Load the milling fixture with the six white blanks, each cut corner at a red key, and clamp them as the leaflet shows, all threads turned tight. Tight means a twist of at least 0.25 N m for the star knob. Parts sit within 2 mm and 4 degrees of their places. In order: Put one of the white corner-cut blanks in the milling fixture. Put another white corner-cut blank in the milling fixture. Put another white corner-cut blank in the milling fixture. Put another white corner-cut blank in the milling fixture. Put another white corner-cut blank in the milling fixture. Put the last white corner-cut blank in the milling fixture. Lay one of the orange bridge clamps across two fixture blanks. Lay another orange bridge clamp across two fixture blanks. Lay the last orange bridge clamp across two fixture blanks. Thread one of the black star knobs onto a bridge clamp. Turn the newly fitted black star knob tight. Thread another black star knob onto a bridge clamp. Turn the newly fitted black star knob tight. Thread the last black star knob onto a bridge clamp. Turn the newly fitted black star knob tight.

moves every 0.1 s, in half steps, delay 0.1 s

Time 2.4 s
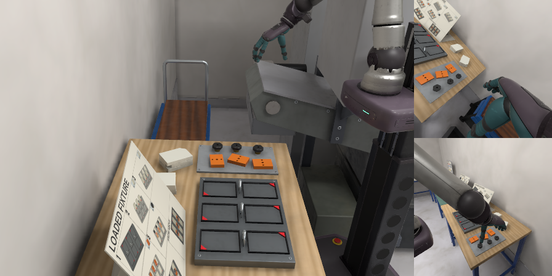C529 R568625626500600500403500476096t515488623i521606624m504606625r487607622l472604602e644520587

hold
B502503498
B508509493
B517519486
R498498494 B526529480
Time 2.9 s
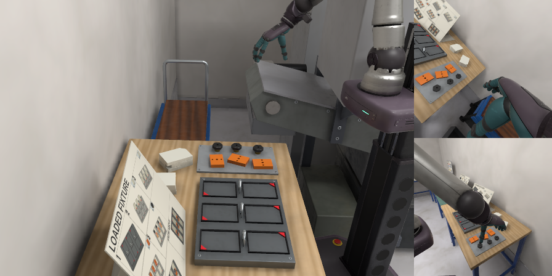C529 R568625625500600500403500477096t515488623i521606624m504606625r487607622l472604602e643520586

B533537474
R496500494 B539543469
B543547465
B546549463
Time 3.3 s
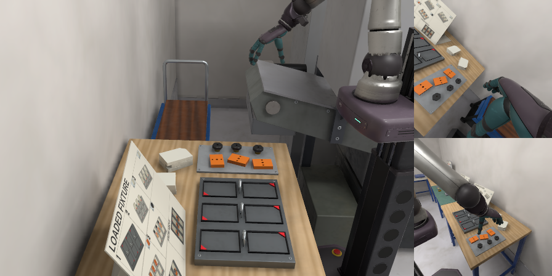C529 R563625614500600500401500485096t515488623i521606624m504606625r487607622l472604602e635520570

B546550463
B545548465
B541545467
B536539471
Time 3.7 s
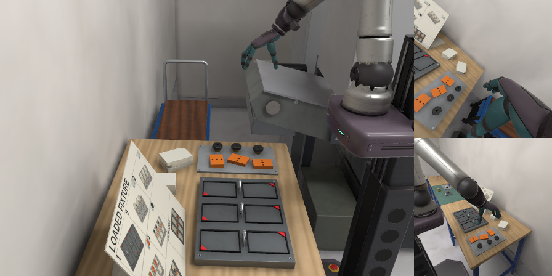C529 R554625600500600500400500495096t515488623i521606624m504606625r487607622l472604602e622520550

B529533476
B522524482
B513515489
hold
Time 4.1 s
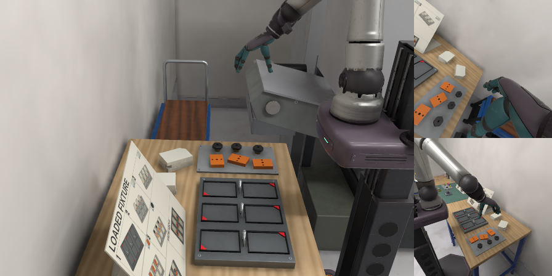C529 R547625592500600500400500502096t515488623i521606624m504606625r487607622l472604602e612520537

hold
hold
hold
hold
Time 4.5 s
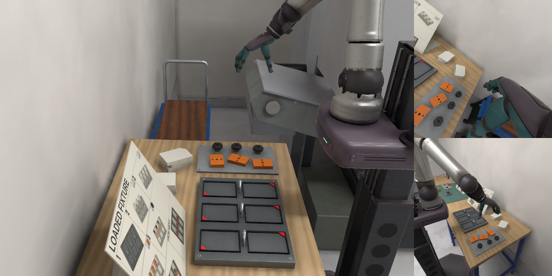C529 R548625593500600500400500502096t515488623i521606624m504606625r487607622l472604602e611520535

hold
hold
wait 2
Rr500497501
Ri501500500m501500500r500476499l501488505
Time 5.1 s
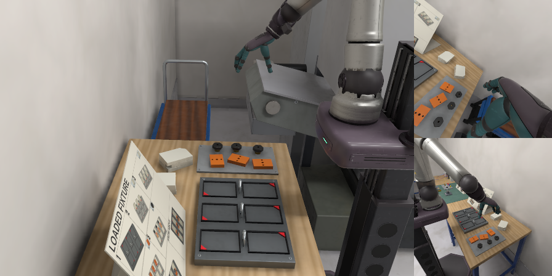C529 R548625592500600500400500502096t515488623i521606624m504606625r487607622l472604602e610520535

Ri502500500m502500500r501442481l505457504
Rr502439455l507437481
Ri502500500r502460450l506449455
Rl502477457
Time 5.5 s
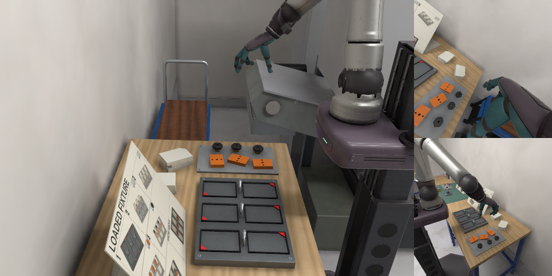C529 R548625592500600500400500502096t515488623i523605624m506606625r489544592l477550598e610520535

Rr501499488l500497475
Rl500500494
R496506496500502500500t500504501i500492501m500495500r501501495l501500496
R479524489500510500500
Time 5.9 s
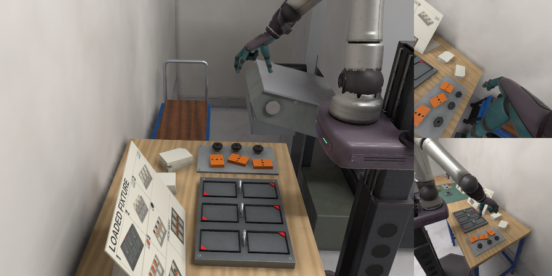C529 R548625592500600500400500502096t515488623i524605624m506606625r490540571l478538562e610520535

R455550479500518500500t500504501i500493501m500495500
R426582469500530500500t500506501i500498500m500495500
R404608460500540500500t500503501m500499500
R391624455500546500500t500511502i500495500m500496500r500500498l500500499
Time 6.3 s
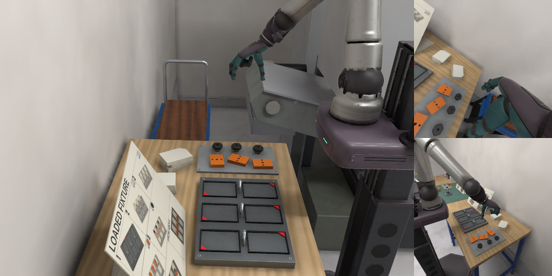C529 R540633590500600500401500512089t515494625i524597626m506599625r490541566l479539560e609521539

R385632449502550500500t500501500i500499500m500499500r499500500l500501500
R385636447502550500500t500510501i500496501m500494500r500500499l500500499
R385634445502552500500t500496499i500502500m500499500r500500501l500500501
R385632447500552500500t500505500i500497500m500495500r500500499l500500499
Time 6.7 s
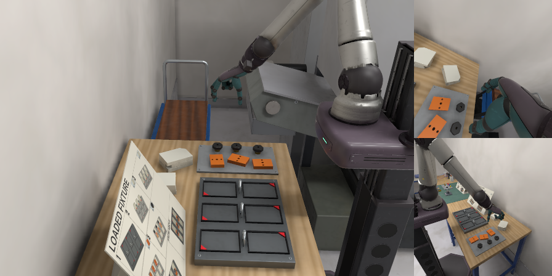C529 R522654582500600500407500537079t515501626i524594626m506596625r490540565l479539559e601530556

R381628449500552502500t500495499i500503499m500502500r500500501l500500501
R377628446502554502500t500497499
R371624442502554500500
R363606439502558500500e324640491
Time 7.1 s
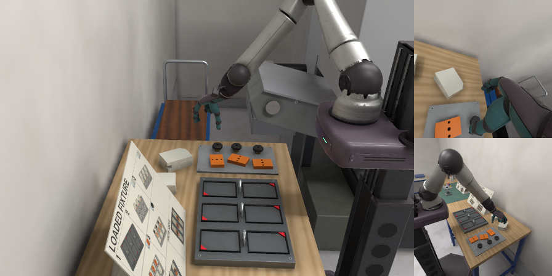C529 R504674575500600499421501561083t515498625i524596625m506597625r490540566l478539560e586553577

R362584437502560500500e334624462
R375554442502554500500e361602449
R399534452502544500500
R438526468502528500500
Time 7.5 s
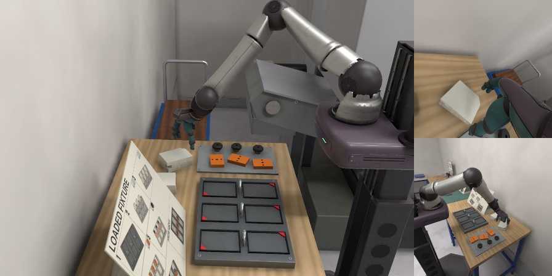C529 R483687566500600499442501582085t515497624i524596625m506597625r490541566l478539560e561573575

R469524484
R490520493
R498514498
hold
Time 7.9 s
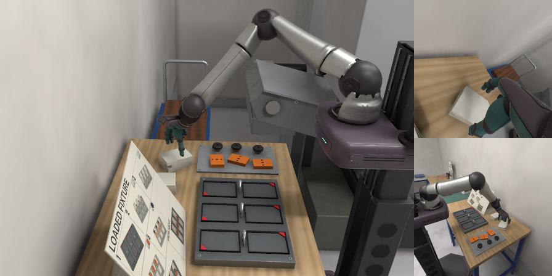C529 R477691563501600500450500587085t515497624i524596625m506597625r490541566l478539560e552580570

hold
R502500500
hold
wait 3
R504496498
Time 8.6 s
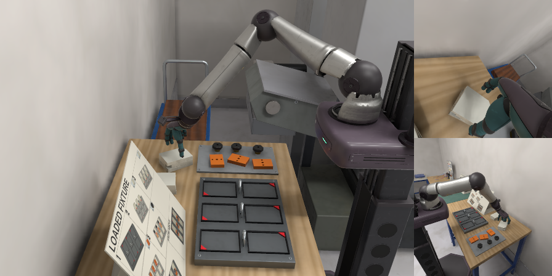C529 R477691563500600500450500587085t515497624i524596625m506597625r490541566l478539560e552580570

hold
hold
hold
R502514502
R504530504
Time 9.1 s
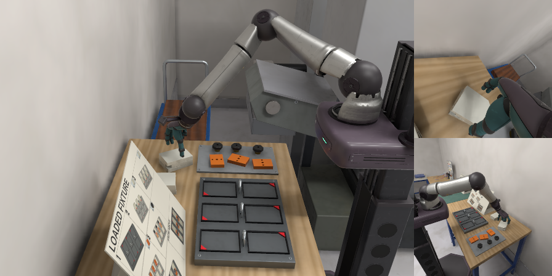C529 R477691563500600500450500587085t515497624i524596625m506597625r490541566l478539560e552580570

R504542504
R504542504t500505500i500494500m500495500
R502532502
R502520500i500494500
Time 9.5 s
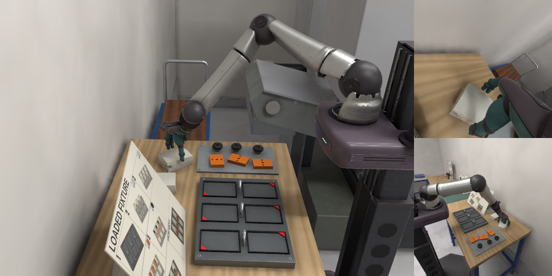C529 R477697564500600500450500587080t515499625i524593625m506595625r490541566l478539560e551583570

R502510500t500504500i500499500m501495500
Rt500501500i500498500m501499500
Rt500510501i500494501m500496500r500500499l501500499
R502496498t501522499i499488500m500491499r500500497l501500497
R504472496500498500500t501532497i499484500m499486498
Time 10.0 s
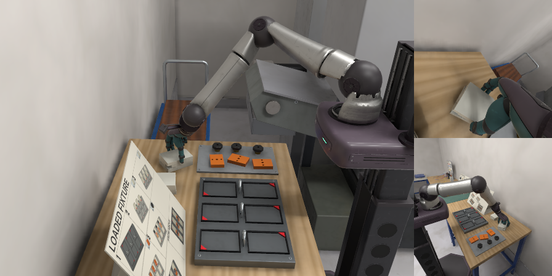C529 R477699564500600500450500587073t515503625i524590625m507591625r490541566l479539560e550585570

R507446486500490500500t501530497r500500497
R523426455500458502500t502528497i499483499m500486498r500500497l501500497e539432512
R543424418500422500500t502525498i499484500m500487499e555420517
R561444382500388500500t502523498i499486500m500488499r500500497e563426524
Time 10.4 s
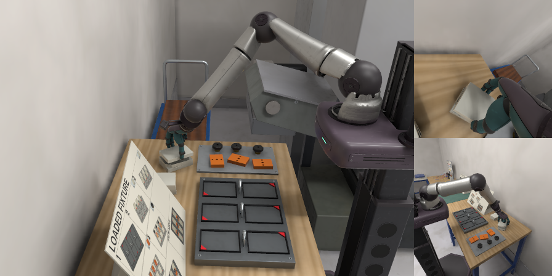C529 R478693562500600500445500584069t515505625i524589625m506590625r490540563l479539557e552580570

R573466358500366500500t501521499i499487500m499490499r500500497l500500498e559444524
R580486345500354500500t501520499i499488500l500500498e549462521
R584496339498348500500t501519499i499489500m500491499r500501497l500500498e537474514
R586498337498346500500l500501498e518478501
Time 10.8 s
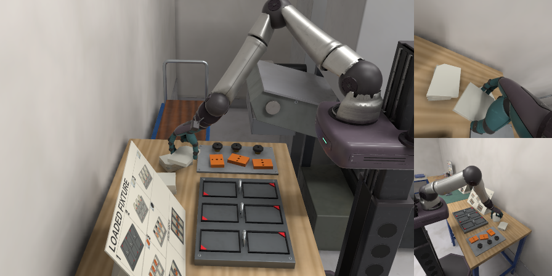C529 R487686543500600501406500535070t515504625i524589625m506589625r491540559l479539554e561570574

R586500337498346500500e497476484
R586498339498346500500r499501499
R584500339498346500500t501519499m500492499r499501499l500501499
R584498343498348500500t501518499
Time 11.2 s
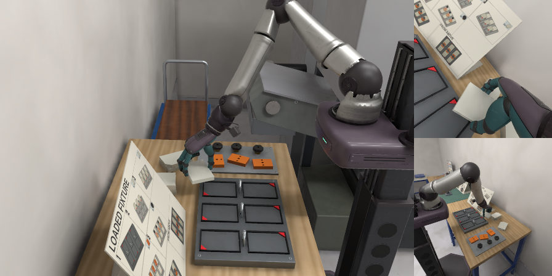C529 R500686518500600501411500455070t515504625i524589625m506589625r490541557l479540552e562566572

R581500349498354498500i500490500r500501499e423488409
R572500370500372498500r500501499l500501500
R559500395500396498500t501517500m499493500
R536508432500432500500t501516500i499491500
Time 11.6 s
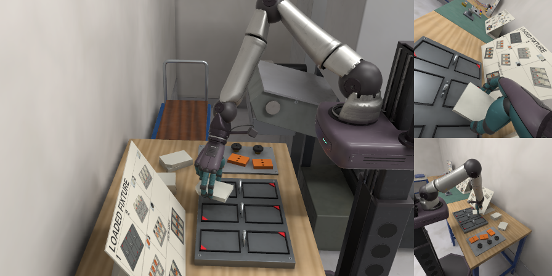C529 R512687494500600500468500405070t515504624i524589625m507589625r490542556l478541551e552564560

R520516463t501515500m499494500
R509518487
R504514496t501516500m500493499
hold
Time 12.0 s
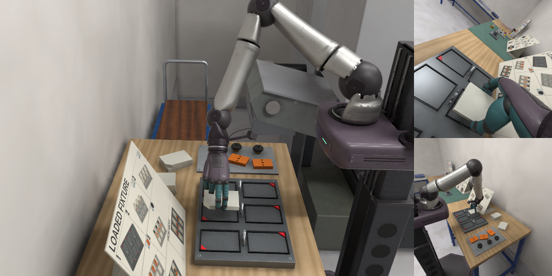C529 R516689486500600501497501400070t515504625i524589625m506589626r490543556l478542551e546565553

hold
hold
hold
R500514502
R498530504
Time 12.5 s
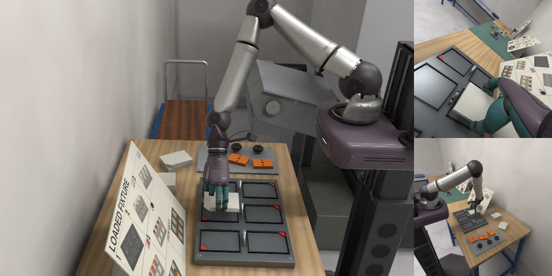C529 R516690486500600500497500400070t515504625i524589625m506589625r490543556l478542551e546566554

R498540504
R498542502500498500500
R500534502
R502528500t501513500i500493500m500495500
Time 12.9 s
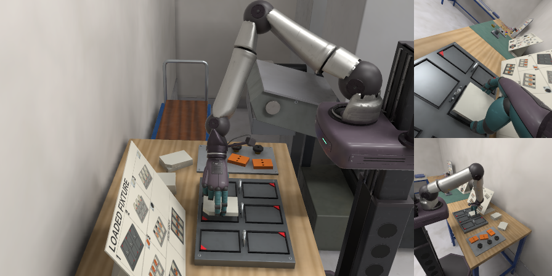C529 R516695486500600500497500400070t515504625i524589625m506589625r490543556l478542551e544571554

R502522500t500504500i500498500m500498500
R502516500t500499500i500501500m500501500
Rm500500499
R502504500t500501500m500499500
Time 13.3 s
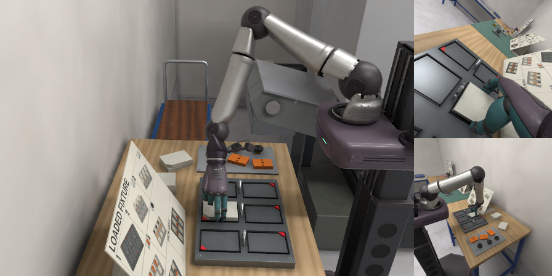C529 R516699486500600500498500400072t515502624i524589625m506589625r490543556l478542551e542575555

Ri500499500m500499500
Rt500502500
Rt500503500
hold
Rt500496500i500506500m500507500r500500501
R502498500t500495500i500508500m500509500r500497503l500500503
R502492500t500494500i500508500r500498506l501498505
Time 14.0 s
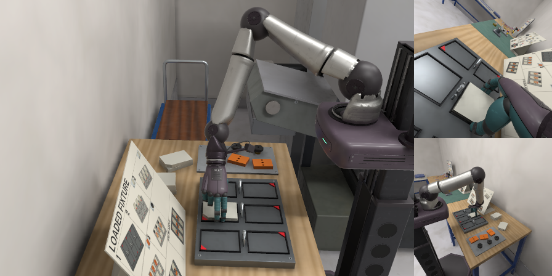C529 R515700486500600500498500400075t515501624i524591625m506591625r490543556l478542551e542576555

R498466504t500498500i500503500m500502500r500499504l500499503
R491440511r500500503l501498505
R461426542500498500500i500499500r500500502
R431428574i500499500
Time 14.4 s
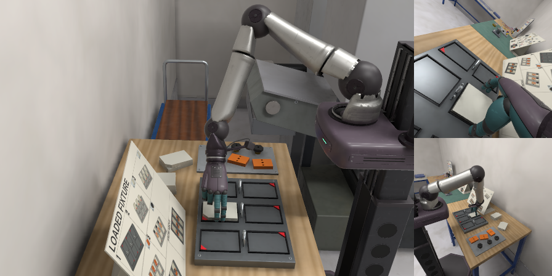C529 R515696487500600500498500400087t515496624i524598625m506598625r490541561l478540556e543572555

R399448606500496500500r500500502l500500502e517482513
R382470623500494500500r500500502e503512514
R374488630500494500500r500500502l500500501e487538511
R370496630500494500500r500500502
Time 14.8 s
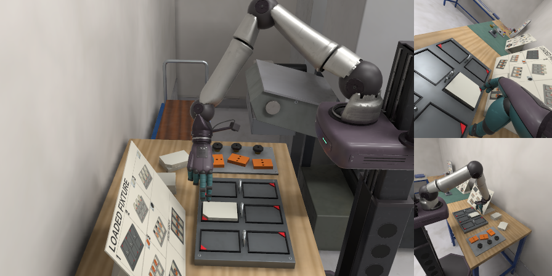C529 R502687500500600500500500400086t515497624i524597625m506597625r490540564l479539559e547568556

R362498620500494500500
R361500602500494500500
R371506570
R389510541502496500500
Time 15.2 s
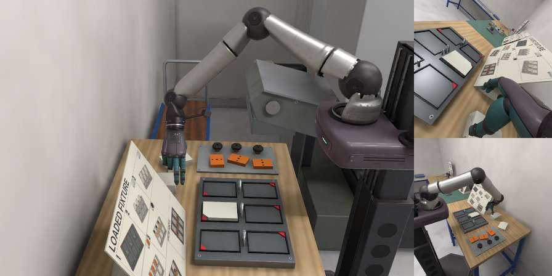C529 R481687519500600499503499400086t515497624i524597625m506597625r490540566l479539559e542578557

R427518520
R461522508
R486520503
R498514502
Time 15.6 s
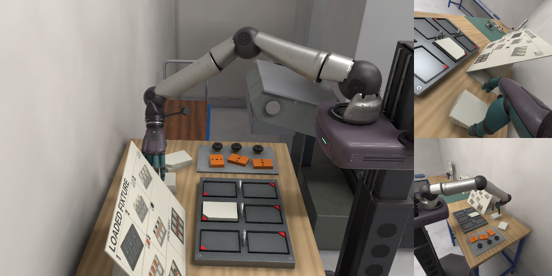C529 R467689524501600500505500400086t515497624i524597625m506597625r490540566l479539559e536590552

hold
hold
hold
hold
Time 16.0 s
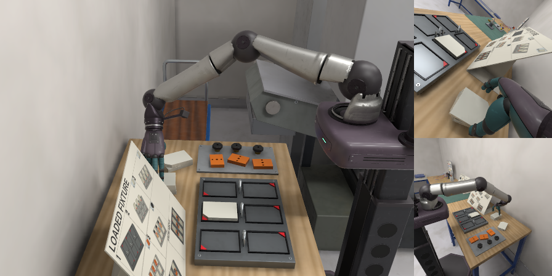C529 R466691524500600500505500400086t515497624i524597625m506597625r490540566l479539559e535592551

R502514502
R502530504
R504542504
R504542502t500506500i500495500m500495500
R502532500
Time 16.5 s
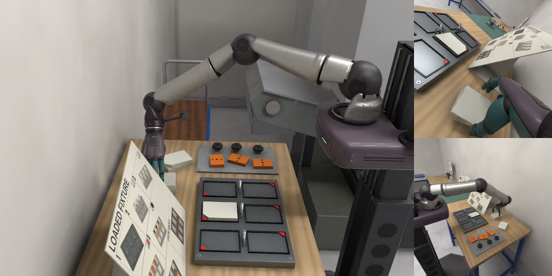C529 R466695525500600500505500400086t515497624i524597625m506597625r490540566l479539559e535595551

R502520498t500506500i500495500m500495500
R502510498t500505500i500495500m500495500
Rt500502500i500499500m500499500
Rt500510501i500496501m500496500r500500499l500500499
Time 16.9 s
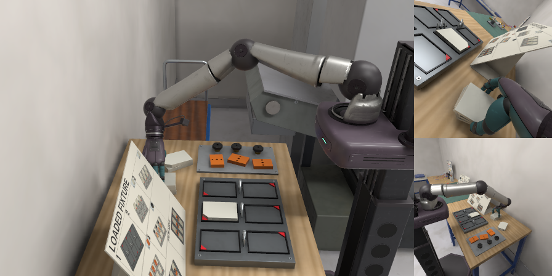C529 R466699525500600500505500400074t515503624i524591625m506591625r490540566l479539559e534599551

R504494500t501522499i499491500m500492499r500500497l500500497
R508470498t501529498i499487500m500488499l501500497
R520444497m500488499r500500497
R559426490500502502500t501526498i499486500m500486499r500500497l501501498
R603428484500504500500t501522498i499488500m500488499l501501498
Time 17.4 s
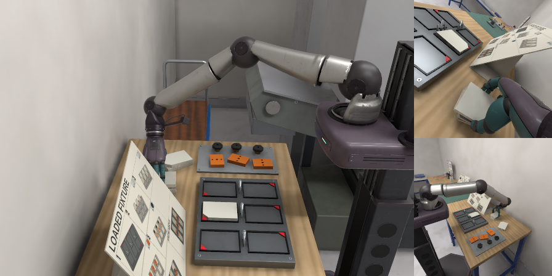C529 R467696524500600500505500400070t515506625i524590625m506591625r490540563l479539557e535595552

R646446475498506500500t501521498m500489499r500500497l500500498
R672468473498508500500t501520499i499489500r500500497l500500498
R684484469498508500500t501519499i500490500m500490499l500500498
R684494467500508498500t501518499i500491500m500491499r500501497l500501498
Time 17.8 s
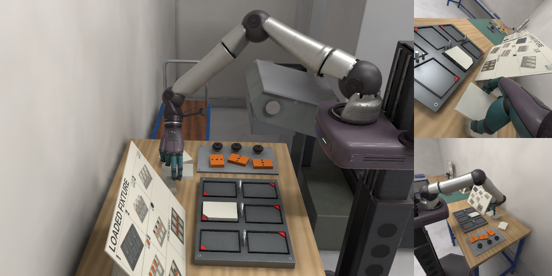C529 R485687522499600500502500400070t515505625i523590625m506590625r490540560l479540554e545576560

R664496470500506498500t501517499l500501498
R636498476500506498500t501516499m500492499
R591506484i499492500r499501499l500501499
R551516491t501515499m500493499
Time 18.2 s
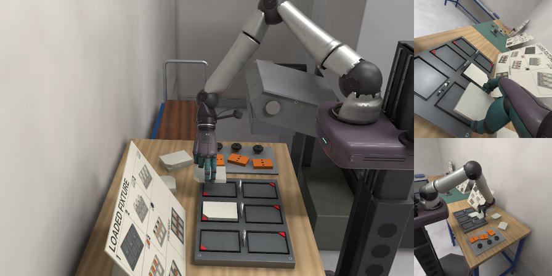C529 R511687517500600500498500400070t515505624i524590625m506590625r490541557l478541552e557565566

R522518495t501514500i499493501r499502499
R508514498t501513500i499494501m500494500
R504508498t501512500
Rt501514500
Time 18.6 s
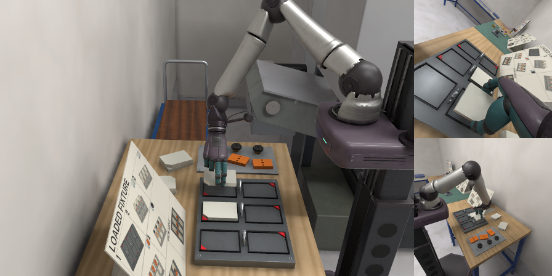C529 R517689516500600500497500400071t515505624i524590626m506590625r490543556l478542551e558566568

Rt501517499i500491500m499492499
Rt501519499i500490500m499491499
hold
Rt501518499i499491500
R502500500t501516499i499492500m500492499
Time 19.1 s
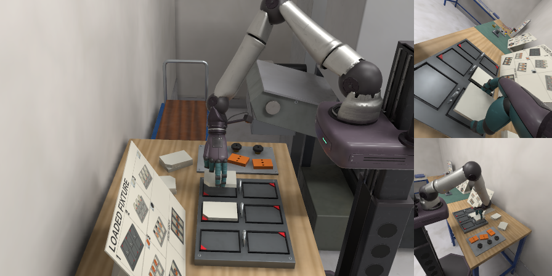C529 R517690516500600500497500400070t515505624i524590626m506590625r490543556l478542551e558566569

R502512502t501516500m500493499
R502526504t501515500e488522501
R502538504t500514500i500493500e484530503
R502540502m500494500
R502536502t500516500m500493500
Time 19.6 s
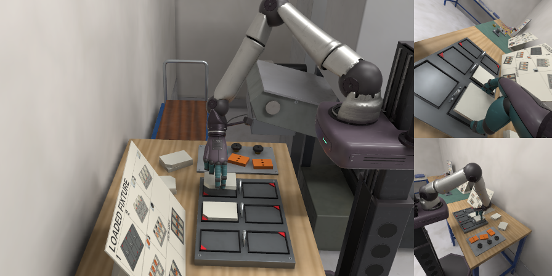C529 R517693517500600500497500400070t515505624i523590626m506590625r490543556l478542551e557569569

R502530500t500513500i500494500m500495500
R502522500t500505500i500498500m500498500
R502516500t500499500i499500500m500500499
R502510500i499500500
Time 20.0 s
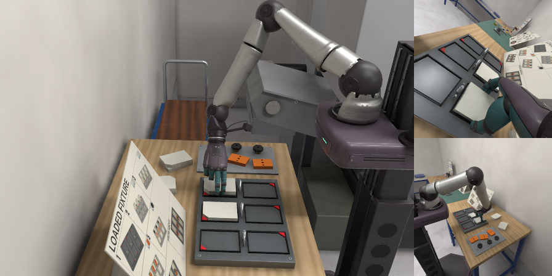C529 R517698517500600500497500400071t515505624i524590625m506591626r490543556l478542551e555573570

Ri500499500m500499500
Ri500499500
hold
Rt500502500
hold
Rt500496500i501505500m500505500
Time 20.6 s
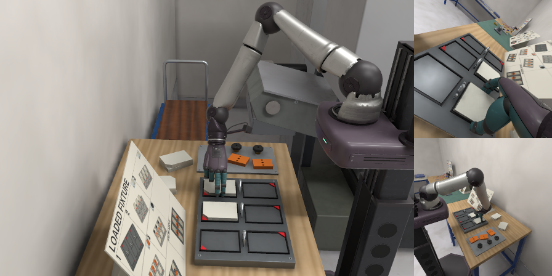C529 R517700517500600500497500400073t515503624i523591625m506591625r490543556l478542551e555574570

R502498500t500493500i501507500m500507500r500499502l500500503
R502494500t500493500i501508500m500508500r500498506l500499504
R498468500t500497500i500502500m500503500r500499505l501497504
R488442501500498500500r501497504l501498505
R447426507500496500500m500498500r501498503l500500503
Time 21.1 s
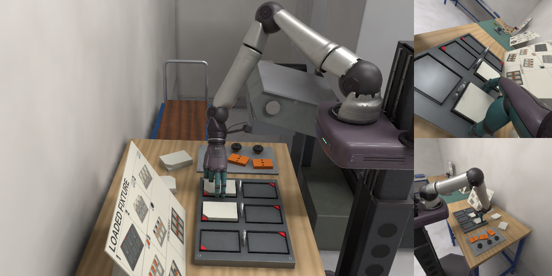C529 R517699517500600500497500400088t515496624i524599625m506599625r490541561l478540555e555574570

R399428514500492500500r500499503l500500503
R355448519500488500500r500500502
R328474523500486500500r500500502
R320498525500486500500r500500502l501500501
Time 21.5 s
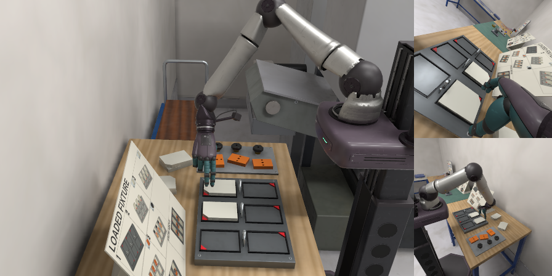C529 R504688519500600500500500400086t515496624i524597625m506597625r490539564l478539559e553569565

R322514525500488500500r500501501
R344522522500490500500r500501501
R373526518502492502500
R417526513502494502500
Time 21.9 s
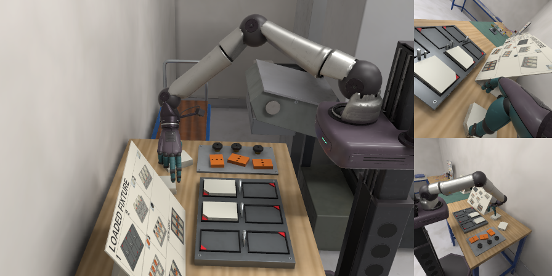C529 R477689523501600499508499400086t515496624i524597625m506597625r490540566l479539560e540584557

R455528507
R484522503
R496516502
R500508500
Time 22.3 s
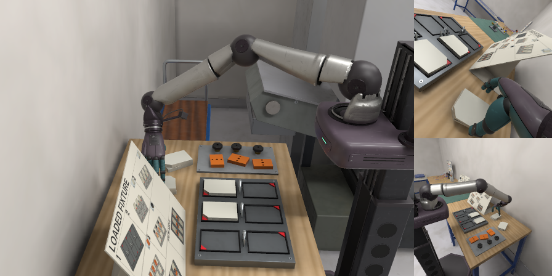C529 R466693524501600500510500401086t515496624i524597625m506597625r490540566l479539560e535596551

hold
hold
hold
R504514502
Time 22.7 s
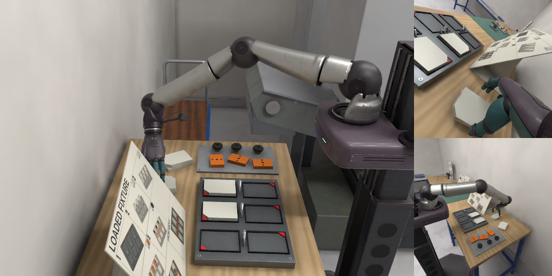C529 R466695524500600500510500401086t515496624i524597625m506597625r490540566l479539560e534597550

R506530504
R506542504
R506542502t500505500i500495500m500495500
R504532500
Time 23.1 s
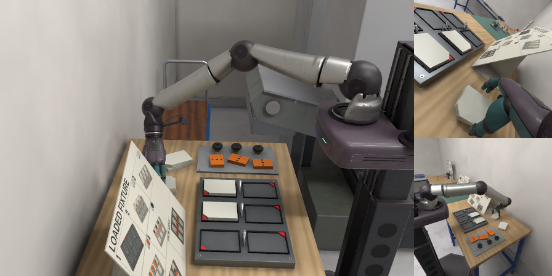C529 R466699525500600500510500401085t515497624i524597625m506597625r490540566l479539560e534599550

R502520498t500505500i500495500m500495500
R502510498t500505500i500495500m500495500
Rt500503500i500498500m500498500
Rt500513501i499494501m500494500r500500498l500500498
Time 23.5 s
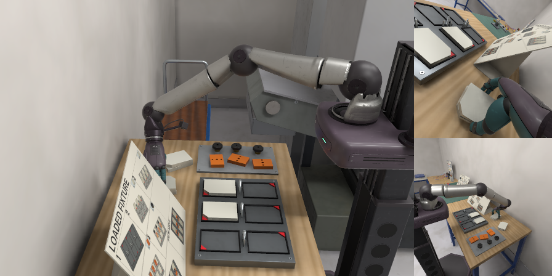C529 R466703524500600500510500401073t515502624i524590625m506590625r490540566l479539560e534603550

R502494500t501524499i499489500m500490499r500500497
R504472500t501529498i499487500m500487499l500500497
R510444501500506500500t501527498r500500497
R534420502500522500500i499486499m500486498r500500497l501500498
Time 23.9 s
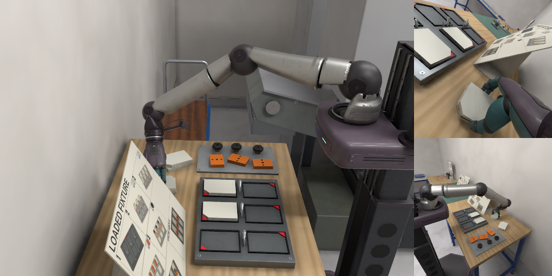C529 R467701525500600500510500401070t515505625i524589626m506590625r491540563l479540557e534602550

R562408502500538500500t501524498i499487500m500487498l501501498e555360555
R592422500500558500500t501523498i499488500m500488498r500500497l501501498e578346565
R615446493498576500500t501522498i499489500m500489499l500500498e594354566
R627472486498592500500t501520499i500490500m500490499r499500497l500500498
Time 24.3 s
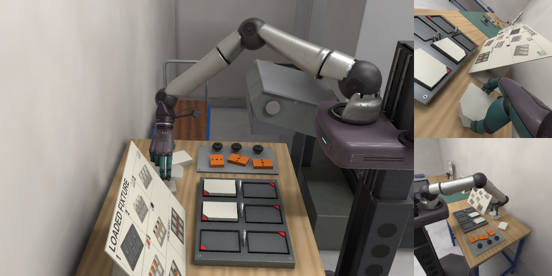C529 R475689525500600500490500401070t515505625i523589625m506589625r491540560l479540555e541584557

R624488466498608500500t501519499i500491500m500491499r499501498l500500498
R612494443500620500500t501517499i500492500m500492499l500501498
R595498422500626498500t501516499r500501499
R578498409502630498500t501515500i499493500m500493499r500501499e515500515
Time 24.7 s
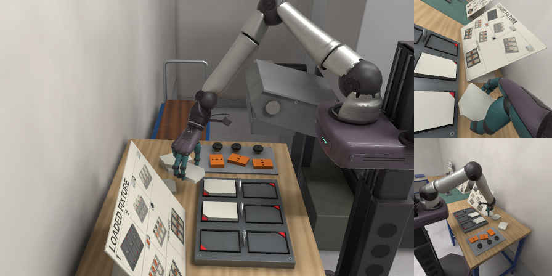C529 R493687519499600499437499422070t515504624i524589625m506589625r490541558l479541552e555567566

R564498398502632496500t501513500i499494500m500494499r500501499l500501499e464508468
R551498385502636498500t501512500i499495500e413512411
R542496374500640502500t500511500m500495500r500501499e382528368
R540496366502646502500r500501499e368554338
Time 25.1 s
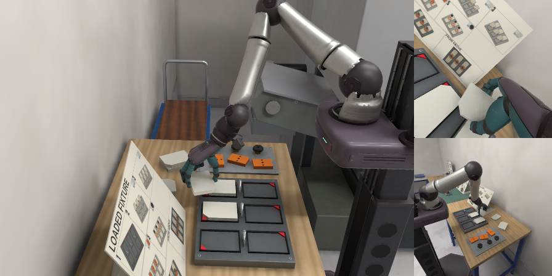C529 R502687503502600499402501483071t516504624i524589625m506589625r490542557l478542551e554567565

R543498362502650502500r500502499e371578318
R545498358504654500500e386592309
R547498357504654498500e408604304
R549498355504652498500i500495500e433604314
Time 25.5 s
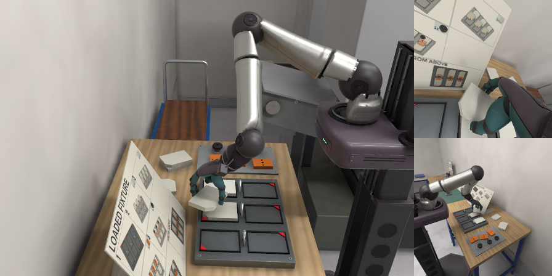C529 R507687482499600498419501559071t515504624i523589625m506590625r490543556l478542551e534576540

R547498361504646496500e456600331
R542500378502626496500e477578360
R532502404502600498500e491546385
R520510439500564498500e499522424
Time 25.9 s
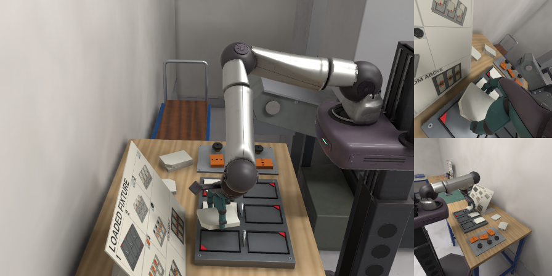C529 R513687462500600500482500598071t515504624i524590625m506590625r490543556l478542551e526591514

R510518469500534500500
R505518488
R502514496
Rt501510501
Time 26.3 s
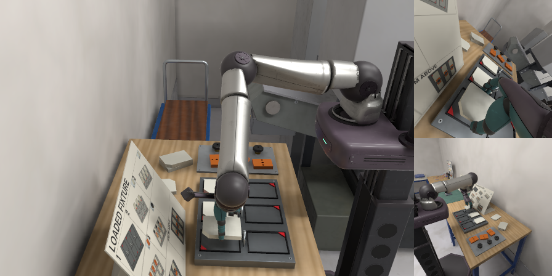C529 R515689456500600500503500600071t515504624i524590625m506590625r490543556l478542551e525594504

hold
hold
Rt500514500i500494501m499494500
Rt500521499i500490501m499490499
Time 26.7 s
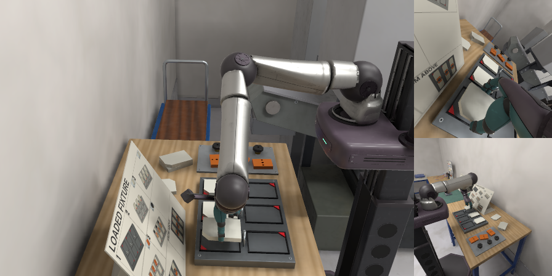C529 R515690456500600500503500600071t516504625i524589625m506589625r490543556l478542551e525595504

Rt501523498i499489500m499489498
Rt501525498i499488500m500488498
Ri499487500
R502498504t501523499i500489500
Rt501521499i500490500m500490499
Rt500520499
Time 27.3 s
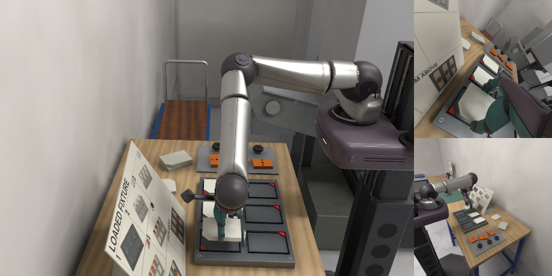C529 R515690456500600500502500600070t516505625i524589626m506589625r490543556l478542551e525595504

Rt500519499i499491500m500491499
Rt500518499
hold
Ri500492500m500492499
Rt501517499
R502506502
R500522504t501516500
R498534504t501515500i499493500m500493499
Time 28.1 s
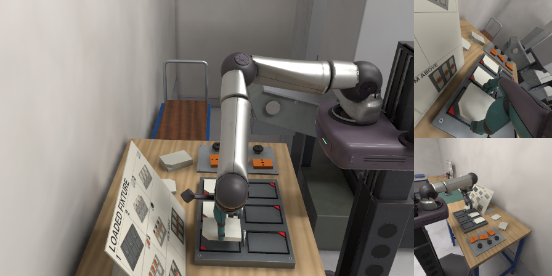C529 R515690456500600500502500600070t515504624i524589625m506589625r490543556l478542551e525595504

R498540504t501514500i499494500
R500536502t500513500m500494499
R502530502t500512500
R502524502t500506500i500497500m500497500
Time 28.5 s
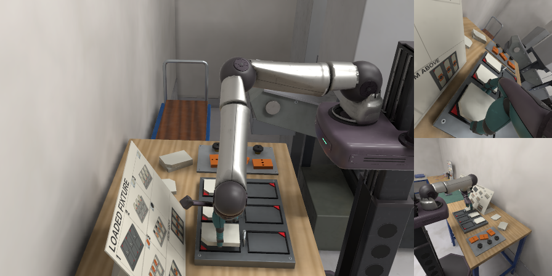C529 R514696457500600500503500600070t516504624i524589625m506589625r490543556l478542551e525598503

R502518502t500499500i500501500m500500501
R502512502m500501500
hold
Rt500501500
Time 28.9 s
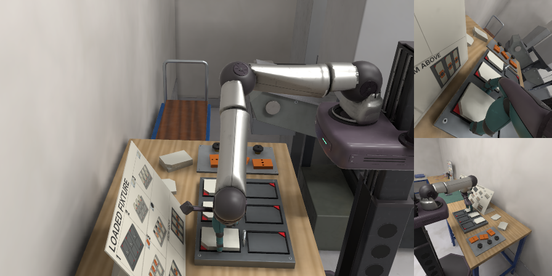C529 R514699457500600500502500600073t515502624i524590625m506590626r490543556l478542551e525601502

Ri500499500m500499500
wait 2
R502498502t500494500i500506500m500506500r500499501l500499501
R502492502i500508500m500508500r500499502l500500503
R502470504t500494500m500508500r500498506l501498505
R499444514t500499500i500502500m500502500r500499504l500499503
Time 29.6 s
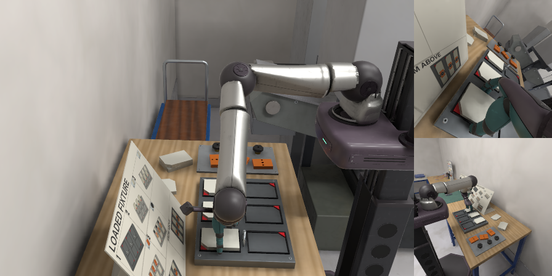C529 R514700457500600500502500600083t515498624i524595625m506595625r490542557l478541552e525601502

R487428547500494500500i500499500r500498506l501498505
R471426588500488500500r500499505
R458446628500482500500l501499503e509438615
R449468651500480500500l500500502
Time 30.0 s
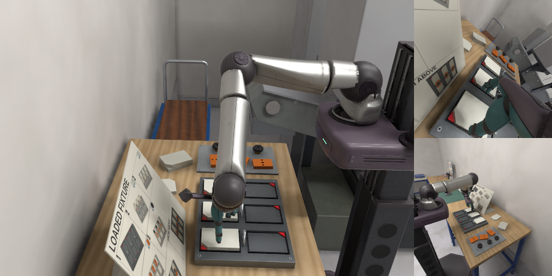C529 R513691462500600500500500600086t515497624i524597625m506597625r490540563l479539558e525593508

R446486663500478500500r500500501
R444494667500476500500
R444496669500476500500
R446498669500476500500e545464617
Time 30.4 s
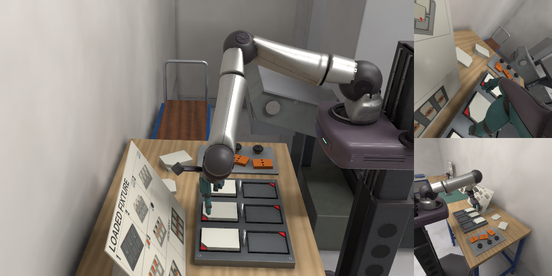C529 R504687485500600500489500599085t515497624i524597625m506597625r490540566l479539560e528585528

R446498669500476500500e551468615
R446498669500476500500e554472605
R444498669502476502500e556474598
R444498669502476502500e558478592
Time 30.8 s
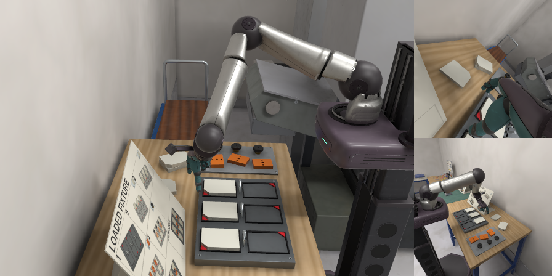C529 R495687511501600499476501597085t515497624i524597625m506597625r490540566l479539560e536579546

R446500669500476502500
R446504669500478500500
R446512665500478500500
R448520657502478502500
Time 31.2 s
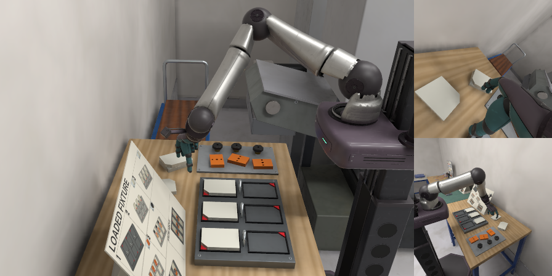C529 R486687537501600499464501593085t515497624i524597625m506597625r490540566l479539560e545576559

R456522636502480502500e533522550
R465524608500484502500
R478524569
R490526535
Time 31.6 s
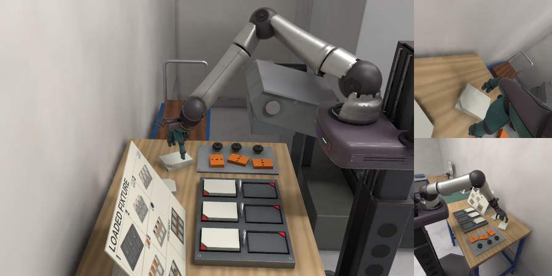C529 R478690559501600500454500589085t515497624i524597625m506597625r490540566l479539560e550578568

R497522512
R500516502
hold
hold
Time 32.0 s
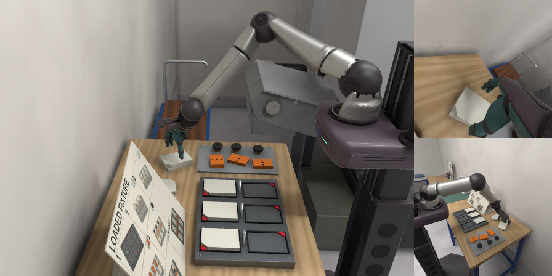C529 R477694564500600499452501588085t515497624i524597625m506597625r490540566l479539560e551582569

R502500500
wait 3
R502498498
R502498496
hold
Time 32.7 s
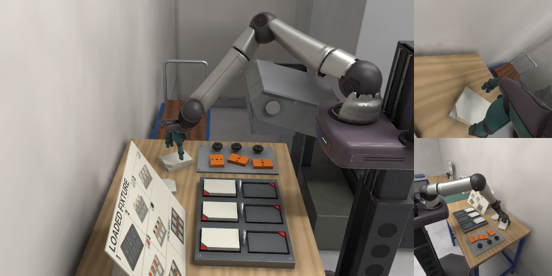C529 R477695564500600500452501588085t515497624i524597625m506597625r490540566l479539560e550582569

hold
hold
hold
R502514500
R504530500
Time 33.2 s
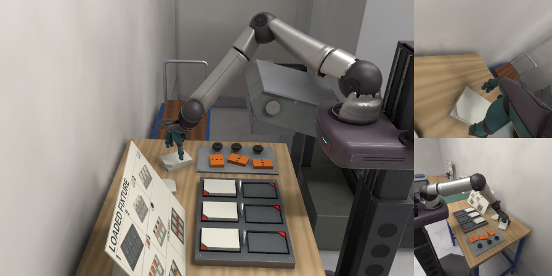C529 R477695564500600500452500588085t515497624i524597625m506597625r490540566l479539560e550582569

R504542500
R504542498t500506500i500495500m500495500
R502532498
R502520498i500495500m500495500
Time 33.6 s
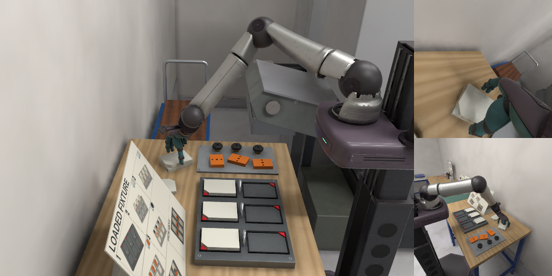C529 R477701564500600500452501588080t515500624i524594625m506595625r490540566l479539560e549586569

R502510500t500505500i500495500m500495500
Ri500498500m500498500
Rt500513501i499494501m500494500r500500498l500500498
R502496498t501524499i499489501m500490499r500500497l501500497
R504472498500498500500t501527498i499487500m500488499
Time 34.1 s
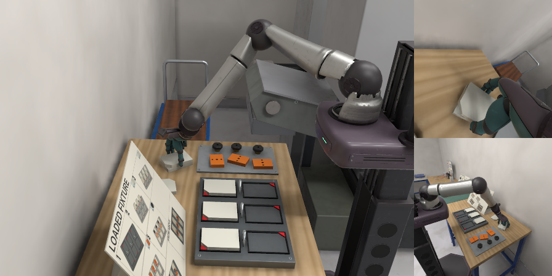C529 R477703564500600500452500588072t515504624i524591625m506591625r490540565l479539559e548587568

R510442495500492500500i499486500m500487499r500500497l501501497e521458509
R533412480500466500500r500500497e551418521
R567400458500432500500t501524498l500500498e580392531
R602422432500396500500t501523498i499487500m500488499r500500497l500500498e604394542
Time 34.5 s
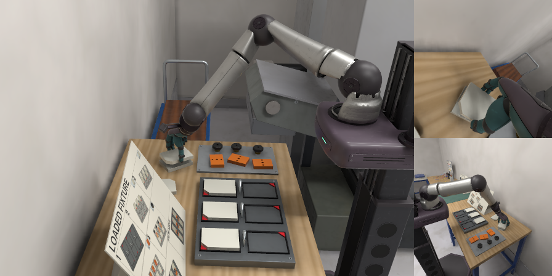C529 R478696563500600500448500585070t515506625i524590626m506590625r490540561l479540556e551582570

R632452414500370500500t501522498i499488500m500489499l500500498e619418553
R650482401500352500500r500501497l500501498e626448562
R657494395498344500500t501521498l500501498e626470562
R659498394498342500500i500489500m500490499l500501498e619484555
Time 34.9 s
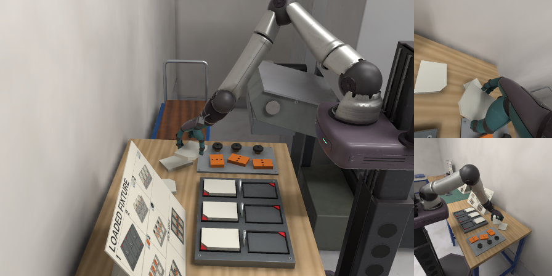C529 R495687552500600501409500541070t515506625i524590626m506590625r491540559l479540553e568568577

R661498394498342500500t500520499r499501499
R661498396498340500500t500519499i500490500m500491499r499501499l500501499
R661500396498340500500t500517499i499491500m499492499
R658500400498342498500t501516499i499492500r500501499
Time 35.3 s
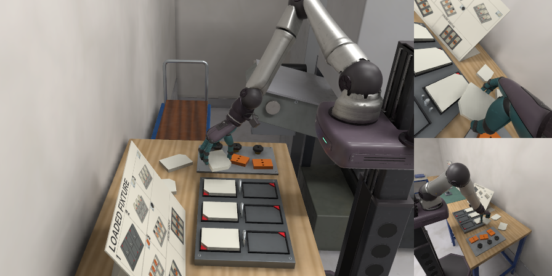C529 R518686536500600501409500459070t515505625i524590626m507590625r490542557l478541551e584565584

R652500403498348498500t501515499m499493499r500502499e483490487
R631500418500368498500t501514500i500493501e463488480
R606502432498392498500i500493500m500494500e453492477
R571510456498430498500t501513500i500494500e457502483
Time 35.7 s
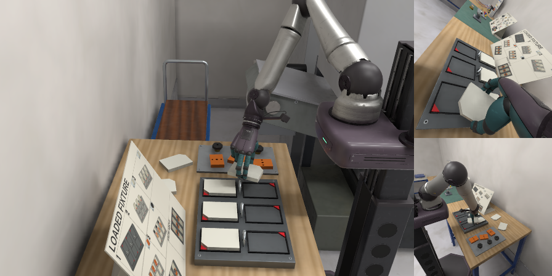C529 R541686521499600501467500406070t515505624i524590625m506590625r490543556l478542551e585564584

R540518476498460498500t501514500i499493500e466514494
R517518491t501516499i499492500m500493499
R506514496500494500500
R502508500t500515500
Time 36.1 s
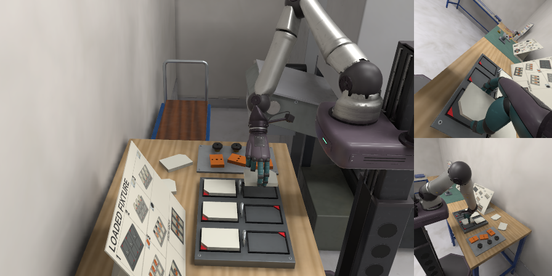C529 R550689515500600500497500400070t515505624i524590625m506590625r490543556l478542551e579565582

Rt500514500i500493501
Rt500513500m500494500
Rt500512500i500494500m500495500
Rt500515500i500492500m500493500
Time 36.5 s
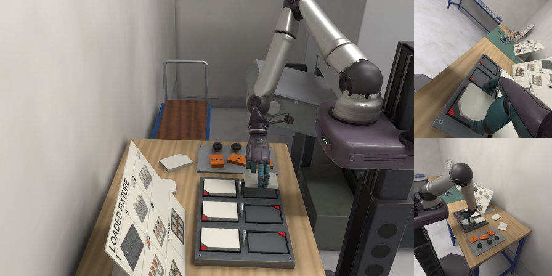C529 R550690516500600500498500400070t515505624i524590626m506590625r490543556l478542551e578566582

Rt501518499i499491500m500491499
R502500498m500492499
R502514500t501517499i499492500
R504530500500502500500t501516500
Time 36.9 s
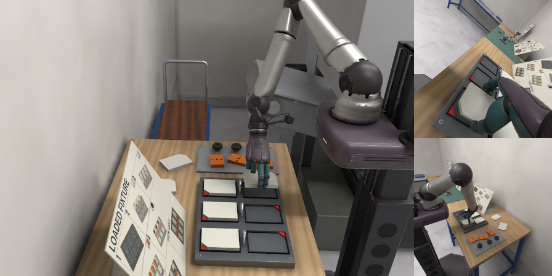C529 R550690516500600500497500400070t515505624i524590625m506590625r490543556l478542551e578566582

R504540500t501515500m500493500
R504540500t501514500i500493501m500494500
R502534500
R502528500t500511500i500495500m500495499
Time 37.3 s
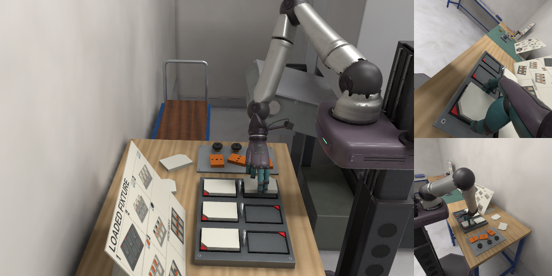C529 R550696516500600500497500400071t515505625i524590626m506590625r490543556l478542551e576571583

R502522500t500503500i500498500m500498500
R502516498t500499500i500500499m500500499
R502510498m500499500
Rt500501500m500499500
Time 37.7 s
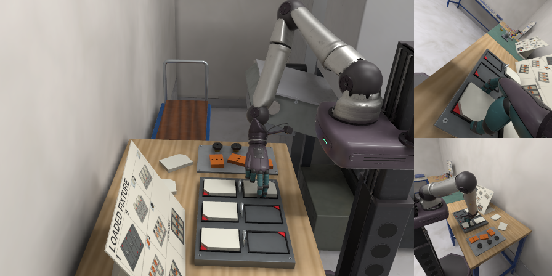C529 R550699516500600500497500400073t515503624i524591625m506591625r490543556l478542551e575575584

Rm500499500
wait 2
R502498500t500494500i499506501m500507501r500498502l500499502
R500492500t500493500m500509501r500499503l500498503
R500468500500502500500t500492500i500506500m500509500r500498506l501498506
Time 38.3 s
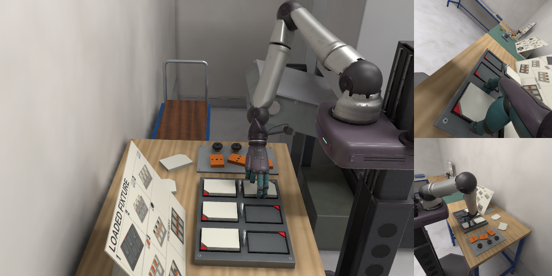C529 R550700516500600500497500400075t515502624i524592625m506592625r490543556l478542551e574575584

R492442505500510500500t500498500i500501500m500501500r500499504l500499504
R460426526500540500500r500497504l500500503
R425428549500576500500m500497500r500498503l500500502
R389448573500612500500r500499503
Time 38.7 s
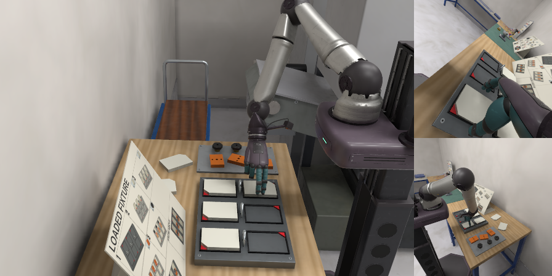C529 R548693517500600500491500400087t515496624i523597625m506598626r490541562l478540557e578569584

R368470588500634500500
R356488597500646500500l501500501
R350496601500650500500r500501501
R350498601502652502500r500501501e453508485
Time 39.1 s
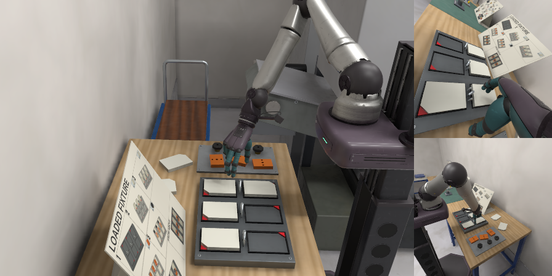C529 R530687529501600500434501425086t515497624i523597626m506597625r490540565l478540558e586565585

R348500601502652502500l500499501e424510471
R350504601502654502500r500500501e400514458
R352510601502652500500e381520445
R356524595502648500500e370544438
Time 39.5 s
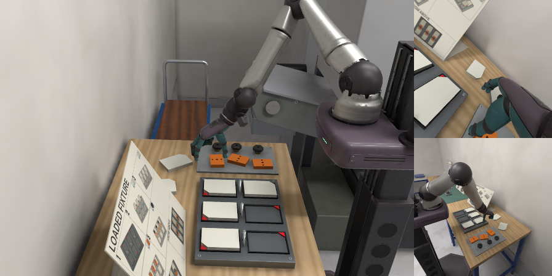C529 R506687544501600499400501496086t515497624i523597626m506597625r490540566l479539559e577565581

R364536590504640500500e370568438
R385544575504620500500e385580445
R412544557502596500500e407582454
R446540535502562500500e438568470
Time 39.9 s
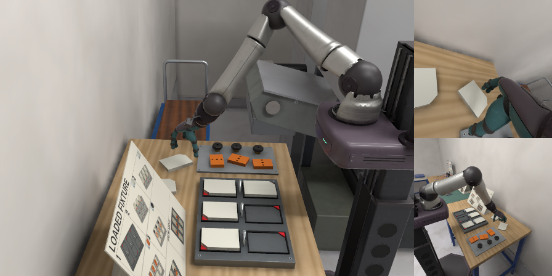C529 R484691559500600499425501566086t515497624i523597626m506597625r490540566l479539560e558573572

R473536516502534500500e461550482
R492528505
R500518502
hold
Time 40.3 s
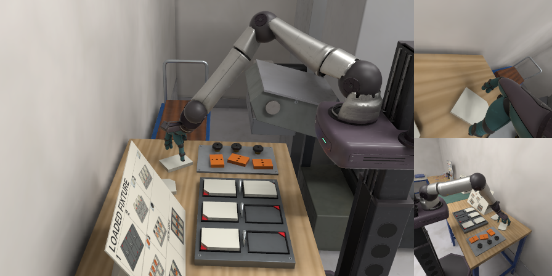C529 R477697564500600500445500584086t515497624i523597626m506597625r490540566l479539560e550582569

hold
hold
hold
R502516498
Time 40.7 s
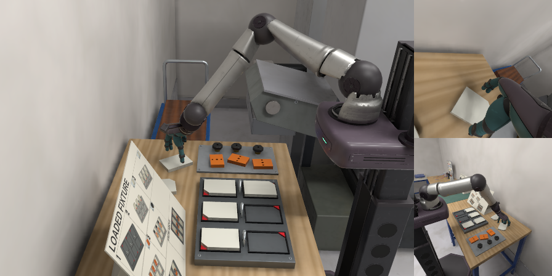C529 R477698564500600500446500584086t515497624i523597626m506597625r490540566l479539560e550583569

R502530500
R502542500
R502542500t500505500i500495500m500495500
R504532500i500491500
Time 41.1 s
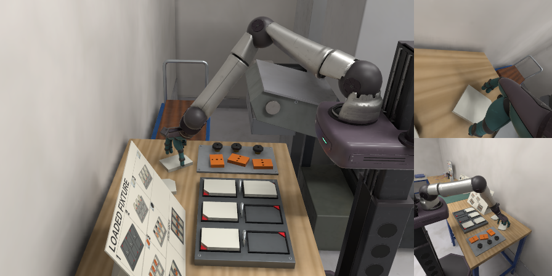C529 R477702564500600500446500584085t515497624i523597626m506597625r490540566l479539560e549585568

R504522500i500496500m500495500
R502508500500500500500t500504500i500496500m500495500
Rt500501500i501500500m500499500
Rt500512500i500494500m500495499r500500499l500500499
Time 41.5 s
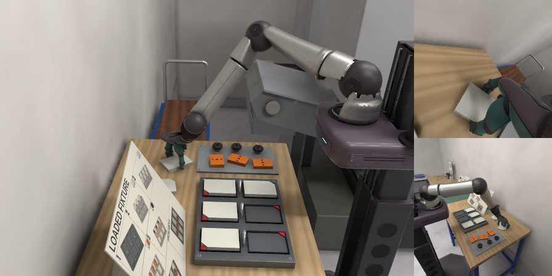C529 R477706564500600500446500584073t515502624i523590626m506590625r490540566l479539560e548589568

R502494498t501525499i499488500m500490499r500500497l501500497
R502470498t501533497i499484500m500485498
R508436493500502500500t501529498i499485500m500487499r500500497l501501497
R528402472500506500500t501526497m500486498r500500497l501501497e524424499
R554384443500512500500t502524498i499486500m500487499r500500497e529406492
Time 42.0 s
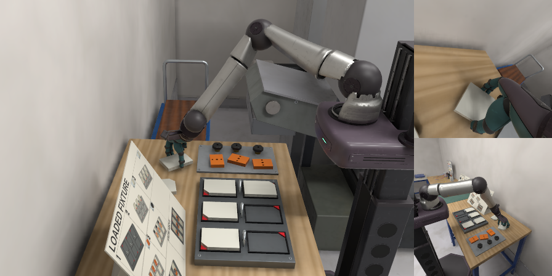C529 R477703564500600500446500584069t515505625i524589626m506590625r490540563l479539557e548586568

R584404411500520500500t502523499i499487500m499488499r500500497l500500498e519416481
R607436384500526500500t502521499i499488500m499489499r500500497l500500498e502438470
R622468367500528498500t501520499i499489500m500490499l500500498e484464461
R631486360500530498500t501519499m500491499r500501498l500501498e471482454
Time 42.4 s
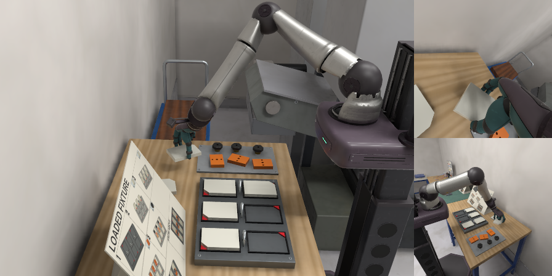C529 R487688553499600500453500588070t515504625i524589626m506589625r490540560l479540554e552573566

R633494358500530498500i499490500e459500447
R635498356500532498500t501518499r500501499l500501499e450512439
R635500356500532500500r499501499l500501499e444524434
R637500356500532498500i500490500m500492499e439534424
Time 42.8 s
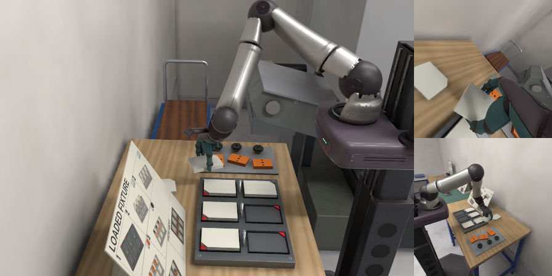C529 R507687531500600500468500595070t516504625i523589626m506589625r491541558l479541552e547571559

R637498358500532498500t500517499r499501499e437544418
R635498358500532498500i500491500r500501499
R635498360500532498500
R631500364500530500500t501516500i499492500m500493500r500502499
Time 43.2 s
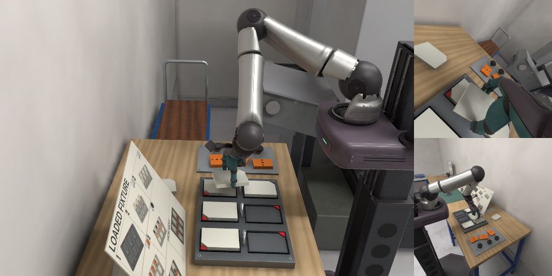C529 R527687509500600500485500599070t515504624i524589626m506589625r490542557l478542551e537576547

R616500379500526498500t501514500m500494500e451560389
R594502404500522498500t501513500i499493500e464554406
R564508438e476542438
R536516466e486534461
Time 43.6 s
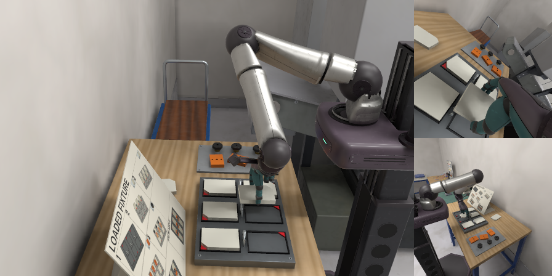C529 R545687490500600500499500600070t515504624i523589626m506589626r490543556l478542551e529585530

R517518489
R506516498
Rt500513500
hold
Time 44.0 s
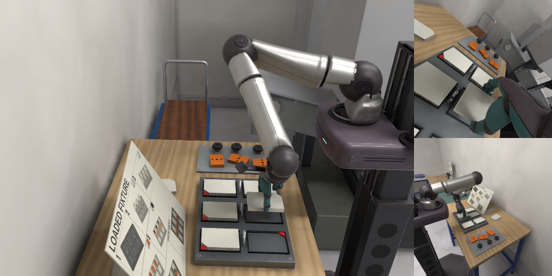C529 R549689485500600500503500600070t516504624i523589625m506589626r490543556l478542551e527589525

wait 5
R502498502
hold
hold
R502514504
R500530506
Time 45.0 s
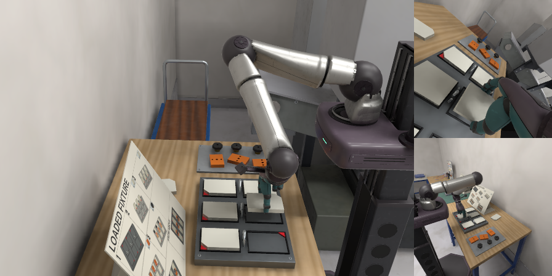C529 R549690485501600500503500600070t515504624i523589625m506589626r490543556l478542551e527589525

R500540506
R500542504
R502534502500500502500
R502528502t500510500i500495500m500496499
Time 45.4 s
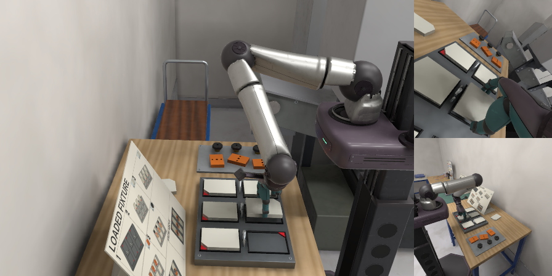C529 R549696486501600500503500600070t515504624i523589625m506589626r490543556l478542551e526593525

R502522500t500503500i500498500m500499500
R502516500500500500500t500499500i500501500m500501500
R504510502
R502504502
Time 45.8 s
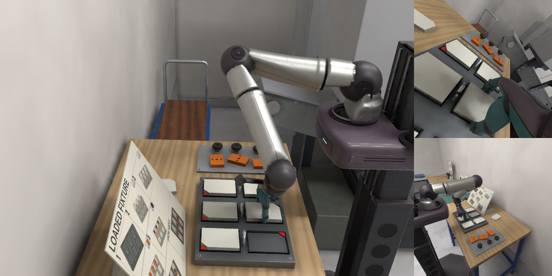C529 R549700486500600500503500600073t515502624i523590625m506590625r490543556l478542551e526596523

hold
hold
R502498502t500495500i500506500m500506500r500499501l500500501
R502492502t500494500i500508500m500508500r500498503l500500503
R500470502500498500500t500494500i500508500m500508500r500496505l500499503e503482512
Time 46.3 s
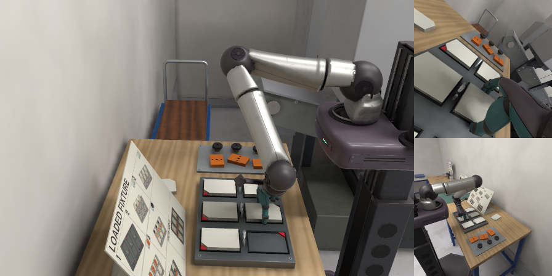C529 R549700486500600500503500600079t515499624i523593626m506593626r490543556l478542551e526596523

R494444506500490500500t500498500i500502500m500502500r500498506l501498505e507460522
R469428522500458500500i500499500l500499503
R437426540500422500500t500501500l500500503
R408446558500388500500r500500502l500500502
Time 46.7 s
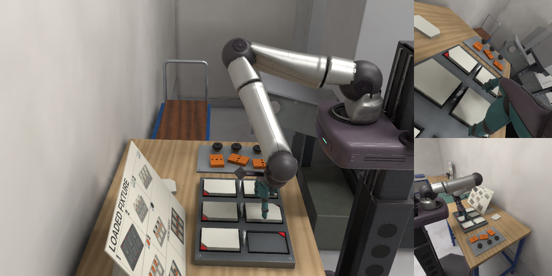C529 R546692487500600500492500600087t515496624i523597626m506598626r490540563l478540556e527591525

R392468567500368500500t500501500r500500502e553392581
R383486573500358502500r500500502e568398600
R381494575500352502500r500500502l500500501e583402609
R381496575500350502500e599406616
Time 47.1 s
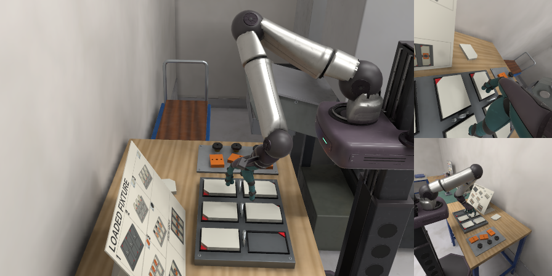C529 R529687497501600499431501573086t515497624i523597625m506597626r490540565l478540558e534574536

R381496575500348502500e605420615
R383496575500348504500e603444611
R383496577500348504500l501499501e594478608
R387498579502348502500e577520609
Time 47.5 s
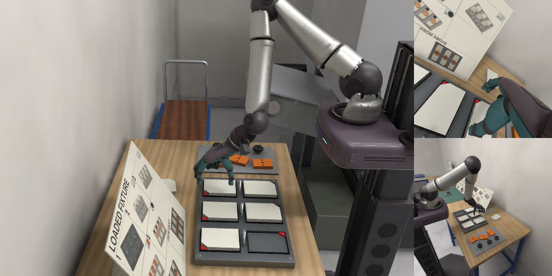C529 R509687507500600499400500501085t515497624i523597625m506597626r490540566l478540559e548561553

R389498579502352502500e555564608
R387500577502354502500e528604598
R383500573500356502500e492632570
R386508559500368500500e456646529
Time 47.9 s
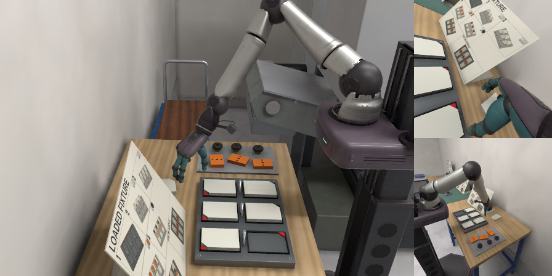C529 R491687517500600500429500429085t515497624i523597625m506597626r490540566l479539560e558566568

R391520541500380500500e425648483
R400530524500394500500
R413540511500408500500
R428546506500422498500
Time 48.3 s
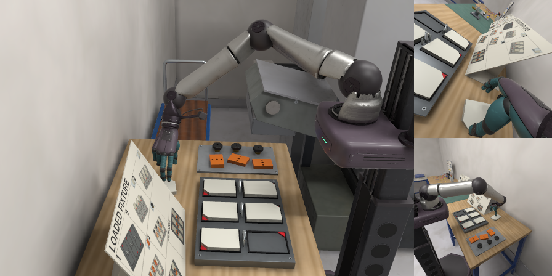C529 R474690524499600500486500401085t515497624i523597625m506597626r490540566l479539560e549588569

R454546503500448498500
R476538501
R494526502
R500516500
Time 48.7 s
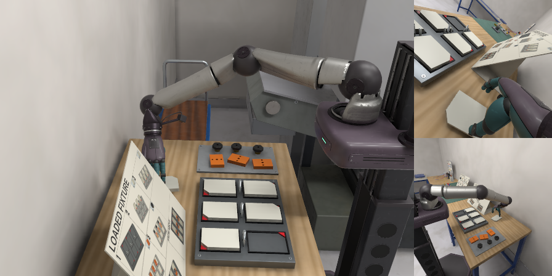C529 R466697524500600500515500401085t515497624i523597625m506597626r490540566l479539560e537605556

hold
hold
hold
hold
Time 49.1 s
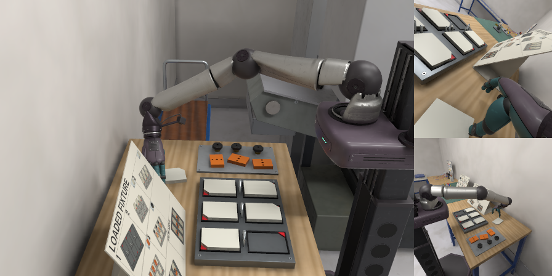C529 R466698524500600500515500401085t515497624i523597625m506597626r490540566l479539560e536607555

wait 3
R502498498
hold
hold
R513498521500498500500
R525498548
R541498585500496500500
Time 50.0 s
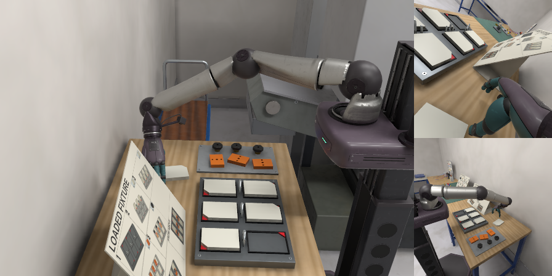C529 R466698525500600500516500401085t515497624i523597625m506597626r490540566l479539560e537607555

R550498605
R549498607500496500500
R544498591
R530502560
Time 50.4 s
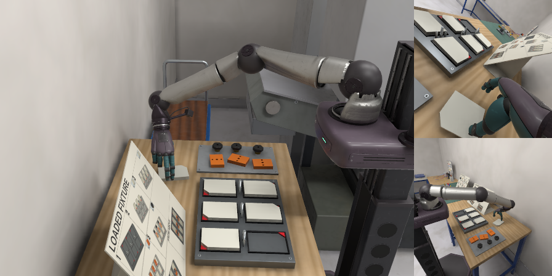C529 R473698541500600500517500401085t515497624i523597625m506597626r490540566l479539560e542605563

R518506531
R507508512
R504508502
R502504500
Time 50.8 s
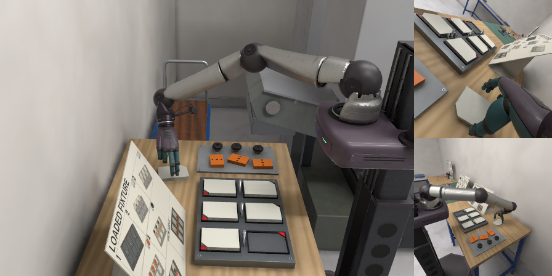C529 R476699546500600500518500402085t515497624i523597625m506597626r490540566l479539560e544606566

hold
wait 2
R502508498
R504518498
R504530498
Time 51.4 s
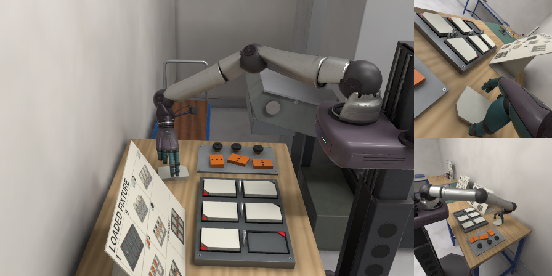C529 R476700546500600500518500402085t515497624i523597625m506597626r490540566l479539560e544606566

R502534498t500506500i500495500m500495500
R502530498
R502520498t500506500
Rt500505500i500495500m500495500
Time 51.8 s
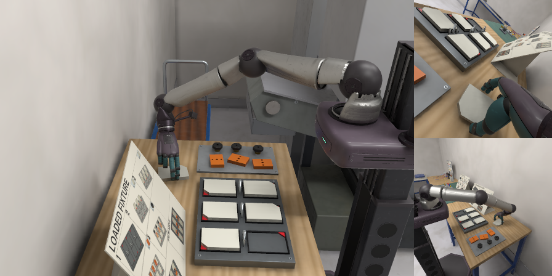C529 R476705546501600500518500402077t515501624i523593625m506594626r490540566l479539560e543610565

Rt499501500i500495500m500495500
Rt500505500i500499500m500499499
R502496498t500515500i500495500m500495499r500501498l500500498
R502472498t501526499i499491501m500491499r500500497
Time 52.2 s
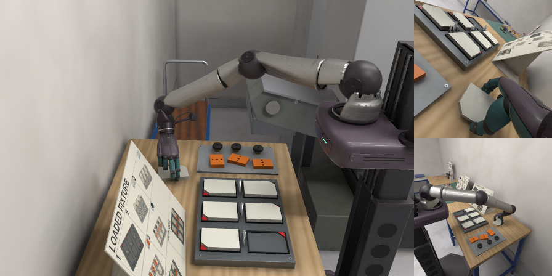C529 R476706546500600500518500402073t515503624i523590625m506591625r490540566l479539560e543611564

R506440492i499489501l501500497
R522404473t501522498i499488500m500488499r500500497l501501497e532414536
R545384447500502502500t501520499r500500497e543386547
R574402412500506500500r500500497l501500498
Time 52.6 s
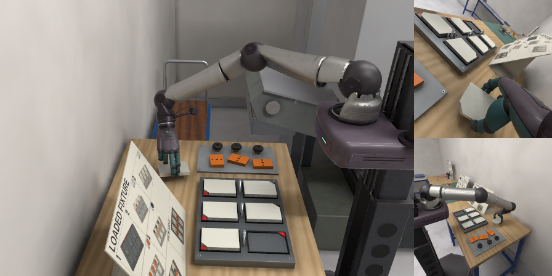C529 R477697544500600500518500402070t515506625i523591626m506591625r490540562l479540556e545605566

R595430384500508500500t501520499i500489500m500490499r500500497l500500498
R611464365498510500500t501519498i500491500l500500498
R617484357498510500500t501519499m499491499r500501497l500500498
R621492355498510500500t501518499m499492499l500501498
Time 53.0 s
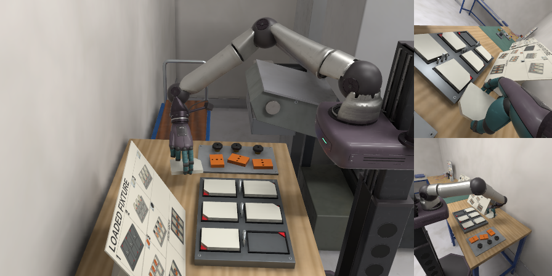C529 R491687527500600501514501401070t515505624i524590625m507590625r490540559l479540554e553587573

R621496353498510500500t501516499i499492500
R621496353498508500500t501515500i499493501m500493500r500501498
R621498353498508500500t501514500m500494500l500501499
R621498355500508498500t501513500i500494500r499501499
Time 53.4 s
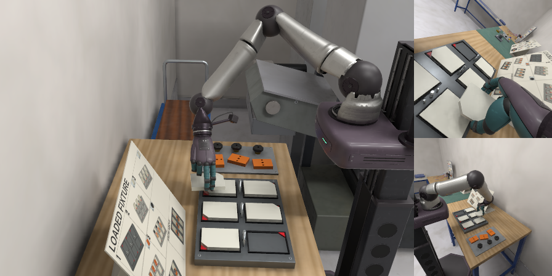C529 R509687505500600500508500400070t515505624i523590625m506590625r490541557l479541552e555577572

R621498355500510500500t501514500i500492500m500493500r499502499
R619496355500510500500t501519499i500490500m500490499
R619496355498510500500m500491499
R619496357498510500500t501518499
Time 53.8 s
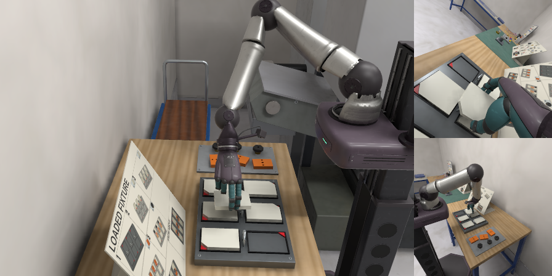C529 R527687482500600501503501400070t516505624i524590625m506590625r490543556l478542551e551570563

R615498363498510500500i499491500m500492499
R601498382t500517499i499492500
R582498405500506500500t500516499m500493499
R554508439t500515499
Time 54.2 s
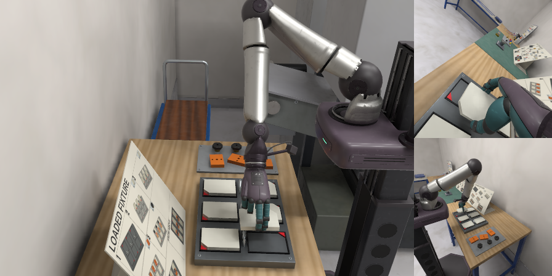C529 R543687461500600500499500400070t516505624i523590625m506590625r490543556l478542551e541565544

R530516468i500493501
R513518489t500514500m500494500
R504514498t500513500i500494500
Rt500512500
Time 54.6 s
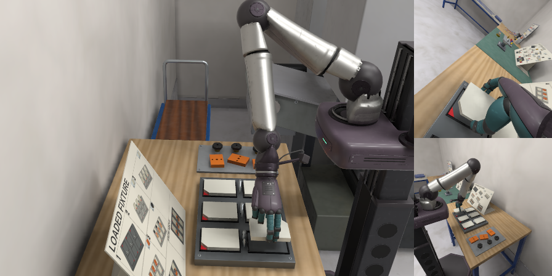C529 R548689455500600501497501400070t515505624i524590626m507591625r490543556l478542551e537566534

Rt501515500i499492500m500492500
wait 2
Rt501514499i500493500m499493499
Rt501515499
R502498504
hold
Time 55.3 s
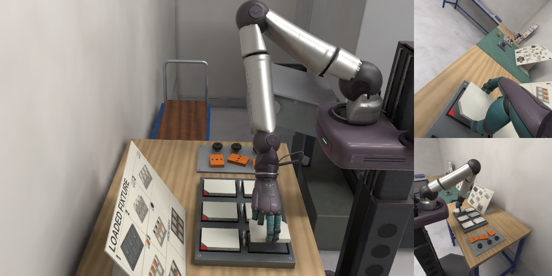C529 R548690455500600500497500400070t516505624i524590625m506590626r490543556l478542551e536567534

Rt500513500i500494500m500494499
Rt500511500m500495499
Rt500509501i500495501m500496500
Rt500509500i500496501
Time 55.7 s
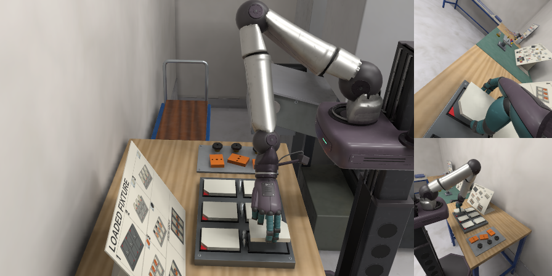C529 R548690456500600500497500400071t516505624i524590625m506590625r490543556l478542551e536567534

Rt500509500r500500501
R502500502t500514499i499493500m500493499l500500501
R502514502t501520499i499489500m500490499
R502528502t501521499m500489499
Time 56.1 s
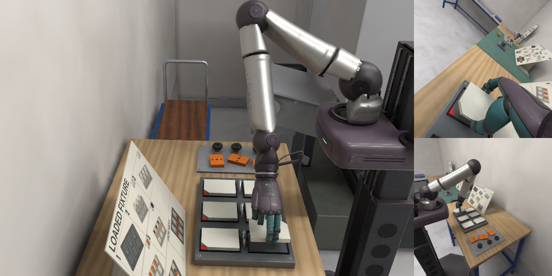C529 R548690456500600500497500400071t516505624i524591626m506591625r490543556l478542551e536567534

R502540502t501519499m500491499r500500499l500500499
R502542502t500517499i500491500m500492499
R502534502t500515499i500492500m500493499
R502528502t500511500i500494500m500495500
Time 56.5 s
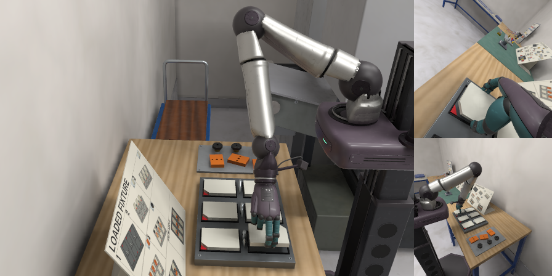C529 R548695456500600500497500400070t516505624i523590625m506590625r490543556l478542551e534572534

R502522502t500504500i500498500m500498500
R502516502t500499500i500501500m500501500l500500501
hold
hold
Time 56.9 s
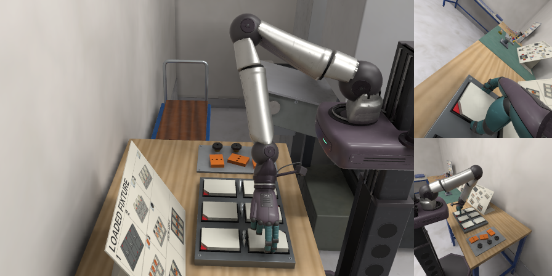C529 R548699456500600500497500400072t515504624i524591625m506591625r490543556l478542551e532576534

Rt500501500
hold
Rt500502500
Ri499499500
Rt500494500i499506500m500506500r500500501
Rt500492500i499507500m500508500r500500503l500500502
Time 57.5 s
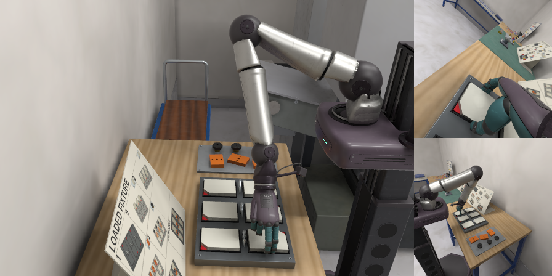C529 R548700456500600500497500400073t515503624i523592625m506592625r490543556l477542552e532577534

R502492502t500492500i500508500m500508500r500499503l501498505
R502468504t500497500i501501500m500501500r500498507l501499503
R503442516t500502500i501499500m500499500r500498508l502498506
R507426555t500509501i500495501m500496500r500499505l501499504
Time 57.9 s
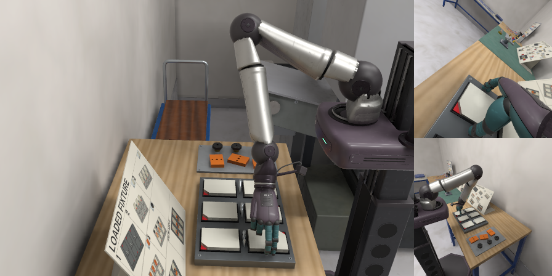C529 R548698456500600500497500400088t515495624i523599625m506599625r490541561l478540555e533576534

R512428601500498500500t500502500i500497500r500500503
R515448643t500508501i500496500m500495500r500499500
R518470669t500497500i500500499m500499501r500500501
R519488680500498500500i500501500m500500501
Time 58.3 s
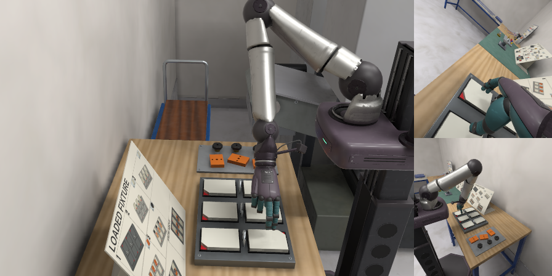C529 R549687471500600500498500400077t515502625i524594626m506594625r490540566l479539559e543566548

R521496682500498500500m500501500e662508668
R521498682500496500500e675510645
R521500684e681508619
R521500684
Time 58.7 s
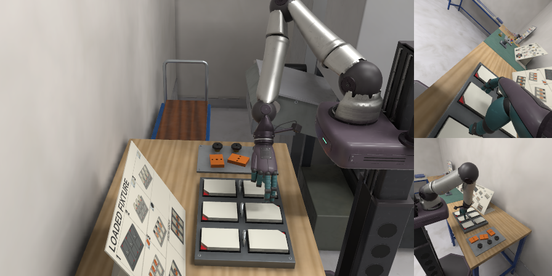C529 R552687499500600500499500400082t515498625i524596626m506595625r490540566l479539559e566566575

R521502686
R521504684500496498500
R519508684
R519518682
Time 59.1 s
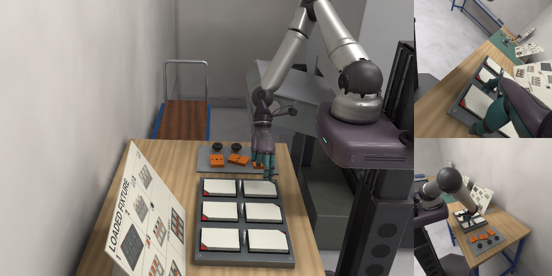C529 R555687527500600499501499400082t515498625i523595626m506595625r490540566l479539559e594568589

R517526673502498500500
R515532649502498500500
R513534619
R507534577
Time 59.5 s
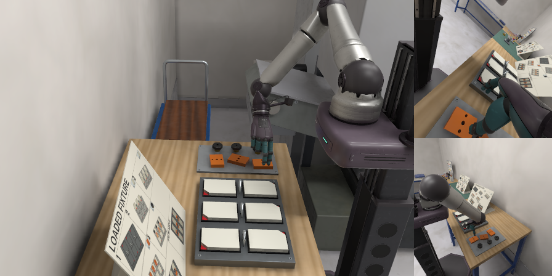C529 R558691553500600499502499400082t515498625i523595626m506595625r490540566l479539559e609572593

R504532540
R501524514
R500516502
R500508498
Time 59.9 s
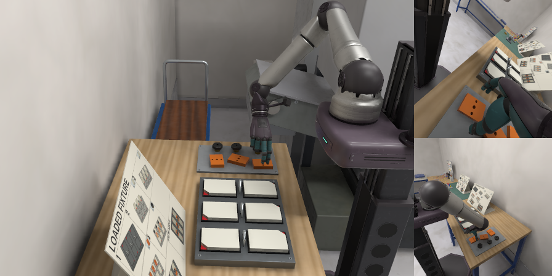C529 R558695561500600500502500400082t515498625i523595626m506595625r490540566l479539559e611577594

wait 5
R500500496
hold
hold
hold
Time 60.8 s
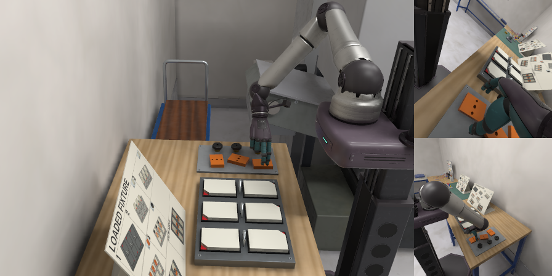C529 R558696560500600500502500400082t515498625i523595626m506595625r490540566l479539559e610578594

R504516496t500505500i500495500m500494500
R504532496t500511500i500489500m500489500
R504544496m500494500
R502544498t500505500i500498500m500497500r500500499
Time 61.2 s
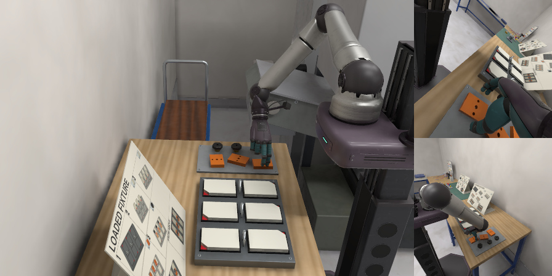C529 R558699560500600500502500400068t515505625i523588626m506588625r490540566l479539559e610579595

R502534498i500497500m500496500r500499500
R502520498t500510500i500490500m500488500r500499500
R502510498m500489500r500500501
Ri500496500m500495500
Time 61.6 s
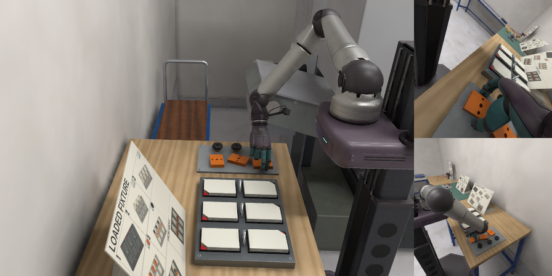C529 R559704560500600500502500400053t515512625i523580626m506580625r490540566l479539559e608584596

Rt500500499i500499500m500499500r500501500
Rt501512498i500494499m500494498r500500498l500500499
Rt501524495i499487498m499487497r500500497l501500497
Rt502529493i499485497m499485495r500500497
Rt502525495i499488498m500488497r500500497
R500494498t502524495i499487498m500486497r500500497l501500498
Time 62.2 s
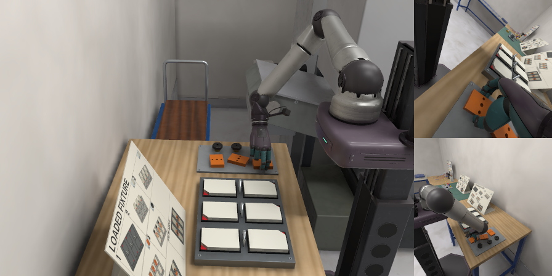C529 R559705560500600500502500400044t515517624i524576625m506576625r490540564l479539557e608584596

R500472498t501520496i499488498m500488497r500500497l501500498
R500444494t501517497i499490499m500490498r500500497l500500498
R495408476t501513498i499493499m500492498r500500497l500500498
R489386449t500511499i499494499m500494499l500500498
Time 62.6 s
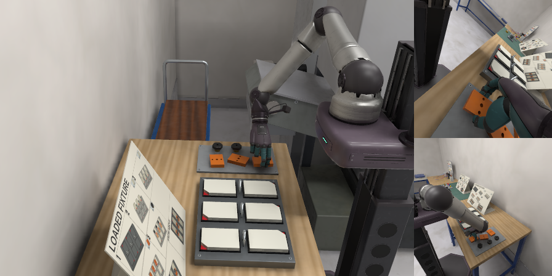C529 R558700560500600500502500400045t515516624i524575626m507575625r490540560l479539554e609582596

R478396408t500509499i500495499m499495499r500501497l500501498
R470424374t500508499i500496499
R461456345500502500500m500496499l500501499
R460480333r499502499l500501499
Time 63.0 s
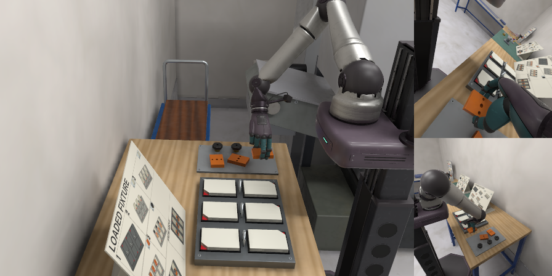C529 R555685546500600500502500400046t515514624i524575625m506575625r490541557l479540552e607569591

R459490327498504500500t501511499i499495500m500495499
R459496327t501513498m500494498l500501499
R459498327t501514498i499494499r500501499
R459498327500502500500t501512499
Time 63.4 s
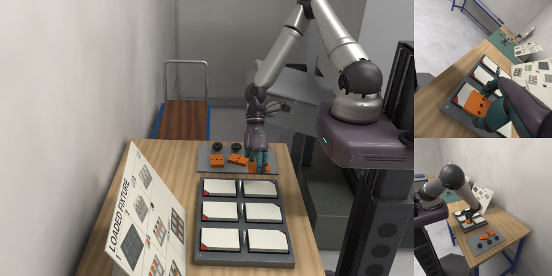C529 R548684520500600500501500400046t515515624i523576626m506575625r490542557l478541551e590566587

R459498325500504500500t500511499
R459498325i500495499
R459500325t501513498
R459500327498502502500i500495499
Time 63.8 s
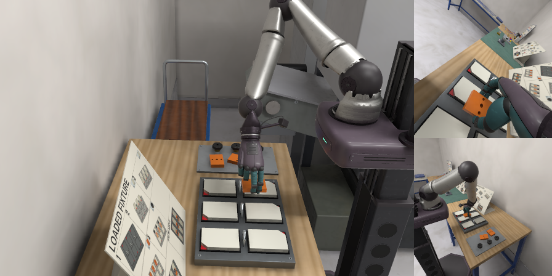C529 R541684494501600501499501400046t515515624i524575625m507575625r490543556l478542551e566565574

R458498329498504502500
R460498335i499494500
R465498356t500513498
R473500384i499493499m499493498
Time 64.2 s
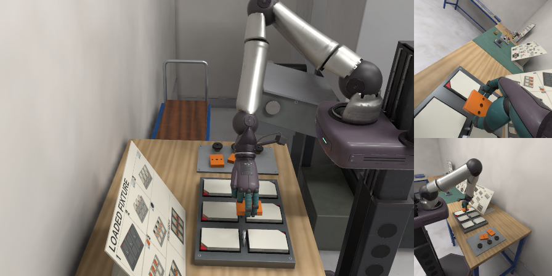C529 R535684468501600500498500400046t516515624i524576626m507576625r490543556l478542551e546564553

R482508427
R492516461t501511499i500494499m500494499
R499518486
R500514496
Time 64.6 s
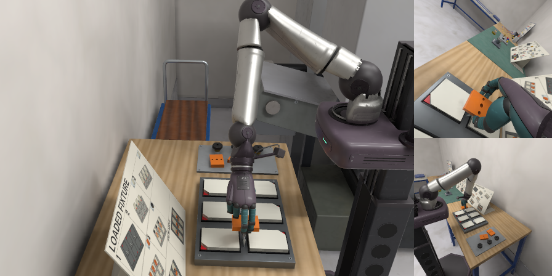C529 R532685456501600500498500400046t515515624i524575625m506575625r490543556l478542551e539565539

hold
R502502502
Rt500511499i499495499
hold
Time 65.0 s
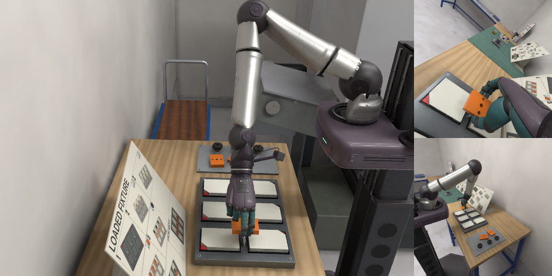C529 R531687455500600500498500400046t516515624i524575625m507575625r490543556l478542551e537567538

hold
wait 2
R504498504
hold
hold
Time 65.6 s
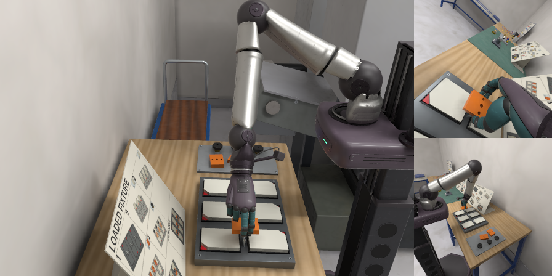C529 R532687455500600500498500400046t515515624i523575625m507575625r490543556l478542551e537567538

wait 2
R500502502
R500508502500502500500
R500514502
R502518502
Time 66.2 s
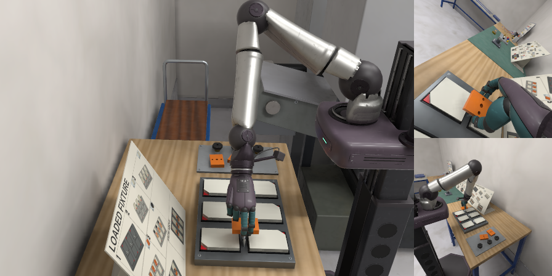C529 R532687456500600500497500400046t515515624i523575625m507575625r490543556l478542551e537568539

R502522500
R502526500
R502530500
R502534502t501509499i500496500m500496499
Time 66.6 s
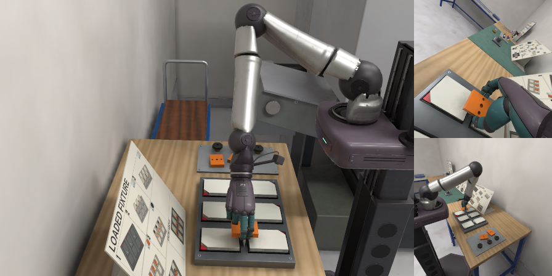C529 R531691456500600500497500400046t515515624i523575625m507575625r490543556l478542551e536570538

R502530502t500503500i500499500m500499500
R502524502t500499500i500501500m500501500
hold
hold
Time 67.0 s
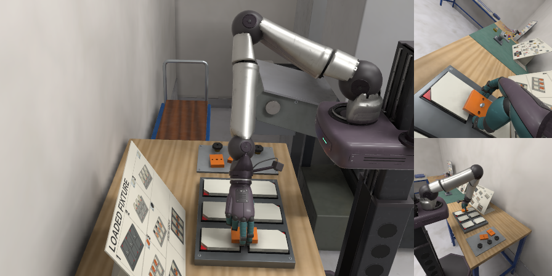C529 R531696456501600500497500400048t515514625i524576626m507576626r490543556l478542551e534575538

hold
Rm500499500
Rt500501500i500499500
hold
Rt500494500i500507500m500507500r500500501l500500501
R502498500t500493500i500509500m500509500r500500503l500499504
R502490502t500495500r500499503l500499503
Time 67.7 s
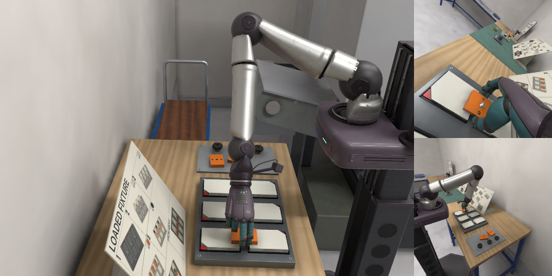C529 R531697456500600500497500400050t515513625i524578625m507578626r490543556l478542551e534576538

R504468508t500499500i500503500m500503500r500498507l501498505
R503444524500502500500t500502500r500499504l500500503
R506440570500506500500i500499500r500500504l500500503
R507448619500512500500r500500502l500500502
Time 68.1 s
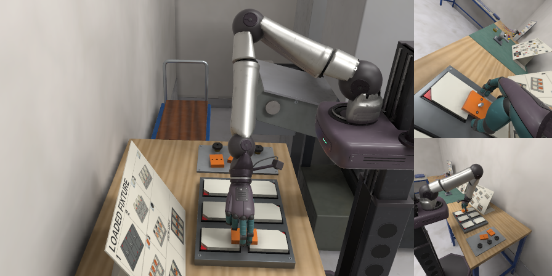C529 R531693457500600500497500400062t515508625i524585625m507585625r490541562l478540556e535573539

R510468659500516500500r500500502
R509482681500518500500
R511494687500520500500r500500502l501500501
R510498689500520500500r500499501
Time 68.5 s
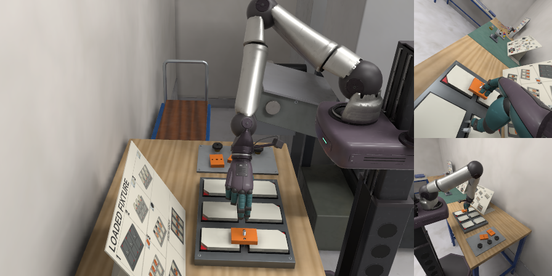C529 R532687477500600500489500401060t515509625i524584625m507585625r490541565l478540558e548567559

R512500691500520500500r500499501e655510626
R512500691500520500500l500499501e658508606
R510498691502520500500e655508584
R510500689502520500500e650512569
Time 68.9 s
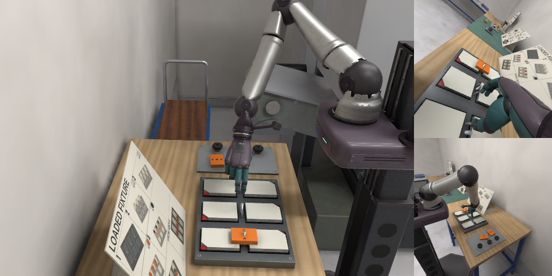C529 R533687507500600500479499402060t515509625i524584625m507585625r490540566l479539559e572569580

R510502689502518500500e637516553
R512508689500518498500
R511516687500518498500
R511526679500518498500
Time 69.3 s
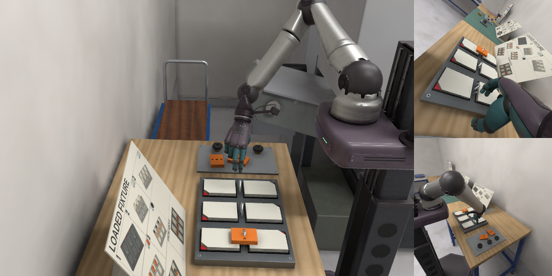C529 R535687536500600500469500405060t515509625i524584625m507585625r490540566l478539560e594572590

R508532655502516500500
R508534623502514500500
R507534579
R504532540
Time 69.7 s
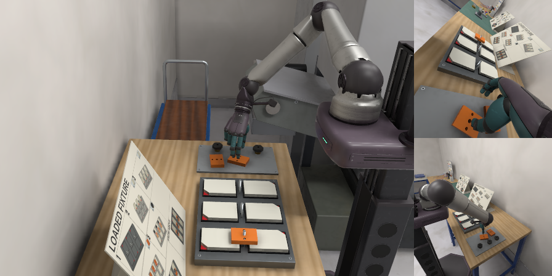C529 R536691562500600500460500408060t515509625i524584625m507585625r490540566l478539560e606578594

R503524514
R500516502
hold
hold
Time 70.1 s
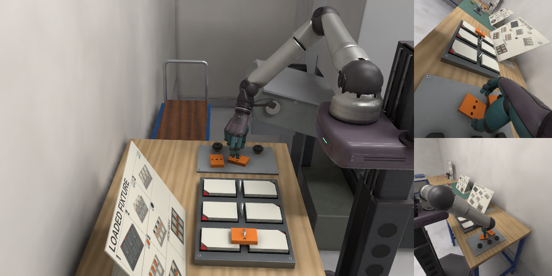C529 R536696567500600500459500409060t515509625i524584625m507585625r490540566l478539560e606582595

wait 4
R500498496
R500498494
hold
hold
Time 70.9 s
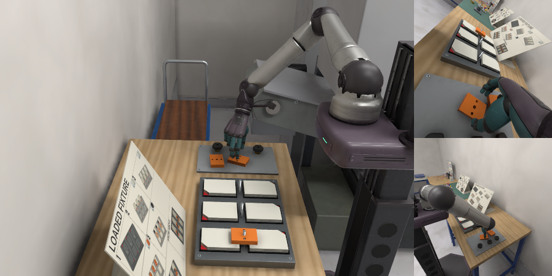C529 R536696567500600500459500409060t515509625i524584625m507585625r490540566l478539560e606582595

R502500498
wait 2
R504516498
R506532498
R506544498
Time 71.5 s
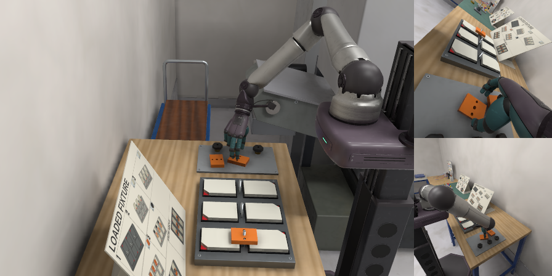C529 R536696567500600500459500409060t515509625i524584625m507585625r490540566l478539560e606582596

R504544498t500504500i500495500m500495500
R502534498
R502522498t500504500i500495500m500495500
Rt500504500i500495500m500495500
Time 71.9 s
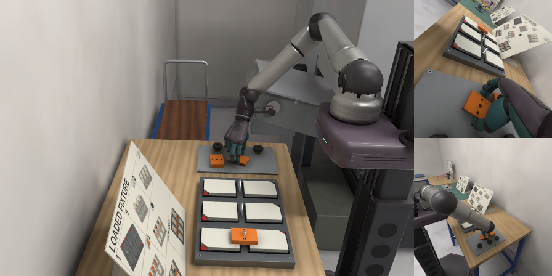C529 R537703566500600500459500409054t515512625i524581625m507581626r490540566l478539560e605587597

Rt500504500m500495500
Rt500504500i500497500
R502494498t500504499
R502472498t501516498i499492499m499492498r500500498l501501498
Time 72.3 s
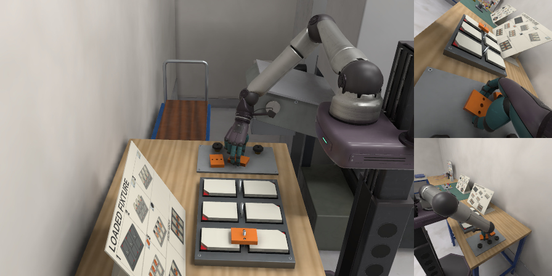C529 R537704567500600500459500409048t515515625i524577626m507577626r490540566l478539560e605588597

R500444494t502526494i499487497m499487496r500500497
R499406476500498500500l501501497
R497384448500494500500t501523495i499487498r500500497
R496396406500486500500t501519496i499489498m500489497r500500497l500500498
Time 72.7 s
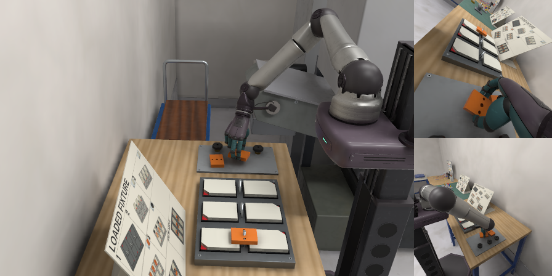C529 R537696565500600500459500409045t516517624i524576625m506576625r490540563l479540557e606583596

R494424367500480500500t500517497i499490499m500491498l500500498
R494458339500476500500t500514498i499492499m500492498r500500497l500500498
R493480325500476500500t500513498i500493499m500493498l500501498
R493492321498476500500t500511499m500494499r500501497l500501498
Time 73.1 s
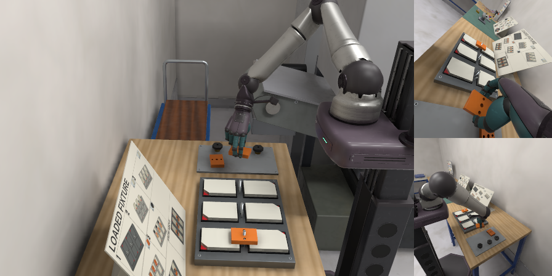C529 R535684546500600501468501405045t515516624i523576625m506576625r490540560l479540554e602571591

R493496319498476500500t500511499i500494499l500501498
R493496321498474500500t500510499m500495499r500501498l500501498
R495498321500474500500t501511499i499495500r500501498l500501498
R495498323500474500500
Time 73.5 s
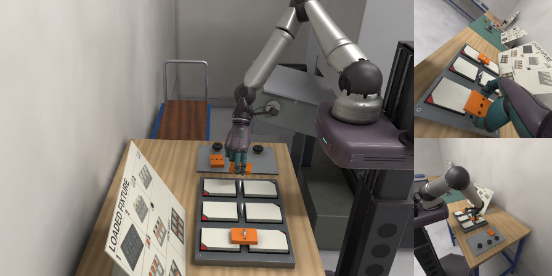C529 R534684518500600500481500402046t515515625i524575625m507576625r490541557l478541552e584568586

R496498329500476500500r499501499
R497498352498480502500r499501499
R497498380498484502500t501510499i500495499r499502499
R501506424t501509499m499496499r500501500
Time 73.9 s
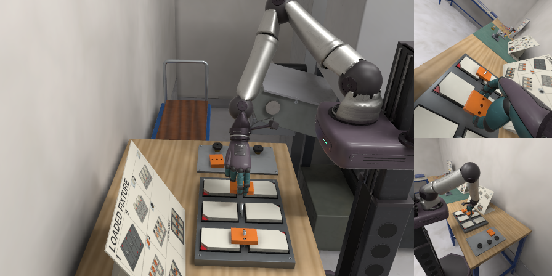C529 R532684493500600501494501400046t515515625i524576626m507576625r490542556l478542551e563567573

R500516460500494500500i500496499
R501518486r500500501l500500501
R502514496
R502508500t501511499i499495500m500495499
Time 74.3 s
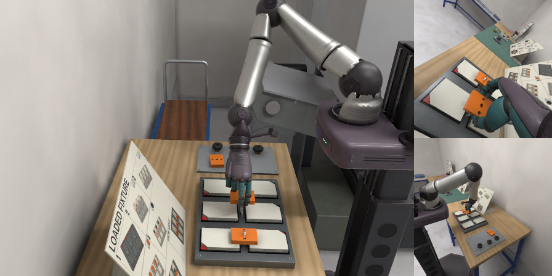C529 R532686486500600500497500400046t515515625i524576625m506576626r490543556l478542551e554568566

Ri499494499r500500499l501500500
Rt501512498l501500499
Rt500511499
hold
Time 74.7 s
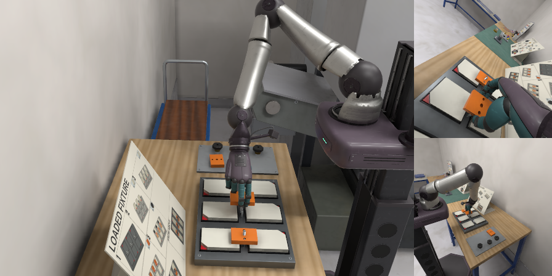C529 R532687486500600500497500400046t516515625i523576625m506576626r490543556l478542551e554569566

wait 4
R502498502
hold
hold
hold
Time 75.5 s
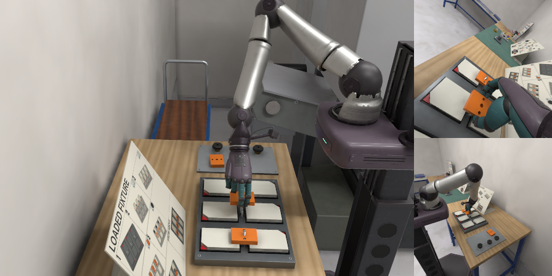C529 R532687486500600500497500400046t515515625i523576625m506576626r490543556l478542551e554569566

hold
R504504498
R506510498
R506516498
R504518498
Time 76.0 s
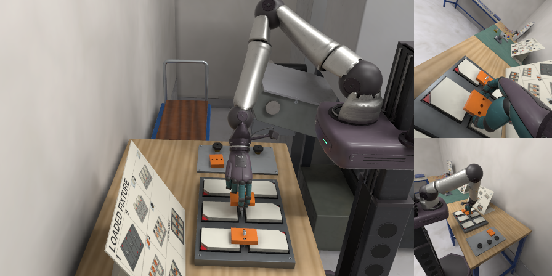C529 R533688486500600500497500400046t515515625i523576625m506576626r490543556l478542551e554570566

R502522500
R502526500
R502530500
R502534500t501508499i500496500m500496499
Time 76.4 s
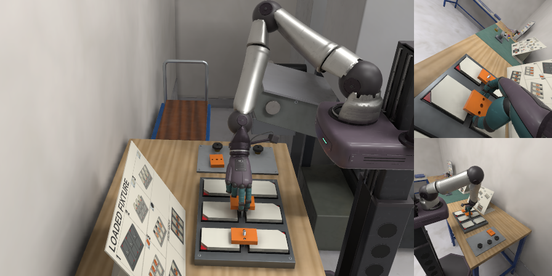C529 R533692486500600500497500400046t515515625i523576625m506576626r490543556l478542551e552573566

R502530500t500503500i500499500m500499500
R502524500t500499500i500501500m500501500
R502514500
hold
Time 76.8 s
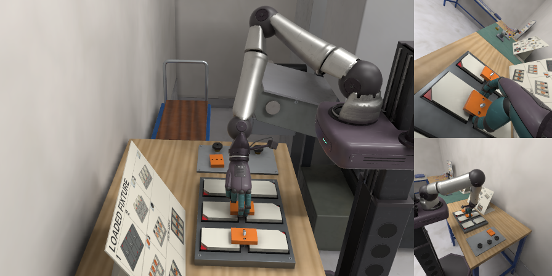C529 R533696486501600500497500400048t515514625i524577626m506577626r490543556l478542551e550577566

R502502500
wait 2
R502498500t500494500i500507500m500507500r500500501l500500501
R502490500t500493500i500509500r500500503l500498504
R500468506500504500500t500495500i500509500r500499504l500499503
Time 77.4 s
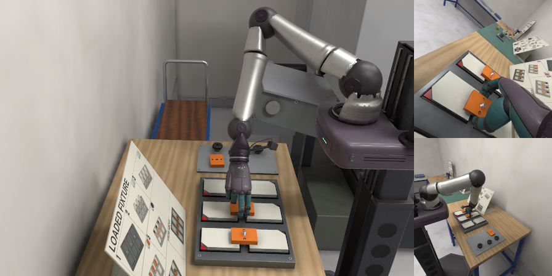C529 R533697486500600500497500400051t515513625i524578625m506578626r490543556l478542551e550578566

R497444522500510502500t500499500i500503500r500498507l501498505
R488438565500534502500t500501500i500499500r500499504l500500503
R479448613500560500500r500501503l500500503
R469468652500582500500r500500502l500500502
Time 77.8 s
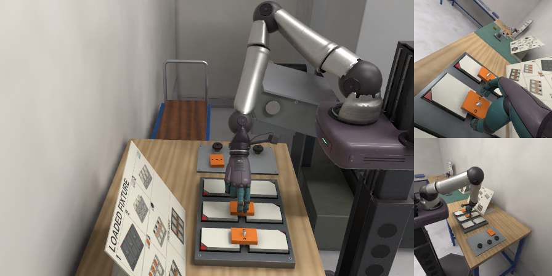C529 R532691488500600500492500400062t515508625i524586625m506584626r490541563l478540556e554572568

R463484674500594500500r500499503
R463494682500598500500
R462498686500600500500l500500501
R462502686500600500500
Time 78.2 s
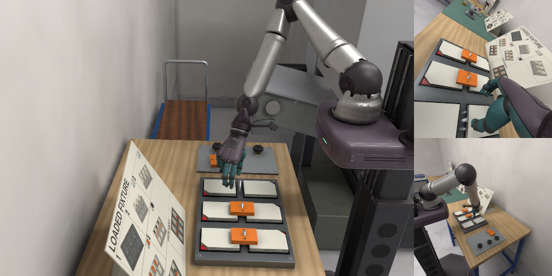C529 R526687513500600500449500414061t515509625i524584625m506584626r490540565l478540558e574567580

R462506686500600500500
R465516682500598500500l501499501
R463526674502594500500
R471532650502580500500
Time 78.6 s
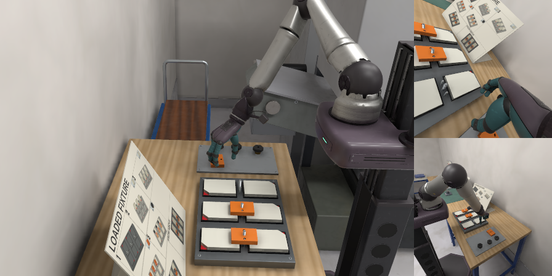C529 R520688542501600499412500453061t515509625i524584625m506584626r490540566l478540559e588566586

R477534619502564500500
R485532575502542500500
R494530538
R497524514
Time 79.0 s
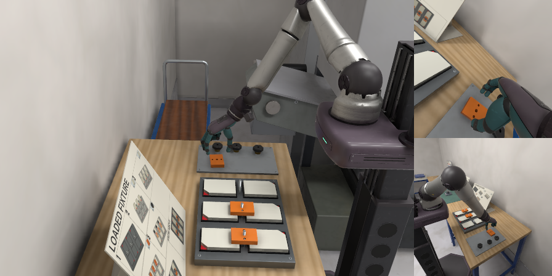C529 R516693563501600499401500489061t515509625i524584625m506584626r490540566l479539560e589568587

R500518502
hold
hold
R502500498
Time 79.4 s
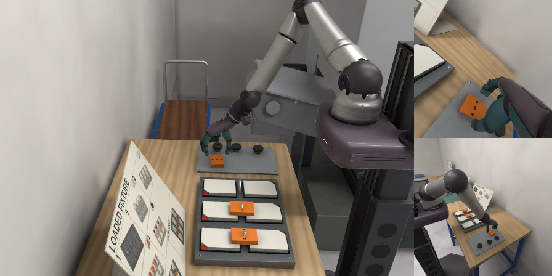C529 R515696565501600500400501493061t515509625i524584625m506584626r490540566l479539560e587571588

hold
hold
R504514498
R504532498e505538516
R504544498e503550520
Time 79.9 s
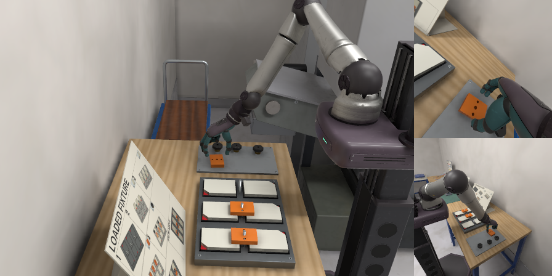C529 R515697564501600500400501493061t515509625i524584625m506584626r490540566l479539560e587571588

R504544498t500504500i500495500m500495500e501550518
R504532500t500510500e499536512
R502522500i500495500m500495500e500522508
Rt500503500i500495500m500495500e500512504
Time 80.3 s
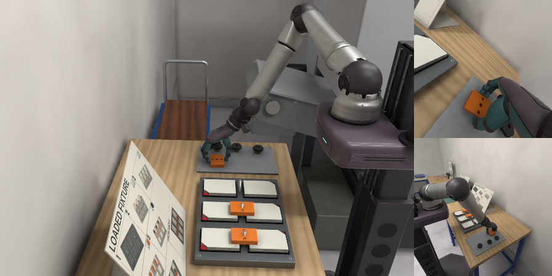C529 R516704565501600500400501493051t515514625i524580625m506580626r490540566l479539560e587578591

Ri500499500m500499500
Rt501511498i500495499m500494498r500500499l500500499
R502496498t502524495i499490499m500490497r500500497l500500497
R502472498t503531492i499486498m500486496l501500497
R502442494500498500500t502527493i499488498m499488497r500500497
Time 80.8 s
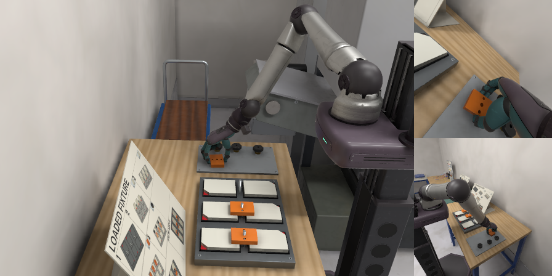C529 R516705565500600500400500493046t515517624i524578625m506578625r490540565l479539559e587580591

R507404480500486502500t501524494i499487498m499487497r500500497l501501497
R517382459500466502500t501520495i499489498m499489497
R531394420500432500500t501517497i499490499m500490498r500500497
R545424381500398500500t501514498i499492499m500492499r500500497l500500498
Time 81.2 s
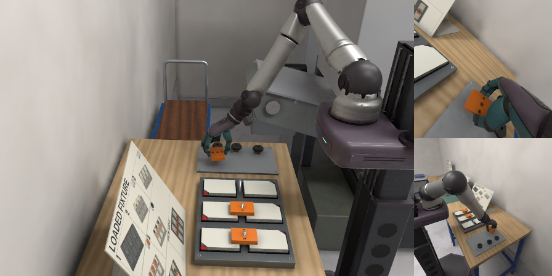C529 R516693563500600500401500487045t515518624i524578625m506577625r490540561l479540555e590569588

R555460353500372500500t500513498i500493499m500493499l500500498
R560482341500360500500t500511498i500494499m500494499r500501497l500500498
R560492339500358500500t500510499i500495500m500495499l500501498
R560496341500362500500
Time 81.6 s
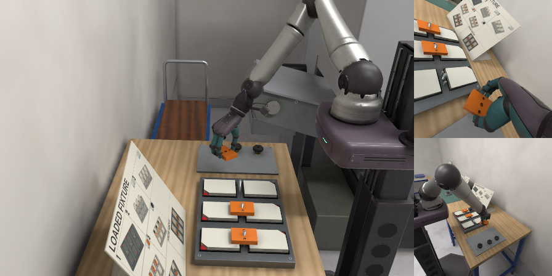C529 R523684543500600500425500434045t515517624i524577625m506577626r490540558l479540553e594566588

R553498363500378500500t501511499r499501499
R543502388498402500500t501512498i499495499l500501499
R529510428498436500500t501510499r499502499
R517518459498464498500
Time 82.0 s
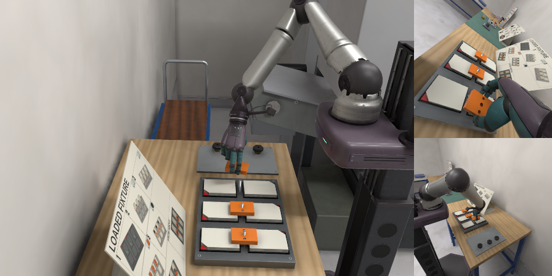C529 R531684521500600501482501402046t515517625i524577626m506577626r490541556l478541551e583570586

R507518482
R504514494t501512498
hold
hold
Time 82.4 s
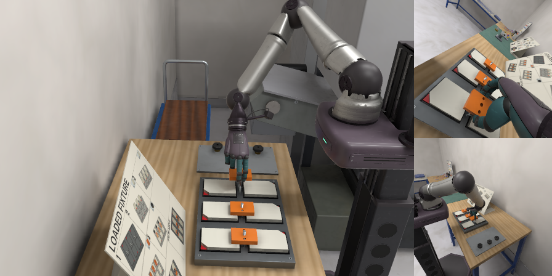C529 R533686516500600500498500400046t515516625i523577625m506577626r490543556l478542551e578574586

Rt501512498m500494498
Rt501513498i500494499
hold
Rm500493499
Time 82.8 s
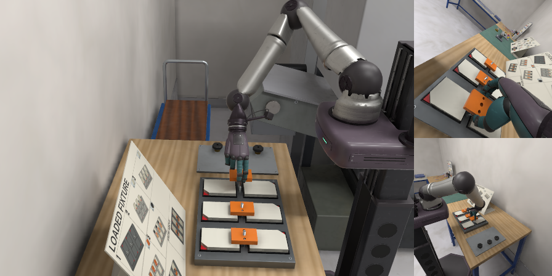C529 R533687516500600500498500400046t515517624i523577625m506577625r490543556l478542551e578574586

R502500498t500514498i499493499
R502504500500502502500
R502510500
R502516500
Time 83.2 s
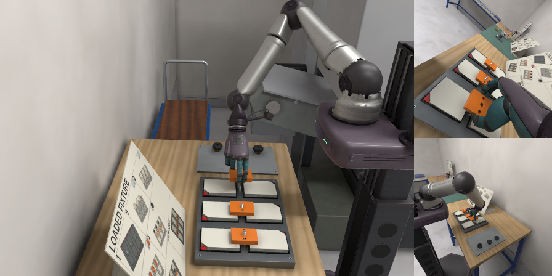C529 R533687516500600500498500400045t515517624i524577625m507577626r490543556l478542551e578575586

R502518500
R502522498t501513498i500494499
R502526498
R502530498
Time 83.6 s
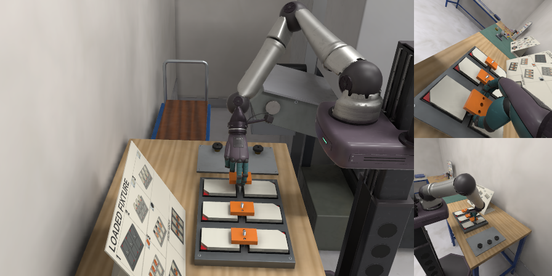C529 R533690516500600500497500400045t515517624i524577625m507577626r490543556l478542551e577577586

R502534500t501509499i500496500m500495499
R502530500t500503500i500499500m500498500
R502524500t500499500i500501500m500501500
hold
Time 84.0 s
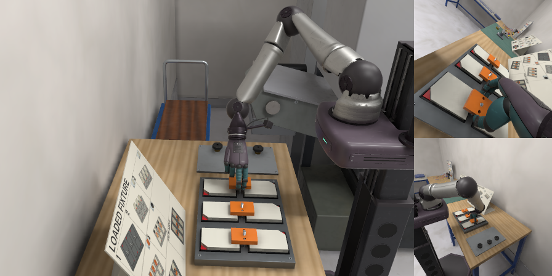C529 R533695516500600500497500400046t515516624i524578625m507578626r490543556l478542551e575581587

hold
Rt500501500
hold
Rt500502500
hold
Rt500494500i500506500m500506500r500500501l500500501
R502498498t500493500r500500503l500499504
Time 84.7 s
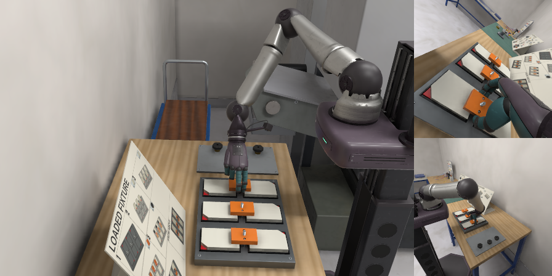C529 R533697516500600500497500400049t515515625i524579625m507579626r490543556l478542551e574582587

R502492500t500493500r500499504l501497504
R502470504t500497500r500498507l500499504
R499450516t500501500i500499500m499499500r500499504
R489442551500498500500t500502500r500501503l501499503
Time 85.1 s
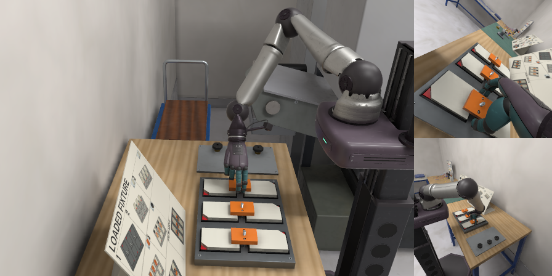C529 R533696516500600500497500400061t515508625i524584625m507584626r490541560l478540555e575581587

R480448593500494500500r500500502l501499503
R470464630500492500500r500500502l501499503
R464480654500492500500t500501500
R464490664500490500500r500499501
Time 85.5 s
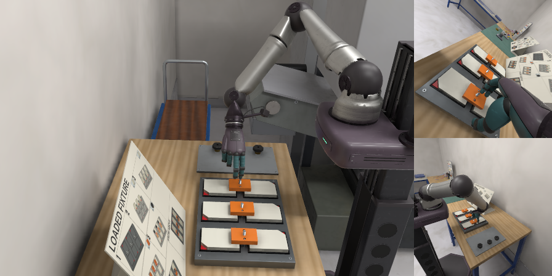C529 R530688527500600500499500400058t515510625i524583625m506583626r490541564l479539558e583577589

R462496666500490498500r500499501l500500501
R462500666500490498500
R462504666502490498500r500500501
R464510662502492500500
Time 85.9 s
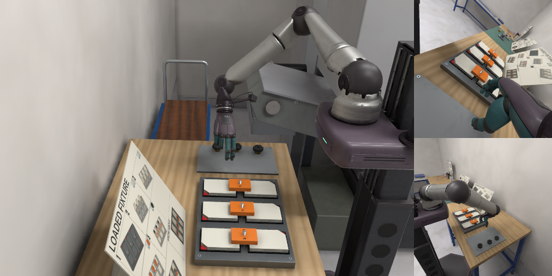C529 R524687553500600499504499400058t515511625i524583625m506583626r490540566l478539559e588582592

R466514656502492500500
R472514635502492500500
R477516607
R486518565
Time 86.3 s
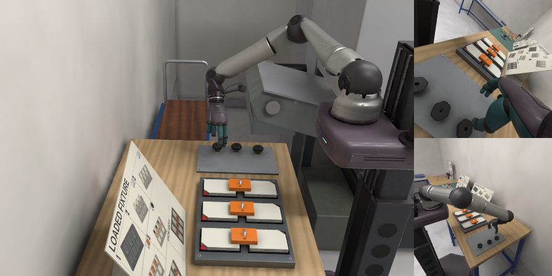C529 R518689578500600500509500400058t515511625i524583625m506583626r490540566l478539560e585589593

R494522534502498500500
R499520512
R500516502
hold
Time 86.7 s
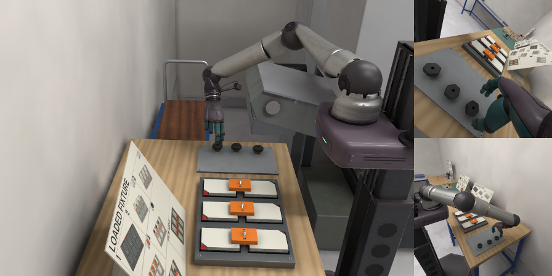C529 R517692586500600500510500401058t515511625i524583625m506583626r490540566l478539560e582594592

hold
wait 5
R502498496
hold
hold
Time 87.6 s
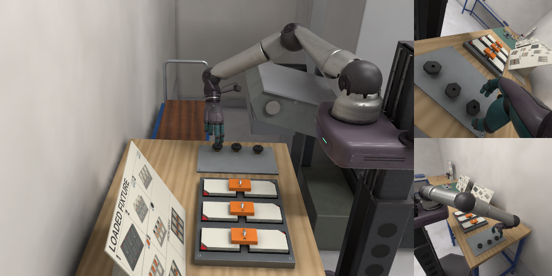C529 R516693586500600500511500401058t515511625i524583625m506583626r490540566l478539560e581595592

hold
R506516498t500504500i500496500m500496500
R508536500t500507499i499496500m500496499r500500499l501500499
R508548500t500503500i500497500r500499500l501500500
R504546500t500508499i499496500m500495499r500500499l501500499
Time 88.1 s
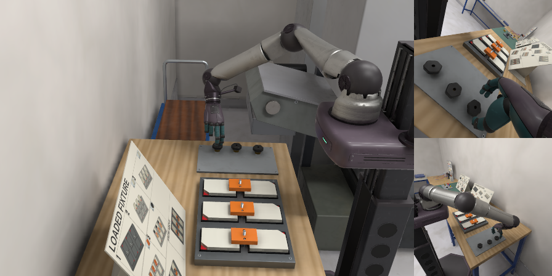C529 R517695586500600500511500401052t515514624i524580625m506580626r490540566l478539559e581596592

R502534498t500503500i500496500m500496500r500500501l500500501
R502522498t500502500i500497500m500498500
Rt501513498i500493499m500494499r500500499l500501499
Rt502525494i499487498m500489497r500500497l501500497
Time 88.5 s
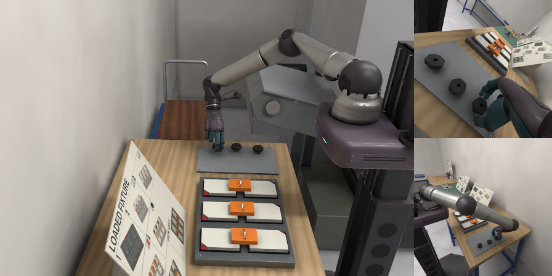C529 R517701586500600500510500401043t515519624i523576625m506576625r490540566l479539560e580601592

Rt503530491i499485497m500485496l501500497
Rt502525492i499486497r500500497l501500497
Rt502526492i498485497m500485496r500500497
R502494498l501500498
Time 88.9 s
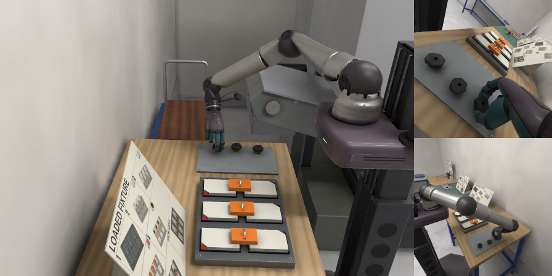C529 R517702586500600500511500401032t516526623i524572625m506573624r490540563l479539557e580601592

R502468498r500500497l500500498
R502436494500498500500l500500498
R504398472500484500500t502525492i499487497m500487496r500501497l500500498e514432499
R508378442500466500500t502524492i499488497m500488496r500501497l500501498
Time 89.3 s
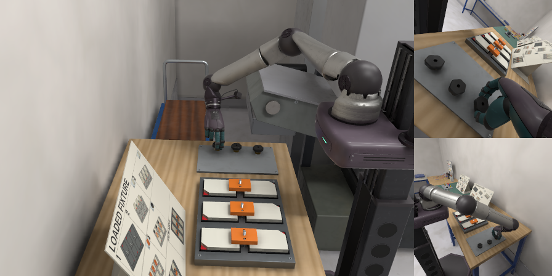C529 R517699586500600500511500401032t515525624i523571625m506572625r490540560l479539554e581598592

R512396397500436500500t502523493i499489497
R519430357500410500500t502522493m499489496r500501498
R521466327500392500500t502522494l500501499
R521486315500384500500m500489497r500501499e411466446
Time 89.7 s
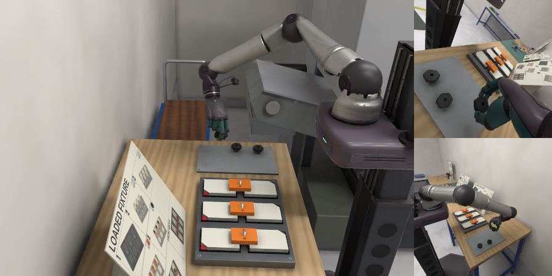C529 R518683574500600500537501407032t515525624i524571625m506572625r490541557l479540552e580586590

R524494311500380498500r499501499l500501499e398478436
R526496309500380498500t502522493e390488425
R526496309500380498500i499490498r500501499
R526498309498380500500
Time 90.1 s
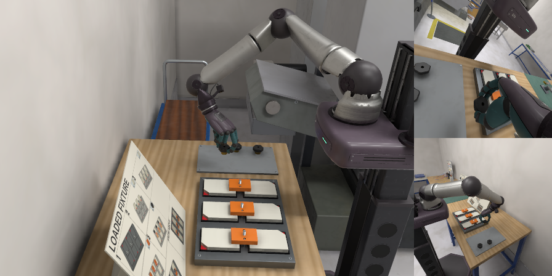C529 R521681545500600501584501446032t515525624i524571625m506572625r490542556l478541551e565581581

R524498309498380500500
R524498311498380500500e380508362
R524498311500380500500e385514345
R524498311500380500500e396518331
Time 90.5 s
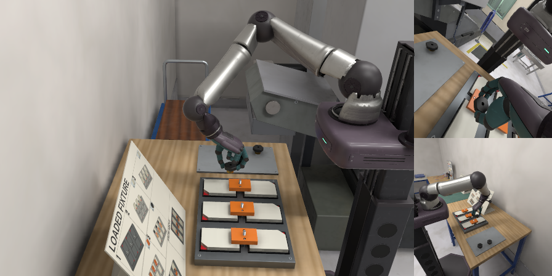C529 R525681516500600500600500508032t515525624i524572625m507572625r490543556l478542551e546580564

R526498311500380500500e409518316
R526498311500380500500e426518305
R526498313500382500500e444518298
R525500319500386500500e464518303
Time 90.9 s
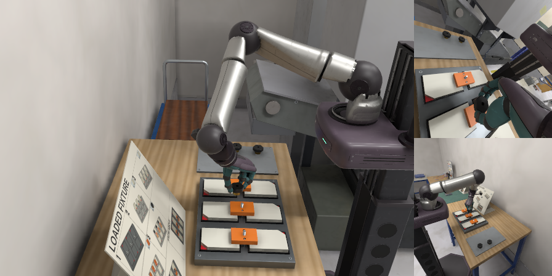C529 R528681487500600500574500567032t515525624i524572625m507572625r490543556l478542551e531583537

R522498343500400500500e483516329
R518500373500418502500e494514365
R513508419498448502500e499516414
R509516458498472502500e501512448
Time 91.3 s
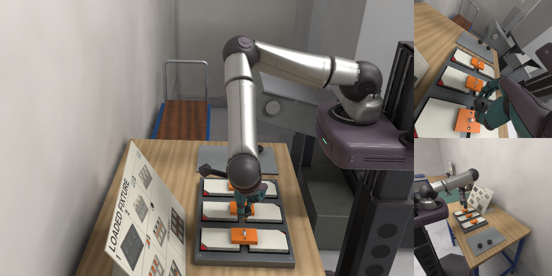C529 R531681461500600500527499596032t515525624i524572625m507572625r490543556l478542551e527586509

R505518486e499512478
R502514498
Rt503521494m499488496
hold
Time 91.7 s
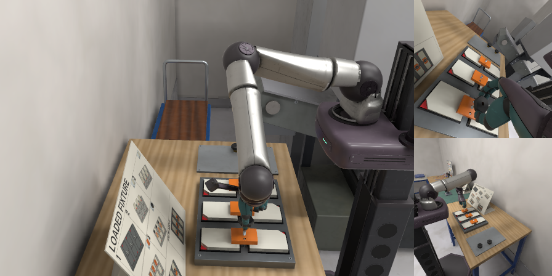C529 R532684455500600500515500599032t515525624i524572625m507572625r490543556l478542551e527588503

R502500502500500500500
hold
hold
hold
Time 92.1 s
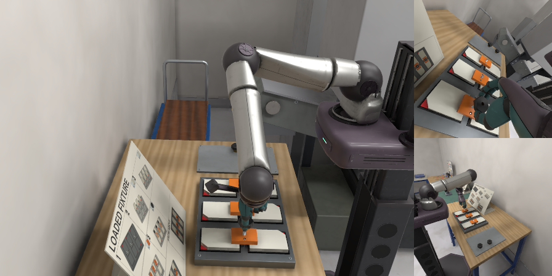C529 R532684455500600500515500599032t517525624i524572625m506572625r490543556l478542551e526588502

hold
R502498504
R502498506
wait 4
R502504500
R500508500
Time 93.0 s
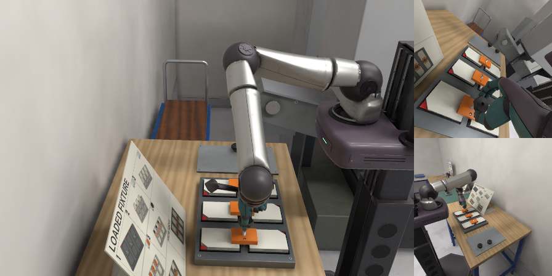C529 R531684456500600500515500599032t517525624i524572625m506572625r490543556l478542551e526588503

R500512500t501521494
R500512500
R502512502
R502512502
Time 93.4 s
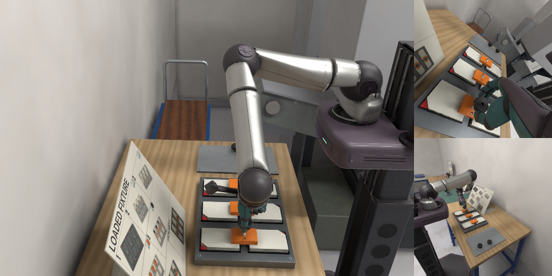C529 R531686456500600500515500599032t516525624i524572625m506572625r490543556l478542551e526589502

R502512502
R502514502
R502514502
R502512502
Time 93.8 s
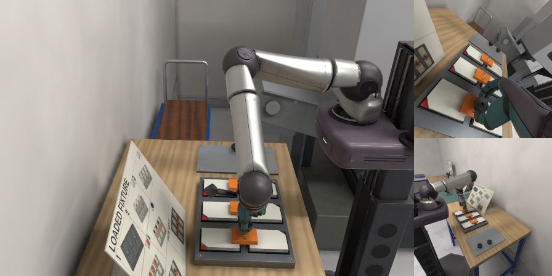C529 R531688456500600500515500599032t516525624i524572625m506572625r490543556l478542551e526590502

R502508502
hold
hold
R504502502500548500500t500522493e495524516
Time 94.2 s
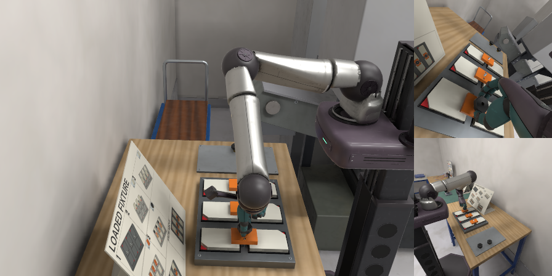C529 R531689456500600500515500599032t516525624i524571625m506572625r490543556l478542551e526591501

R504502502500598500500
R504502502500640500500
R504502504500656498500e495536588
R504502502498662498500
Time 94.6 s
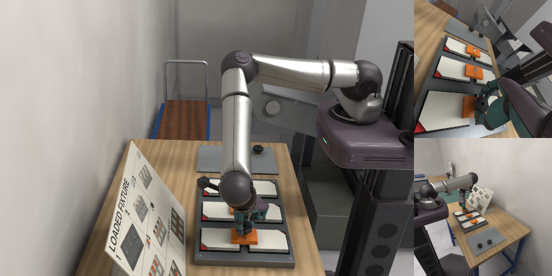C529 R531690456499600500559500581032t515525624i524571625m506572625r490543556l478542551e525594505

R504502502498666498500t501523493i498489497
R504502502498666498500e514514633
R504500502500668498500t502524492
R504500500498668498500t502525492m500488496e535494644
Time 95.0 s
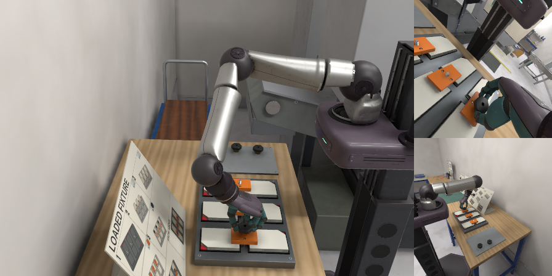C529 R531690456499600500600501508032t515524624i524571625m506571624r490543556l478542551e526597522

R504500500498668500500
R504500500498668500500t502526492i499489498
R504500500498666500500
R504500500498660498500
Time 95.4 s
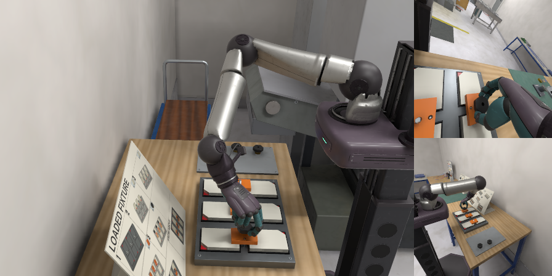C529 R531690457499600501569502428032t515524624i524570625m506571624r490543556l478542551e531593543

R506502498496654500500t502524493
R508502496496650498500
R506502496496650500500t503523493i498491498m500490497e512336302
R504500498498650500500
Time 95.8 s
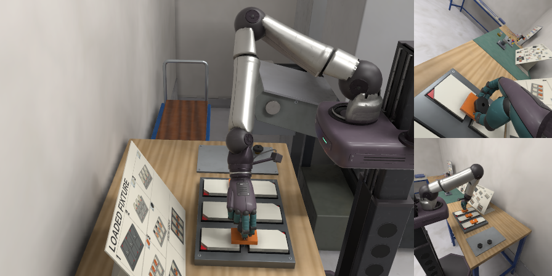C529 R532690456501600501495501400032t512523624i524568625m506571624r490543556l478542551e536573542

R500500500500652504500t507523494i499495499m500492498
R498500504504652504500t509523494e525454293
R498500506504652504500t509524494
R500500506506650502500
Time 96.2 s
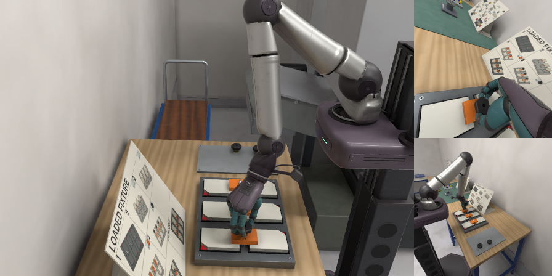C529 R532690455502600498425500434032t512523624i523568625m506571624r490543556l478542551e539556509

R502500504506650502500e526510363
R502500502504652502500
R504500502504656502500
R504500502502660500500
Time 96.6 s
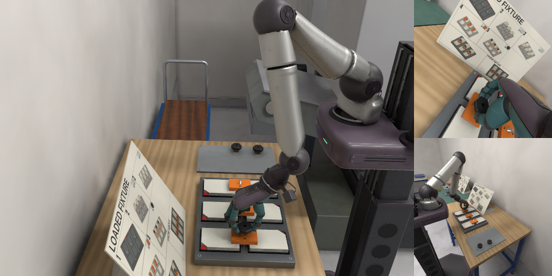C529 R531690456500600499400500508032t515523624i523569625m506571624r490543556l478542551e542557488

R504500502502664498500t504522494e486548463
R504500502502664498500
R504502500502666498500
R504500500500666498500m500492498
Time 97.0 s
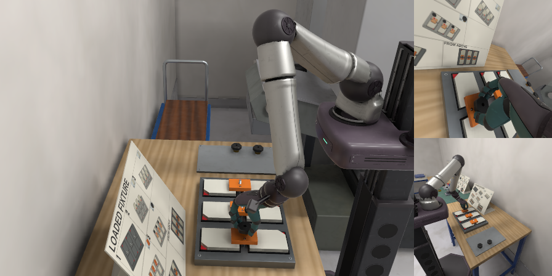C529 R531690456499600499441500581032t516523624i523570625m506571624r490543556l478542551e542562480

R504500500500666498500
R504500502500666498500i499492498
R504502502500666498500
R504502502498666498500
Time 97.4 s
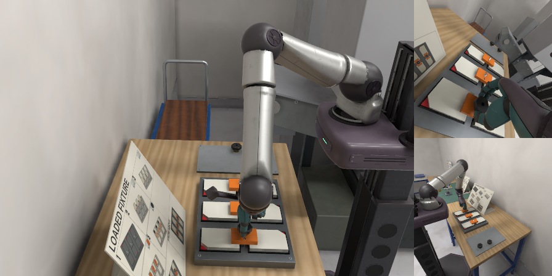C529 R531690456499600500525500597032t517524624i524571625m506571625r490543556l478542551e536570483

R504502502498666498500e457548612
R504502502498666498500e454566661
R504502502498666498500t501522493m499491497e460586698
R504500504498668498500t500523493i498491498e479588715
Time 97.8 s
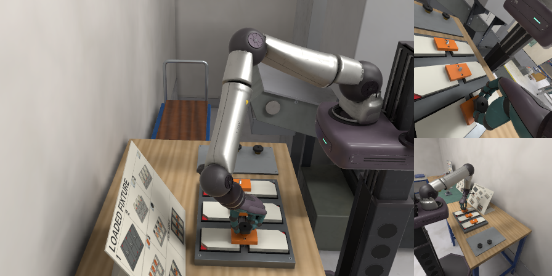C529 R531690456499600500590501543032t518524624i524570625m507571624r490543556l478542551e530577498

R504500502498668500500e503576711
R504500502498668500500t501524493i499490498m500490498e526554698
R504500500498666500500t502525492m500490497e541528675
R504500500498666500500e549494641
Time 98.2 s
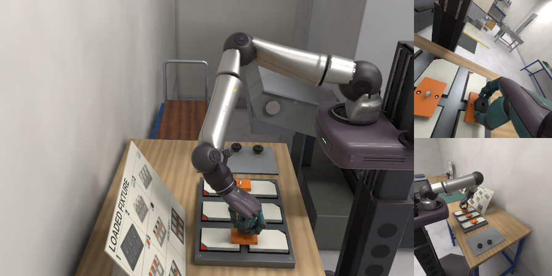C529 R531690457499600501591502458032t516524624i523570625m506571624r490543556l478542551e528588530

R504500500496662500500
R504500498496658500500t502522493i499491498m500491497
R504500500496626500500t501510498i499496499m500496499
R502500500496584500500t500499500i500501500m500501500
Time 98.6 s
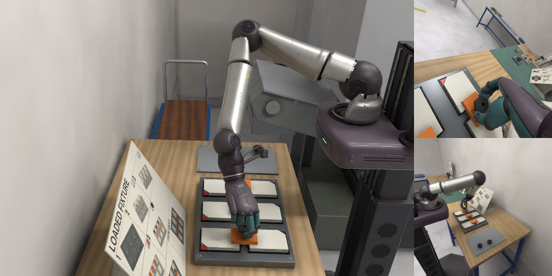C529 R532690456500600501528501404032t516524624i524570625m506571624r490543556l478542551e535583547

R502500502t500498500i500503500m500503500
Rt501496500i500505500m500504500
Rt500493500i500507500m500507500r500498502l500499501
R502498500500502500500t500493500m500505500r500498506l501498505
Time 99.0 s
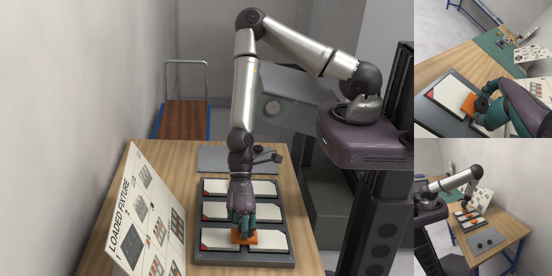C529 R532690456500600500502500400039t516521624i524574625m506575624r490543556l478542551e537574543

R502498500m500502501r500499505l500499504
Rt499499501m500500501r500499503l500499503
Rr500500505l500500502
R502498500500468500500t500501500
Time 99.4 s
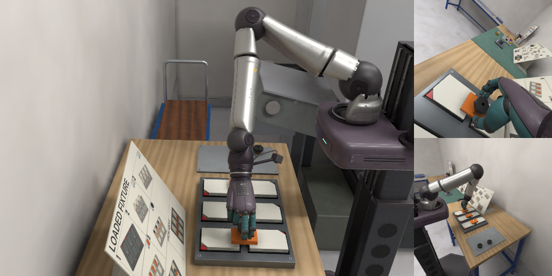C529 R532690456500600500502500400049t515515624i524578625m506578625r490541561l478540555e537573542

R502498498500424500500
R500496498500382500500r500500502l500500502
R498496502500358500500e470620498
R498496504500344500500
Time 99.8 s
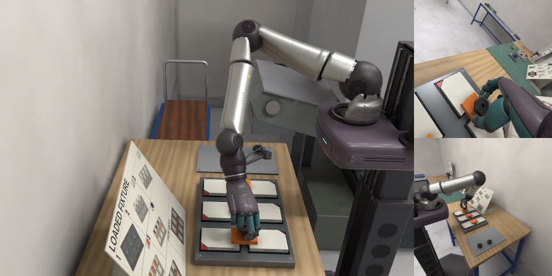C529 R532690456500600501539501408048t515516624i524578625m506578625r490540565l478540557e535583548

R502496502498338498500l501500501
R504496500500336498500l501499502
R504496500500334498500l501500501
R502498500500334498500l500500501
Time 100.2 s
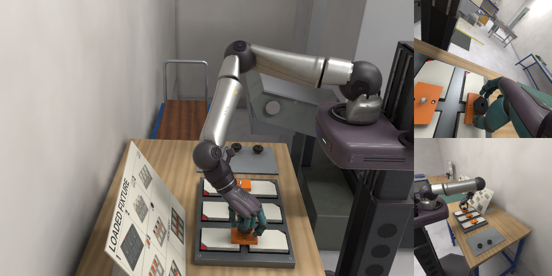C529 R532690456499600500595501469048t515516624i524578625m506578625r490540566l479539559e529596538

R502498500502334498500
R502498500502334500500
R502496500502334500500
R502496500502334500500
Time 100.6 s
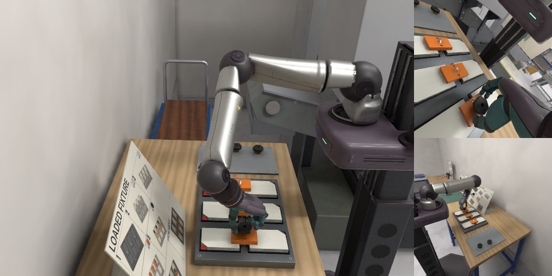C529 R532690456500600499584501554048t515516624i524578625m506578625r490540566l479539560e525597517

R502496500502334500500
R502498500502334502500e510458434
R502498500502334502500
R502498500502334502500
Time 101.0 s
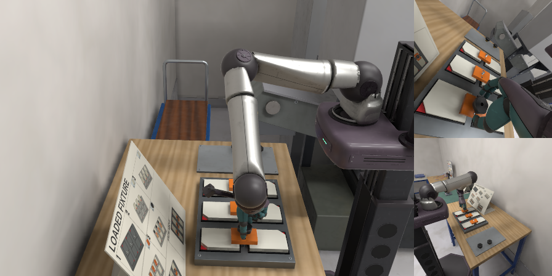C529 R532690456500600499512501599048t515516624i524578625m506578625r490540566l479539560e526592503

R502496500502334502500
R502496500500334502500e513436511
R504496500500336500500
R506498502500336500500
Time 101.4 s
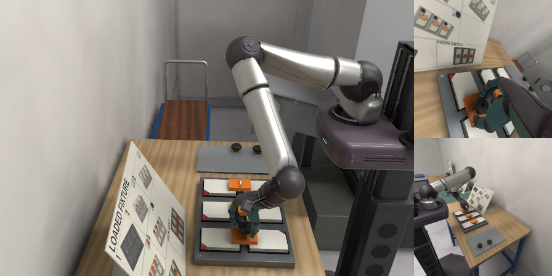C529 R531690456500600500431500573048t515516624i524578625m506578625r490540566l479539560e528583500

R506498502500336500500e520430565
R508498502500334502500
R508498502500334500500e528436602
R510496503500334500500e531444612
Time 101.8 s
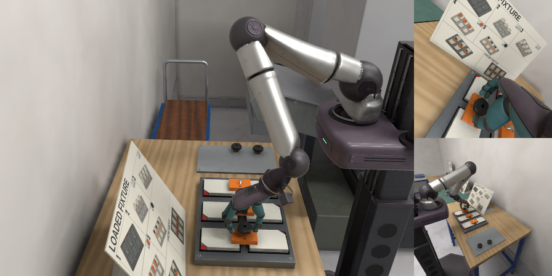C529 R531690455500600500400500494048t515516624i524578625m506578625r490540566l479539560e530573508

R510498505500334500500
R508498506498334500500
R507498508498334500500
R505500512500334500500t499500500
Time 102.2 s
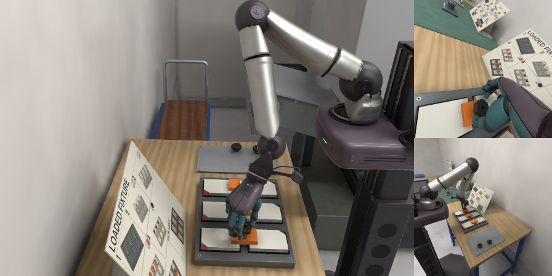C529 R532690454500600500441500419049t516515624i524578625m506578625r490540566l479539560e535565524

R503500514500334500500e498564590
R499500514502336500500e484582559
R497500512500336500500e471586514
R499498510500336500500
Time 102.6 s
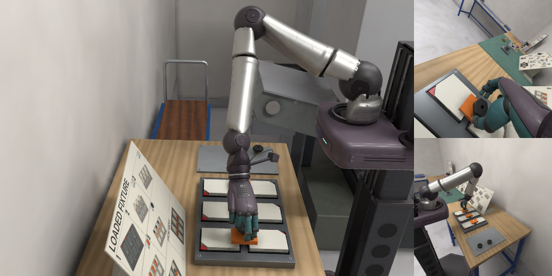C529 R532690455499600500525500403049t515515624i524578625m506578625r490540566l479539560e536572538

R500498508500336498500
R502498504500334498500
R502498502502334498500
R502498502502336498500
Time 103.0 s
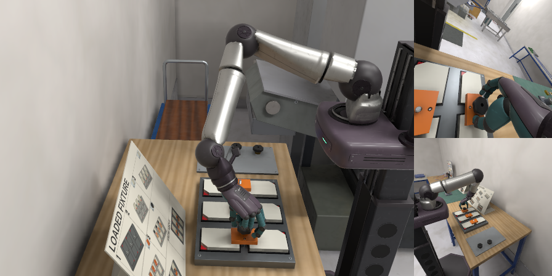C529 R532690456499600499591501458048t515515624i524578625m506578625r490540566l479539560e530583532

R502496502504336498500
R502496502504336498500
R502496502504336500500
R502496502504336500500e511486390
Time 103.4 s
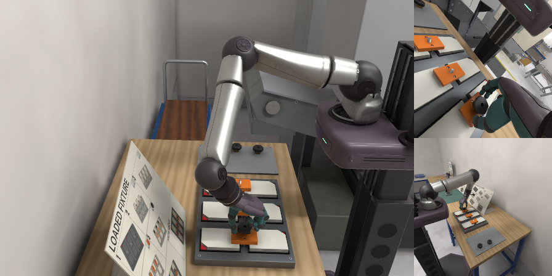C529 R532690456500600499590501543048t515515624i524578625m506578625r490540566l479539560e526586512

R502496500502334500500
R502496500502360500500t500510500i500490500m500490500
R502496500502402500500t500508499i499497500m500496499r500500499l500500499
R502496502t500504500i500497500m500496500r499500500l500499500
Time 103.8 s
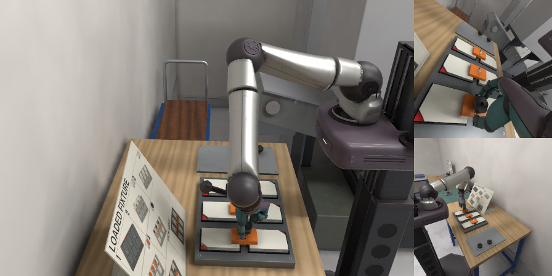C529 R532690456500600499530501595040t515519624i524574625m506574625r490540566l479539560e528583498

R502496502502478502500m500496500
R502498502t501510499i500494500m500494499r500500499l500500499
Rt502522494i499488498m500489496r500500497l501501497
Rt502526493i499487498m500489496
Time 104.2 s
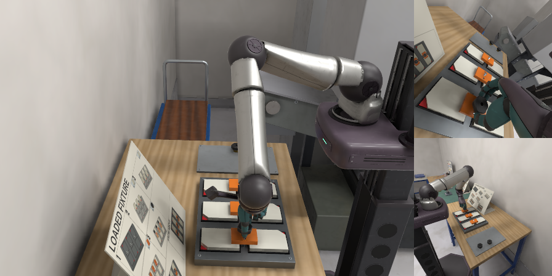C529 R532690456500600500515500599034t515522624i524572625m506570625r490540565l478539559e529581495

Rt502524493m500489496r500500497l501501497
Rt501521494m500488496r500500497
R502498502500526500500t501519495i498490498m500490497l500500498e493516512
R502498502500574500500t501517496r500500497l500500498
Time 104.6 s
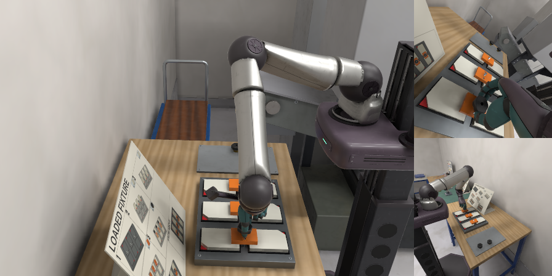C529 R532690456500600500515500599032t515524624i524571625m506570625r490540561l479540555e529581494

R502498502500618500500t501516496i498491498m500491498l500500498
R502498502500648500500t502515496i499492498r500501497l500501498
R502500502500658498500t502516496l500501498e486526593
R502498502498662498500t502518496i499491498r500501498l500501498
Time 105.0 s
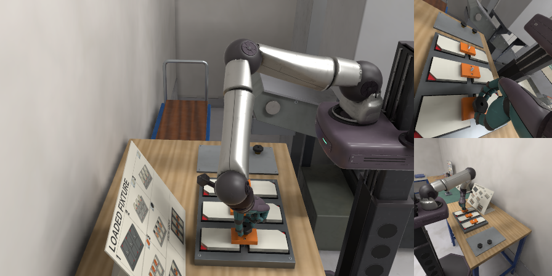C529 R532690456499600500567500574032t514523624i524571625m506569625r490541558l478541553e527585500

R502498502498664498500t503520495m499491497r500501498
R502498502498666500500t503521495i498491498l500501499
R502498502500666500500r500501499
R502498502500666500500r499502499
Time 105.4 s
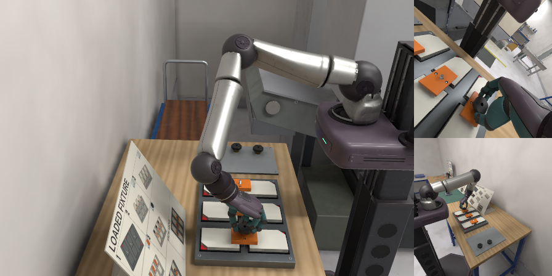C529 R531690456499600500600501496032t514523624i524570625m506569625r490542556l478542551e527586517

R502498502498666498500
R504498502498664500500
R504498502498664500500
R504498500498664500500
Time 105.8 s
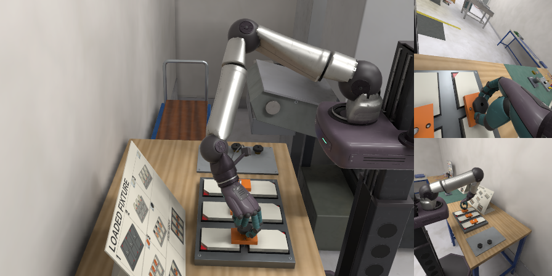C529 R531690456500600501561501420032t515522624i524570625m506569625r489543556l478542551e532580535

R504498500498666500500t503520495i499492498m500492497
R504498500498666502500
R504498500498666502500e500444406
R504498500500666502500t504520495i499494499m500494498
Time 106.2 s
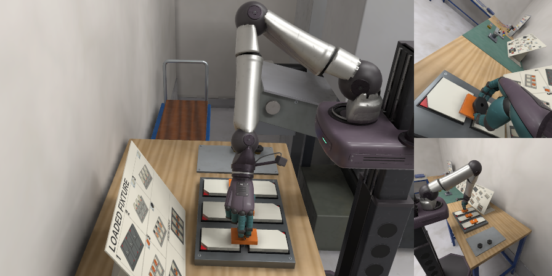C529 R531690456501600500477500403032t514521624i524569625m505568625r489543556l478542551e536568536

R504498502502664502500t505522495i499494499e479498379
R504498504504664502500
R504498504506662502500e473542378
R506498504506664502500
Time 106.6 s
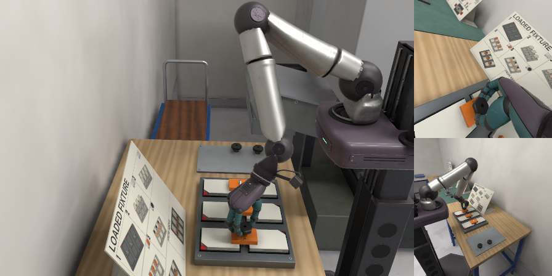C529 R531690456502600498410501456032t512521624i523569625m505568625r489543556l478542551e534565519

R506498502506664502500t507521495
R506498502504664500500e481570415
R506498500504664500500
R506498500504664500500
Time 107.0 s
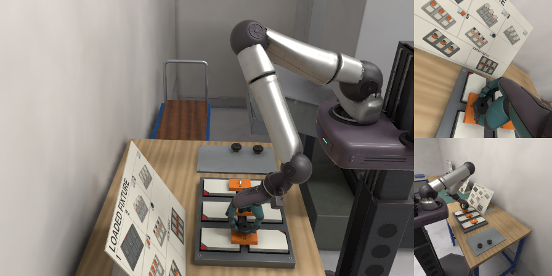C529 R531690456500600499409501541032t514521624i523569625m505568625r489543556l478542551e530574503

R506498500504664500500e484572473
R506498498502664498500
R504498500502664498500
R504498500500664498500
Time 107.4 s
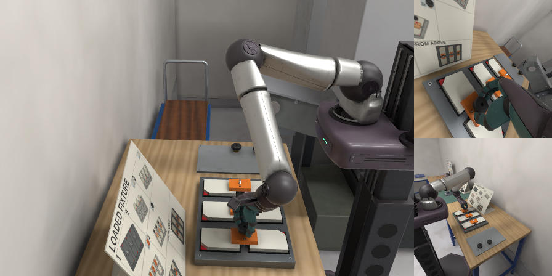C529 R532690456500600499474501596032t516523624i524570625m505569625r489543556l478542551e528584498

R502498500500664498500t503519495i499491498
R502498500500664500500
R502498502500664500500e491540586
R502498502500664498500
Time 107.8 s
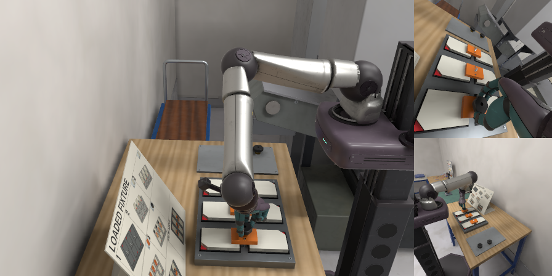C529 R532690456499600499557501582032t516523624i524570625m505569625r489543556l478542551e526592504

R502498502500664498500
R502498502500664498500
R502498502500666498500
R504498502498666500500t501519495
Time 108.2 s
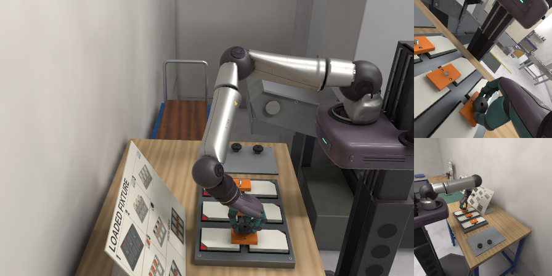C529 R531690456499600501600501509032t516523624i524570625m505569625r489543556l478542551e525596521

R504498502498666500500
R504498502498664500500
R504498502498664500500
R504498502498662500500
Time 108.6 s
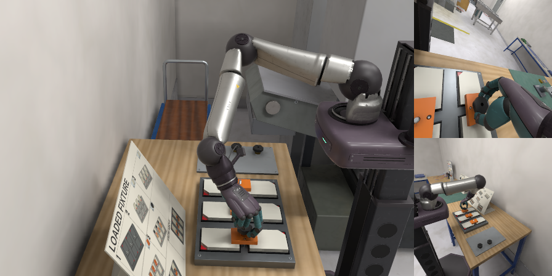C529 R531690456500600501570501429032t514523624i524570625m505569625r489543556l478542551e531592541

R504498502498640500500t502511498i499495499m500496499
R504498502496598500500t500501500i500499500m500499500
R504498502498554502500t500498500i500502500m500502500
Rt501496500i500504500m500504500
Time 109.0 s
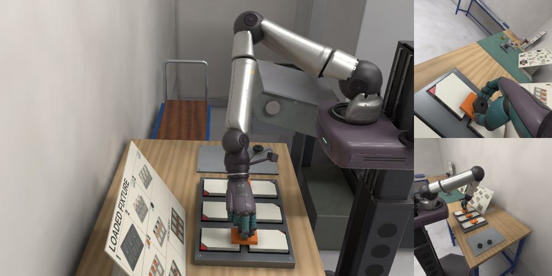C529 R531690456501600501507501400034t513521624i524570625m505570625r489543556l478542551e536576544

Rt502494500i500508500m500508500r500499502l500499501
Rt502494500m501508500r500498504l501498503
Rt501497500i500504500m501505500r501497505l501498506
Rt500499500r500499506l501499503
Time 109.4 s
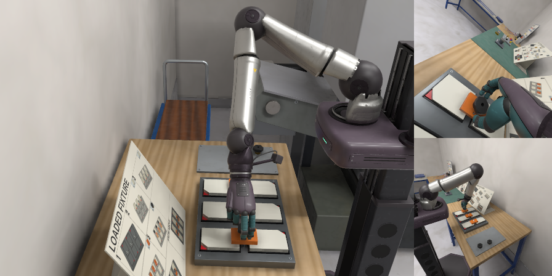C529 R532690456500600500501500400048t515515624i524578625m506578625r490542558l478541553e536573541

Rl500500502
R504498500500480500500r500500504l500500502
R504500500500438500500r500500502
R502500500500396500500r500500502
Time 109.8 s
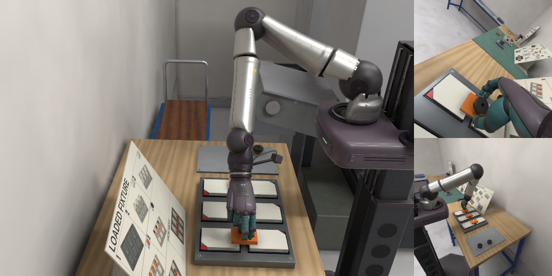C529 R532690456500600501506501400049t515515624i524578625m506579625r490541564l478540557e536573542

R498498502498366500500r500500502l500500502
R498496504498350500500
R500496502498342498500
R502498502500338498500l501499501
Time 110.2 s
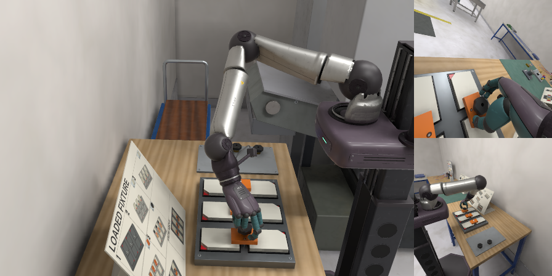C529 R532691456499600500568501426049t515515624i524578625m506579625r490541566l478540559e533591547

R502498500500338498500
R502498500502338498500
R502496500502338498500
R502496500502336500500
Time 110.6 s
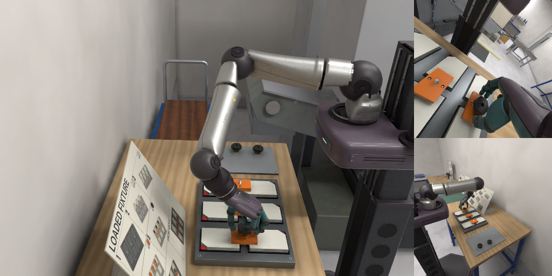C529 R531691456499600499600501503049t515515624i524578625m506579625r490540566l479539560e527598530

R502496500502336500500
R502496500502336500500
R502496500502338500500
R502498500502338502500
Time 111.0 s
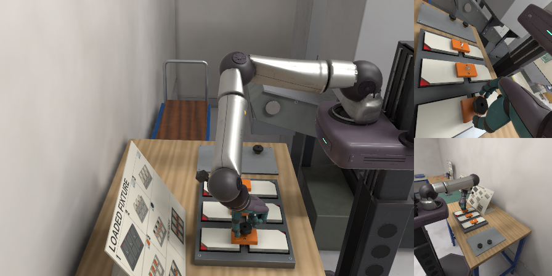C529 R532691456500600499562501578049t515515624i524578625m506579625r490540566l479539560e525596510

R502498500502336502500
R502498500502336502500
R502496500502336502500e513444479
R502496500500336500500
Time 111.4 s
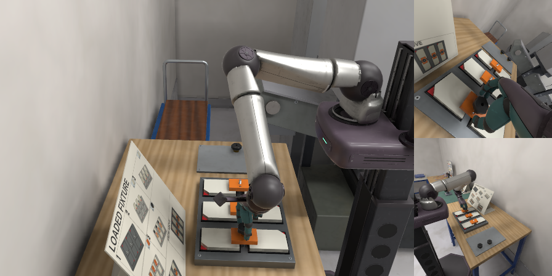C529 R531691456500600499480501598049t515515624i524578625m506579625r490540566l479539560e526589500

R504498500500338500500
R504498500500338500500
R506498500500338502500e517432551
R506496502500338502500
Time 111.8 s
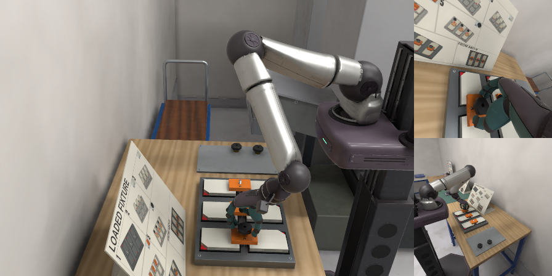C529 R531691456500600500413500549049t515515624i524578625m506579625r490540566l479539560e529580501

R508496502500338500500e523434590
R508496502500338500500e528438604
R510498503500336500500e529450614
R510498505498336500500e531466618
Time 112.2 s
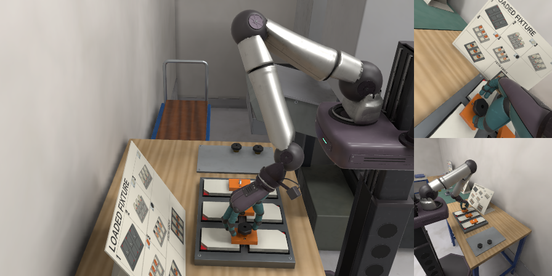C529 R531690455500600500406500465049t515515624i524578625m506579625r490540566l479539560e532569513

R510498507498336500500e527488620
R507500510500336500500
R505500514500336500500
R501502514502338500500e495572586
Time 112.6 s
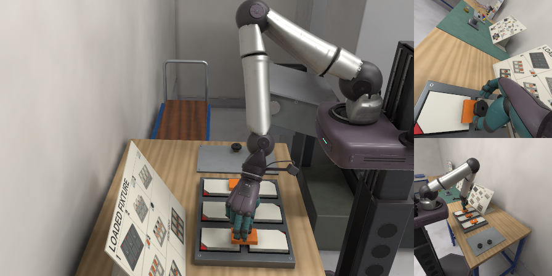C529 R532690454500600500467500406049t516514624i524578625m506579625r490540566l479539560e536565529

R497500514502338500500e481586549
R497500512500338500500t499501500e470586504
R498498508500338498500t500501500
R500498506500338498500
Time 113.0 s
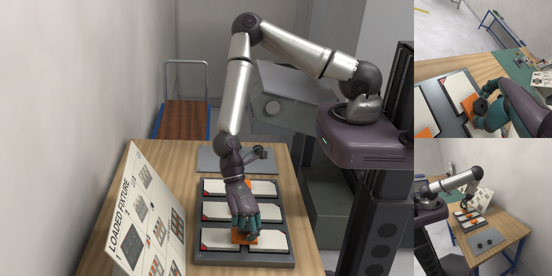C529 R532691456499600500550501414049t515515624i524578625m506579625r490540566l479539560e534576539

R500496504502338498500
R502496502502338498500
R502496502502338498500
R502496502502338498500
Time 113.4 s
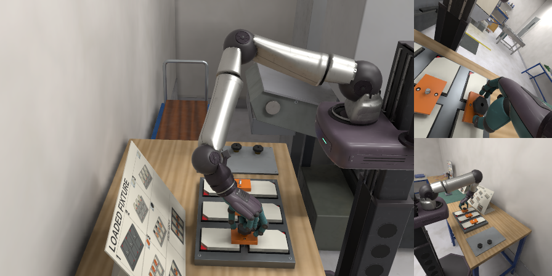C529 R532691456499600499598501483048t515515624i524578625m506579625r490540566l479539560e528585526

R502498502504338498500
R502498502504338500500e503496382
R502496500504338500500
R502496500504352500500t500508500i500492500m500492500
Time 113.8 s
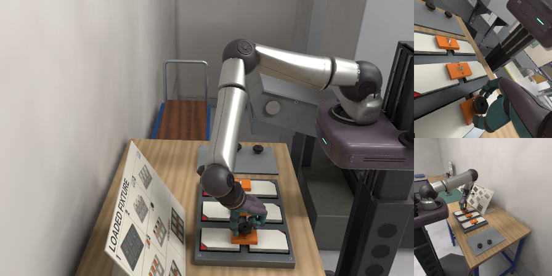C529 R532691456500600498577501564048t515515624i524578625m506579625r490540566l479539560e526587507

R502496500504392500500t500505500i500498500m500498500r500500499
R502496502502436500500t500501500i500499500m500499500
Rt500504500i500495500m500495500
Ri500495500m500495500
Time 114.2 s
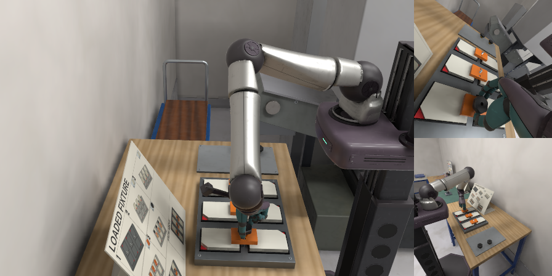C529 R532690456500600500531500595041t515519624i524575625m506576625r490540566l479539560e528584497

Rt500504500i500495500m500495500
Rt500505499m500498499
Rt501517496i499492498m500493497r500500498l500501498
Rt502528491i498487496m499488495r500500497l501500497
R502498502500514500500t503530490i498485496m499486495
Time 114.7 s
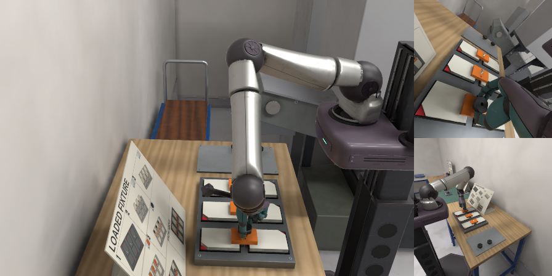C529 R532690456500600500528500596033t515523624i524571625m506571625r490540565l479539559e528583496

R502498502500558500500t503530490i498484496m500485495r500500497l501500497e490522525
R504498502500606500500r500500497
R504498502500640500500l500500498
R502498502500656500500t503530490r500500497l500500498
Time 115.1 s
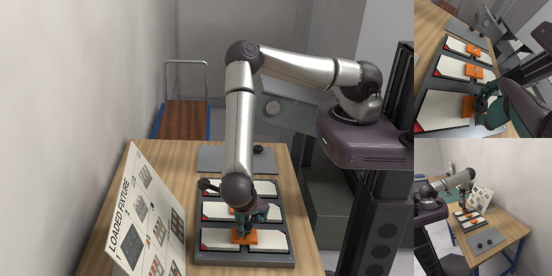C529 R532690456500600500557500582031t515523624i525570625m507570625r490540561l479539555e527585499

R502498502500662500500
R502498502500664498500m499487496r500501497l500501498e502506624
R502498502500664498500
R504498500498664498500
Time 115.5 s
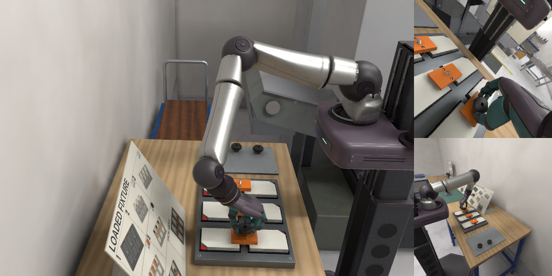C529 R531691456499600500599501511031t514523624i525569625m506570625r490541558l479540553e526587514

R504498500498664500500t505531489i497486496r500501498l500501499
R504498500498664500500
R504498500498664500500
R504498500498666500500r499501499l500501499
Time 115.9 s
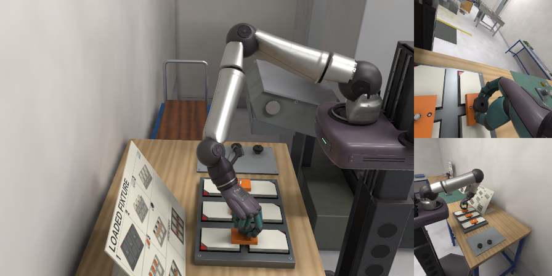C529 R531691456499600501573501431031t514523624i524569625m506569625r490542556l478541552e530583533

R504498500498666500500
R504498498498666500500
R504498498498664500500e509426422
R502498500498664502500
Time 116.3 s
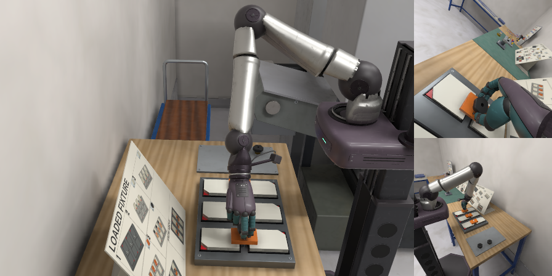C529 R532691456501600501493501400031t513522624i524568625m506569625r490542556l478542551e536571538

R502498502500664502500e485474381
R502498504502664502500t508533490i499489497m500489496r500501500
R502498504504664502500e476524372
R504498504506664502500
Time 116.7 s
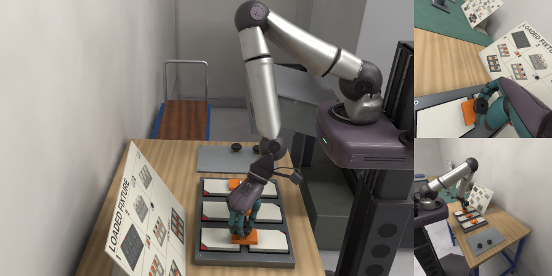C529 R531691456502600498419500441031t512522624i524567625m506568625r490543556l478542551e535565522

R504498504506662502500t509534489e477556388
R506498502506662500500
R506498502504662500500
R506498500504664500500t508533489i497487496e481570443
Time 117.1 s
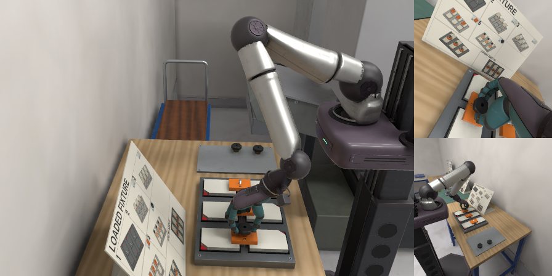C529 R531691456501600499403501524031t514522624i524568625m506569625r490543556l478542551e531572505

R506498500502664500500
R506498500502664500500
R504498500502664500500
R504498500502664498500
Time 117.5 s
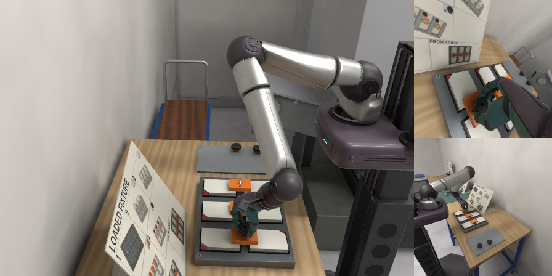C529 R531691456500600499456501590031t516523624i523569625m506569625r490543556l478542551e528582498

R502498500502664498500
R502498500500664498500t504531489e485554549
R502498500500664498500
R502498502500664500500
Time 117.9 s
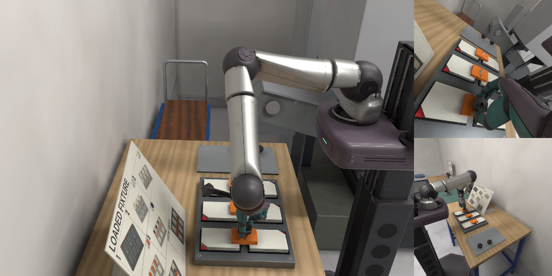C529 R532691456500600499541501591031t517523624i523570625m506569625r490543556l478542551e526590501

R502498502500664498500
R502498502500664498500t502531489
R502498502500664498500
R502498502500664498500
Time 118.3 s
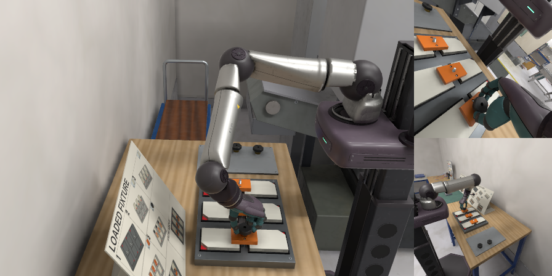C529 R531691456499600500596501528031t516523624i523570625m506569625r490543556l478542551e525595516

R504498502500664500500
R504498500498664500500
R504498500498666500500
R502498500498660500500
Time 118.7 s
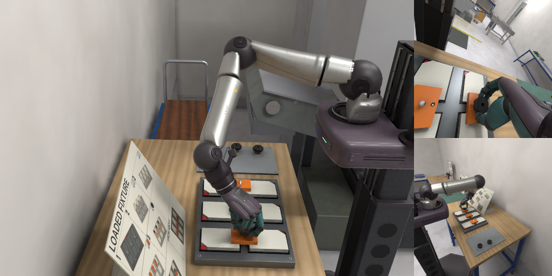C529 R532691456499600501583501445031t511523624i524569625m506570625r490543556l478542551e529593536

R502498500498646500500t511531490i498486496m499486495e539430552
R500496498498622500500t515531490
R502496500498594500500
R504496502498568500500t520530490
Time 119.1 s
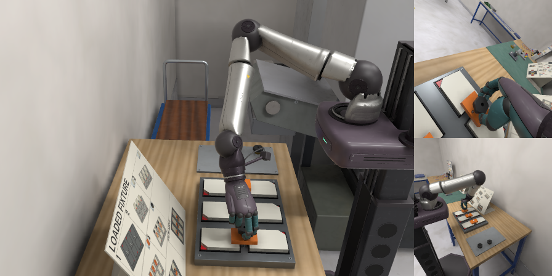C529 R531691456500600501523501403028t504526623i525568625m505568625r490543556l478542551e535583546

R506496502498542502500t523529490i496485495
hold
Rt526528491m500488496
hold
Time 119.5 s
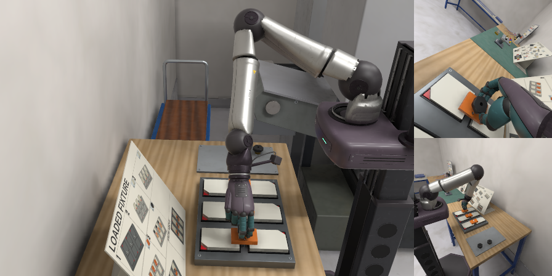C529 R530691456500600500501500400026t505526623i525569625m505567624r490543556l478542551e536574542

Ri496484495m500492497
Rt521526491
Rt512518495i497489497m500496498
R514494503t504504500i500497500m500499500
R514492503t500498500i501501500m500501500
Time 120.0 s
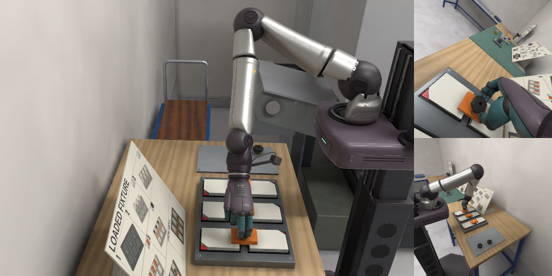C529 R530691456499600500499500400026t506527623i524570625m505566624r490543556l478542551e536573542

R514490503t501496500i501503500m500503500
R512484505500496500500t503492500i501506500m500506500r500499501l500500501
R507464512500490500500t508488501i500512500m501512500r500498504l501498503
R502452530500472500500t510489501i499507500m501513500r500499503l501497504
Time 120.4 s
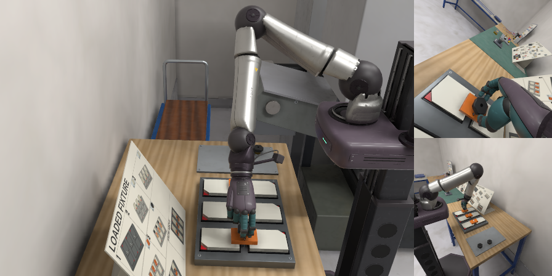C529 R532689456500600500500500400038t507520623i525574625m505572625r490543556l478542551e537572542

R502454568502438500500t507495501i499503500m501507500r500499506l500499503
R503468606500406500500t503500500m501501500l500500502e548592633
R503482642500376500500t500502500m500498500r500500503l500500502
R504490663498358500500t500502500m500498500r500500502
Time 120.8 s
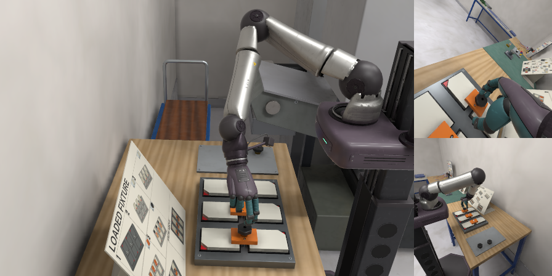C529 R532683466499600501531501405053t515513624i524580625m506581625r490541562l478540555e542577556

R506496671498346498500r500500502l500500502
R507498675500342498500r500500502
R507498675502340498500r500500502l501500502
R507498677502340498500
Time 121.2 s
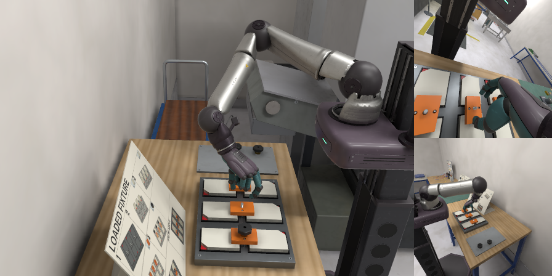C529 R533683492498600499590501456050t515514624i524580625m506579625r490541565l478540557e547588567

R505498677504338498500r500499501
R505500679504338498500l500500501
R505500679504340498500e535446518
R505498679504340498500e556438532
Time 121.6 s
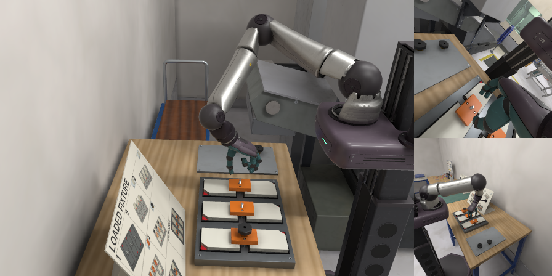C529 R533683519498600498592502539050t515514624i524580625m506579625r490540566l479539559e548583567

R507498677506340498500e578428543
R507498677506338500500e603416548
R507500677504338500500e629410552
R507502675504340500500e655410554
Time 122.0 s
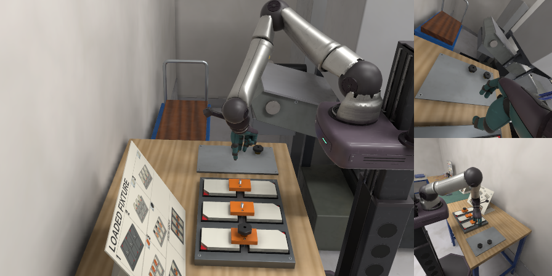C529 R534683547499600498532502595050t515514624i524580625m506579625r490540566l478539559e559573573

R508512671504340500500e671428553
R510524665504344500500e675452549
R513532643504362500500e658480544
R517536617504386500500e630504538
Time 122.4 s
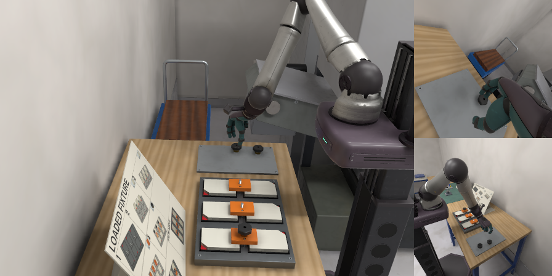C529 R533686574499600499452501588050t515514624i524580625m506579625r490540566l478539559e583561582

R517536577502422498500e586522531
R514534541
R509528517
R504518504
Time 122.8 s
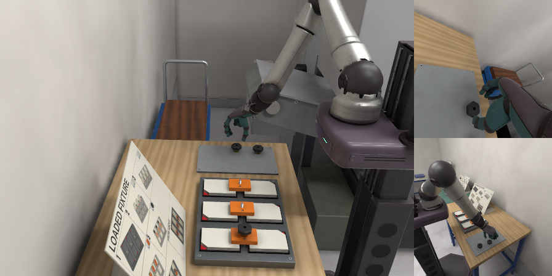C529 R535691586501600499421501561050t515514624i524580625m506579625r490540566l478539559e599562587

R502510500
hold
hold
hold
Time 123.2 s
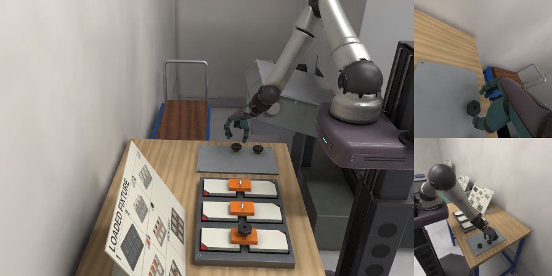C529 R535693586501600500420501560050t515514624i524580625m506579625r490540566l478539559e600565588

hold
hold
hold
R500500494
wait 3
R500498498
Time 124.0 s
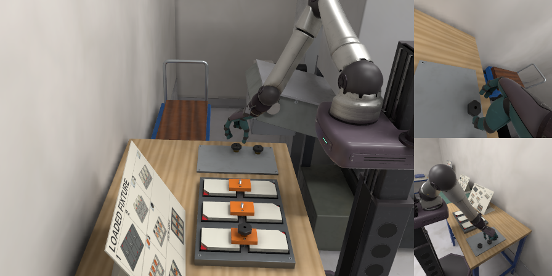C529 R535693586501600500420501560050t515514624i524580625m506579625r490540566l478539559e600565588

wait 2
R502518498
R504536498500498502500
R504548496
R504546498t500506500i500494500m500495500
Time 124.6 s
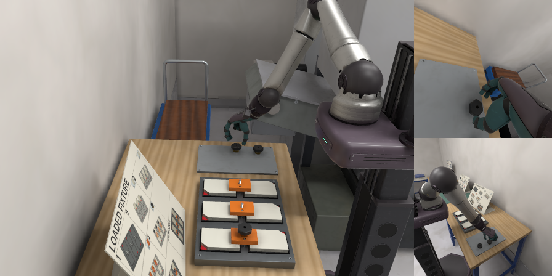C529 R535696586500600500420501560050t515514624i524580625m506579625r490540566l478539559e600567589

R502534498t500503500i500498500m500499500
R502522498502500500500t501513498i499494499m500495499r500500498l501500499
Rt500504500i500495500m500496500r500500501l501500500
R502504498t500503500r500500501
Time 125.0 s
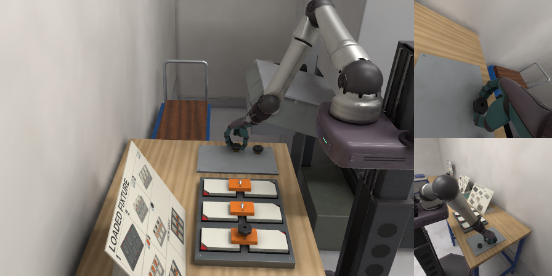C529 R536701586500600500419500559039t515522624i523575625m506576624r490540565l479539559e600574592

Rt500496501i500501500m500500501r500500501
Rt501510498i499497499m500497499r500500499
Rt502522494i499491497m500491497r500500497l500500497
Rt503531490i499485496m500486495
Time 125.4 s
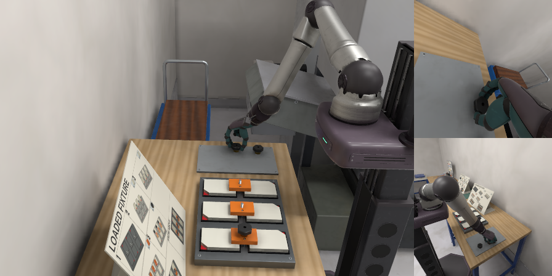C529 R536702586500600500419500559035t515524624i523572625m506574625r490540566l479539559e600575592

Rt502527491i499485496m500486495r500500497
Ri498485497m499485496r500500497l501500498
Rl501501498
Rt503527491r500500497l501501498
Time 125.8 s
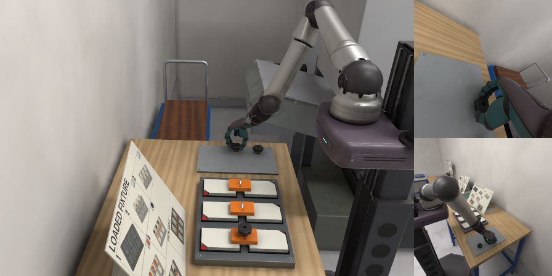C529 R536702586500600500419500559031t515525624i524571625m506573625r490540562l479540556e600575592

Rt503526492r500500497l500500498
Rt502525492i499487497m500487496l500500498e471484488
Rt502523493i499488497m500489496r500501497l500500498e439466474
Rt502521494i499489498m500490497l500501498e412454461
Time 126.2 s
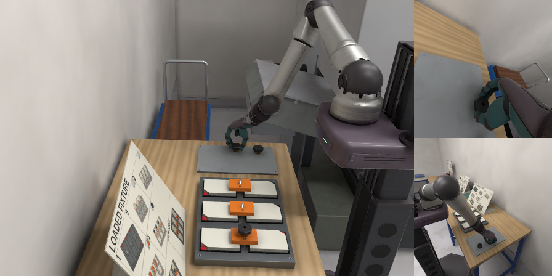C529 R536702586500600500419500559031t515525624i524571625m506572625r490540559l479540553e599574592

Rt502520495i499490498e403454452
Rt502519495i499491498m500491497r500501499e399458446
Rt502519495l500501499e397464442
Rt502518495i499492498m500492497r499501499e398470438
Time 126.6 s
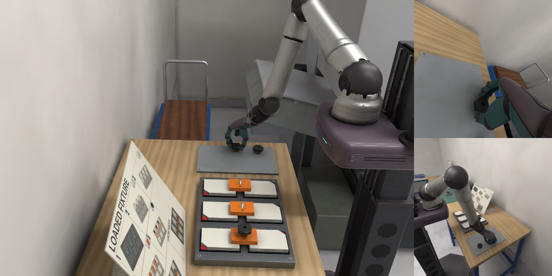C529 R536702586500600500419500559032t515525624i524571625m506572625r490541557l479541551e586568586

Rr499501499e400476434
Rt502520495i499491498m500491497e400484428
Rt502522494i499489498m500490497r500502499e401490424
Rt502523493i499488497m500489497e401496418
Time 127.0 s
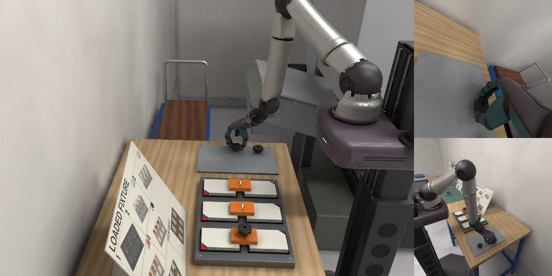C529 R536702586500600500419500559032t515525624i524571625m506572625r490542556l478542551e570563576

Re401504414
Ri498489497e403512410
Re406520404
Rt502522494e408528400
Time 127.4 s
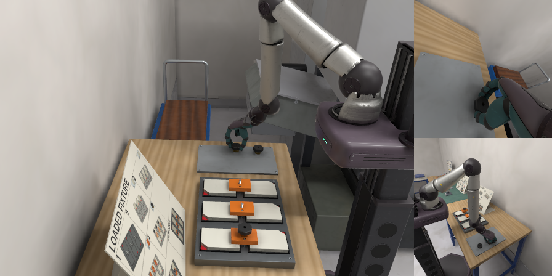C529 R536702586500600500419500559032t515525624i524571625m506572625r490543556l478542551e555563564

Re410538394
Re413548388
Re417560383
Rt502521494i499490498m500490497e425572383
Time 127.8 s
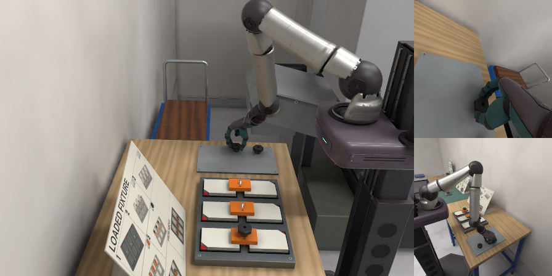C529 R536702585500600500419500559032t515525624i523571625m506572625r490543556l478542551e541568548

Re431582378
R502498500e439590378
R500474500t502520494m500491497e462554399
R500444498500498500500e488498431
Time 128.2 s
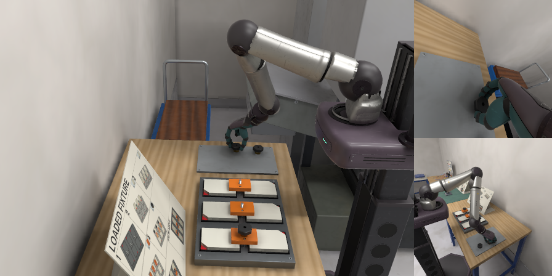C529 R536702585500600500419500559032t515525624i523571625m506572625r490543556l478542551e530580530

R499404488500476500500e513440459
R502376472500448500500e528410476
R501390452500408500500e526424498
R500426434500374500500e515464515
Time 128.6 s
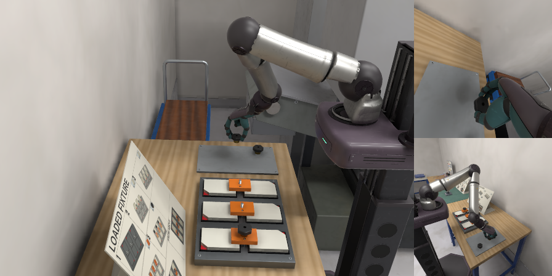C529 R535688583500600500412500547032t515525624i524571625m506572625r490543556l478542551e530576521

R501464422500352500500
R501486416498340500500
R503494414498338500500
R503498414496336500500e483536479
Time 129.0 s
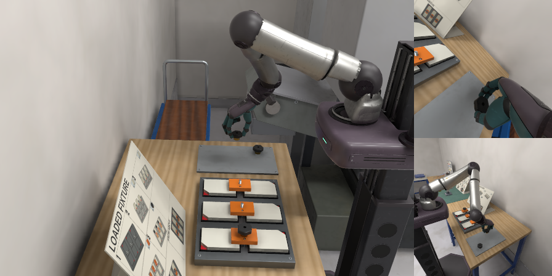C529 R535681572501600501404501473032t515525624i524571625m506572625r490543556l478542551e531572522

R503498414496336500500e482538459
R501500414496334500500e482536435
R501500414498334500500e487530413
R499500414498334500500e493526393
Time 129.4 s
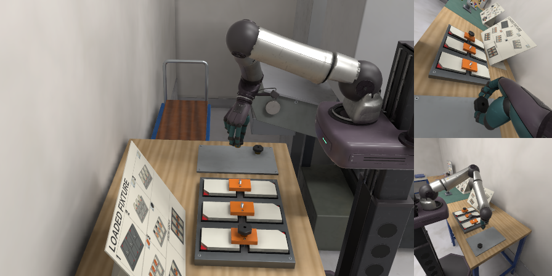C529 R535681558500600501459501409032t515525624i524571625m506572625r490543556l478542551e529577517

R499500414498334500500e502520376
R497500414498334500500e513514359
R497500414498334498500e528508345
R497500414498334498500e544502334
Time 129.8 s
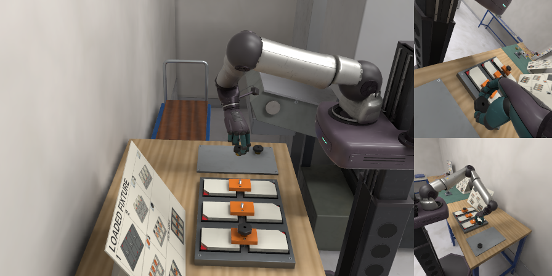C529 R534681545499600501544501410032t515525624i524571625m506572625r490543556l478542551e529580499

R497500414498334498500e563510320
R497500414498334498500e583506317
R499500414500334498500e605500318
R499500416500336500500e625488331
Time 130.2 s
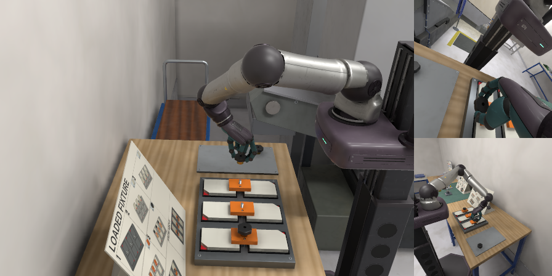C529 R534681532500600500597500476032t515525624i524571625m506572625r490543556l478542551e537581473

R499498416500336500500e642480346
R499500416500336498500
R497500414500334498500
R499500414500334498500e677480395
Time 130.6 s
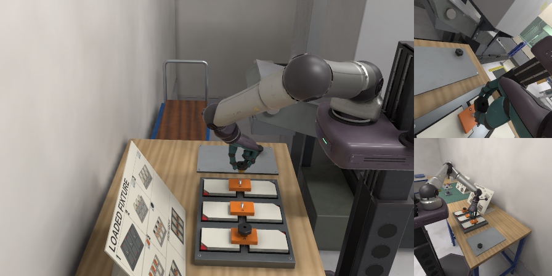C529 R533681519499600500580500559032t515525624i524571625m506572625r490543556l478542551e557578448

R499500414500334500500e682486411
R499498414500336500500e672480434
R499498414500336500500e644460467
R499498416500336500500e596428504
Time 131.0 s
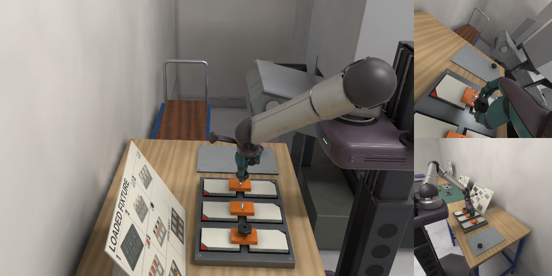C529 R533681505500600499505501600032t515525624i524571625m506572625r490543556l478542551e583575434

R501500418500336500500
R501500422502340502500e452368589
R498498428500358504500e413378609
R498496436500382504500e399404612
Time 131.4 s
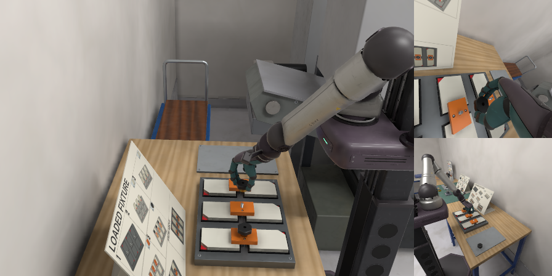C529 R533682493502600500427502569032t515525624i524571625m506572625r490543556l478542551e591561438

R497502452498418504500
R500512470
R501516488
R502514496
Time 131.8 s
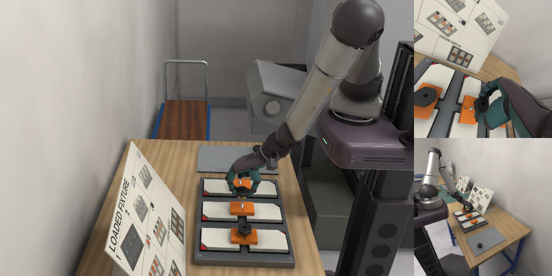C529 R532683486501600501405500531032t515525624i524571625m506572625r490543556l478542551e578550451

R502508500
hold
hold
hold
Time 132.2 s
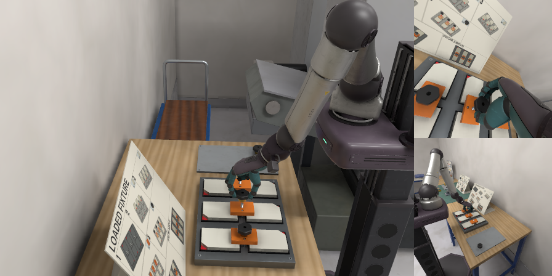C529 R532684485500600500405500530032t515525624i524571625m506572625r490543556l478542551e575551451

hold
hold
R502500504
R502500506
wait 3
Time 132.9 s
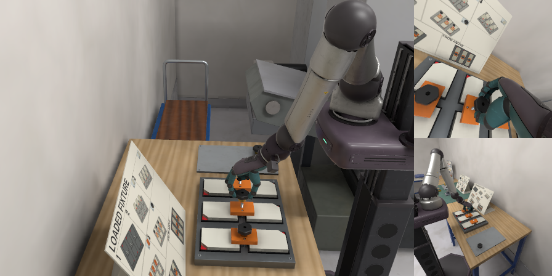C529 R532684486500600500405500530032t515525624i524571625m506572625r490543556l478542551e575551452

R504502500t503520494
R504506498
R504510498
R504512498
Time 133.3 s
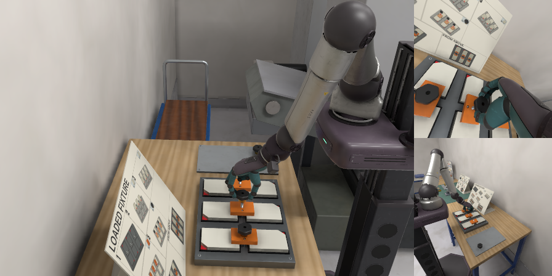C529 R533685486500600500405500530032t516525624i524571625m506572625r490543556l478542551e575552451

R502512500
R502512502
R502514502
R502516502
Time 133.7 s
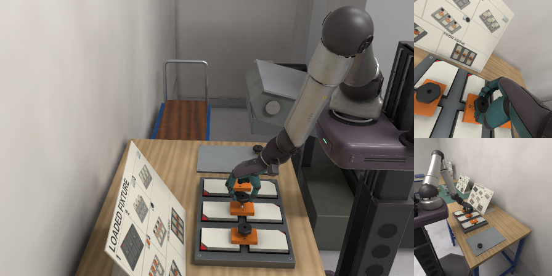C529 R533687485500600500405500530032t516525624i524571625m506572625r490543556l478542551e574554450

R502514502
R502512502
R502508502
hold
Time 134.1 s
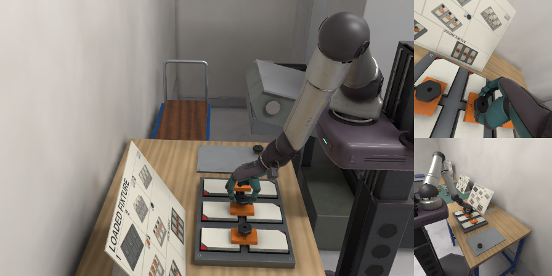C529 R533689485500600500405500530032t516525624i524571625m506572625r490543556l478542551e572556449

hold
hold
R500502504500528500500
R500502506500558500500
R502502506500584500500t501522494i499489497m499491498
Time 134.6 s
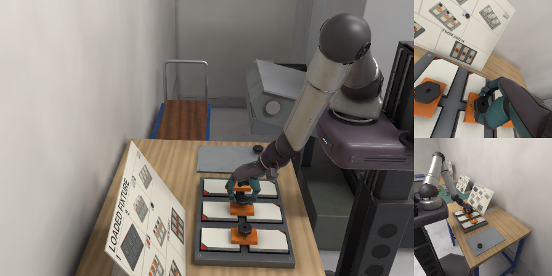C529 R532690486500600500407500536032t516524624i524570625m507572624r490543556l478542551e572557449

R502502502500596500500e690622369
R502502498498600500500e694658378
R500500498498602502500
R500500500500614502500e600662440
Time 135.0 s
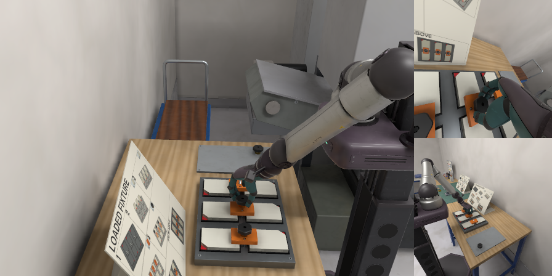C529 R532690486501600500435501576032t517524624i524570625m506571625r490543556l478542551e595569432

R500500502502632500500
R500500502502648500500
R502500504502660498500
R502500504502664498500
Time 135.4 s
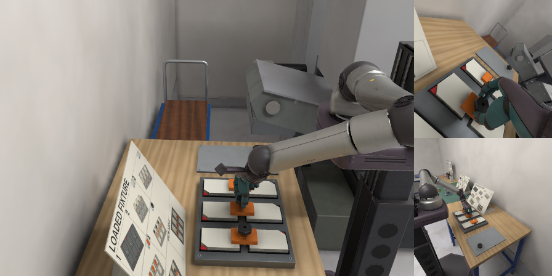C529 R532690486499600499498501600032t515524624i524570625m506572625r490543556l478542551e605591425

R502500504500666498500
R504500504500666498500
R504500504500666498500e352504555
R504500504498666498500
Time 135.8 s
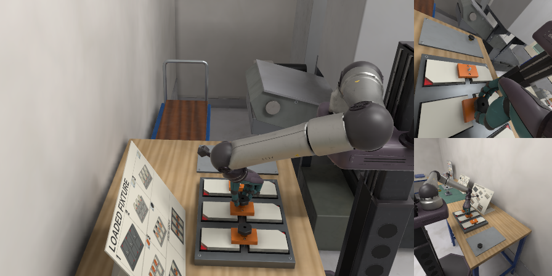C529 R532690486499600500575501566032t515524624i524570625m506572625r490543556l478542551e585596428

R504500502498666498500
R506500502498666498500
R506500502498666498500e406474568
R506500500498666500500
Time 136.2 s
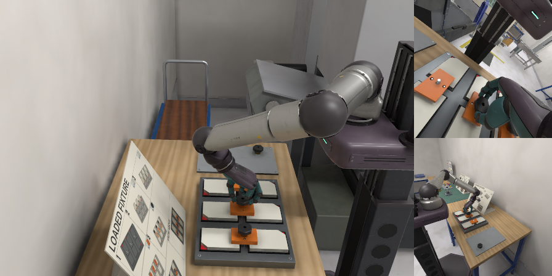C529 R532690487499600501599501484032t514524624i524570625m506572625r490543556l478542551e565594438

R506500500498668500500
R504500498498668502500e455458549
R504500498498668500500
R502500498498666502500
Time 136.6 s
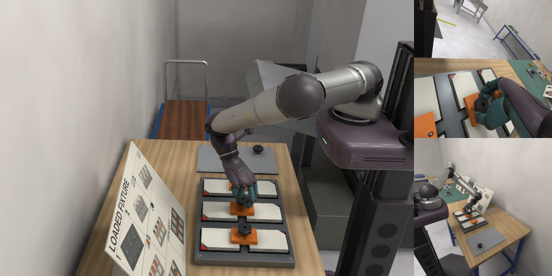C529 R533690487500600501551501414032t514524624i524570625m506572625r490543556l478542551e554589447

R502500498498666502500e499444522
R502500498498666502500
R502500498498666500500e535440492
R500500498498666500500
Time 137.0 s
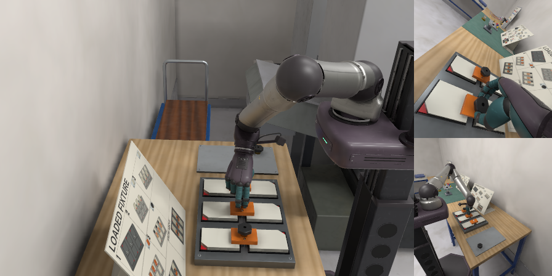C529 R533690486500600501466501406032t515524624i524569625m506571625r490543556l478542551e553580451

R500500500500666500500e578434467
R500500500500668502500
R498500502500668502500t503523493i498492498m500493498e621438447
R500500504500668502500e640454440
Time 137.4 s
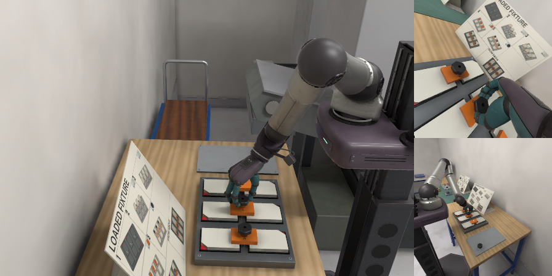C529 R532690486500600501406501466032t515523624i524569624m506570625r490543556l478542551e562569448

R500500504500668502500
R502500504500666502500
R504500500498664502500m500496498e661566416
R504502498496664502500t500525493m500496499
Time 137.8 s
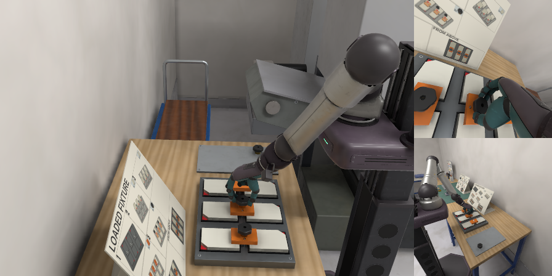C529 R532690486500600501414499551032t518521624i523568624m506569624r490543556l478542551e584564438

R502502498498664502500t499526493
R500500498500664500500t500526492i499492498m500494498
R500500500500664500500t501526492
R502500502500666498500i499491498
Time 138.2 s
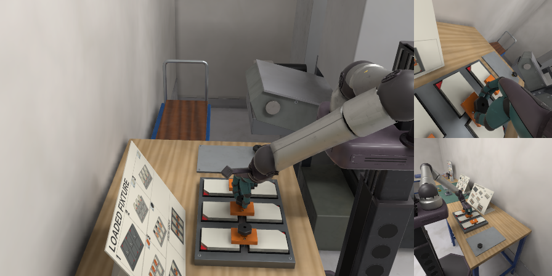C529 R532690486500600499483501599032t515524624i523569624m506571625r490543556l478542551e599579428

R502500504500666498500
R502500504500666498500i498489497m500490497
R504500504500666498500t504525492e358522553
R504500504500666498500e370520558
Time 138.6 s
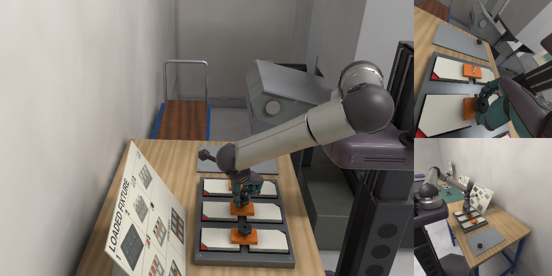C529 R532690486499600500565501576032t514524624i523570625m506572625r490543556l478542551e583587430

R504500504498666498500e378518565
R504500502498644498500t502514497i499494499m500494499
R504500502498602498500t500501500i500499500m500499500
R502500502498558500500t500498500i500502500m500502500
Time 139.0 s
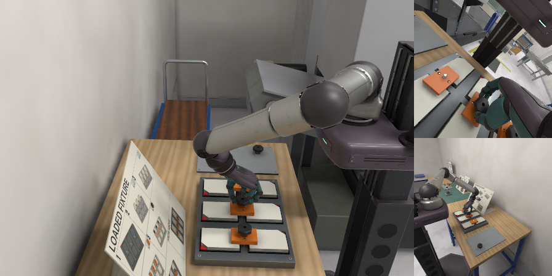C529 R532690487500600501600500503032t514524624i523570625m506572625r490543556l478542551e565589439

Rt500496500i500504500m500504500
Rt500493500i500507500m500507500r500499502l500499501
Rt501493500i500507500m500506500r500498504l500498504
Ri500504500m500502500r500496505l501497504
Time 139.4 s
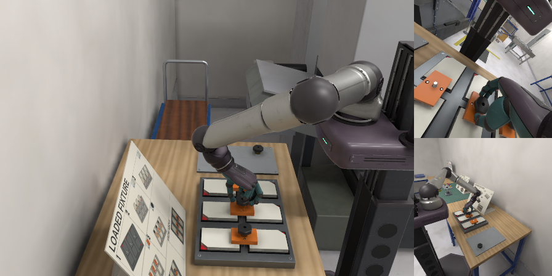C529 R532690487500600500599500486043t514518624i523576625m506577625r490543556l478541551e560589442

Rt501498500r500498506l501499505
Rr500499503
R504498500500478500500r500499503l500500502
R504498498500432500500r500500502l500500502e546506467
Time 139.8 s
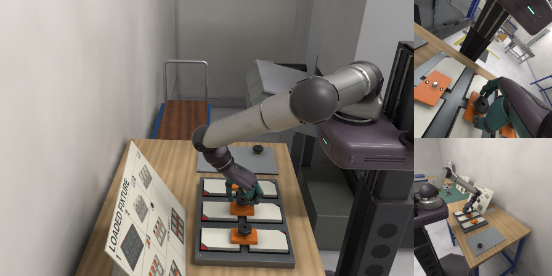C529 R532690487500600500599500486048t515515624i523578625m506578625r490540562l479540556e560588442

R504496498500386500500r500500502
R504498498500354500500r500500502l500500502e608510435
R502496500500342500500r500500502
R502498500500336500500e640502438
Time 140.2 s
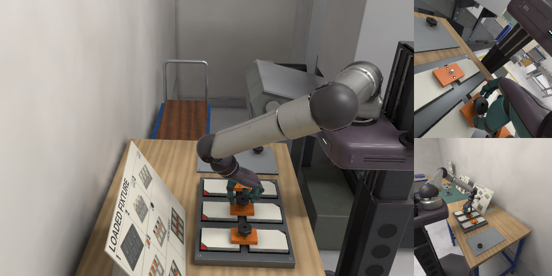C529 R532690486499600500591501541048t515515624i523578625m506578625r490540565l478539559e569589436

R502498502502336500500i500500501r500501501l501500501
R502498500502334500500
R502496500502334500500
R502496500502334500500
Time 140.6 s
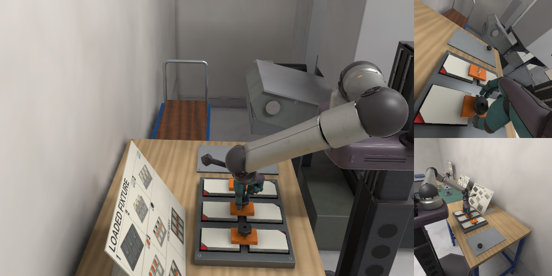C529 R532690486500600499527501596048t515515624i523578626m506578625r490540566l479539560e590588428

R502496502502338502500
R502498504502344502500
R502496504502348502500
R502496504502350502500e364392588
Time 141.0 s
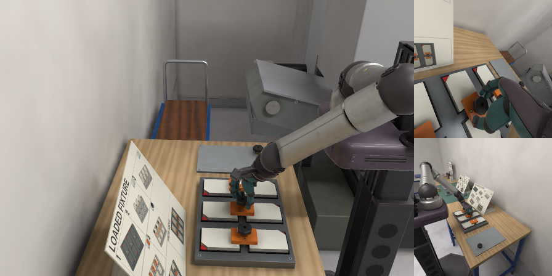C529 R532690486501600499445501584048t515515624i523578626m506578625r490540566l479539560e599576429

R500494500500350504500
R502496494498346502500
R505498488496342500500
R509500489494338500500e359528577
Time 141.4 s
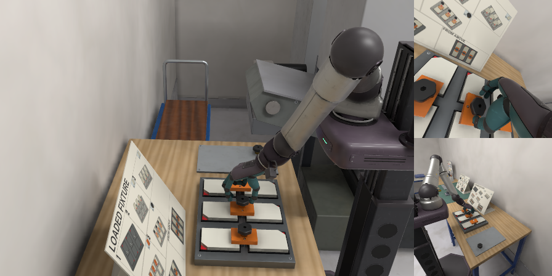C529 R531690487500600503402500518049t515515624i523578626m506578625r490540566l479539560e577562442

R510500493494336498500t500501501e376544568
R512500497494336498500e396554558
R512498501494336496500e417556545
R510498505496336496500e438556530
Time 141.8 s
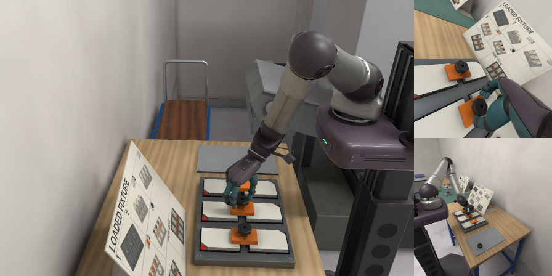C529 R531690485499600502423500436048t515515625i523578626m506578625r490540566l479539560e558567453

R509498509498336496500e457556513
R507498508498336496500t500500499e474556498
R505498508498336498500e489556485
R504498508498334498500e504552472
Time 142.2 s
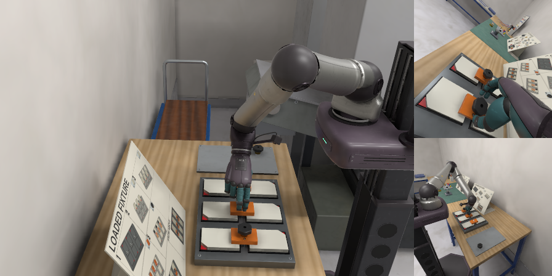C529 R532690485499600501500501400048t515516624i523578626m506578625r490540566l479539560e551575455

R504498508500334498500e521550459
R504498506500334498500e535544450
R502498504502336498500
R500498504502336498500
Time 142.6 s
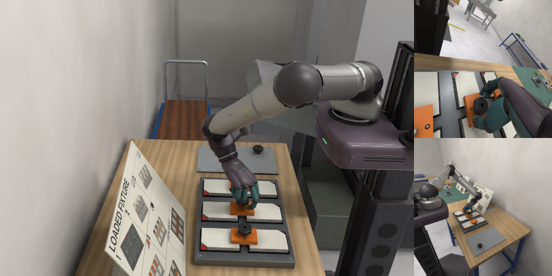C529 R533690486499600500577501436048t515515624i523578626m506578625r490540566l479539560e553583450

R500498504502336498500
R500498502500336498500e595522428
R500498502500336500500
R500498502500336500500
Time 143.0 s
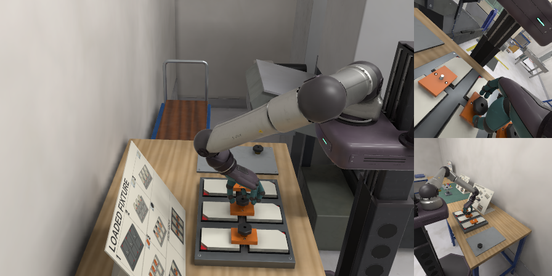C529 R533690486500600499598501518048t515515624i523578626m506578625r490540566l479539560e564587440

R500498500502334500500
R500498500502334500500
R500498500502334500500
R502498502502334500500
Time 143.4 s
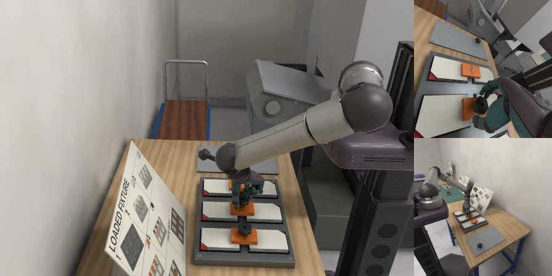C529 R532690486500600499549501587048t515515624i523578626m506578625r490540566l479539560e583587430

R502498502502336502500
R502496500502342502500
R504498500500350502500e508416527
R504498504502358502500
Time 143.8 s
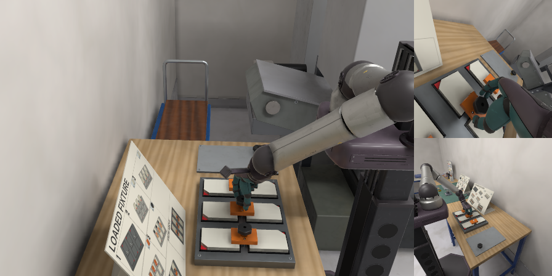C529 R532690486501600499465501594048t515515624i523578626m506578625r490540566l479539560e598579428

R502496506502362502500
R500494504502372504500t500507500i500494499m500493500
R502494498498404504500t500510500m500490500
R504496492496440504500i500495500m500496501e420466557
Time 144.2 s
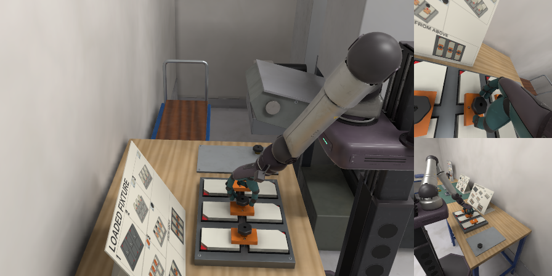C529 R532690487501600502412500547042t515518624i523575625m506575625r490540566l479539560e585564438

R504496494t500498500i500496500m500496500
Ri500496500
Rt500501500i501500500m500498499
Rt501515498i500495499m500493498r500500498l500500498
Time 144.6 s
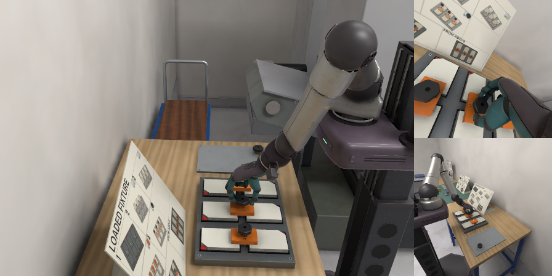C529 R532690486500600500405500530038t515518624i523571625m506571626r490540566l479539560e575560445

Rt502527494i499489498m500488496r500500497
Rt502527492i498488497m500487495l500500497
R502498502500508500500t502524493r500500497
R500498504500540500500t502524493i498487497m499486495r500500497l501500498
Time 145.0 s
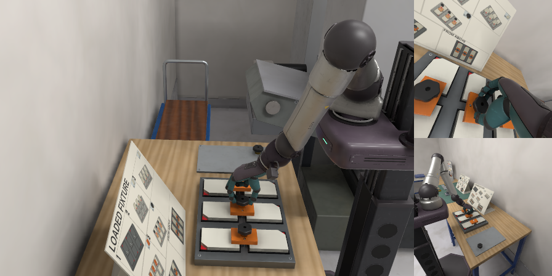C529 R532690486500600500405500530032t515523624i524571625m506570625r490540564l479539557e574560446

R502498506502578500500t502522494i499488497m499487496r500500497l501501498
R502498504500606500500t502521494i499490497m499488496r500500497l501501498
R504498500498618500500t501523494i499491498m500491497r500500497l500500498e683634387
R502498496498622502500t499521495i499493499m500494498l500500498e656656407
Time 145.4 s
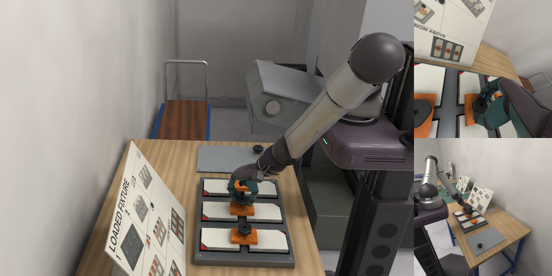C529 R532690487501600501423500564032t517521624i524569625m506567625r490540560l479540555e586564438

R502498496498632502500t499520495r500501497l500500498
R502498498502646502500t499519496l500501498
R502498500502658500500t501517496i499493498
R502498500502664500500r499501499l500501499
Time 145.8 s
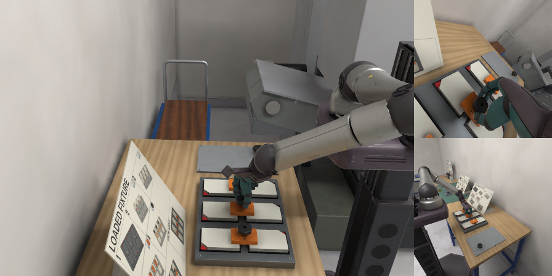C529 R532690486500600499483501599032t514522624i524570625m506569625r490541557l479541552e604585426

R502498502502666498500t502515497i499494499m500492498r499501499l500501499
R502498502500666498500
R502498502500666498500t503516497i498493499r500502499e342498554
R502498502500666498500
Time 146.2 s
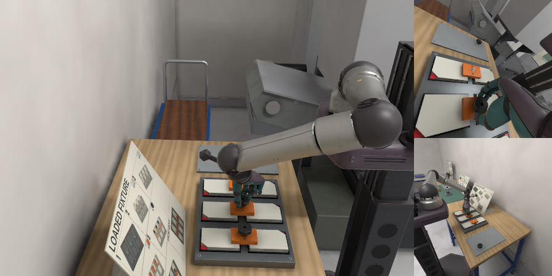C529 R532690486499600500565501576033t514522624i524570626m506569625r490542556l478542551e588594427

R502498502498666498500t503515497
R502498502498666498500t502514497i499494499m500493498
R502498502498666498500m500494498
R502500502498666500500t502513497i499495499e411474571
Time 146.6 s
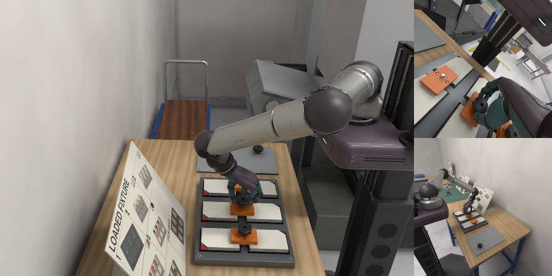C529 R532690486499600501600501499033t515522625i524570626m506569625r490543556l478542551e567592437

R502498502498666500500
R502498502498666500500e444464559
R502498504498666500500t502515497i499494499
R502498504498666500500t502517496i499494498m500493498e473454540
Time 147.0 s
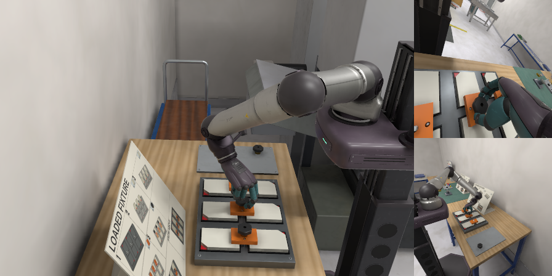C529 R532690486500600501563501423033t515521624i523570625m506569625r490543556l478542551e554587447

R502498504498666500500
R502498502498668500500t503517496e503446518
R502498502498668500500t503519496i499493499
R502498502500668500500t503520495m500492497e541440488
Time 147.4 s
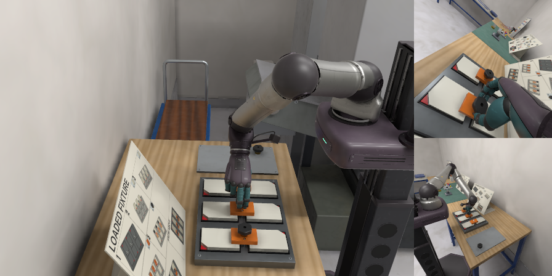C529 R532690486500600500481500402033t515521624i523570625m506568625r490543556l478542551e551579453

R504498502500666500500
R504498502500666500500m500493498e583438461
R504498504500666502500t503520495m500494498
R504498504500666502500t503519496i500495499e624446442
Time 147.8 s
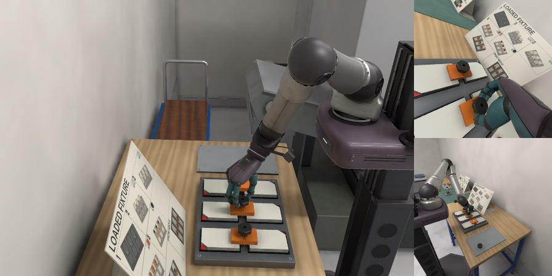C529 R532690486500600500412500452032t515521624i523568625m506567625r490543556l478542551e558570451

R504498504500666502500i500496499m500495499
R506498504500664500500t502519496
R506498502498660500500t502519496m500496499
R506500498498654500500t502518496i499498499m499497499e672582404
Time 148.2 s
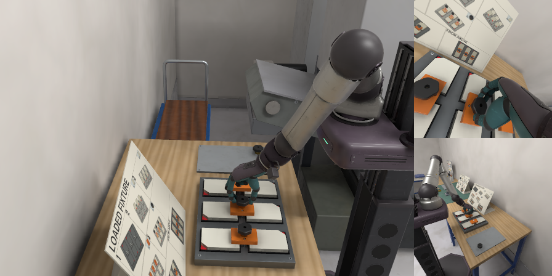C529 R532690487500600501407499536033t515519625i524568625m507566625r490543556l478542551e577563442

R504500494496650502500t502517496m499498499
R502500492498652502500t502516497
R500500494500656502500t503518496i500497499m500497499
R500500496500660500500t504522495i500494499m500495498
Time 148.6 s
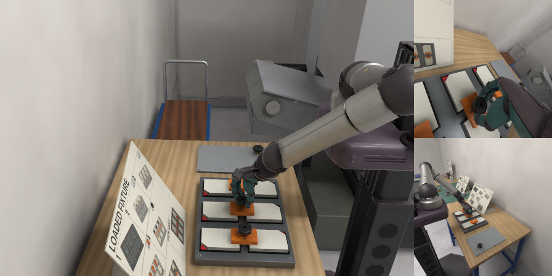C529 R533690487500600499462501592033t514521624i523569625m506567625r490543556l478542551e599576429

R498500498500662500500t505522495i499493499m500493498
R498500500500664498500i499492499m500491498
R498500502500666498500i499491498
R498500504500666498500t505519495e353516551
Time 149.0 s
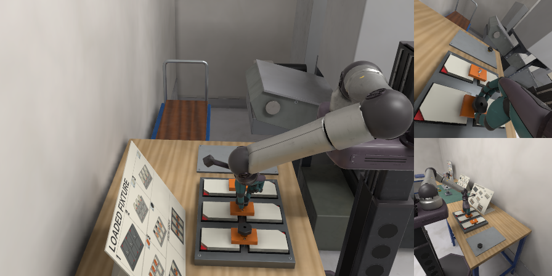C529 R533690486499600500545501590032t514523624i523570625m506569625r490543556l478542551e592589427

R498500504500666498500t505518495i499492498m500492497
R498500504498666498500t505517496i499493499m500493498e365502570
R500498504498650498500t503511498i499496499m500496499
R500498506498608500500t500502500i500499500m500499500
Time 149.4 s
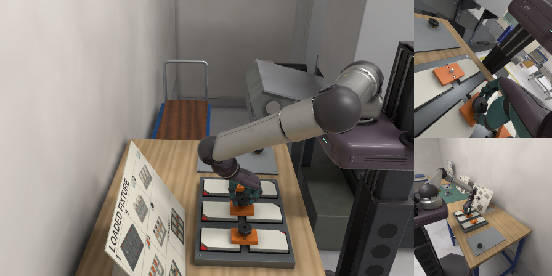C529 R533690486499600501597500523032t514522624i523570625m506569625r490543556l478542551e570590435

R500498506498562500500t500498500i500502500m500502500
Rt500496500i500504500m500503500
Rt502493500i500508500m500508500r500499501l500499501
R502500502t502493500i500507500m500509500r500499502
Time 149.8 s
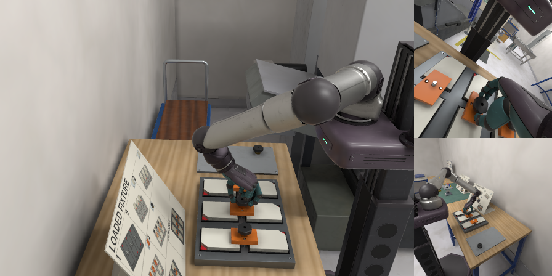C529 R532690486500600500599500487038t513519624i523573625m506572625r490543556l478542551e561589442

Rt502496500i500504500m501507500r500498506l501498505
Rt501499500m501502500r500499504l500499503
Rr500497504l500500504
R504498502500482500500t500501500r500499505l500499504
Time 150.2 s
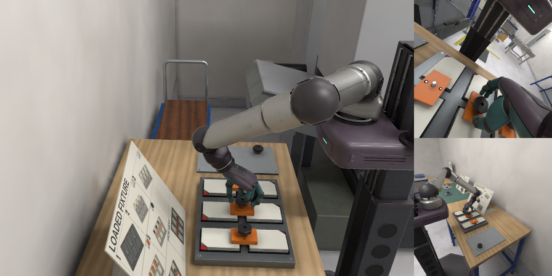C529 R532690486500600500599500486050t515514624i523579625m506580625r490541561l478540555e560589442

R504498502500438500500m500499500l501499504e540512470
R502498502500392500500
R502498500500358500500e604516436
R502498500500342500500r500500501l500500501
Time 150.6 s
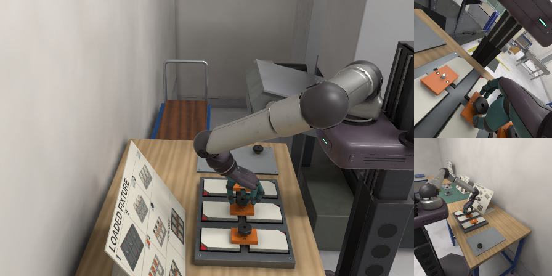C529 R532690486500600500598500519049t515515624i523579625m507579625r490540565l479539559e565590439

R502498500500336500500
R502498502502334500500e645492449
R500498500502334500500
R502498500502334500500
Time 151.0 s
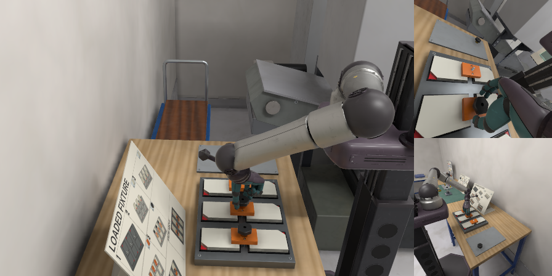C529 R532691486500600499549501587049t515515624i523579625m507579625r490540566l478539560e584589429

R502496500502334500500
R502496502502338502500
R502496504502344502500
R502496504502350502500
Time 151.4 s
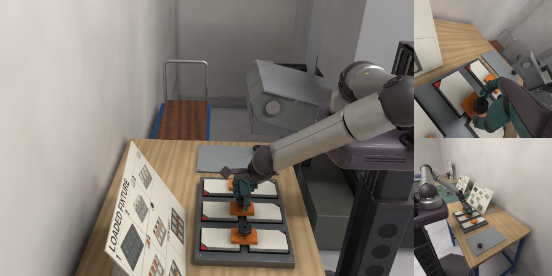C529 R532691486501600499465502594049t515515624i523579625m507579625r490540566l478539560e600581427

R502496504502352502500e360386590
R500496500502350504500
R502496494498346502500
R505498488494340500500
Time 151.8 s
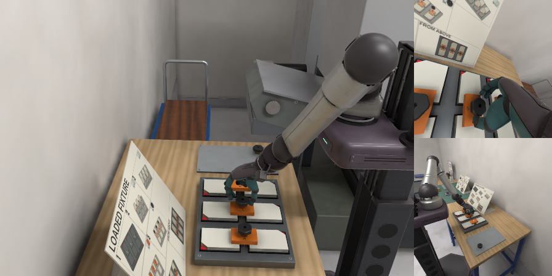C529 R531690488501600503408500540049t515515624i523579625m507579625r490540566l478539560e583564438

R509498489494338498500e358522585
R510500493494336498500e377542573
R512500497494336498500e398552558
R512498501494336498500e417556547
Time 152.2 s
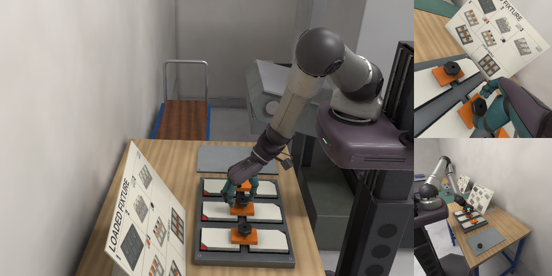C529 R531690486499600503410501456049t515515624i523579625m507579625r490540566l479539560e562565451

R510498505496336496500e438556530
R510498507496336496500e455556517
R507498508498336496500e474554498
R507498508498336496500e489554485
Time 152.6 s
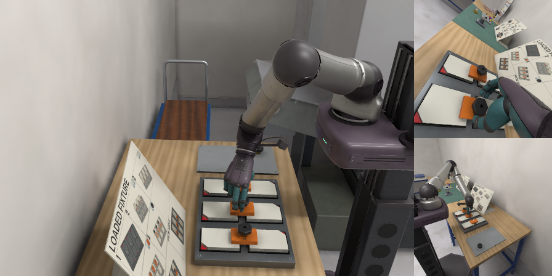C529 R532690485499600501476500403049t515515624i523579625m507579625r490540566l478539560e551573456

R505498508500336498500e506552470
R504498506500334498500e518548461
R502498506500334498500
R500498506500336498500
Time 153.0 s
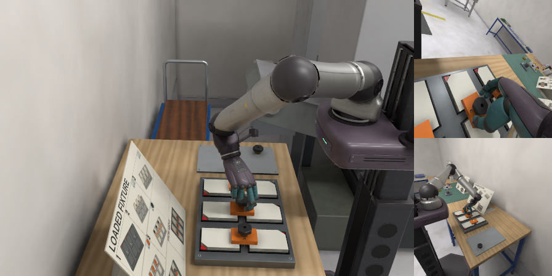C529 R533690486499600500559501420049t515515624i523579625m507579625r490540566l478539560e551581453

R500498504500336498500e562534436
R500498504502336498500
R500498502502336500500
R500498502502336500500
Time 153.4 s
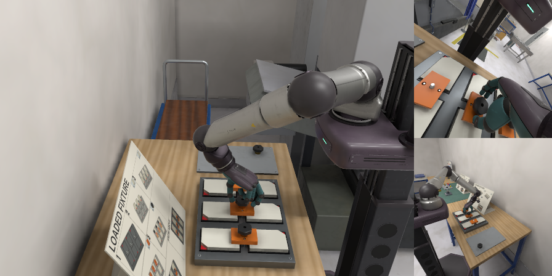C529 R533690486499600500600501494049t515515624i523579625m507579625r490540566l478539560e559586444

R500498502500336500500e627508428
R500498502502334500500
R500498502502334500500
R502498500502334500500
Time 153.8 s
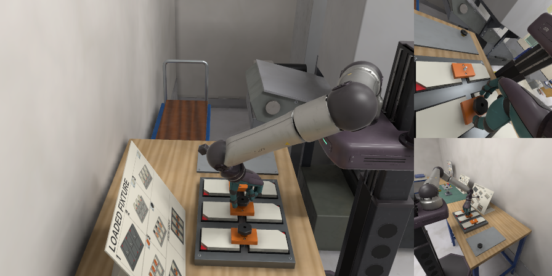C529 R532690486500600499568501573049t515515624i523579625m507579625r490540566l479539560e577587433

R502498500502334500500
R502498500502336500500
R502498500502342502500e572440502
R502498500500350502500
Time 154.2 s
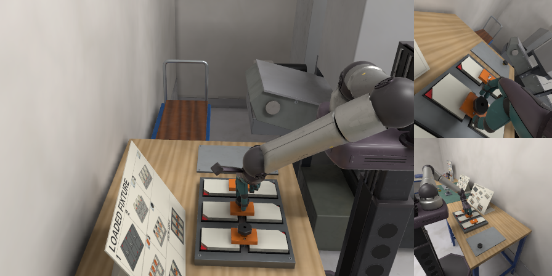C529 R532691486501600499487501599049t515515624i523579625m507579625r490540566l478539560e596582428

R504498504502356502500
R502496506502360502500e377388583
R502494504500368504500t500506500i500494500m500495500
R502494498498400504500t500510500i500490500
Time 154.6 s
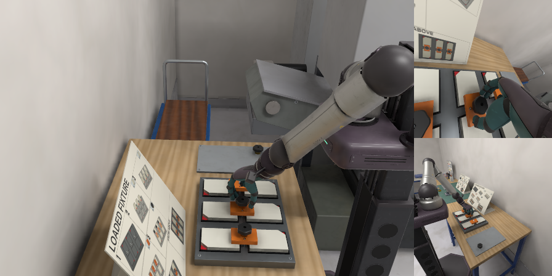C529 R532691487502600501421501562048t515515624i523579625m507578625r490540566l478539560e592568434

R502494494496438504500t500505500i500495500m500495500e416464559
Rt500499500i500495500m500495500
Ri501500500m500495500
Rt501511498i500494499m500495498r500500499l500500499
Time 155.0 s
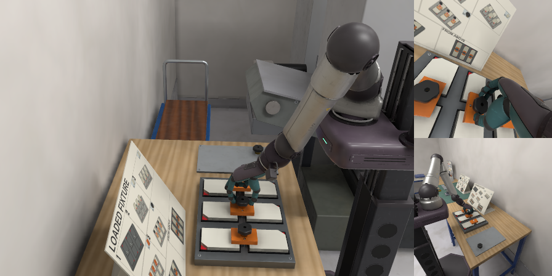C529 R532690486500600500405500531037t515519624i524572625m506572626r490540566l478539560e576561444

Rt502523495i499490498m499492497r500500497l501500497
Rt503532490i498485496m499487495
R504498502500500500500t502525493i498487497m499489496r500500497
R502498502500506500500t502521495r500500497l501500497
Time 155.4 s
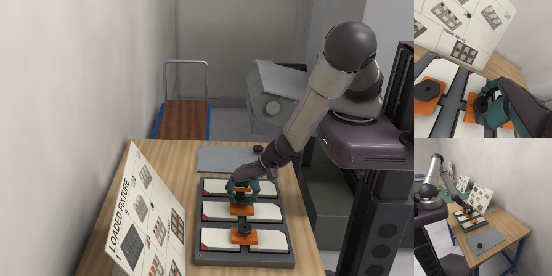C529 R532690486500600500405500530032t515524624i524570625m506570625r490540563l479539557e575560445

R500498506502538500500t502520495m500490497
R502500506502578500500r500500497
R504500504500606500500t501522494i498489497r500500497l500500498
R504500500498620502500t500526492i498488497l500500498e677628393
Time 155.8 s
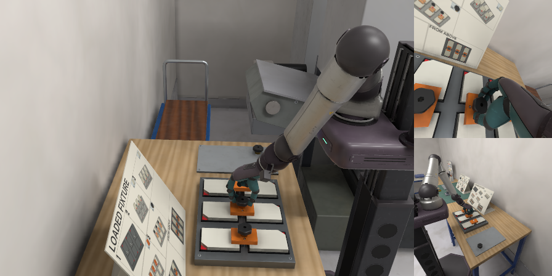C529 R532690486500600501414500550032t517521625i524568625m506568624r490540560l479539555e580561442

R504500498498624502500t500531490i498486496m500490496r500501497l500501498
R502498498498634502500t500532489i498485496
R502498498500644500500m500489496l500501499
R502498500502652500500r499501499l500501499
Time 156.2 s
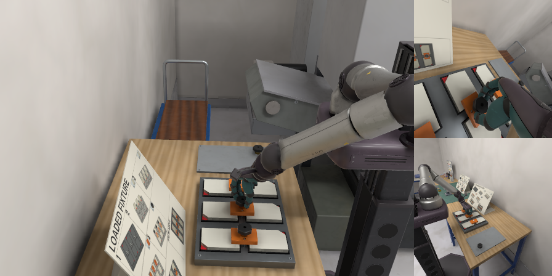C529 R532690486500600499464501593031t515523624i524569625m506569625r491540557l479540552e603580427

R502498500502656498500
R502500502502658498500
R504500502500660498500t504530490i497484495m500487495r500502499l500501499
R504500502500660498500e349498551
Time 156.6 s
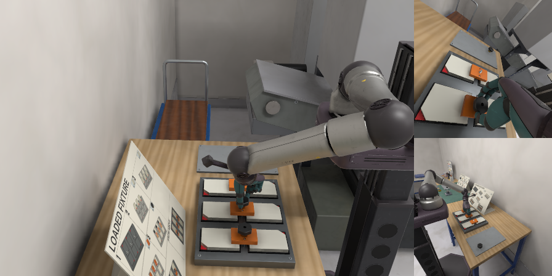C529 R532690486499600500544501590031t513524624i525569625m506570625r490541557l479541552e594593426

R504498502500660498500
R502498502500660498500
R502498500498658498500
R502498500498658500500
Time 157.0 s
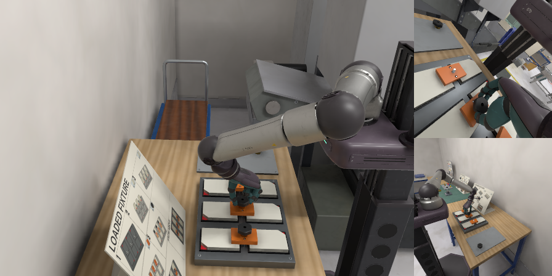C529 R532690486499600501596501527031t514523624i524569625m506569625r490543556l478542551e572593434

R502498500498658500500
R502500500498658500500e424472567
R502498500498658500500
R502498500498658500500e457464549
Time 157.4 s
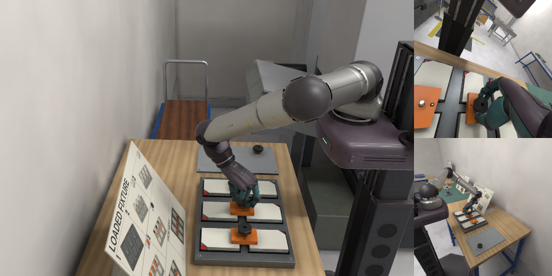C529 R532691486500600501584501446031t514523624i524569625m506569625r490543556l478542551e557589445

R502498500498658500500
R502498502498658500500
R502498502498658502500e495450524
R502498502500658502500t505531489m500488496
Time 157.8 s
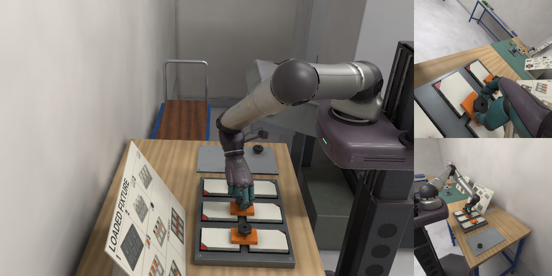C529 R532691486500600500515500401031t514523624i524569625m506569624r490543556l478542551e551582452

R500498502500658502500e526446498
R500498502500658500500
R502498502500658500500e560442474
R502498502500658500500
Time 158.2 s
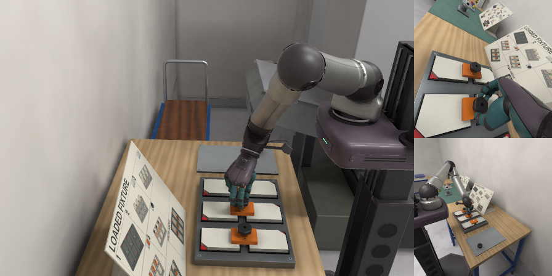C529 R532691486500600500436500423031t515522624i524568625m506568624r490543556l478542551e553574453

R502498502502656502500e603444448
R502498504502658502500
R502498504502658502500m500490497e641468431
R504498504500656500500e659498418
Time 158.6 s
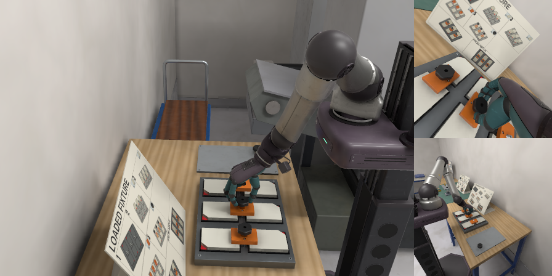C529 R532691486500600501400500496031t516522624i524568625m506568624r490543556l478542551e566565447

R504498502500654500500
R504500500498652500500
R504500498500652502500
R504500496498652502500t500533489m500492497e592626436
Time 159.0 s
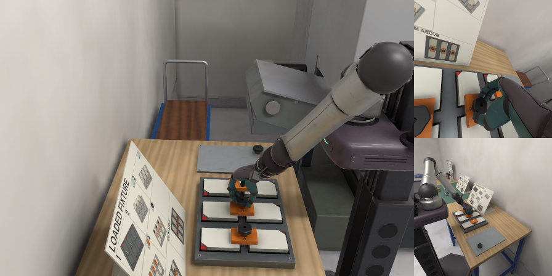C529 R532691487500600500430500571031t517521624i524568625m506567625r490543556l478542551e589567435

R502498496500654500500
R502498498502656498500
R502498498502656498500
R502498500502656496500
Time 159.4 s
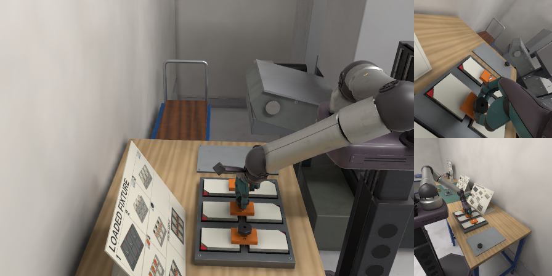C529 R532691486499600499505501600031t513522624i524568625m506569625r490543556l478542551e598584427

R502498500500658498500e372530534
R502498500500658498500t507531490m500488496
R504498500500656498500e372518554
R504498500498644498500e391512553
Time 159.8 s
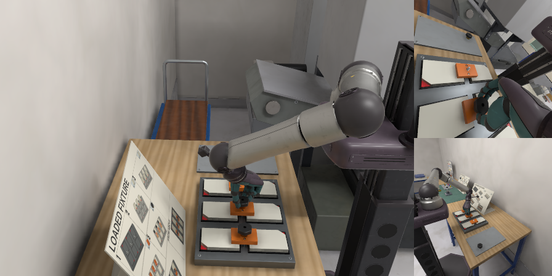C529 R532691486499600500578501563031t509523623i525568625m506570625r490543556l478542551e580590431

R504498498498628498500t512531490
R502498500498602500500
R500498502498578500500t518530490i496484495e448496535
R502498502498550500500
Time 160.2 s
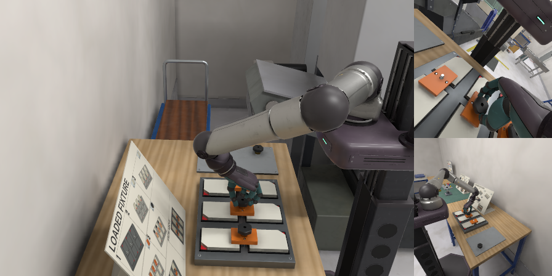C529 R533691486500600501600500502028t504525622i526568625m506569625r490543556l478542551e565591438

Rt522529491i496483495
Rt523530490m499487495
hold
Rt525530490m499488496
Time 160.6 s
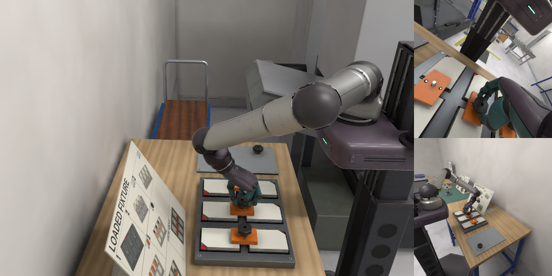C529 R532691486500600500599500487028t504525623i526568625m506569625r490543556l478542551e561591441

hold
Rt519525493i495485495m500490497
R502496504t509510499i497494499m500496499
R502494504t499499500i500501500m500501500
R502492502t500497500i500503500m500503500
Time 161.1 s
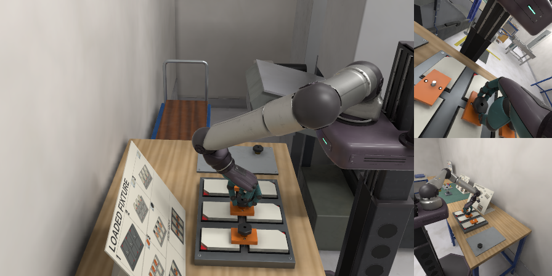C529 R532691486500600500599500487029t504525623i526568625m506569625r490543556l478542551e561591441

R500488504t501496500i501504500m500505500
R501472510500496500500t506488501i500511500m500512500r500500503l500499503
R503452520500484500500t509489501i498510500m500509500r500499504
R505448552500446500500t509494501i497506500m500505500r500498507l501498506e525478488
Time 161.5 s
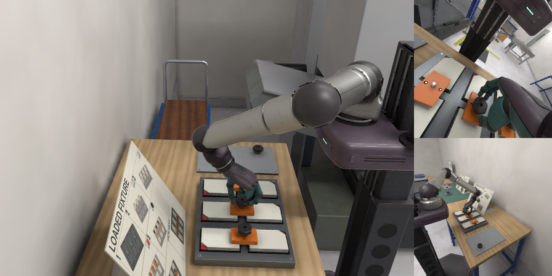C529 R532689486500600500599500486040t505520623i527574625m506575625r490543556l478542551e561590441

R508460593500406502500l500499504e535492478
R510478625500370500500t503502501m500499500r500500504l500500503e544504471
R509488645500350500500r500500502l500500502e550508467
R511494653502340498500t501501500r500500502
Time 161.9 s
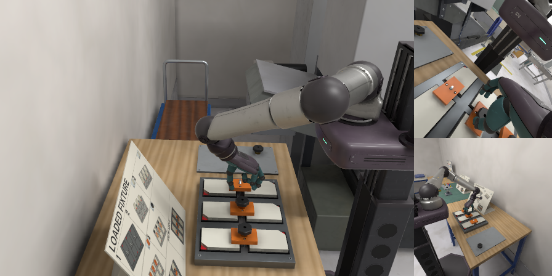C529 R533683497499600500597501525051t513513624i524580625m506580625r490541563l478540557e566587439

R508496655502338498500t501500500
R509496641504350498500l500500501
R510496625504368500500r500499501
R509496611504384500500
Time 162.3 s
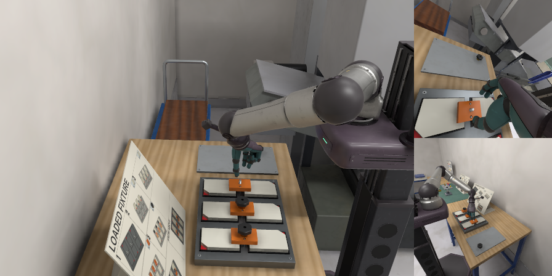C529 R534683520500600498547502588050t515514624i524580625m506580625r490541565l478540558e571584436

R510496599504398500500
R511496587504412500500l501499501
R509496579504422502500e398360718
R508494571504428502500e416390723
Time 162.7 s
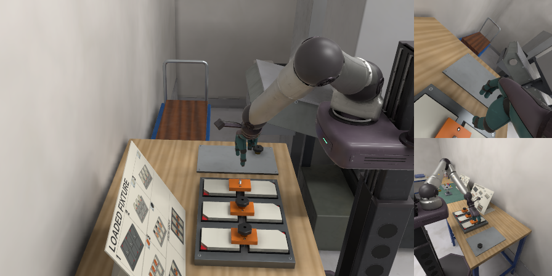C529 R535683536502600498491502600051t515514625i524580625m506580625r490540566l478540559e559566452

R504494566502428504500e433428708
R502496570500420504500e445456707
R505498578498412504500e455476716
R507500585496404504500
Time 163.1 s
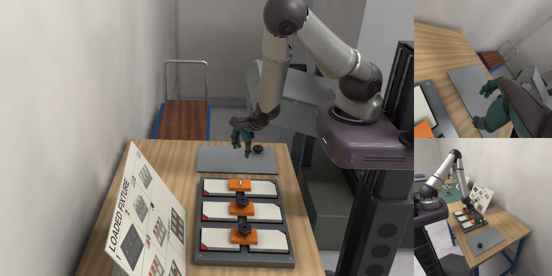C529 R536682547502600501453500588051t515514625i524580625m506580625r490540566l479539560e546552485

R514500591496398502500
R524500594496394502500
R534502598498390502500e516522691
R562512602498382502500e517548685
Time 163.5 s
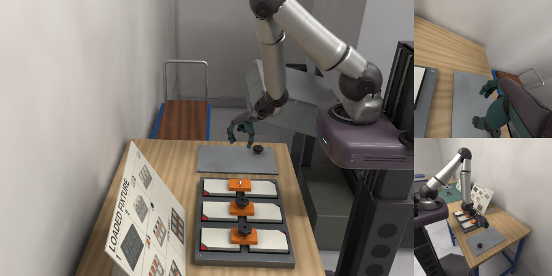C529 R537682561501600501415500552051t515514625i524580625m506580625r490540566l479539560e543551518

R592526604498372500500e519572682
R606536597498378500500e524584670
R605544583498394498500e523586642
R581544557498424500500
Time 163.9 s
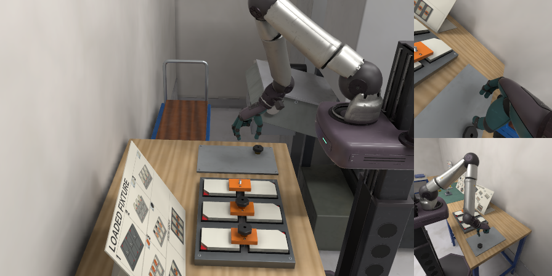C529 R546685576500600501400500490051t515514625i524580625m506580625r490540566l479539560e546559546

R548540531
R523530511
R508520502
hold
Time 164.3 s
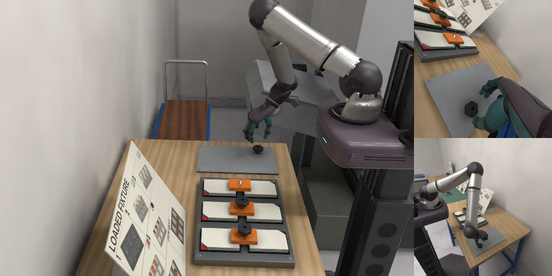C529 R556691583500600500409500459051t515514625i524580625m506580625r490540566l479539560e548569559

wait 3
R502500498
hold
R502500496
R502500494
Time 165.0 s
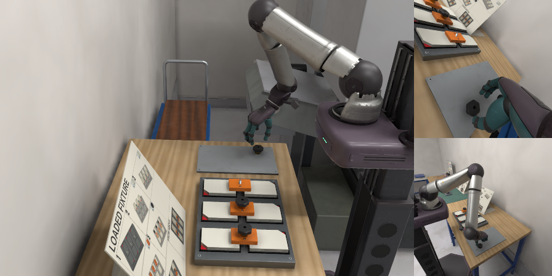C529 R556693583500600500409500458051t515514625i524580625m506580625r490540566l479539560e548570560

hold
hold
hold
R506518498
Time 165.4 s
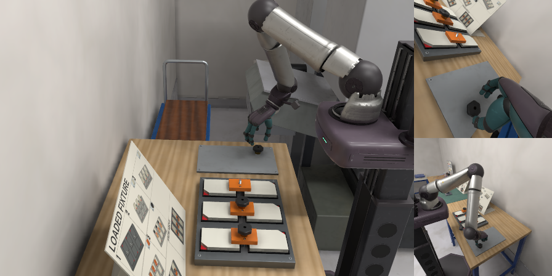C529 R556693583500600500409500458051t515514625i524580625m506580625r490540566l479539560e548570560

R508536496500502500500
R508548496
R504546498t500506500i500494500m500494500
R502534498t500503500i500498500m500498500
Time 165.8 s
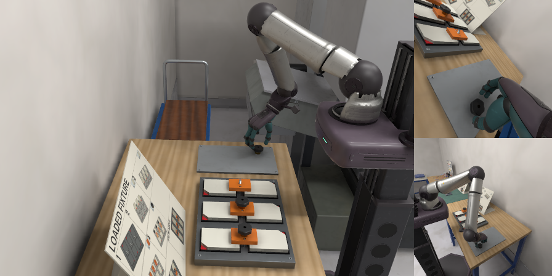C529 R557698582500600500409500459051t515514625i524580625m506580625r490540566l479539560e547573561

R502522500t501513498i499494499m500494498r500501498l500500498
Rt500504500i500495500m500495500r500501500l500501500
R502504498t500504500l500500501
Rt500497501i500496501m500502501r500500501l500500501
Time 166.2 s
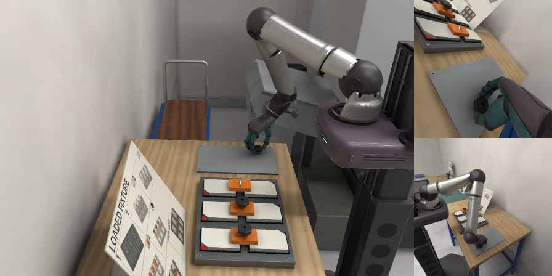C529 R557702583500600500409500459036t515522624i524573625m506574625r490541565l479539559e547577563

Rt501508498i500497499m500498499
Rt502520495i499492498m500493497r500500497l500500497
R502494498t502522494i499491497m500490497l501500497
R502468498t501518495
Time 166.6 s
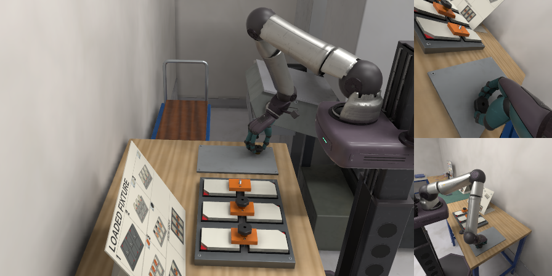C529 R557702583500600500409500459033t516525624i524571625m506573625r490541564l479539558e547578563

R502434496500494500500t501519495i499488497m500489497r500500497l501501497
R497396486500470500500
R492376471500436500500r500500497
R485398453500398500500t502521494m500489497r500500497l500500498
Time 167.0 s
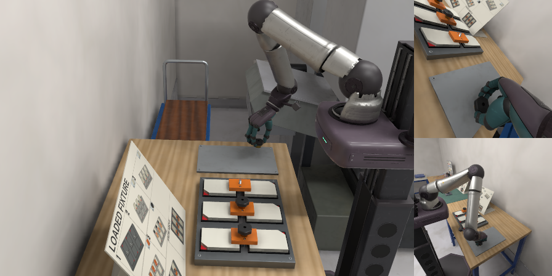C529 R557692582500600500412500453032t515525624i524570625m506572625r490541561l479540555e548571560

R482432441500366498500t502523493i498488497m499488496l500500498
R480468433500348498500t503526492i498487497m499487496r500501497l500500498
R478486431500338498500l500501498
R476496428498334498500
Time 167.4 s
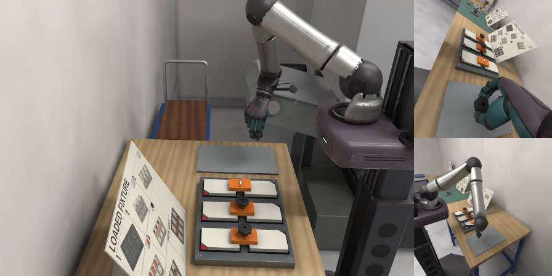C529 R554681573500600501461501408031t515525624i524570625m506572625r491541558l479540553e544563548

R476498428498332498500t503525492r499501499
R476500428498332498500t502524493i498488497m500488496r499501499l500501499
R476500428498332500500t502522493i498489497m500489496
R474500428498334500500t502521494m500489497r500501499
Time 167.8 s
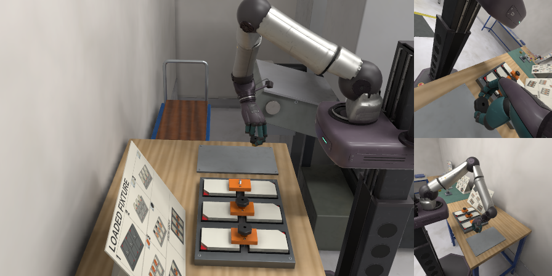C529 R550681562500600500546500411031t515525624i524570625m506572625r490542557l478542551e537564530

R474500428500334500500i499490498m500490497
R474500430500336500500t502520494
R476500430500336500500e534490312
R476500430500338498500t501519495e550514281
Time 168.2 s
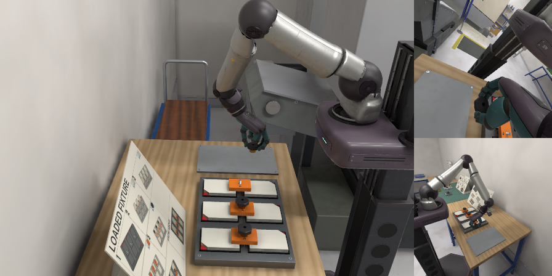C529 R546681551499600500598501479032t515524624i524570625m506572625r490543556l478542551e536561506

R476500430500338498500e573538252
R476500428502338498500e602560246
R474498428502336500500e631566260
R474498430502334500500e647560295
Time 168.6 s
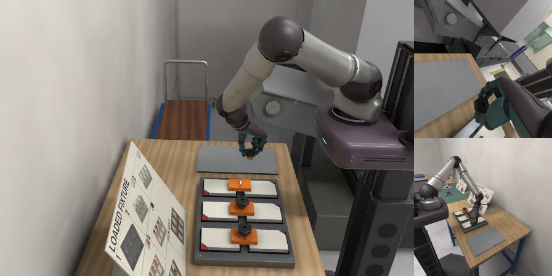C529 R542682540500600499580501560032t515524624i524570625m506572625r490543556l478542551e545564471

R474496432502334500500e639520358
R476496434502334500500e606468432
R478496435502334500500t502519495i499491498m500491497e553412515
R478498435502336500500e488378597
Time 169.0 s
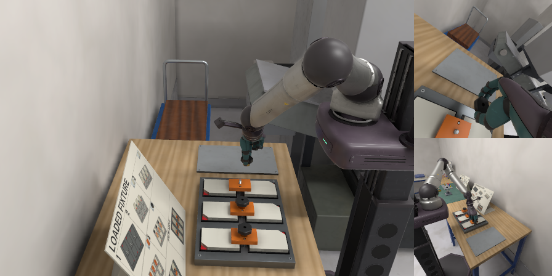C529 R538682529501600499504501600032t515524624i524570625m506572625r490543556l478542551e565569446

R478496435502338502500e447380647
R478494439500356504500e430404662
R479494445498378504500e432434658
R485502457496416504500e442466623
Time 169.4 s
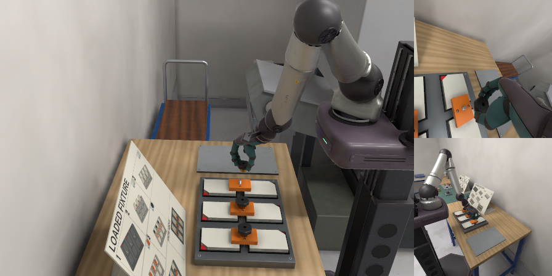C529 R535682520502600501429501571032t515524624i524570625m506572625r490543556l478542551e561552462

R492514473e451496579
R497518488
R500516496t502517496i499492498m500492498
Rt502512497i499494498m500494498
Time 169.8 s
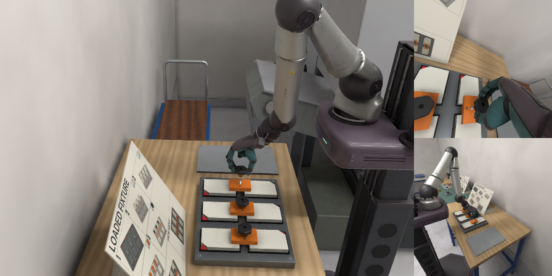C529 R533683516501600500412500548032t515524624i524570625m506572625r490543556l478542551e553549477

hold
Rt501513497i499494499
Rt501516496i499493499m500492498
Rt501518496i499492499m500491498
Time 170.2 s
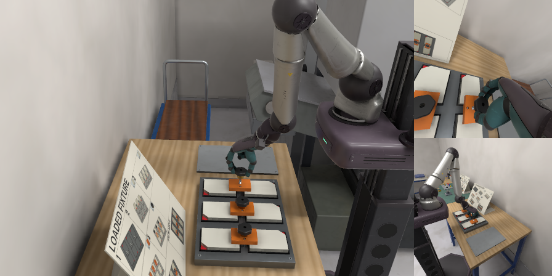C529 R533684516501600500412500548032t516524624i524570625m506572625r490543556l478542551e552550478

Rt501519495i498490498m500490497
Rt501518496
Rt501517496i499491498m499491497
Rt501516496
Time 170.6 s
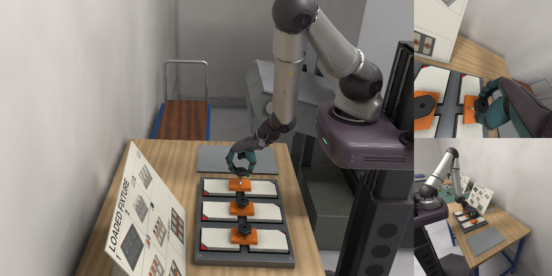C529 R533684516501600500412500548032t515524624i523570625m507572625r490543556l478542551e552550478

R502498506i499492498
Rt501515497m500492498
hold
Ri499493499
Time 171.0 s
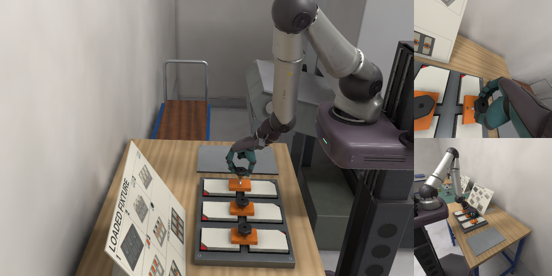C529 R533684516501600500412501548032t515524624i524570625m506571625r490543556l478542551e552550478

Rm500493498
Rt501515497i499494499
Rt501514497
R502500500t501512497m500494498
R500506498i500494498
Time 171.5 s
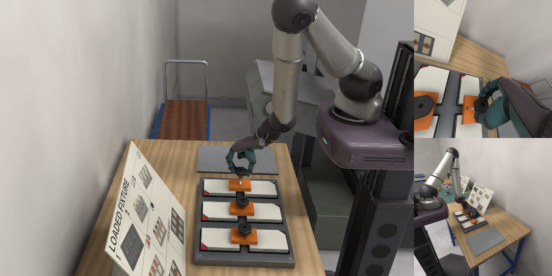C529 R533684516501600500412500548032t515524625i523570626m506572625r490543556l478542551e551550478

R500510496t500511497
R500512498t500512497i499495499
R500512498t501515497i499494499m500493498
R502512500t501517496i499493499m500492498
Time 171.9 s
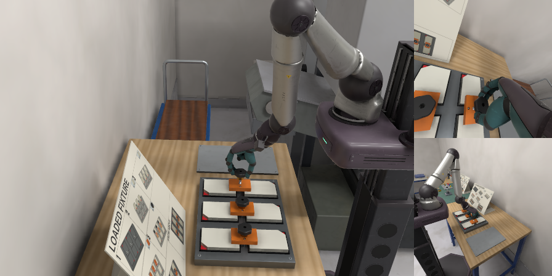C529 R533686515501600500412500548033t515523624i524570625m506571625r490543556l478542551e551551477

R502514502
R502514502
R502516502t501516496
R502514502
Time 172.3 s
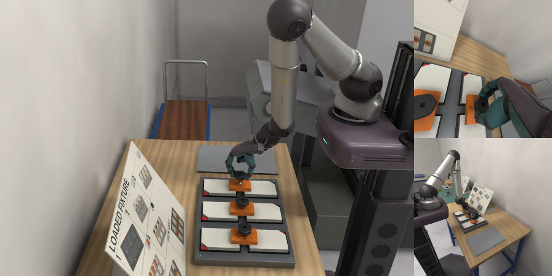C529 R533688515501600500412501548032t515524624i524570625m506572625r490543556l478542551e549554477

R502512502t501515497
hold
hold
Rt502517496
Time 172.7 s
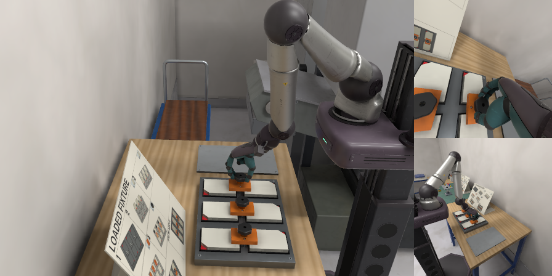C529 R533690515500600500412500548032t515523624i524569625m506571625r490543556l478542551e547556476

Rt502519495i499493498m500492497
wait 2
R500500504500532500500t502520495m500491498
R500500506502566500500t502521494i499492498m500490497
R502500506502592500500t502522494e569510394
R502500504500588502500
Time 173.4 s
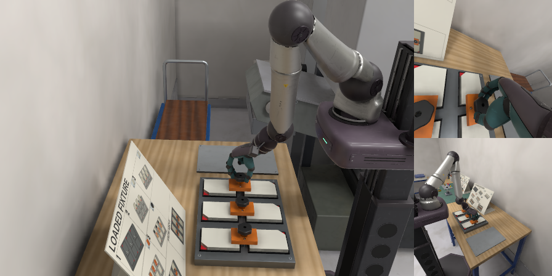C529 R533690516501600501422500563032t516522624i524569625m506570625r490543556l478542551e550556473

R504500504500576502500m500492497
R506502504498564500500
R502502502498556500500e638644314
R500500500498552502500
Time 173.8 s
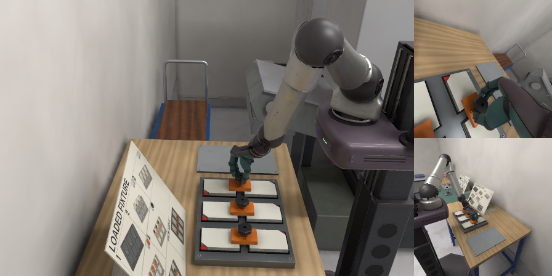C529 R533690516501600501454500589032t518522624i524569625m507569624r490543556l478542551e562561454

R498500500500552504500
R500500500500570502500
R500500502502594500500
R502500504502620500500t502524493i498492498m499490497
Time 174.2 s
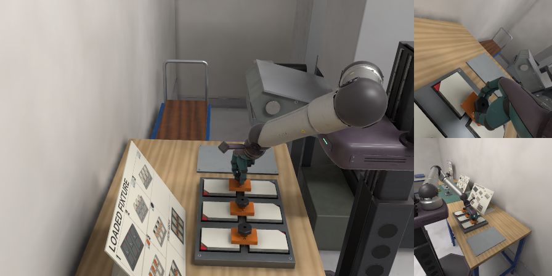C529 R533690516500600499484501599032t515523624i524569625m507571624r490543556l478542551e580585432

R502500504502642498500
R504500506502656498500
R506500506500662498500i499490498e374532562
R506500504500666498500
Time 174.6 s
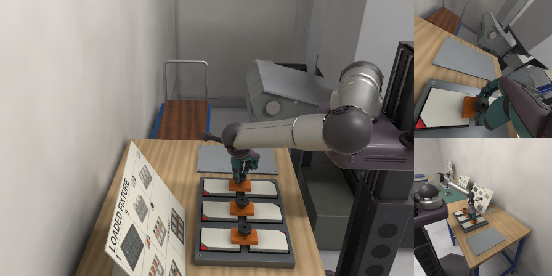C529 R532690516499600499554501584032t514524624i523570625m506571624r490543556l478542551e577600431

R506500502500666498500
R506500502498666498500e372494600
R506500500498666498500
R506500500498666498500
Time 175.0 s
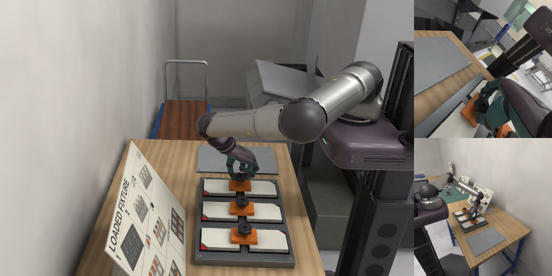C529 R533690517499600501599501513031t514524624i524569625m506571624r490543556l478542551e556601444

R506500498498666500500t504522494i498491498e411474605
R504500498496666500500
R504500498496666500500e440466589
R502500498496666502500
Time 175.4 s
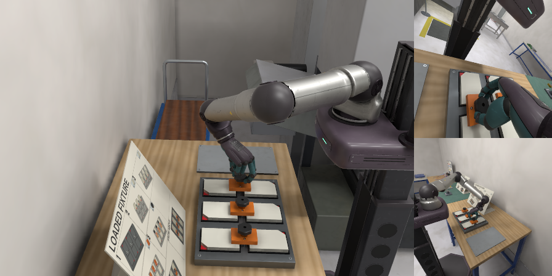C529 R534690517500600501573501432032t515524624i523569625m506571624r490543556l478542551e542598459

R502500496498666502500
R500500496498666502500e479448553
R500500496498668500500
R500500498498668500500e501442522
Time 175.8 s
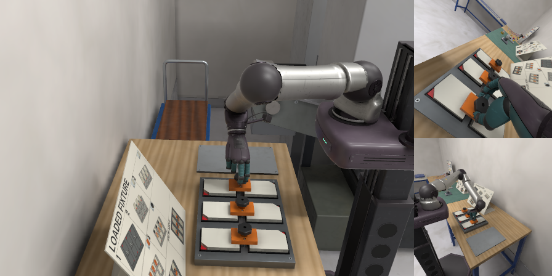C529 R534690516500600501495501400032t516523624i523569625m506571624r490543556l478542551e536591470

R498500498498666500500t501522494i499492498m500491497
R498500498500666502500e529432486
R498500500500666502500
R498498500500666502500e561420448
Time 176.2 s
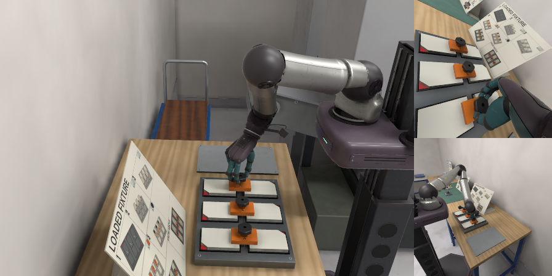C529 R533690516500600500419501441032t516523624i523569625m506570624r490543556l478542551e537581473

R498498502500666502500
R498498504500666502500t500524494e595424420
R498500506500668502500e612440401
R500500506500666502500
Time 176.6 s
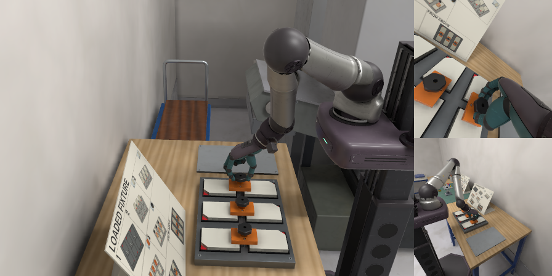C529 R533690516500600501403500523032t516522625i523568625m506569624r490543556l478542551e547569465

R502500504500662502500t500524493i499495499m500494498
R504500502500658502500
R502500500498656502500t499524494i500497500m499496499e608592378
R502502498498654502500
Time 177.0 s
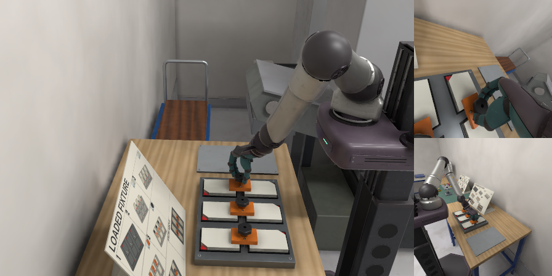C529 R533690517500600501454499589032t516520625i523567625m507568624r490543556l478542551e564566448

R500500500500656502500
R502500500500658500500t502522495
R504500502500662498500t503521495
R504500502500664498500t504519496
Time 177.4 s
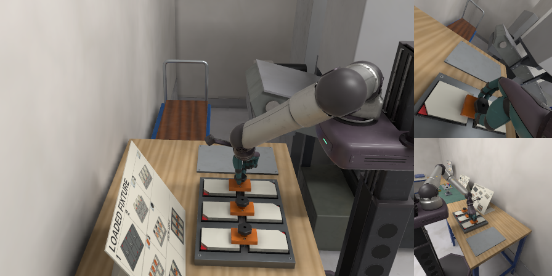C529 R533690516499600499535501594032t513523624i524569625m506571624r490543556l478542551e571581437

R504502504500666498500t503518496
R504500502500666498500t503517496
R506502502498666498500t503516496e387518603
R506500502498660500500t502513497i499496499m500495499e404516600
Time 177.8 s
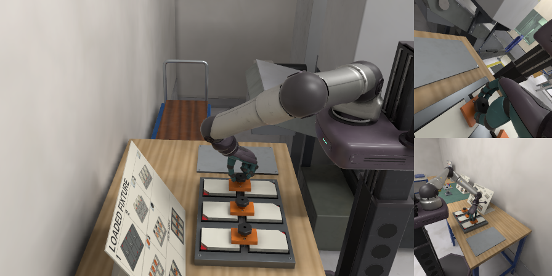C529 R533690517499600501594500533032t514523624i524569626m506571625r490543556l478542551e555587446

R504500502498624500500t500505500i500499500m500498500
R502500500498580500500t499499500i500501500m500501500
Rt500497500i500503500m500503500
Rt501496500i500505500m500505500
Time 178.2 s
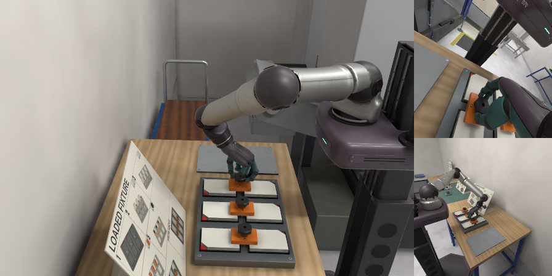C529 R533690517500600501596500471035t513521625i524570626m506572625r490543556l478542551e543589459

Rt502492500i500509500m500508500r500498503l500499501
R502500502t501494500i500507500m500505501r500498506l501498505
Rt501497500i500504500m500502501r500499505l500498504
Rm500499500r500499503l501498504
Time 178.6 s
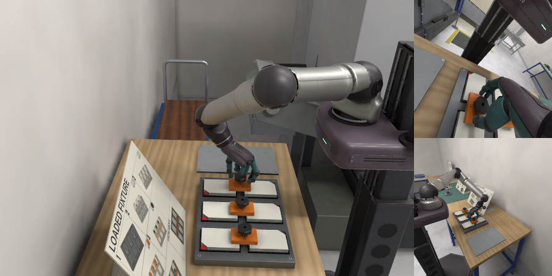C529 R533690516500600500594500467049t514515625i524578626m506579625r490541560l479540554e542589460

R502498502500494500500r500500502l500499504
R502498502500456500500r500500502e524508465
R500496500500408500500r500500502
R500496498500368500500r500500502l500500502
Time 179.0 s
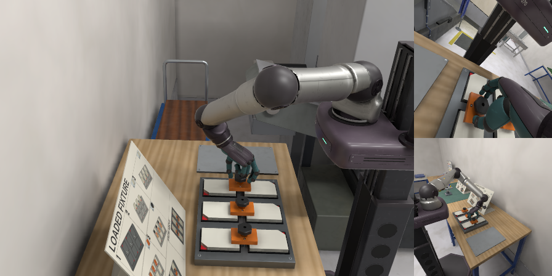C529 R533690517500600500597500477049t515515625i524579626m506578625r490541563l478539558e543589460

R500496498500346500500r500500502e605502394
R502498498500338500500r500500502
R502498500500336500500
R502498500502336498500
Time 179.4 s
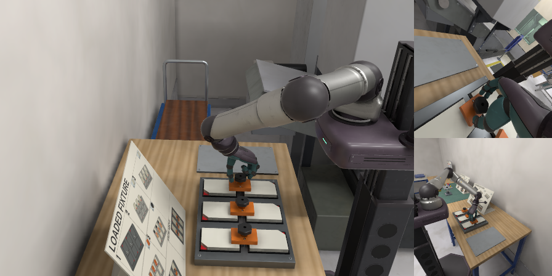C529 R533690516499600499585501553049t515515625i524579626m506578625r490541565l478539560e556589445

R502498502502336500500
R502498502502340500500
R502498502502346500500
R504496502504352500500
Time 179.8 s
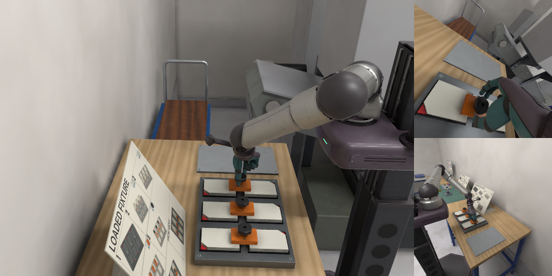C529 R533690516500600498515502599049t515515625i524579626m506578625r490541566l478539560e572583436

R504496504504358500500
R502496502502358502500e391398636
R500496500500352502500
R498496494498344502500
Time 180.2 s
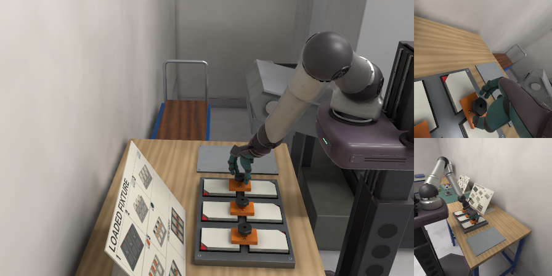C529 R533690518502600502442500582049t515515625i524579626m506578625r490541566l478539560e565566448

R503498488494338502500e382518627
R505498486494336502500t500502500e393546612
R509500491492336500500e406562598
R510500493492336498500e423566583
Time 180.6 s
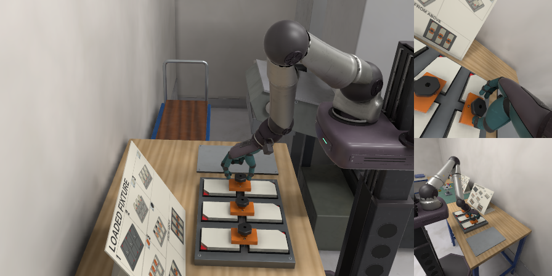C529 R532690517500600503400500510049t515514625i524579626m506578625r490541566l478539560e547565467

R512500499494336498500e438566564
R512498503496336498500t499502499e453566541
R510498505496336498500e467564520
R510498505496334498500t499500500e480560499
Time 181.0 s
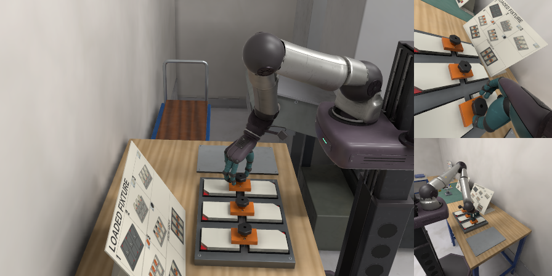C529 R532690516499600502429501430048t515516624i524579626m506578625r490541566l478539560e537575477

R508498504498334498500t500499500e491558483
R506498506498334498500e502550464
R504498506500336498500
R504498504500336498500e524546433
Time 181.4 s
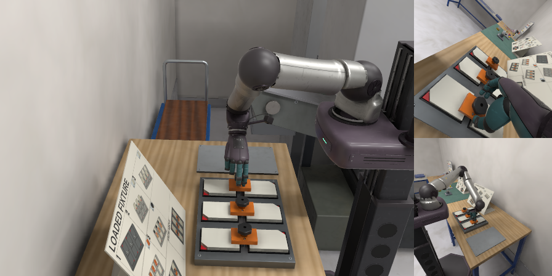C529 R533690516499600501509501400048t515515624i524579626m506578625r490541566l478539560e535584475

R502498504500336498500
R502498504500336498500
R500498502500336498500
R500498502500336498500e579524393
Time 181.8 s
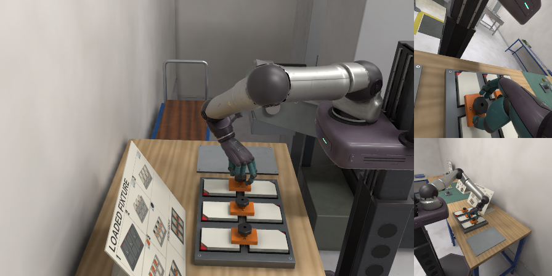C529 R533690516499600500583501443049t515515624i524579626m506578625r490541566l478539560e539590465

R500498502500336498500
R500498502502334498500
R500498502502334500500
R500498502502334500500
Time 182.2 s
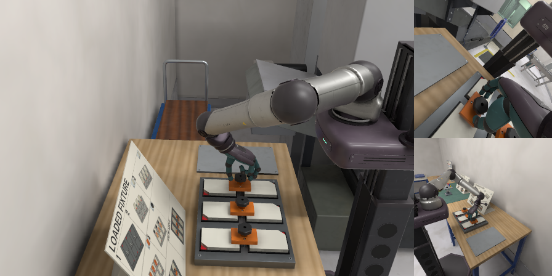C529 R533690516500600499596500527049t515515624i524579626m506578625r490541566l478539560e552593449

R502498502500336500500
R502498502502338500500
R502498502502340500500
R502498500502346502500
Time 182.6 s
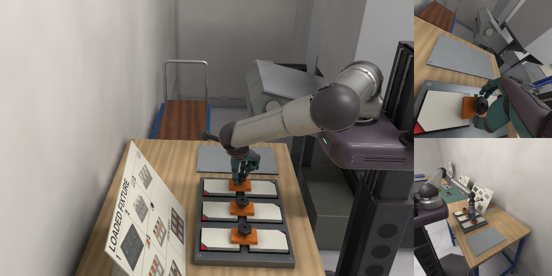C529 R533690516500600499541501591049t515515624i524579626m506578625r490541566l478539560e570589436

R504498502502356502500
R506496504502366502500
R504494504504380502500
R502494502502400504500
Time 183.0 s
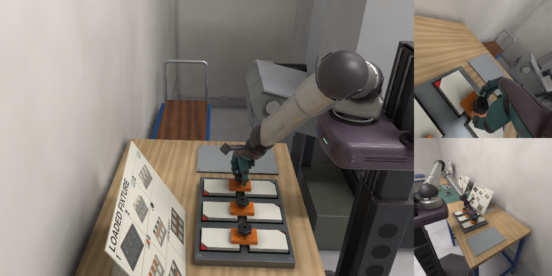C529 R534691516502600499465501594049t515515624i524579626m506578625r490541566l478539560e571573440

R498494498500416504500e417442613
R500496494498428504500
R502498494498434502500e441484583
R504498496496440502500t500508500i500494500m500492500e435480606
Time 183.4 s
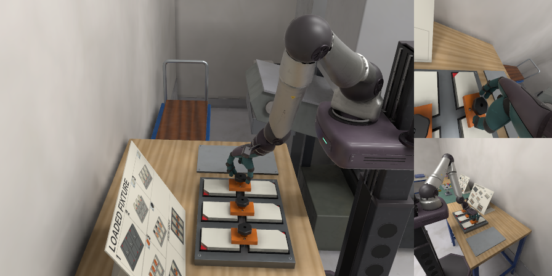C529 R533690516501600501427500568049t515515624i524579626m506578625r490541566l478539560e557560459

R502498500498456502500t500510500m500490500e443478607
R500496502498472502500t500505500i500494500m500495500
Rt500503500i500494500m500496500
Rt500507499i499496499m500497499l501500499e488494527
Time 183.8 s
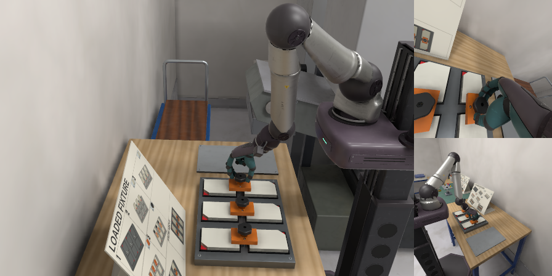C529 R533690516500600501413500549036t515521624i524572626m506571625r490541566l478539560e548558473

Rt501519496i499491498m500491497r500500497l501501498
Rt503528491i498488496m500488495l501500497
Rt502520495i499491498m500491497r500500497
Rt502520495i499490498m500490497r500500497l501500497
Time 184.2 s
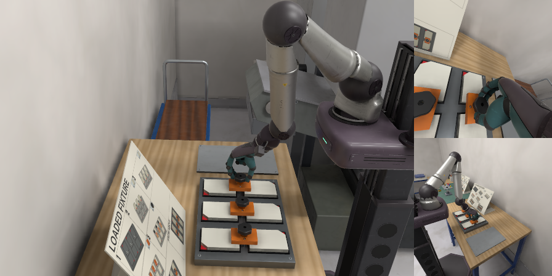C529 R533690516500600500412500548032t515523624i524570625m506570625r490541563l479539557e547557476

R500498502500510500500t502521495i499489498m500489497r500500497
R502498504500542500500t502518496i499491498m500491498l501501498
R502500504500576500500r500500497l500500498
R504500504500592500500l500500498
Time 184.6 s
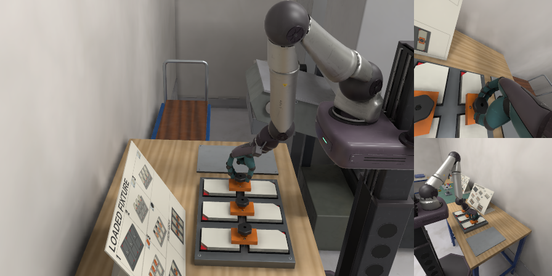C529 R533690516500600501417500556032t515522624i524569625m506569625r490540560l480540555e548556475

R504500502500588500500i499493498r500501497l500500498
R506500502500576500500t500519495m500494497l500501498
R504502500498566502500e636624312
R502500498498562502500t499517496i499494499m500495498r499501499e650660317
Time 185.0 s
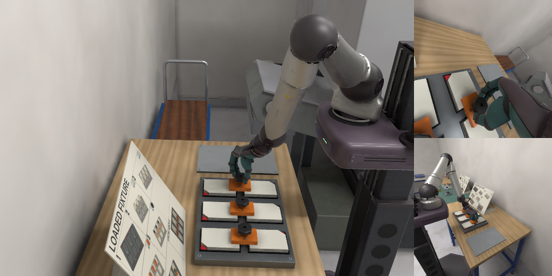C529 R533690517501600501451500587032t516521625i524569625m506568625r491541557l479540552e559559457

R498498496498560504500t500521495i499493499m500494498l500501499
R498498498500578502500t501524494i498491498m499491498r499501499
R500498500502602500500t503523494i498490498m499490497r500501499
R500498500502626500500t504522495e501616478
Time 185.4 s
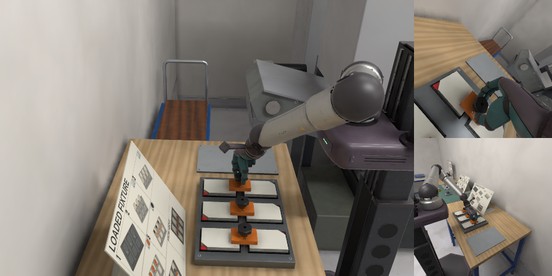C529 R533690516500600498484502599032t513523624i524570625m506570625r490542556l478541551e579582433

R500498502502644498500t504520495
R500500502502656498500
R500500504502662498500t503517496i499490498m500490497
R502500504502664498500t503516496i499491498m500491497
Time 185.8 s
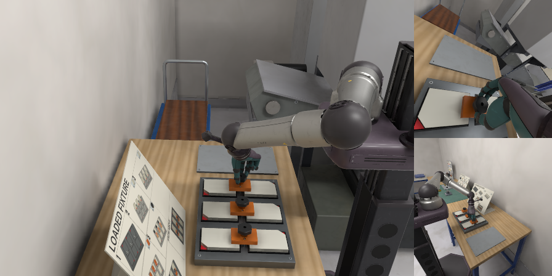C529 R533690516499600499555501583032t514523624i524571626m506570625r490542556l478541551e575598432

R502498504500666498500
R502498502498666498500t503515497e373496602
R502498502498666498500m500492498
R502500502498666500500t503516496
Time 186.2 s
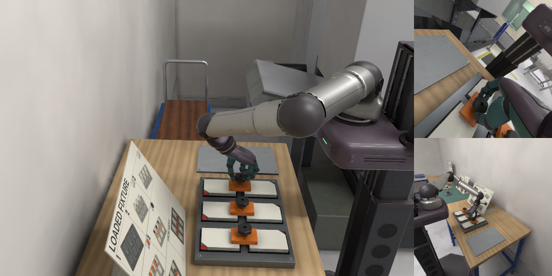C529 R533690516499600501599501511032t515523624i524570625m506570625r490542556l478541551e555599445

R502500502498666500500
R502500502498668500500e428468602
R502500502498668500500
R502498502498666500500e457464578
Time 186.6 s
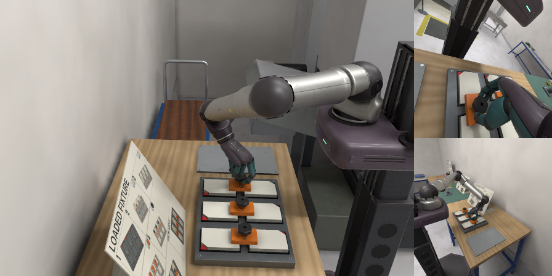C529 R533690516499600501572501430032t515522624i524570625m506569625r490542556l478541551e541595461

R502498502498666500500t502518496m500492498
R502498502498666500500
R502500502498666500500e489448541
R502500502498666502500
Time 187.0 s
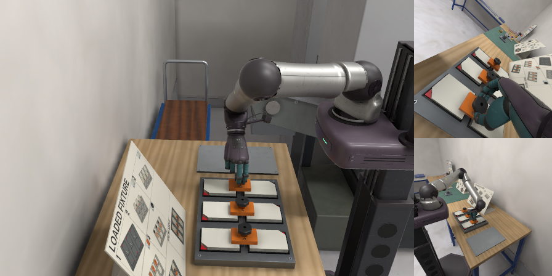C529 R533690516500600501492501400032t515522624i524570625m506569625r490542556l478541551e535589472

R502500502500666502500e514438505
R502498500500666502500t502517496i499493498m500494498e529432486
R504498500500666500500
R504498500500664500500e561426446
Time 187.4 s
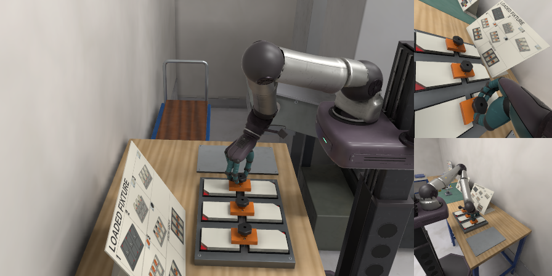C529 R533690516500600501418500443032t515521624i524569625m506568625r490542556l478541551e536579475

R504498502500664500500
R504498502500666502500t503521495i499494499
R504498502500666502500t503522495m500494498e615444395
R504498502500666502500
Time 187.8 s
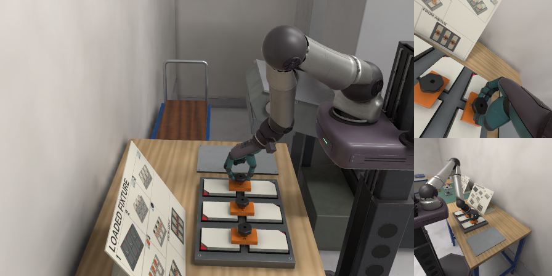C529 R533690517500600501404500526033t515520624i524568625m506567625r490542556l478541551e546568466

R504498500500660502500t502521495
R504500496498656502500t501521495i499495499m500496499e631558362
R502502494498654502500t501520495i499496499m500498499e608588376
R500500492498652502500t501519496i499497499
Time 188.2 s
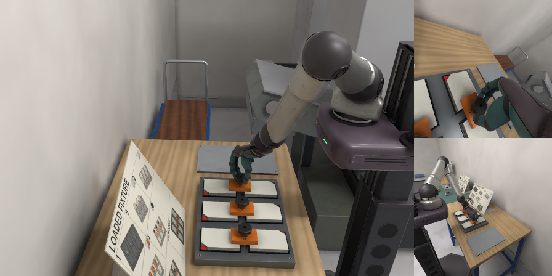C529 R533690517500600500456500590032t515519625i524567625m506566624r490542556l478541551e564566448

R498500496500656500500
R498500498502658498500t504520496i499494499m500495499
R498500500500662498500t504522494i499493498m500493498
R498500500500664498500i499492498m500492498
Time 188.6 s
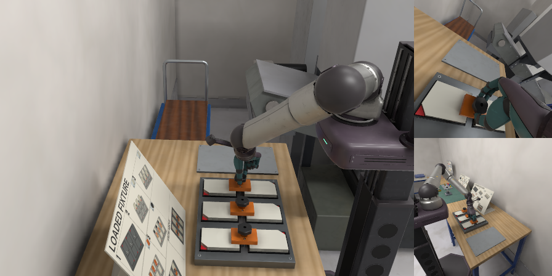C529 R534690516499600499537501593032t513522624i524569625m506569625r490542556l478541551e571580438

R498500502500664498500t505521495
R498500502500664498500
R498500504500664498500e394522596
R500500504498658500500t503515497i499493499m500494499e406516598
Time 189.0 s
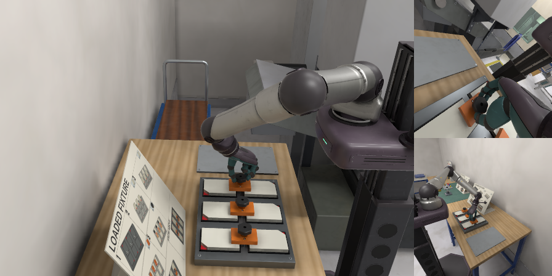C529 R533690516499600501595500531032t514523624i524570625m506569625r490542556l478541551e555586447

R500500504498620500500t501505499i500498499m500498499
R500498504498574500500t500499500i500501500m500501500
R500500504498534500500t500497500i500503500m500503500
Rt500495500i500505500m500505500
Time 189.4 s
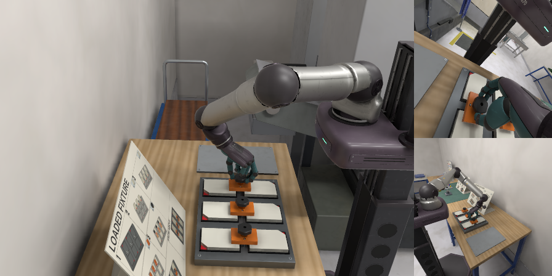C529 R533690516500600500595500470035t513521624i524571625m506571625r490542556l478541551e543588460

Rt501493500i500508500m500508500r500500503l500500503
Rt501495500i500505500r500499504l500499503
Rt501498500m500504500r500498507l501498506
Rr500499504l500499504
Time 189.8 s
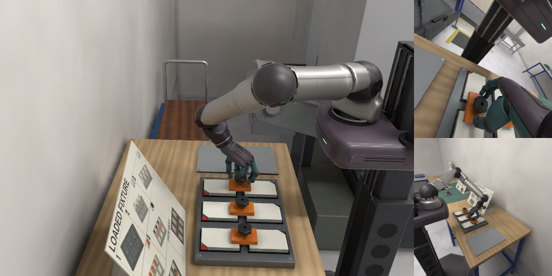C529 R533690516500600500594500467049t514515624i524578625m506579625r490542559l478541554e542588461

R504498502500492500500r500500504l500500503
R504498502500452500500r500500502l500500502e526506464
R502498502500404500500r500500502
R502498502500366500500r500500502e580510407
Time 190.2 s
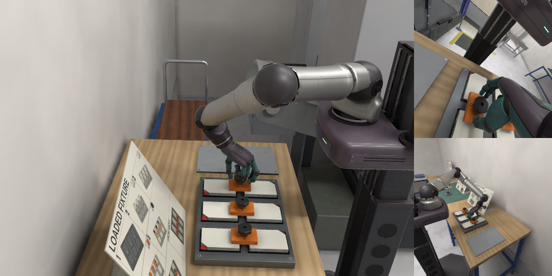C529 R533690516500600500598500478048t515515624i524578625m506579625r490541564l478540558e543588460

R502498500500346500500r500500502l500500501
R502498502500338500500
R500498502502336500500r500499501
R500498502502336500500e619476423
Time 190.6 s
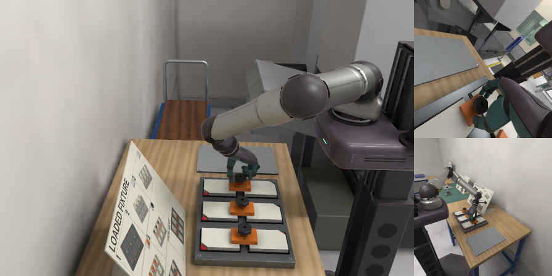C529 R533690516500600499584501554048t515515624i524578625m506579625r490541566l478540559e556588446

R500498500502336500500
R502498502502340500500
R502496502502344500500
R504496504504348500500
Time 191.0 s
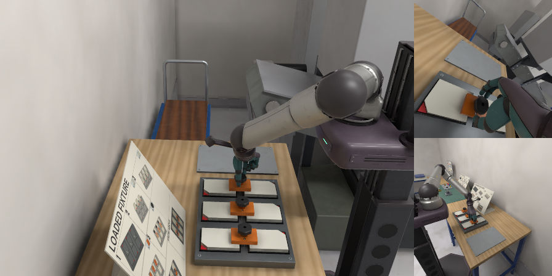C529 R533691516500600499514501599048t515515624i524578625m506579625r490540566l478540559e572582436

R504496504504352500500
R502496502502352502500e392412630
R498496498500346502500
R498498492496340502500
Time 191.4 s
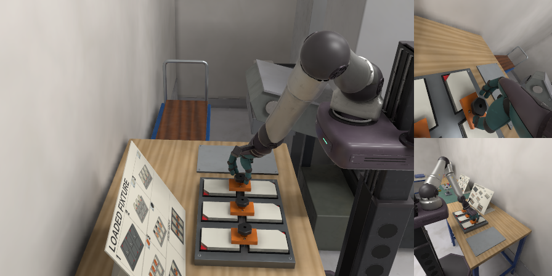C529 R533690518502600502439500579049t515514624i524578625m506579625r490540566l478540559e564566449

R503500488494338502500e383534615
R507500488492336500500e396558600
R511500491492336500500t500502500e409572585
R510500495494336498500e425574572
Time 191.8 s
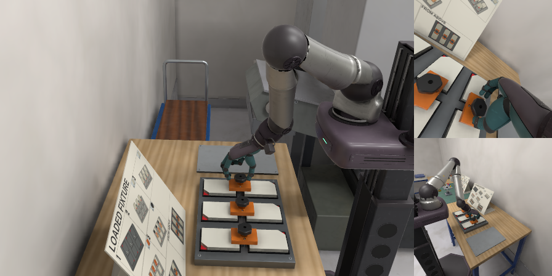C529 R532690517500600503400500504049t515514624i524578625m506579625r490540566l478540559e546567466

R512498499494338498500e440574556
R510498503496338498500t500502500e458572537
R510498505496336498500t500501500e471570516
R508498506498336498500e484566497
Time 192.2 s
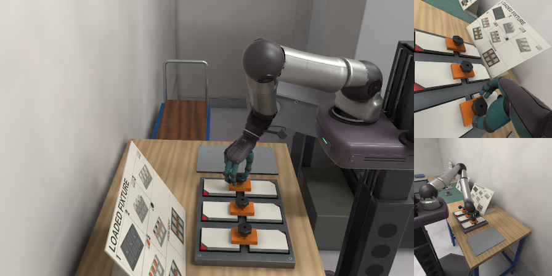C529 R532690515500600501432501427048t515515624i524578625m506579625r490540566l478540559e537578475

R508498506498336498500e493562484
R506498506498336498500e504556466
R504498506498336498500
R504498504500336498500e528546438
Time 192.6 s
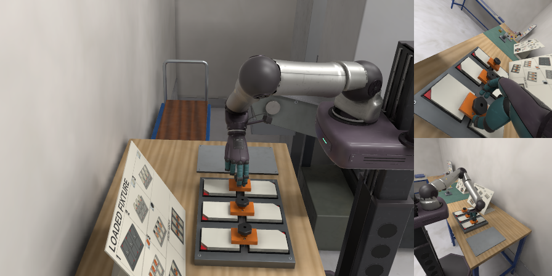C529 R533690516499600501513501401048t515516624i524578625m506579625r490540566l478540559e535587473

R502498504500336498500
R502498502500336498500e554540411
R500500502500336498500
R500498502500336498500
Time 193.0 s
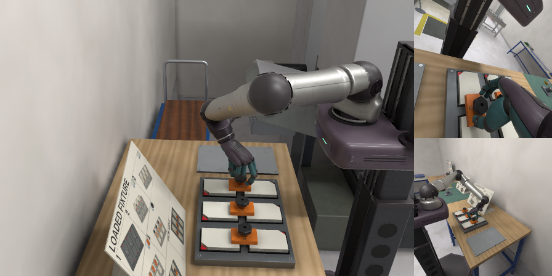C529 R533690516499600500585501447048t515516624i524578625m506579625r490540566l478540559e540594462

R500500502500336500500e601524390
R500498502500336500500
R502498502502336500500
R502498502502338500500
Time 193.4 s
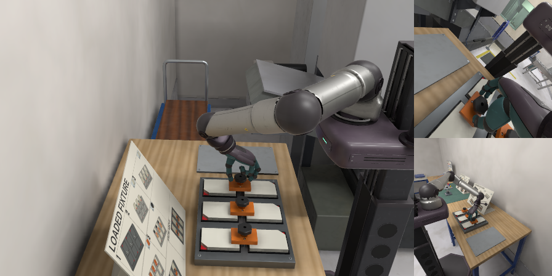C529 R533690516499600499595501531048t515516624i524578625m506579625r490540566l478540559e554597446

R502498502502336500500
R500498502502340500500
R502498502502342502500e599446460
R502498502502354502500
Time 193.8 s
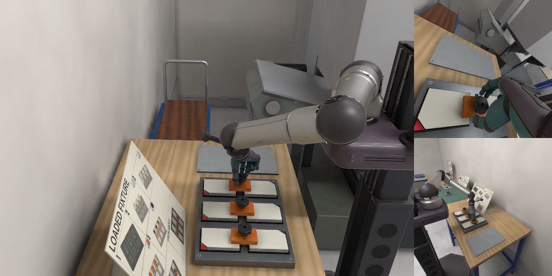C529 R533691516500600498538501593048t515516624i524578625m506579625r490540566l478540559e573595433

R504498504502372502500
R506496506504392502500
R505496508504406502500e381328643
R504494508504404502500e360348684
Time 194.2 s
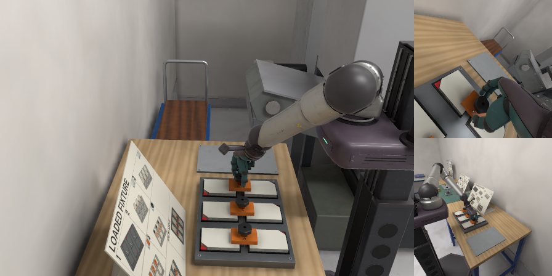C529 R533691516502600498471502596048t515516624i524578625m506579625r490540566l478540559e575579436

R498492502502394504500e366392694
R496494492498388504500t500505500i500494500m500495500e383436681
R497496488494412504500i500490500m500489500e418468633
R501498488494444504500i500496500m500490500e451488583
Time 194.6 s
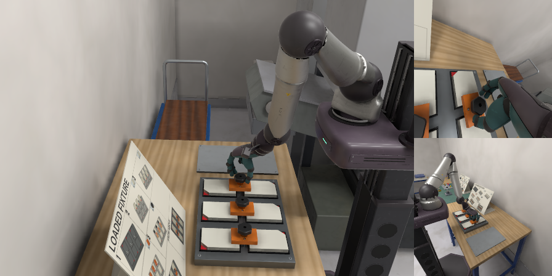C529 R533690517502600502425500566044t515517624i524575625m506577625r490540566l478540559e554559463

R502498494t500499500i500496500m500495500e475498541
R504498498498490502500t500505500e489500517
Rt501515497i499493499m500495498r500500497l501500498
Rt502526493i498488497m500490496
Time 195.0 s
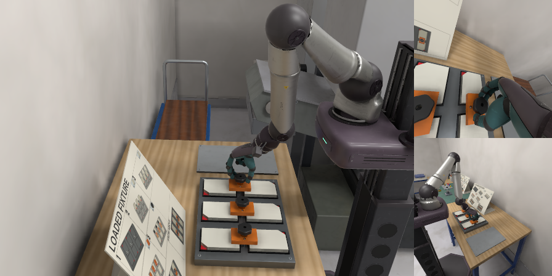C529 R533690516500600500415500552035t515520624i524571625m506570625r490540566l478540559e548558473

Rt501519495i499490498m500491497r500500497l501501497
Rt501519495i499488497m500488496r500500497
R502498502500506500500r500500497l500500498
R500498504500534500500t501520495i498488497r500500497l500500498
R502498506500568500500r500500497l500500498
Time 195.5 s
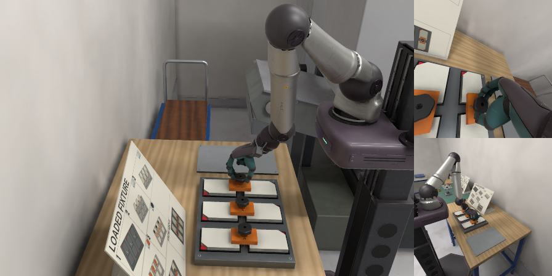C529 R533690516500600500415500552032t515523624i524569625m506570625r490540562l479540556e548558473

R504498504500592500500
R506500504500596500500t502523494r500501497l500501498
R506502500500588500500t502527492i498488497m499489496l500501498
R502500498498580502500t501530490i498486496m499488495e656656303
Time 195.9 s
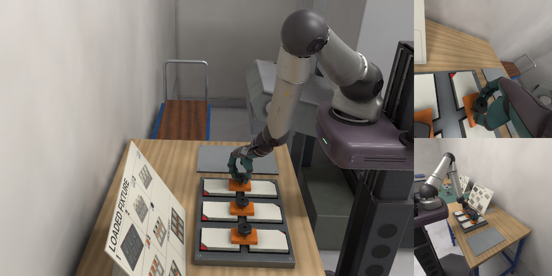C529 R533690517501600501441500581032t517521624i524568625m506568625r490540559l479541553e557559460

R500498496498574504500t499532490i498485496r499501499l500501498
R498498496498586504500
R500498500500608500500t500530490m500487495
R500498500502630498500r500501499
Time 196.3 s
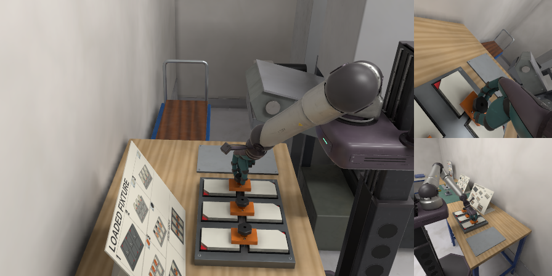C529 R533690516500600499480501598031t515523624i525569625m505569625r490541557l478542551e578581434

R502498502502646498500
R502498502502656498500
R502498502502662498500
R502498502500664498500e365514584
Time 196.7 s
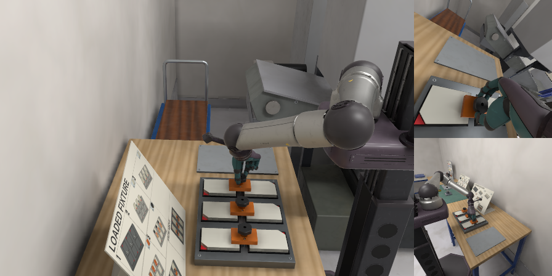C529 R533690516499600499549501587031t514524624i525569625m506569625r490542556l478542551e575598432

R502498502500664498500t504529490i497484495r500501500
R502498502498664498500
R502498502498664498500e385488611
R502498502498664500500t504527492i497485496
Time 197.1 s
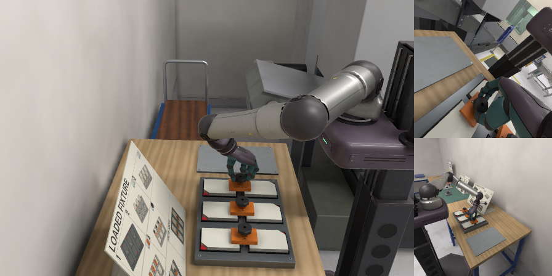C529 R533691516499600501598501518031t514523624i525569625m506569625r490543556l478542551e555599445

R502498500498662500500t503520495i497488497m500490497r500501499
R502498500498662500500t504523493i497487496m500488496e432470598
R502500502498662500500t503521494i498488497m500490497
R500500502498664500500e459464574
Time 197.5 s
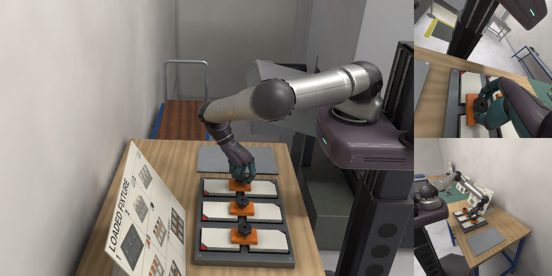C529 R533691516500600501577501436032t515522624i524569625m506569625r490543556l478542550e541596461

R500498502498664500500
R500498502500664502500
R502498502500662502500e494446538
R502498502500662502500t502524493i498487496m500489496
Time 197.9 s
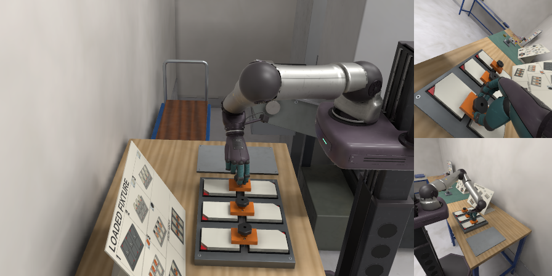C529 R533691516500600500500500400032t516522624i524569625m505569625r490544555l478542550e535589472

R502500502500662500500t502528492i497485496m500488496e514440503
R502498502500664500500t502531490i497484495m500487495
R502498502500664500500e542430465
R502498502500662502500
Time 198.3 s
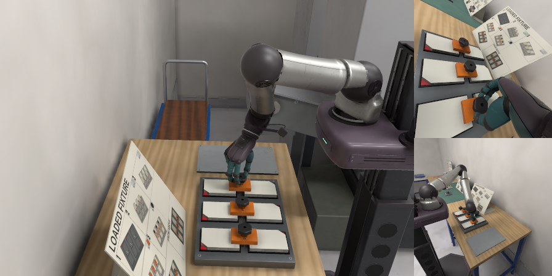C529 R533691516500600500423500436031t516522624i524568625m505568625r490544555l478542550e536580475

R502498504502662502500m500488496e577426429
R502498504502662502500
R502498504502664500500e615444395
R504498504500662500500
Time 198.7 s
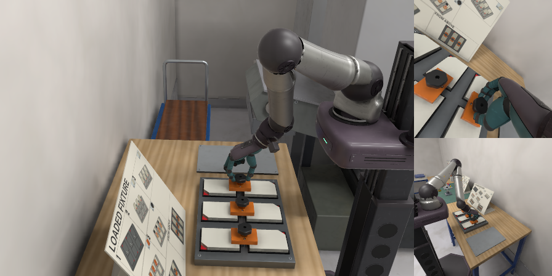C529 R533691516500600500401500517031t516521624i524568625m505567625r490544555l478542550e546568466

R504498502500656502500
R504500498500652502500
R502500496498648502500t499533489i498487496m501491496e616594369
R502500494498648502500
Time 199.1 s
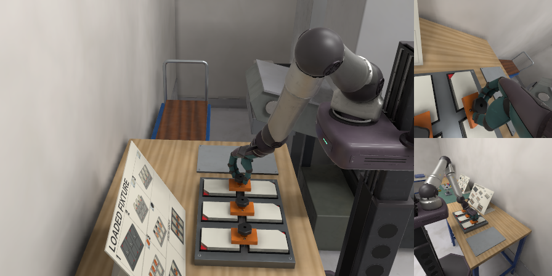C529 R533691517500600501447500585031t518520625i524567625m505565624r490544555l478542550e564566448

R500498496500650500500e526606443
R500498498502654498500
R500498498502658498500
R500498500502662498500t505531490i498485496m499487496
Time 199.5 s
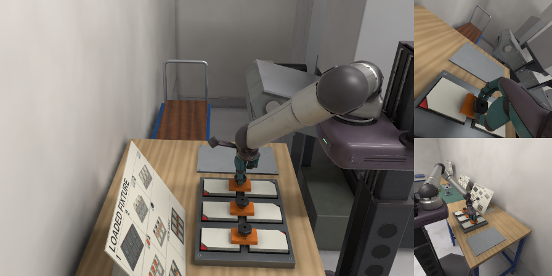C529 R533691516499600499525501597031t513522624i524568625m507569625r490544555l478542550e571581437

R502498500500662498500
R502498500498660498500e386522589
R502498500498646498500t510530491m499485495
R502498498498628498500
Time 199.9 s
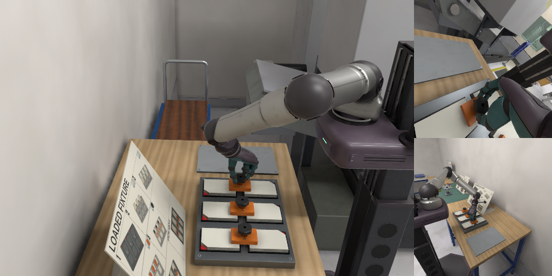C529 R533691516499600501590501544031t508523623i526567625m507570625r490544555l478542550e556588446

R500498500498602500500t516530491m499484494
R500498500498576500500
R500498504498548500500t519529491i495484495
Rt520528491m499486494
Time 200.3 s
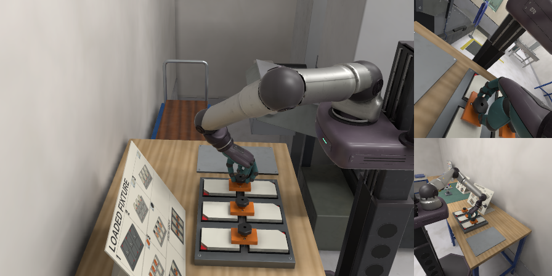C529 R533691516500600501599500485028t505525623i526568625m506569625r490544555l478542550e545588457

Rt522527492m499486495
hold
Rt524527491m500487495
hold
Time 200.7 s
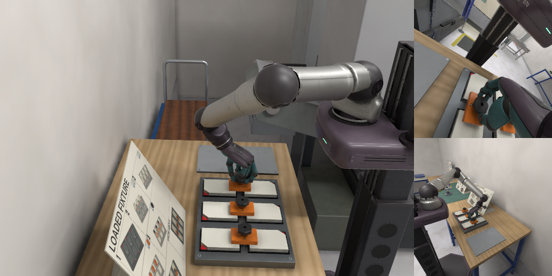C529 R533691516501600500597499476028t505525623i526568625m506568625r490544555l478542550e543588460

Rt516522494i496487496m500490496
Rt507508499i498495499m499496499
R500496504t499499500i500501500m499501500
Rt500497500i500503500m500503500
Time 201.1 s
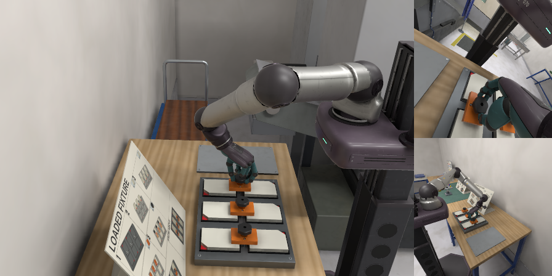C529 R533691516501600500597499475029t505525623i526569625m506569625r490544555l478542550e543588460

R502492502t500495500i500504500m500504500
R502476502t506488500i500510499m500511499r500499502l500499501
R502454502500498502500t508491501i499510499m500510499r500498506l501498505e515474491
R502430502500480500500t508494501i498506500m500506500r500498504l501497505e529460478
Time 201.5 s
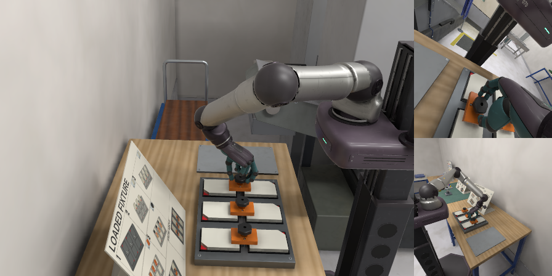C529 R533690516500600500597500474040t505519623i526574625m506575626r490543556l478542551e543587460

R504412502500458500500t505500501m501500500r500498507l501498506e548450461
R502402500500426500500t503501501l500500503e569440446
R502398502500402500500i499499500r500499505l500500503e590436433
R502406500500392500500r500500502
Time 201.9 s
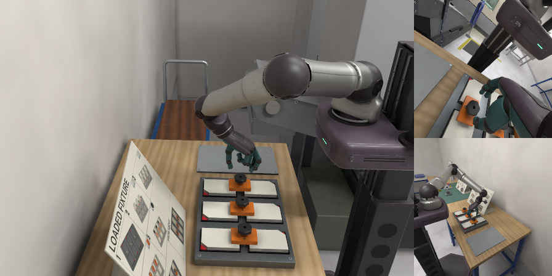C529 R533678516500600500600500491051t514514624i524580625m506580625r490540563l479539557e549579455

R502418502500400500500r500500502l500500502
R502444502500428498500
R502468502502458498500
hold
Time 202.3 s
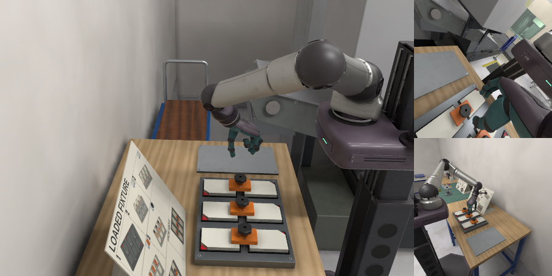C529 R533665516499600499590501543051t514514625i524580625m507580625r490540566l478539559e563570447

hold
hold
hold
hold
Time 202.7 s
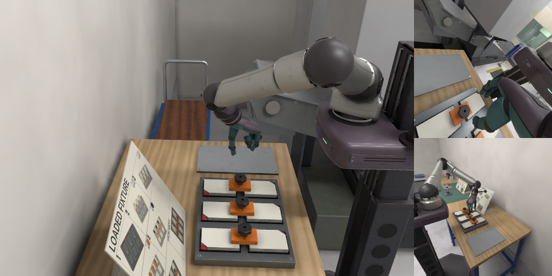C529 R533663516500600500587500550051t514514625i524580625m507580625r490540566l478539559e566569446

hold
hold
hold
hold
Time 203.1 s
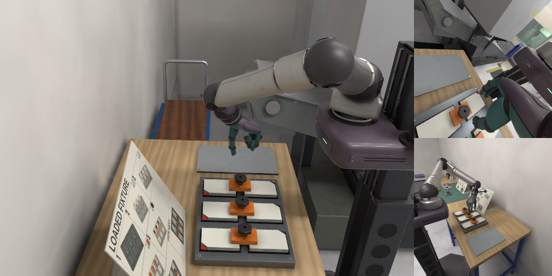C529 R533663516500600500587500550051t514514625i524580625m507580625r490540566l478539559e566569445

hold
hold
hold
hold
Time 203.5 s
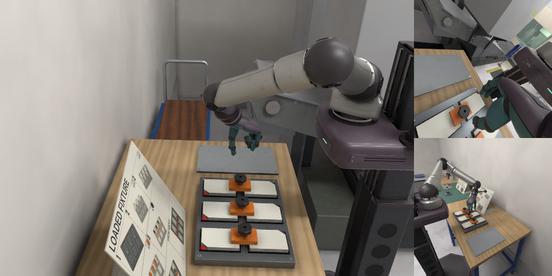C529 R533663516500600500587500550051t514514625i524580625m507580625r490540566l478539559e566569445

done
